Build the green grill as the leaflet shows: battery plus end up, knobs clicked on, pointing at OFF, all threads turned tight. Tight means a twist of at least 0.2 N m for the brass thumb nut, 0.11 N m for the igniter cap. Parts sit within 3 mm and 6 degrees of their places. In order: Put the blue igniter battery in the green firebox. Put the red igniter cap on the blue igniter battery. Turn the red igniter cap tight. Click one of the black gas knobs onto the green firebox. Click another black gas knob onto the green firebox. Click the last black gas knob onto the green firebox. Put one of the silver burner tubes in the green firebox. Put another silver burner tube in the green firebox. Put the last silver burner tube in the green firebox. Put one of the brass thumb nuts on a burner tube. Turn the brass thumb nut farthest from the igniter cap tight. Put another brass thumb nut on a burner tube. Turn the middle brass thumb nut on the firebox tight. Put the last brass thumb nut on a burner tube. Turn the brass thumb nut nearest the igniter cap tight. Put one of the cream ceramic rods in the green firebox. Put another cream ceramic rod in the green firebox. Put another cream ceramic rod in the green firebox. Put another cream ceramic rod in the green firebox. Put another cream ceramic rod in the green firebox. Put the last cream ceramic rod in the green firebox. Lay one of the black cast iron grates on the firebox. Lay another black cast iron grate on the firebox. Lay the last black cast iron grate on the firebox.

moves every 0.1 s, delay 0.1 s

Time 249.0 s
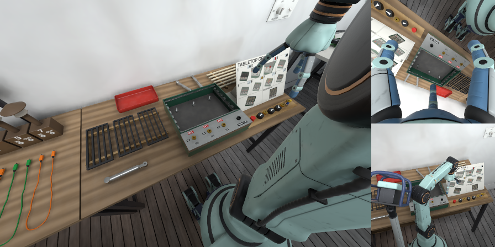C555 R580561341500600500413500451142t500418647i571541647m429541647e539506265

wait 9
R500501500t500501500i499500500m501500500
R500509500t500512500i490494500m510494500
R500519500
R500532500t500510499i491495499m509495499
R500541500t500507499i491495499m509495499
R500546499t500506500i490495500m510495500
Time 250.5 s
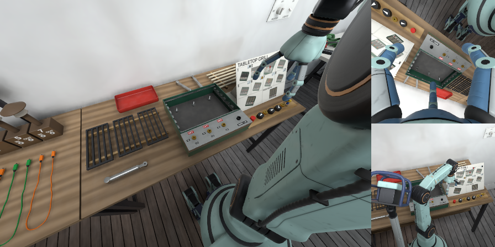C555 R580572341500600500413500450122t500431647i559534647m441534647e539506265

R499545499t500505500i490494500m510494500
R500535500t500506500i489494500m511494500
R500524500t500507500i490494500m510494500
R500512499t500508500i490494500m510494500
Rt500508500i490494500m510494500
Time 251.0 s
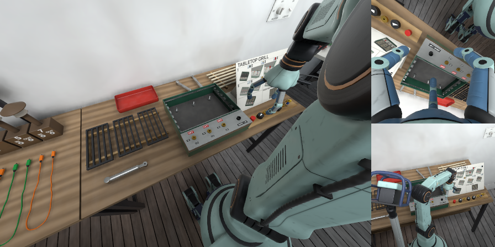C555 R580591341500600500413500450091t500441646i544526647m456526647e540506267

Rt500509500i490494500m510494500
Rt500509500i490494500m510494500
R500500501t500511500i490494500m510494500
Rt500512500i490494500m510494500
Rt500512500i489494500m511494500
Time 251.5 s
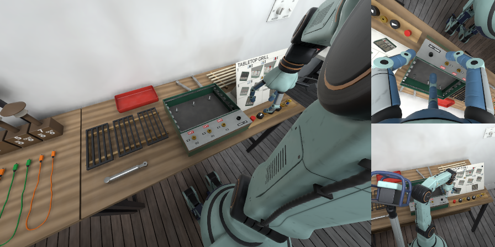C555 R580591341500600500413500450059t500456647i529517647m471517647e540506267

Rt500512500i490494500m510494500 B500499500
Rt500512500i495497500m505497500 B501494497
Rt500512500i496498500m504498500 B502485493
Rt500501500i497498499m503498499 B503478490
Rt500507497i488493494m512493494 B504474489
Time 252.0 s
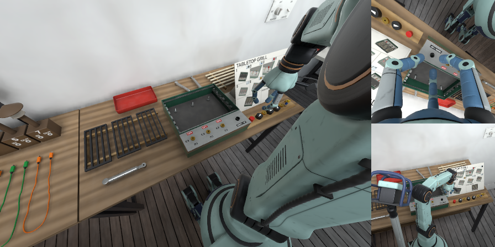C555 R581591341501600500413501450030t500475647i519511647m481511647e542506268

Rt500503500i499499500m501499500 B504474489
Rt500509497i492495496m508495496 B503477491
Rt500514494i487492492m513492492 B502485494
Rt500499500i503502501m497502501 B500494497
Rt500495504i510506505m490506505
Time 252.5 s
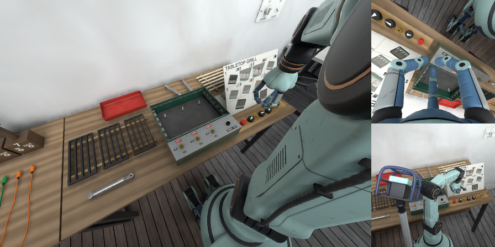C555 R580591341500600500413500450003t500486642i507503640m493503640e540506267

Rt500493505m489507506
Rt500498502
hold
hold
hold
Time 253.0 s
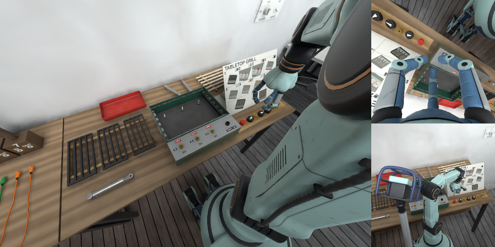C555 R580591341500600500413500450026t500479647i518510647m482510647e540506267

R506495504500501500500
R514493510500503500500
R526503519500509500500
R537515526500515500500
R542522530500518500500
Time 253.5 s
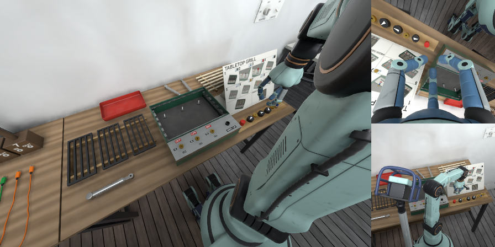C555 R591592349500600500407500462026t500479647i518511647m482510647e547508278

R544525532500520500500
R544526532500520500500
R544526532500520499500
R544526532501520499500
R543526531501520499500
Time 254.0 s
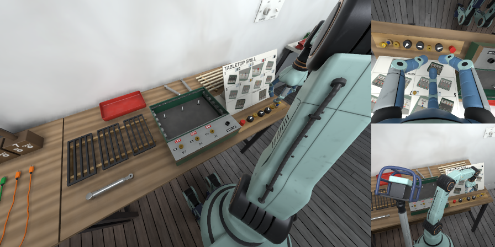C555 R614606366500600499400500498026t500479647i518511647m482510647e565518300

R544526532501520499500
R544526532501520499500
R544526532501520500500
R544526532501520500500
R542527530501516499500
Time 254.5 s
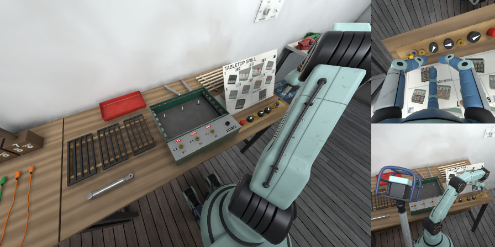C555 R638620384499600499406499535026t500479647i518511647m482510647e585540318

R537528527501512499500
R526526519501507499500
R514522511
R505512505
hold
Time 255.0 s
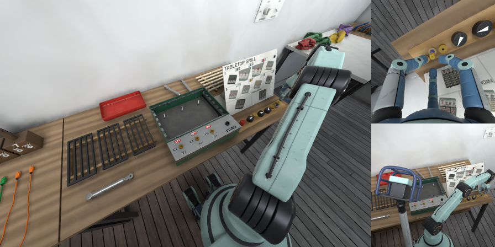C555 R650632393500600500411500546026t500479647i518511647m482510647e596559326

hold
hold
R500507501
R501514501500501500500
R501517501
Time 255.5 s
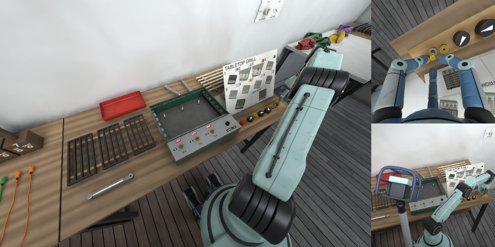C555 R650636393500600500411500546026t500479647i518511647m482510647e596560326

R500515501
R499512500
R500510500
R500506500
hold
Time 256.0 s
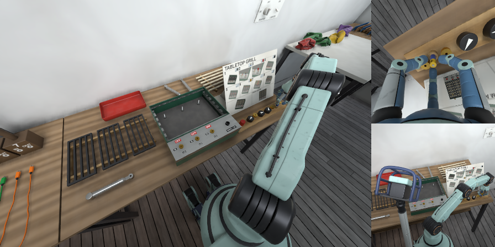C555 R650641393500600500411500546026t500479647i518511647m482510647e597562327

hold
Rt500505500i495497500m505498500
hold
Rt500505500i495497500m505497500
Rt500505500i495497500m505497500
Rt500505500i495497500m505497500
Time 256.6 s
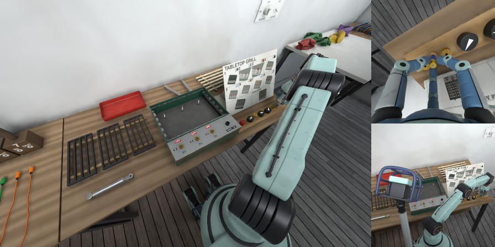C555 R650641393500600500411500546015t500484647i514508647m487508647e597562327

Rt500505500i495497500m505497500
Rt500503498i495497497m504497497
Rt500509495i488493492m512493492
Rt500515491i481489486m519489486
Rt500516491i480489486m520489486
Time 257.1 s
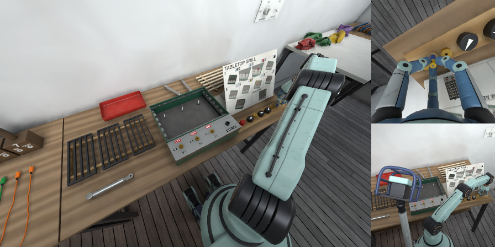C555 R650641393500600500411500546009t500487647i511506647m490506646e597562327

R500499500
R500495500m519489487
R499489500
R494478497500499500500
R486468493500497500500
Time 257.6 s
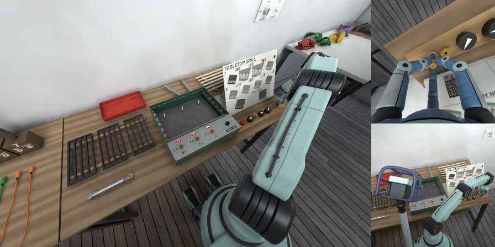C555 R650638393500600500411500546008t500488646i510506646m490506646e595559326

R470468484500495500500
R455473476500493500500
R446478472500492500500
R445481471499492501500
R445483471499492501500
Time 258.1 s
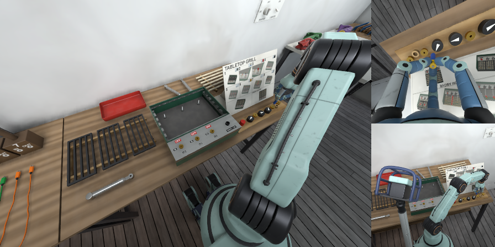C555 R629623382501600501407500536008t500488646i510506646m490506646e576532314

R446483471499492501500
R446483471499492501500
R445483471499492500500
R445483471499492500500
R445482471499492501500
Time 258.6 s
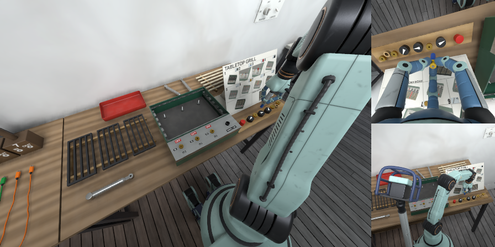C555 R600614366501600501402501521008t500488646i510506646m490506646e556515295

R445482471499492501500
R446483471499492501500
R447484472499493501500
R447485473499493501500
R449497474499494501500
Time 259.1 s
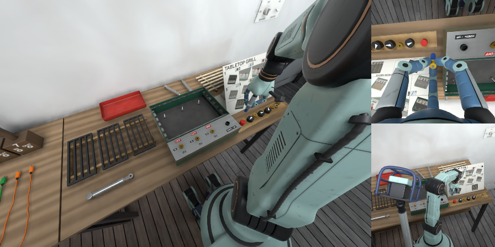C555 R567604348501600501400501505008t500488646i510506646m490506646e542507271

R457511477499495501500
R472521485
R489523495
R497515500
hold
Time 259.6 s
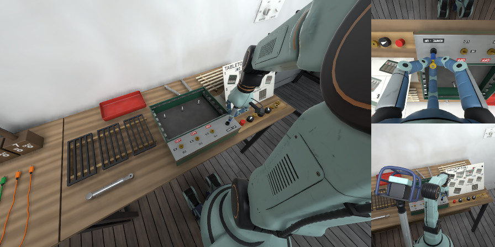C555 R555612341500600500400500501008t500488646i510506646m490506646e541506267

R500500500
hold
hold
R500503500
R500505500
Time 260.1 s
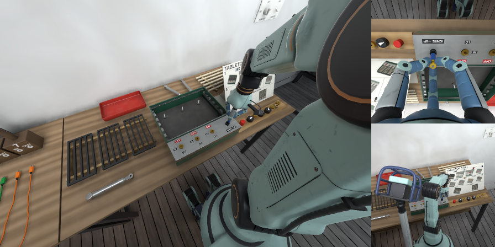C555 R555613341500600500400500501008t500488646i510506646m490506646e541506267

R500505501501500499500i481488487
R499506501
R499506500
R500505500
R500505500
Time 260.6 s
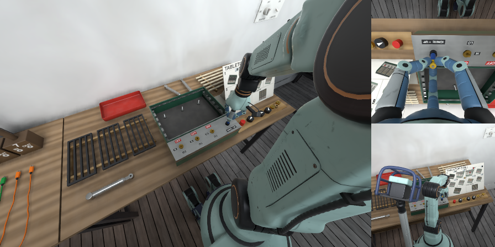C555 R554616341501600501400501501008t500488646i511506646m490506646e541506269

R500506499
R500506500
R500505500
R500505500
R500506500
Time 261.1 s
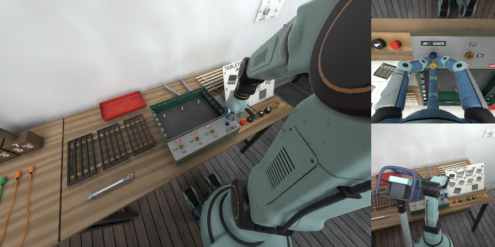C555 R554619341501600501400501501008t500488646i511506646m490506646e542507271

R500506500
R500506500
R500505500
R500505500
R500505500
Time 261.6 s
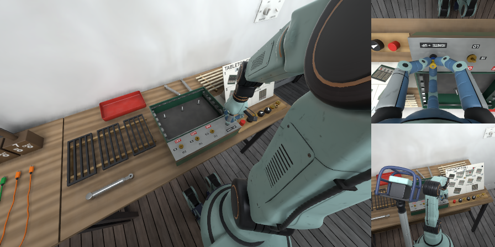C555 R554622341501600501400501501008t500488646i511506646m490506646e542507273

R500505500
R501506500
R500505500
R500500500
Rt500516491i482490488m519490488
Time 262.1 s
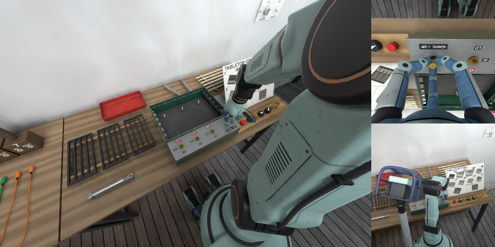C555 R554624341501600501400501501008t500487646i510505646m490505646e542507274

hold
hold
hold
hold
R500499500t500510495i488493493m512494493
Rt500502499i498499499m502499499
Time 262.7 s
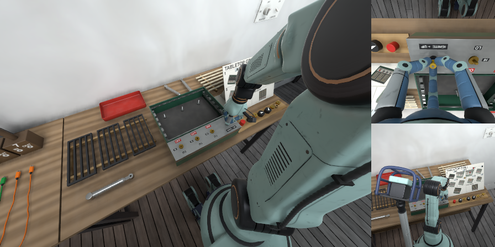C555 R554624341501600501400501501008t500488646i511506646m490506646e542507274

R500497500t500498500i501501500m498501500
R500494500t500496500i503501500m497501500
R500491500t500492500i507504500m493504500
R502488501t500485500i514508500m487508500
R511484506500503500500t500489500i511507500m489506500
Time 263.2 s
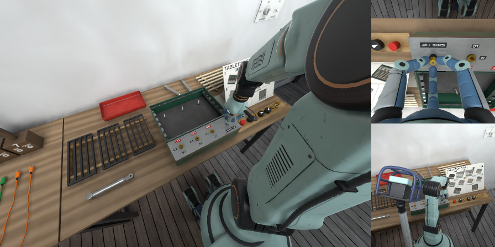C555 R555620341501600501400501501026t500478646i518510646m483510646e542507271

R523483512500506500500i506504500m493504500
R538489520499509501500
R549497526499511501500
R551508527500512500500
R547518525500512499500
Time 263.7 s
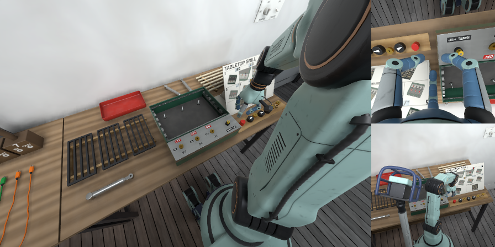C555 R575616352499600500402499518040t500472646i524514646m476514646e547510283

R532533517500512499500
R517545509500511499500
R507541503500507499500
R502530500
R499515499
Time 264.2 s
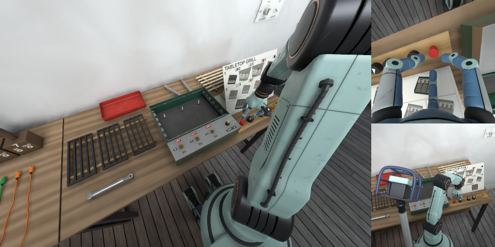C555 R585635357500600499406500533040t500472646i524514646m476514646e554516299

R499505500
hold
hold
R499509500
R498518500501500500500
R499520500
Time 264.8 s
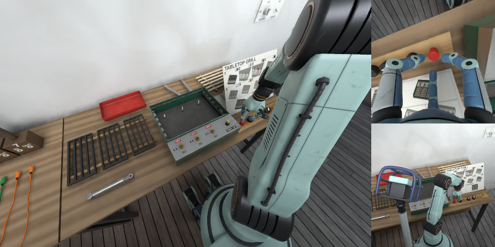C555 R585639358500600500406500533040t500472646i524514646m476514646e555518302

R500519500
R500516500
R500512500
R500506499
hold
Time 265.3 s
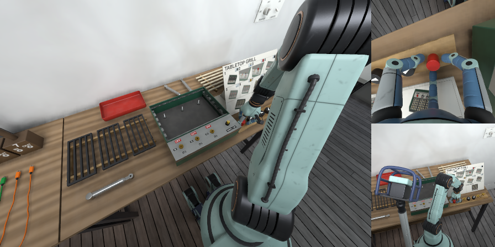C555 R585647358500600500406500533040t500472646i524514646m476514646e557521306

R500500500
hold
Rt500504500i496498500m504498500
hold
Rt500504500i496498500m504498500
Rt500504500i496498500m504498500
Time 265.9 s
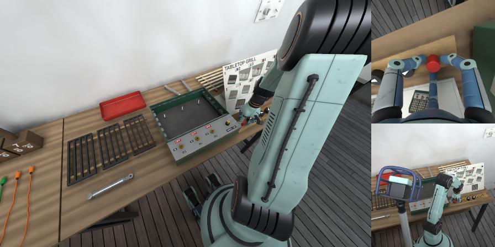C555 R585647358500600500406500533032t500476646i521512646m479512646e557521306

Rt500504500i496498500m504498500
Rt500504500i496498500m504498500
Rt500504500i496497500m504497500
Rt500502499i497498498m503498498
Rt500507497i491494495m509495495
Rt500512494i485491491m515491491
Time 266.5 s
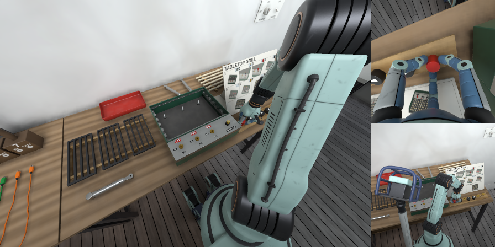C555 R585647358500600500406500533025t500479647i518510647m482510647e557521306

Rt500513494i484491491m515491492
R500496500
R500489500
R500475500
R500462500
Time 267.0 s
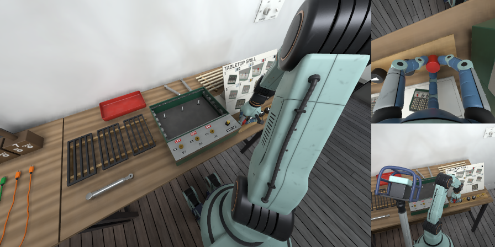C555 R585644358500600501406500533023t500480646i517510646m483510646e555518302

R500450500
R498443500500497500500
R491448496500483500500
R483459491499466500500
R475474487499456500500
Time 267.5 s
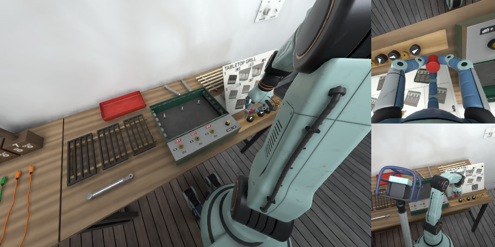C555 R582617356500600501401500515023t500480646i517510646m483510646e548510286

R469487484499452501500
R466494482499450501500
R464497481500449500500
R464500481500451500500
R467503482500457501500
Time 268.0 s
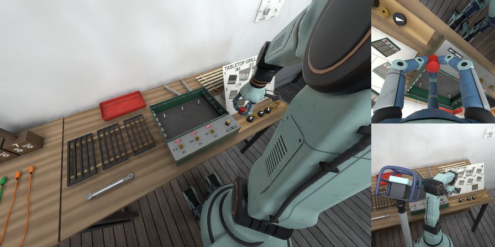C555 R564611346500600500428501430023t500480646i517510646m483510646e542507272

R475509486500475501500
R482514490500491501500
R491510495
hold
hold
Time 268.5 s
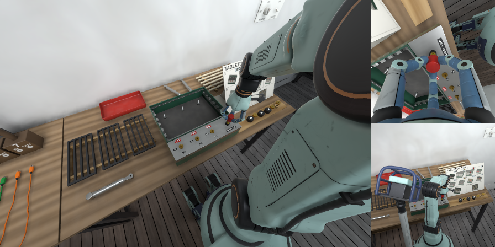C555 R554616341500600500454500411023t500480646i517510646m483510646e541506269

hold
R500505501
R500510501
R500512501
R500512500
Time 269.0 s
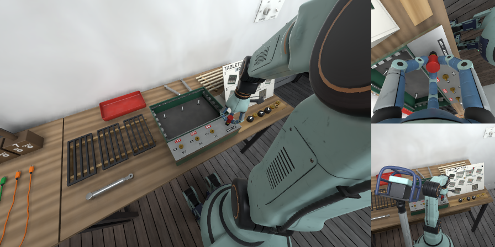C555 R554619341499600500454500411023t500480646i517510646m483510646e542507271

R500510500
R500507500
R500505500
R500504500
Ri486492493
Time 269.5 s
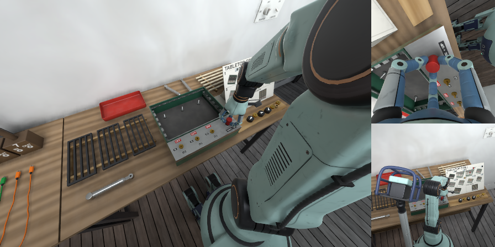C555 R554623341499600500454500411023t500480646i516509645m483509645e542507274

hold
R500502499
hold
R500502500
R500500501
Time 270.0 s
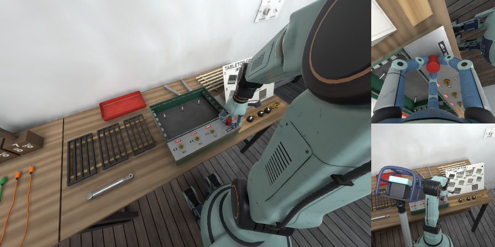C555 R554623341499600500454500411023t500481646i517510646m484510646e542507274

R499500502
R499500501
R499500499
hold
R501500498
R502500499
R502500500
R502500501
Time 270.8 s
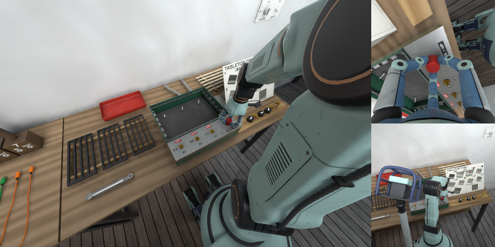C555 R555623341499600500454500411023t500481646i516510646m483510646e542507273

R501501502
R500500502
R499500502
R499501501
R500500500
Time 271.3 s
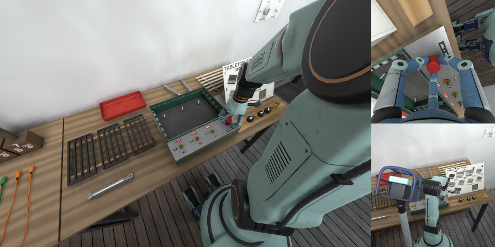C555 R554623341499600500454500411023t500481646i517510646m484510646e542507274

hold
R500501500
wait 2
R500500500500524500500t500510495i487492493m513491493
R500500500499549500500t500509496i488493494m511492494
R500501500499557500500i488494495
R500501500500558500500t500508496m510492495
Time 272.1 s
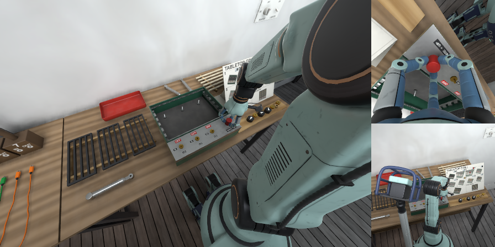C555 R554623341499600500418500442023t500481646i517510646m484510646e542507274

R500500500500559500500i489495495
R500501500500559500500m509492495
R500501500499558500500m509493495
R500500500499559500500t500508497
R500501500500559500500i490495496
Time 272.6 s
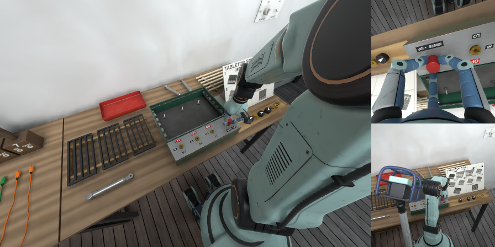C555 R554623341500600500412500547023t500481645i517510646m483510646e542507274

R500501500500558500500
R500500500500559500500
R500501500500558500500
R500501500500559500500
R501501500499559500500
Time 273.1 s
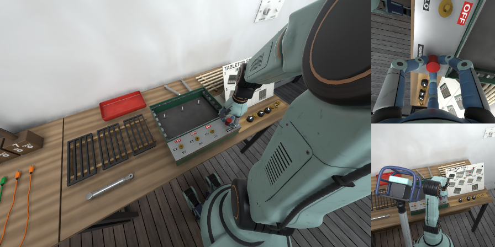C555 R554623341500600501504499600023t500480646i517510646m483510646e542507274

R501501500499558500500
R500501500500559500500
R500501500500559500500
R500501500500558500500
R500501500500558500500
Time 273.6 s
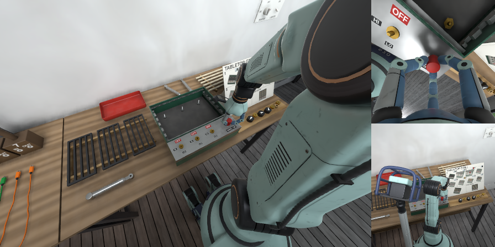C555 R554623341500600500591500541023t500480646i517510646m483510646e542507274

R500500500500558500500
R500501500500560499500
R500501500499560499500
R500500500500559500500
R501501500500558500500
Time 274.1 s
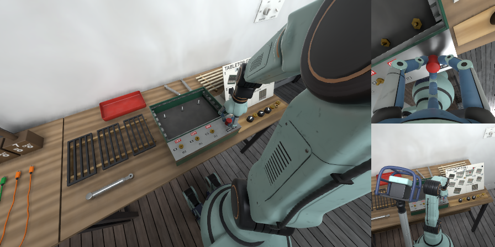C555 R554624341500600500571500429023t500480646i517510646m483510646e542507274

R500501500500559500500
R500500501500555500500
R500500500500535500500
R500501500500512500500
hold
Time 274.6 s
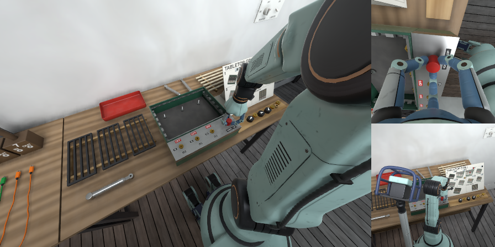C555 R554624341499600500503500400023t500480646i517510646m483510646e542507274

hold
R500499500500491500500t500506498i493496497m507495497
R500498500500480500500t500502499i497499499m502498499
R500498500500464500500t500499500i501500500m499501500
R500499500500450500500t500497500i503501500m498502500
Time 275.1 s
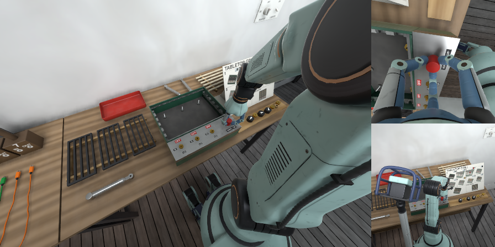C555 R554623341500600500524500403025t500479646i517511646m482510646e542507274

R500499500500444500500
R500500500500444500500
R500500500500443500500i502501500
R500500500500443500500t500499500i502501500m499501500
R500500500500442500500
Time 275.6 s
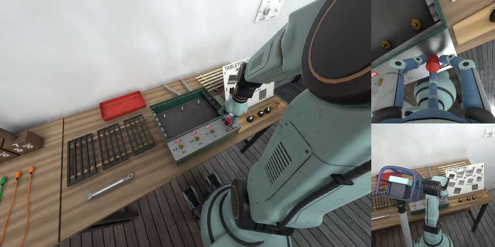C555 R554623341500600500596499472030t500477646i520512646m480511646e542507274

R500500500500442501500t500499500m499501500
R500500500500443501500t500499500i501500500
R500500500500443500500m499500500
R500500500500443500500
R500500500500443500500
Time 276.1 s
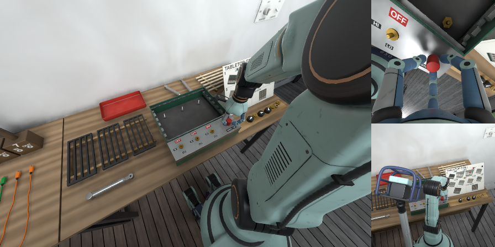C555 R554623341501600500568500573033t500475646i521512646m479512646e542507274

R500500500500443500500
R500500500500443500500
R500500500500443500500
R500500500500442500500
R500500500500442500500
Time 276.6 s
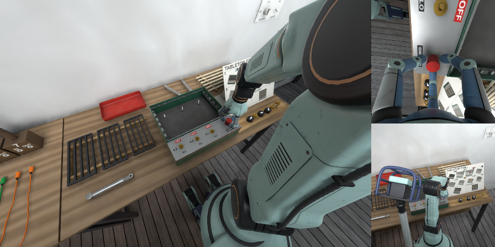C555 R554623341501600500468500595034t500475646i522512646m478512646e542507273

R500500500500443500500
R500500500500443501500
R500500500500442501500
R500500501500443500500
R500500500500443500500
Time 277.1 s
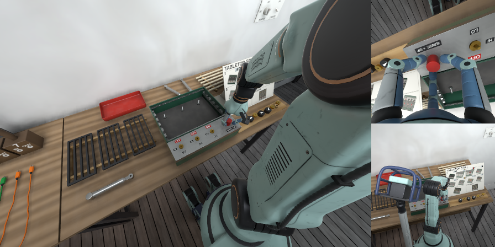C555 R554623341499600500401499515034t500475646i522512646m478512646e542507274

R500500500500443500500
R500500500501442500500
R500500500501442500500
R500500500500448500500
R500500500500466500500
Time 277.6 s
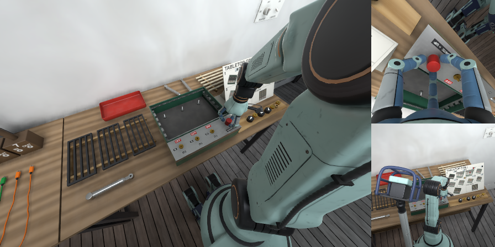C555 R554623341500600500439500421034t500475646i522512646m478512646e542507274

hold
hold
hold
R500501500500509500500t500504500i496498500m504498500
R500501500500520500500
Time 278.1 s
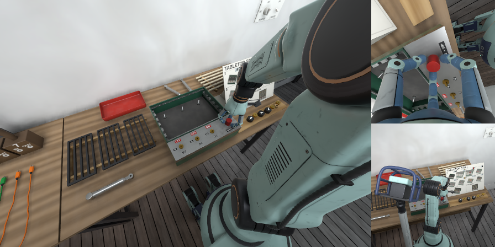C555 R554623341500600500455500411033t500475646i521512646m478512646e542507274

R500501500500536500500t500504500i496498500
R500500500500549500500t500504500i496498500m504498500
R500500500500555500500t500502500i499500500m500500501
R500500500500558500500t500502499i495498498m504497498
R500501500499558500500t500505497i491496495m508494495
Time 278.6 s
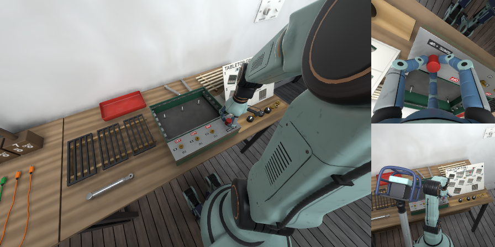C555 R554623341500600501404500472026t500480647i519510647m482511647e542507273

R500501500499557500500t500508496i488494494m511493494
R500500500500557500500
R500500500500558500500
R500500500500557500500m509494495
R500500500500557500500
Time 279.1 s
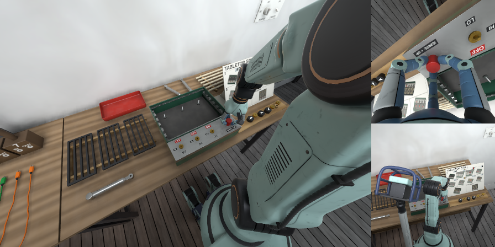C555 R554624341500600501431500572024t500480646i517510646m483510646e542507274

R500500500500557500500
R500499500499558500500
R500499500499558500500
R500500500500558500500
R500500500500557500500
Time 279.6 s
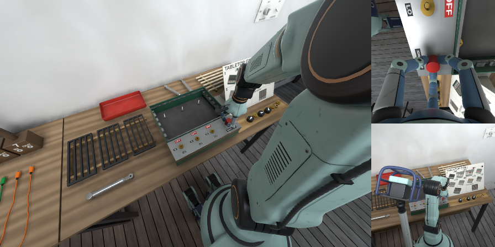C555 R554624341500600500531500595024t500480646i517510646m483510646e542507274

R500500500500557500500
R500500500500557500500
R500499500500557499500
R500499500500556499500
R500500500500557500500
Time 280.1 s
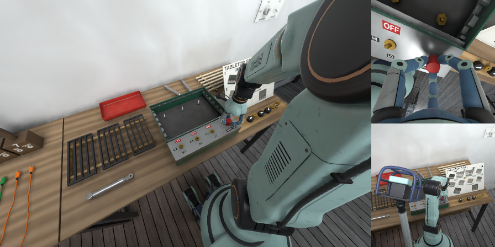C555 R554624341501600500599499516024t500480646i517510646m483510646e542507274

R501500500500557500500
R500500500500557500500
R500500500500557500500
R500499500500557500500
R500499500500557500500
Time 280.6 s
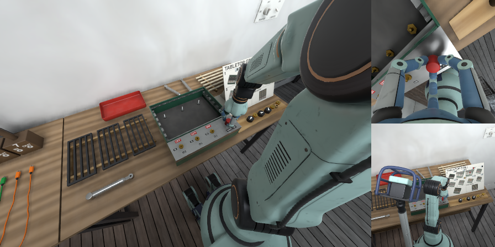C555 R554624341500600500560500420024t500480646i517510646m483510646e542507274

R500500500500552500500
R500500500499534500500
hold
hold
R500499500
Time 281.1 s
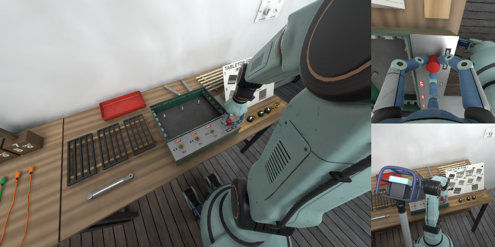C555 R554624341499600499503499400023t500480646i517510646m483510646e542507275

R500499500500498500500t500506498i493496497m507495497
R500499500500491500500t500502499i497499499m502498499
R500498500500481500500t500499500i501500500m499501500
R500498500501465500500t500497500i503501500m498502500
R500499500501451500500
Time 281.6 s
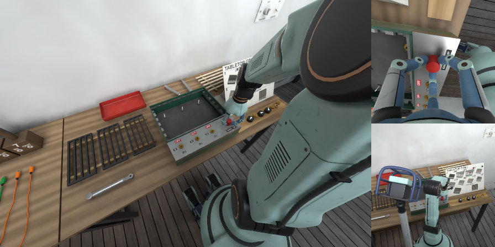C555 R554624341499600499524500403026t500479646i518511646m481510646e542507274

R500500500500444500500
R500500500500443500500i502501500
R500500500500443500500t500499500m499501500
R500500500500442500500
R500500500500442500500t500498500
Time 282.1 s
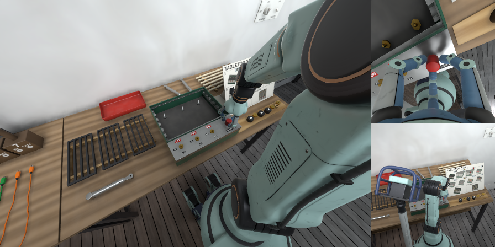C555 R554623341500600500596500473031t500477646i521512646m480512646e542507274

R500500500500443500500m499501500
R500500500500443501500
R500500500500443501500
R500500500500443500500
R500500500500444500500
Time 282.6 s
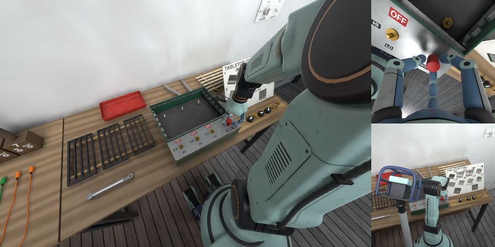C555 R554623341500600500568500573033t500475646i521512646m479513646e542507274

R500500500500444500500
R500501500500443500500
R500500500500443500500
R500500500500442500500
R500500500500443500500
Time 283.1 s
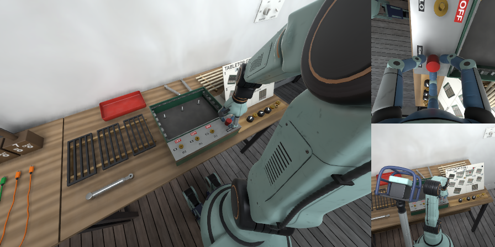C555 R554623341500600500467500594034t500475646i521512646m479513646e542507274

R500500500500444500500
R500500500500442500500
R500500500500442500500
R500500500500443500500
R500500500500444500500
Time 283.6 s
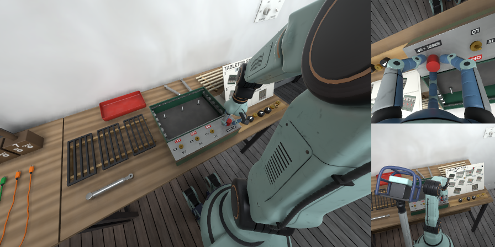C555 R554623341500600500401500516034t500475646i521512646m479513646e542507274

R500500500500442500500
R500500500500442501500
R500500500500443501500
R500500500500448500500
R500500500500466500500
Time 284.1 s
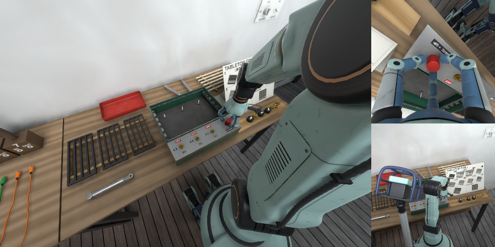C555 R554623341499600500439499421034t500475646i521512646m479513646e542507274

hold
hold
hold
R500501500500509500500t500504500i496498500m503498500
R500501500500520500500
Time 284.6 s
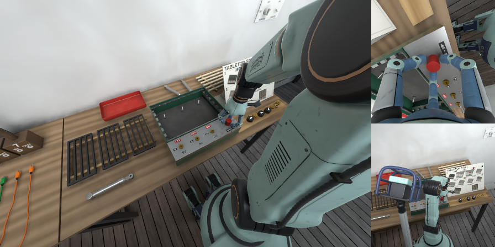C555 R554623341499600500455499411033t500475646i521512646m479513646e542507274

R500501500500536499500m503498500
R500500500500550499500t500504500i501500500m504498500
R500500500500556500500i501500500m504498500
R500500500500558500500t500499500i499500500m500499500
R500500500500557500500t500502499i494497498m504496498
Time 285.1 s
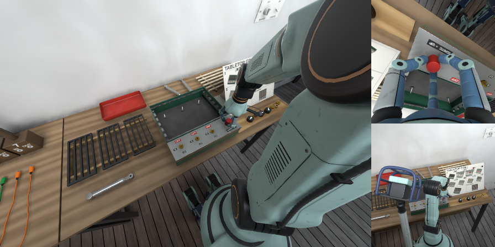C555 R554624341500600500404500473026t500480647i520511647m483511647e542507274

R500500500500557500500t500506497i490495496m507494496
R500500500500557500500t500509497i488494495m510493495
R500500500500557500500t500508497
R500500500499558500500i490495495
R500500500499557500500
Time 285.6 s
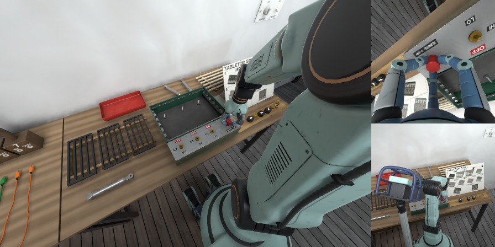C555 R554624341500600501431499572024t500480646i517510646m483510646e542507274

R500500500500558500500
R500500500500558500500m509493495
R500500500500556500500
R500500500500557500500
R500500500500557500500
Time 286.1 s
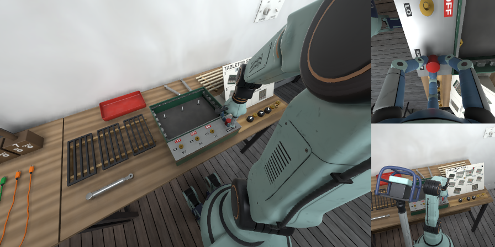C555 R554624341500600500532500595024t500480646i517510646m483510646e542507274

R500500500500557500500
R500500500500557500500
R500500500500557500500i491494496
R500500500500556500500
R500500500500557500500
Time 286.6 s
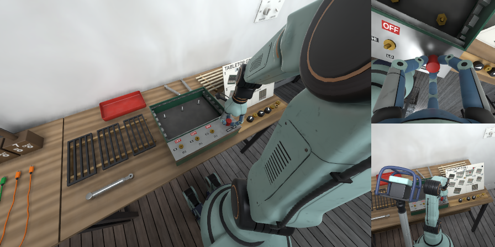C555 R554624341500600500599500517024t500480646i517509646m483510646e542507274

R500500500500558500500
R500500500499557500500
R500500500499557500500
R500500500500558499500
R500500500500558499500
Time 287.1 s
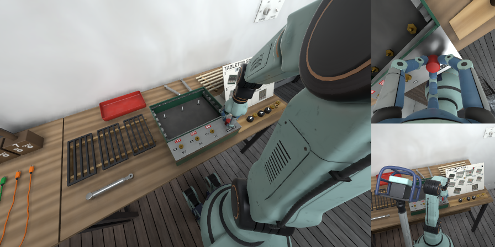C555 R554624341499600499560500420024t500480646i517509646m483510646e542507274

R500500500500553500500
R500500501500533500500
R500500501500511500500
Rt500506497i493495497m507494496
Rt500507497i492494496m508493496
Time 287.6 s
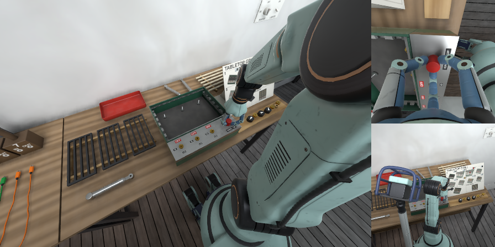C555 R554624341499600500502500400024t500480646i517509646m483510646e542507275

R500500500500498500500t500506498i494495497m506494497
R500499500500491500500t500502499i498498499m502498499
R500499500500481500500t500499500i501501500m499501500
R500499500500466500500t500497500i503501500m498502500
R500499500500453500500t500497500i503501500m498502500
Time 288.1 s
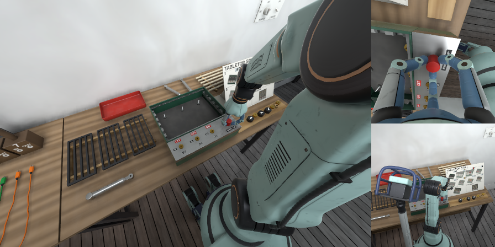C555 R554624341500600500523500403027t500479646i518511646m481510646e542507274

R500500500500447500500
R500500500500446500500
R500500500500446500500i501501500m499501500
R500500500500445500500t500499500
R500500500500445501500i501501500
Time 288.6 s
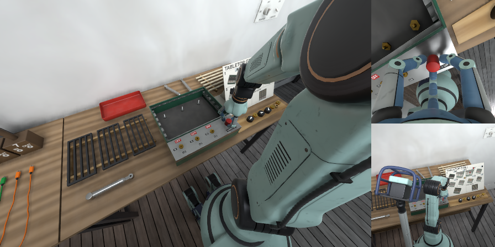C555 R554624341501600500597499478032t500476646i521512646m479512647e542507274

R500500500500446501500m499500500
R500500500500446500500
R500500500500445500500
R500500500500446500500
R501500500500446500500
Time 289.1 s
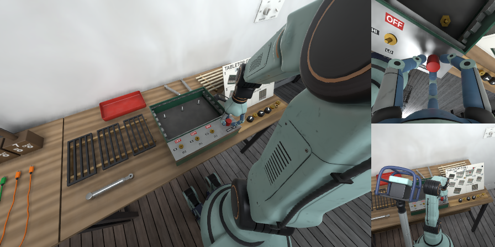C555 R554624341501600500576500565034t500475646i522512647m478512647e542507274

R500500500500447501500
R500500500500446501500
R500500500500445500500
R500500500500446500500
R500500500500447500500
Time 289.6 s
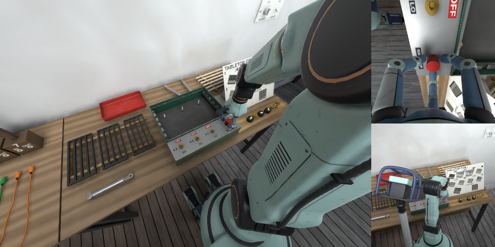C555 R554624341500600500483500599034t500475646i522512647m478512647e542507274

R500500500500446500500
R500500500500445500500
R500500500500445500500
R500500500500446500500
R500500500500445500500
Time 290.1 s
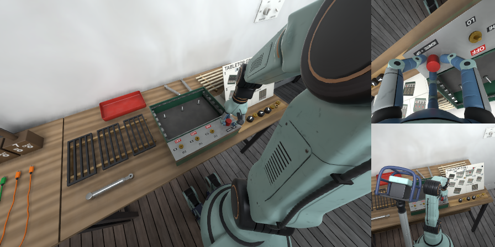C555 R554624341500600500407500536034t500475646i522512647m478512647e542507274

R500500500500446501500
R500500500500450501500
R500500500501469500500
R500500500501488500500
R500500500500498500500
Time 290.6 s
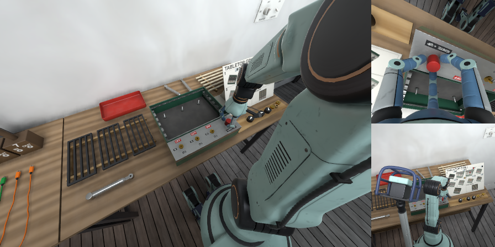C555 R554624341499600501409500459034t500475646i522512647m478512647e542507274

hold
R500500500500502500500t500504500i496498500m504498500
R500501500500509500500
R500501500500519500500t500504500i496498500m504498500
R500501500500534500500t500504500i496498500m505498500
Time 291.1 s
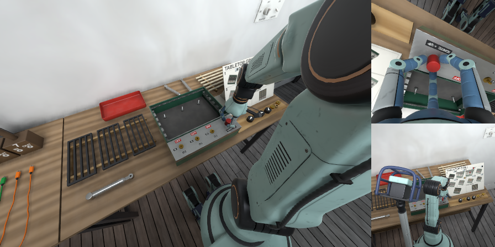C555 R554624341499600500405499467027t500479646i519511647m481511647e542507274

R500500500500547499500t500504500i499500500m501500500
R500500500499553500500t500502499i496498498m503497498
R500501500499555500500t500504498i491496496m507494496
R500501500500556500500t500508496i487494494m511492494
R500500500500555500500
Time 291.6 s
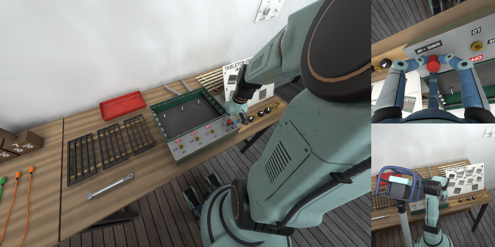C555 R554624341500600500416500555024t500480646i518510647m483510646e542507274

R500500500500554500500
R500500500500555500500i489495495
R500500500500554500500
R500500500500554500500m510494495
R500500500500554500500
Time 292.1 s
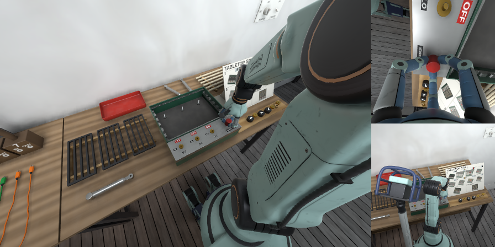C555 R554624341500600500505500600023t500481646i518509646m483510646e542507274

R500500500500555500500
R500500501500554500500
R500500501500554500500
R500500500500554500500
R500500500500555500500
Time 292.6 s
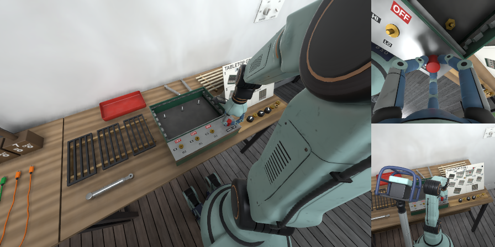C555 R554624341500600500588500547023t500480646i518508646m484511646e542507275

R500499501500555500500i487498495m507491496
R500500500500478500500i486501495m506488496
Ri485505495m505485495
hold
Ri490500496
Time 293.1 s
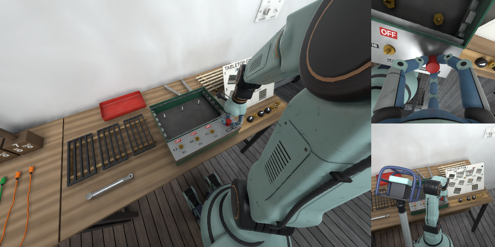C555 R554624341500600500593500536023t500480646i516509646m481511647e542507274

hold
R501500497500502500500t500511495i487496494m516487491
R501500497500506500500t500512494m517486490
R501500497499509500500i486496493
R501500498499509500500m515486491
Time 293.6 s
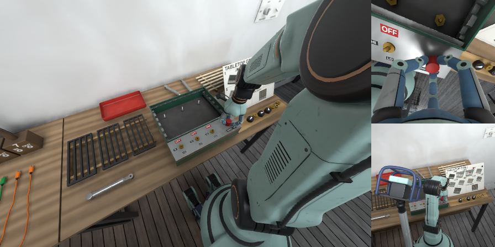C555 R554624341500600500596500529023t500481646i516508645m482511647e542507275

R500500498500509500500
R500500498500510500500i485499494m514484491
R500500498500510500500
R500500498500510500500i483500494m513483491
R500500500500499500500
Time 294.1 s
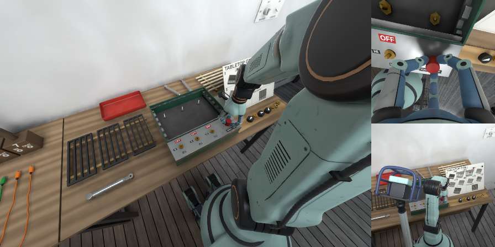C555 R554625341500600500599500514023t500481646i517507646m483512646e542507275

R500500500i482501493m513482490
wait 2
Ri483501493m513482490
Rt500510496i486500495m512485492
Rt500504498i494500498m505493497
R500499499t500499500i501500500m499500500
R500497500t500497500i502502500m498501500
R500495500t500496500i503503500m496502500
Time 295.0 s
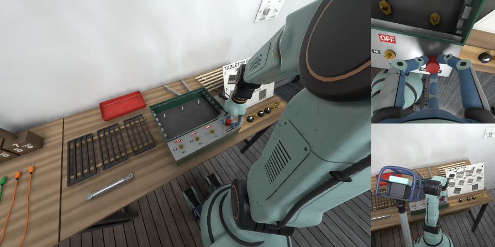C555 R554624341500600500599500517026t500479646i518507646m482513647e542507274

R500491500t500489500i509508500m491504500
R501488500t500491500
R510484505m494502500
R523481513500498500500
R539485522500496500500
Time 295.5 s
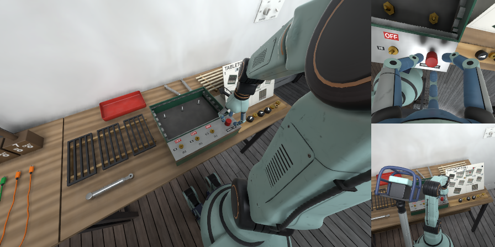C555 R557617343500600500599500517047t500469646i527515646m473517647e542507273

R551492528500495500500t500500501m500499500
R557497531500495500500
R559499531500494500500
R556507530500494499500
R552518528500494499500
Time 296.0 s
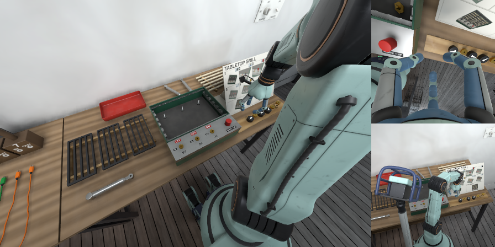C555 R586614359499600500596501527047t500469647i528516646m472516647e553513293

R536535519500495499500
R519552510501495499500
R506550504
R500537501
R499521500
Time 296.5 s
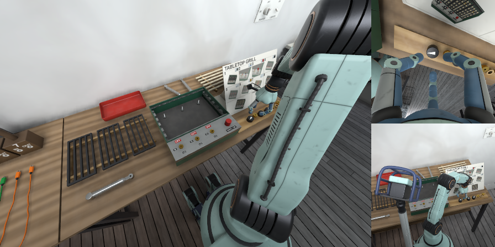C555 R599635366500600499594501534047t500469647i528516646m473516647e562522307

R499508499
hold
hold
R500508498500499500500
R501516497500498500500
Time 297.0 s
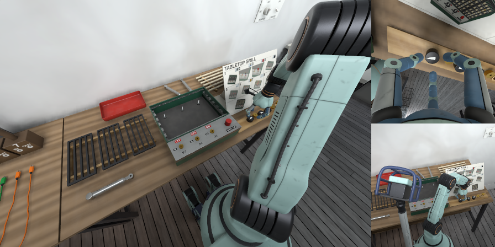C555 R599639366500600500594500534047t500469647i528516646m473516647e563523308

R501518498
R500515499
R499513499
R500510500
R500506500
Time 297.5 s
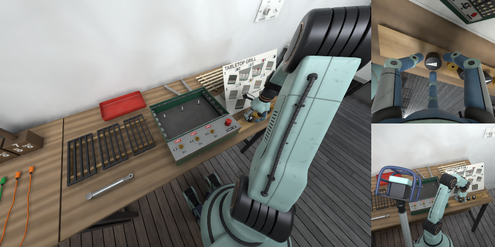C555 R599647365500600500593500536047t500469647i528516646m473516647e564526312

R500502500
hold
hold
Rt500506500i496498500m505497500
hold
Rt500506500i496498500m505497500
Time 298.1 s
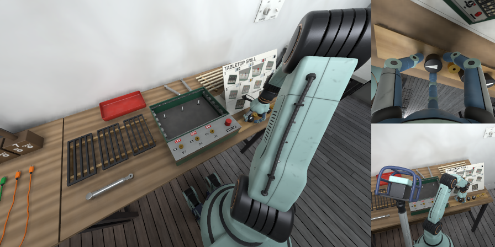C555 R599648365500600500593500536042t500472647i526515646m475515647e564526312

Rt500506500i496498500m505497500
Rt500506500i496498501m505497500
Rt500501499i496498500m501500499
Rt500508496i491495496m511494495
Rt500516492i481489489m521488488
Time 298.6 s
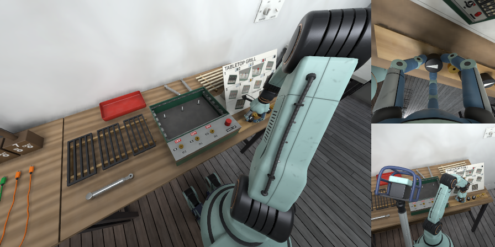C555 R599648365500600500593500536035t500476647i523513647m478513647e564526312

Rt500520491i478487487m524485486
Rt500515494i483490491m520488490
R500498500
R500493500
R500483500500497500500m519488490
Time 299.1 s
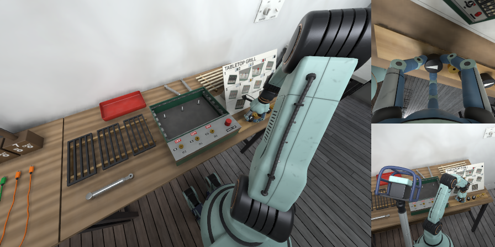C555 R599647365500600500593500536031t500478646i521512646m479512646e564526311

R500471500500493500500
R500461500500481500500
R500454500500464500500t500516493i481490491m520488489
R497451499500453500500
R491452496499451500500t500518492i479488489m523486488
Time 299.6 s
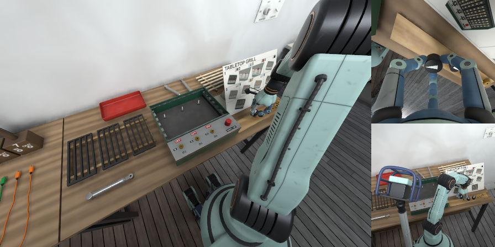C555 R599628365500600501572499570031t500478646i521512646m479512646e559518301

R481460490499451500500t500520490i477487486m525485485
R468475483500451501500t500521490i476486486m526484484
R459487478500450501500
R456494477499450500500
R454498476499450500500
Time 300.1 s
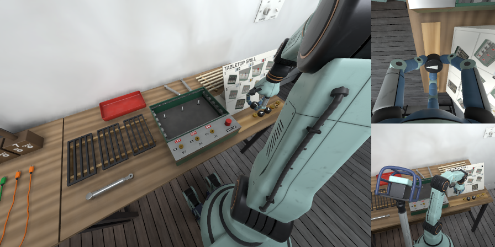C555 R583612357500600501485499599030t500479646i521512645m480512646e548510285

R455499476499451500500
R454499475499449501500
R455499476500450501500
R455499476500450501500
R454499476499450501500
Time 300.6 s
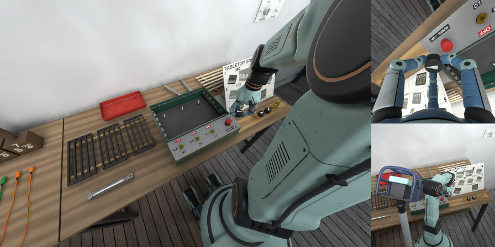C555 R559612343501600501411500546030t500479646i521512645m480512646e541506267

R454499476499450501500
R455500476499450501500
R455500476499450501500
R454499476500449501500
R454499475500450501500
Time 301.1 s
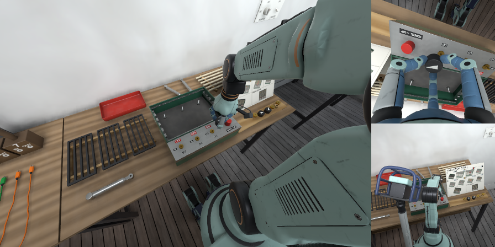C555 R534612329501600500411501454030t500479646i521512645m480512646e545505254

R455499476499451501500
R454499476499449501500
R455499476499451501500
R454503475499459501500
R454509476499473501500
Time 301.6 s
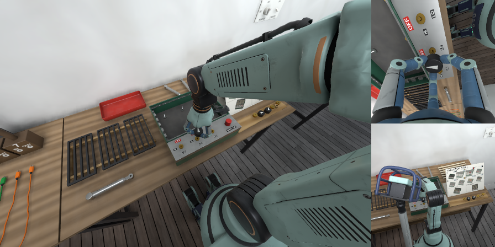C555 R510611315502600501484501401030t500479646i521512645m480512646e552505255

R463516481499486502500
R477522489
R491519496
R498509499
Rt500518492i478488488m523485487
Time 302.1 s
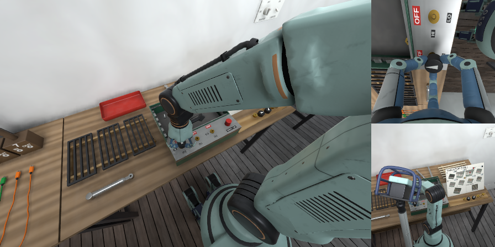C555 R497619308500600500503500400030t500479646i521512645m480512646e549505262

R500500500t500514494i483490491m519488490
hold
R499501501
R499503502499500502500
R498505503498501503500
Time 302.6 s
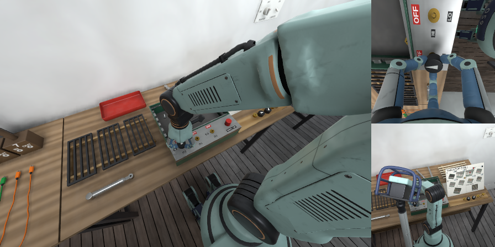C555 R496620309499600500502500400031t500478646i521512646m479512646e548505262

R499505502
R499505501
R500505500
R500506500
R500506500
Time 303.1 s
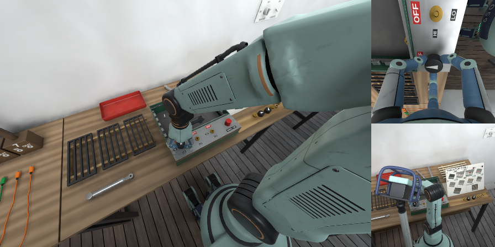C555 R496623309497600498502499400031t500478646i521512645m480512646e546505264

R500506500
R500506500
R500505500i482490491m519487490
R500507500t500517492i479489489m522486488
R500509500t500519491i477487487m524484486
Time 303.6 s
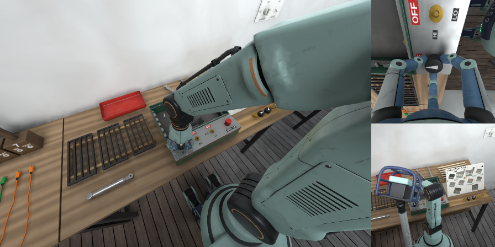C555 R496625309497600499502499400030t500479646i521512645m480512646e545506265

R500511500t500520490i476486486m526485484
R500500500m526485485
hold
Rt500520490
hold
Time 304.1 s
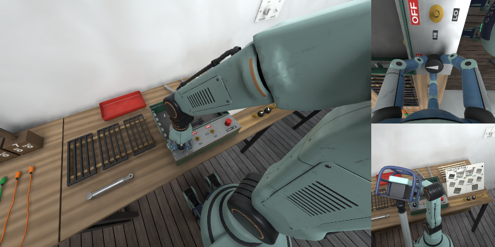C555 R496625309497600499501499400030t500479645i521513645m480512646e545505265

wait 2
R500500500t500518492i477487488m523486487
R500499500t500508497i489494496m511493496
R500497500t500499500i501500500m500500501
R500495500t500498500i502501500m498501500
R500491500t500496499i503502499m497502499
R502486501t500493500i505503500m495503499
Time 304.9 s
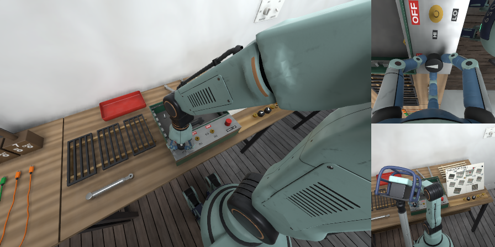C555 R496622309497600499502499400038t500475646i525514645m477514646e547505264

R511482506500501500500t500492500i506503500m495503500
R523481512500504500500t500495501i503502501
R538487520500511500500i500500501
R549494526500518499500m499500500
R554497529500521499500
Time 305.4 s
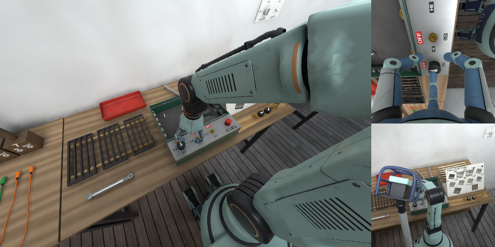C555 R511615318496600499486498401048t500469647i528516646m473516646e549505255

R555499529500521499500
R555500529500521498500
R556500530500521498500
R555500529501521498500
R556499529501521498500
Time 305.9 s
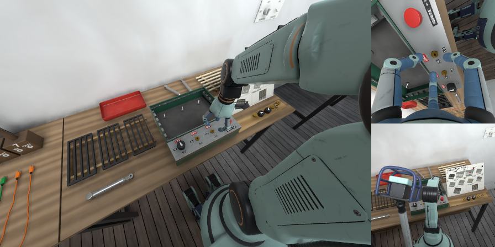C555 R541615334496600500449498414047t500469647i527516647m472516646e542505261

R556499529500521498500
R554500529500521498500
R554500529500521498500
R554500529500521498500
R555500529500521498500
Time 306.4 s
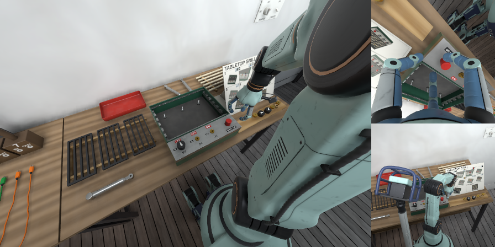C555 R571614350497600500420498441047t500469647i527516647m472516646e545508280

R556500529500521498500
R554500529500521498500
R554500529500521499500
R555500529500521499500
R556503529500521499500
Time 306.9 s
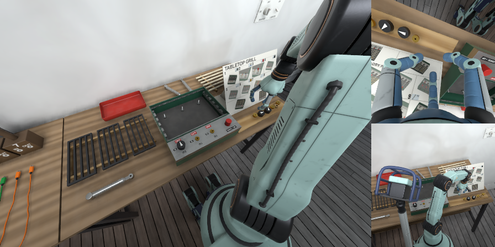C555 R601613366498600500403499476047t500469647i527516647m472516646e559516299

R551513527500521499500
R543526523500520499500
R527542515500514498500
R511551506500506499500
R502544501501502499500
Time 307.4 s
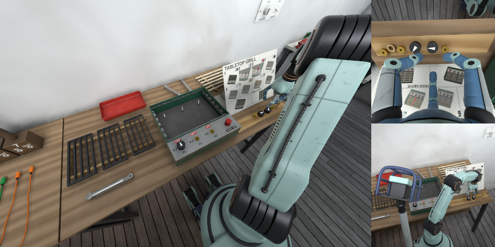C555 R619630376499600499400499505047t500469647i527516647m472516646e573530313

R500531500
R499516500
hold
hold
hold
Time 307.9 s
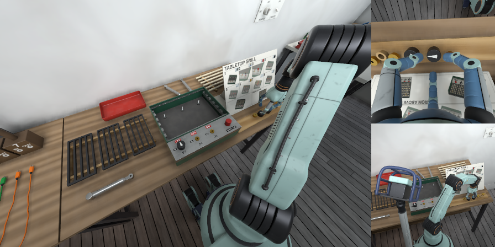C555 R619638376500600500400500505047t500469647i527516647m472516646e574532316

R499509499
R499517498
R499518499
R499516500
R500514500
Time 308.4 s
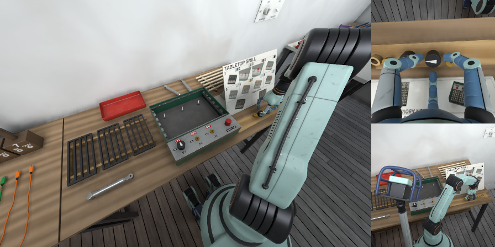C555 R619645376500600500400500505047t500469647i527516647m472516646e575535318

R500511499499501500500
R500506499
R500501500500500500500
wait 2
Rt500505500i496497500m504498500
hold
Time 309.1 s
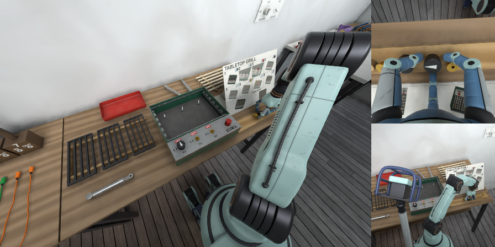C555 R619648376500600500400500506047t500469647i527516647m472516646e576536319

Rt500505500i496497500
Rt500505500i496498500m504498500
Rt500505500i496498500
Rt500505500i495498500m504498500
Rt500504498i495498498m504497498
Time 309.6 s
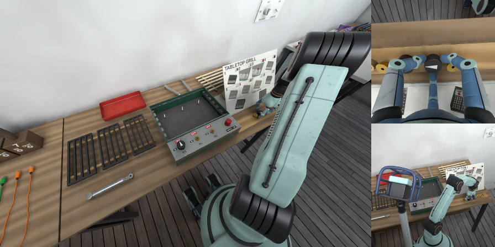C555 R619648376500600500400500506035t500476647i522513647m477514647e576536319

Rt500512495i486492493m514491494
Rt500519491i477486486m524486487
Rt500519491m524486487
Rt500514493i483489491m519489490
R500496500m518489491
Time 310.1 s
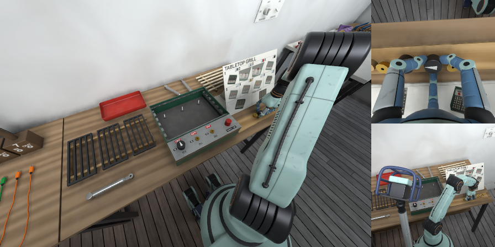C555 R619648376500600500400500506030t500478646i519512645m479513646e576536319

R500489500t500514494
R500476500500498500500
R500462500500494500500
R500450500500487500500
R497443499500481500500t500515493i482489491m519488490
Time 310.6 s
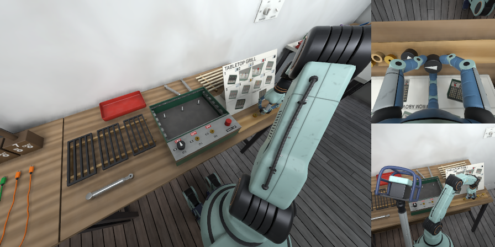C555 R619635376500600500400500499031t500478646i520511646m479513646e573530314

R485446493500478500500t500518492i480488489m522487488
R471454485500477500500t500520491i478486487m524486486
R457472477500477500500t500521490i477485486m525485485
R449490473499478500500t500520490
R445497471499477501500
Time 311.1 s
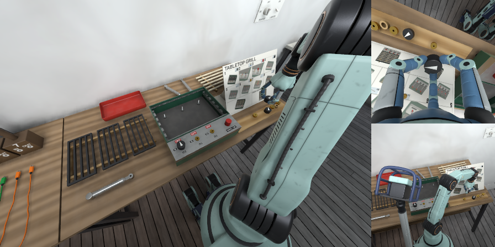C555 R601612366501600501411501455030t500478646i519511645m479513646e558516298

R445498471499477501500
R444499471500478500500
R444499471500478500500
R444499470499477501500
R444499471499477501500
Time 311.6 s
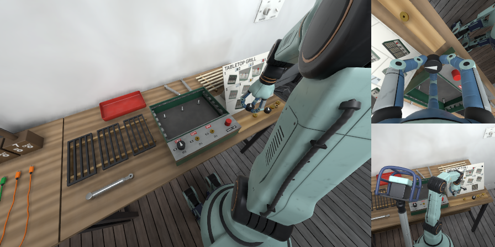C555 R574612352501600501434502424030t500478646i519511645m479513646e544508278

R443499471499477501500
R443499470499477501500
R445499470500478501500
R445499471500478501500
R444498471499477501500
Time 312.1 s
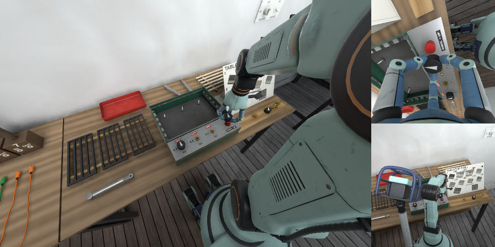C555 R544611335502600502472502404030t500478646i519511645m479513646e542505257

R445499472499479502500
R446505472499485502500
R451513474499491501500
R469519484
R485522493499499502500m524484485
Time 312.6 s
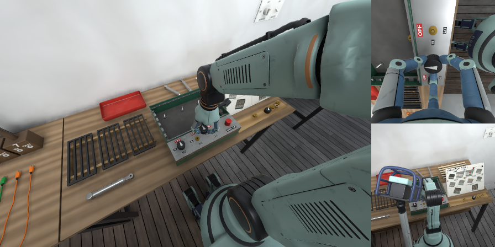C555 R517614320502600501501501400030t500478646i519511645m479513646e549505255

R495515498
hold
Rt500518492i480487489m521485488
R499500500t500514494i484490492m517488491
hold
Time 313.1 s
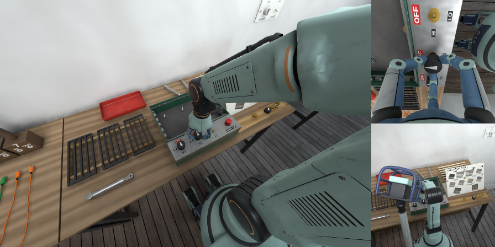C555 R515619319500600501501501400030t500478646i520511645m479513646e548505257

R500502501500499501500
R501504501500497502500
R501506501500497502500
R500506500
R500506500
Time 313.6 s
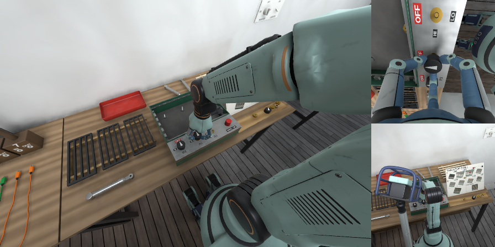C555 R515621319497600500505501400031t500478646i520511646m479512646e547505258

R500505500
R500506500t500516493i483489492m518487490
R500506500t500514494i485489493m517488491
R500505500
R500505500i484489492
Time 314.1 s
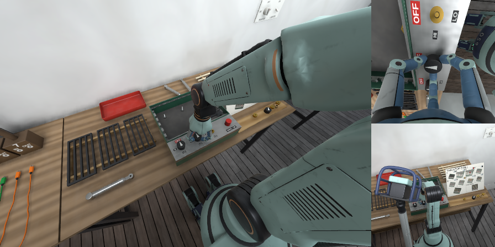C555 R515624319497600500505500400031t500478646i520511646m479513646e546505260

R500507500t500516493i483489491m518487490
R500509500t500518492i480487489m520485488
R500510500t500520490i476487486m523486487
R500500501t500520490i475486486m524486486
Ri476486486
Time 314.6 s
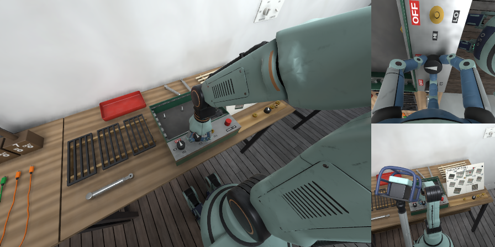C555 R515625319497600501505501400030t500478646i519511645m479513645e546505261

R499501500m524485486
hold
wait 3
R499498500
R499495500
hold
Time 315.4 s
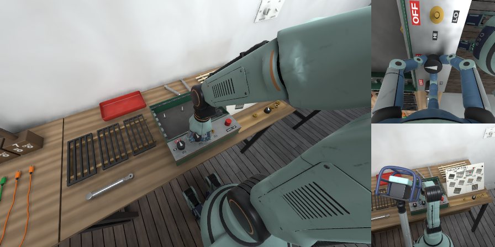C555 R515625319498600500505500400030t500478646i520511646m480513645e546505260

hold
R500494500t500516493i481489489m518488490
Rt500505498i493496497m507496497
R499492501t500499500i501501500m499501500
R499489501500500500500t500497500i503502500m498502500
R500486500t500496499i503502499m496502499
R502486500t500493499i504502499m494502500
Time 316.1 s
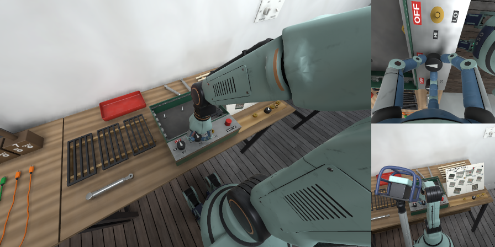C555 R515622319497600500505500400037t500475646i523514646m478515646e547505258

R512484506500503500500t500494500i504502500m496501501
R525482514500506500500
R540487521500513500500t500499501
R551495527499520499500
R556499530499524499500
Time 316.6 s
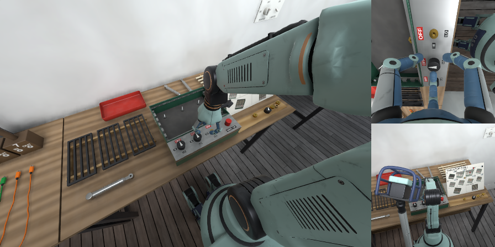C555 R528614327497600501490500401047t500468646i527515646m473516647e544505256

R556500530500524499500
R557500530500524498500
R558500530500525498500
R557500530500524498500
R558500531500524498500
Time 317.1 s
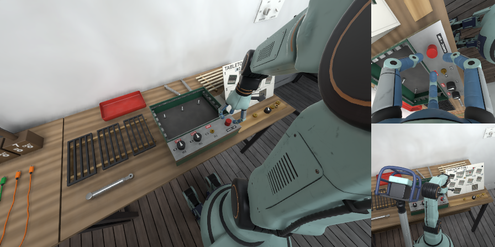C555 R559613343497600501447499415047t500469647i527515646m473516647e542507272

R558500531500525498500
R557500530500524498500
R558500530500525499500
R557500531500524499500
R557501531500524499500
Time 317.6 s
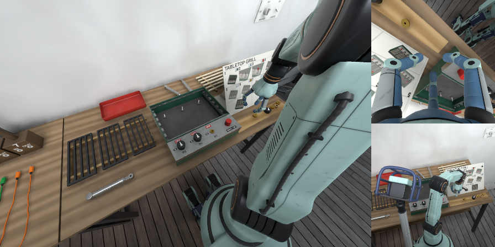C555 R590612360498600501415499448047t500469647i527515646m473516647e554514293

R557501530500525499500
R557500530499524499500
R557502530499524499500
R553512529500524499500
R547524525501523499500
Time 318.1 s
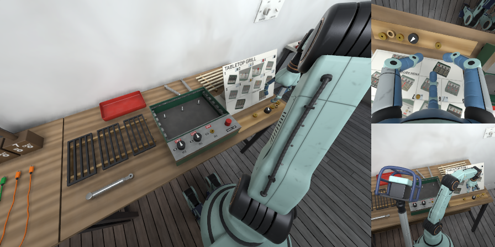C555 R621612377499600500400499491047t500469647i527515646m473516647e574529312

R530541516501517499500
R513552507500510499500
R503547503
R499534501
R499518500
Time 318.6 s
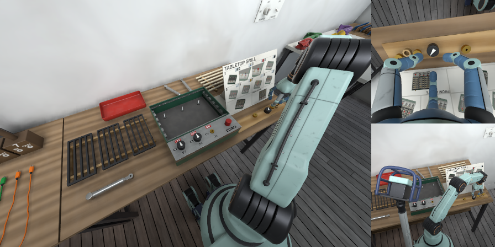C555 R632634383500600499401500512047t500469647i527515646m473516647e582540320

hold
hold
hold
R500509499500501500500
R500518498501501500500
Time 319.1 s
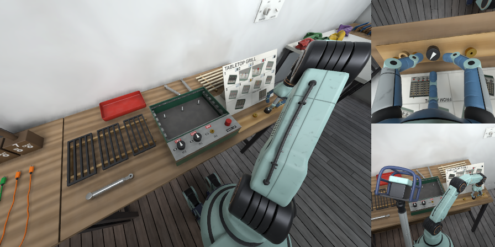C555 R632637383500600500401500512047t500469647i527515646m473516647e583541321

R500521498
R500519499
R500516500
R500512500
R500506500
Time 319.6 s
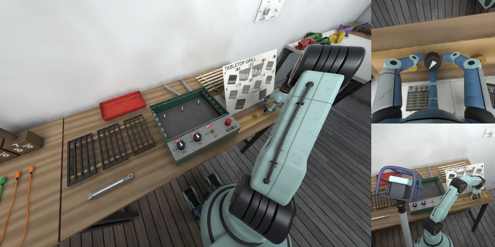C555 R632647383500600501401500513047t500469647i527515646m473516647e584544323

hold
hold
Rt500505500i497498501m504497500
hold
Rt500505500i496498500m504497500
Rt500505500i495497500m504498500
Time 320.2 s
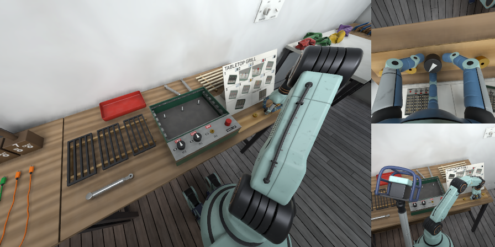C555 R632648383500600501401500513039t500473647i525514647m476514647e584544323

Rt500505500i495497500m504498500
Rt500501500i496498500m501500500
Rt500505498i495497498m506496498
Rt500513494i485491492m516490492
Rt500521490i476486485m525485485
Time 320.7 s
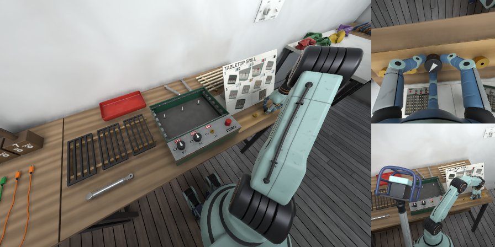C555 R632648383500600501401500513032t500476647i521512646m479512647e584544323

Rt500522489i474485484m526485484
Ri475486485
R500496500
R500489500
R500475500500499500500
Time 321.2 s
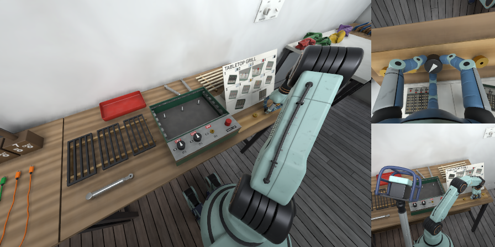C555 R632646383500600501401500513030t500477646i520512646m480511646e584544322

R499461500500497500500
R494451497500494500500
R486447492499491500500
R470457484499490500500
R454473476500490500500
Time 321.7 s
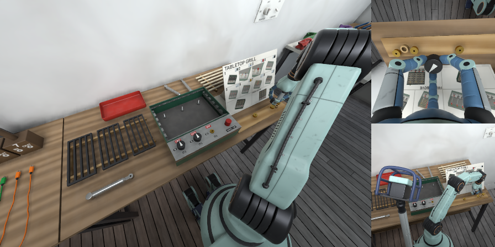C555 R625622379500600501400500501030t500477646i520512646m480511646e575530313

R445483472500489500500
R443489471499489501500
R443492470499490501500i476485485
R444493470499490501500
R442492470500489501500
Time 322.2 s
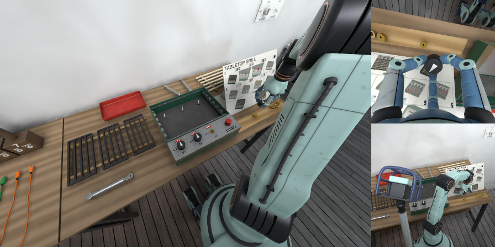C555 R595615363501600501402501481030t500477646i520512646m480511646e555514295

R443492471500489501500
R443492470499490501500
R443492471499490501500
R443492471499490501500
R444492471499490501500
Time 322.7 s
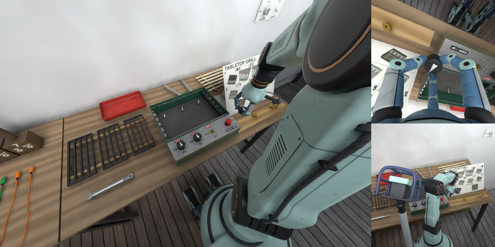C555 R564611346501600501407501462030t500477646i520512646m480511646e542507272

R442492470500489501500
R444494471500490501500
R448506473499492501500
R456519477499495501500i476484485m525487485
R472526486
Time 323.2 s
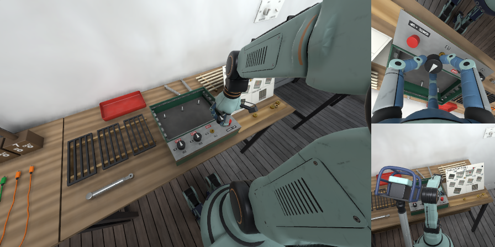C555 R536612331501600502414502448030t500477646i520512646m480511645e543505256

R488525494
R497516499
R499506500
hold
hold
R500500500500499500500
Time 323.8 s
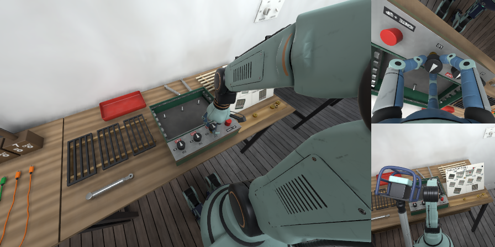C555 R533619329500600501415500448030t500477646i520511646m480512645e543505260

R501502500500498499500
R501505500500498498500
R500506501501498498500
R500505501
R500505500500500499500
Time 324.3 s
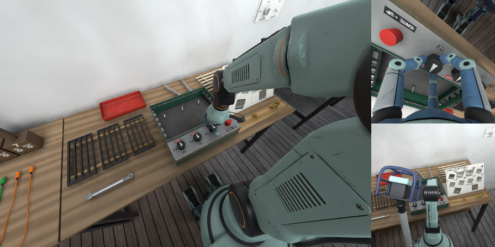C555 R534621330502600502416503445030t500477646i520511646m480512645e543505261

R500506499
R500506499
R500506500
R500505500
R500505500
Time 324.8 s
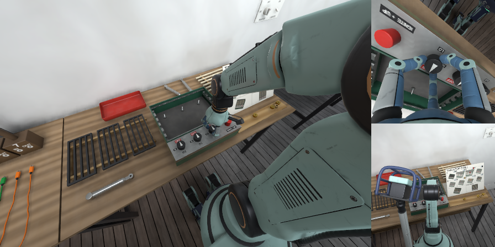C555 R534624330503600502416503446030t500477646i520511646m480512645e543506263

R500506500
R500508500m524487487
R501510500
R501511499i475486485m524486486
R500500500
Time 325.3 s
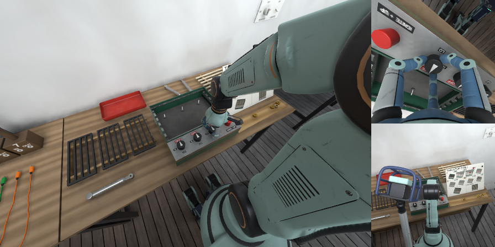C555 R534625330503600502416504446029t500478645i520511645m481512645e542506265

hold
hold
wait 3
R500500499t500510496i486492494m513492494
R500499499t500501500i499500500m501500500
R500497499t500498500i502501500m498501500
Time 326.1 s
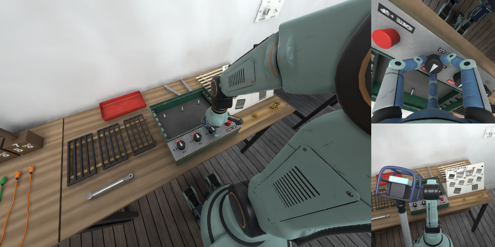C555 R534625330503600502416503445031t500477646i520512646m480512645e543506264

R500495500t500496500i504502500m497502500
R500491500t500493500i506503500m495503500
R498487499t500493500i507504500m494504500
R489483494500502500500i504503500
R477481488500506500500m497501500
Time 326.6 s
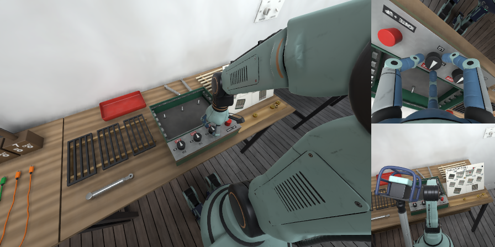C555 R533620329503600502416503446047t500469646i528516646m473516646e544505259

R462487481500513501500i500500501m499500501
R451495476499519501500
R445499473499522501500
R446500473499522501500
R444500472499522501500t500499501
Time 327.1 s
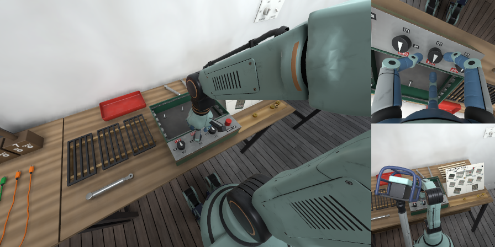C555 R510616317503600502404504473050t500468646i528516647m471516647e550505258

R444500472499523502500
R444501472499523502500
R445501472499523502500
R445500472499522502500
R444500471500523502500
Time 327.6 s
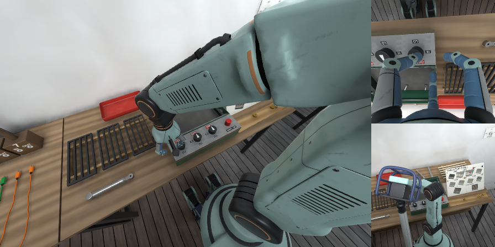C555 R480615301502600500401502516050t500467647i528516647m471516647e542506269

R445501472500523501500
R446501473499522501500
R444501472499523502500
R444501472500523502500
R445500472500522502500
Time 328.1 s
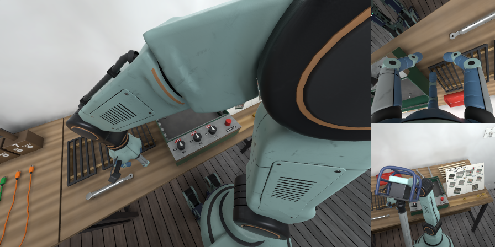C555 R450615286501600500417501556050t500467647i528516647m471516647e522511273

R444502472500522501500
R446508473500523501500
R451517476500522502500
R465532483500515502500
R480545490500508501500
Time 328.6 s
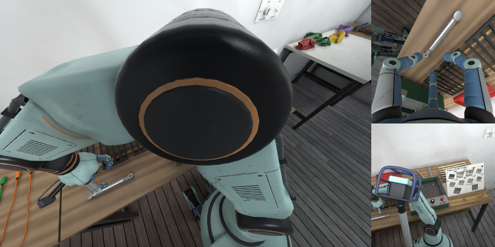C555 R422620271501600501446499584050t500467647i528516647m471516647e499522270

R492543497499504501500
R498531500
R501516501
R501505500
hold
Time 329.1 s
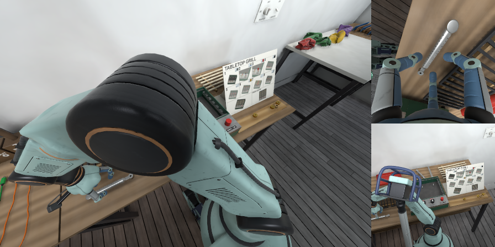C555 R419636269500600500450500587050t500467647i528516647m471516647e492527270

hold
R498511503500501500500
R497522505
R497527505
R498526503
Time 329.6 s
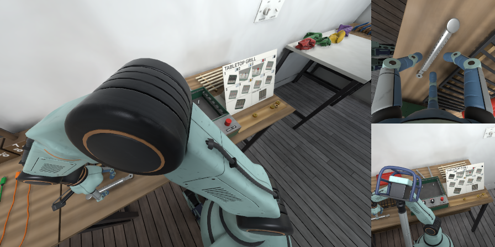C555 R418644271500600500451500587050t500467647i528516647m471516647e488530271

R500521502
R500514501
R500507500
hold
hold
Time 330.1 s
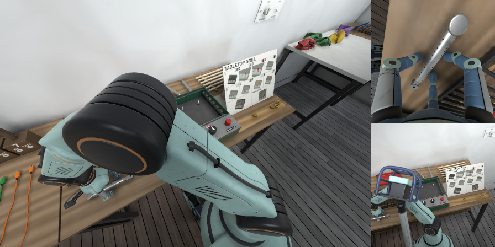C555 R418651271500600500451500587050t500467647i528516647m471516647e485533271

hold
Rt500509502i494497502m506497502
hold
Rt500511500i493496501m506496501
Rt500512498i491495499m509495499
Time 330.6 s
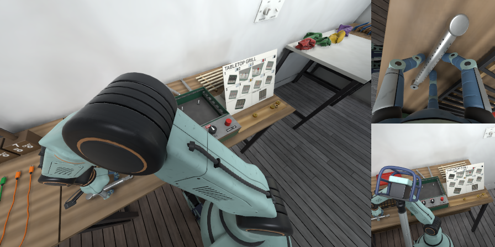C555 R418651271500600500451500587037t500475649i523514649m476514649e485533271

Rt500513497i490494498m509495498
Rt500516495i490494497m509494498
Rt500517494i491493497m508493498
Rt500519492i493493497m506493498
Rt500521490i495491498m505493498
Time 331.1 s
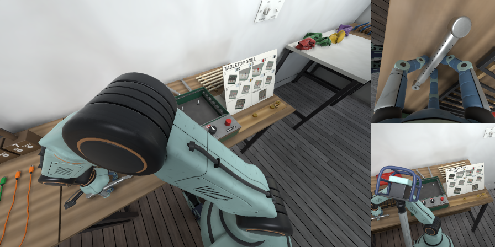C555 R418651271500600500451500587027t500482648i518515649m481514649e485533271

Rt500521489i496491498m504493498
Rt500521488
hold
R500500500
R500497500
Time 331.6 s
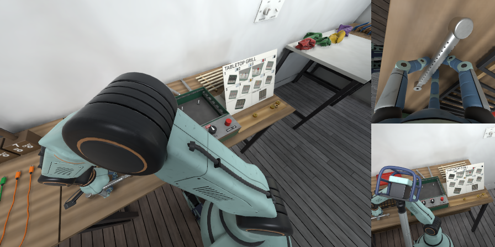C555 R418650271500600500451500587027t500485646i518517650m482517649e485533271

R500491501
R502476503501497500500
R506463508501492501500
R518460521501484501500
R530466534502477501500
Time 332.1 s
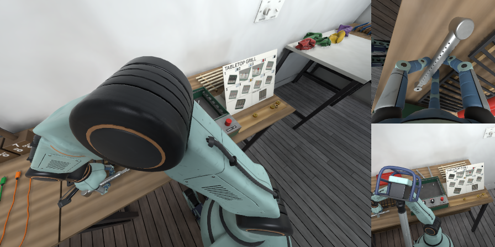C555 R422637276499600502440498580027t500486646i518517650m482518650e494525273

R537474542502474502500
R540480546502473502500
R542483548502473502500
R542484548502474502500
R541484547502474502500
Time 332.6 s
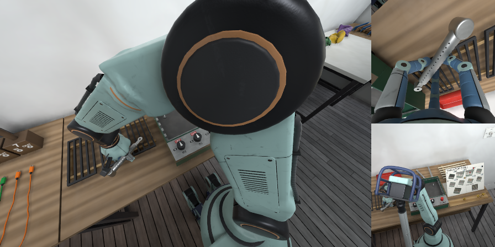C555 R443625301493600503409492541027t500486646i518517650m482518650e516514278

R541483548501473502500
R541484548501474502500
R541484549501474502500
R541484548501474502500
R540485548501474502500
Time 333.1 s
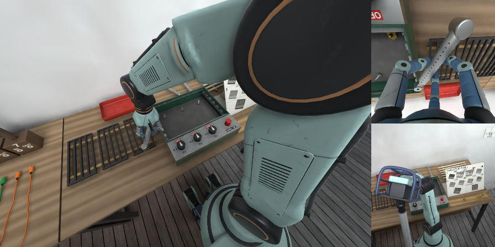C555 R465617327487599499401487493027t500486646i518518650m482518650e530511279

R540494548500473502500
R538507544500474502500
R524530530500480502500
R511548514500486501500
R503546504500492500500
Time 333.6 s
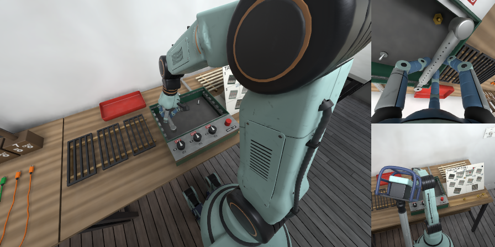C555 R480629345484598491414482452027t500486646i518518650m482518650e528515290

R501533501
R501518499
hold
hold
hold
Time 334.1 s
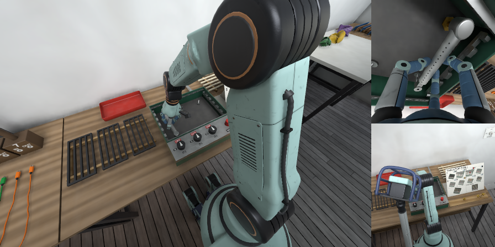C555 R480635346485598492414482451027t500486646i518518650m482518650e525518295

R500500501
R500502502499501501500
R501503502498502501500
R501504502
R500505501
R500506500
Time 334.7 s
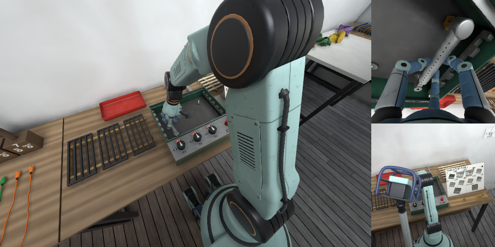C555 R480637346484598490414481453027t500486646i519518650m482518650e525519297

R500506499
R500505500
R500505500
R500506500
R500506500
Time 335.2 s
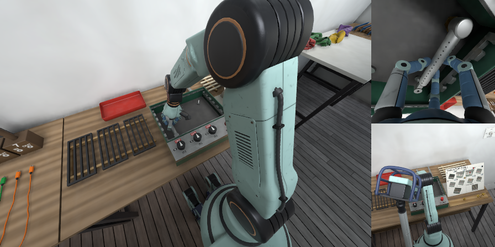C555 R480640346484598490414481453027t500487645i518518650m482518649e524520298

R500505500
R500505500
R500506500
R500505500
R500503500
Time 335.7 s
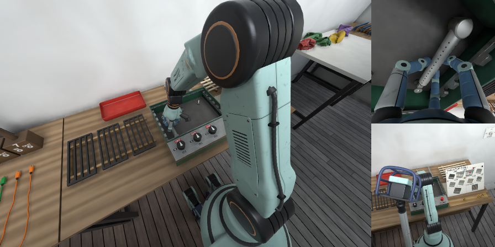C555 R480644346484598490414481453027t500487645i518518650m482518650e523521300

hold
R500500500
hold
Rt500498501i495493498m504493498
R499500500t500499500i499496499m501497499
R498500499i501500500m499501500
R498498499t500500499i503503500m497503500
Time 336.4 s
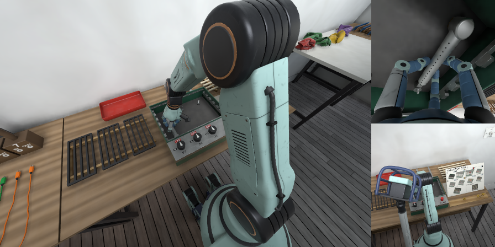C555 R480644346484598490414481453028t500484646i518517649m482517649e522521300

R497497499t500498499i505504500m495504500
R497496499t500485499i512504498m488503498
R498495499t500482499i510501498m490500498
R501490500t500484500i507498498m494498498
R503484501t500495501i502497499m498497499
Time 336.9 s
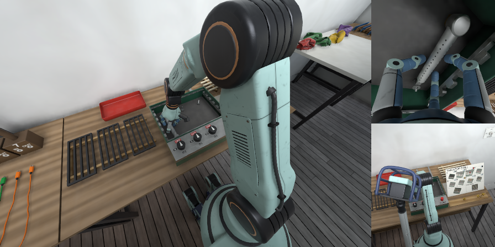C555 R479642346484598490414481453052t500468646i528520648m472520648e523520298

R502474501t500501501
R500464502t500503500
R492457509500498499500t500502500i499499499
R483456517501495498500
R472469529501493497500m501499500
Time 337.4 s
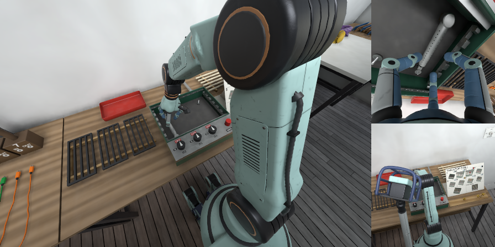C555 R477623349485598491415482451051t500467646i529517647m471517647e526516292

R463487539502492497500
R457499545502492497500
R457503546502492497500
R457504545503492497500
R458505544503493498500
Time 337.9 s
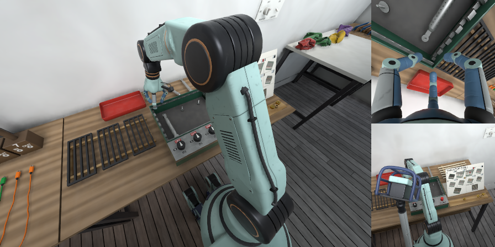C555 R457618370492599492422489439050t500467646i528517646m472517647e510535310

R461515540503493498500
R468527534503494499500
R479531522503496500500
R491528509
R497517502
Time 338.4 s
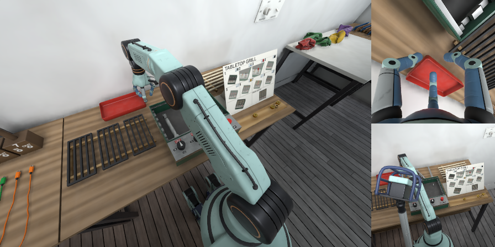C555 R441628386496600496428494431050t500467646i528517646m472517647e497561321

R499506500500500500500
hold
hold
hold
B501498500
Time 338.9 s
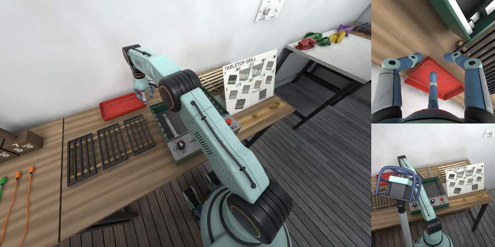C555 R440631387496600496428494431050t500467646i528517646m472517647e497562322

B502493500
B504488500
B507482500
B508478499
B509474499
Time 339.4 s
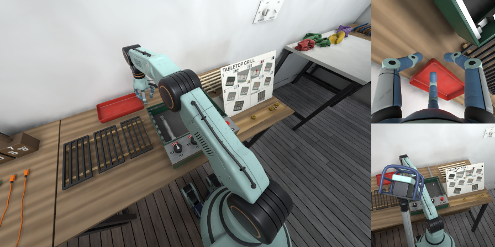C555 R440631387496600496428494431050t500467646i528517646m472517647e497561322

B511471499
B512468500
B512467500
B513465499
B513464499
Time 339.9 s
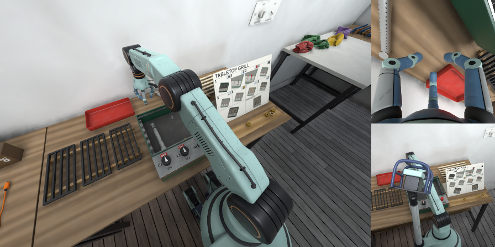C555 R440631387496600496428494431050t500467646i528517646m472517647e495562320

B513464499
B513465500
B512467500
B512469500
B510472499
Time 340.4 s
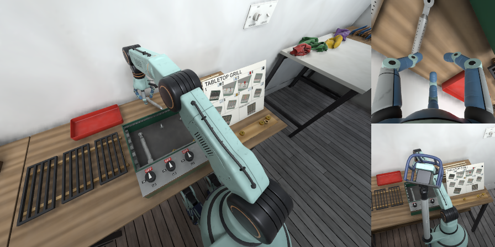C555 R440631387496600496428494431050t500467646i528517646m472517647e497562322

B509475499
B507480499
B506485500
B504490500
B502495500
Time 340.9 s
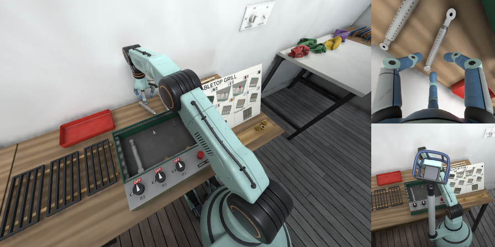C555 R440631387496600496428494431050t500467646i528517646m472517647e497562321

hold
hold
hold
hold
R500499500
R499493497501498499500
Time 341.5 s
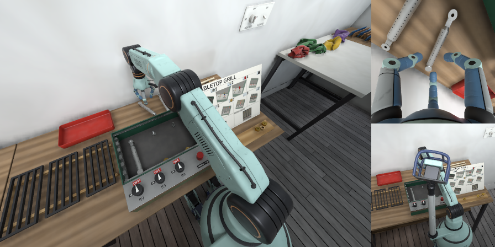C555 R440631387496600496428494431050t500467646i528517646m472517647e497561322

R498490493501496499500
R495501485502494498500
R494514480503492497500
R495518484502494498500
R498517492501496499500
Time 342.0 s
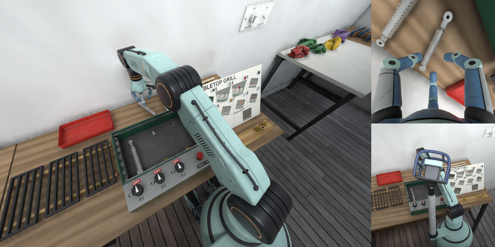C555 R438632380500600499435499424050t500467646i528517646m472517647e496555317

R499510498
hold
R500500500
hold
R500502501
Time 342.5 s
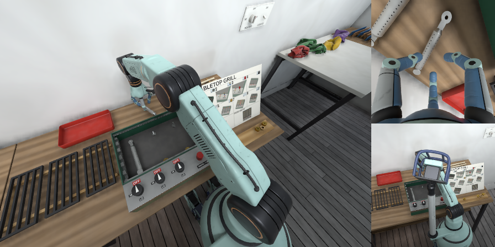C555 R438636379500600500437500422050t500467646i528517646m472517647e495555317

R501511503501499500500
R502521505501498500500
R502526505
R502527504
R501522502
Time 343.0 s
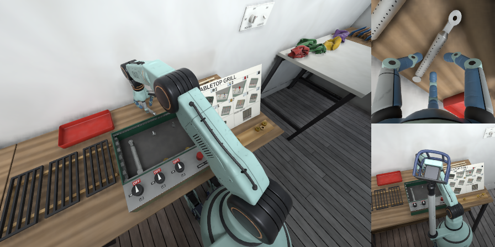C555 R439646381500600500439500421050t500467646i528517646m472517647e494560319

R500515500
R500507500
hold
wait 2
Rt500508502i495496502m505497502
hold
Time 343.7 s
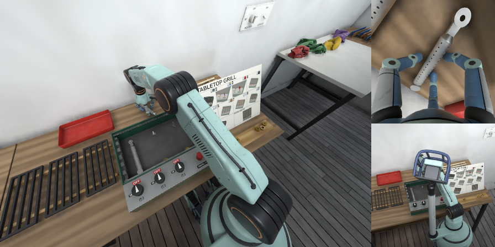C555 R439650381500600500438500421050t500467646i528517646m472517647e494562319

Rt500510501i495496502m506496501
Rt500512499i492496500m509495499
Ri491495499m509495498
Rt500514497i490495498m509494498
Rt500517494i491493497m508493497
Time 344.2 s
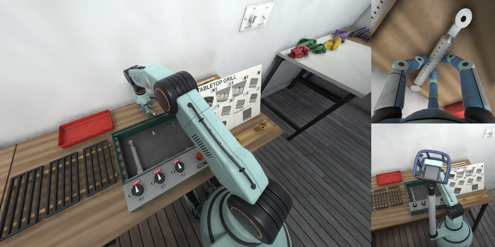C555 R439650381500600500438500421029t500479649i520513649m481513648e494562319

Rt500519492i494493498m506493498
Rt500521489i496493498m505493498
Rt500521489i497492498m504492498
Rt500521488i498492498m503492498
hold
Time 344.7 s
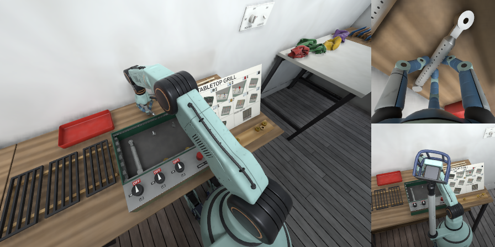C555 R439650381500600500438500421027t500484647i518516649m482516649e494562319

hold
R500497500
R500491500500501500500
R500478500500508500500
R500466500499518501500
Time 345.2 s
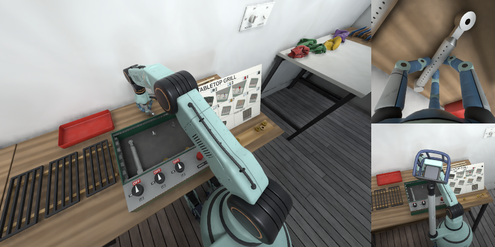C555 R439648381500600500437500423028t500486646i519518649m482518649e495560319

R500457500499532502500
R501454498499545502500
R504456491499551502500
R508462482499551502500
R513472471499552502500
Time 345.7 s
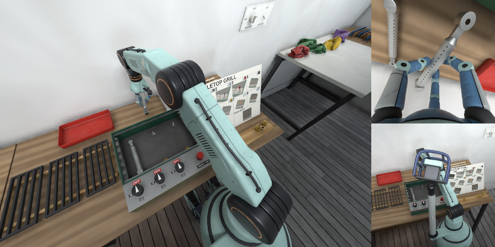C555 R441623377496600501400496495028t500486646i519518649m482518649e500546313

R517484461500552502500
R518493457500552502500
R519497457501552502500
R519498457501551502500
R519498455501552501500
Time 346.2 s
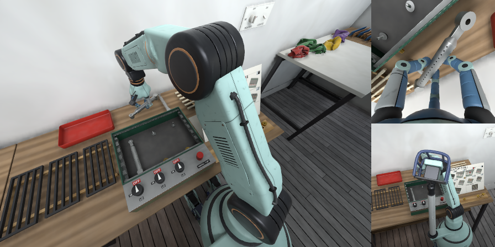C555 R450619358494600507433491574028t500486646i519518649m482518649e513523295

R518498456502552500500
R518499457502552500500
R518499456502552500500
R518499456502552499500
R517501458502552498500
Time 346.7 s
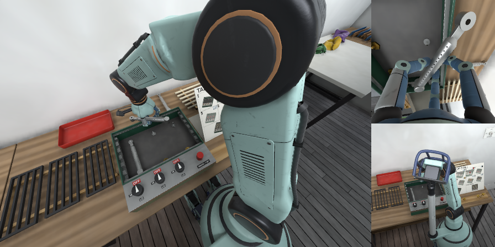C555 R460619334503599514524486596028t500486646i519518649m482518649e522514282

R517507460501551498500
R514521467501544498500
R510533476501534499500
R505534488500519499500
R501529495
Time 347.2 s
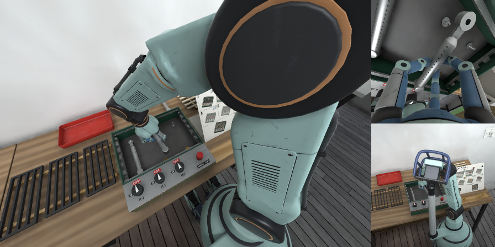C555 R468629316515598510584482551028t500486646i519518649m482518649e519514281

R500516499
R500505500
hold
hold
hold
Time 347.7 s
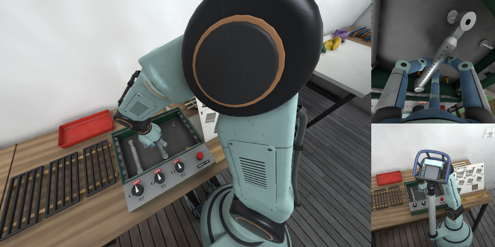C555 R468635316515598509585482549028t500486646i519518649m482518649e517516282

R499501500500501499500
R497503500
R497505500
R499505500500500499500
R500505500
R500505500
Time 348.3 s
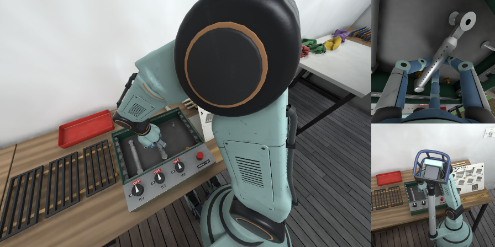C555 R468638316517598509585481548028t500486646i519518649m482518649e514517283

R500505500
R500505500
R500505500
R500505500
R500505500
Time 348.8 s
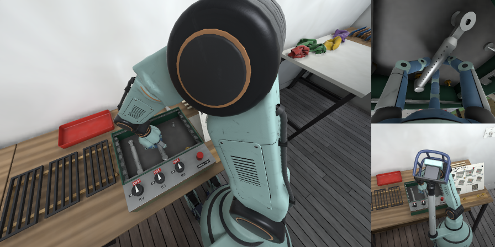C555 R468641316517598509585481548028t500486646i519518649m482518649e512518284

R500505499
R500505499
R500505500
R500504500
R500502500
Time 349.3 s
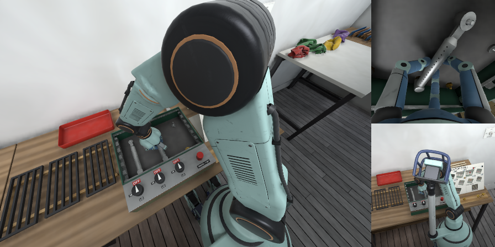C555 R467644316517598509585481548028t500486646i519518649m482518649e511519285

hold
hold
R501501501t500499501i498495499m502495499
R502500501t500499500i499500500m501500500
R503499501t500498500i502501500m498501500
R503498502t500498499i504503500m496503500
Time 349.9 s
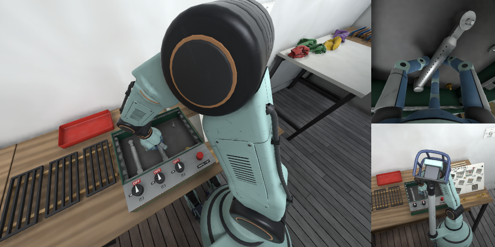C555 R468644316517598509585481548030t500483647i519518649m482518649e511519285

R503497502t500491499i509503499m491503499
R502495501t500484499i510501498m489501498
R499489500t500483499i507499498m492499498
R497482499t500491500i504498498m496498498
R498473498500500501500t500499501i501498499m499498499
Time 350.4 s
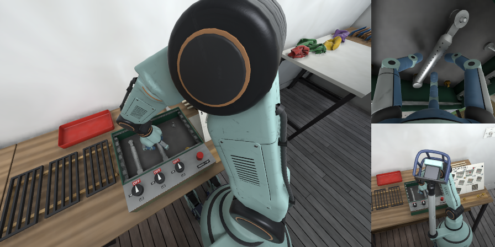C555 R468639316517598509585481548054t500464646i529519647m471519647e514517284

R499463501t500503501m500498500
R499456512499500502500i500499500
R499457526498500503500
R498472543498500503500
R498491555498500503500
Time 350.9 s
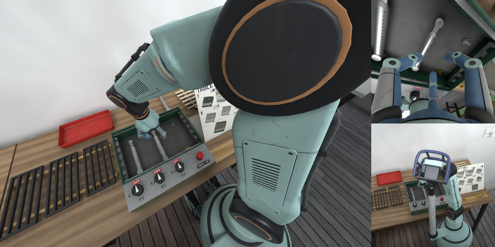C555 R467619327512599507586486549051t500467647i529517647m471517647e522513282

R497502562498501503500
R498505562499500503500
R498505560499500503500
R498505561499500503500
R498506561500500503500
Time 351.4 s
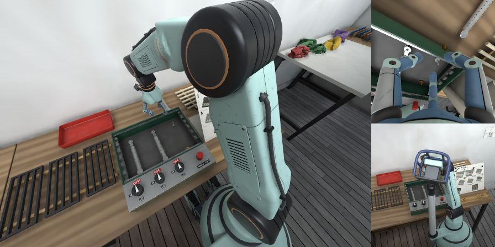C555 R465620360507600502587493549051t500467647i529517647m471517647e514524299

R498506561500500504500
R498506560499500504500
R498508559499500503500
R498520553500500503500
R498531542
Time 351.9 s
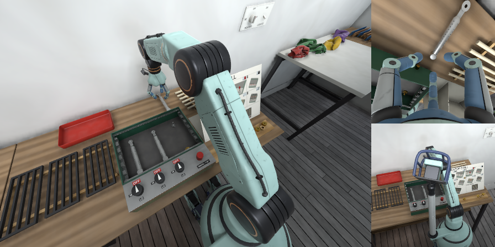C555 R464625392501600499587500549051t500467647i529517647m471517647e509546320

R499532524501500501500
R499526509
R499515501
hold
R500501500
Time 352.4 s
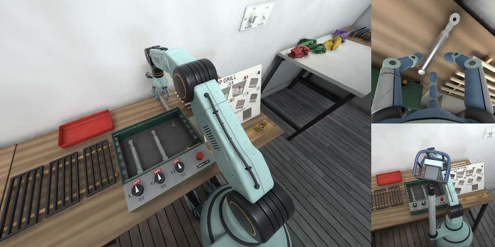C555 R463636398500600500587500549051t500467647i529517647m471517647e507555325

hold
R500502500
R501511501
R503522503499499500500
R503527504
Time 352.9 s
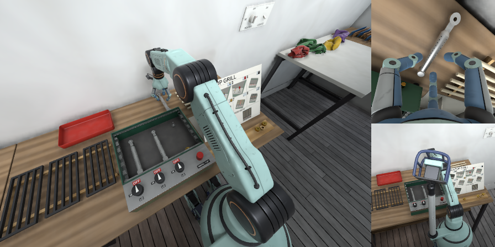C555 R464641399500600500587500549051t500467647i529517647m471517647e507557326

R502527503
R501521501
R501514500
R501508500
R500502500
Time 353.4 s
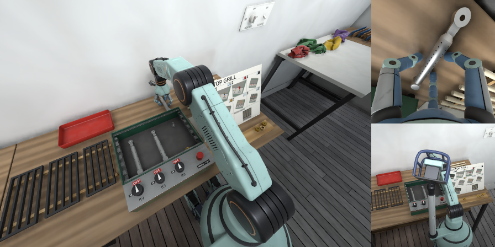C555 R465651399500600499587500550051t500467647i529517647m471517647e506562328

hold
hold
Rt500511500i493495500m508495500
Rt500509502i495497502m506497502
Rt500510501i495497501m506497501
Rt500510499i494496501m507496500
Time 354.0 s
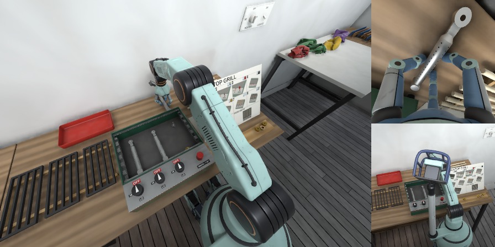C555 R465650399500600499587500550037t500476648i524514648m476514648e506562328

Rt500514497i492495499m509495498
Rt500514496m509494498
Rt500515496i492494499m508492498
Rt500518493
Rt500520491
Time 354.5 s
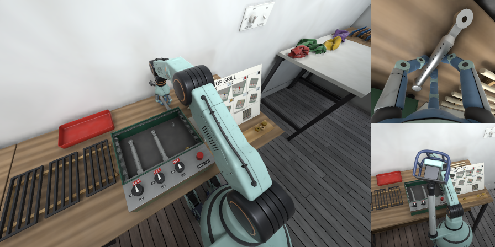C555 R464650399500600500587500550029t500482649i521514650m481514649e506561328

Rt500520489i493493498m506491497
Ri494492498
hold
R501501500
R501498500
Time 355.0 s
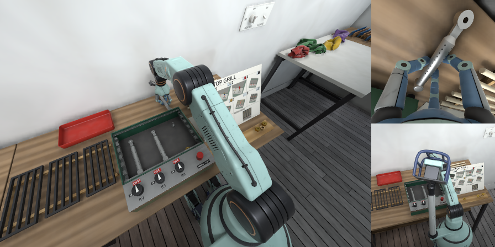C555 R464650399500600500587500550029t500484647i521516650m481517650e506561328

R501492501
R500477501t500500499
R499461499501500499500
R500448497502500498500i495491498
R503443493501500497500t500508497
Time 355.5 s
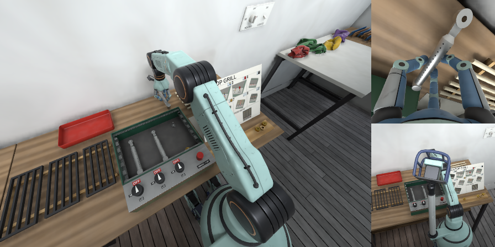C555 R465635399501600501587498550028t500478648i519512650m482512649e508555325

R509452477501500497500t500514495i498495499m504494498
R516466459501500497500t500518494
R521481448501500497500
R523493443501500497500
R523499442501500496500t500504498
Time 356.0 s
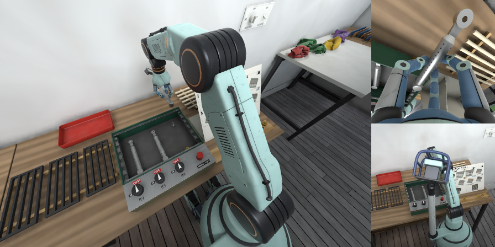C555 R474619377506600504587493550028t500482648i519514650m482515649e516529306

R523499441501500496500t500506496i497493498
R524498440501500497500t500509494
R524498441501500497500t500514492i496494498
R523500442501500496500t500518491
R522505444t500519492
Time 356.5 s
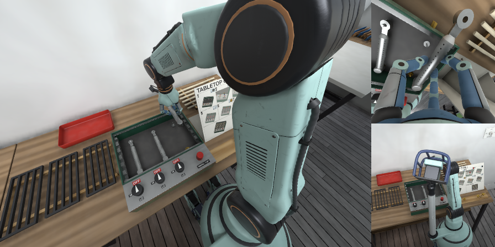C555 R488619345512599509586485549027t500481646i519514650m482514649e529512284

R518521455500500497500
R514536467
R507538483
R502529494
R500514499
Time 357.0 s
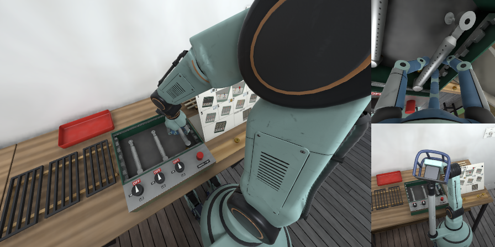C555 R494634331515599509585483549027t500484647i518516650m482516649e529511282

hold
R500500500
hold
hold
R500502500497500502500
R501504501495500505500
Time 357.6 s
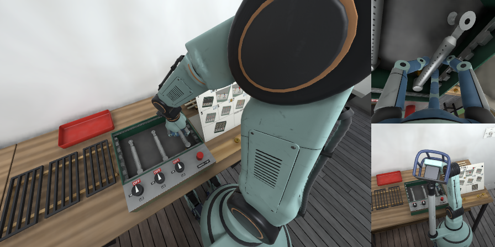C555 R494635331514599508585484549027t500484647i518516650m482516649e528512283

R501505501
R501504500
R500505500
R500505500
R500505500
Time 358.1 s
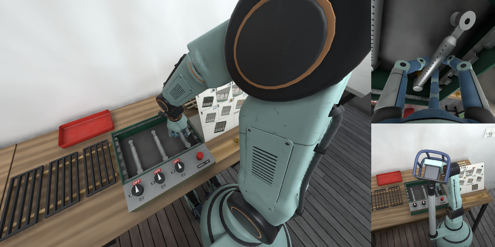C555 R494638331510599504586489550027t500484647i519516650m482516649e528513285

R500505500
R500505500
R500505500
R500505500
R500505500
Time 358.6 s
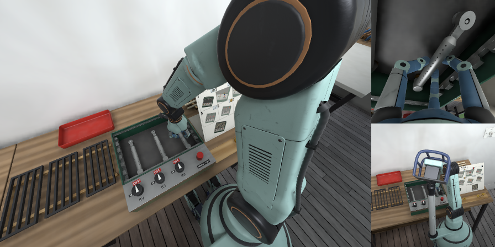C555 R494642331510599504586489550027t500484647i519516650m482516649e526514286

R500505500
R500505500
hold
R500499500
hold
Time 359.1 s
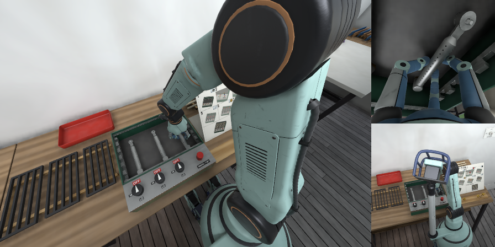C555 R494643331510599504586489550027t500484646i518516650m482516649e525514287

R500500500
hold
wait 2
Rt500501500i496494498m505493498
R501499501i499496499m502496499
R502499501t500500499i501500500m499500500
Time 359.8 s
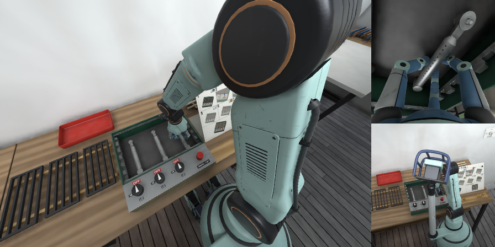C555 R494643331510599504586489550028t500482648i518516650m482515649e525514287

R502498501t500499499i503502500m497502500
R502497501t500498499i504503500m495503500
R501495501t500490499i510504498m490504498
R499490500t500484499i510503498m490502498
R498482499t500487499i507500498m493500498
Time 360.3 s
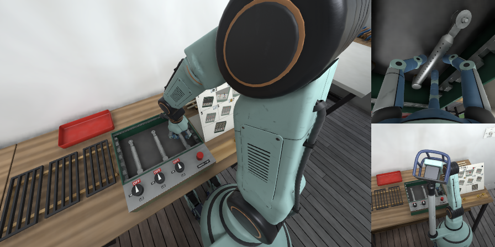C555 R495640331510599504586489550046t500471647i526519649m474519648e527513286

R499470499500503500500t500495500i503498498m497499499
R500459500500508501500t500501500m499498499
R500448501499515501500
R500439501499521501500i500499500
R501436500499524501500t500501500
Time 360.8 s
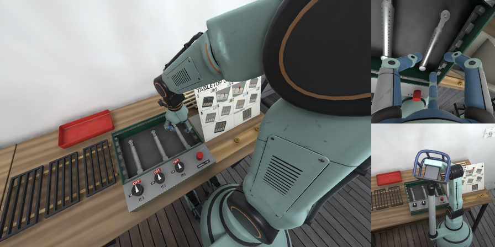C555 R495616331509600502595491531051t500466646i529517647m471517647e537508274

R507441499499525502500
R526463497500527502500
R546491494500528501500
R557511493500528501500
R559523493500527501500
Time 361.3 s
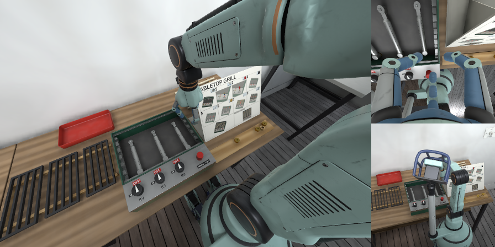C555 R512602329504600499598495481051t500467646i529516647m471517647e546505260

R560528495500526501500
R559527498501524500500
R560527501501523500500
R560527503501523500500
R560528502502523499500
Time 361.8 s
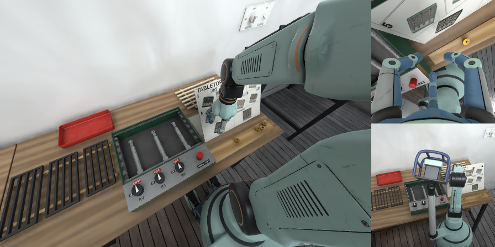C555 R544616329500600498579499439051t500467646i529516647m471517647e542505258

R559530500502522499500
R555535497501519499500
R546538496501514499500
R530536496501508499500
R514530497
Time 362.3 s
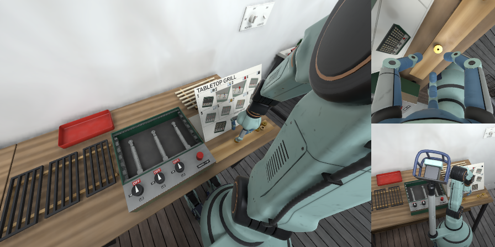C555 R569634328498600500558501418051t500467646i529516647m471517647e544508276

R504518499
hold
hold
R501500500500500499500
hold
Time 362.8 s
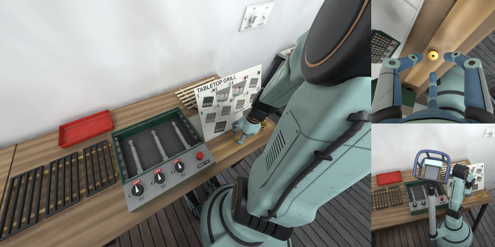C555 R571639328500600500557500418051t500467646i529516647m471517647e545509280

R500500500
Rt500505500i495498500m504498500
hold
Rt500505500i495497500m504498500
Rt500501500i498499499
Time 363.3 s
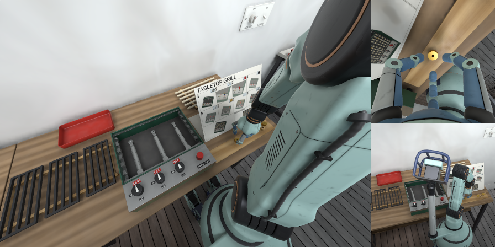C555 R571639328500600500557500418042t500472646i525514647m474515647e545509280

Rt500505498i493496497m507496497
Rt500502500i497498499m503498499
R500501500t500506498i492495497m508496497
R500508501t500509497i488493495m511494496
R500514501t500498501i503502502m498501502
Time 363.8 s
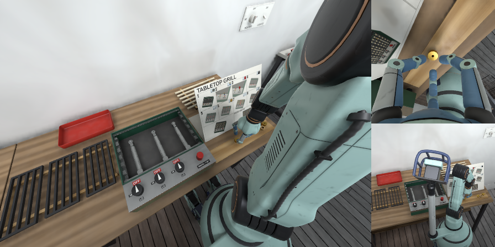C555 R571640328500600500557500418023t500479644i516509643m483510644e546509282

R501516501
R500515500
R500513500
R500510500
R500506500
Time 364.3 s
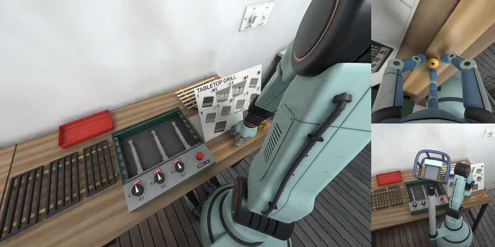C555 R571648328500600500557500418036t500474646i522513647m478513647e548511289

hold
hold
hold
Rt500505500i495497500m505497500
hold
Rt500505500i495497500m505497500
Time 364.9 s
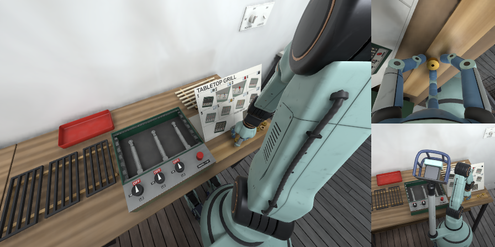C555 R571648329500600500557500418029t500477647i519511647m481511647e548512289

Rt500505500i495497500m505497500
Rt500505500i495497500m505497500
Rt500502500i499499499m501500499
Rt500504498i493496496m507496496
Rt500509495i487492492m513492492
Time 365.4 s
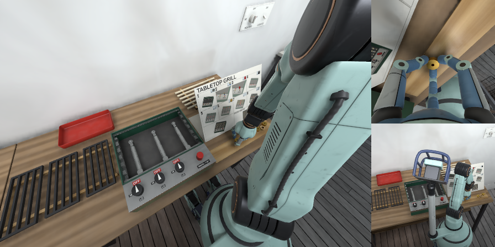C555 R571648329500600500557500418023t500481647i517510647m483510647e548512289

Rt500513493i483490490m518490490
Rm517490491
R500497500
R500493500m515490492
R500483500
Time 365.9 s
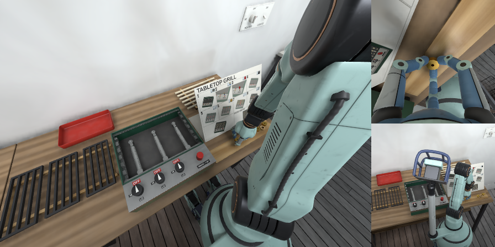C555 R571647329500600500557500418020t500481646i515509646m485509646e548511288

R500470500
R497457500500496500500
R493449500500488500500
R483455499500476500500
R471470499499462500500
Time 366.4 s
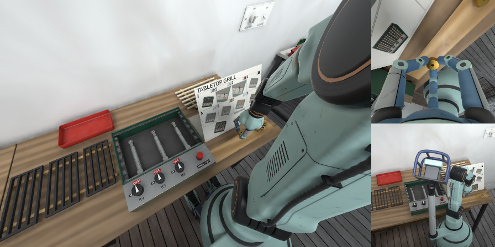C555 R567625328500600501572500431020t500482646i515509646m485509646e541506267

R462483499499453501500
R457492499499450501500
R455497498500449501500
R454499498500449501500
R455499498499450501500i484491492m515489492
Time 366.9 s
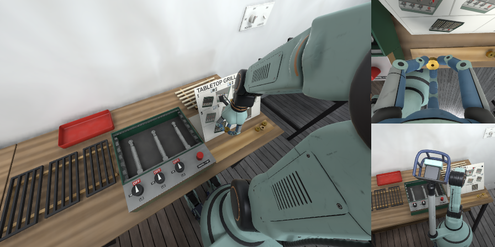C555 R544620327501600501599499516020t500482646i515509646m485509646e542505257

R455499498499450501500
R453499498500449502500
R454499499500450502500
R454499498499449501500
R455499498499449501500
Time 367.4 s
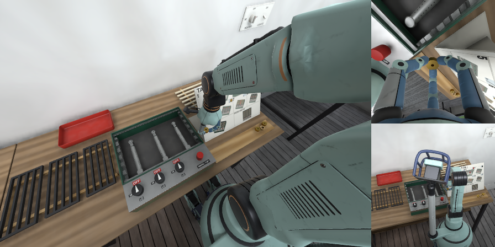C555 R520619326501600500545499589020t500481646i515509646m484509647e545505261

R454500498499449502500
R454499498500450502500
R453499498500449501500
R453499498499449501500i486490492m516489491
R453500498499449501500
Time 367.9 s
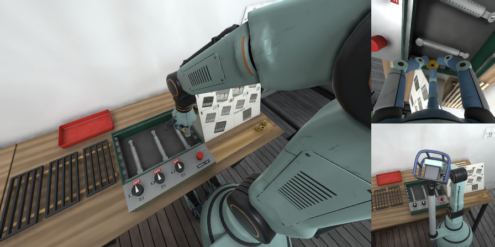C555 R495618324501600500453500588020t500481646i515509646m484509647e541507270

R454500498500450501500
R455499498500450501500
R454499498499449501500
R454499498499450501500
R454499498499450501500
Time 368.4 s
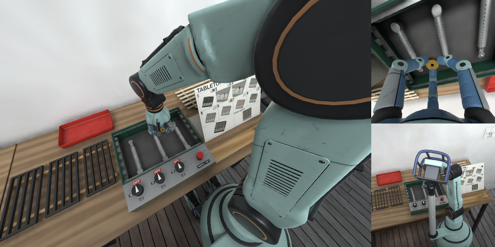C555 R470618323501600500401501513020t500481646i515508646m485508647e529510278

R455499498500449501500
R455499498500450501500
R455499498500450501500
R455499498500450501500
R456506498500460501500
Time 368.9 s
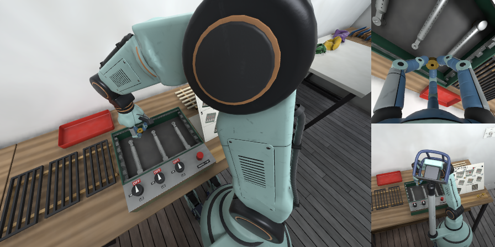C555 R445617321501600500432501427020t500481646i515508646m485508647e514517284

R456519498500477501500
R467528499500491501500
R483529499
R496521500500500501500
hold
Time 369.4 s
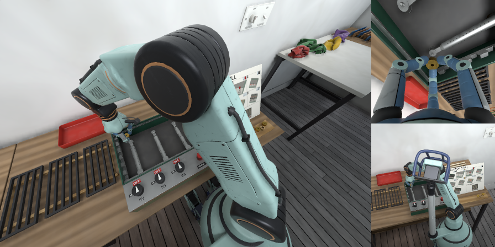C555 R431629320501600500450500413020t500481646i515508646m485508647e501527288

R501502500
R500500500
hold
R500504500i486491492m515489490
R500511500
R499514500
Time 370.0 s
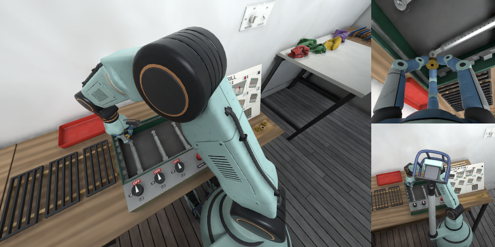C555 R431631320500600500450500413020t500481646i515508646m485508646e500527288

R499513500
R500509500
R501506500m514489491
R500505500
R500504500
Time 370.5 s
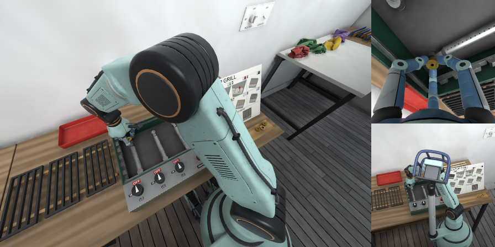C555 R431636320500600500450500413020t500481646i515508646m485508646e498529289

R500503500
R500501500
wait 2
R500499500t500507497i493495496m507494496
Rt500499500i499500500m501500500
R500498500t500498500i502501500m498501500
R500496501t500498500i502501500m498501500
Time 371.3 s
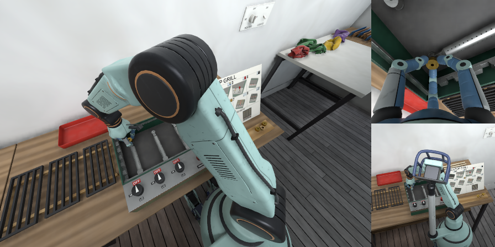C555 R431637320500600500450500413023t500479646i517509647m484509647e498529289

R500493501
R501491501
R501489500t500501500
R501490500t500501500i501501500m498501500
R500494500t500499500
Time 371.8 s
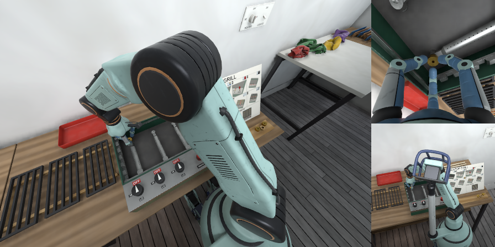C555 R431633320500600500450500414025t500479646i518510647m482510646e500527289

hold
Ri501501500
hold
R500500500500497500500t500505500i495498500m505497500
R500500500500480500500t500511500i491495500m509495500
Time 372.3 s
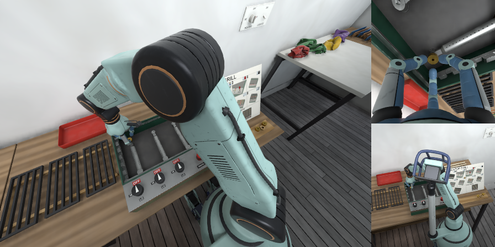C555 R431632321500600500451500413027t500478646i519511647m481510647e500527288

R500501500500462500500t500502499i495498498m504498498
R500501500500454501500t500503500i496498500m504498500
R500501500500452501500t500502499i496498498m504498498
R500501500500452500500t500509497i491494496m510495496
R500502500500452500500t500503501i498499501m502499501
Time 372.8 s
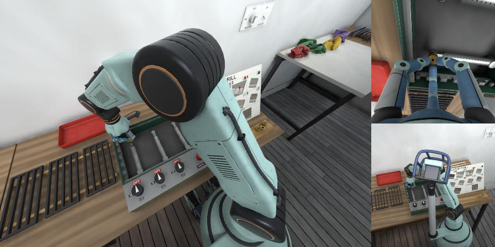C555 R431632321500600500530500405007t500487645i509506645m490505645e500527289

R500501500500452500500t500501500i497498499m503498499
R500501500500457500500t500499502i503502502m497502502
R500501500500473500500t500503499i496498498m504498498
R500500500500491500500t500498501i502501502m498501502
Rt500499501
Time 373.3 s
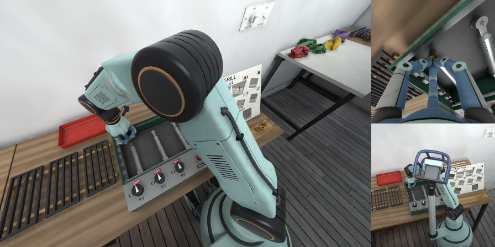C555 R431633321500600500579500439003t500489646i508504645m492504645e500528289

hold
R500501500500500500500
R500506500
R500510500500504500500
R500507500500525500500
R500506500500547500500i501501500
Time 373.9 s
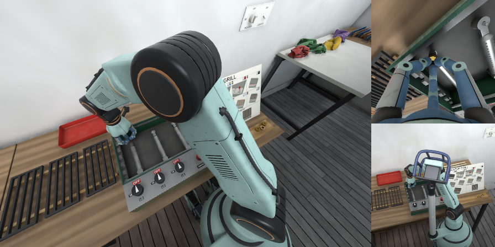C555 R431634321500600500575500433007t500487647i510505646m491506646e499528289

R500506500500557500500m499500500
R500506500500559499500
R500506500500559499500i501502501m498500501
R500506500500559499500
R501505500500559500500
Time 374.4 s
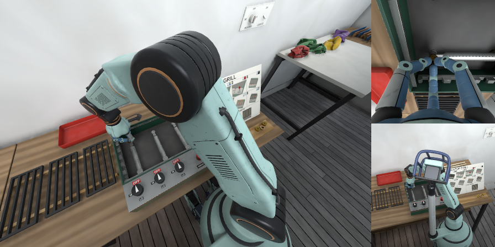C555 R431634321500600500478500403007t500488647i510505646m491506646e499528289

R501505500500559500500i501502502m497500502
R501506500499561499500t500501499
R500506500499560499500i502502502
R500506500500559499500
R501506500500560499500
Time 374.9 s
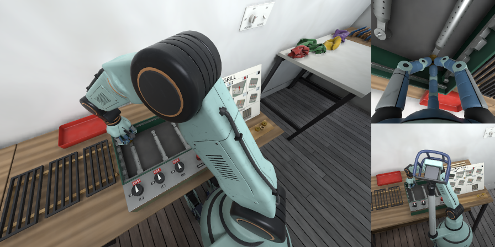C555 R431634321499600500403500476007t500487647i510505646m491506646e499528289

R501506500500561499500i502503502m496500502
R501506500499560499500i503503502
R501506500499560500500
R501506500500559499500i503503503
R501506500500560499500t500502500m495499503
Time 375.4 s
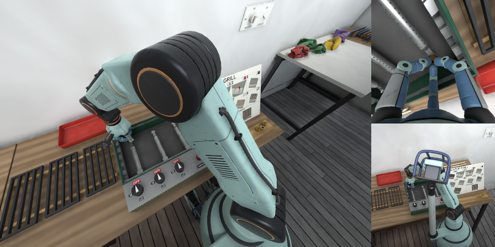C555 R431634321499600500436499577007t500488646i510505646m491506646e499528289

R501506500500559499500i503504503
R501506500499561499500
R501506499499560499500
R501506499500559500500i504504502
R501506499500560500500m494499502
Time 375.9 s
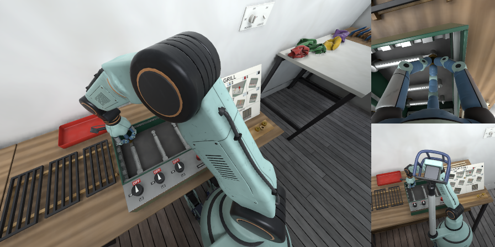C555 R431634321500600500541500591007t500488647i509505647m491506647e499528289

R501506499499559499500i504505502
R501506500499560499500
R501506500500560499500t500502499i504505503m493499503
R500505499500556500500
R500501499500535500500i505505503
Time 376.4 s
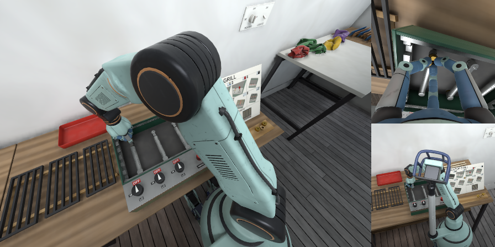C555 R431634321500600500600500505007t500488647i510506646m491506646e499528289

R501497499500509499500
R500496500500478500500t500500499m494500502
R500498500500454500500t500499500i500499499m500501499
R500500500500444500500i497497498m504501498
R500500500499442500500t500499501i497496498
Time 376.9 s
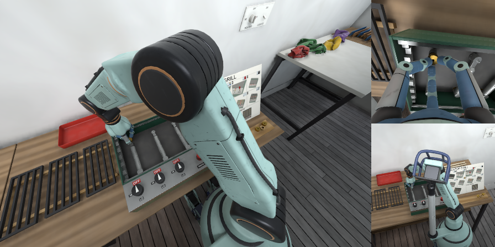C555 R431633320500600500596500530013t500489646i513509648m485505648e499528289

R500500500499440500500m503500499
R500500500500442501500m502500499
R500500500500441501500
R500500500500441500500
R500500500500440500500
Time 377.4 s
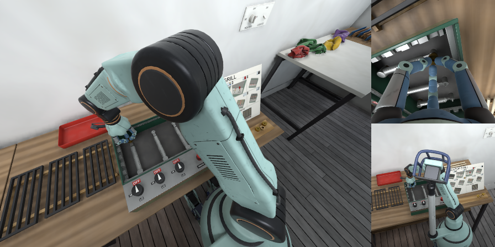C555 R431633320500600500515500599008t500488647i511506647m489506647e499528289

R500500500500441500500
R500500500500441500500i499500500
R500500500500441500500
R500500500500441500500
R500500500500442500500
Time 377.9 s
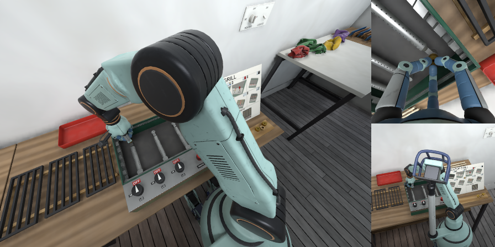C555 R431633320500600501417500556008t500488647i510506647m490506646e500527289

R500500500499442500500
R500500500499440500500
R500500500500441500500
R500500500500441500500
R500500500500442500500
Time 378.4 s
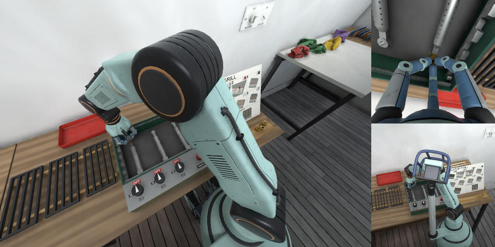C555 R431633320500600500413500451008t500488647i510506647m490506646e500528289

R500500500500442501500
R500500500500440501500
R500500500500440500500
R500500500500440500500
R500500500500442500500
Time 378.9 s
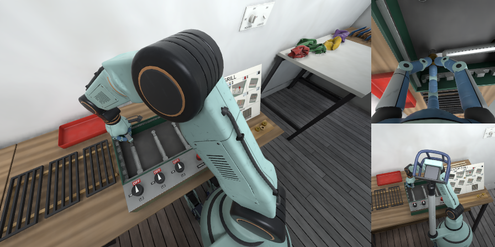C555 R431633320500600500505500400008t500488647i510506647m490506646e500528289

R500500500500441501500
R500500500500446501500
R500500500500465500500
R500500500500488500500
hold
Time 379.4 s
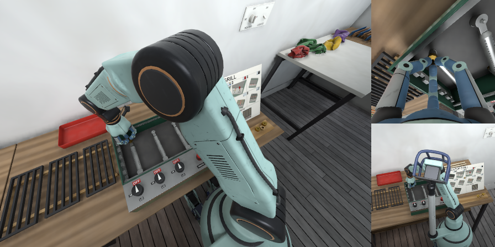C555 R431633320500600500579500439008t500488647i510506647m490506646e500528289

hold
R500505500
R500510500500504500500
R500508500500525500500
R500506500500547499500
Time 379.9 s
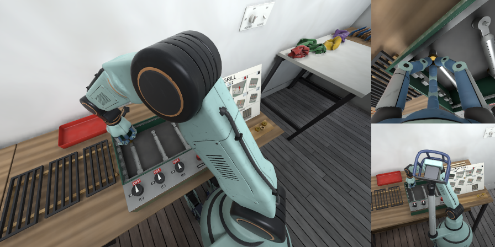C555 R431634321499600500575500434007t500489646i510506646m490506646e499528289

R500506500500558499500t500499500
R500506500500560499500
R501506500499560500500i501500500
R500506500499560500500
R500506500500561499500t500499501m500500501
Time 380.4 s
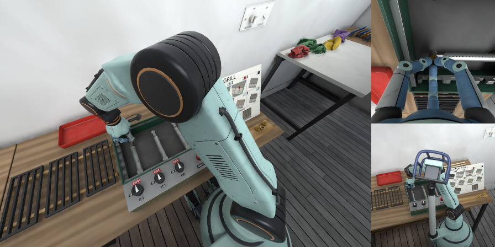C555 R431634321499600500478500402007t500489646i510506646m490506646e499528289

R501506500500559499500
R501506500500560499500t500498501i501501501m499499501
R501506500499560499500t500498501
R501506499499560500500
R501506499500561500500i500501501
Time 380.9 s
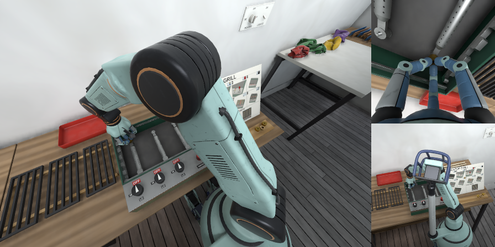C555 R431634321500600500403500476007t500489646i511506646m491507646e499528289

R501506499500560499500m498499501
R501506500499560499500t500497501
R501506500499560499500t500497501
R501506499499559499500t500497502i501501502
R501506499500560500500
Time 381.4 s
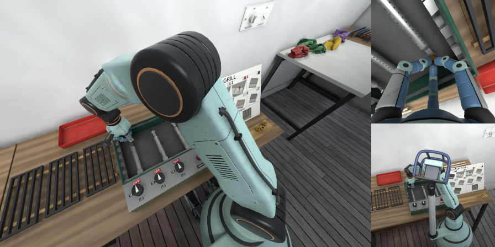C555 R431634321500600500436500577007t500488646i510505646m490506646e499528289

R501506499500560500500i501502502
R501506499499560499500m498499501
R501507499499560499500i501502501m498499501
R501507499500561499500
R501507499500560499500
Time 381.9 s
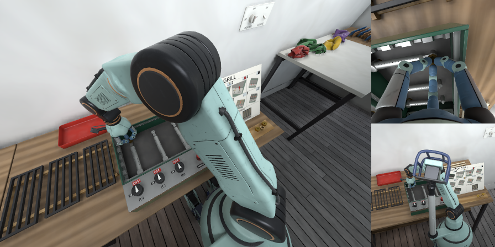C555 R431634321500600500542500591007t500488647i510505647m490506647e499528289

R500507499499559499500i501503501m497499501
R500507499499559499500
R500507499500560499500
R500506499500555499500t500497501i502503501
R500501499500535500500
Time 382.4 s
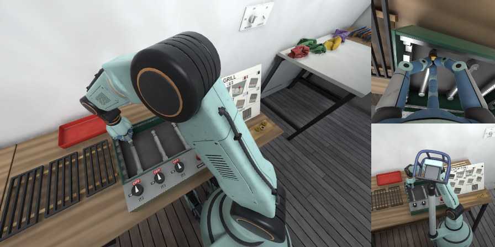C555 R431634321500600500600500504007t500488647i510505647m490506647e499528289

R500497500500509500500
R500496500500478500500
R500497500500453500500t500501500i500499500m501501500
R500499500500443500500t500502499i499498499m502501499
R500500500500442500500
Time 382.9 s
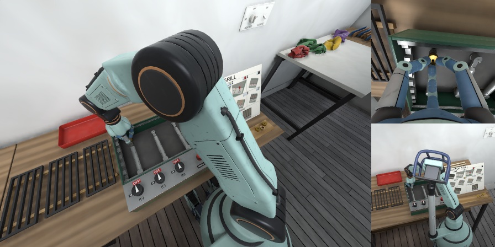C555 R431633321500600500595500530011t500486648i512507647m488505647e499528289

R500500500500440500500
R500500500500442500500
R500500500500441500500
R500500500500440500500
R500500500500442500500
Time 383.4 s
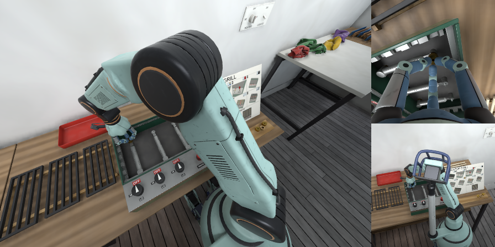C555 R431633320500600500515500599008t500488647i511506646m490506646e499528289

R500500500499441500500
R500500500499441500500
R500501500500441500500
R500500500500442501500
R500500500500441500500
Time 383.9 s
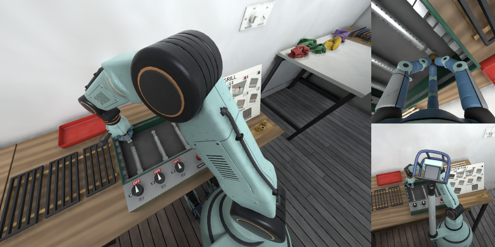C555 R431633320500600500418500557008t500488647i511506646m490506646e500528289

R500500500500441500500
R500500500500442500500
R500500500500441500500
R500500500500441500500
R500500500500441500500
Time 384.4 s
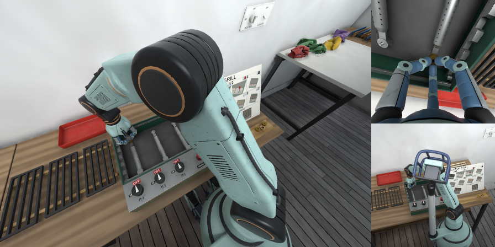C555 R431633320500600500413500452008t500488647i511506646m490506646e500528289

R500500500500440500500
R500500500500441500500
R500500500500442500500
R500500500500441500500
R500500500500442500500
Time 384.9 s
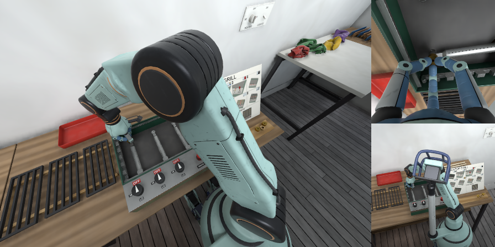C555 R431633320500600500506500400008t500488647i511506646m490506646e499528289

R500500500500442500500
R500500500500446501500
R500500500500465501500
R500500500500488500500
hold
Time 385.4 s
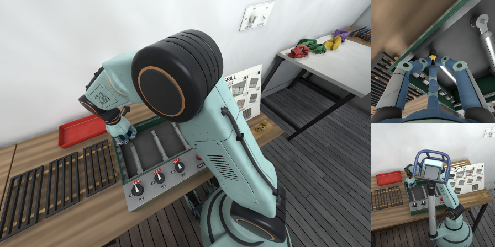C555 R431633321500600500579500439008t500488647i511506646m490506646e500528289

hold
R500505500500500500500
R500510500500504500500
R500508500500525500500
R501506500500547500500
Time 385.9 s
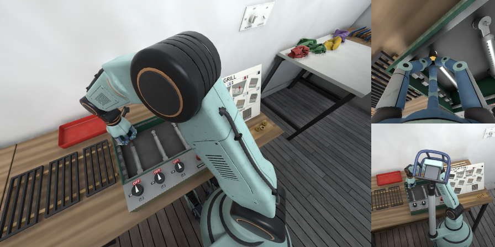C555 R431635321500600500575500434008t500488646i511506646m490506646e499528289

R501506500499557499500
R501506500499559499500
R501506500500559499500
R501506500500560499500i500500501
R501506500499560499500m500500501
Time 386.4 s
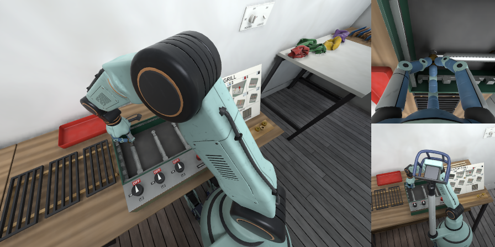C555 R431635321499600501479500402008t500488646i511506646m490506646e499528289

R501506500499560499500
R501506500500560499500t500499501i500500501
R501506499500561499500
R501506500500559499500
R501506500500559499500t500499501
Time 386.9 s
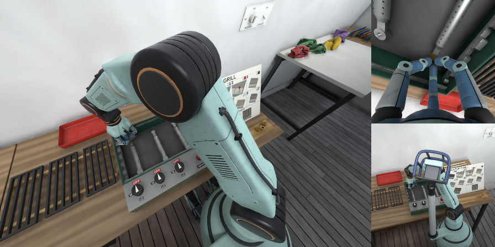C555 R431634321500600500403500477008t500488646i510506647m490506647e499528289

R501506500500560500500m499500501
R501507500499560500500
R501507500499559499500
R500507499500561499500
R500507499500560499500
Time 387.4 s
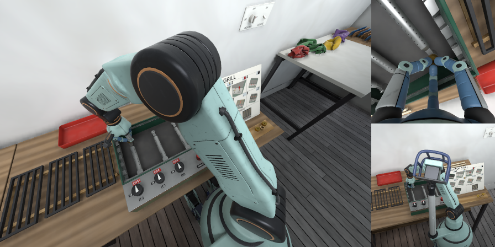C555 R431634321500600500436500577007t500489647i511505647m490506647e499528289

R501507500499560500500t500498501
R501507500499559500500
R500507499500559499500m498499501
R500507499500560499500i499501501
R500507499500560499500
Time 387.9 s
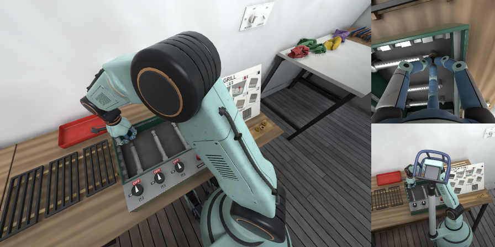C555 R431635321500600500541500591007t500488647i510505647m490506647e499528289

R500507499500559499500i500502500m498499500
R500507499500560500500m498500500
R501507499499560500500
R501505500499555499500
R501501500500536499500
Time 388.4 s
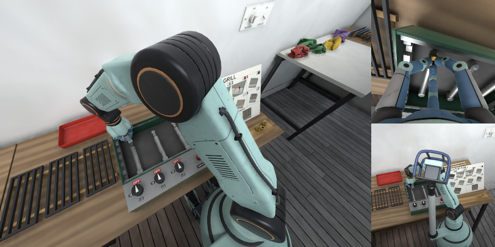C555 R431635321499600500600501504008t500489647i511506646m490506646e499528289

R501497500500509499500t500497501i500502501
R500496500500478500500i500500501m500500501
R500497500500453500500t500500499i500499500m501500500
R500499500500443500500t500502499
R500500500500442500500
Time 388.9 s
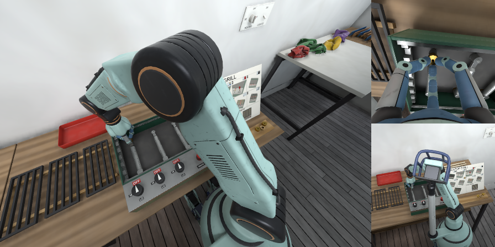C555 R431633320500600500595500531010t500487647i510507647m489506647e499528289

R500500500500442500500
R500500500500442500500
R500500500500441500500
R500500500499442500500
R500500500499441500500
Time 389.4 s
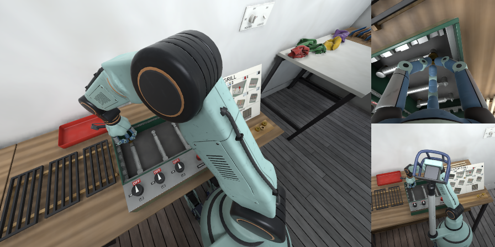C555 R431633320500600500515500599008t500488646i510506647m489506647e499528289

R500501500500441501500
R500500500500441501500
R500500500500441500500
R500500500500441500500
R500500500500442500500
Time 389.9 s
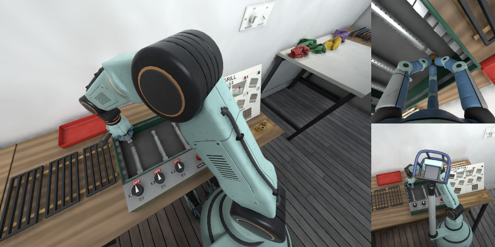C555 R431633321500600500418500557008t500488646i510506647m489506647e500528289

R500500500500440500500
R500500500500442500500
R500500500500441500500
R500500500500441500500
R500500500500440500500
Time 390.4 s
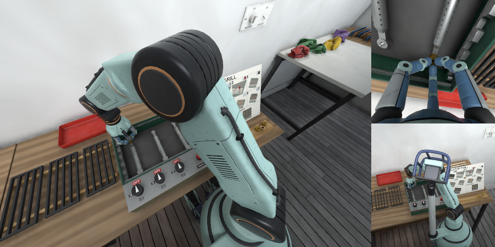C555 R431633321500600500413500451008t500488646i510506647m489506647e500528289

R500500500500442500500
R500500500500441500500
R500500500500442500500
R500500500500441501500
R500500500500440501500
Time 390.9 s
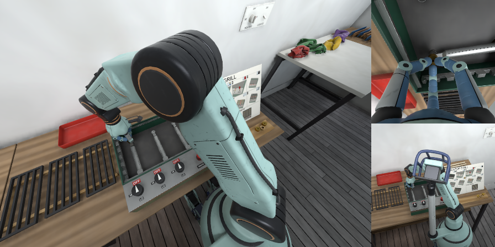C555 R431633320500600500505500400008t500488646i510506647m489506647e500528289

R500500500500441500500
R500500500500446500500
R500500500500465500500
R500500500500488500500
hold
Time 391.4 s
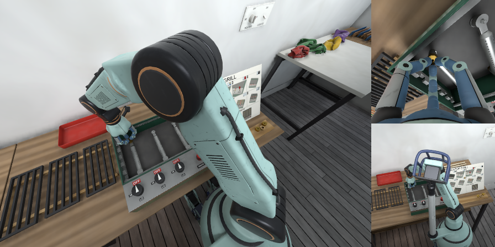C555 R431633321500600500579500439008t500488646i510506647m489506647e499528289

hold
R500505500
R500510500500504500500
R500508500500525500500
R500506500500547500500
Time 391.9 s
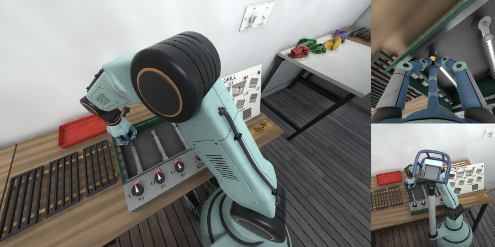C555 R431635321500600500575500434008t500488646i510506646m490506646e499528289

R500506500500557499500
R500506500500559499500
R501506500500559500500
R501506500500561500500t500499501
R501506500499560499500
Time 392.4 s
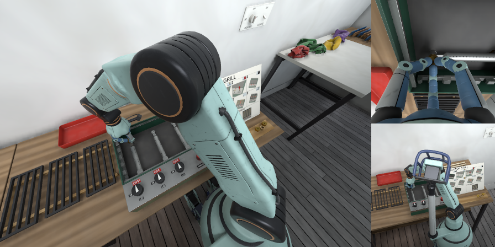C555 R431635321499600501468500405007t500489646i510506646m490506646e499528289

R501506500499560499500
R501506500500559499500i501500501
R501506500500559499500t500498501
R501506500499559500500
R501506500499560500500m499499501
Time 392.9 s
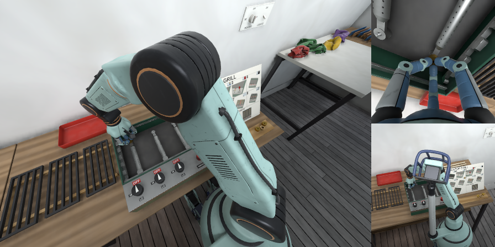C555 R431635321500600501403500476007t500489646i510506646m490507646e499528289

R501506500500560499500t500497501
R501506499500560499500
R501506499499559499500
R501506499499560499500m499499501
R501506499500560499500
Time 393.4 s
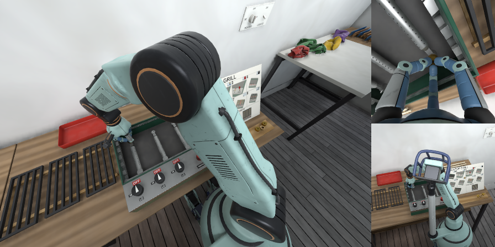C555 R431635321500600500436500577007t500488646i510505646m490506646e499528289

R501506499500560500500t500498502m498499501
R501506499499560500500
R501506499499559499500
R500507499500561499500t500497501
R500507499500560499500
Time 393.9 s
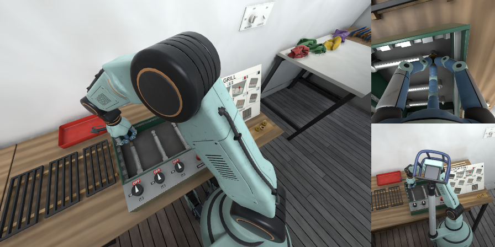C555 R431635321500600500541500591007t500489647i511506647m490506647e499528289

R500507499500560499500i501501501m497499501
R500507499500559499500
R500506499500561500500
R500506500500557500500
R500501500499536500500t500497502
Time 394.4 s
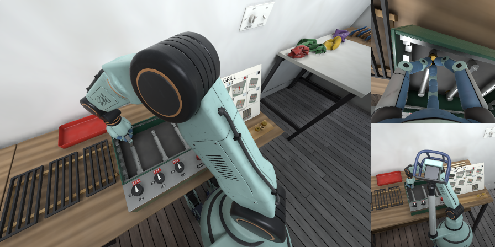C555 R431635321500600500600500504007t500488646i510505646m490506646e499528289

R500497500499509499500i501502501
R500496500500477500500
R500497499500453500500t500501499i499500500m501501500
R500499500500444500500t500502498i499499499m502501499
R500500500500442500500
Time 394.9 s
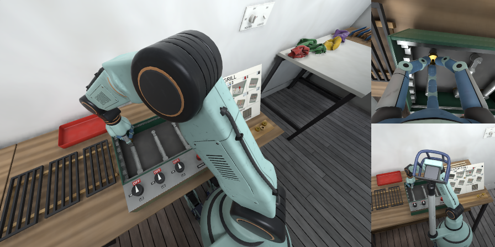C555 R431634320500600500595500531010t500486648i511507647m488506647e499528289

R500500500500442501500t500501499
R500500500500442501500
R500500500500441500500
R500500500500442500500
R500500500500441500500
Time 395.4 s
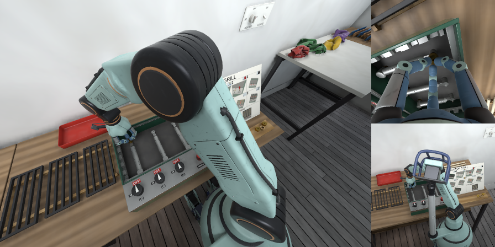C555 R431634320500600500515500599008t500488646i510506646m490506646e499528289

R500500500500442500500
R500500500500440500500
R500501500499441500500
R500500500499442500500
R500500500500442500500
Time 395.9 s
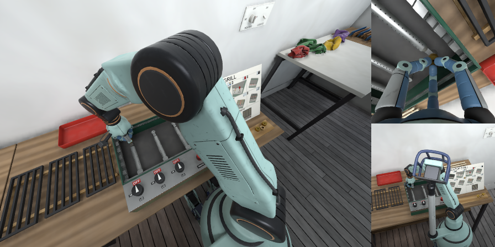C555 R431634320500600500417500556008t500488646i510506646m490506646e499528289

R500500500500441500500
R500500500500441500500
R500500500500441501500
R500500500500441501500
R500500500500441500500
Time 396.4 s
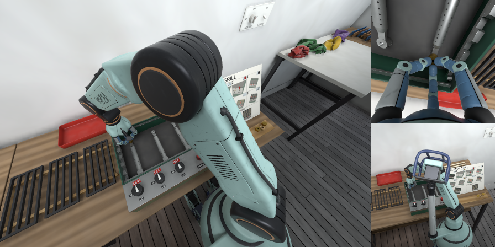C555 R431634320499600500413499451008t500488646i510506646m490506646e500528289

R500500500500441500500
R500500500500441500500
R500500500500441500500
R500500500500441500500
R500500500500442501500
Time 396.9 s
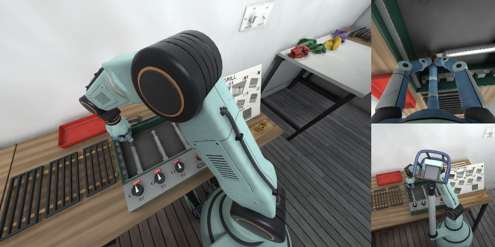C555 R431634320500600500506500400008t500488646i510506646m490506646e499528289

R500500500500442501500
R500501500500444500500
R500507500500465500500
R500513500500492500500
R500510500500522500500
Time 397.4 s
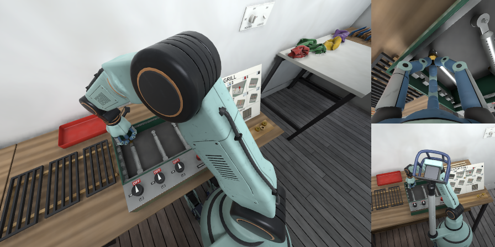C555 R431635321500600500578500438007t500488646i510506646m490506646e498528289

R501509500500547500500t500500501i501500501
R501509500500557499500t500501500i498499499m502499499
R501509500499559499500t500504498i494496497m507496497
R501509500499559499500t500508496i490493494m511493494
R501509499499559499500t500507497
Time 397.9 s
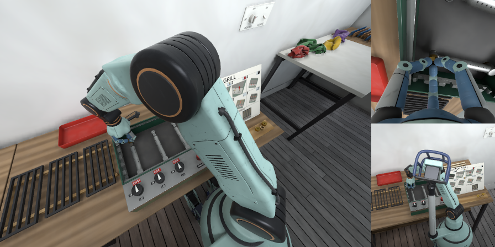C555 R431635321499600501502501400002t500490645i507504644m493504645e499528289

R501507497499561499500
R500507497499561499500m506497496
R500507497499561500500
R499507497499560500500t500504499i494497497m506497497
R499507498499559500500
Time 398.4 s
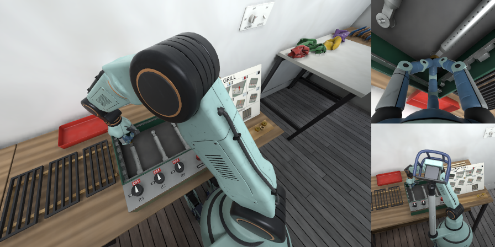C555 R431636321500600501411500455000t500491644i506503644m494503644e498528289

R498507498499558500500
R498507499499559500500i494498497m505497497
R498507499500560500500t500503499m505498497
R498507499500560500500i495498497m504498497
R498507500500560501500i495499498m504498498
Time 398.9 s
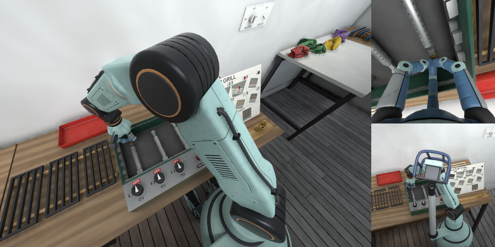C555 R431636321501600500419500559000t500491644i507503644m494503644e498529289

R498507500500560500500i496499498
R498507500500560500500i494498497m505498497
R498507500500559500500t500503499m505497497
R499507500500556500500
R499507501500535500500
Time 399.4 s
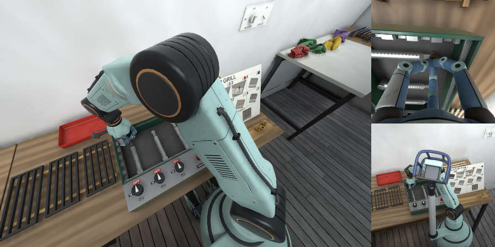C555 R431636320500600500525500597000t500492643i507502644m495503644e498529290

Rt500504499i493497497m506496497
R500507500501503500500
hold
R500507501500501499500t500503499
Ri494498497m505497497
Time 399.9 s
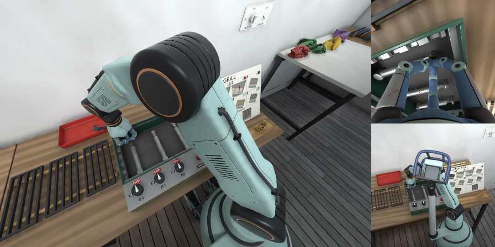C555 R431636320499600500536500593000t500492644i507502644m495504644e498529289

Rt500502500i495498498m504497498
R500506501500499500500i495499498m503498498
R500502501501491500500t500498501i499501500m499500500
R499497501503480500500t500491502i507505502m492504502
R500494500505465502500t500486502i512507502m488507502
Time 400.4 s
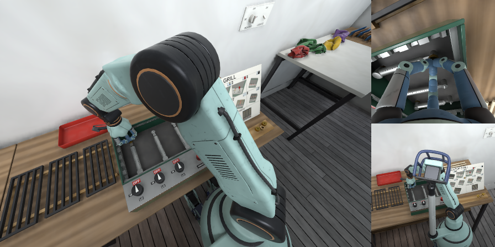C555 R431635321500600501526499596001t500491644i507504644m493504644e499528289

R501493499506453503500t500488502i512507502m488507502
R501494500506449505500
R500496501505450505500
R501498501503456505500
R502503500502466504500
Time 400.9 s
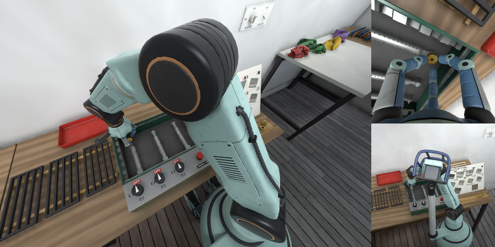C555 R431633321489599506444488582029t500478647i519511647m480511647e505523287

R501507500501481503500
R500510500
R500512500
R500511500
R500506500500500500500
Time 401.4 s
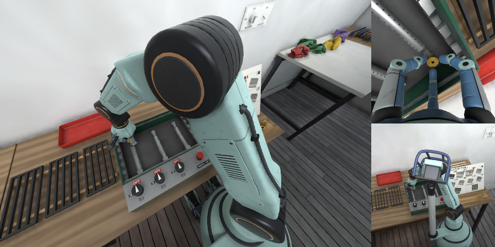C555 R431637321484599504426485566029t500478647i520511647m480511647e504524288

hold
hold
Rt500506500i495498500m504498500
hold
Rt500506500i495498500m504498500
Rt500502499i499499499m501500499
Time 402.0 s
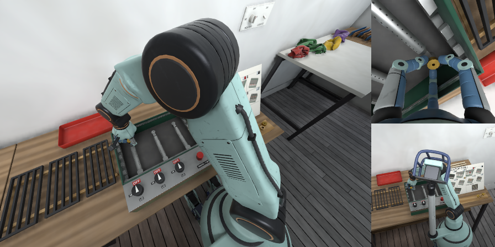C555 R431638321484599504426485566023t500481648i517510647m483510647e504524288

Rt500509495i489493494m510494494
Rt500517491i479487487m520488488
R500500500500501500500t500523488i473484482m526485483
R500500500500508500500t500522488
R500500500500515500500m524486484
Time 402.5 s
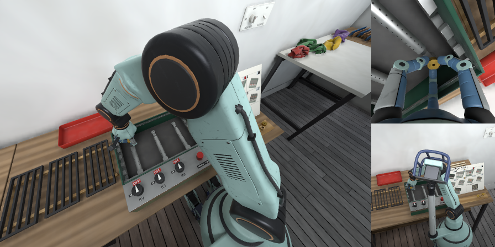C555 R431638321484599505430486570020t500483646i516509646m485509645e504524288

R499499500500518500500
R499499500500518500500t500521489m523486485
R499500500501517500500
R499500499501516500500
R498499500500516500500i471488482m521484485
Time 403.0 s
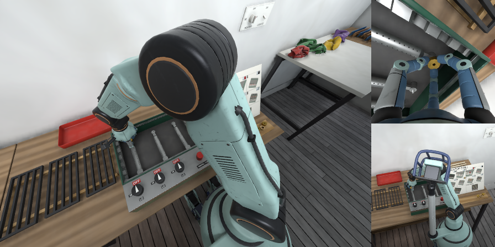C555 R431638321487599510455486588019t500483646i518507646m487510645e503524287

R498500500500515500500
R498500500500513501500
R499499500500512501500
R498499500501508500500i471489482m520483486
R498500500501505500500
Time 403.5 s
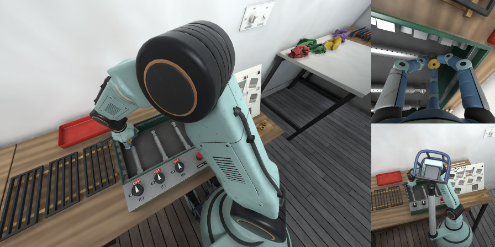C555 R431638320489599512476486596019t500483646i518507646m487510645e502525286

R498500500500504500500
R498500501500504500500
R498500501500504501500t501521489i470490482m519482485
R499500500501503501500
R498500501501503500500
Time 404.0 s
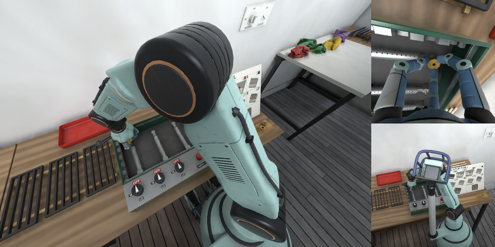C555 R431638320490599513482485597019t500483646i518507646m487510646e502525286

R498500501500503500500
R498500501500503501500t501521488i469491481m519482485
R498500501500503501500
R498500501500503500500
R499500501500503500500
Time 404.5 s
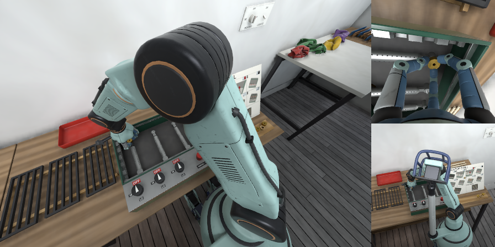C555 R431638320491599513486486598019t500483646i518508646m486509646e502525286

Rt501521489i469491481m518481485
hold
hold
R500500500500500500500t501521489i469492481m519483486
Rt501521489
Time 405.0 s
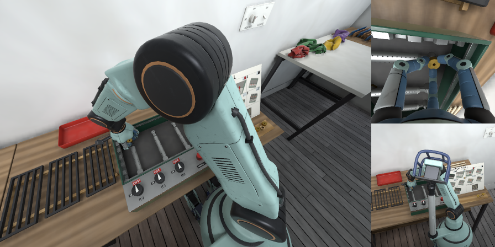C555 R431638320491599513486486598019t500483646i518508646m486508645e502525286

Rt501520489
Rt501520489
R500500500500500500500t501520489
Rt501520489
Rt502520489
Rt502520489i468491481
R500500500500500500500t501514493i477491488m514488491
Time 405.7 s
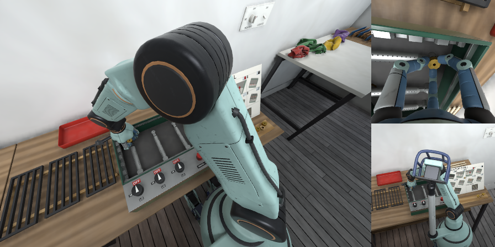C555 R432638320491599513485486598019t500484646i517509647m486508645e502525286

R499500501500495500500t500504498i493498497m504496498
R499499501500490501500t500499500i501501500m499501500
R499499501500489501500t500497500i503502500m497502500
R499499501500489500500
R499496501500490500500
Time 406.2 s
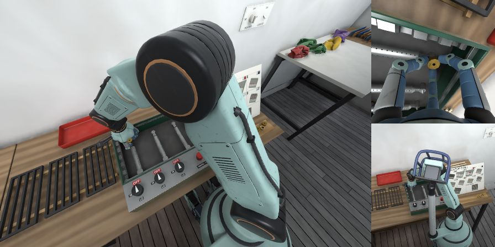C555 R431638320488599511469486594026t500480646i520510647m482509646e503524287

R500492500500491500500
R500486500
R500479500
R500468500t500499500i499500500
R504459500500502500500m499501500
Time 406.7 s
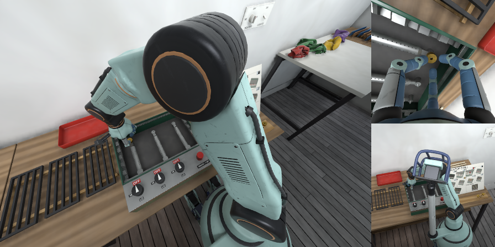C555 R431625321487599510462485592027t500479646i520511647m482510646e507521285

R517454502500509499500m499501501
R532457505499515499500t500499501
R548473507498518499500i500501500
R559491508498518498500t500499500
R564498509499518498500
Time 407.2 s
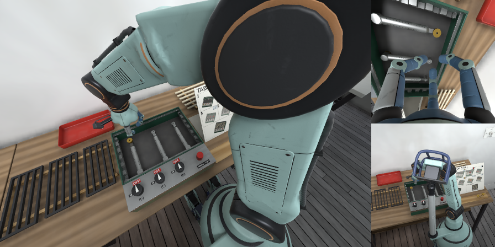C555 R451611324491599511486488598029t500478647i520511647m481511647e525511278

R564499510499518498500
R565500509498518498500
R565500509498518498500
R566500510498518498500
R565500510498518498500
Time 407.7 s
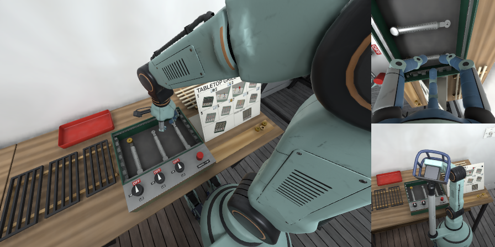C555 R487610329496599510520491598029t500477646i520511647m481511647e542506268

R564500509499518498500
R565500509499518499500
R565501509498518499500
R566501510498518498500
R565500510499518498500
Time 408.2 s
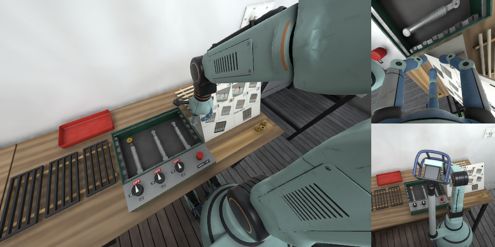C555 R522610335499600507550494586029t500477646i520511647m481511647e545505258

R566500510499519499500
R567500510498519499500
R567500510498518499500
R566501510498518499500
R565501510499518499500
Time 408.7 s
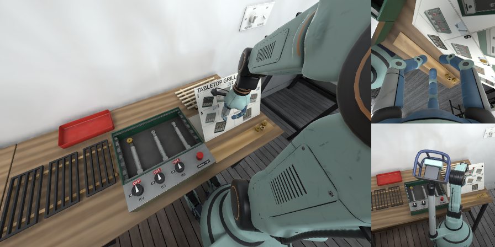C555 R557610340500600504576498564029t500477646i520511647m481511647e541506263

R566501510499518499500
R567500509498518499500
R567501510498518499500
R565505509499517499500
R557520508499517499500
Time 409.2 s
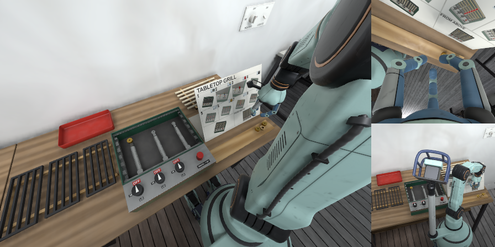C555 R592610345500600501593500536029t500477646i520511647m481511647e549509281

R546537506499515499500
R527552504499509499500
R509556502
R501547500
R500534499
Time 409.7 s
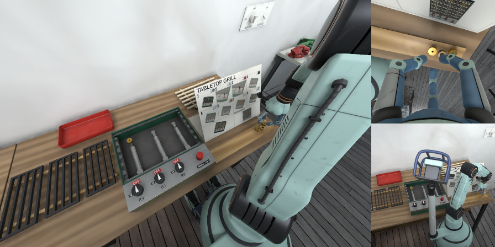C555 R604635348500600499597500522029t500477646i520512647m481511647e561516298

R500516499
R500505500
hold
hold
R500508499t500496500i503502500m496502500
R500515498
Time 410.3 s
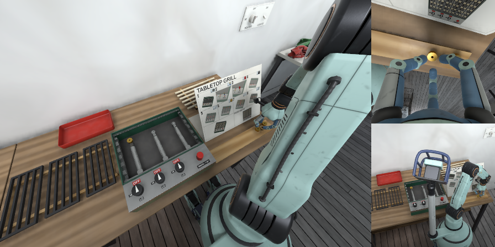C555 R604639348500600500597500523029t500477646i520512647m481511647e563518300

R500517498
R500515499
R500512500501500500500
R499510500
R500506500
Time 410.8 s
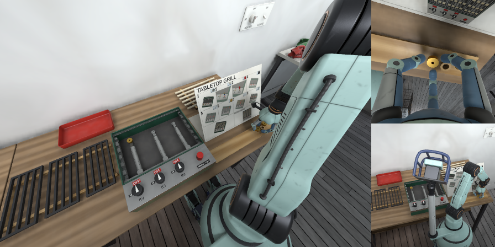C555 R604647347500600500597500522037t500474646i523513647m477513647e565521304

hold
hold
hold
Rt500505500i495497500m505497500
hold
Rt500505500m505497500
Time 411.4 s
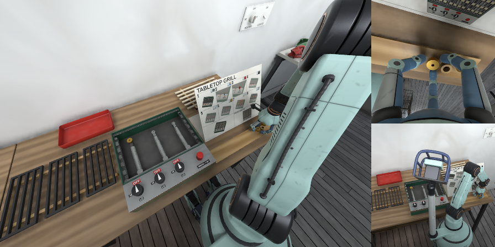C555 R604648347500600500597500522030t500477646i520512647m480511647e565521304

Rt500505500i495497500m505497500
Rt500505500i495497500m505497500
Rt500505500i495497500m501500500
Rt500503498i495497497m505497497
Rt500507496i489494494m512493494
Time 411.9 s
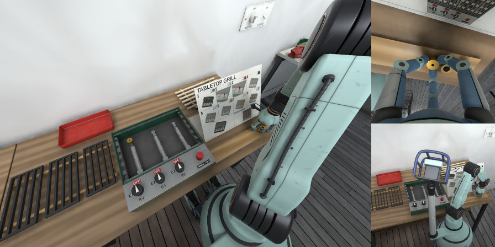C555 R604648347500600500597500522023t500481647i516510648m483510647e565521304

Rt500509496i488493493m514492493
Rt500509496
R500497500m512494494
R500493500m512493494
R498483499500498500500
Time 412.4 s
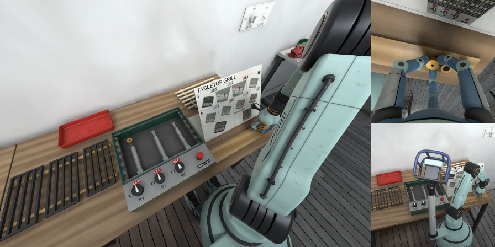C555 R604647347500600500597500523021t500481646i516509647m484509647e565520303

R494469499500495500500
R481463496500485500500
R463464491500468500500t500510496i488493493m513492493
R449473488499458500500t500511495i486492492m515491492
R441479486499454501500t500512494i485491491m517491490
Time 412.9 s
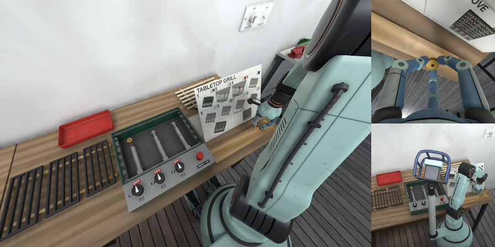C555 R590630343501600501579499561020t500481646i515509646m484509647e552511288

R438484485499453501500
R439486486500454501500
R438486485500453501500m516490491
R437486485499453501500
R438486486499453501500
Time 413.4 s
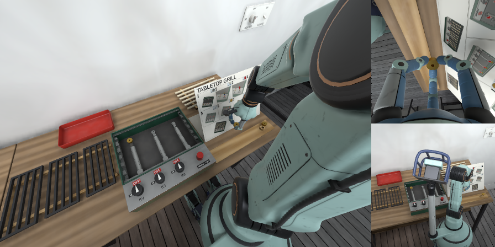C555 R556622335501600500504500600020t500481646i516508646m484509646e541506267

R438486487499453502500
R436487490499453502500
R436487495499453501500
R436486500499453501500
R436487504499453502500i484493492
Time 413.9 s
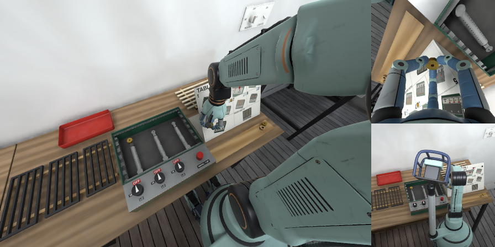C555 R522614330502600500425501566020t500481646i515508646m484509646e545505260

R436488506499454502500
R436487507499453502500
R436487507499454502500
R435487507500453502500
R436488506500454501500
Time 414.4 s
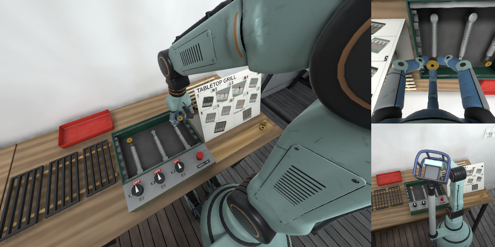C555 R488607333501600500401501485020t500481646i515509646m484509646e538507273

R435487506500453501500
R438498506499453501500
R447517506499454501500
R461536504500463502500
R481552502500480502500
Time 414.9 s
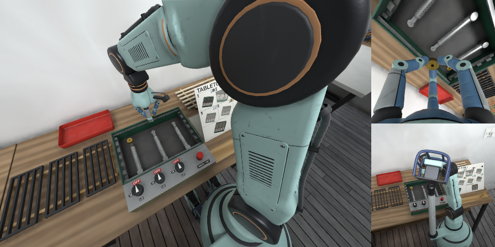C555 R458611335501600500444500417020t500481646i515509646m484508646e521515285

R495553500500493501500i485491492
R500542500
R501526500
R501511500
hold
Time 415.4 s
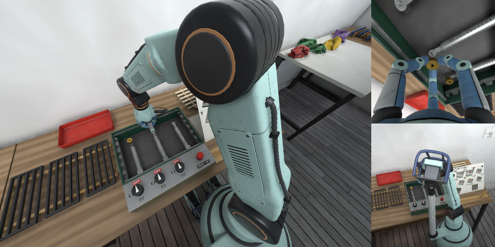C555 R457629335500600500449500414020t500481646i515509646m484509646e514520290

hold
R500507500
R501514500
R501515501
R500512500
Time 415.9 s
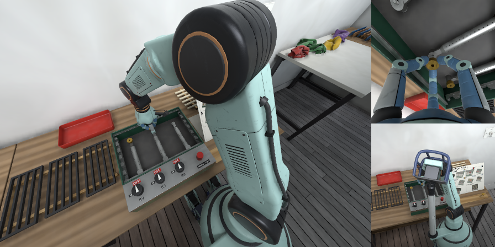C555 R457634335500600500449500414020t500481646i515509646m484509646e513521292

R500508500
R500505500
R500504500
R500504500
hold
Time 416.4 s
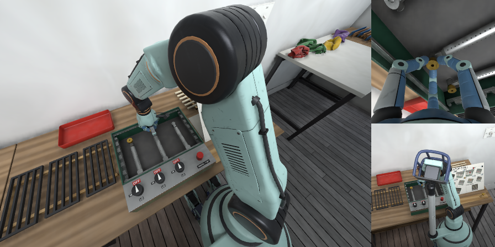C555 R457637335500600500449500414020t500482646i515509646m484509646e512522293

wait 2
Rt500506497i492495496m508495496
R500498500t500499500i499500500m501500500
R500497500t500498500i502501500m498501500
R500496500t500498500i502501500m498501500
R500493501
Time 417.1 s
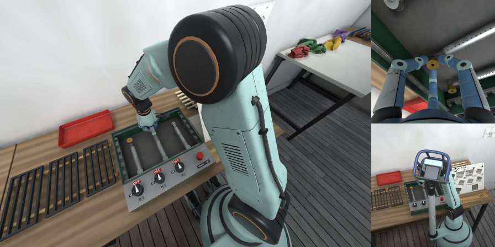C555 R457637335500600500449500414025t500479646i517510647m482510647e512522293

R500491501t500499500
R501490500501500500500t500501500
R501490499t500499500i501501500m499501500
R500493499i502501500
R500498500
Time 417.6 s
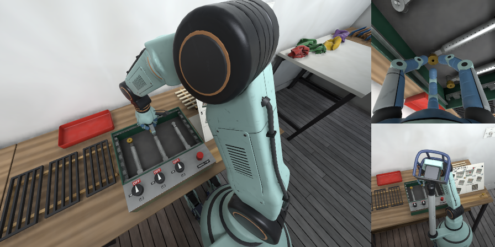C555 R457632335500600501449501414027t500478646i519511647m481511647e514520291

hold
hold
R500501500500483500500t500505501i495497500m505497500
R500501500500467501500t500510501i491495500
R500501500499462501500t500507501i495497500m505497500
R500501500500460500500t500506500i495497500m505497500
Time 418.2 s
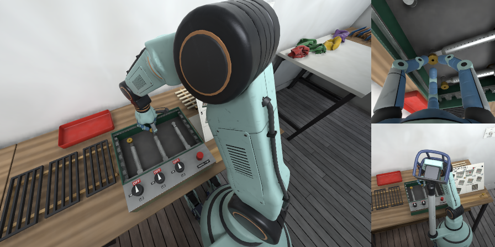C555 R457632335499600500478500402018t500484647i514508647m484509647e514520291

R500501500500459500500t500503499i497498499m503498499
R500501500500460500500t500507497i491495496m508495496
R500501501500460500500t500500499i498499500m502499500
R500501500500463500500t500499501
R500501500500476500500
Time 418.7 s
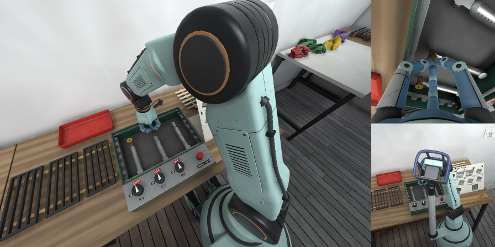C555 R457633335500600500552500414005t500490645i508505646m490505646e514521291

R500500500t500499501
hold
hold
R500505500
R500510500500504500500
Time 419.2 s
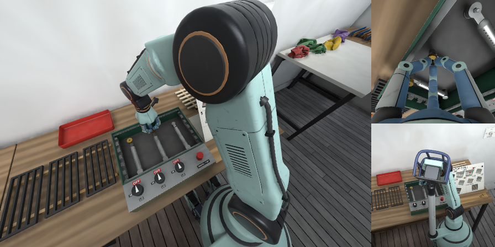C555 R457633335500600500563500422008t500488647i510506647m489506647e513521292

R500508500500524500500
R500506500500547500500i501500500
R500506500500558500500m500499500
R500506500500560499500t500499500
R500506500499560499500
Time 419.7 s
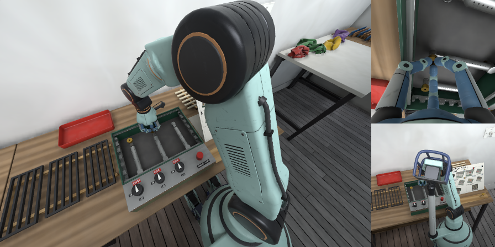C555 R457634336499600501500501400008t500489646i510506646m490507646e513521292

R501506500499561500500
R501506501500561499500
R501506501500559499500
R501506500500559499500t500498501m499497501
R501506500499560499500
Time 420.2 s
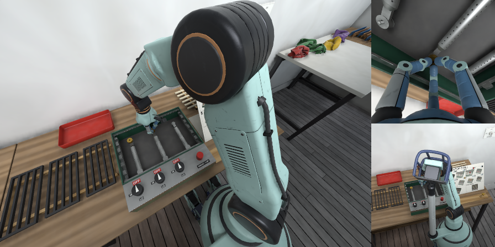C555 R457634336500600501410500457008t500489646i511506646m490507646e513521292

R501506500499560500500i500501501
R502506500500560499500i500501501
R502506500499559499500t500498501m498497501
R502506500499559499500i500501501
R502506500499561499500m497497501
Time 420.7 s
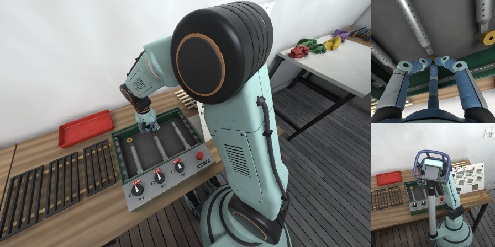C555 R457634336500600500421499562008t500488646i511505646m491507646e513521292

R502506499499560499500t500499501m497496501
R502506499500560499500
R502506499500560499500i500502501m496497501
R501506499499560500500t500499501
R501506499499560500500i499502501
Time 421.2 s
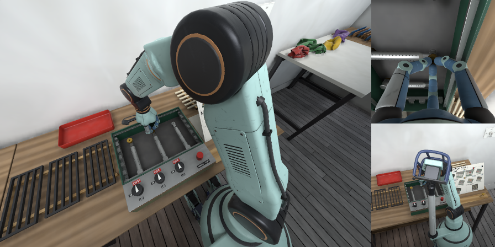C555 R457634336500600500521500598007t500488647i511505647m490505647e513521292

R501506499499560499500
R501506499499559499500m496499501
R501506499500559499500i500502501
R501506499500561499500m497500501
R501506499499560499500m497501501
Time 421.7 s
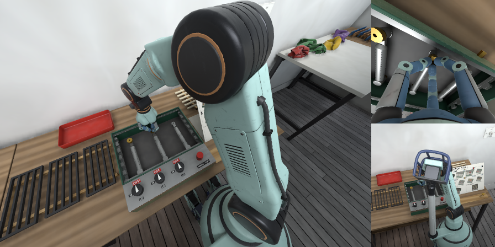C555 R457634336499600500597501524007t500488647i510506647m489504646e513521292

R501505499499555499500i501503501
R501501499499536499500
R501496499500509499500m498502501
R500496500500478500500m500502500
R500498500500453500500i500499500m502501500
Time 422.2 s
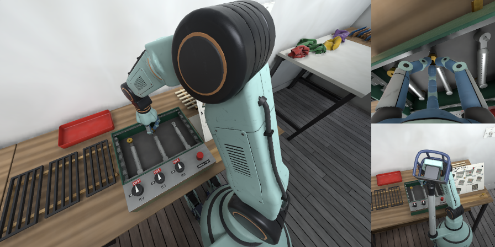C555 R458633335500600500594500467011t500487647i510508647m487505647e514521291

R500500500500443500500t500501499i500498499m502500499
R500500500500441500500
R500500500500440500500
R500500500500440500500
R500500500499442500500
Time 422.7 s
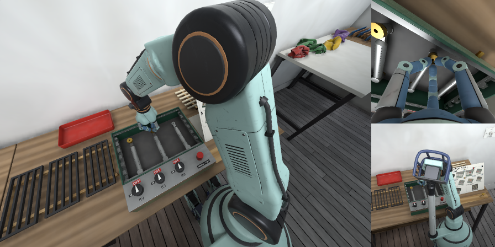C555 R457633335500600500574500568008t500488647i510506646m489506646e513521291

R500500500499442500500
R500500501500442501500
R500500500500442501500
R500500500500441500500
R500500500500440500500
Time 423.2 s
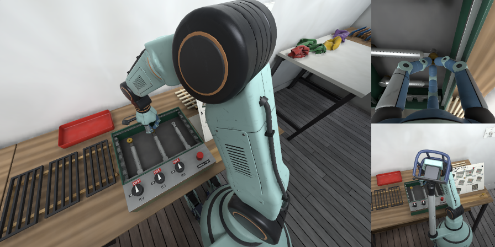C555 R457633335500600500472500596008t500488647i510506646m489506646e513521291

R500500500500442500500
R500500500500442500500
R500500500500441500500
R500500500500442500500
R500500500500441500500
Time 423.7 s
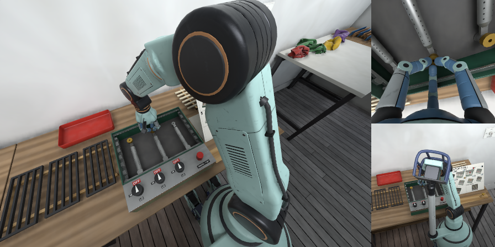C555 R458633335500600501402500517008t500488647i510506646m489506646e514521291

R500500500500440500500
R500500500500441500500
R500500500500442500500
R500500500500442500500
R500500500500441500500
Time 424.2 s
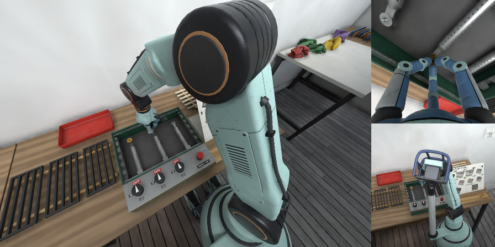C555 R457633335500600500441500419008t500488647i510506646m489506646e514521291

R500500500500441500500
R500500500500442500500
R500500500500441501500
R500500500500445501500
R500500500500467500500
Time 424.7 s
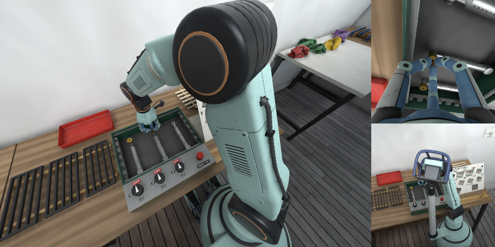C555 R457633335499600500546500411008t500488647i510506646m489506646e514521291

R500500500500487500500
hold
hold
R500505500
R500510500500505500500
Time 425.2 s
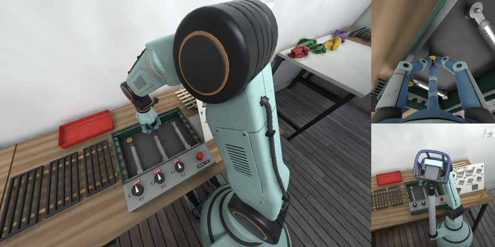C555 R457633335499600500563500423008t500488647i510506646m489506646e513521292

R500508500500525500500
R500506500500547499500
R500506500500557499500
R500505500500559500500t500499501m500500501
R500505500499560500500i500499501
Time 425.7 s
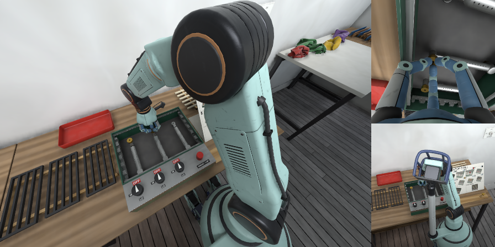C555 R457634335499600501500501400008t500489646i510506646m490506646e513521292

R500506500499560500500
R501506501500561499500t500498501
R501506501500560499500
R500506501499559499500
R501506501499561500500
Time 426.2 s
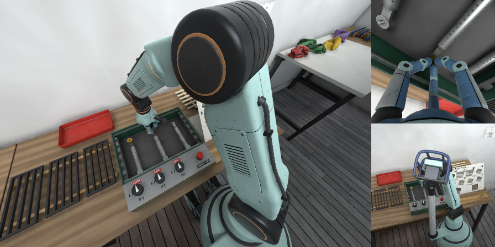C555 R457634335500600501410500457007t500489646i510506646m491507646e513521292

R501506500500559500500t500498501i500500501m498498501
R501506500500559499500
R501506501500560499500
R502506500500560499500t500497501i500501501
R502506500499559499500m497498501
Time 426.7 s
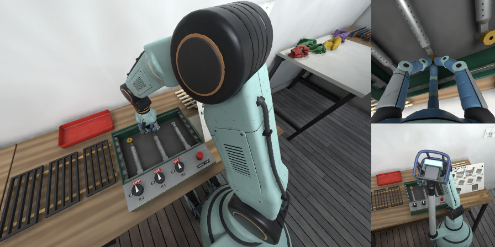C555 R457634336500600501421499562007t500488646i511505647m491506647e513521292

R502506500499560499500
R502506500500561499500t500501500
R502506499500561499500m497499501
R502506499499559499500i499503501
R502506499499559499500m496499501
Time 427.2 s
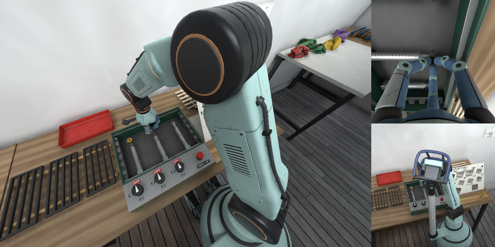C555 R457634336500600500521500598008t500487647i511505647m491505646e513521292

R502506499499560499500
R501506499499560499500t500501499m496500501
R501506499499561499500i500504501
R501506498500559500500
R501506498500560500500t500502499
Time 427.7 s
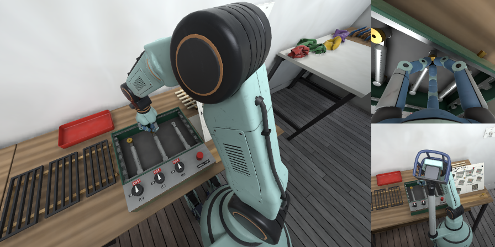C555 R457635336500600500597500524008t500487647i510505646m489505646e513521292

R501505498499556499500i501504502m497500502
R500500499499535499500
R500496499500509500500i501505502
R500496499500478500500t500501500
R501497500500453500500i500499499m501501499
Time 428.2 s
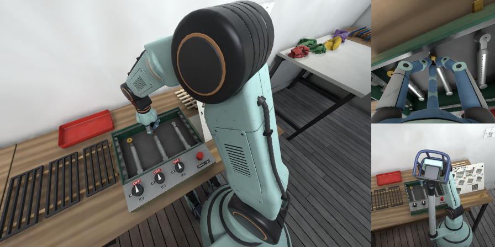C555 R457633335500600500595500468010t500489646i510509648m487505648e513521292

R500499500500444500500t500499501i500497499m502501499
R500500500500442500500
R500500500499440500500
R500500500499440500500m501500500
R500500500500442501500
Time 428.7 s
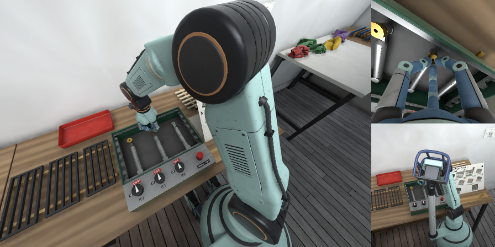C555 R457633335501600499574500567009t500488647i511506647m489506647e513521292

R500500500500441501500
R500500500500441500500
R500501500500442500500
R500500500500441500500
R500500500500442500500
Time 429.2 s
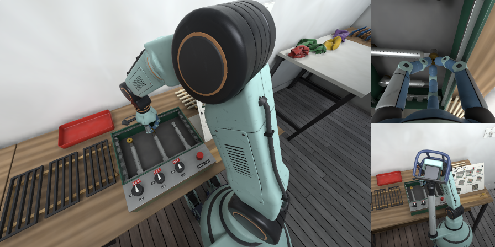C555 R458633335500600500471500596009t500488647i511506647m489506647e513521291

R500500500500442500500
R500500500500441500500
R500500500499442500500
R500500500499442500500
R500500501500442500500
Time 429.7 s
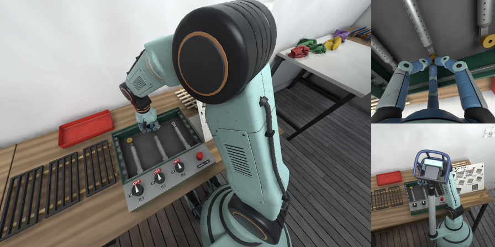C555 R457633335500600500402500517009t500488647i511506647m489506647e513521292

R500500500500440501500
R500500500500442501500
R500500500500441500500
R500500500500440500500
R500500500500440500500
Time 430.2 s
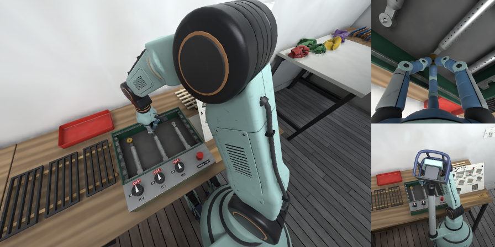C555 R457633335500600500441500419009t500488647i511506647m489506647e513521292

R500500500500440500500
R500500500500442501500
R500500500500442501500
R500500500500445500500
R500500500500465500500
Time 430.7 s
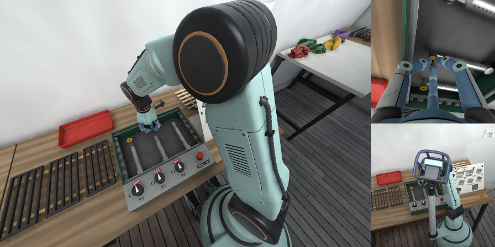C555 R457633335500600500546500411009t500488647i511506647m489506647e513521292

hold
R500500500
R500500500500500500500
hold
R500501500
R500505500
R500509500500504500500
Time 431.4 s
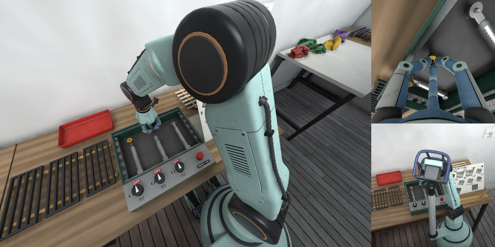C555 R457634335500600500563500422009t500488647i511506647m489506647e513521292

R500507500500525500500
R500506500500547500500m500499500
R500506500500556499500
R500506500500559499500
R500506500500560499500t500499500
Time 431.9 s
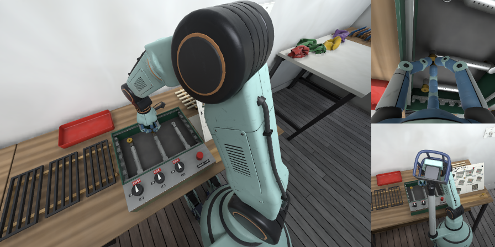C555 R457634336500600500499500400008t500489647i511506647m490507647e513521292

R500506500500559500500i499499500
R501506501500560500500m500498500
R501506501499559499500
R501506501499559499500
R501506501500560499500m499497500
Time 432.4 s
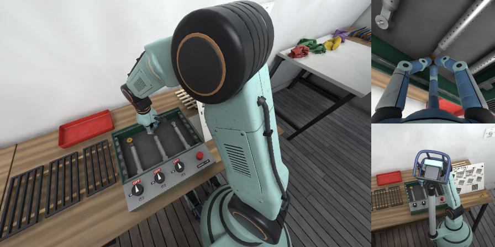C555 R457635335500600500410500457008t500488647i511505646m490507646e513521292

R501506501500560499500
R501506501500561499500m498497500
R502506501500560499500
R502506501500558499500i498501501
R502506501500559499500
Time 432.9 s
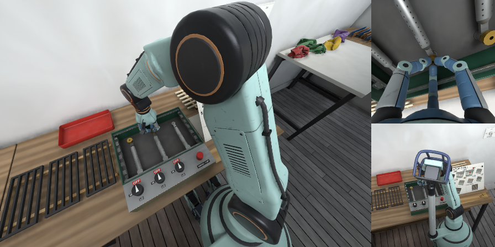C555 R457635335500600500422500562008t500488647i511505646m490505646e513521292

R502506501499559499500i498502501m498499501
R502506500499559499500
R503506500500559499500i498503501m499500501
R503506500500560499500m499501501
R502506499499560499500i498504501
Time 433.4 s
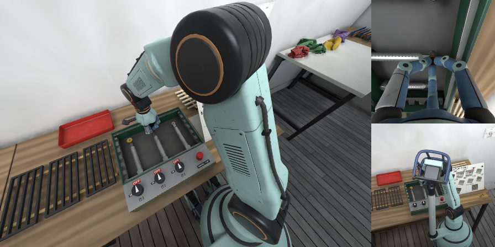C555 R457635336499600501521500598007t500488647i511504646m490504646e513521292

R502506499499560499500m498502502
R502506499499560499500m498502502
R502506499499561499500i498505501m498503502
R501506499499561499500
R501506499499560499500m498504502
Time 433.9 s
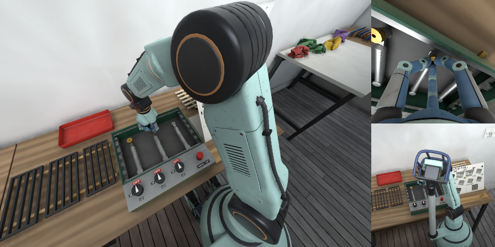C555 R457635336499600500597500523007t500488647i510504646m490504646e513521292

R501505499499555500500i498505502
R501500499500535500500i499505502
R501496499500508499500i500506502m497504502
R500496499500478500500
R500498500500454500500i502499499m500499499
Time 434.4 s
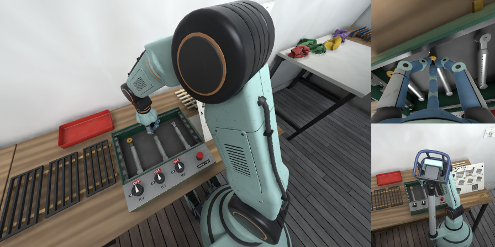C555 R457634335500600500595500468010t500488647i509510648m488508648e513521292

R500499500500443500500i502496499m501498499
R500500500499441500500i501496499
R500500500499442500500
R500500501500441500500
R500500500500441501500
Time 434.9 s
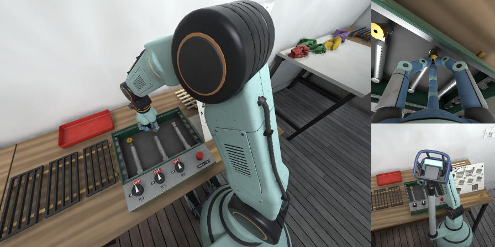C555 R457633335500600499574500567009t500488647i510506647m489506647e513521292

R500500500500441501500
R500500500500441500500
R500500500500441500500
R500500500500440500500
R500500500500440500500
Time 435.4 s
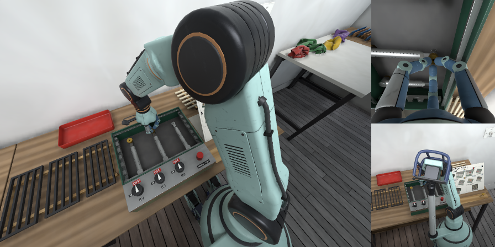C555 R457633335500600500473500596009t500488647i510506647m489506647e513521292

R500500500500441500500
R500500500500441500500
R500500500500442500500
R500500500499441500500
R500500500499441500500
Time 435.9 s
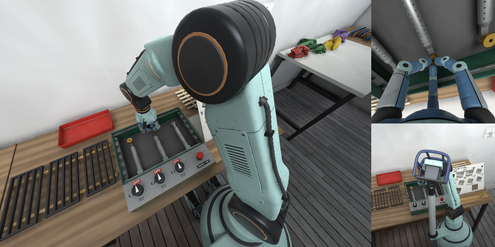C555 R457633335500600501401500517009t500488647i510506647m489506647e513521292

R500500500500442500500
R500500500500441501500
R500500500500441501500
R500500500500441500500
R500500500501441500500
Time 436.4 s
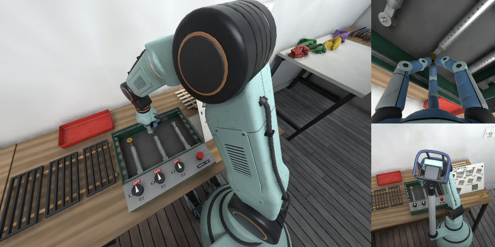C555 R457633335500600500441500419009t500488647i510506647m489506647e513521292

R500500500500441500500
R500500500500442500500
R500500500500441501500
R500500500500445501500
R500500500500467500500
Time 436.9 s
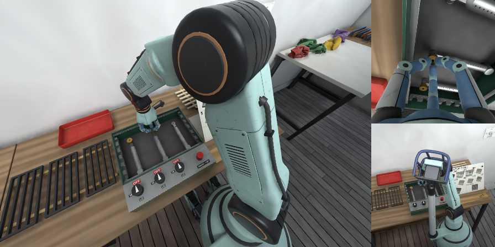C555 R457633335499600500546500411009t500488647i510506647m489506647e514521292

R500500500500487500500
hold
hold
R500506500
R500510500500505500500
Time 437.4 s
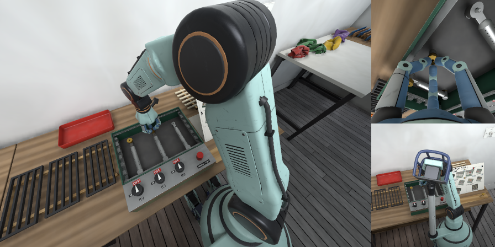C555 R457634335499600500563500423009t500488647i510506647m489506647e513521292

R500507500500525500500
R500506500500547499500t500501500
R500506500500557499500t500501500
R500506500500559499500
R500506501500559500500i501502501
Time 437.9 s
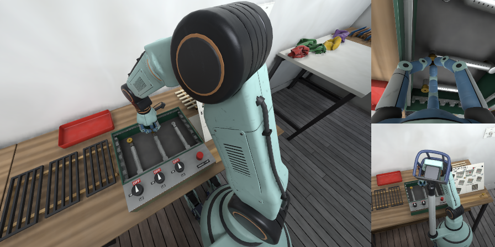C555 R457635335499600500499500400008t500487647i510505646m490507646e513521292

R500506501500559499500m500499501
R501506501500559499500
R501506501500559499500m499498501
R501506500500559499500
R501506500500559499500m499497501
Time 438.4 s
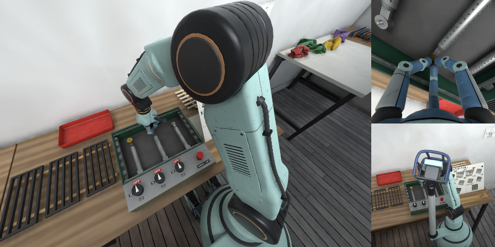C555 R457635336500600501410500456008t500488647i511506646m490508646e513521292

R501506500499561499500m498497501
R501506500499560499500i500502501
R502506500500559499500m498497501
R502506500500559499500m497497501
R502506500499560500500m497496501
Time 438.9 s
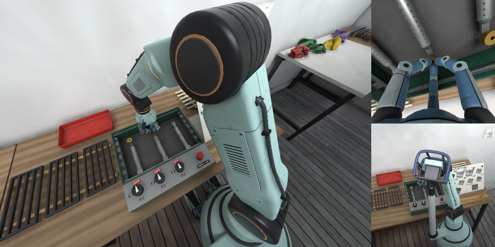C555 R457635336500600501421499562008t500488647i511506646m491507646e513521292

R502506500499560500500
R501506499499561499500i500502502
R501506499499559499500m496497502
R501506499499561499500m496497501
R501506499499559499500i500503501m496497501
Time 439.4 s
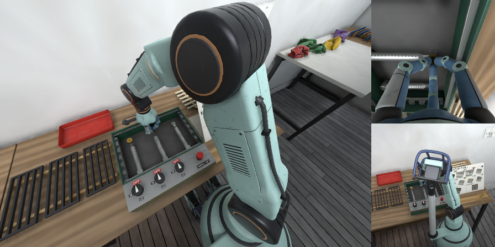C555 R457635336500600500521500598007t500487647i510505647m491506647e512522292

R501506499499559499500t500501499i501503501
R501506499500559499500m496498501
R501506499500561499500i501504502
R500506499499560500500t500502499
R500506499499559500500m496498501
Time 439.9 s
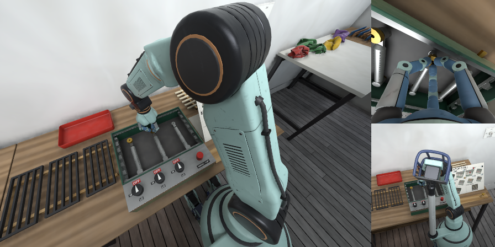C555 R457635336500600500597500524007t500487647i510505646m490505646e513522292

R500505499500556500500i502504502
R500501499500535500500m496498501
R500496499500508500500i503505502
R500496499500478500500m498500501
R500497500500454500500t500500501i501500500m502502500
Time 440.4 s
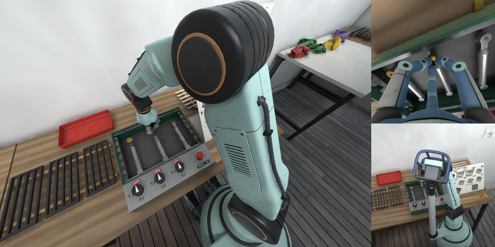C555 R457634335499600500595501468010t500489646i511509648m486503647e514521292

R500499501500444500500t500499501i499497499
R500500500500441500500m503502499
R500500500500442500500
R500500500500441500500
R500500500500441500500
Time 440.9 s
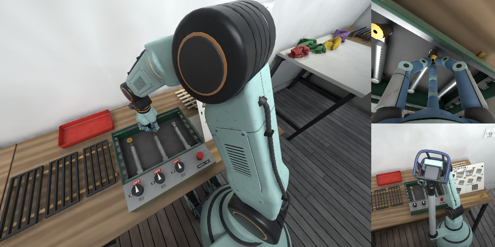C555 R457633335500600500574500567009t500488647i511507647m489506647e513521292

R500500500500441500500
R500500500499440500500
R500500500499441500500
R500501500500441500500
R500501500500441501500
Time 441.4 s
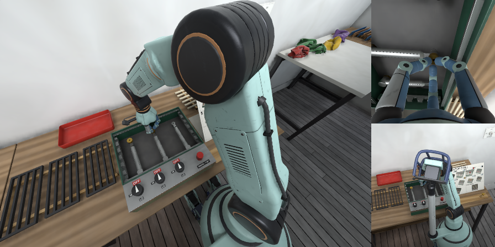C555 R457634335501600500461500592008t500488647i510507647m490506646e513521292

R500500500500442500500
R500500500500442500500
R500500500500442500500
R500500500500442500500
R500500500500442500500
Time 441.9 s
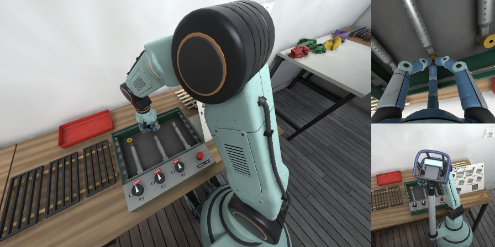C555 R457634335500600501402500517008t500488647i510507647m490506646e513521292

R500500500500441500500
R500500500500441500500
R500500500500442500500
R500500500500441500500
R500500500500442500500
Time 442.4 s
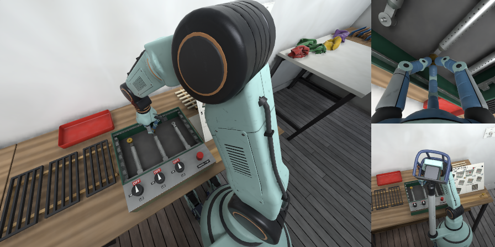C555 R457634335500600501442500419008t500488647i510507647m490506646e513521292

R500500500500442500500
R500500500500442500500
R500500500500441500500
R500501500500446501500
R500507500500465501500
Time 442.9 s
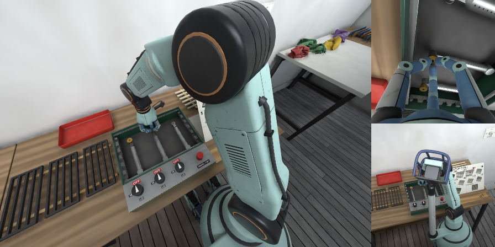C555 R457634335500600500546500411008t500488647i510507647m490506646e513521292

R500512500500491500500
R500510500500523500500
R500509500499547499500
R500509500499557499500
R500509500499560499500i501499501
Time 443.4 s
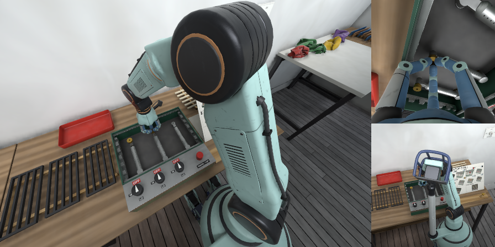C555 R457635336499600500522501402007t500489646i510507646m490507646e513521292

R500509500500560500500
R500509500500560500500m500499501
R500509500499560499500t500498501i501499501
R501509500499560499500
R501509500500560500500i501499501m499499501
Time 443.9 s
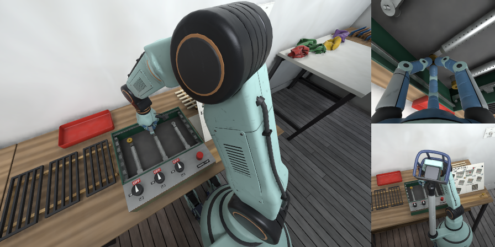C555 R457635336500600501422500437007t500489646i510506646m490507646e512521292

R501509500500559500500t500498501
R501509501499560499500i501499501m498498501
R501509501499560499500
R502509500499560499500
R502509500499560499500t500498501m497498501
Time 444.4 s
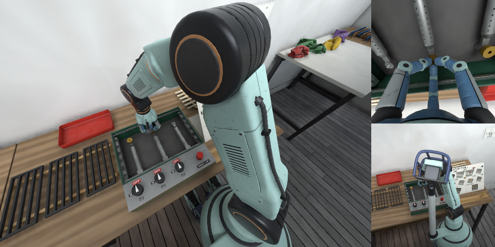C555 R457635336500600501409500541007t500488646i511505646m491506646e512522292

R502509500500560499500
R502509499500561499500m496498501
R502509499499559499500t500498501
R502509499499560499500i500501501
R502509499500560499500
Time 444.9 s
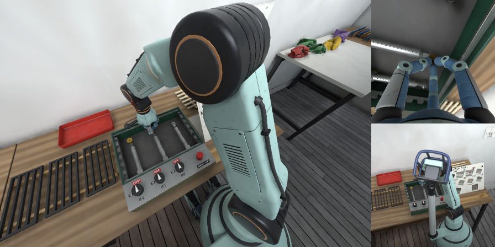C555 R457635336500600500496500600007t500488646i512504646m491505646e512522293

R502509499500556499500t500497502m496499502
R501509499499536499500i499504502m495499502
R501509500499514499500m495500502
Ri499506502
Rt500496502m494500502
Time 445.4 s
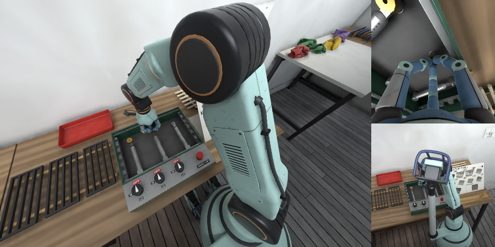C555 R457635336500600500557500582006t500489646i512501646m491505646e512522293

R501508499500502500500t500490502i504510502m489503502
R501503500500509501500t500483502i510514502m483507502
R501497500500518503500t500481502i512516502m482508502
R501493501503531507500t500492500i513516502m487507501
R501492501504540509500t500502499i513513502m500502499
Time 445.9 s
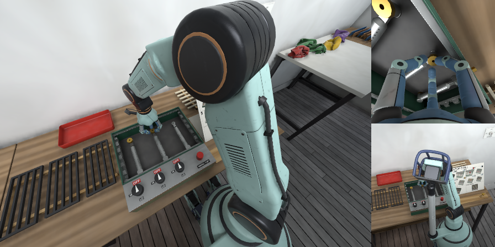C555 R457634335496600501571502570032t500473648i515510646m476511648e516519290

R501498500504534508500t500505499i511510501m505500499
R500504499503523505500t500504499i503500500m506499499
R500508499502512503500i496493500
R500510499i494492500
R500510500i495494499
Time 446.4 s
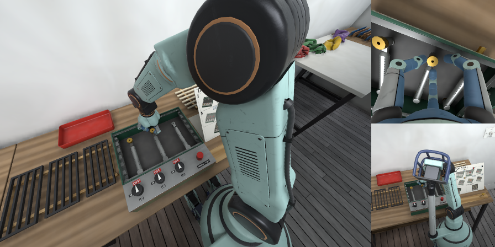C555 R457635335487599511594509533034t500477647i523516647m480512646e518518288

R500509500
R500506500
hold
hold
hold
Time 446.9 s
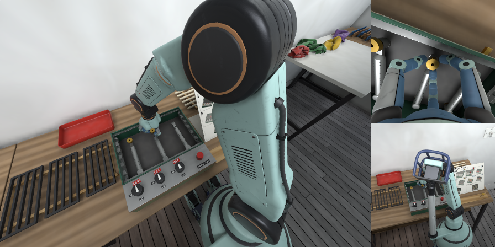C555 R457638335487599511594509533030t500477647i520512646m480511646e517518289

Rt500505500i496497500m504498500
hold
Rt500502500m504498500
Rt500499499i496497500m504498500
Rt500506497i494497497m506497497
Rt500515493i485491491m515491491
Rt500523489i476487484m523486484
Rt500523489i475486483m525486483
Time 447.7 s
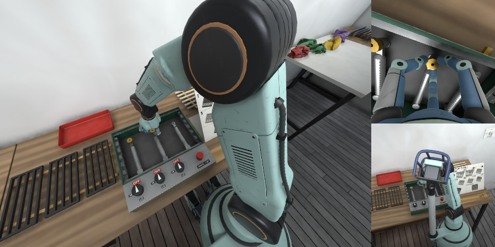C555 R457638335487599511594509533021t500481646i515509646m484509646e517518289

R501499500500504500500m524486484
R501499500500511500500t500521489
R500500500500516500500
R500499500500519500500
R500499500500519500500
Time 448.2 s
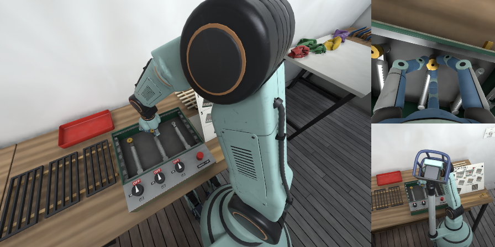C555 R457638335489599512598509516019t500482646i516506646m486510645e516519289

R500499500500517500500i473491483m521483484
R500499500500516500500
R500499500500515500500i472493483m520480484
R500499500500514500500
R501499500500512500500
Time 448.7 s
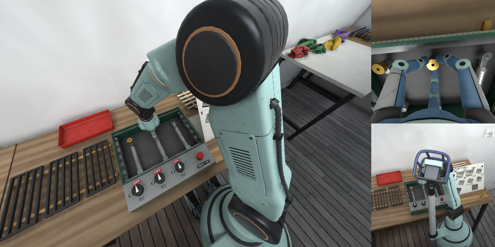C555 R457638335493599515599509485019t500482646i517505646m487512645e515519289

R501499500500510500500i471494483m519479484
R501499501500507500500
R501499501500504500500i470495483m518478484
R501499501500503500500
R501499501500503500500
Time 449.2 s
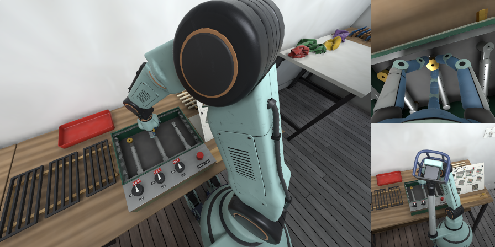C555 R457638335495599515596509472019t500482646i516505646m486511645e514519289

R501499501500503500500i471496483m519477484
R501499501500502500500
hold
R501499501500501500500i471497483m519477483
hold
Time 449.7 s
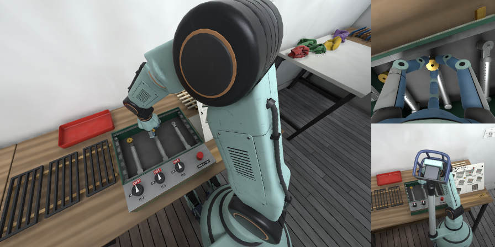C555 R457638336496599515595509470019t500482646i515506645m485511646e514520289

hold
hold
Ri471497483m519476483
hold
hold
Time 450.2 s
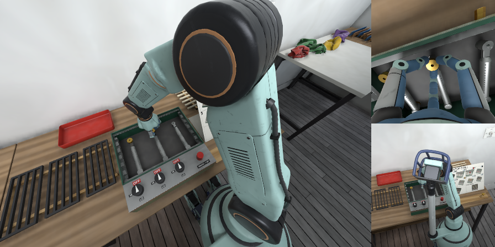C555 R457638336496599515595508469019t500482646i514507645m484510646e514520289

R500499500501495500500t500511495i486496493m512489493
R501498500502490499500t500501500i500499500m501500500
R501498500502488499500t500498500i502501500m499501500
R501498500501489500500t500498500i502501500m499501500
R501495500500490501500t500499499
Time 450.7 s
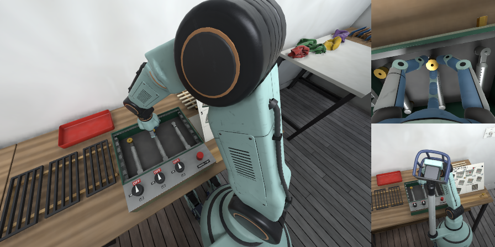C555 R458638336494599516599508485024t500479647i516508646m482511647e515519289

R500492500500491500500
R500487500500494500500
R500481500m501500499
R500469500i502502500
R500458500t500499500m499500500
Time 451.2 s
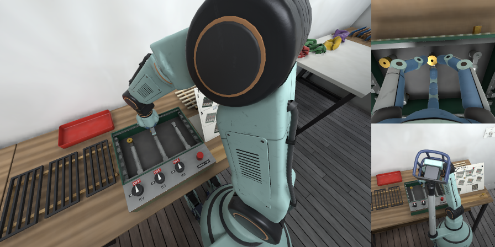C555 R458628336492599515599509494025t500479646i517508646m483511646e520516285

R500448500499500499500t500499501i502503501
R502441500498500499500
R513443500498500499500
R528454500498500499500
R545478499498500499500
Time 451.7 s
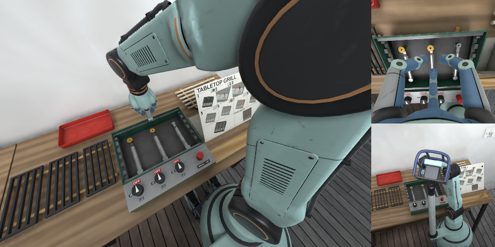C555 R464599336493599513600508494028t500478647i519511647m481511646e532509276

R558501498498500499500t500499500
R563512498498500498500
R564515498498500498500
R563515498
R563516498498500498500
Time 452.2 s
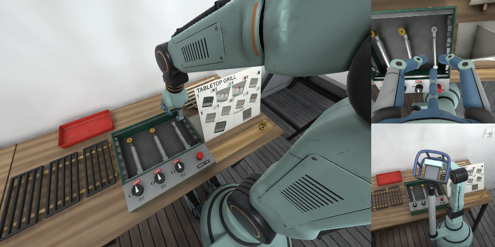C555 R497604335494599510600506494028t500477647i519511647m481511646e545505264

R564516498
R563515498499500498500
R564515499498500498500
R563516500
R564517504499500498500
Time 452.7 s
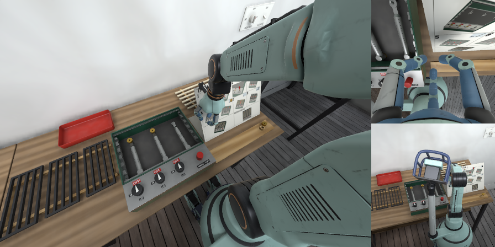C555 R532612334495600506600505494028t500477647i519511647m481511646e543505257

R563516508499500497500
R562516513498500497500
R562516516498500498500
R563516518498500498500
R562516518
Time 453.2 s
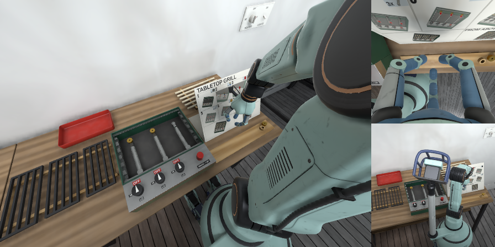C555 R565620342497600503600503494028t500477647i519511647m481511646e543507274

R563516518499500497500
R563516518499500497500
R562517517499500498500
R562517517499500498500
R561518517499500498500
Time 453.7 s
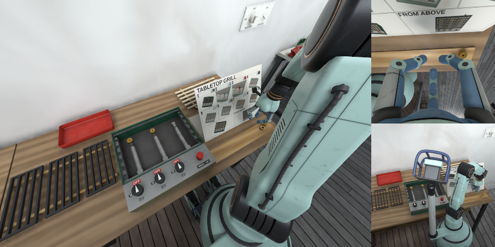C555 R599629351499600501600501494028t500477647i519511647m481511646e558515295

R556520516
R540522512
R524521507
R510513503
hold
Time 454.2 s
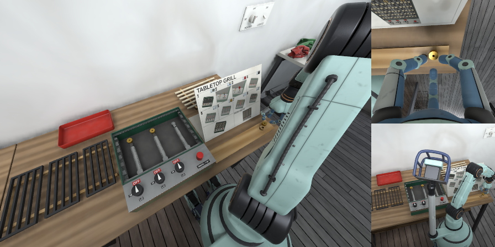C555 R617638357499600500600501494028t500477647i519511647m481511646e571523306

R500501500
hold
R500502500t500496500i504502500m496502501
R499508500
R499515499t500497500
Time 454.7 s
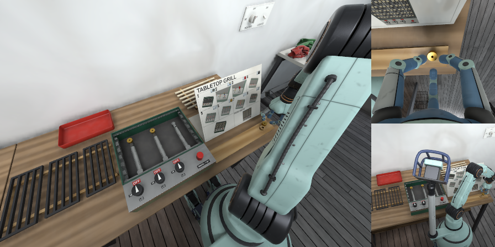C555 R617640357500600500600500494034t500474647i521512647m479513647e571524307

R499517499
R499516500m499500500
R500513500
R500510500
R500506500
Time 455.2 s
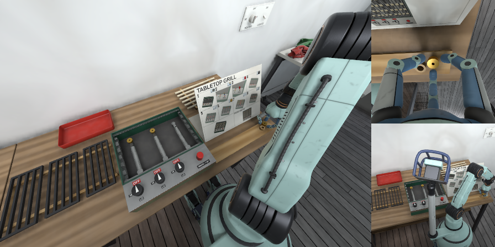C555 R617648357500600500600500494037t500473647i523513647m477513647e573527310

hold
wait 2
Rt500505500i495497500m505497500
hold
Rt500506500m505497500
Rt500505500i495497500m505497500
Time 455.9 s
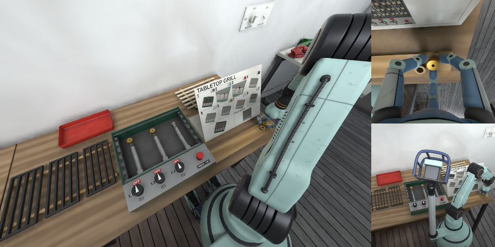C555 R617648357500600500600500494028t500478647i519511647m481511647e573527310

Rt500505500i495497500m505497500
Rt500501500i495497500m501499500
Rt500504498i496498498m505497497
Rt500509496i490494494m512493494
Rt500511495i488493493m514492493
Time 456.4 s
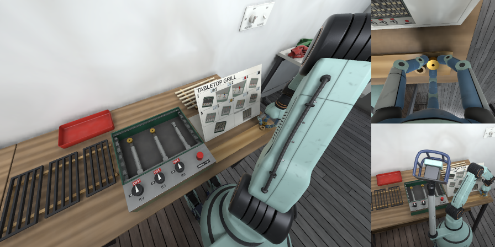C555 R617648357500600500600500494022t500481647i516509647m483510647e573527310

hold
R500498500i489494494
R500493500t500509496
R500483500500499500500
R500469500500498500500
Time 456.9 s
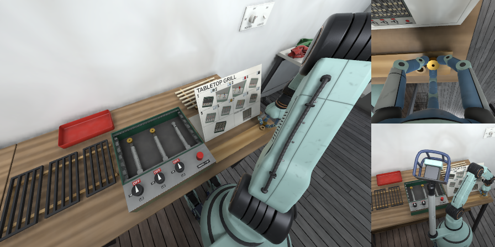C555 R617646357500600500600500495021t500482647i516509646m484509647e572525308

R495457499500488500500
R485449497500471500500t500510496i488494494m513492493
R470452494500460500500
R455463491500458500500t500511495i486493493m515491492
R446473488499457500500t500512494i485492491m516490490
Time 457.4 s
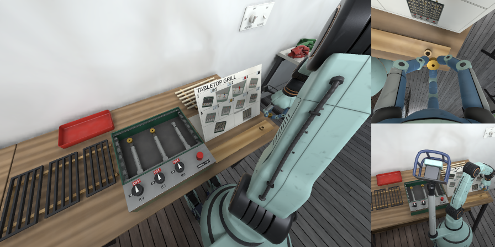C555 R608622355501600501592499540021t500482647i516509646m484509647e558514294

R444478488499457500500t500513494i484492491m517490490
R441479488499456501500
R440480487499456501500
R441480487500457501500
R442480487500457501500
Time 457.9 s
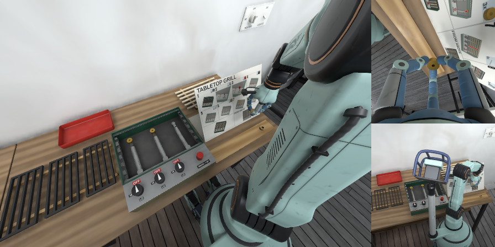C555 R577610347501600501534499594020t500482646i515509646m484509647e543507274

R441479489499456501500
R440479492499456501500
R442480497499458502500
R441479502499457502500
R440480506499457501500
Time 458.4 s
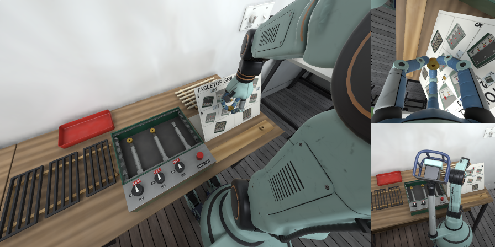C555 R545599343501600501455500589020t500482646i515509646m484509647e542505261

R439479508500456501500
R441480509500457502500
R441480510499457502500
R440480510499456501500
R439480510500456501500
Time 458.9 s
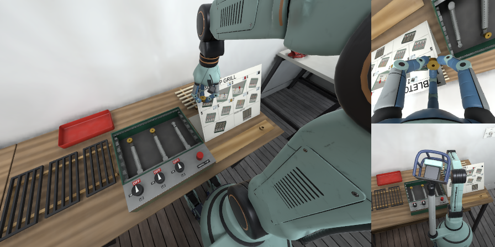C555 R512587346501600500404501527020t500482646i515509646m484509647e542506269

R441486510500457501500
R441497509500457501500
R454518507499457501500
R474543504499456501500
R491558502500458502500
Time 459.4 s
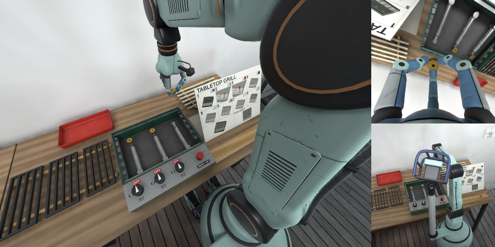C555 R485588350501600499414501449020t500482646i515509646m484509647e533511282

R498562500500461502500
R500565500500470501500
R500562500501486501500
R500553500
R500538500
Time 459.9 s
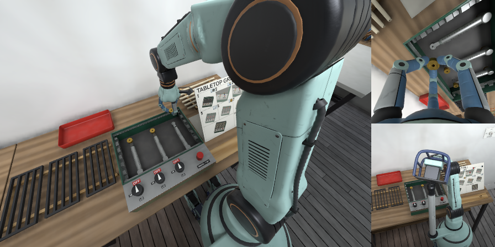C555 R483621350500600499451499413020t500482646i515509646m484509647e526516290

R500524499
R500511499
hold
Rt500509496i488496495m512492494
hold
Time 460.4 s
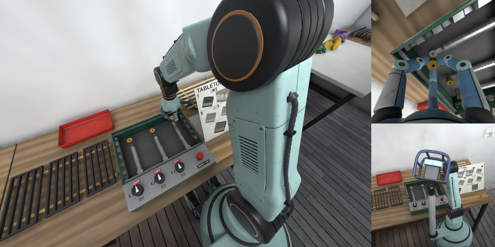C555 R483630350500600500450500413020t500482646i515509646m484509647e525517293

R500504500
R500511500i488494494
R500515500
R500513500
R501509500
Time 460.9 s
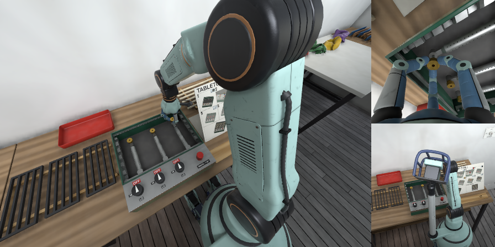C555 R483634350500600500450500413021t500482646i515510646m483509647e523519295

R501507500
R500505500
R500504500
R500502500
Ri487493493m514492492
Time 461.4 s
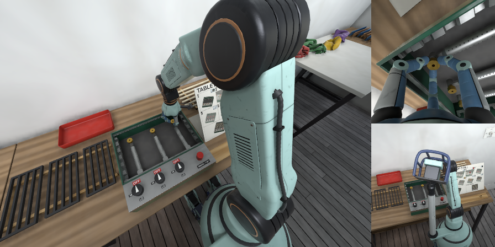C555 R483638350500600500450500413021t500482646i515510646m483509647e522519296

Rt500511495i486492492m516491491
Rt500512494i484491491m518490490
hold
Rt500506498i492495496m509495496
R500500500t500499500i500500501m500499500
R500499500t500497500i502501500m498501500
R500498500t500497500i503502500m497501500
R500495500
R500492500500500499500
R500490500t500499500m500501500
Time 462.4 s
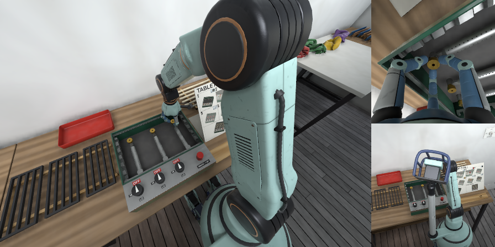C555 R483636350500600500450500413027t500479646i518511647m481510647e523519295

R500489499
R500491499i501500500
hold
hold
hold
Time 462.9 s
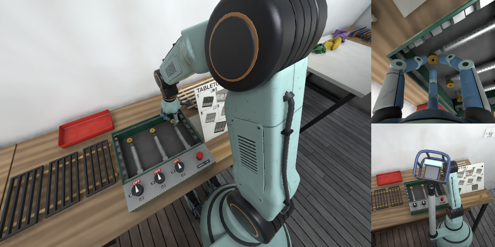C555 R483632350500600500450500413029t500478646i519512647m481511647e524518294

R500501500500488500500t500510500i491494500m505497500
R500501500500476500500
R500501500500472500500t500505500i495497500m505497500
R500501500500471500500t500503500i496498499m506497499
R500501500500471500500t500502499i496498498m504498498
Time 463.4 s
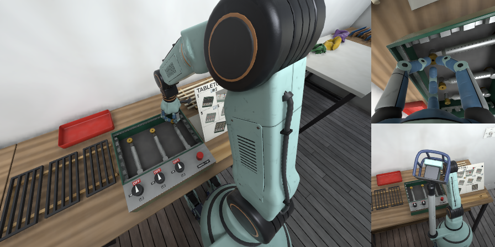C555 R483632350501600500482500402014t500486647i512507647m486508647e524518294

R500501500500470500500t500507497i491495495m508495495
R500501500500470501500t500502499i497499499m503498499
R500501500500473501500t500504498i494497497m506496497
R500501500500483500500t500507497i491495495m510494495
Rt500497502i503502502m497502502
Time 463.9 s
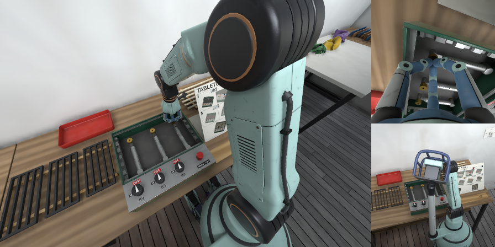C555 R483633350500600500534500406000t500491645i506504644m493504644e524518294

R500500500500499500500i505503503m497502503
hold
hold
R500505500i501500500
R500510500500504500500
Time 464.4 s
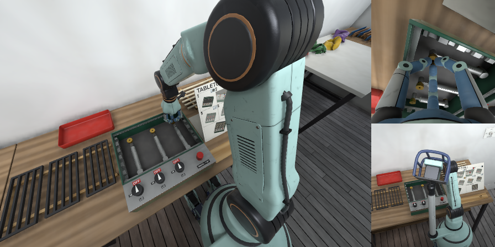C555 R483633350500600500537500407008t500488647i510506647m490506647e523518294

R500508500500525500500
R500507500500547499500m499500500
R500507500499557499500
R501507500499559500500
R501507500500560500500
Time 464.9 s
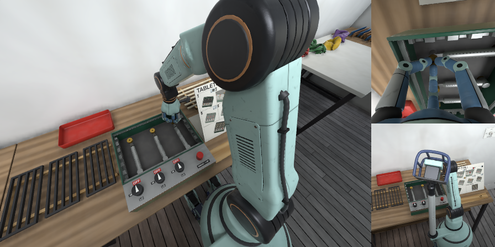C555 R483634350500600500469500405008t500489646i511506646m490506646e523518295

R500507500500560499500m499499501
R500507500499559500500i499499501m498499501
R500507500499559500500
R501507500499561500500i499499501
R501507500500560499500
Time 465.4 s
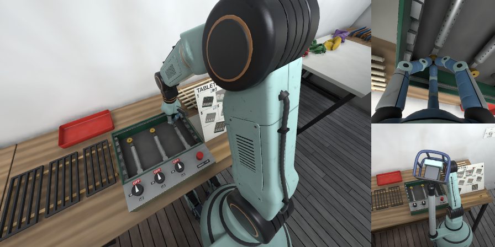C555 R483634350500600500401500487008t500488646i510506646m490506646e523518295

R501507500500559499500t500498501m498499501
R501507501500560500500
R501507501499560500500
R501507500499559499500m497500502
R502507500500560499500
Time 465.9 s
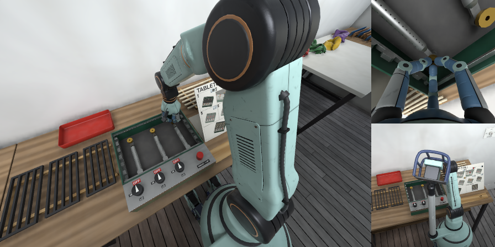C555 R483634350499600500444500583007t500488646i511506646m490506646e523518295

R502507500500560499500
R502507499499559499500
R501507499499560499500t500499502
R501507499500560499500i499501501
R501507499500560500500t500499501m496501502
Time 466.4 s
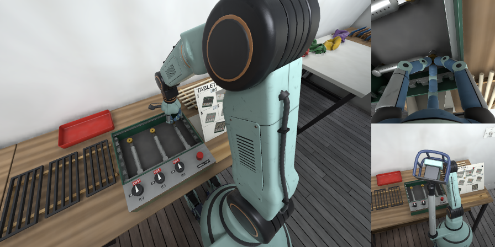C555 R483634351499600500549500587007t500488647i510505647m490505647e523518295

R501508499499561500500
R501508499499559499500
R501508499499560499500m496501501
R501508499499561499500
R501507499499560499500
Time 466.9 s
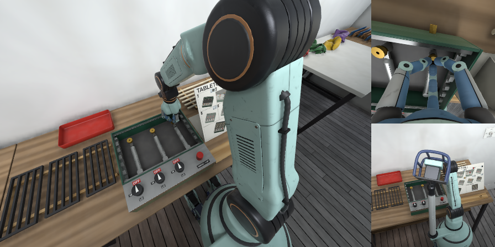C555 R483634351499600501600501493007t500488647i510505647m490505647e523518295

R500506499499555499500i500501500m497502501
R500502499500534499500
R500498499500509500500
R500497500500478500500i501501500
R500498500500454500500t500500499i501500500m502500500
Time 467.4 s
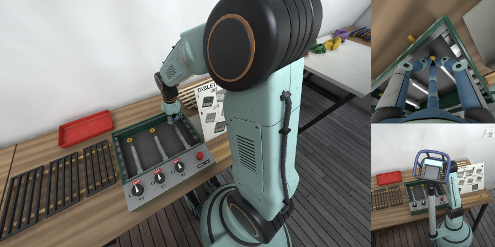C555 R484634350500600501580500440010t500487647i510506647m487507647e524518294

R500499500500443500500
R500500500500441500500t500501499m503499499
R500500500500441500500
R500500500500440500500
R500500500500442500500
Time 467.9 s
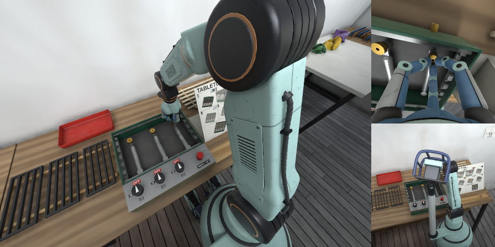C555 R483633350500600501591500541008t500488646i511506647m489506647e524518294

R500500501500441500500
R500500501499441500500
R500500500499442500500
R500500500500440501500
R500500500500441501500
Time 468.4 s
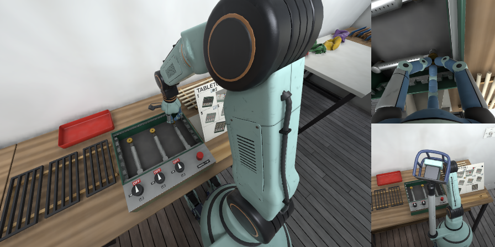C555 R483633350500600500502500600008t500488646i511506647m490506647e524518294

R500500500500442500500
R500500500500441500500
R500500500500440500500
R500500500500442500500
R500501500500441500500
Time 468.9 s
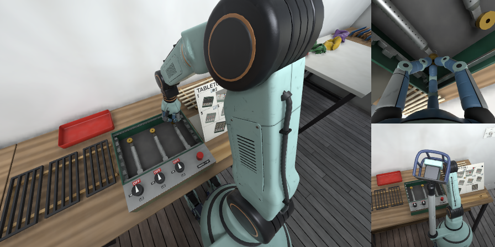C555 R483633350500600500411500546008t500488646i511506647m490506647e524518294

R500501500500441500500
R500500500500441500500
R500500499500442500500
R500500499500440500500
R500500500500441500500
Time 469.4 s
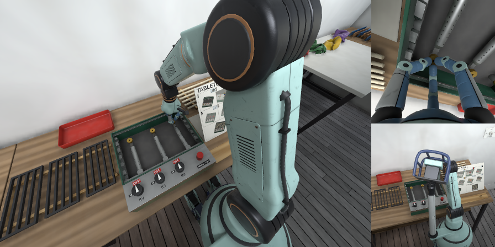C555 R483633350501600500420500440008t500488646i511506647m490506647e523518294

R500500500500442501500
R500500500500441501500
R500500500500441500500
R500500500500444500500
R500500500500466500500
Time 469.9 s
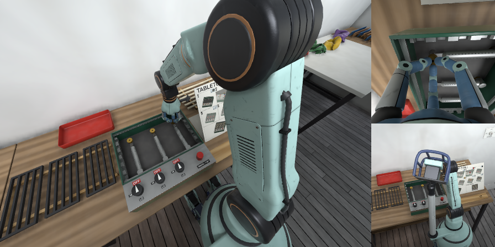C555 R483633350501600500518500402008t500488646i511506647m490506647e523518294

R500500500500489500500
hold
R500500500
R500501500
R500505500
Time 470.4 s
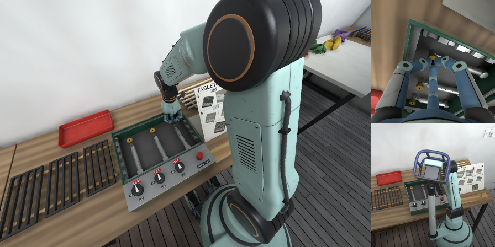C555 R483633350501600500536500407008t500488646i511506647m490506647e523518294

R500509500500504500500
R500507500500525500500
R500507500500547500500
R500507500500556500500
R500507500500559500500m499500501
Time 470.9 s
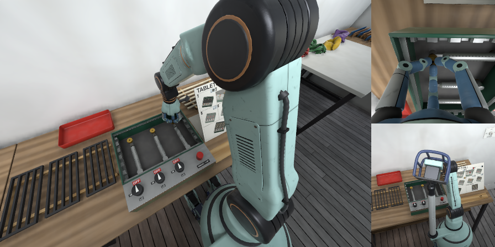C555 R483634350500600500479500402008t500488646i511506646m490506646e523518295

R501507501499559499500t500499501
R501507501499560499500
R501507500500560499500m499499501
R501507500500559500500i499499501
R501507500499559500500
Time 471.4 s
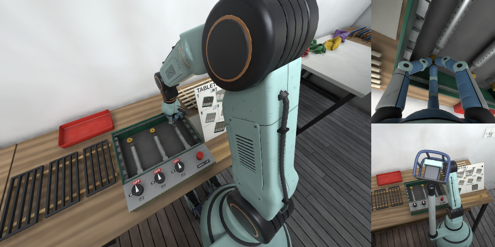C555 R483634350500600500403500476008t500489646i511506646m490507646e523518295

R501507500499559499500
R501507500499559499500t500498501
R501507500500560499500
R502507500500560499500m498499501
R502507500499560499500
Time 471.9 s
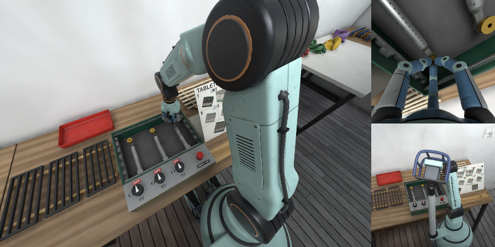C555 R483634350499600500435499576008t500488646i511506647m490506647e523518295

R502507500499560500500m498498501
R502507499500560499500
R502507499499560499500m498499501
R501507499499559499500i499501500
R501507499499559499500
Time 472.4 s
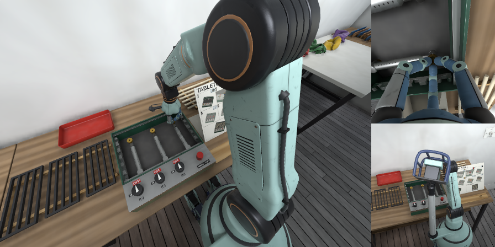C555 R483634351499600500541500591008t500488647i511505647m490506647e523518295

R501507499499559499500m497499501
R501507499500559499500
R501507499500559499500
R500507499499560500500
R500507499499561500500i499502500
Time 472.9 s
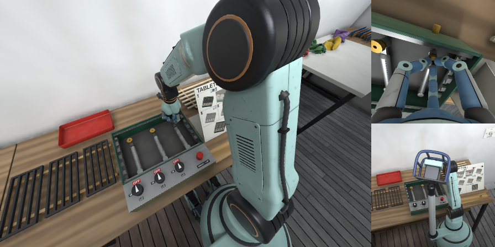C555 R483634351499600501600501504008t500488647i510505646m490506646e523518295

R500507499500560499500
R500506499500555499500m497500501
R500502500499534500500
R500497500499508500500i500501501
R500496500500478500500
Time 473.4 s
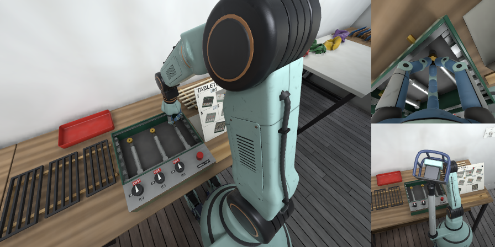C555 R484634350500600500577500436009t500487647i510507647m488505647e524518294

R500498500501453500500t500501500i501499500m501500500
R500500500500443500500
R499500500500442500500
R500500501500442500500
R500500500500441500500m501501500
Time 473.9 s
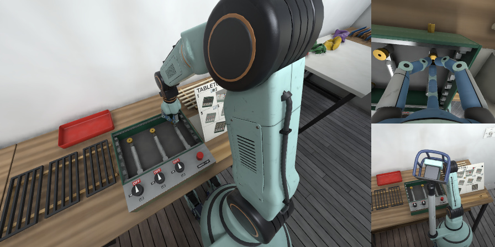C555 R483633350500600500595500531008t500488647i510506647m489505647e524518294

R500500500500441500500
R500500500500441501500
R500500500500441501500
R500500500500441500500
R500500500500441500500
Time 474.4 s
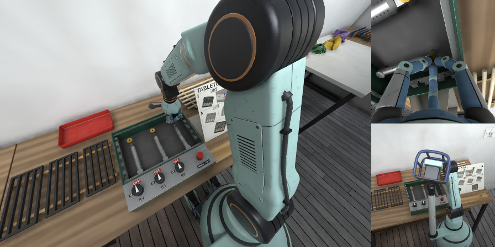C555 R483633350499600500514500599008t500488647i511506647m490506647e524518294

R500500500500441500500
R500500500500441500500
R500500500500441500500
R500500500500440500500
R500500500500441500500
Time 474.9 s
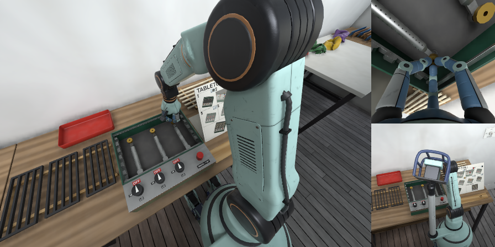C555 R483633350500600500417500556008t500488647i511506647m490506647e524518294

R500500500500441500500
R500500500500442500500
R500500500500440500500
R500500500500442500500
R500500500500441500500
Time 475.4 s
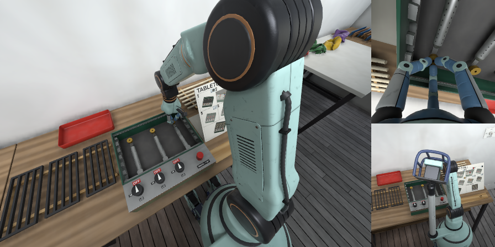C555 R483633350500600500413500450008t500488647i511506647m490506647e523518294

R500501500500441500500
R500501500500440500500
R500500500500440500500
R500500500500441500500
R500500500500446501500
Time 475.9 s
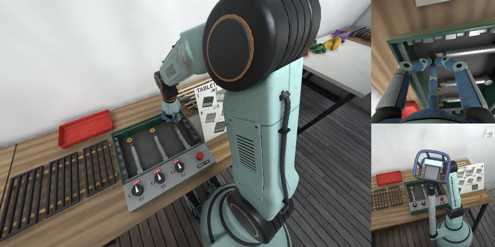C555 R483633350501600500508500400008t500488647i511506647m490506647e523518294

R500500500500467501500
hold
R500500500500498500500
hold
hold
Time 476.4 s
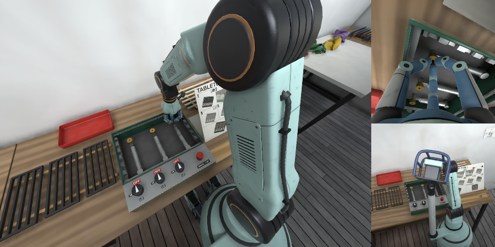C555 R483634350500600500537500407008t500488647i511506647m490506647e523518294

R500505500
R500509500500504500500
R500508500500525500500
R501507500500547499500t500499500m500499500
R501507500499558499500m499499500
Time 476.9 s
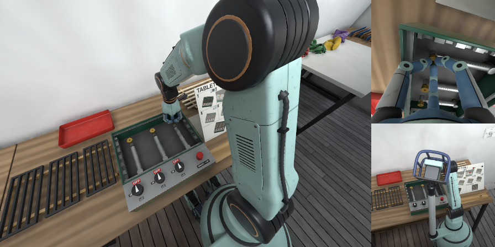C555 R483634351500600501502501400008t500489646i511506646m490507647e523518295

R500507500499560499500
R500507500500561499500m499498500
R501507500500559499500
R501507500499559500500i499500501
R501507500499560500500
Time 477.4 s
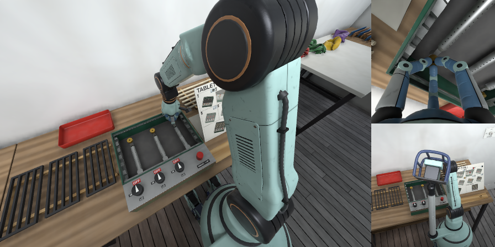C555 R483635350500600500411500455008t500489646i511506646m490507646e523519295

R501507500500559499500t500498501
R501507500500560499500m499497501
R501507501499560500500
R501507501499560500500
R502507500500560499500
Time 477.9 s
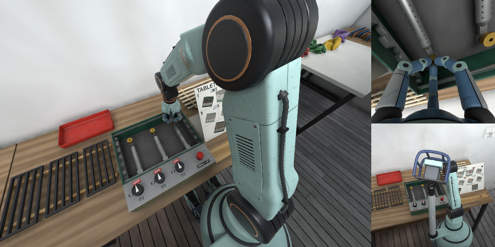C555 R483635350499600500420499560008t500488646i511505647m490506646e523519295

R502507500500560499500
R502507500499560499500
R502507499499559500500t500499501
R502507499499560500500
R501507499499561499500i499502501
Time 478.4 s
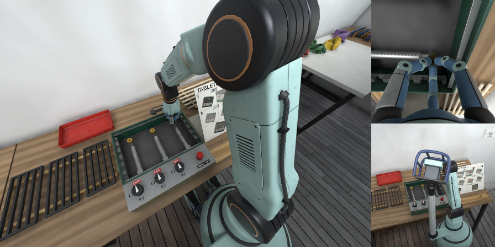C555 R483635351499600500518500598008t500488647i511505647m490506647e523518295

R501507499499560499500m498498501
R501507499499559499500
R501507499499559499500
R501507499500560499500i499503500
R500507499500559499500m498498500
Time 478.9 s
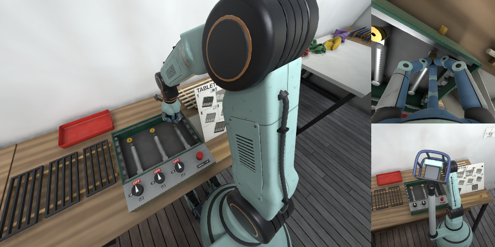C555 R483635351500600501596500527008t500488647i510505647m490506647e523518295

R500507499500560500500m498499500
R500507499500559500500
R500506499499556499500t500499501m497498501
R500502500499535499500i501502501
R500497500499509499500
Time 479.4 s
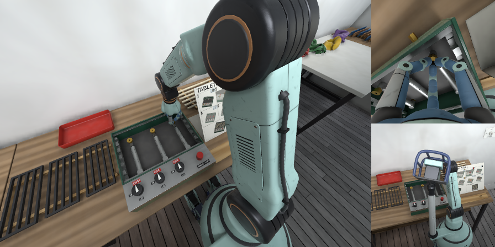C555 R483635350500600500577500436008t500488647i509507647m489505647e523518295

R501497500500478500500i501500501
R500498500500454500500i501498500m501501500
R500499500500444500500t500501499m502502499
R500500500500442501500
R500500500500440501500
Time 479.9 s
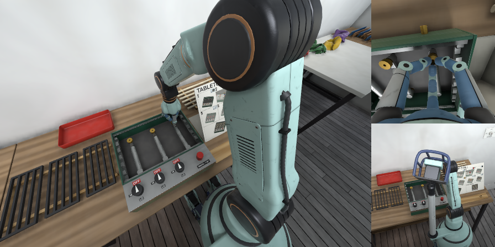C555 R484634350500600500600500509008t500488647i511506647m489506646e524518294

R500500500500441500500
R500500500500442500500
R500500500500440500500
R500500500500440501500
R500500500500441501500
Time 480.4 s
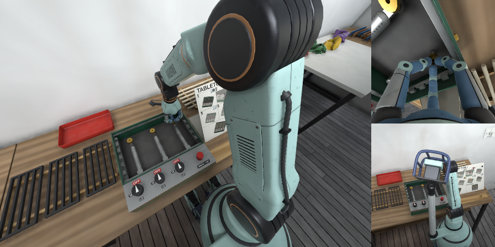C555 R483634350499600500534500594008t500488646i511506647m490506646e524518294

R500500500500442500500
R500500500500441500500
R500500500500442500500
R500500501500441500500
R500500500500441500500
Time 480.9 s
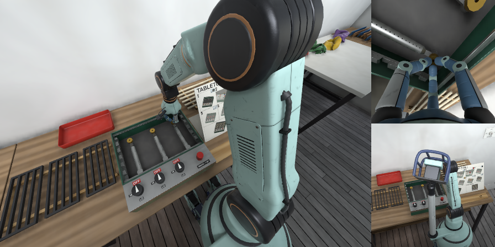C555 R483634350500600500432500573008t500488646i511506647m490506646e523518294

R500500500500440500500
R500500500500442500500
R500501500500442500500
R500501500500441500500
R500500500500442500500
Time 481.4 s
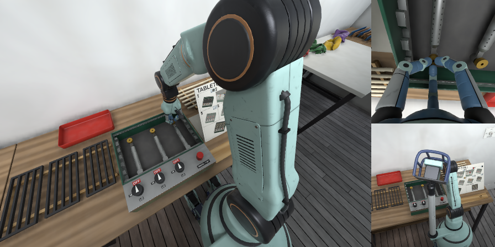C555 R483634350500600500405500470008t500488646i511506647m490506646e523518294

R500500500500441500500
R500500500500441500500
R500500500500442500500
R500500499500442500500
R500500499500442501500
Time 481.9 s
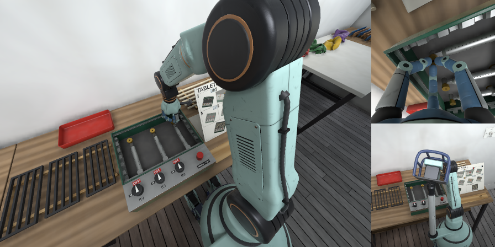C555 R484634350501600500484500401008t500488646i511506647m490506646e523518294

R500500500500444501500
R500500501500465500500
R500500500500489500500
hold
R500500500500500500500
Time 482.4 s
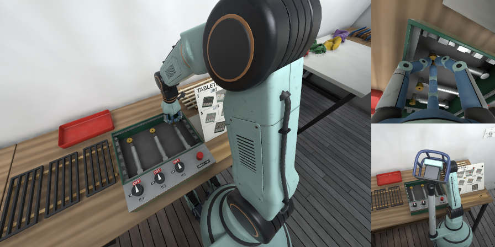C555 R483634350500600500536500407008t500488646i511506647m490506646e523518294

hold
R500505500
R500509500500504500500
R500507500500525500500
R500507500500547500500
R500507500500558500500t500499501m500500501
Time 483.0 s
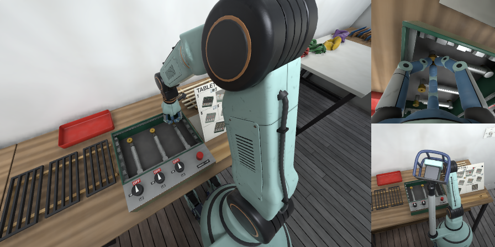C555 R483635350500600500512500401008t500489646i510506646m490506646e523519295

R500507500499559499500
R500507500499560499500
R500507500500559500500t500498501
R501507500500560500500
R501507501499559500500
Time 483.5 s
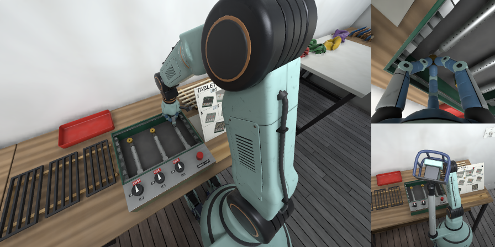C555 R483635350500600500417500445007t500489646i511506646m490506646e523519295

R501507501499560499500i499500501m499499501
R501507500499560499500t500497501
R501507500500560499500
R502507500500559499500
R502507500499560500500m498499501
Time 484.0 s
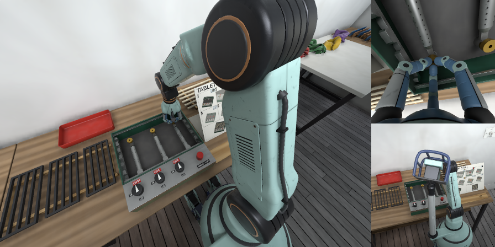C555 R483635350500600500413500550008t500488646i511505647m490506646e523519295

R502507500499561500500t500498501i499501500
R502507500499560499500
R502507499499560499500
R502507499499559499500i499502500m497499501
R501507499499559499500
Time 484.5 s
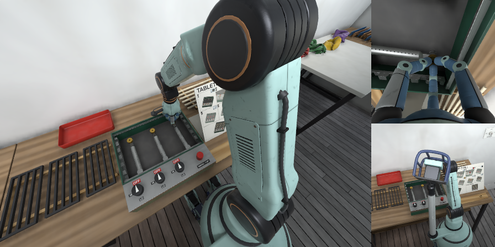C555 R483635351499600500508500600008t500488646i511505647m491506646e523519295

R501507499499559499500
R501507499500560499500i499503501
R501507499500561499500t500498502m496499502
R501507499500560500500
R501507499499559500500m496499502
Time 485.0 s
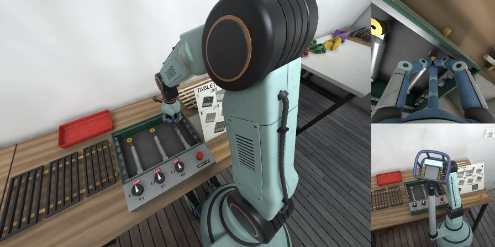C555 R483635351499600501593500537007t500488646i510506646m491506646e523518295

R501507499499559499500m495499502
R500507500499560499500
R500506500500556499500t500497501i501502501
R501502499500535499500m495498501
R500497499499509499500
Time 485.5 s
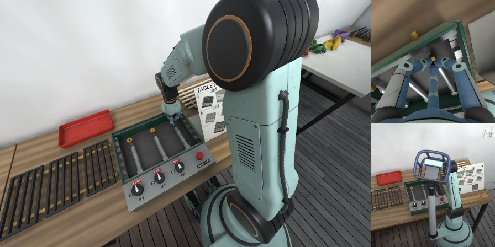C555 R483635350500600501579501438007t500488647i509507647m490506647e523518295

R500497500500478500500i502501501
R500498501500454500500t500501500i501499500m501501500
R500499500500443500500t500502499m503502499
R500500500500440500500i500499499
R500500500500441500500
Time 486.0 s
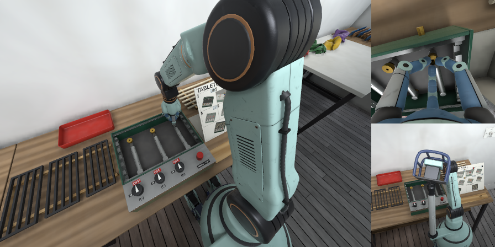C555 R483634350500600500600500499010t500487647i511507647m488506647e523518294

R500500500500442500500m501500500
R500500500500442501500
R500500500500441501500
R500500501500441500500
R500500500500441500500
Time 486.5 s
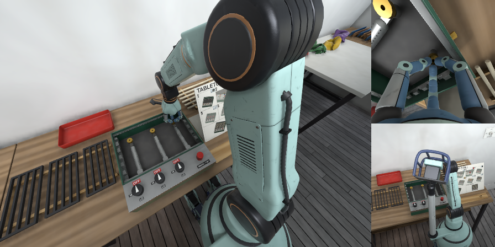C555 R483634350499600500546500589008t500488647i510506646m489506647e524518294

R500500500500440500500
R500500500500442500500
R500500500500441500500
R500500500500441500500
R500500500500440500500
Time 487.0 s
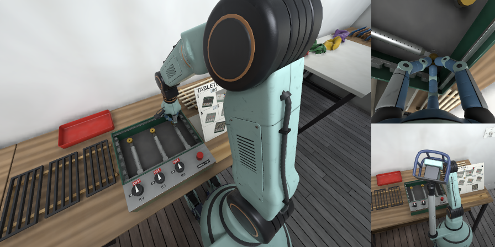C555 R483634350500600500440500580008t500488647i510506646m489506647e524518294

R500501500500441500500
R500501500500442500500
R500500500500441500500
R500500500500441500500
R500500500500442500500
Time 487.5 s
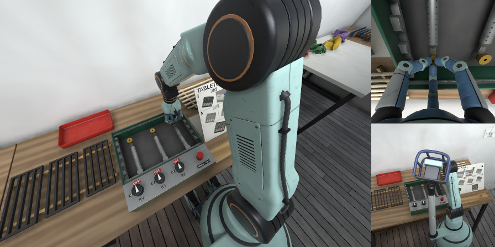C555 R483634350500600500402500481008t500488647i510506646m489506647e523518294

R500500500500441500500
R500500500500441500500
R500500500500442500500
R500500500500441500500
R500500500500441500500
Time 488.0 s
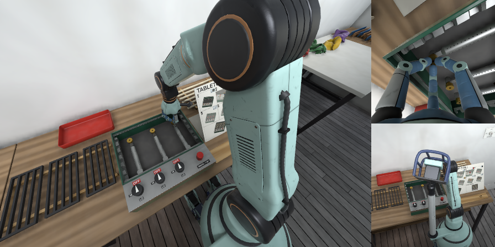C555 R483634350500600500473500404008t500488647i510506646m489506647e523518294

R500501500500445500500
R500507500500466500500
R500512500500492500500
R500510500500523500500
R500510500500547500500i500500501
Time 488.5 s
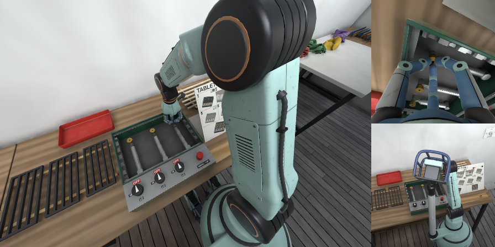C555 R483635351500600500530500405008t500487647i511506646m490506646e522519296

R500510500500558500500
R500510501500559500500t500503499i498499500m502499500
R500510501499560500500t500506497i494497497m506497497
R501510501499559499500t500508496i492495496m508495496
R501509500499559499500
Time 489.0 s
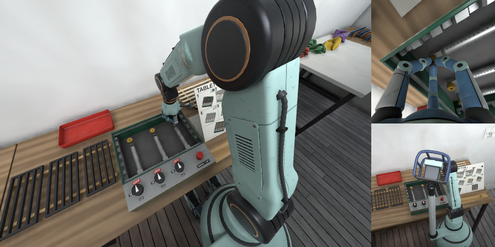C555 R483635351500600500431500427005t500488646i509505645m492505645e522519296

R499508499500559500500t500508496i493496496m506496496
R499507499500561500500i492496496m507496496
R498507499499561500500
R498507500499560500500t500508497i492496496m508496496
R498507500500559500500
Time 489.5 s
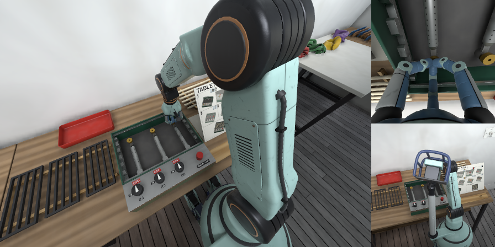C555 R484636350500600500404500529000t500491644i506503643m495503643e522519296

R498507501500559500500
R498507501500560501500i493497496m507497496
R499507502500561501500t500506497i494498497m505497497
R499507502500560500500t500505498i495498498m504498498
R498507502501559500500i496499498m503499498
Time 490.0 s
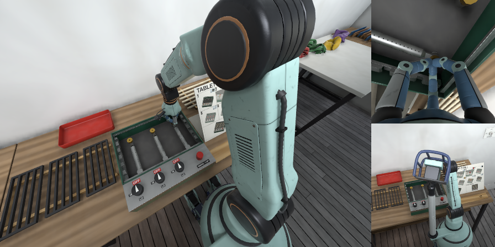C555 R484636350500600499484501599000t500491645i507502643m495502643e523519296

R498507503501559500500t500505498
R498507503501560500500
R498507504500556500500
R498507504501535500500t500506497i494499497m505498497
R499507505501514500500t500507497i493498497m506497497
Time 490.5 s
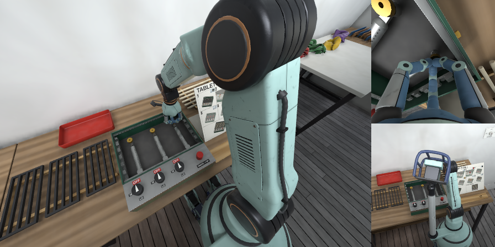C555 R484636350499600499576501565000t500490645i507502643m495503643e523519296

Ri492497496m507496496
Rt500509496i491497495m508496495
R499506505501503500500
R499499505504509502500t500504498i496500498m502499498
R499493505508517504500t500494501i505505502m493505502
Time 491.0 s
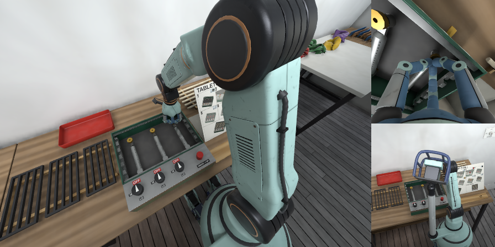C555 R483636349499600500580501560000t500490645i507502643m495502643e524518295

R500492504511522505500t500489501i512509503m487509503
R502497499510522504500t500488502m487508504
R501504498506514503500i508505502
R500509500
R500511501
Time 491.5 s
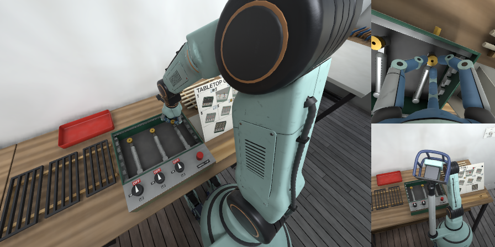C555 R483635350493599515595501533027t500478647i518510646m482511647e526515290

R500510500
R500506499
hold
hold
hold
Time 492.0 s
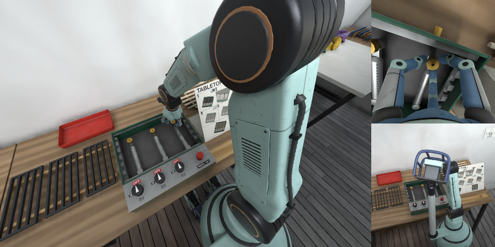C555 R483638350494599515595501533028t500478647i519511646m481511647e525516291

Rt500506500i496498500m505497500
hold
Rt500506500i496498500m505497500
Rt500505498i495497498m505497497
Rt500513494i485491492m515491491
Rt500520489i476486485m524486484
R500500501500505500500t500522487i474485482m526485482
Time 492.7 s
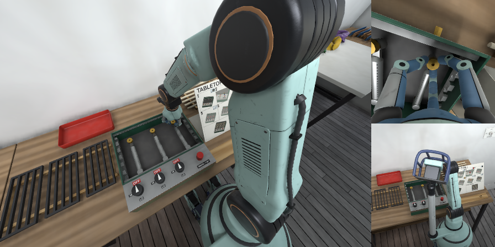C555 R483638350494599515595501533020t500482647i516510646m485509646e525516291

R500500500500512500500
R500500500500517500500i476485483
R500499501501518499500t500519490i478487486m521485486
R500499501501518499500t500516492i481490488m516486489
R500499501500517500500t500518491i477490486m518483487
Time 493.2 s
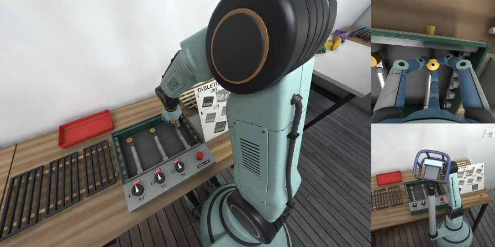C555 R483639350499599517600500505020t500482646i517507646m488512646e524517291

R500499501500516500500t500521489i474489484m520481485
R500499501500515500500i472490483m520479484
R500499501500513500500m519478484
R500499502500509500500i471491482m518477484
R500499502501505500500
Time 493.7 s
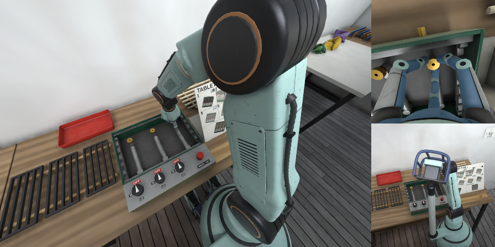C555 R483639350503599516598500481019t500482646i518506646m489512646e523517292

R500499502501504500500i471492483m517476484
R500499502500505500500
R500499502500505500500i470493483m516475484
R500500500500499500500
Ri470493482m516473483
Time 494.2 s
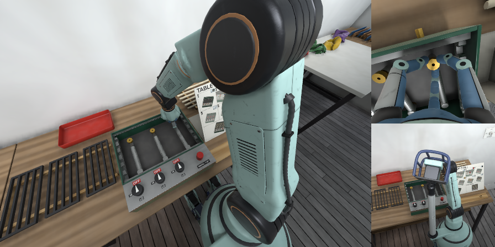C555 R483639350503599516598501478019t500482646i517506646m489512646e522517292

hold
hold
Rt501521488i470494482m515473483
R500500501500499500500t501514493i481493490m512482490
R500499500500494500500t500503498i495499498m503495498
R500499500500490500500t500498500i501500500m499501500
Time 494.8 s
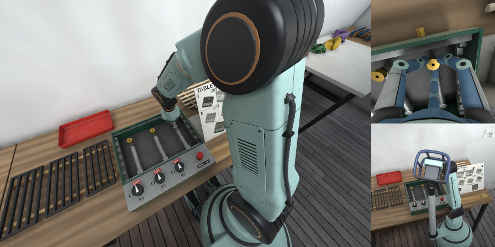C555 R483639350502599516599500484021t500481646i518507646m488512646e523517292

R500499500500489500500t500497500i503502500m497502500
R500498500500490500500
R500495500500493500500
R500491500500496500500
R500485500i500501500m498500500
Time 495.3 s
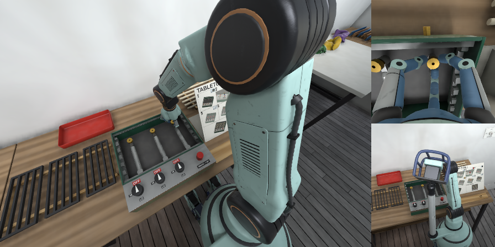C555 R483636350500599516600500499027t500478646i520509646m485514646e524516290

R502482504i499501500m497499500
R507484516t500499500i499502500m496498500
R512488529
R516495539
R518499545
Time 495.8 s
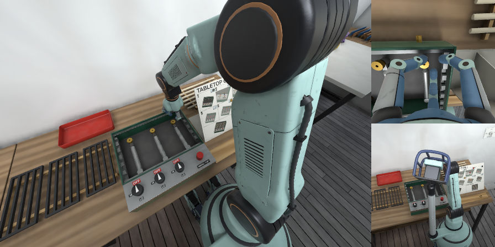C555 R488629360500599515600500500022t500482644i515506644m481512646e526516292

R519503550i505505503
R522507552502499501500t500492504i513512508
R500503506499500500500t500487507i519520512m502503501 B500500500
R501503506t500484507i523523512m503503500
Rt500483507i525526513m503503501
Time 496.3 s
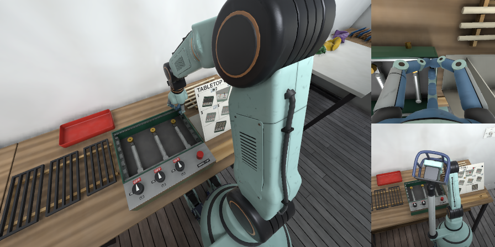C555 R491628366499599513600500502013t500487643i506496638m479509647e526518296

Rt500481507i528529513m503503500
Rt500480507i531532513m503504500
Rt500478507i534535513
R501504507t500477507i537538512
R501504506t500476507i539540511
R502504506t500476506i541542510m502503500
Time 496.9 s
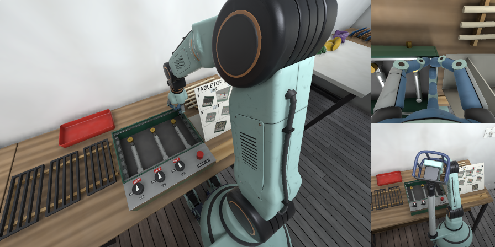C555 R491628365499599513600500501016t500483645i509498640m481511647e527517296

R502504507t500477506i542544509
R502504507t500477505i542545508
R502504507i541546507m500501500
R502504507t500479504i539546506m499499500
R502503507i538546506m498498500
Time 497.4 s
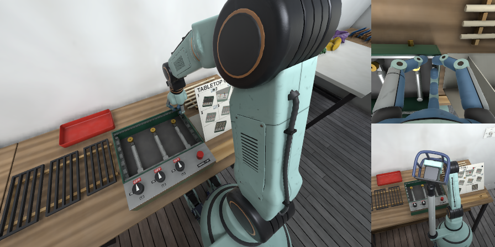C555 R490628364499599513600500502022t500477647i513500642m483513647e527517295

R503503507i537547505
R503503507i535547505
R502502506t500484503i535547505
R502501505i535546505
R502496504t500486503i534546504
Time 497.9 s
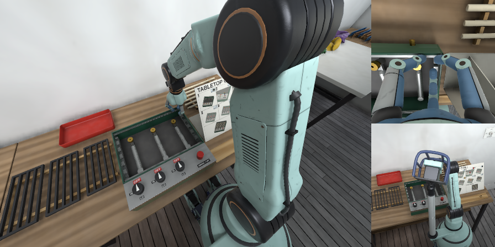C555 R490627363499599513600500502026t500474648i516503644m481511647e527517294

R503490504t500488502i532546503
R504481506t500491502
R504477506t500493501i527543500
R500487502t500508498i490487499
Rt500513497i477468499
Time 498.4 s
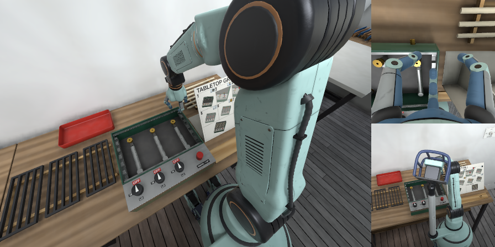C555 R490620363500599513600500501066t500464650i544548648m481511647e528515290

Rt500512498i477467499
Rt500506499i487481497
R500500501t500499499i497494498m496502500
R502498509
R504497520
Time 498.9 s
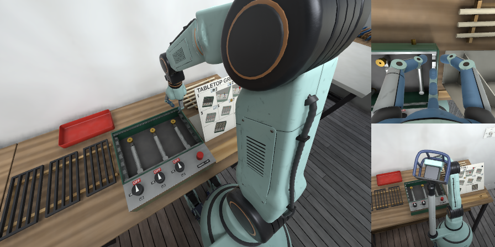C555 R490619365500599513600500501034t500475647i521513647m479513647e528515291

R510502533
R515509541500498500500i501500500
R518510537500490500500
R519508529500479500500
R515506518499465500500
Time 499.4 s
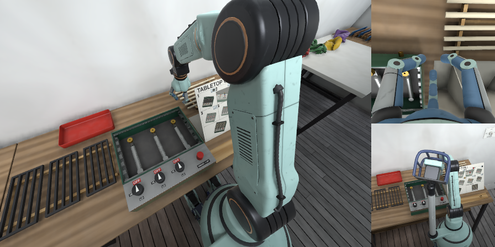C555 R497622382499599512599500512036t500474646i522513647m477513647e528522303

R510505510498454499500
R508504507498449499500
R509504507498447498500
R509505506499449498500
R508506506499448497500
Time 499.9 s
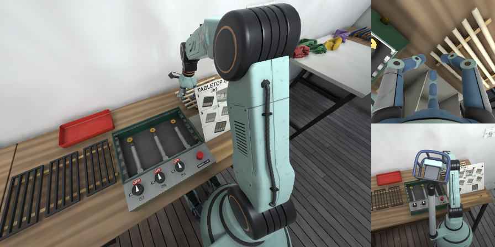C555 R502624387494600504554500584036t500474646i523513647m477513647e529526310

R509506506499448497500
R509506505500449497500
R510506506501450497500
R513508507501454497500
R523515513501473499500
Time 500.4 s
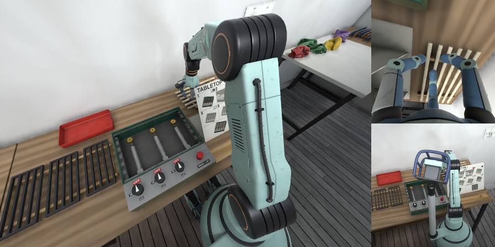C555 R507628390498600500462499592036t500474646i523513647m477513647e529530315

R532521518500491500500
R531521518
R523516514
R512508507
R504502501
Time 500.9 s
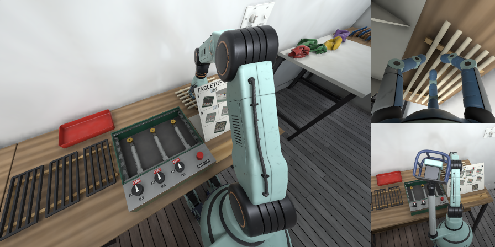C555 R521637399499600499447500585036t500474646i523513647m477513647e534536322

hold
hold
R510501506
R522503512500500499500
R532504517
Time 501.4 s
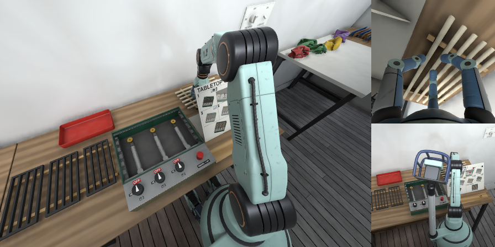C555 R525638401499600500447500585036t500474646i523513647m477513647e536538324

R537504520501500499500
R539504521
R539506520
R529514515
R516521509
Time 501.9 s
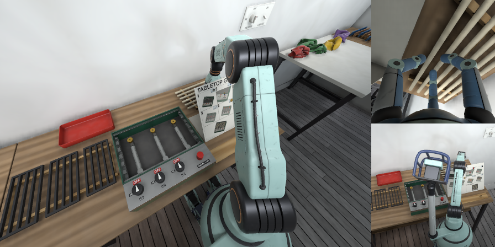C555 R545641411500600500447500585036t500474646i523513647m477513647e544546331

R506520504
R502514501
R501508500
hold
hold
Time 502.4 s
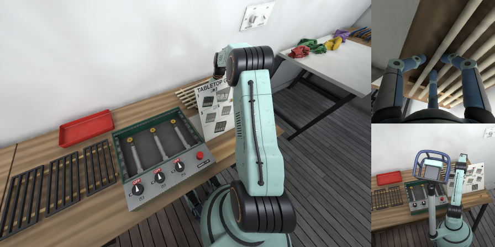C555 R547648413500600500447500585036t500474646i523513647m477513647e545550334

hold
Rt500505501i496497500m504497500
Rt500510497
Rt500511496i496497500m504497500
Rt500512496i496498500m504498500
Rt500510497
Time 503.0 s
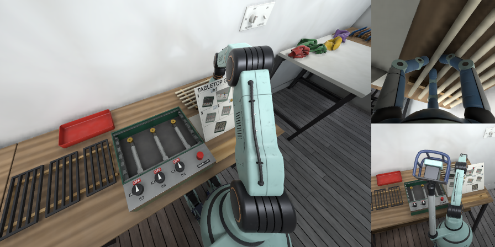C555 R547648413500600501447500585025t500484644i519511647m481511647e544550334

Ri495497499m506497499
R499500500i494495498m506495498
R499500500i493493497m506493497
Rt500506497i495492496m505492496
Ri496491497m504491497
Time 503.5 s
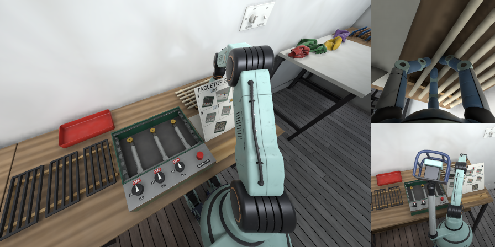C555 R547648413500600501447500585020t500486644i516511647m483511647e544549334

Ri497491497m503490497
hold
hold
R500496500
R498492500
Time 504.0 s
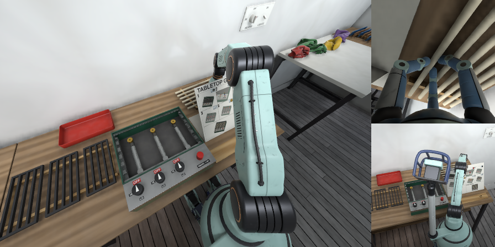C555 R547648413500600501447500585020t500484645i517509647m484509647e544549334

R488487498
R475486496
R464487495
R458489495
R456492494i502506501m499500500
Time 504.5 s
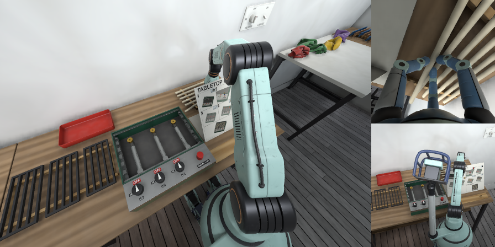C555 R535642411501600501447500585018t500484645i515506646m484510647e538545330

R457493494i503508502m498501500
R456492494i503509502m498501499
R456491494501500501500i502503501m497496499
R458489493505500505500i500497499m499493498
R458488492510501508500i499495499m502491498
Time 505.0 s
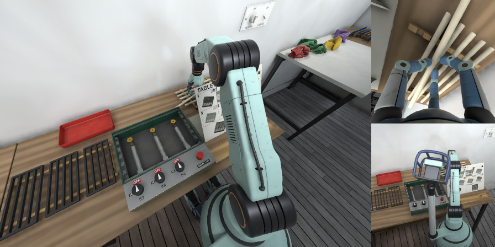C555 R511637407500600502447498585020t500491642i518514648m481511647e529542326

R458489491512502509500m502497499
R460490492511501508500m502501501
R477494495507500505500m501503501
hold
R500500501
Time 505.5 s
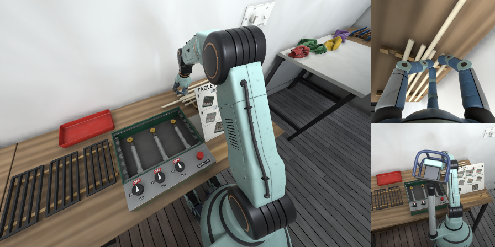C555 R493633404487597519450477583015t500492641i517510647m483509646e526534318

hold
hold
R495502498498501498500t500491504i501501500m498501500
R489505496497501495500t500482505i506503500m494504500
R486506495497501494500
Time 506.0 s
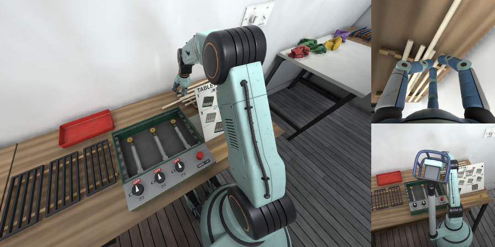C555 R492633403489598517450480584019t500488643i517510647m483510646e523536318

R487506494497501494500t500490502
R488505495496502494500
R487506495496502494500
R487507495496501493500
R486506494496501494500
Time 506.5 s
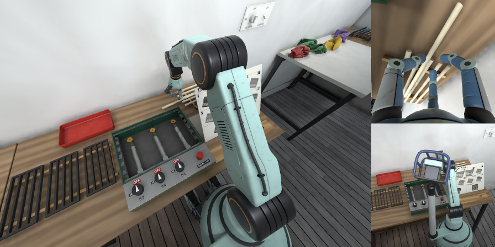C555 R485637400501599511451491587036t500474647i522513647m478513646e517542321

R487506495497502494500
R489506495497501494500
R493503497
hold
hold
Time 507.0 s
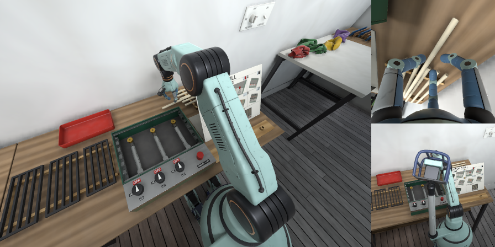C555 R480639398510599506452500588036t500474647i523513647m478513646e512547322

hold
R501508502499501501500
R503516503498500502500
R503519502
R502517501
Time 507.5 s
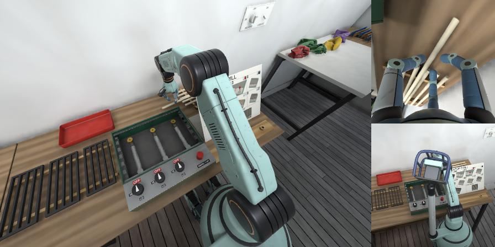C555 R481643398509600504452500588036t500474647i523513647m478513646e512549324

R501515500
R501511500
R501506500
hold
hold
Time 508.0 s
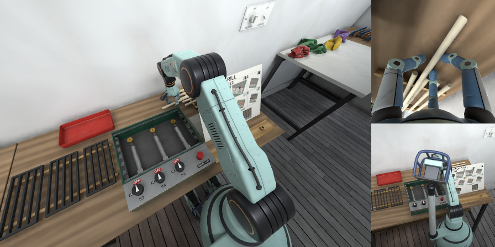C555 R481649399509600504452500588036t500474647i523513647m478513646e512551326

hold
Rt500505501i496498500m504498501
Rt500510497
Rt500512496i496498500m504498500
Rt500512495i496498500m504498499
Rt500510497m503498499
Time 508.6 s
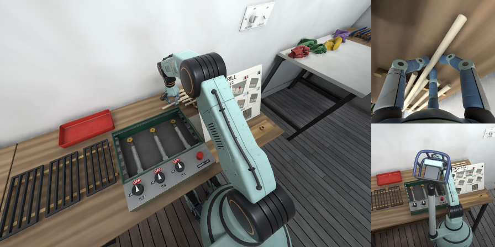C555 R481649399509600504452500587024t500485644i519512647m481512647e512551325

Rt500509497i496496499m505495498
Rt500509497i495494498m505494498
Rt500510496i496492498m504493498
Ri496490497m504491498
Ri495490497m504490497
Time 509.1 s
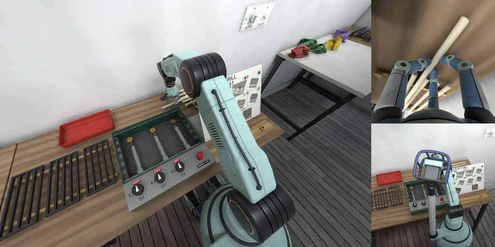C555 R481649399509600504452500588022t500487645i518512648m482512648e512551325

Ri495490496m505490496
hold
hold
R499500500
R497500499500500501500
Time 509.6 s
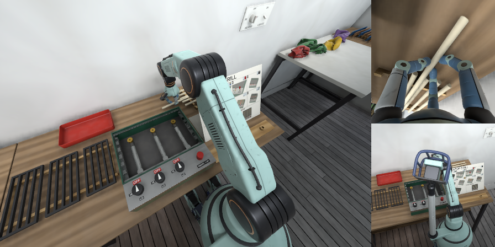C555 R481649399509600504452500588021t500486645i517511647m482511647e512551325

R492499496499500502500
R486499492
R481500490
R478501488500500501500
R475501487
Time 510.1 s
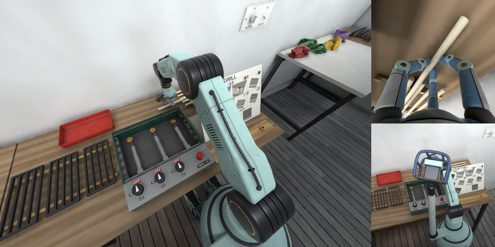C555 R473649394506600504452500588021t500486645i517511647m482511647e509551324

R474501486499500501500
R475501486
R476500487
R480501489
R484501491
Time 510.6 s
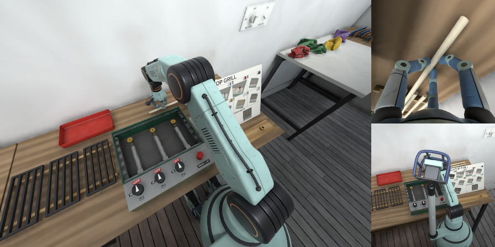C555 R460650387506600503452500588021t500486645i517511647m482511647e503552321

R489501494
R493501497
hold
hold
hold
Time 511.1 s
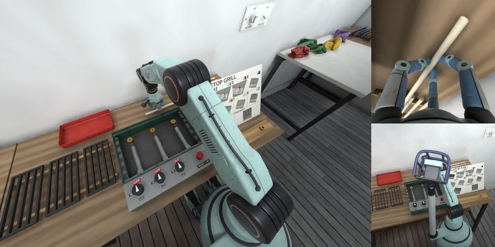C555 R456650385506600503452500588021t500486645i517511647m482511647e501553320

Rt500496499i504503500m496503500
Ri504502499m496502499
Rt500495499
Rt500495499i504502500m496502500
Rt500492501i502501501m498501501
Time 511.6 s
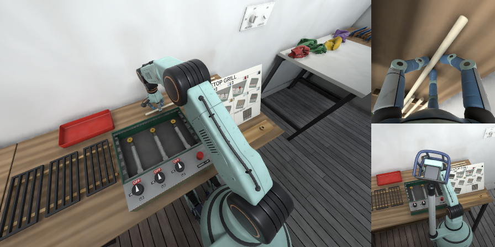C555 R457650385506600503452500588032t500480644i522514646m478513647e501553320

Rt500493502m499500500
Ri500499500
hold
hold
R500495499t500500501
R499489499
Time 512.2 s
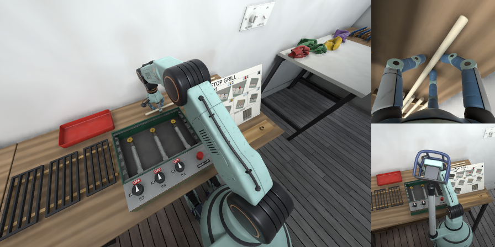C555 R457650385506600503452500588036t500474646i522513647m477513646e502553320

R499484499
R499480500
R499478501500501500500
R499480501
R499488500
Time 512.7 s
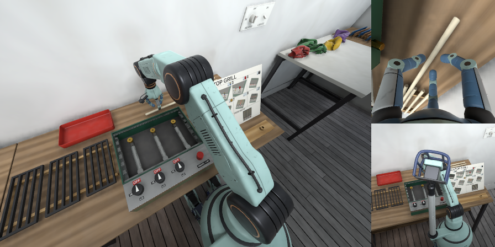C555 R456640385505600503452500588036t500474647i522513647m477513646e503549318

R500496500
hold
hold
R511500506
R522501512501501499500
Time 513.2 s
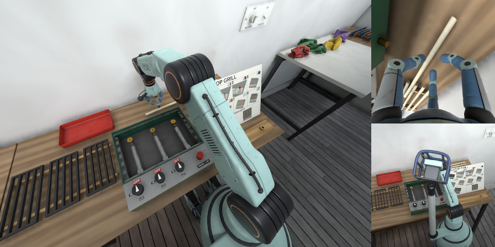C555 R459638387506600503453500588036t500474647i522513647m477513646e504548318

R532501516501501498500
R538502518
R539503520
R538505519
R528512514500500499500
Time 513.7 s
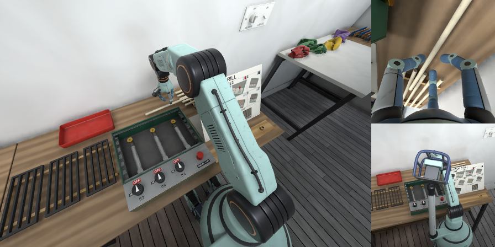C555 R477639396507600503453500588036t500474647i522513647m477513646e512547322

R517520508
R508520504
R503514501
R501507500
hold
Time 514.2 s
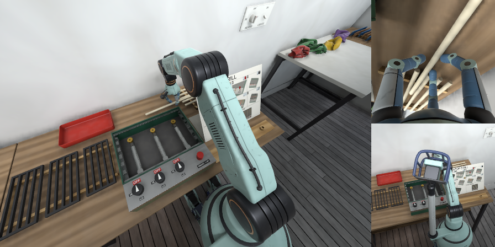C555 R482647399508600504453501588036t500474647i522513647m477513646e513550325

hold
hold
Rt500505501i496497500m504498501
Rt500512497
Rt500512496
Rt500513495i496498500m505497500
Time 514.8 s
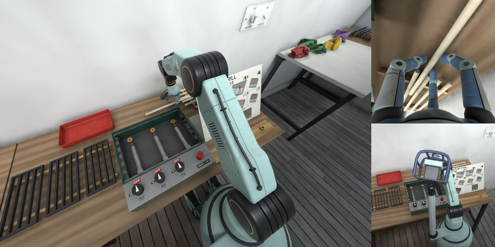C555 R482647398508600504453501588027t500482646i519511647m480511647e513550325

Rt500511495m503498499
Rt500511495i495496499m505496498
Rt500511495i494494498m506494497
Rt500511495i494492497m506492497
Ri495491497m505490497
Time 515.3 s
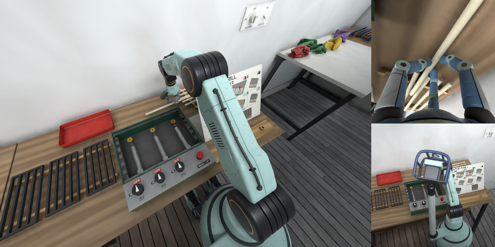C555 R482647398508600504453501588021t500489643i518512648m482513648e513550325

Ri496490497
hold
hold
Rt500496499i503502500m497502500
Ri504503500m496503500
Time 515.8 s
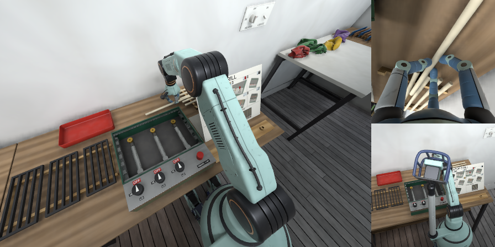C555 R482647398508600504453501588021t500489644i518512648m482512648e513550325

Rt500495499
Rt500495499i503502500
Rt500492502i500499500m500499500
Rt500493503i499498499m500498499
Rt500496503
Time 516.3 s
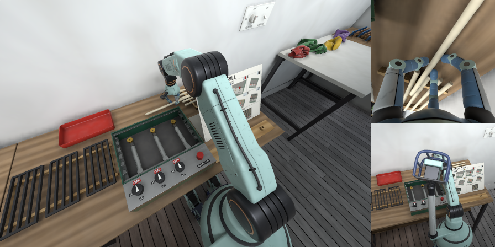C555 R482647398508600504453501588032t500479644i522514648m479514648e513550325

hold
Rm500499500
Rt500499501
hold
hold
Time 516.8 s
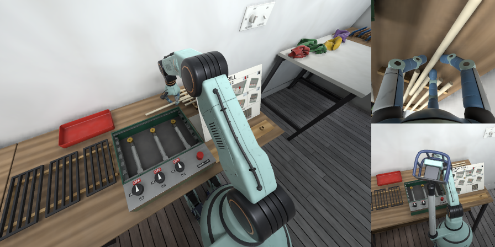C555 R482647398508600504453501588033t500476646i521513647m479512647e513550325

hold
hold
R500502501500499501500
R500503501500499503500
R500502501
hold
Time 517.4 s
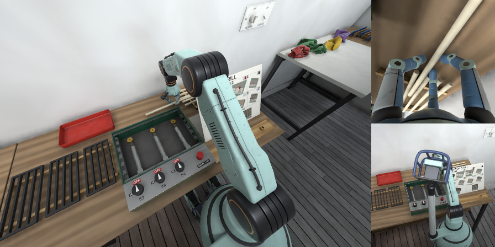C555 R482648399506600504452499588033t500476647i521513647m479512647e513550325

Rm500500499
hold
Rt500504502i496497500m505497500
Rt500508499m504498500
Rt500513495m504498500
Rt500514493
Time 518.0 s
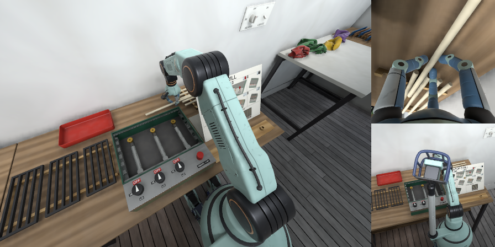C555 R482648399505600504452499588023t500483646i518510647m482511647e513550326

Rt500513493i499499499m501499500
Rt500512493i498497498m502496499
Rt500512494i497494498m503493499
Ri497490497m504490498
Ri495490497m504490497
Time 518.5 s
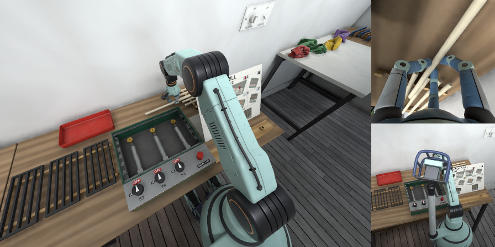C555 R482648399505600504452499588021t500489643i517513647m483513648e513550326

hold
Ri495490496
hold
hold
R500496500
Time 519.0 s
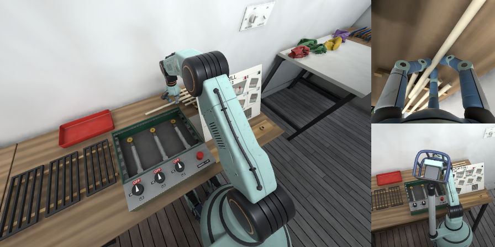C555 R482648399505600504452499588020t500488643i517513647m483512648e513550326

R500491500
R500485500
R500481500
R500479500499500500500
R500480500
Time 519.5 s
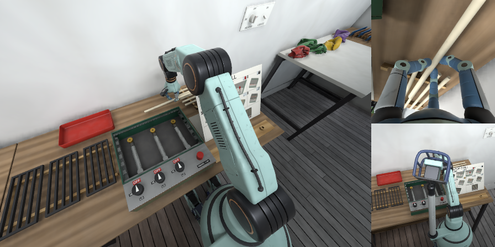C555 R482640399505600503452500588020t500488643i517513647m483512648e514547324

R500482500
R500485500
R500492500
hold
R500500500
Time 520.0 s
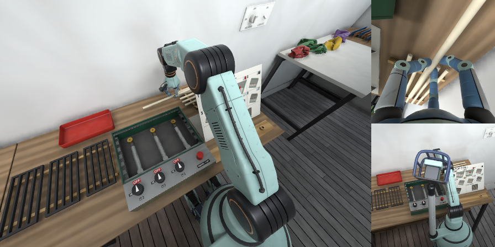C555 R482634399506600503452500588020t500488643i517513647m483512648e515546323

hold
hold
B499497500
B497492500
B495487500
B493482500
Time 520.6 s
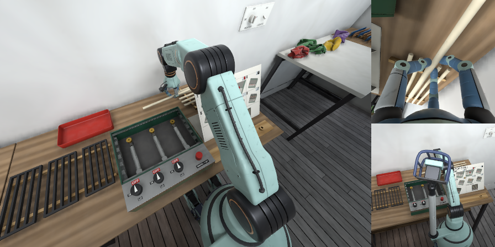C555 R482634399506600503452500588020t500488643i517513647m483512648e515545323

B491477500
B490473499
B488469499
B487467500
B487465500
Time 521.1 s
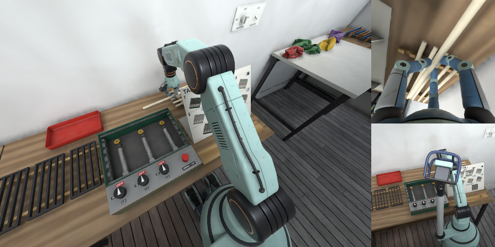C555 R482634399506600503452500588020t500488643i517513647m483512648e515546323

B487464499
B487465499
B486465500
B487467500
B488469499
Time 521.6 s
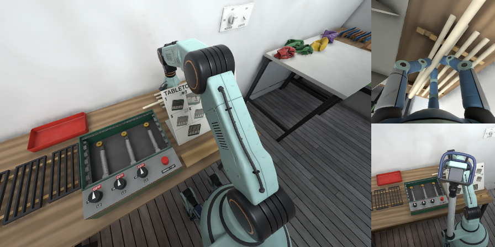C555 R482634399505600503452500588020t500488643i517513647m483512648e514546323

B489472499
B491476500
B493480500
B494485500
B496491500
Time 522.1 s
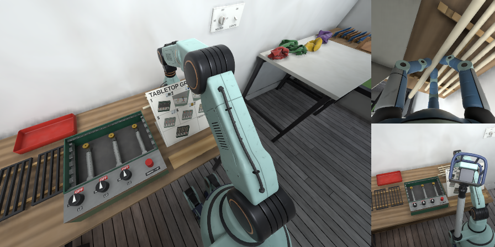C555 R482634399505600503452500588020t500488643i517513647m483512648e514546323

B498496500
hold
hold
R493494496
R485488490
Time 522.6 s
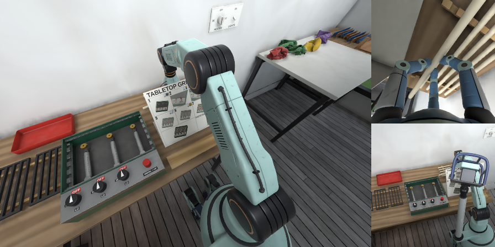C555 R481633398506600503452500588020t500488643i517513647m483512648e514545322

R474488483
R465490477
R462491475
R461491475
R460490475
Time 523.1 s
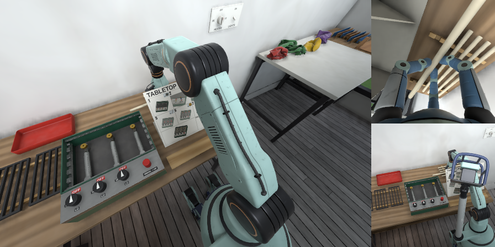C555 R463628386506600503452500588020t500488643i517513647m483512648e508542316

R460489475
R461488476501500502500
R461487476504500504500
R463487474510500508500
R465488472515499511500
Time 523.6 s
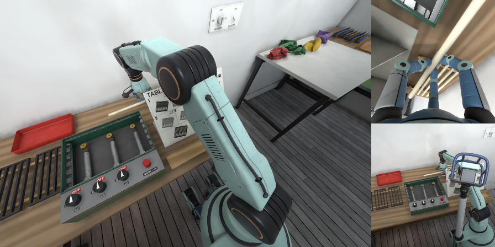C555 R441622372500599511453490588020t500488643i517513647m483512648e502538306

R467490469517499513500
R468492467517499514500
R469494465518500514500
R471497463518500513500
R472500462517499513500
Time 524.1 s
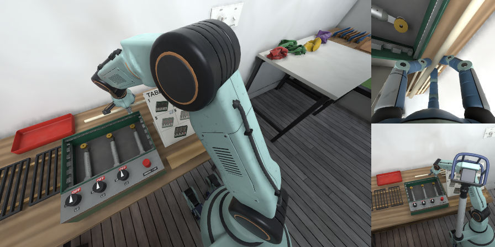C555 R423618355476587543459451577020t500488643i517512647m483512648e506524290

R474502463515499513500
R474506463513499512500
R473510464510499509500
R476513472506499505500
R483514481
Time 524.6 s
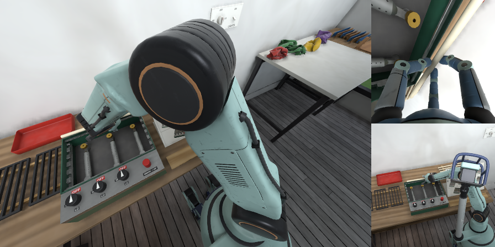C555 R409621336461571558468430564020t500488644i517512647m483512648e500524282

R491510490
R497503497500500501500
hold
hold
hold
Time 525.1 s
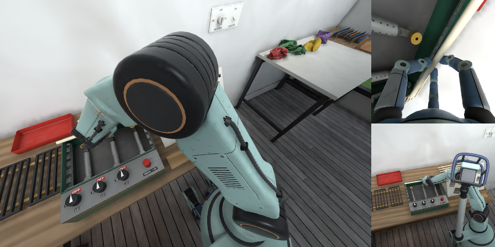C555 R407624333460570559469429563020t500488644i517512647m483512648e498526281

hold
R500504502499500501500
R500509503498499503500
R502512503
R504511502
R503510501501500498500
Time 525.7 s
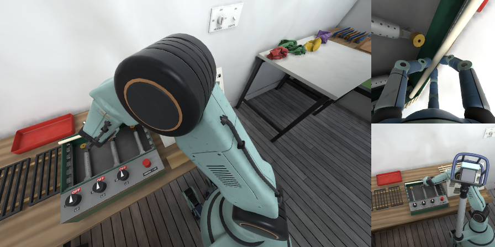C555 R407628335458570557470430564020t500488644i517512647m483512648e497527283

R501510500502500497500
R499511499502500496500
R498510499502500496500
R498508499
R500507499
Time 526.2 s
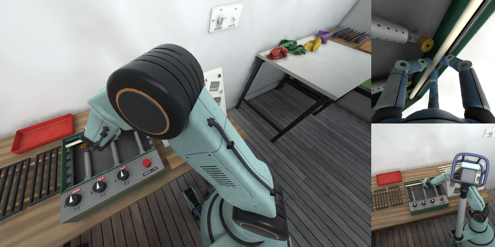C555 R407634334462571560466429562020t500488644i517512647m483512647e493530283

R500503500
hold
hold
hold
Rt500496499i500499500m501500500
Ri500499500m501500500
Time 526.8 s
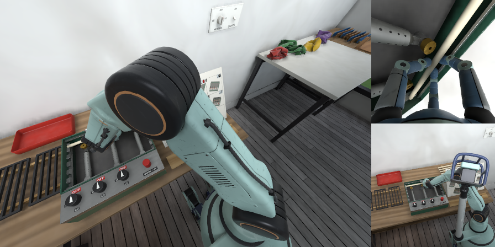C555 R407635334462571560466429562021t500487643i517512647m483512647e492531283

Rt500495499i500499500m500499500
Rt500495499i499499500m500499500
Rt500494501
Ri499499499m500498499
Rt500498501i499498498
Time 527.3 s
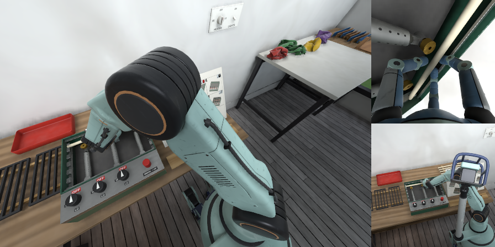C555 R407635334462571560466429562027t500479643i517513648m483513648e492531283

Rt500500501m500497499
hold
Ri499497500
hold
hold
R502497496i501500500m500500501
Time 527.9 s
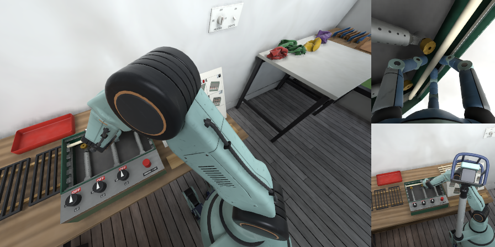C555 R407635335462571560466429562026t500479644i517512647m483512647e492531283

R505492493i500500499m500501500
R507484489t500498500i502501499m498501499
R508477488t500501500
R508470495t500499501i505502500m495501500
R508466506t500498502i504501500
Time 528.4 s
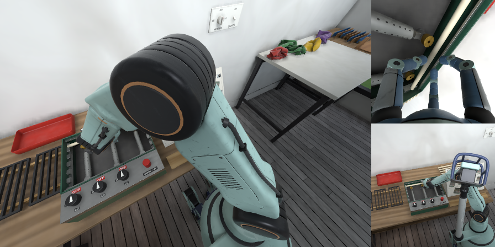C555 R411625330462571560466429562030t500478644i519513646m481513647e499524280

R514472521t500497502i503500500m497500500
R521481534499500499500t500497501
R525491541494500495500
R525496543488500492500
R522497541484500490500
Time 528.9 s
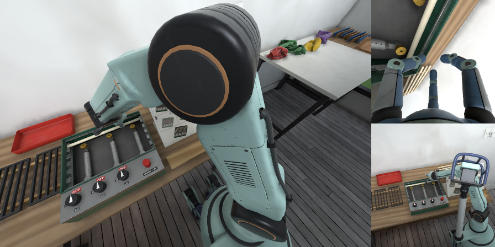C555 R422616348467578553462438568036t500474646i522513646m478513647e509520285

R519497537483499489500
R518499535482499488500
R521503539480499487500
R525509539481498489500
R528517533489498494500
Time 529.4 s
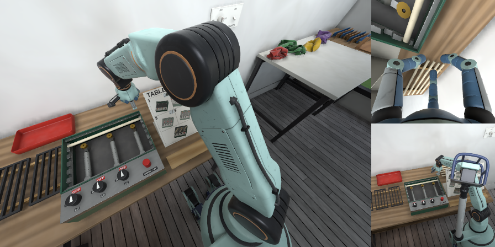C555 R434617368486596522450474583036t500474646i522513646m478513647e505530300

R531524526
R531530521
R528532516
R521530512
R513520507
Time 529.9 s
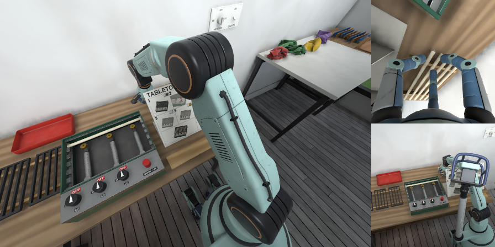C555 R449633379487597519449477583036t500474646i522513646m478513647e508535308

R506509503
hold
hold
hold
B503500500
B513502500
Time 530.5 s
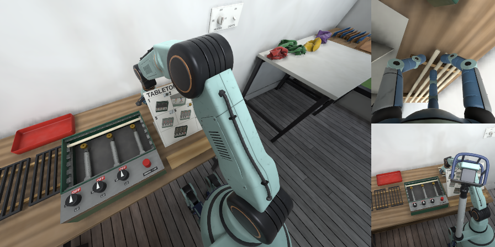C555 R450635381487597520449477583036t500474646i522513646m478513647e508535309

B528506501
B541509502
B547510502
B545509502
B535506501
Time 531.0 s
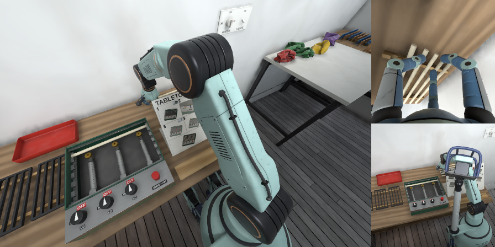C555 R450635380487597519449477583036t500474646i522513646m478513647e508535308

B519503500
hold
hold
hold
hold
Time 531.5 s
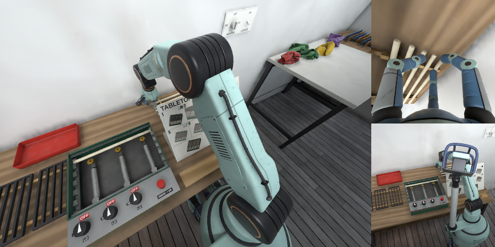C555 R450635381487597520449477583036t500474646i522513646m478513647e508535309

hold
hold
R502499499
R509496499
R519494498
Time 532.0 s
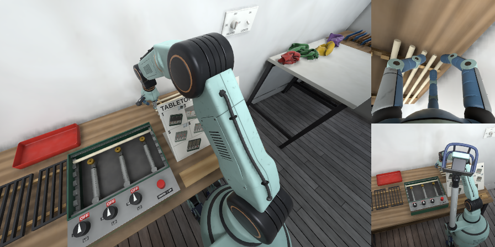C555 R452634380487597520449477583036t500474646i522513646m478513647e509534308

R532497495
R542502493499500499500
R547504494493500496500
R546505496487499492500
R538504498486499491500
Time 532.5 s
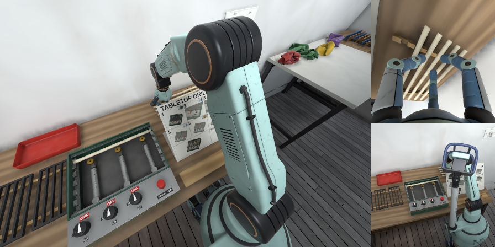C555 R474635378493599511448487584036t500474646i522513646m478513647e517529308

R527502500489500493500
R515501500493500495500
R505500500
hold
hold
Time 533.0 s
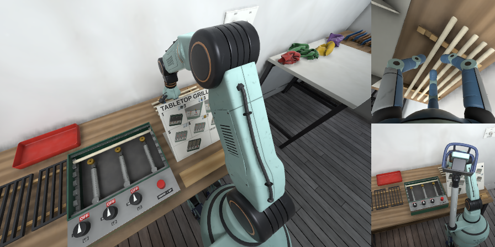C555 R482636377500600500447500585036t500474646i522513646m478513647e518531311

R510502506
R521504513
R531506519
R536507521
R538507522
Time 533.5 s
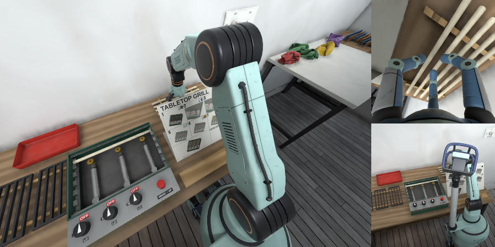C555 R494638385500600500447500585036t500474646i522513646m478513647e522533315

R536508522
R526515516
R514522508
R506520503
R502514501
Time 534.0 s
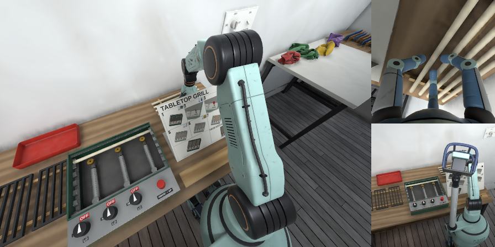C555 R506647392500600500447500585036t500474646i522513646m478513647e526538321

R500508500
hold
hold
hold
Rt500505501i497498501m504497500
Rt500510498
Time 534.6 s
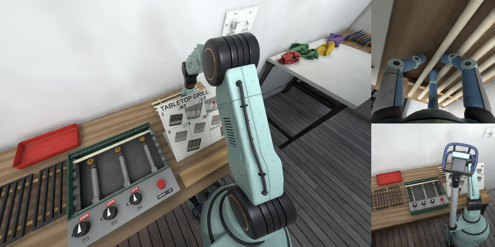C555 R506648392500600500447500585034t500475646i522513647m478513647e526539322

Rt500511497i496497501m504497500
Rt500512496i496497500m503498500
Rt500510496i497498499
Rt500510496i495496498m504497499
Rt500510496i494494497m505494498
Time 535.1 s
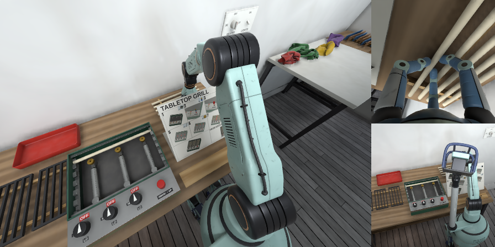C555 R506648392500600500447500585022t500487644i518512648m482512648e526539322

R500500500t500510496i494492497m505493498
Ri494491497m505491497
Rt500510495i495490496m505490496
hold
hold
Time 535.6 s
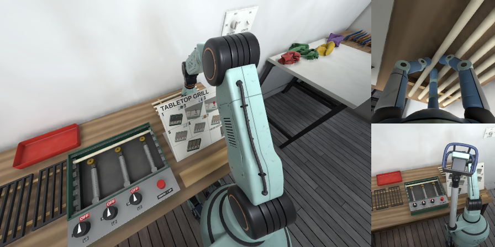C555 R506648392500600500447500585021t500487644i518511647m482511647e526539322

R500496500
R498491499
R489484491
R478480482
R469479476
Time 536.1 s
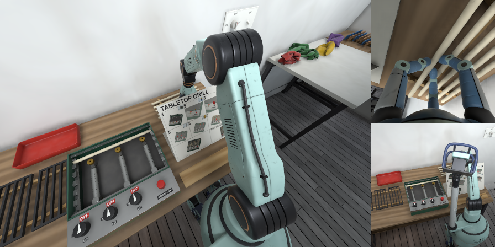C555 R501642388500600500447500585020t500487645i518511647m483511647e524535317

R465481472500500500500
R462482470
R461482470
R462481472
R462480472
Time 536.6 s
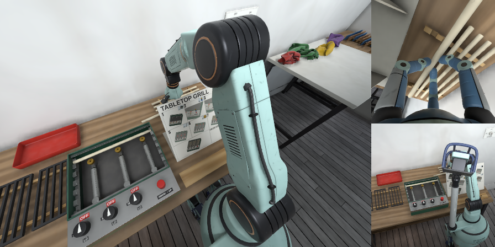C555 R481632372500600501447500585020t500487645i518511647m483511647e519527306

R462478473
R463477475
R463477473
R465478470
R468481466
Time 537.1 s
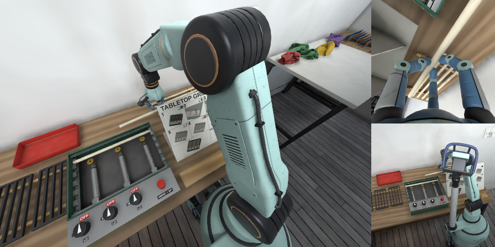C555 R461620356500600501447500585020t500487645i518511647m483511647e515523297

R473486462500497501500
R478490459503482504500
R483494457505465507500
R488497458506455509500
R490499459505452512500
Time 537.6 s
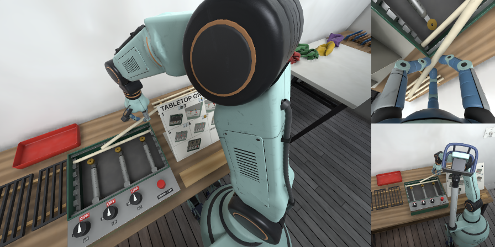C555 R449615334490599506415488552020t500487645i517511647m482511647e519516285

R491500459502451513500
R492500459500451513500
R491500459498451513500
R490500461495452512500
R489500460493450511500
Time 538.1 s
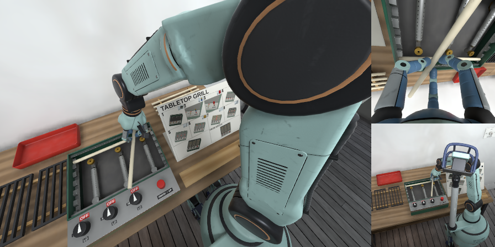C555 R444615311469594485413466465020t500486645i517511647m483511647e525512280

R488500461491450511500
R487500461488451509500
R487501461487451506500
R486502459486450504500
R486503460486451502500
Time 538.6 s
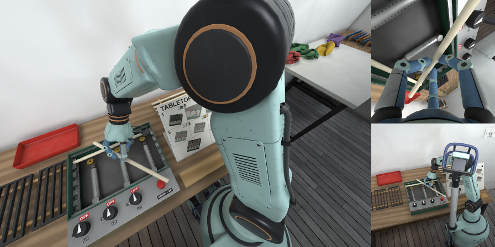C555 R438616287492583445478445420020t500486645i517510647m483511647e510520286

R487507459486450499500
R487512460487452497500
R491517470491466497500
R496519481494481498500
R500512491497492499500
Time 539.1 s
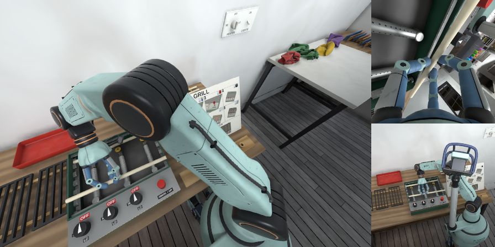C555 R435622269538571441530430435020t500486645i518510647m483511647e486538285

hold
hold
hold
R500505499501500498500
R500511498502500496500
R498513497502500497500
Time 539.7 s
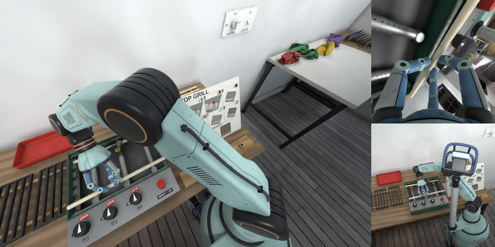C555 R435625268541570442530429436020t500486645i518510647m483511647e483541284

R496512497
R498510499500500502500
R500510500498500504500
R501510501498500504500
R502510501498500503500
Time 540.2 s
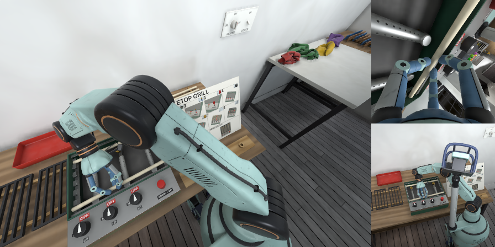C555 R434631267540571441531430436020t500486645i518510647m483511647e481543285

R501508501499500502500
R500506501
hold
R501501499
hold
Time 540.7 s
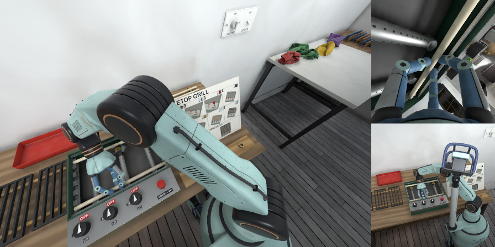C555 R434634268538571440533430437020t500486645i517510647m483511647e481543286

hold
Rt500496499i503502500m497502500
Ri504502500m496502500
Rt500495499i504502500m496502500
Rt500495499i504501500m496501500
Rt500493501i500499500m497501501
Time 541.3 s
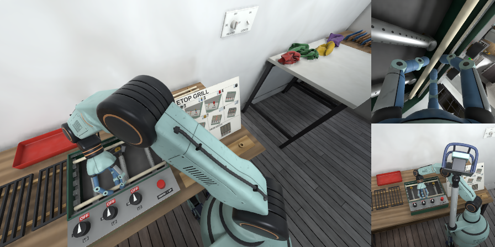C555 R434634268538571441533430437029t500481643i521512647m480512647e481543286

Rt500496501i498499500m499500501
Rm502499501
Rt500500501m504499501
Rm505499501
R500501500m506499499
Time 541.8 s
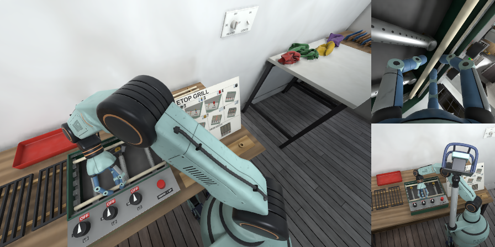C555 R434634268538571440533430437029t500477645i520512647m481512648e481543286

hold
Rm500500499
Rm495500499
Rm495499499
R499499500t500497502i503501500m493501500
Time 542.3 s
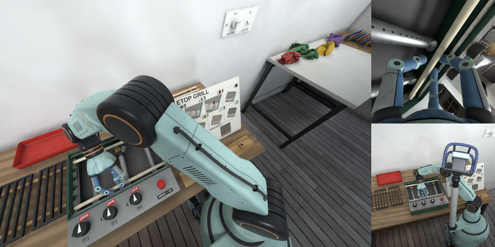C555 R434635268538571441533430437029t500477645i519512647m482512646e481543286

R498496503t500497501m494502500
R496492506t500498501
R494485511m499501500
R493478514m501500500
R496470514
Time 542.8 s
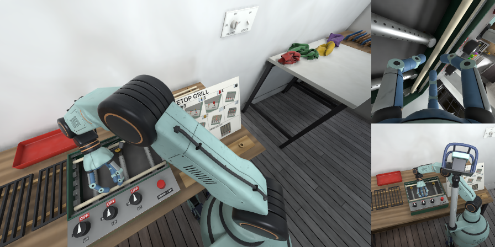C555 R432628272538571441533430437036t500474647i522513647m477514647e482543286

R501467515500502501500
R508473525503515502500
R512483535506529502500
R514492540510540502500
R514498538512546501500
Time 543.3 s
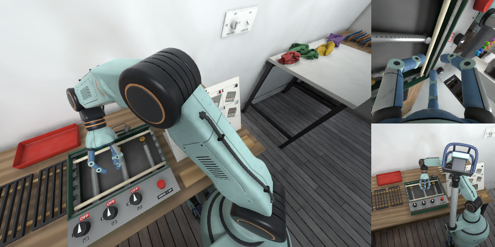C555 R435617287511577438507437423036t500474647i522513647m478513646e498530291

R514501537513548499500
R514502538513550497500
R513502537512550494500
R512502537511550492500
R511503536510548490500
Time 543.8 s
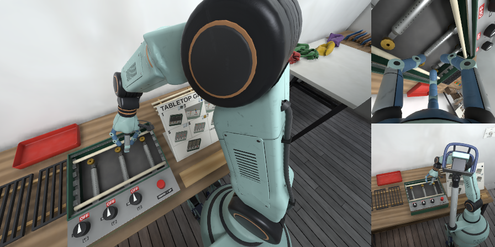C555 R441618309470590468433456440036t500474647i522513647m478513646e519516286

R511502536508549489500
R512502536506550488500
R512502536503549487500
R512501537500549486500
R513502537498549486500
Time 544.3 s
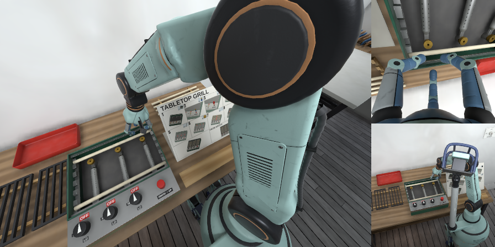C555 R447619330479598501404479520036t500474647i522513647m478513646e521515284

R515502537496550486500
R516502538495549488500
R518504539495539491500
R520507540495526494500
R522510541497514497500
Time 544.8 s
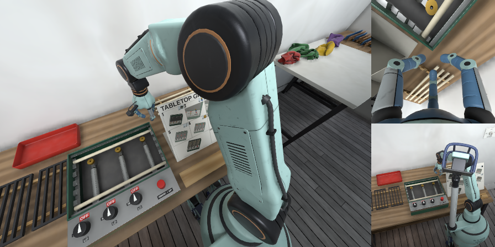C555 R457621351499600500444500583036t500474647i522513647m478513646e514522295

R524514542500505499500
R524517541
R524520541
R524521540
R523519537
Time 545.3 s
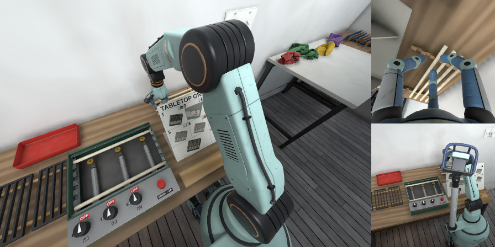C555 R470630373500600499448501585036t500474647i522513647m478513646e514531309

R520516532
R516513524
R508507512
hold
R500499500
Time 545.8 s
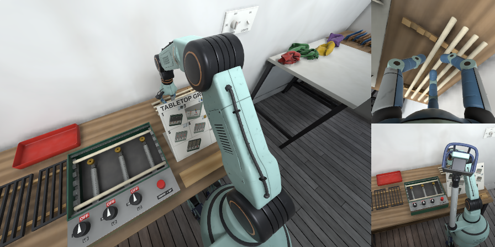C555 R477636384500600500447500585036t500474647i522513647m478513646e515537316

hold
R501500501
R508502505
R516504509
R525505514
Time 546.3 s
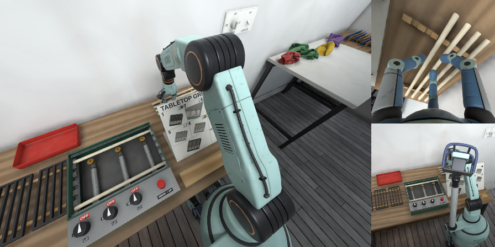C555 R480637386500600500447500585036t500474647i522513647m478513646e516537317

R530507518
R531510518
R528513516500499500500
R518516511
R507519505
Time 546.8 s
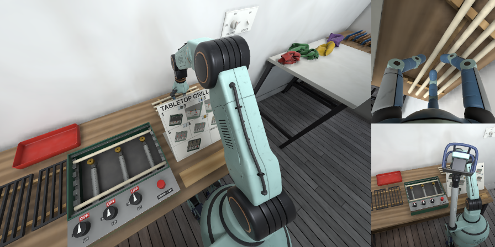C555 R494643395500600500447500585036t500474647i522513647m478513646e521541322

R501517501
R500512500
R500507499
hold
R500500500
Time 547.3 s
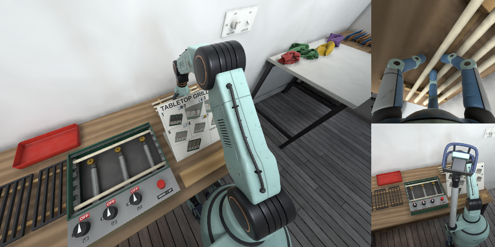C555 R495648395500600500447500585036t500474647i522513647m478513646e521544324

hold
hold
hold
Rt500503500i497499500m503498500
Rt500506501i495498500m504498501
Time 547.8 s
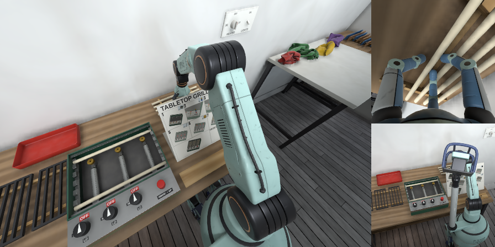C555 R495648395500600500447500585035t500475647i522513647m478513646e521544324

Rt500511497i495497500m504497501
Rt500512496m504497500
Rt500513494
Rt500511495i497497499
Rt500511495i495495498m504496498
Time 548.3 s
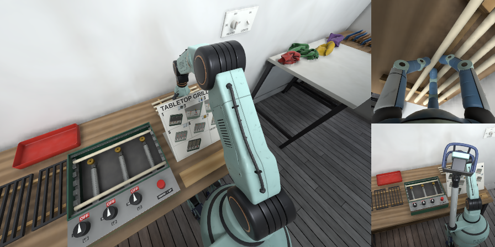C555 R495648395500600500447500585022t500487644i518512648m482512648e521544324

Rt500511495i494492497m505494497
Ri495491497m505492497
Ri495490496m505490496
Rt500511494
hold
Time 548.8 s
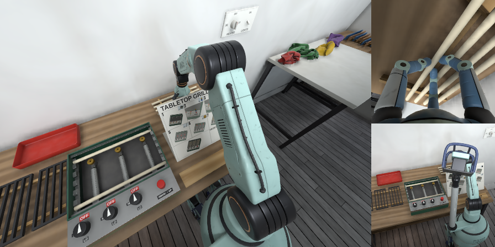C555 R495648395500600500447500585020t500487644i517512647m482511647e521544324

R500499500
R500496500
R498491499
R491484490
R482479480
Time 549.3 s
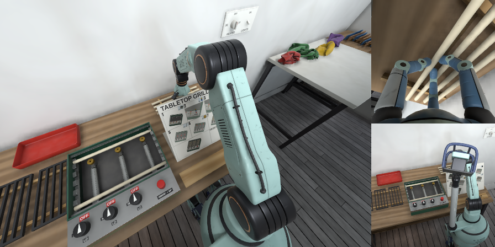C555 R493644393500600500447500585020t500487644i517512647m482511647e521541322

R475479472
R471482468
R468482466
R468481465
R468479465499501501500
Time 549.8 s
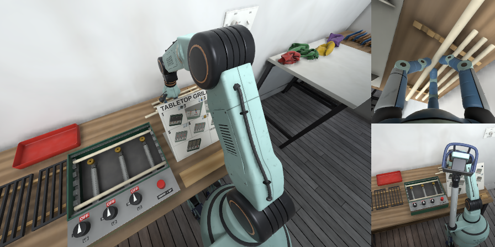C555 R476633374500600500447500585020t500487644i517512647m482511647e517531310

R469479467
R470479467499501501500
R470479466
R470481465499500501500
R469484464499500502500
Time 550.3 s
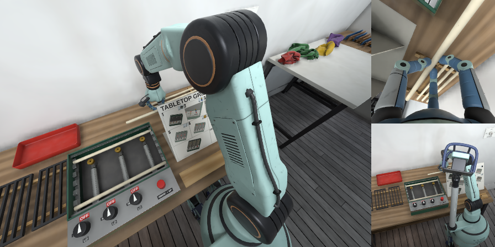C555 R460622355498600500448499585020t500487644i517512647m482511647e515524299

R470488463499501502500
R471491460
R472493459499501501500
R472495460498501501500
R472496460
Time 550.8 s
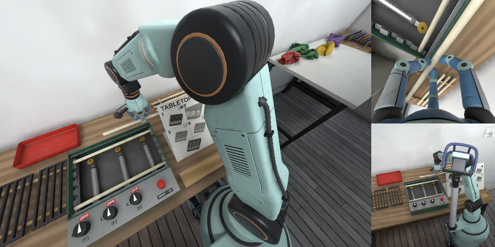C555 R446618335497600499449499586020t500487644i517512647m482511647e512521290

R472497460499500501500
R472498459499500502500
R472500460499501502500
R471504462
R470508464499501501500
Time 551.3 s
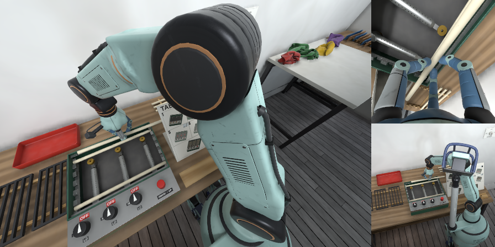C555 R430618313495600498450499587020t500487644i517512647m482511647e506521284

R476511472
R483511481499500501500
R490507490
hold
hold
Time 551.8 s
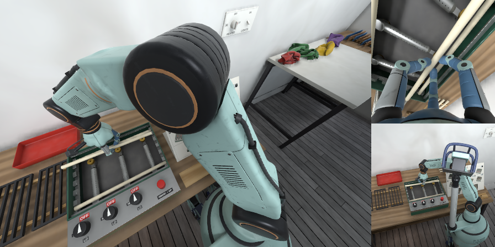C555 R422623303494600497451500587020t500487644i517512647m482511647e501524282

hold
hold
R500505502
R500510504
R502512504
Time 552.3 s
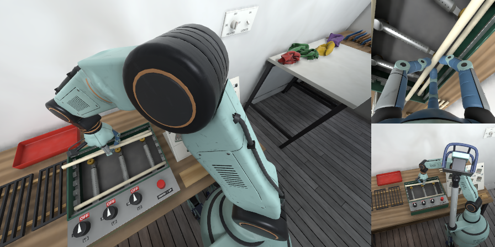C555 R422625304494600497451500587020t500487644i517512647m482511647e500525282

R504511502
R502510501501500499500
R500510500502500497500
R499512499502500496500
R498512499502500496500
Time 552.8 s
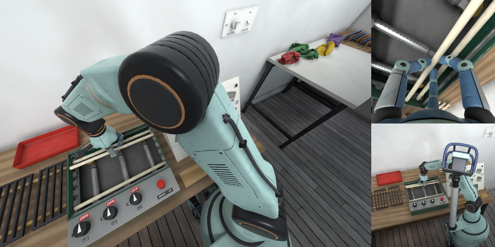C555 R423631305498600499451500587020t500487644i517512647m483511647e497527283

R499509499
R499506499
R500503500
hold
hold
Rt500496499i504503500m496503500
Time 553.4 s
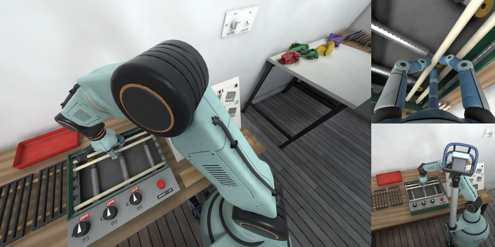C555 R422634305499600500451500587020t500487644i517512647m483511647e495529283

Ri504502499m496502499
Rt500495499
Rt500495499i504502500m496502500
Rt500492502i502500501m498501501
Rt500493503m499500501
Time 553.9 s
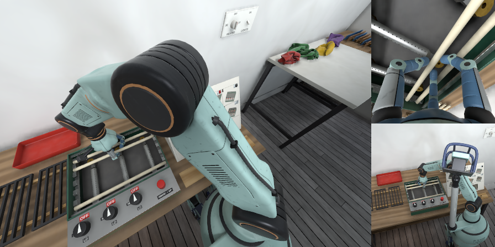C555 R422634305499600500451500587033t500479643i522514647m478514647e495529283

Rt500495503i501499500
Rm500499500
Rt500499501
hold
hold
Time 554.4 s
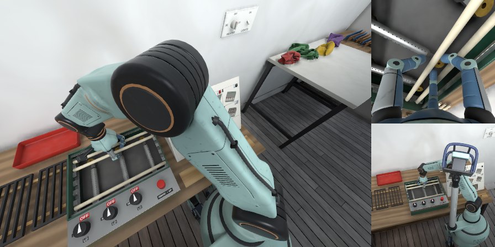C555 R422634305499600500451500587036t500474646i523513647m477513647e495529283

R500495500
R500488500
R500479500
R501474502
R508476513
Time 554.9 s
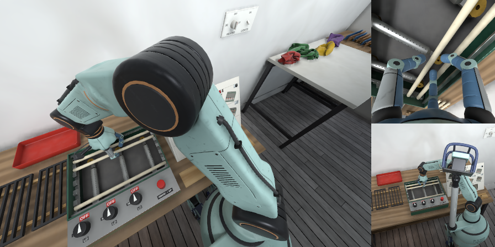C555 R422628305499600500451500587036t500474646i523513647m477513647e498526282

R516481526
R522488535
R525491541
R525494542
R526496543
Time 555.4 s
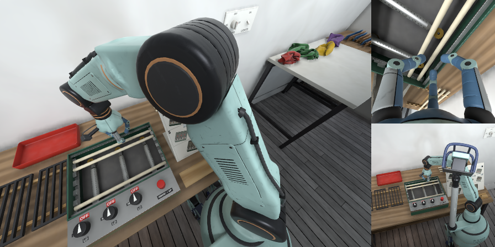C555 R432619322499600500451500587036t500474646i523513647m477513647e505523287

R527498544
R526500543
R526502543
R525503543
R526505543
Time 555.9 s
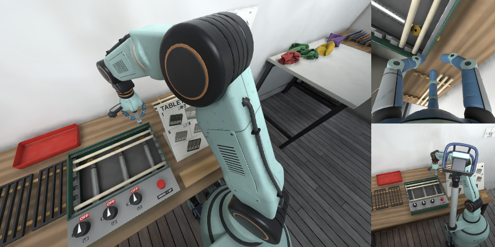C555 R446619346499600499451500587036t500474646i523513647m477513647e510525296

R526509543
R525514543501498500500
R524517541501497500500
R524518541501498499500
R523518540501498499500
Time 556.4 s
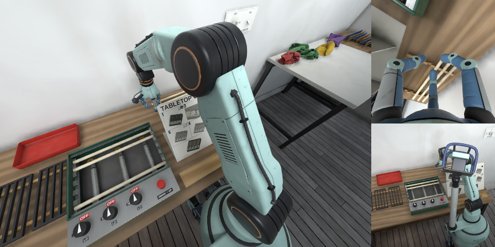C555 R460626369499600500448500586036t500474646i523513647m477513647e511533308

R523519540
R523519539
R520516533
R514511524
R508506513
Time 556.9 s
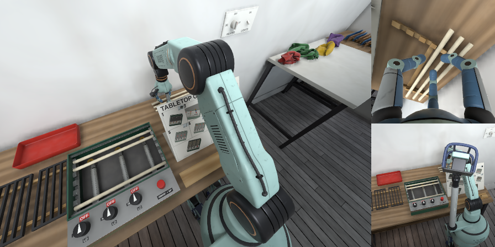C555 R471635389500600500447500585036t500474646i523513647m477513647e512543319

hold
hold
hold
R507501504
R516503510
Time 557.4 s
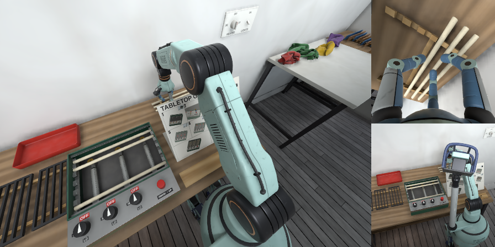C555 R473636392500600500447500585036t500474646i523513647m477513647e513544320

R525505515
R530507517500501500500
R531510518
R528513517
R517517510
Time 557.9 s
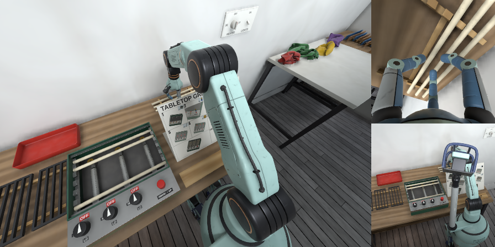C555 R487640400500600500448500585036t500474646i523513647m477513647e519547326

R507519504500500500500
R502516501
R501512500
R500507499
hold
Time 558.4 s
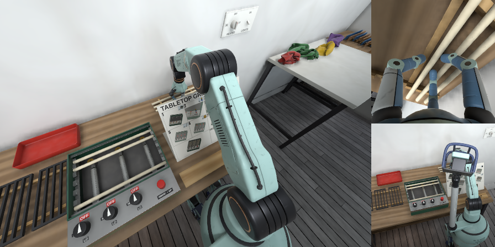C555 R491648402500600500448500585036t500474646i523513647m477513647e519550328

hold
R500500500
Rt500504502i496498501m505497500
Rt500506500i496498500
Rt500512496i495497500
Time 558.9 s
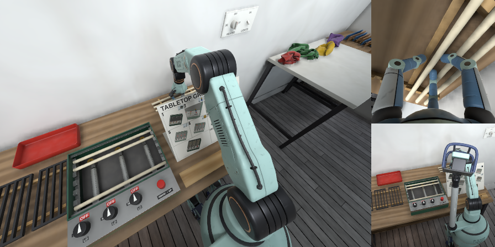C555 R490648402500600500448500585031t500477648i521512647m480512647e519550328

Rt500514494i496497499m505496499
Rt500512495i496498499m506495498
Rt500510496i495496499m506495498
Rt500510496m507493497
Ri495494498m506492496
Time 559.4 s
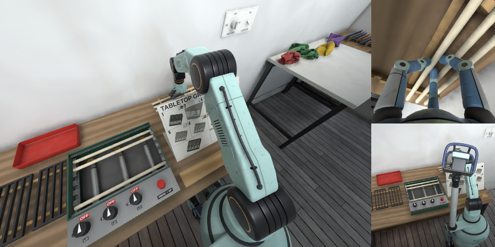C555 R490648402500600500448500585021t500487644i518512648m483512648e519550328

Ri494492497m505491497
Ri495490497m504490497
hold
hold
R500497500
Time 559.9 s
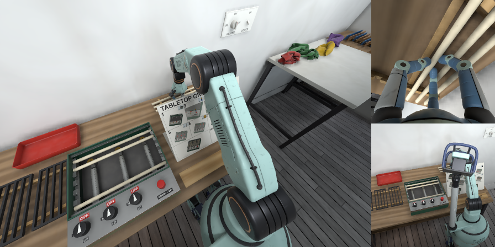C555 R490648402500600500448500585020t500487644i517511648m483511648e519550328

R499492498
R493485489
R485480479500500501500
R478479470499501501500
R475481464499501501500
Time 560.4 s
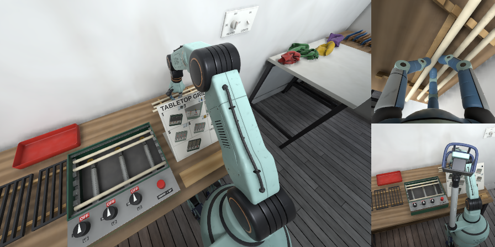C555 R485640394499600500448500586020t500486645i517510648m483510648e518542322

R475484463499500501500
R475484462499501501500
R474483462499501501500
R475481463498500501500
R475479464498500501500
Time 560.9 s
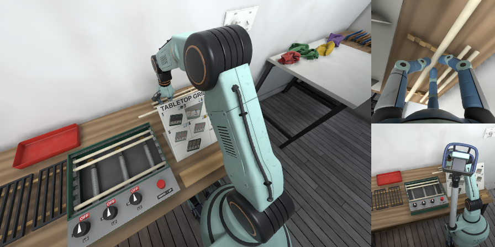C555 R471631373497600499449499586020t500486645i517510648m483510648e515530308

R475478464499501501500
R476480464499501501500
R476482462
R475486460499500501500
R475490460499501502500
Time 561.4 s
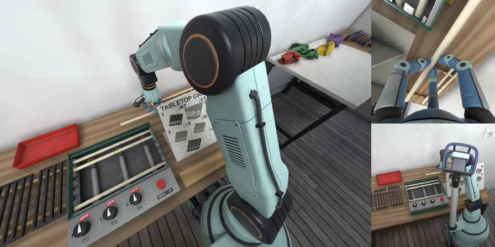C555 R458621352496600498450499586020t500486645i517510648m483510648e515522296

R476492460
R476493459498500501500
R475494458
R476495459
R476494459
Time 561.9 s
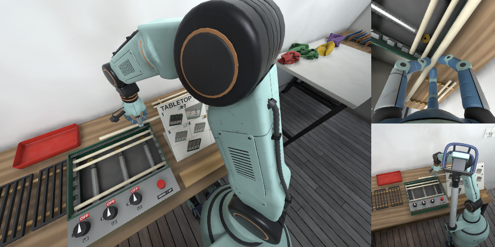C555 R444618329494600497450500587020t500486645i517510648m483510648e514519287

R476495459
R476498459
R476501459
R477506458
R478511460
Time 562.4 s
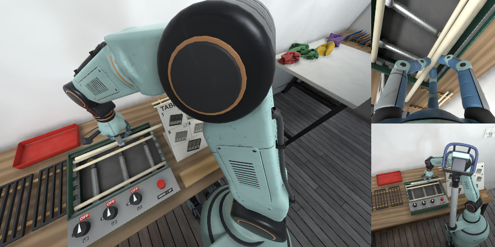C555 R432618306494600497450500587020t500486645i517510648m483510648e509519281

R482513468
R488512477
R494506489
hold
R500500500
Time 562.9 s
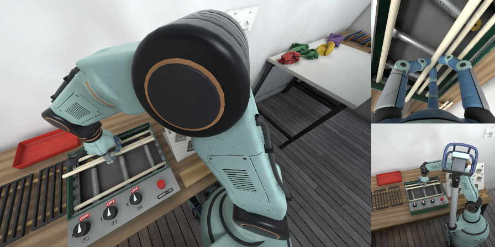C555 R426622296494600497450500587020t500486645i517510648m483510648e505520279

hold
hold
R500505501499501500500
R500510502
R501512503
R503511503500501500500
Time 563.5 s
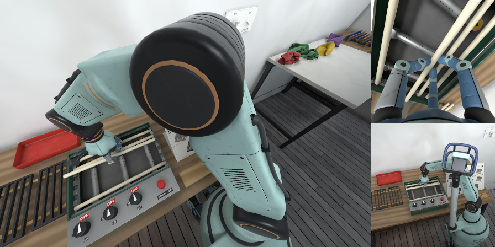C555 R426625296494600495451501587020t500486645i517510648m483510648e503521280

R503511502501501498500
R501511500502500497500
R498511499502500496500
R498511499502500496500
R499509499
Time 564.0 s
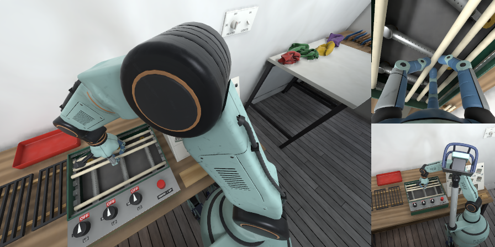C555 R427631297499600498452501588020t500486645i517510648m483510648e499524280

R499506499
R500503500
hold
hold
Rt500496498i504502499m496502499
hold
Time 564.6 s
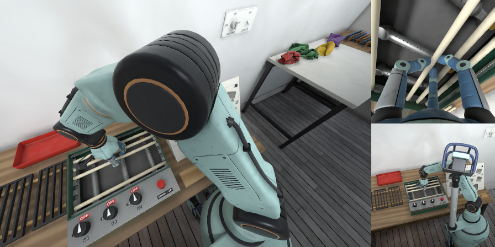C555 R426633296500600499452501588019t500486645i517510648m483510647e498525280

Rt500495499
Rt500494499i505503500m495503500
Rt500493502i503502501m497502501
Rt500494503
Ri501500500m499500500
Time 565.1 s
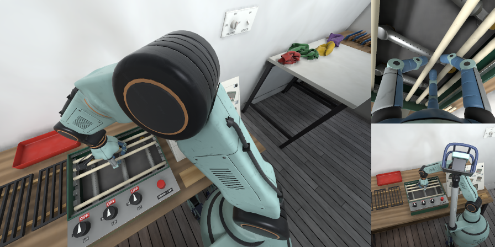C555 R426634296500600499452501588034t500477644i522513647m477513647e498525280

hold
Ri500500499
hold
hold
R500495500
R500489500
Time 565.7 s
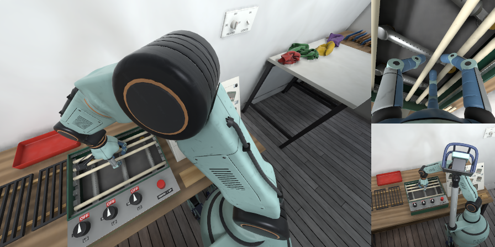C555 R426633296500600499452501588036t500474646i523513646m477513647e498525280

R500480500
R500474502
R505476514
R510482528
R513487539
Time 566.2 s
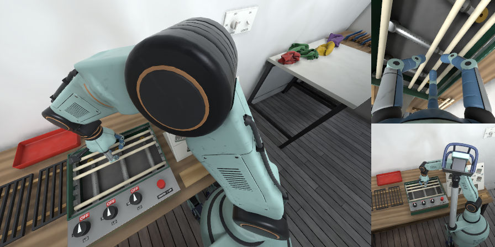C555 R428622303499600499452501588036t500474646i523513646m477513647e504522281

R515492544
R516494548
R517496549
R516497548m501500500
R515499546
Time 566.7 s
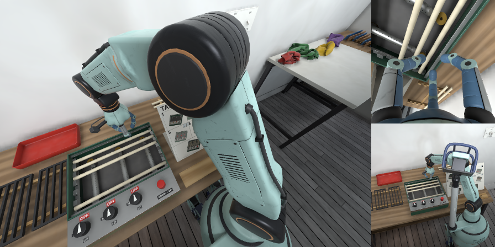C555 R437618328499600498452501588036t500474646i523513646m477513647e507523289

R516501547
R517504546
R517507547
R517509546
R519512545501499500500
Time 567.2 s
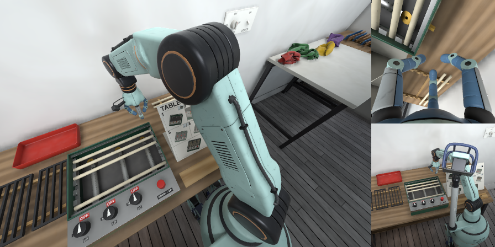C555 R446621354500600498452502588036t500474646i523513646m478513647e506530300

R520513543
R521514542501499500500
R522514542501499500500
R522514541502499500500
R523515541502498500500
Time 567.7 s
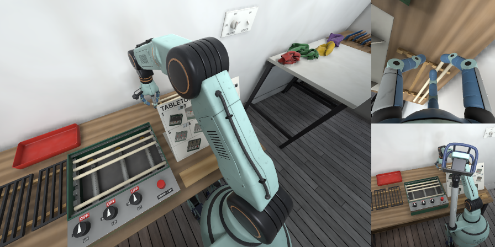C555 R457628378500600499450501587036t500474646i523513646m478513647e507539313

R523516542
R522515540
R519512533501499500500
R515509525
R507505513
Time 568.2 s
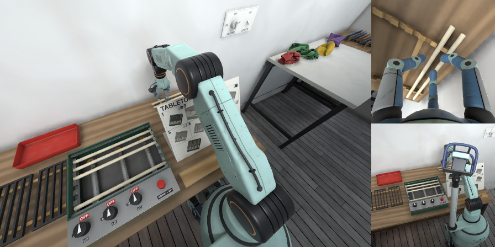C555 R467635397500600500448500585036t500474646i523513646m478513647e509552324

hold
hold
hold
hold
R508502505
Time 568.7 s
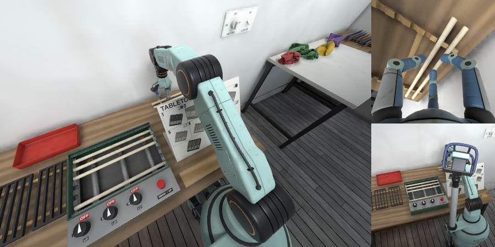C555 R468636398500600500448500585036t500474646i523513646m478513647e510552325

R517504510
R524505515500499500500
R529507518
R531510519
R529513518
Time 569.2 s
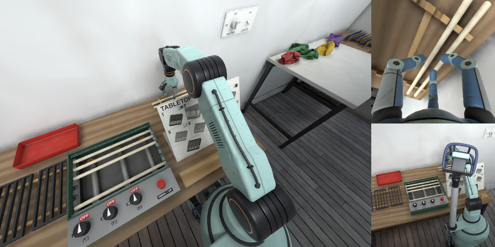C555 R481639407500600500447500585036t500474646i523513646m478513647e515555330

R517517511
R507518504
R501516500
R500512500
R500507500
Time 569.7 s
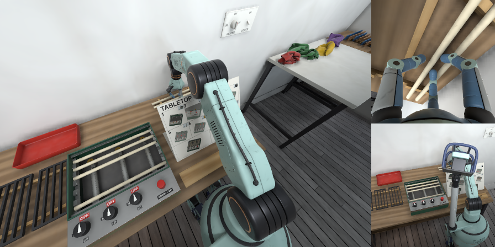C555 R486648410500600500447500585036t500474646i523513646m478513647e517560333

hold
hold
Rt500504502i496498501m504497501
Rt500506501
Rt500511496i496497500m505497499
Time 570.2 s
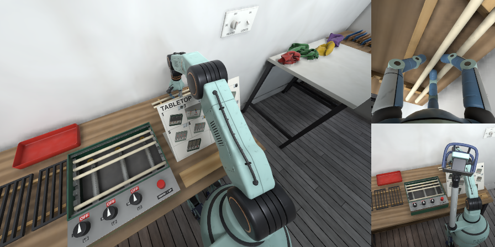C555 R486648410500600500447500585031t500477648i521512647m480512648e517560333

Rt500514494i496497499
Rt500512495m503498499
Rt500510496i496498499m504497499
Rt500510496i495495498m504494498
Rt500510496i495494498m504492498
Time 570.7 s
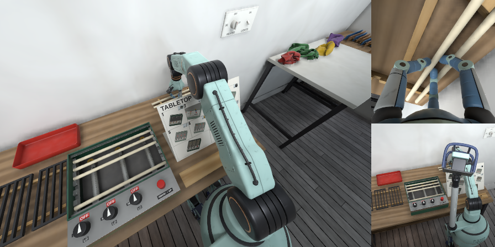C555 R486648410500600500447500585022t500487644i518512647m483512647e517560333

Ri496492498m504491498
Ri496491497m504490497
Ri496490496
hold
R500500500
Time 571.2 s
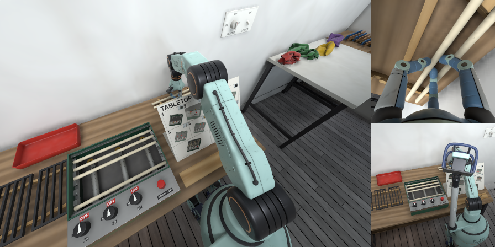C555 R486648410500600500447500585021t500486645i518511647m483511647e517560332

R500497500
R499492498
R493484488
R486478475
R481478465499501500500
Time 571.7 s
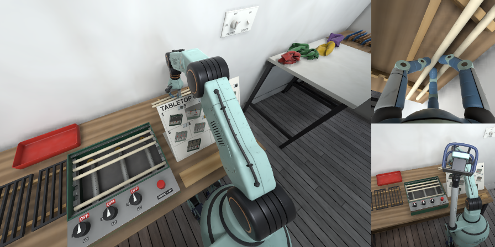C555 R483642404500600500447500585021t500486645i518511647m483511647e516553328

R478480459
R476482457
R476482457499500501500
R476482458
R476480458498501501500
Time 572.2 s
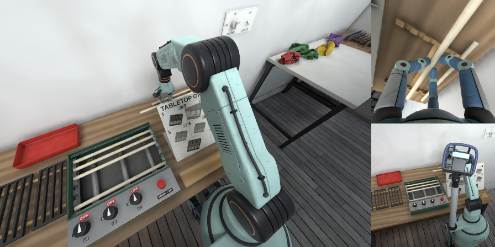C555 R470632381499600500448500585021t500486645i518510647m483511647e513536313

R476480459
R476480459
R476481457
R477483456499500501500
R479486456
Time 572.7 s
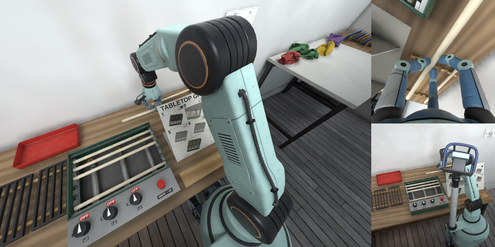C555 R458622357498600499449500586021t500486645i518510647m483510647e513525299

R480489455499501501500
R480491454
R480492453
R481493454498500501500
R481493454
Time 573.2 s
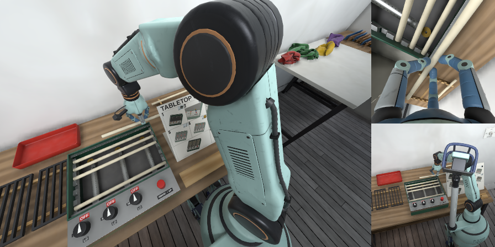C555 R447617331496600498449500586021t500486645i518510647m483510647e514519288

R480493453
R480495452499501500500
R481499452498501501500
R482503453
R482508454
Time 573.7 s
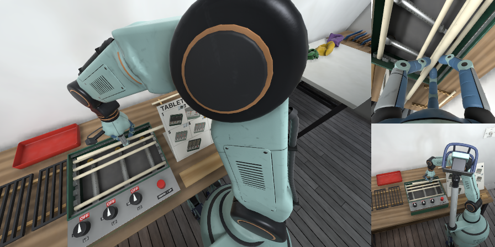C555 R436616302495600497450501587021t500486645i518510647m483510647e513516280

R483513455499501501500
R486514463
R491512473
R495507486
R498502496
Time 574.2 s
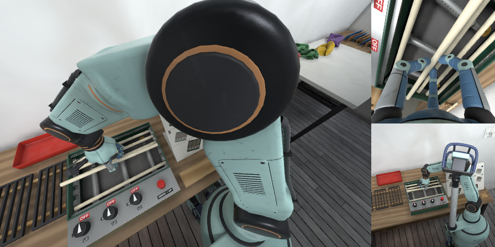C555 R431622287495600496451501587021t500486645i518510647m483510647e509517276

hold
hold
R501505501500499501500
R502510501501499501500
R503512502
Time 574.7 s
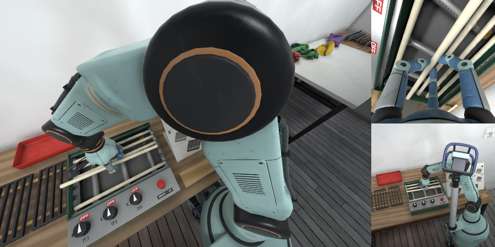C555 R431624288494600496450500587021t500486645i518510647m483510647e508518276

R504511502
R502511502501500499500
R500511500502500497500
R498512499502500496500
R498512499502500496500
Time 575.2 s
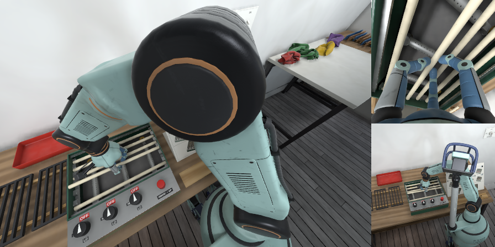C555 R432631288497600499450500587021t500486645i518510647m483510647e504520277

R499509499
R500506499
R500503500
hold
hold
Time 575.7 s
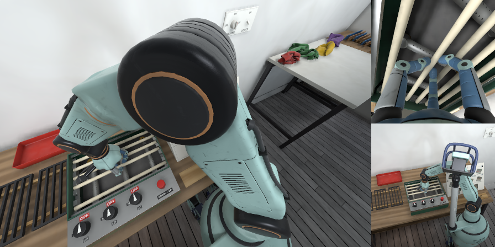C555 R431634288499600500450500587021t500486645i518510647m483510647e502521277

hold
Rt500496498i504502499m496502499
hold
Rt500495499
Rt500494500i505503500m495503500
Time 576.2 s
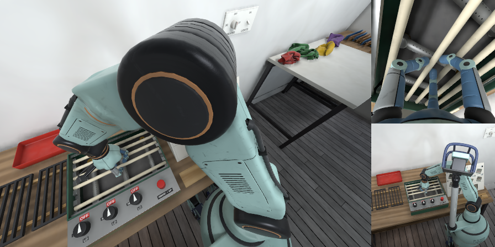C555 R431634288499600500450500587029t500481644i521512646m479512646e502521277

Rt500493502i503502501m497502501
Rt500494502i501501501m498501501
hold
Rt500498501
Rt500499501
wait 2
R500495500i499499500m501499500
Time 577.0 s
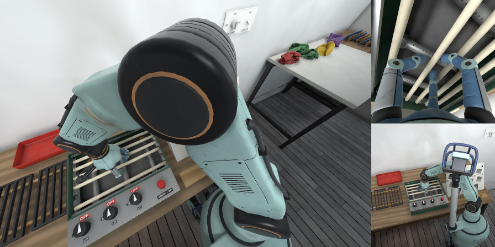C555 R431634288499600500450500587038t500473647i523514647m477514647e502521277

R500488500
R500480500
R501474502
R504476514
R507482529
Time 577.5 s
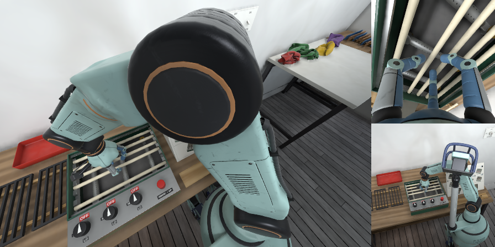C555 R432624289499600500450500587036t500473647i522513647m478513647e507518277

R510488541
R512493546
R513494549
R513495548
R513496549
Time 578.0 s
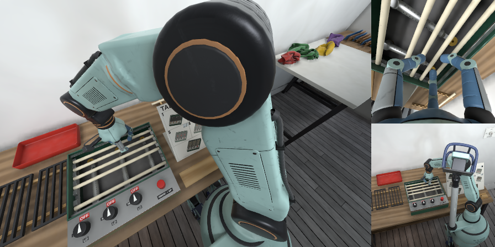C555 R437619313499600499450500587036t500473647i522513647m478513647e510519283

R512497548
R513499549
R514502549
R514504548
R513506547
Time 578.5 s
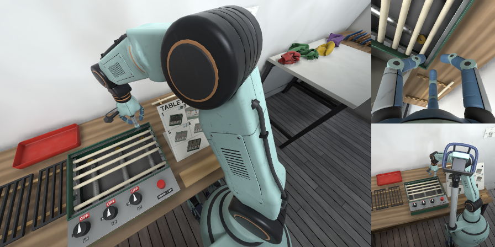C555 R444618339499600499450500587036t500473647i522513647m478513647e509524293

R513508548501499500500
R514510548
R515511547501499499500
R515512546
R515514546501499500500
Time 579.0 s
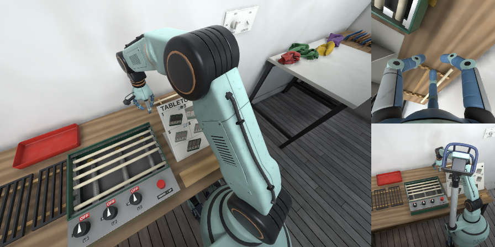C555 R452623366500600499449501586036t500473647i522513647m478513647e507534307

R515515545
R516515546500499500500
R515515546
R513515545501499500500
R512515544
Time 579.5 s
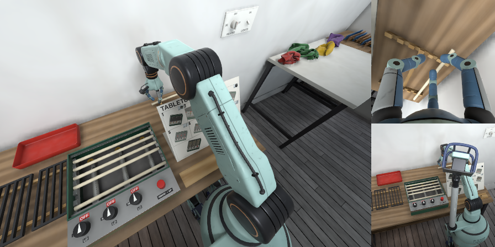C555 R460631391500600499448501585036t500473647i522513647m478513647e506552323

R510512537
R508509528
R504505515
hold
hold
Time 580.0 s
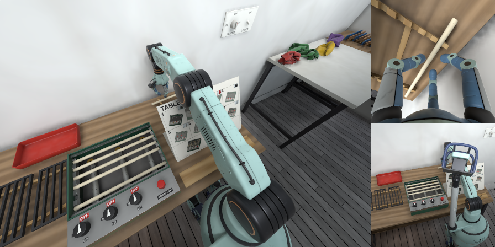C555 R464636406500600499447501585036t500473647i522513647m478513647e506567331

hold
hold
R507502505
R516504510
R525506515
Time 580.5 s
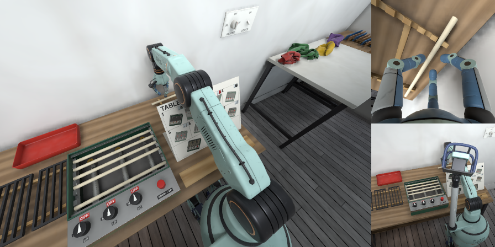C555 R466636407500600500447500585036t500473647i522513647m478513647e508568332

R530507518501500500500
R531510519
R527513517
R518517511
R507519504
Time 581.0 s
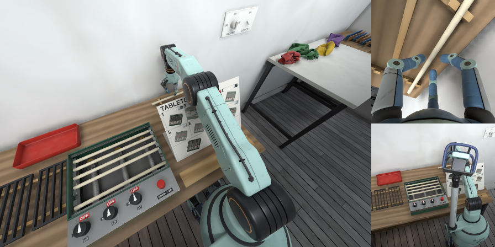C555 R480642417500600500447500585036t500473647i522513647m478513647e514573337

R501516500
R500512500
R500507500
hold
hold
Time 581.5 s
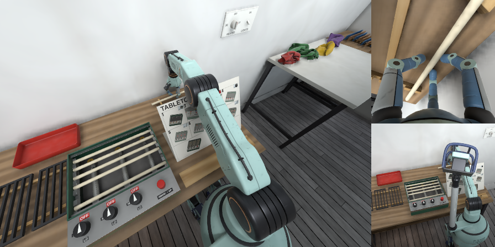C555 R481648417500600500447500585036t500473647i522513647m478513647e514574337

hold
Rt500505501i496498500m505497500
Rt500510498
Rt500512496i496497500m505497499
Rt500512495i497498500
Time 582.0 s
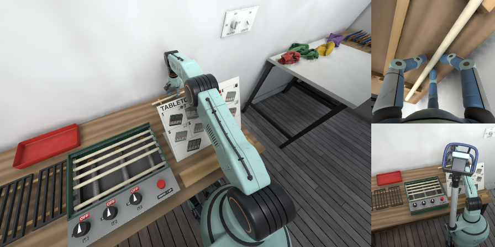C555 R481648417500600500447500585026t500480646i519511647m481511647e514574337

Rt500511496
Rt500510496i496497499m503498499
Rt500510497i495495499m504495499
Rt500510496i495493498m504493499
Ri495491497m504491498
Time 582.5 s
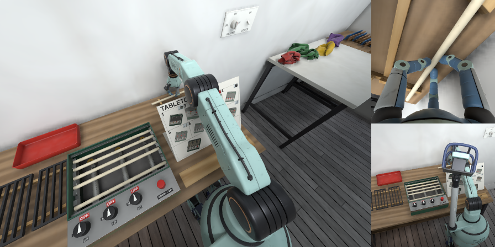C555 R481648417500600500447500585021t500487644i518512648m482512648e514574337

Ri496490496m504490496
hold
hold
R500496500
R500491500
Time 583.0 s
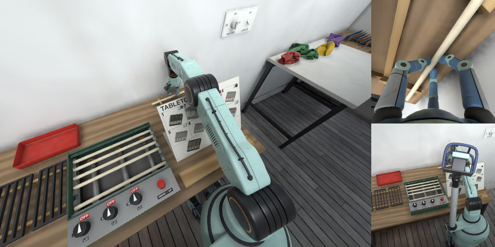C555 R481648417500600500447500585021t500486645i518511647m483511647e514574337

R501481500
R501473500
R500472500
R499479500
R499489500
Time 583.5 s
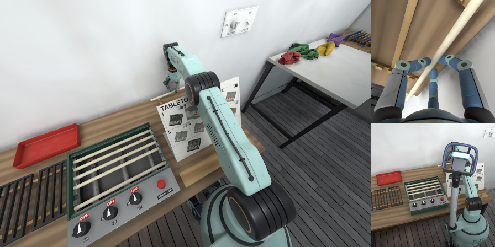C555 R481637417500600501447499585021t500486645i518511647m483511647e515571337

hold
hold
hold
hold
B499503500
B499507500
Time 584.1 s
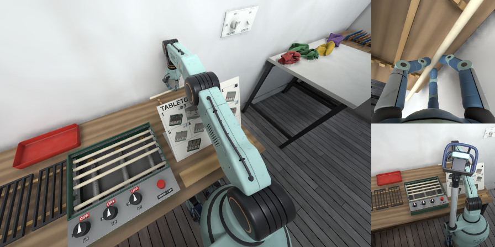C555 R481635417500600500447500585021t500486645i518511647m483511647e514572336

B500511500
B500514500
R500500500 B500517500
B500520500
B500523500
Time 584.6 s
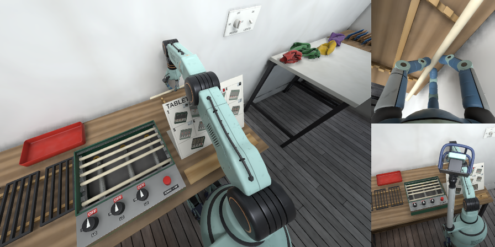C555 R481635417500600500447500585021t500486645i518511647m483511647e514571336

B500526500
B499529500
B499530501
B499532501
B500534500
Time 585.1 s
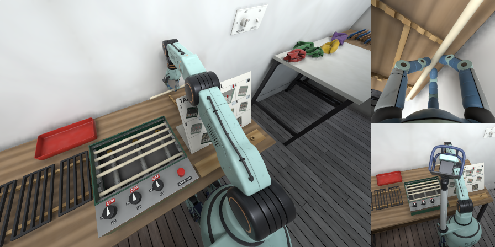C555 R481635417500600500447500585021t500486645i518511647m483511647e514572336

B500536500
B500537500
B499538500
B499538500
B499538500
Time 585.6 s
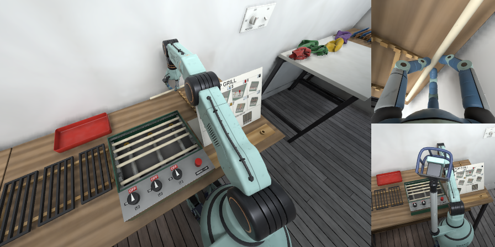C555 R481635417500600500447500585021t500486645i518511647m483511647e515571336

B500539500
B500538501
B499537501
B499536500
B500535500
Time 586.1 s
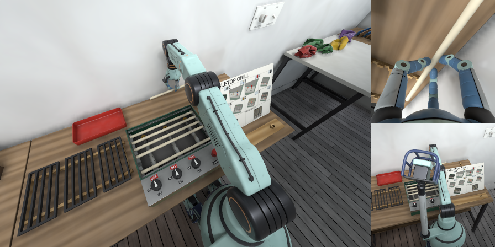C555 R481635417500600500447500585021t500486645i518511647m483511647e514571336

B500533500
B500531500
B499529500
B499527500
B500523500
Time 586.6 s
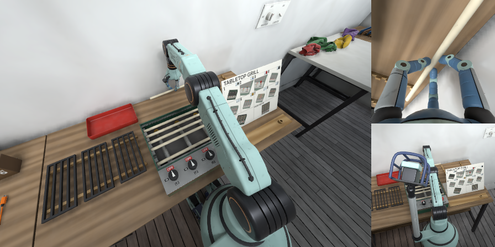C555 R482635417500600501447500585021t500486645i518511647m483511647e515571337

B500521500
B500518500
B500514500
B500511500
B500508500
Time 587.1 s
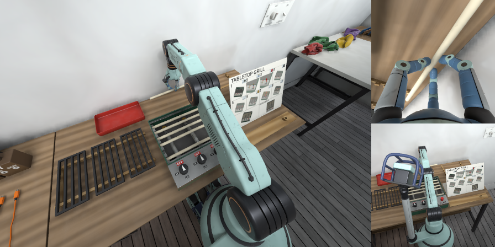C555 R481635417500600501447500585021t500486645i518511647m483511647e515571336

hold
hold
hold
hold
hold
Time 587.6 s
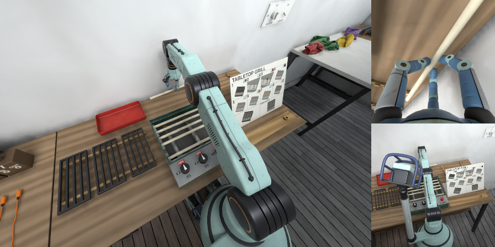C555 R481635417500600500447500585021t500486645i518511647m483511647e515571336

R500488499
R502476496
R506472484
R510472472499501501500
R513477461
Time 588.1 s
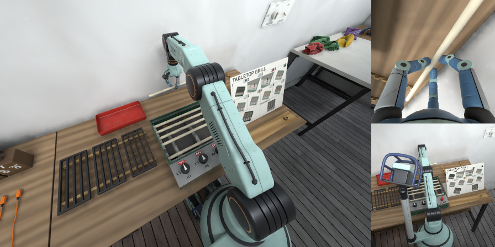C555 R484625411499600500448500585021t500486645i518511647m483511647e517555330

R517486450499501501500
R520494442499501501500
R521496440498501501500
R521496439498501501500
R521497440498501501500
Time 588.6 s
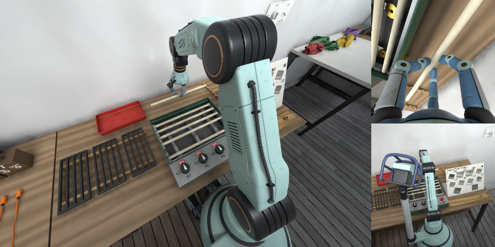C555 R495620381497600500449499586021t500486645i518511647m483511647e526524306

R521497440
R521497439498500501500
R521496439498500501500
R521496440498501501500
R520498442
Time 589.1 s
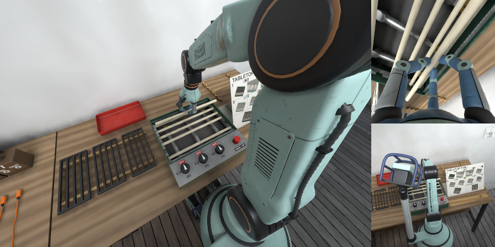C555 R506618348494600499450498587021t500486645i518511647m483511647e537509280

R520499442498501500500
R517503451
R512511466498500500500
R505513483
R502507494
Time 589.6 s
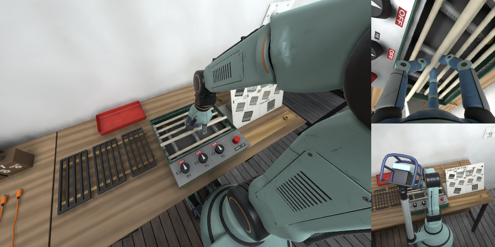C555 R514622326493600498451499587021t500486645i518511647m483511647e543506264

hold
hold
hold
R501506503
R503512504
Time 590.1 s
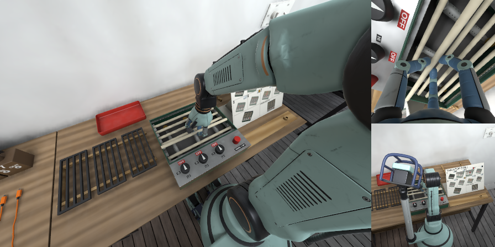C555 R515623326494600497451499587021t500486645i518511647m483511647e543506265

R504513504
R505511503
R503511501501500498500
R500510500502500496500
R498511499502500496500
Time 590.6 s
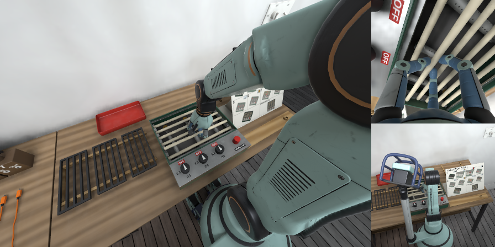C555 R516630327496600498451500587021t500486645i518511647m483511647e541507270

R498512499502500497500
R499509499501500498500
R499506500
R500503500
hold
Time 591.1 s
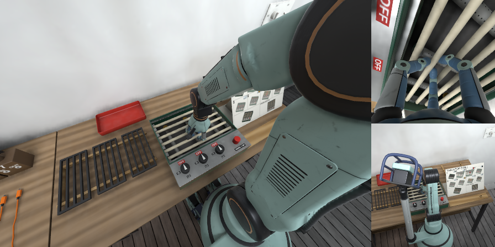C555 R516634327500600500451500587021t500486645i518511647m483511647e539507273

hold
Rt500495500i504502500m496502500
Ri504502499m496502499
Rt500495499
Rt500496500i504502500m496502500
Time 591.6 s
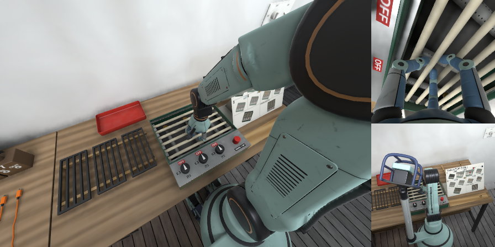C555 R516634327499600500451500587028t500481645i520512646m480512646e539507274

Rt500499501
hold
Rt500500501
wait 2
R500495500t500494500i500499500m500499500
R500488500
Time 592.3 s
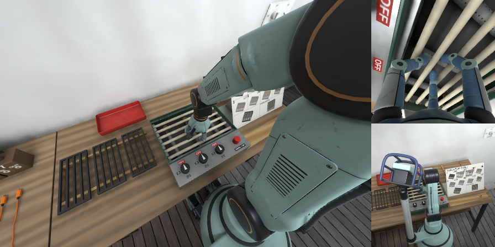C555 R516634327500600500451500587033t500480646i523514646m477514646e540507273

R500479500
R500475500
R500483500
hold
hold
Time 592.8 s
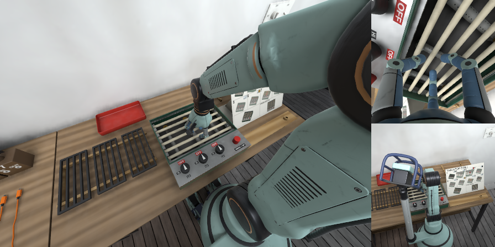C555 R516625327499600500451500587036t500474646i523513646m477513646e543506267

hold
R493492498501498500500t500493500i506504500m494504500
R483485496501493500500t500481500i516510500m484510500
R465488492500482500500t500474500i522513500m477513500
R449494488499472500500
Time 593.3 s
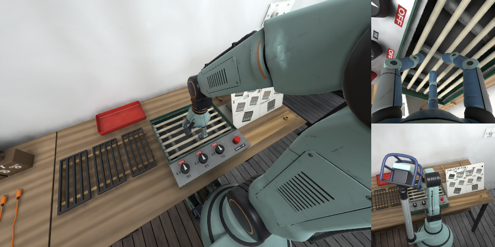C555 R511621326500600501444499583059t500462646i532519647m468518647e544506265

R440499486499466500500t500490500
R438501485500464500500
R438501485500464501500m499501500
R437501485499464501500
R437501485499465501500
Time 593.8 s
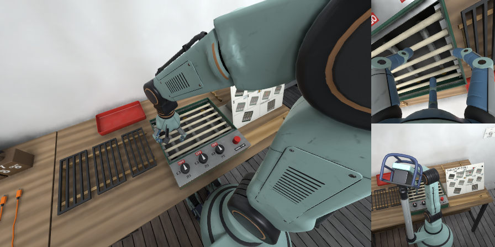C555 R478620317501600501405501532090t500447646i546526646m454526646e533509275

R438502486499465501500
R437503485499464501500
R440507486499465501500
R449523488499468501500
R465538492500474501500
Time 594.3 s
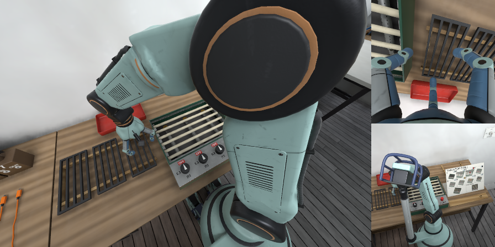C555 R445623309501600500405501468090t500447646i546526646m454527646e512518282

R481539496500485502500
R495530499
R501516500500499501500
R501506500
hold
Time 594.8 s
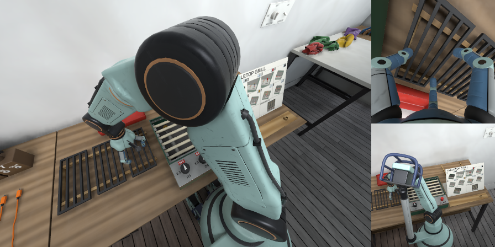C555 R438638307501600500413500450090t500447646i546526646m454527646e503523284

hold
R500509503500501500500
R500517505500501501500
R500521504
R500520502
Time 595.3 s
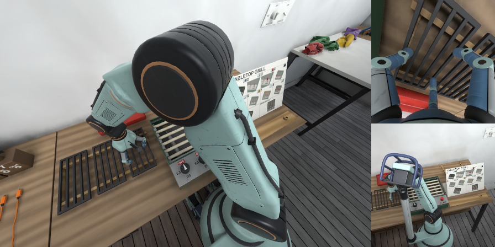C555 R438643308500600500413500451090t500447646i546526646m454527646e501525286

R500515500
R501512500
R500506500
hold
hold
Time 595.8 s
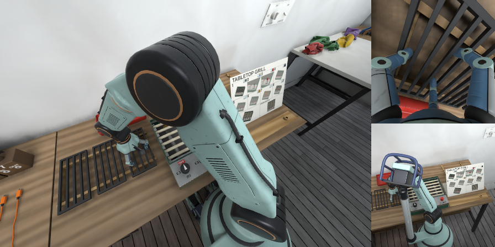C555 R438649309499600500413500451090t500447646i546526646m454527646e498528287

hold
Rt500518500i495497500m505497500
Rt500508504
Rt500519499i495497500
Rt500528493i493493500m507495500
Rt500529492i490490500m509492500
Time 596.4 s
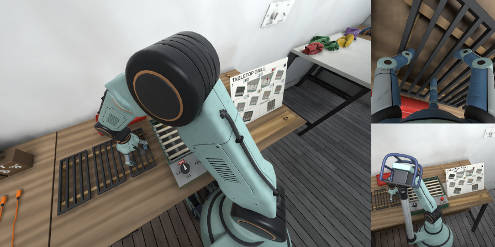C555 R438649309500600500413500451083t500455648i543529647m457528647e498528287

Ri489485499m511487499
R500500500i491480498m510482498
Ri491480498m509480498
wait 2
R501496500
R501491500
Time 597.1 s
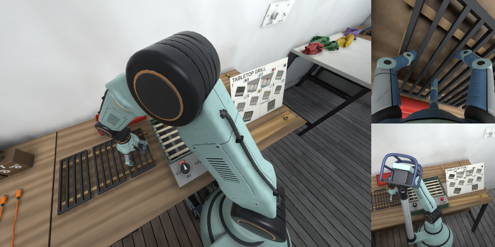C555 R438649309499600500413499451082t500456648i543529647m458529647e499527287

R500478500
R499464501
R502452501
R507447503
R519455508
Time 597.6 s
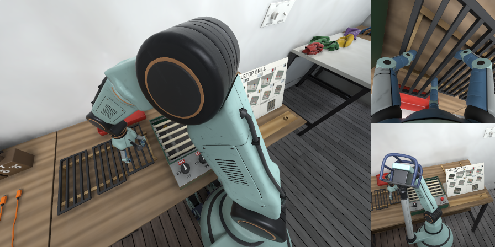C555 R439632309499600500413499451082t500455648i543528647m458528647e508520283

R533467513
R542479517
R547488519
R549494519
R549495520
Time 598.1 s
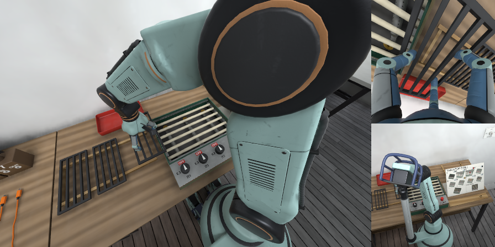C555 R459620317499600500413499451082t500455648i543528647m458528647e525512280

R549494520
R549493520
R549493519
R549494519
R549494520
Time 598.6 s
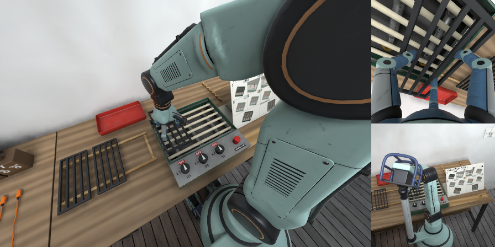C555 R486618328499600499413499451082t500455648i543528647m458528647e537508275

R548494520
R548494520
R548494519
R548493520
R547495519
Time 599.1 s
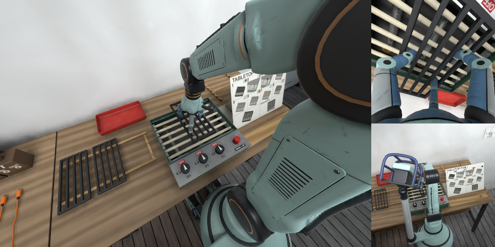C555 R512616340499600499413498451082t500455648i543528647m458528647e540507272

R544503518
R539510516
R525516511
R511517505502501499500
R503510501
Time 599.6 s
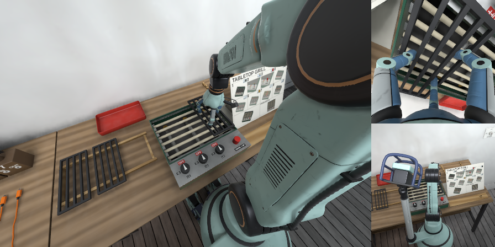C555 R531621347499600499413499451082t500455648i543528647m458527647e540508278

R501502500501500499500
R500498500
hold
R500498500
R503501501501500500500
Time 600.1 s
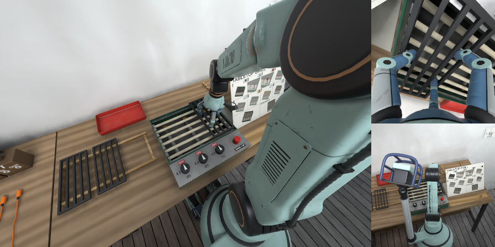C555 R532623348500600500413500451082t500455648i543528647m458527647e540509278

R505503502502499500500
R506505502
R505505502
R502505501
R501505501
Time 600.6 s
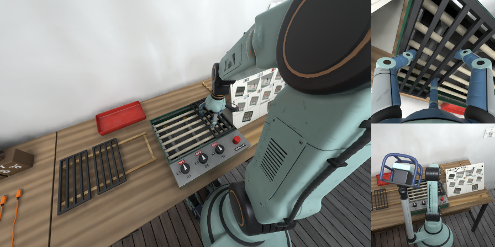C555 R534627349500600502413501450082t500455648i543528647m458527647e540509281

R501504500
R502503500
R502502501
R501501501
hold
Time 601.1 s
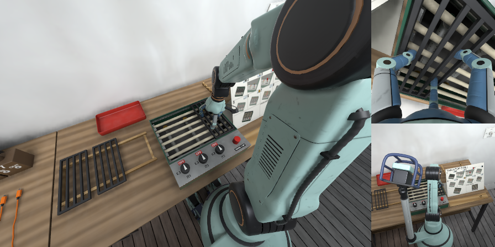C555 R535630349500600501413500450082t500455648i543528647m458527647e540510283

hold
Rt500501499i506503500m494504500
Rt500491500i510506500m490506500
Rt500489499i513507499m486508499
Rt500488500i512506499
R501502500500500500500t500498500i501499500m500499500
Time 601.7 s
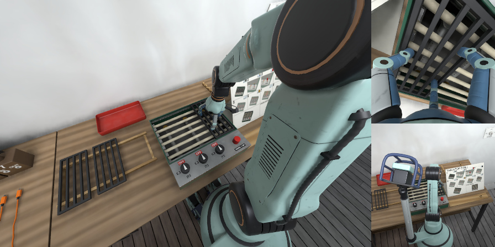C555 R535629350500600502413501450102t500448647i554533647m447533647e540510283

R501500500t500502500i494497500m507496500
Rt500505500i488495500m511494500
R500503500t500505500i490495500
R500503500i494497500
R500499500i499498500m502497500
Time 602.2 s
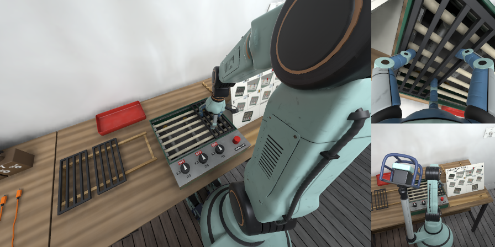C555 R535630349500600502413501450087t500452647i545529647m455529647e540510283

Rt500503500i501499500m499498500
Ri502499500m498498500
R501499500i503499500
R500496500i503499500m497498500
R500493500
R500488500
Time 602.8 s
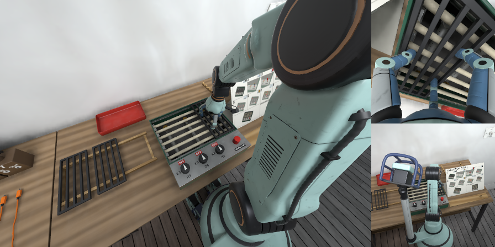C555 R535628349500600502413501450089t500453648i547530647m453529647e540510282

R500483500
R500480500
R498481499
R488482494
R487489494
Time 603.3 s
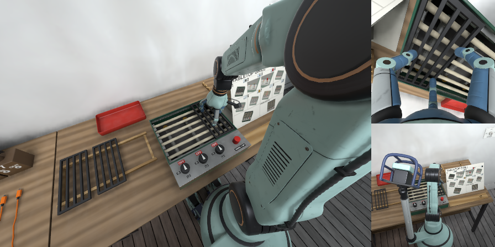C555 R534619349500600502413501450088t500455647i548529647m452527647e541508275

hold
hold
R493493497
R483487492
R467491484
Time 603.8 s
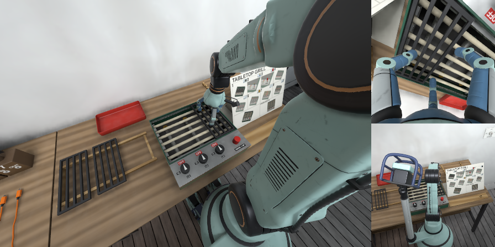C555 R529615346500600502413501451088t500455647i548529647m452527647e541507271

R453500479
R444505475
R442507473
R443507473
R443508473499500501500
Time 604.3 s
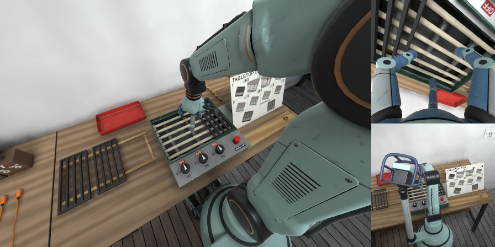C555 R502616334501600503413502451088t500455647i548529647m452527647e540507271

R442508473
R442508474499500501500
R443508474
R442508473
R442508473499500501500
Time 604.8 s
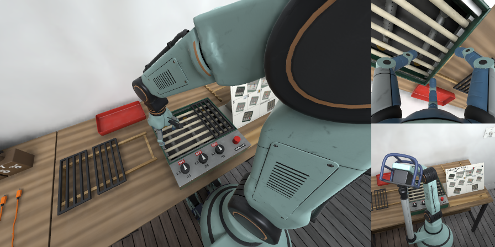C555 R471620319501600502413502451088t500455647i548529647m452527647e529510277

R442509473
R442509474
R441508473499500501500
R442508473
R441509473
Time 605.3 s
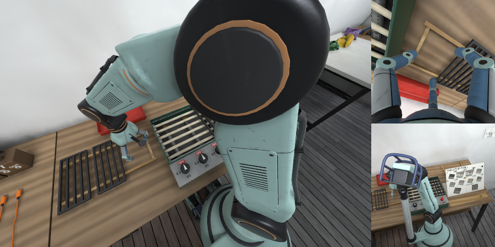C555 R439624304501600501413502451088t500455647i548529647m452527647e508519280

R443509474
R442508474499500501500
R442508474
R442509474
R442509474
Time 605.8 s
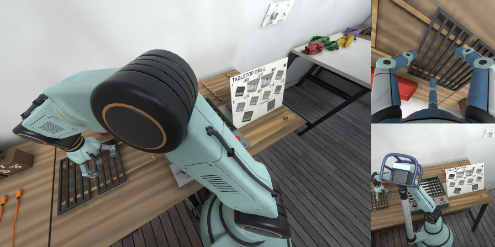C555 R408628289501600501413501451088t500455647i548529647m452527647e485535276

R442509473
R445510475
R449512477
R463517483
R478520491
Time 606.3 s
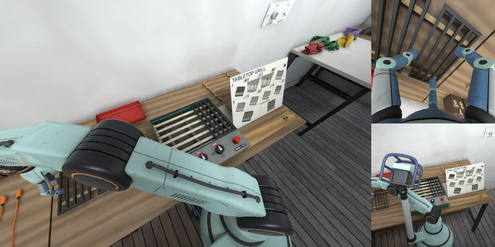C555 R380633275501600500413501451088t500455647i548529647m452527647e464564267

R490513496
hold
R499500500
hold
hold
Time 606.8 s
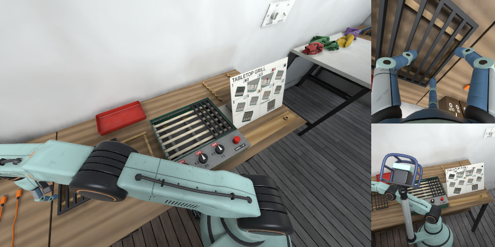C555 R375637273500600500413500451088t500455647i548529647m452527647e462570266

R500505501t500491499i498498500m502500500
R499509501
R499511501499500500500
R499510500t500498500
R500510500
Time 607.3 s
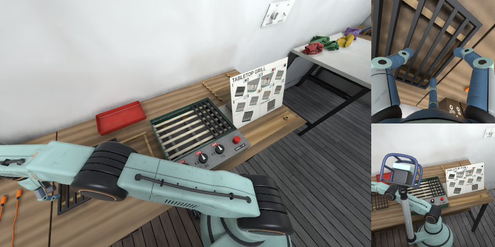C555 R375641273500600500413500451091t500447646i547527647m453527647e461571266

R500510500
R500510501
R500510501
R500510500
R500510500
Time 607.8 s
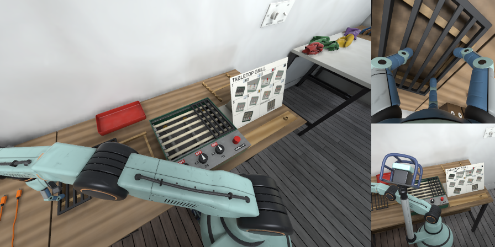C555 R375647273500600500413500451091t500447647i547527647m453527647e461573266

R500507500
hold
hold
hold
Rt500519500i494496500m506496500
Rt500510504
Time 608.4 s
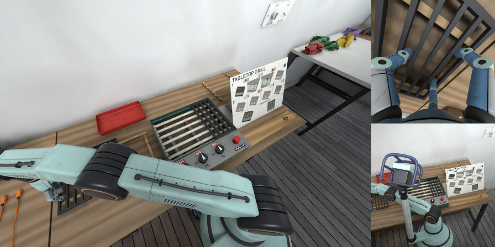C555 R375649273500600500413500451091t500447647i546527647m454527647e460574267

Rt500519500m505497500
Rt500529492i492493499m507494499
Rt500529492i489490499m509492499
Ri488485498m511487498
Ri491480498m510481498
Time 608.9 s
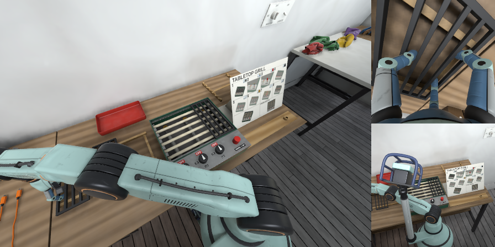C555 R375649273500600499413500451083t500457648i543531647m457530647e461573267

Rm509480498
hold
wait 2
R500495500
R501490501
R505478504
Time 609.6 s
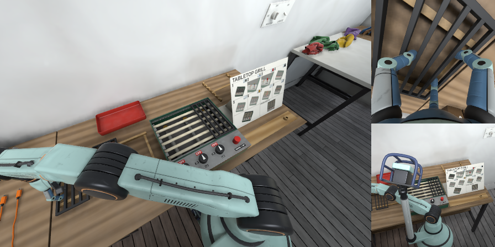C555 R375648273500600499413500451082t500456648i543529647m457528647e461573267

R512466508
R525463517
R538470526
R545478531
R546483531
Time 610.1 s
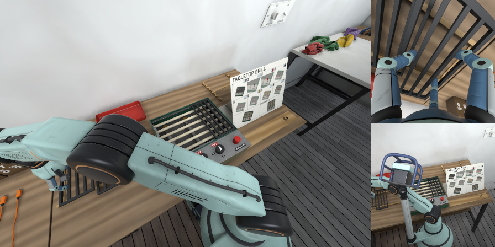C555 R390634284500600499413499451082t500456648i543529647m458528647e473549274

R545484530
R545484530
R546485529
R547485527
R549486523
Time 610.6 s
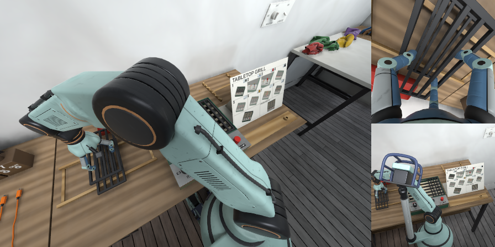C555 R415627300499600499413499451082t500456648i543529647m458528647e492530281

R551486520
R551487516
R553488514
R554488514
R553488514
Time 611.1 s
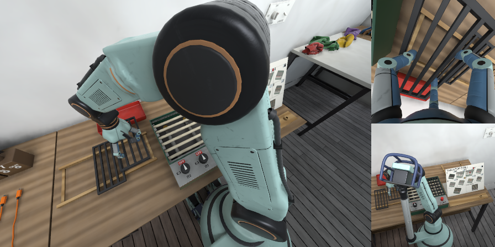C555 R443622310499600499413499451082t500455648i543529647m457528647e514517281

R553488514501500499500
R554488514
R554488514
R553490514
R550496513
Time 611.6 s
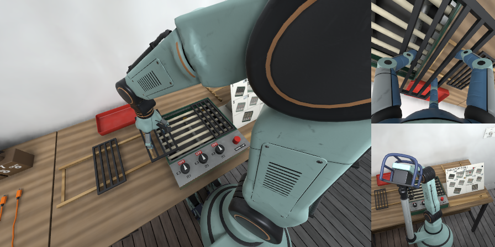C555 R473617318499600500413499451082t500455648i543529647m458528647e533509275

R545504512
R528512508
R512516504
R503511501
hold
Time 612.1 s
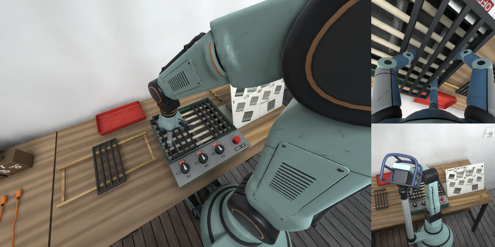C555 R486623322500600499413500451082t500455648i543528647m458528647e536508274

R500498500
hold
R499499500
R497502498502500500500
R494505497503500499500
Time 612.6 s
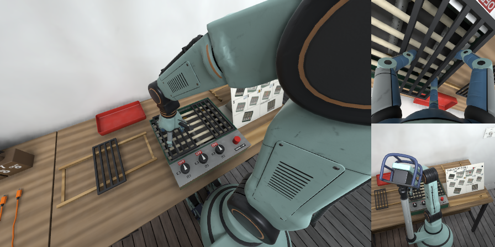C555 R486624322500600501413500451082t500455648i543528647m458528647e536508275

R493506497
R495505497
R498505498
R499505499
R499504500
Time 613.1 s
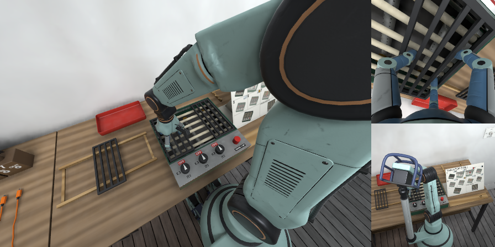C555 R483629320501600502413502451082t500455648i543528647m458528647e533509277

R498502499
R498501499
R499501499
hold
hold
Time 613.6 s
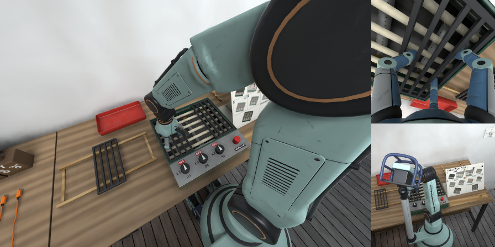C555 R483630320501600502413501451082t500455648i543528646m457528647e532510278

Rt500502499i506503500m494503500
Rt500491499i510506500m490506500
Rt500489499i513507499m487507499
Rt500488499i512506499m488506499
R500502500t500499500i501500500m498500500
R500500500t500502500i495498500m505498500
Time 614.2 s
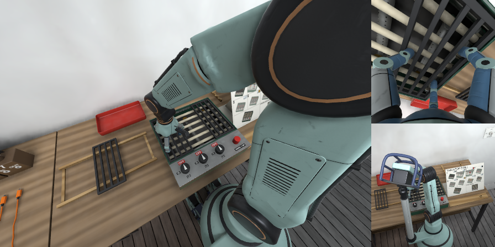C555 R483630320501600502413502451102t500449647i554533646m446532647e532510278

Rt500505501i488496500m511496500
Rt500507501i489495500m511496500
R500502500i498498500m502498500
R500500500i504499500m496499500
Rt500504500i509499501m492500500
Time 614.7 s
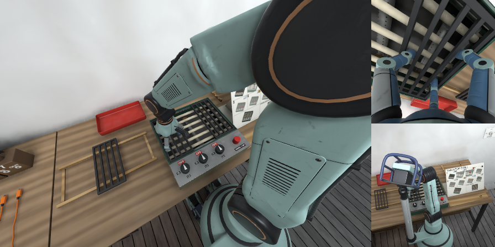C555 R483630320501600502413502451087t500453648i545530646m455529647e532510278

Ri511499501m490500500
Ri511499500m490500499
R500497500i506499499m494499499
R500493500i498499499m501499500
R500488500
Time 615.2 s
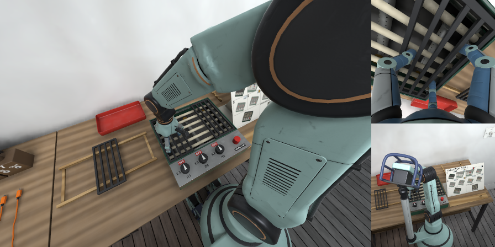C555 R483629320501600502413502451101t500454649i557530647m443530646e533509277

R500483500
R500482500
R498481499m505500500
R486483495m504500500
R485490495
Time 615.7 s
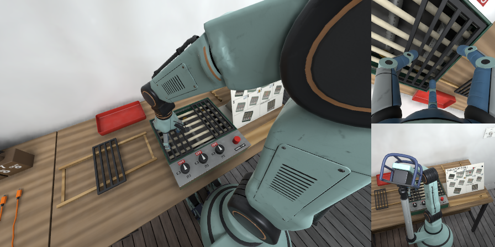C555 R482620320501600503413502451093t500457648i553529646m448529647e536508273

hold
hold
R492494497
R480489493
R464497487
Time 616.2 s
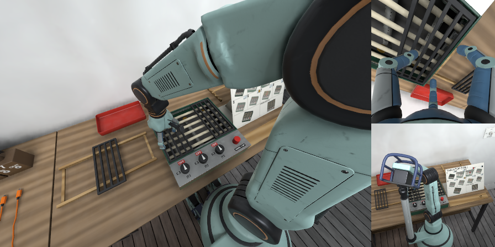C555 R476616318501600502413502451092t500457648i553529646m450529647e535508274

R450508482
R441515479
R440516478499500501500
R439517477
R440517478
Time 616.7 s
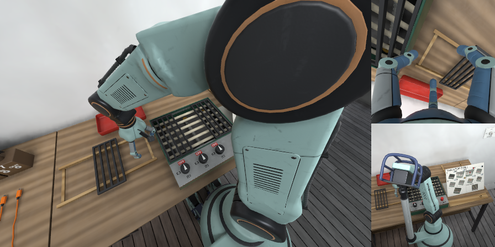C555 R447621307502600502413502451092t500457648i553529646m450529647e514516280

R441517479499500502500
R440517479
R442518479499500501500
R445520480499500501500
R461521486
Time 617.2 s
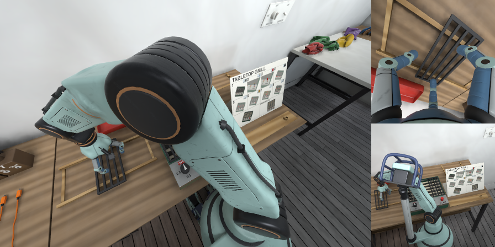C555 R415631294502600501413502451092t500457648i553529646m450529647e489532279

R478521492
R491513497
hold
hold
R500500501
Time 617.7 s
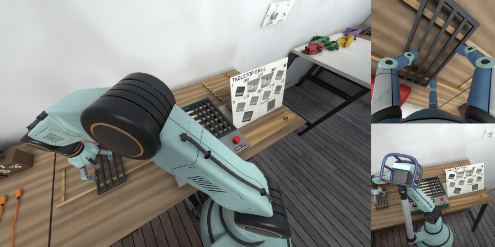C555 R407638291501600500413501451092t500457648i553529646m450529647e483537278

R500501500t500490498i493497500m504497500
R500505500
R500508500500500501500
R499510500
R499510500m501500500
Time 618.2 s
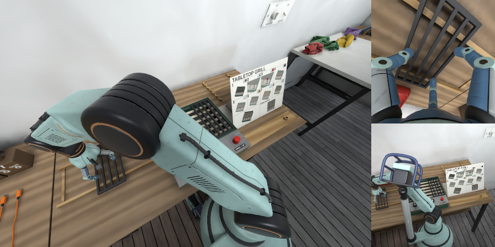C555 R407640291500600500413500451091t500447646i547526646m453527647e483538278

R500511500
R500510500
R500510500
R500510500
R500510500
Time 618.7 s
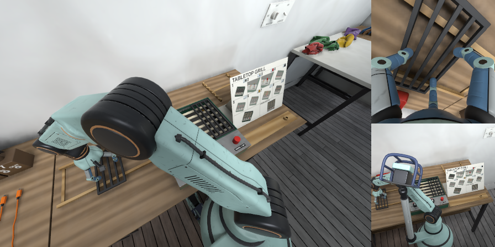C555 R406646291500600500413500451091t500447646i547526646m454527647e481540279

R500509500
R500506500
hold
hold
hold
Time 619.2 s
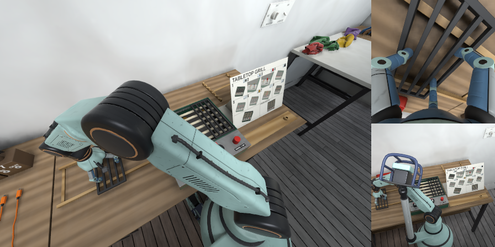C555 R406649291499600500413500451091t500447646i547526646m454527647e480541279

Rt500518500i494497500m506497500
Rt500508504
Rt500519499i493497500
Rt500528493i490493500m506494500
Rt500529492i489490500m508491500
Ri491486500m510486499
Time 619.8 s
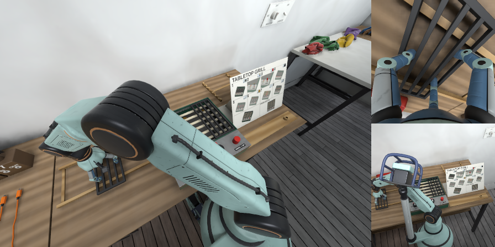C555 R406649291500600500413500451083t500456648i542530646m457529647e480541279

Ri492481499m510481498
Ri491480498m509480498
hold
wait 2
R501497500
R501491500
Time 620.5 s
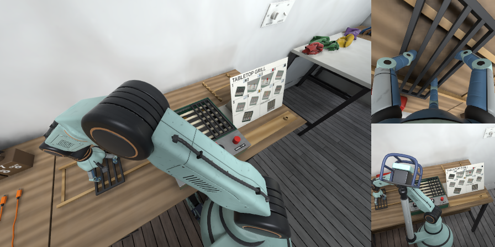C555 R407649291499600500413499451082t500456648i542529647m457528647e480541279

R501476500
R502462501
R513454506
R526456511
R539467516
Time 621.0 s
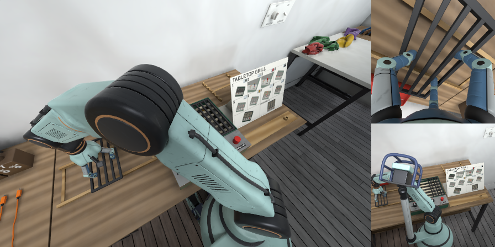C555 R412631294499600500413499451082t500455648i542529647m458527647e490531279

R547479519
R550486521
R550488521
R550488521
R551488521
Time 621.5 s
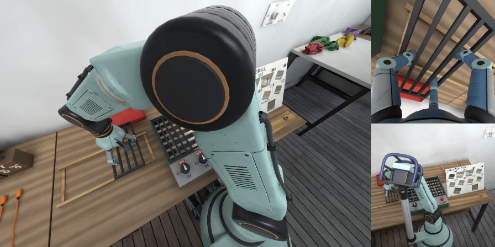C555 R439624305499600500413499451082t500455648i542529647m458527647e511518280

R550488520
R549488520
R550488521
R550488521
R551488521
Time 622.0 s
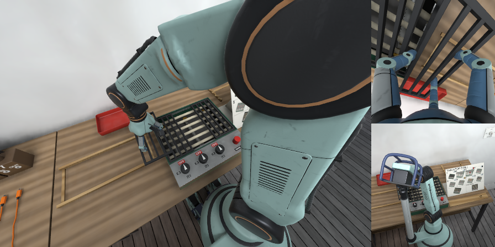C555 R469618318499600500413499451082t500455648i542529647m458527647e529510277

R551488521
R551487521
R550487521
R549489521
R549492521
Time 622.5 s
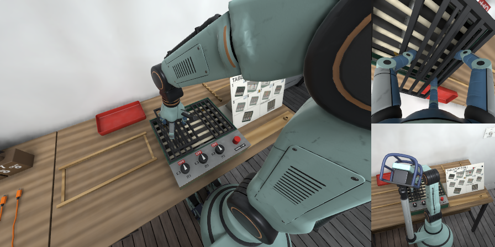C555 R494613328499600500413499451082t500455648i542529647m458527647e541507270

R544505519
R536517516
R521523510
R508521504
R501512500
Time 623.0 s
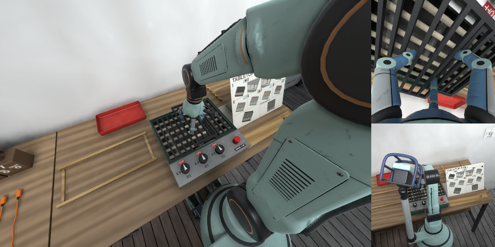C555 R509622335499600499413499451082t500455648i542528647m458527647e540507273

R499502500
hold
hold
R500501500501500501500
R500504499502499501500
R500506499
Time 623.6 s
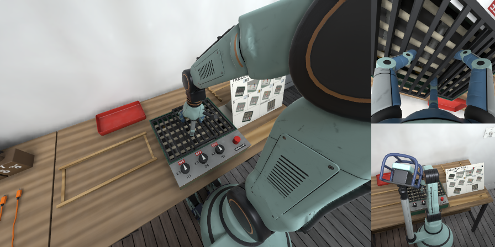C555 R509624335499600500413499451082t500455648i542528647m458527647e539507274

R500506499
R500505500
R500505500
R500504500
R500503500
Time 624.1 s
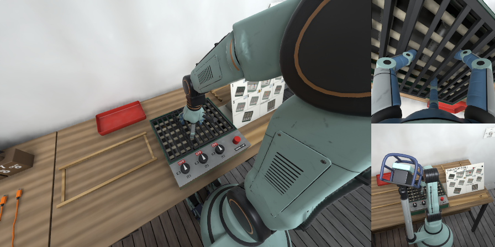C555 R509628335499600501413500450082t500455648i542528647m458527647e538508276

R501501500
R501500500
R500499500
hold
hold
Rt500493500i505503500m492505500
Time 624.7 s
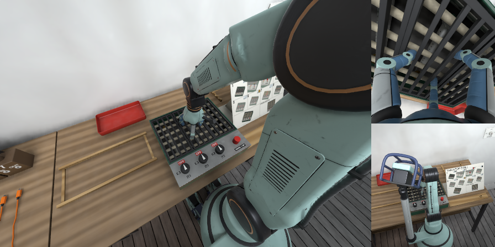C555 R509630335499600501414499450082t500455648i542528647m458527647e538508277

Rt500490499i508505500m487507499
Rt500487499i511506500m484509498
R501502499t500494500i508504500m491505499
Rt500499500i499499500m502499500
R501500500t500502501i493496500m511497501
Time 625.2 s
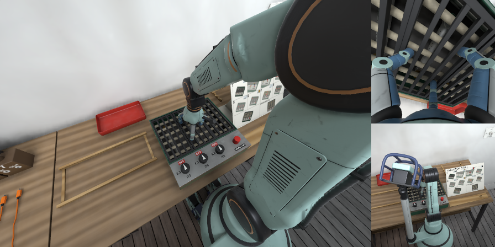C555 R509630335499600502413500450101t500449647i551533647m445532647e538508276

Rt500504501i490495500m513496501
R500502500t500506501i495498500
Rt500505500
R500499500i501499500
Ri502499500
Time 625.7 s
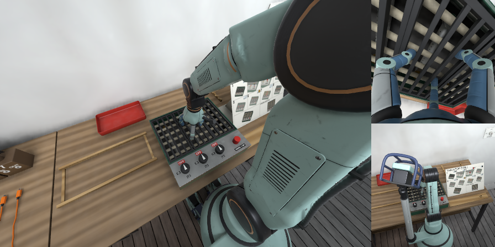C555 R509630335499600502413500450086t500453648i544530647m457529648e538508276

Ri503499500
R500499500i504499499
R500497500m500499500
R500493500
R500488500i500498500
R500483500
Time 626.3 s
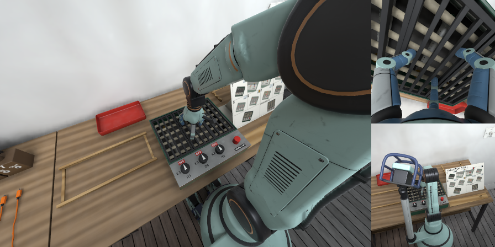C555 R509628335499600502413500450088t500453648i548530646m457529648e539508275

R500482500i497500501
R500480500i499500501
R500482500
R500490499i501499500
hold
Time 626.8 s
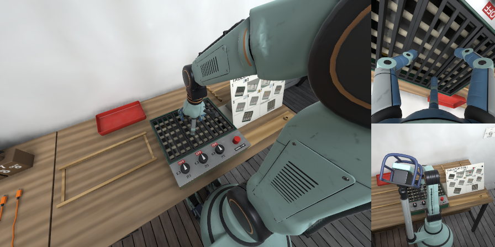C555 R509618335499600502413500450085t500455648i547529647m457529648e541506269

Ri501499499
R500500500
R500494500
R500486500i501500500
R501477498
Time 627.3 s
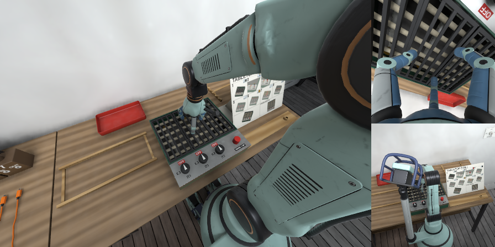C555 R509615335499600502413500450085t500455648i548528646m457529648e542506268

R503469495499500500500
R503470495
R503477495
R502487497
hold
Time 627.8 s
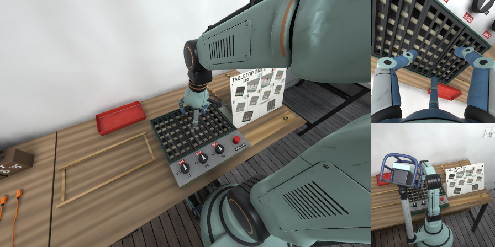C555 R511601332499600501413499450086t500455648i549528646m457528648e546505260

hold
R499500500
hold
hold
hold
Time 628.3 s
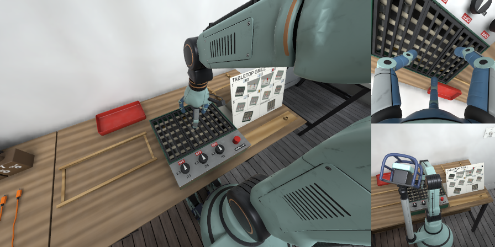C555 R510601332499600501413499450086t500455648i549528646m457528648e546505260

hold
hold
hold
hold
hold
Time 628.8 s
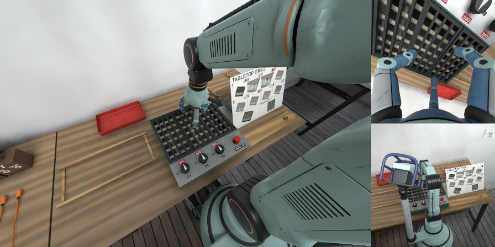C555 R510601332499600501413499450086t500455648i549528646m457528648e546505260

done
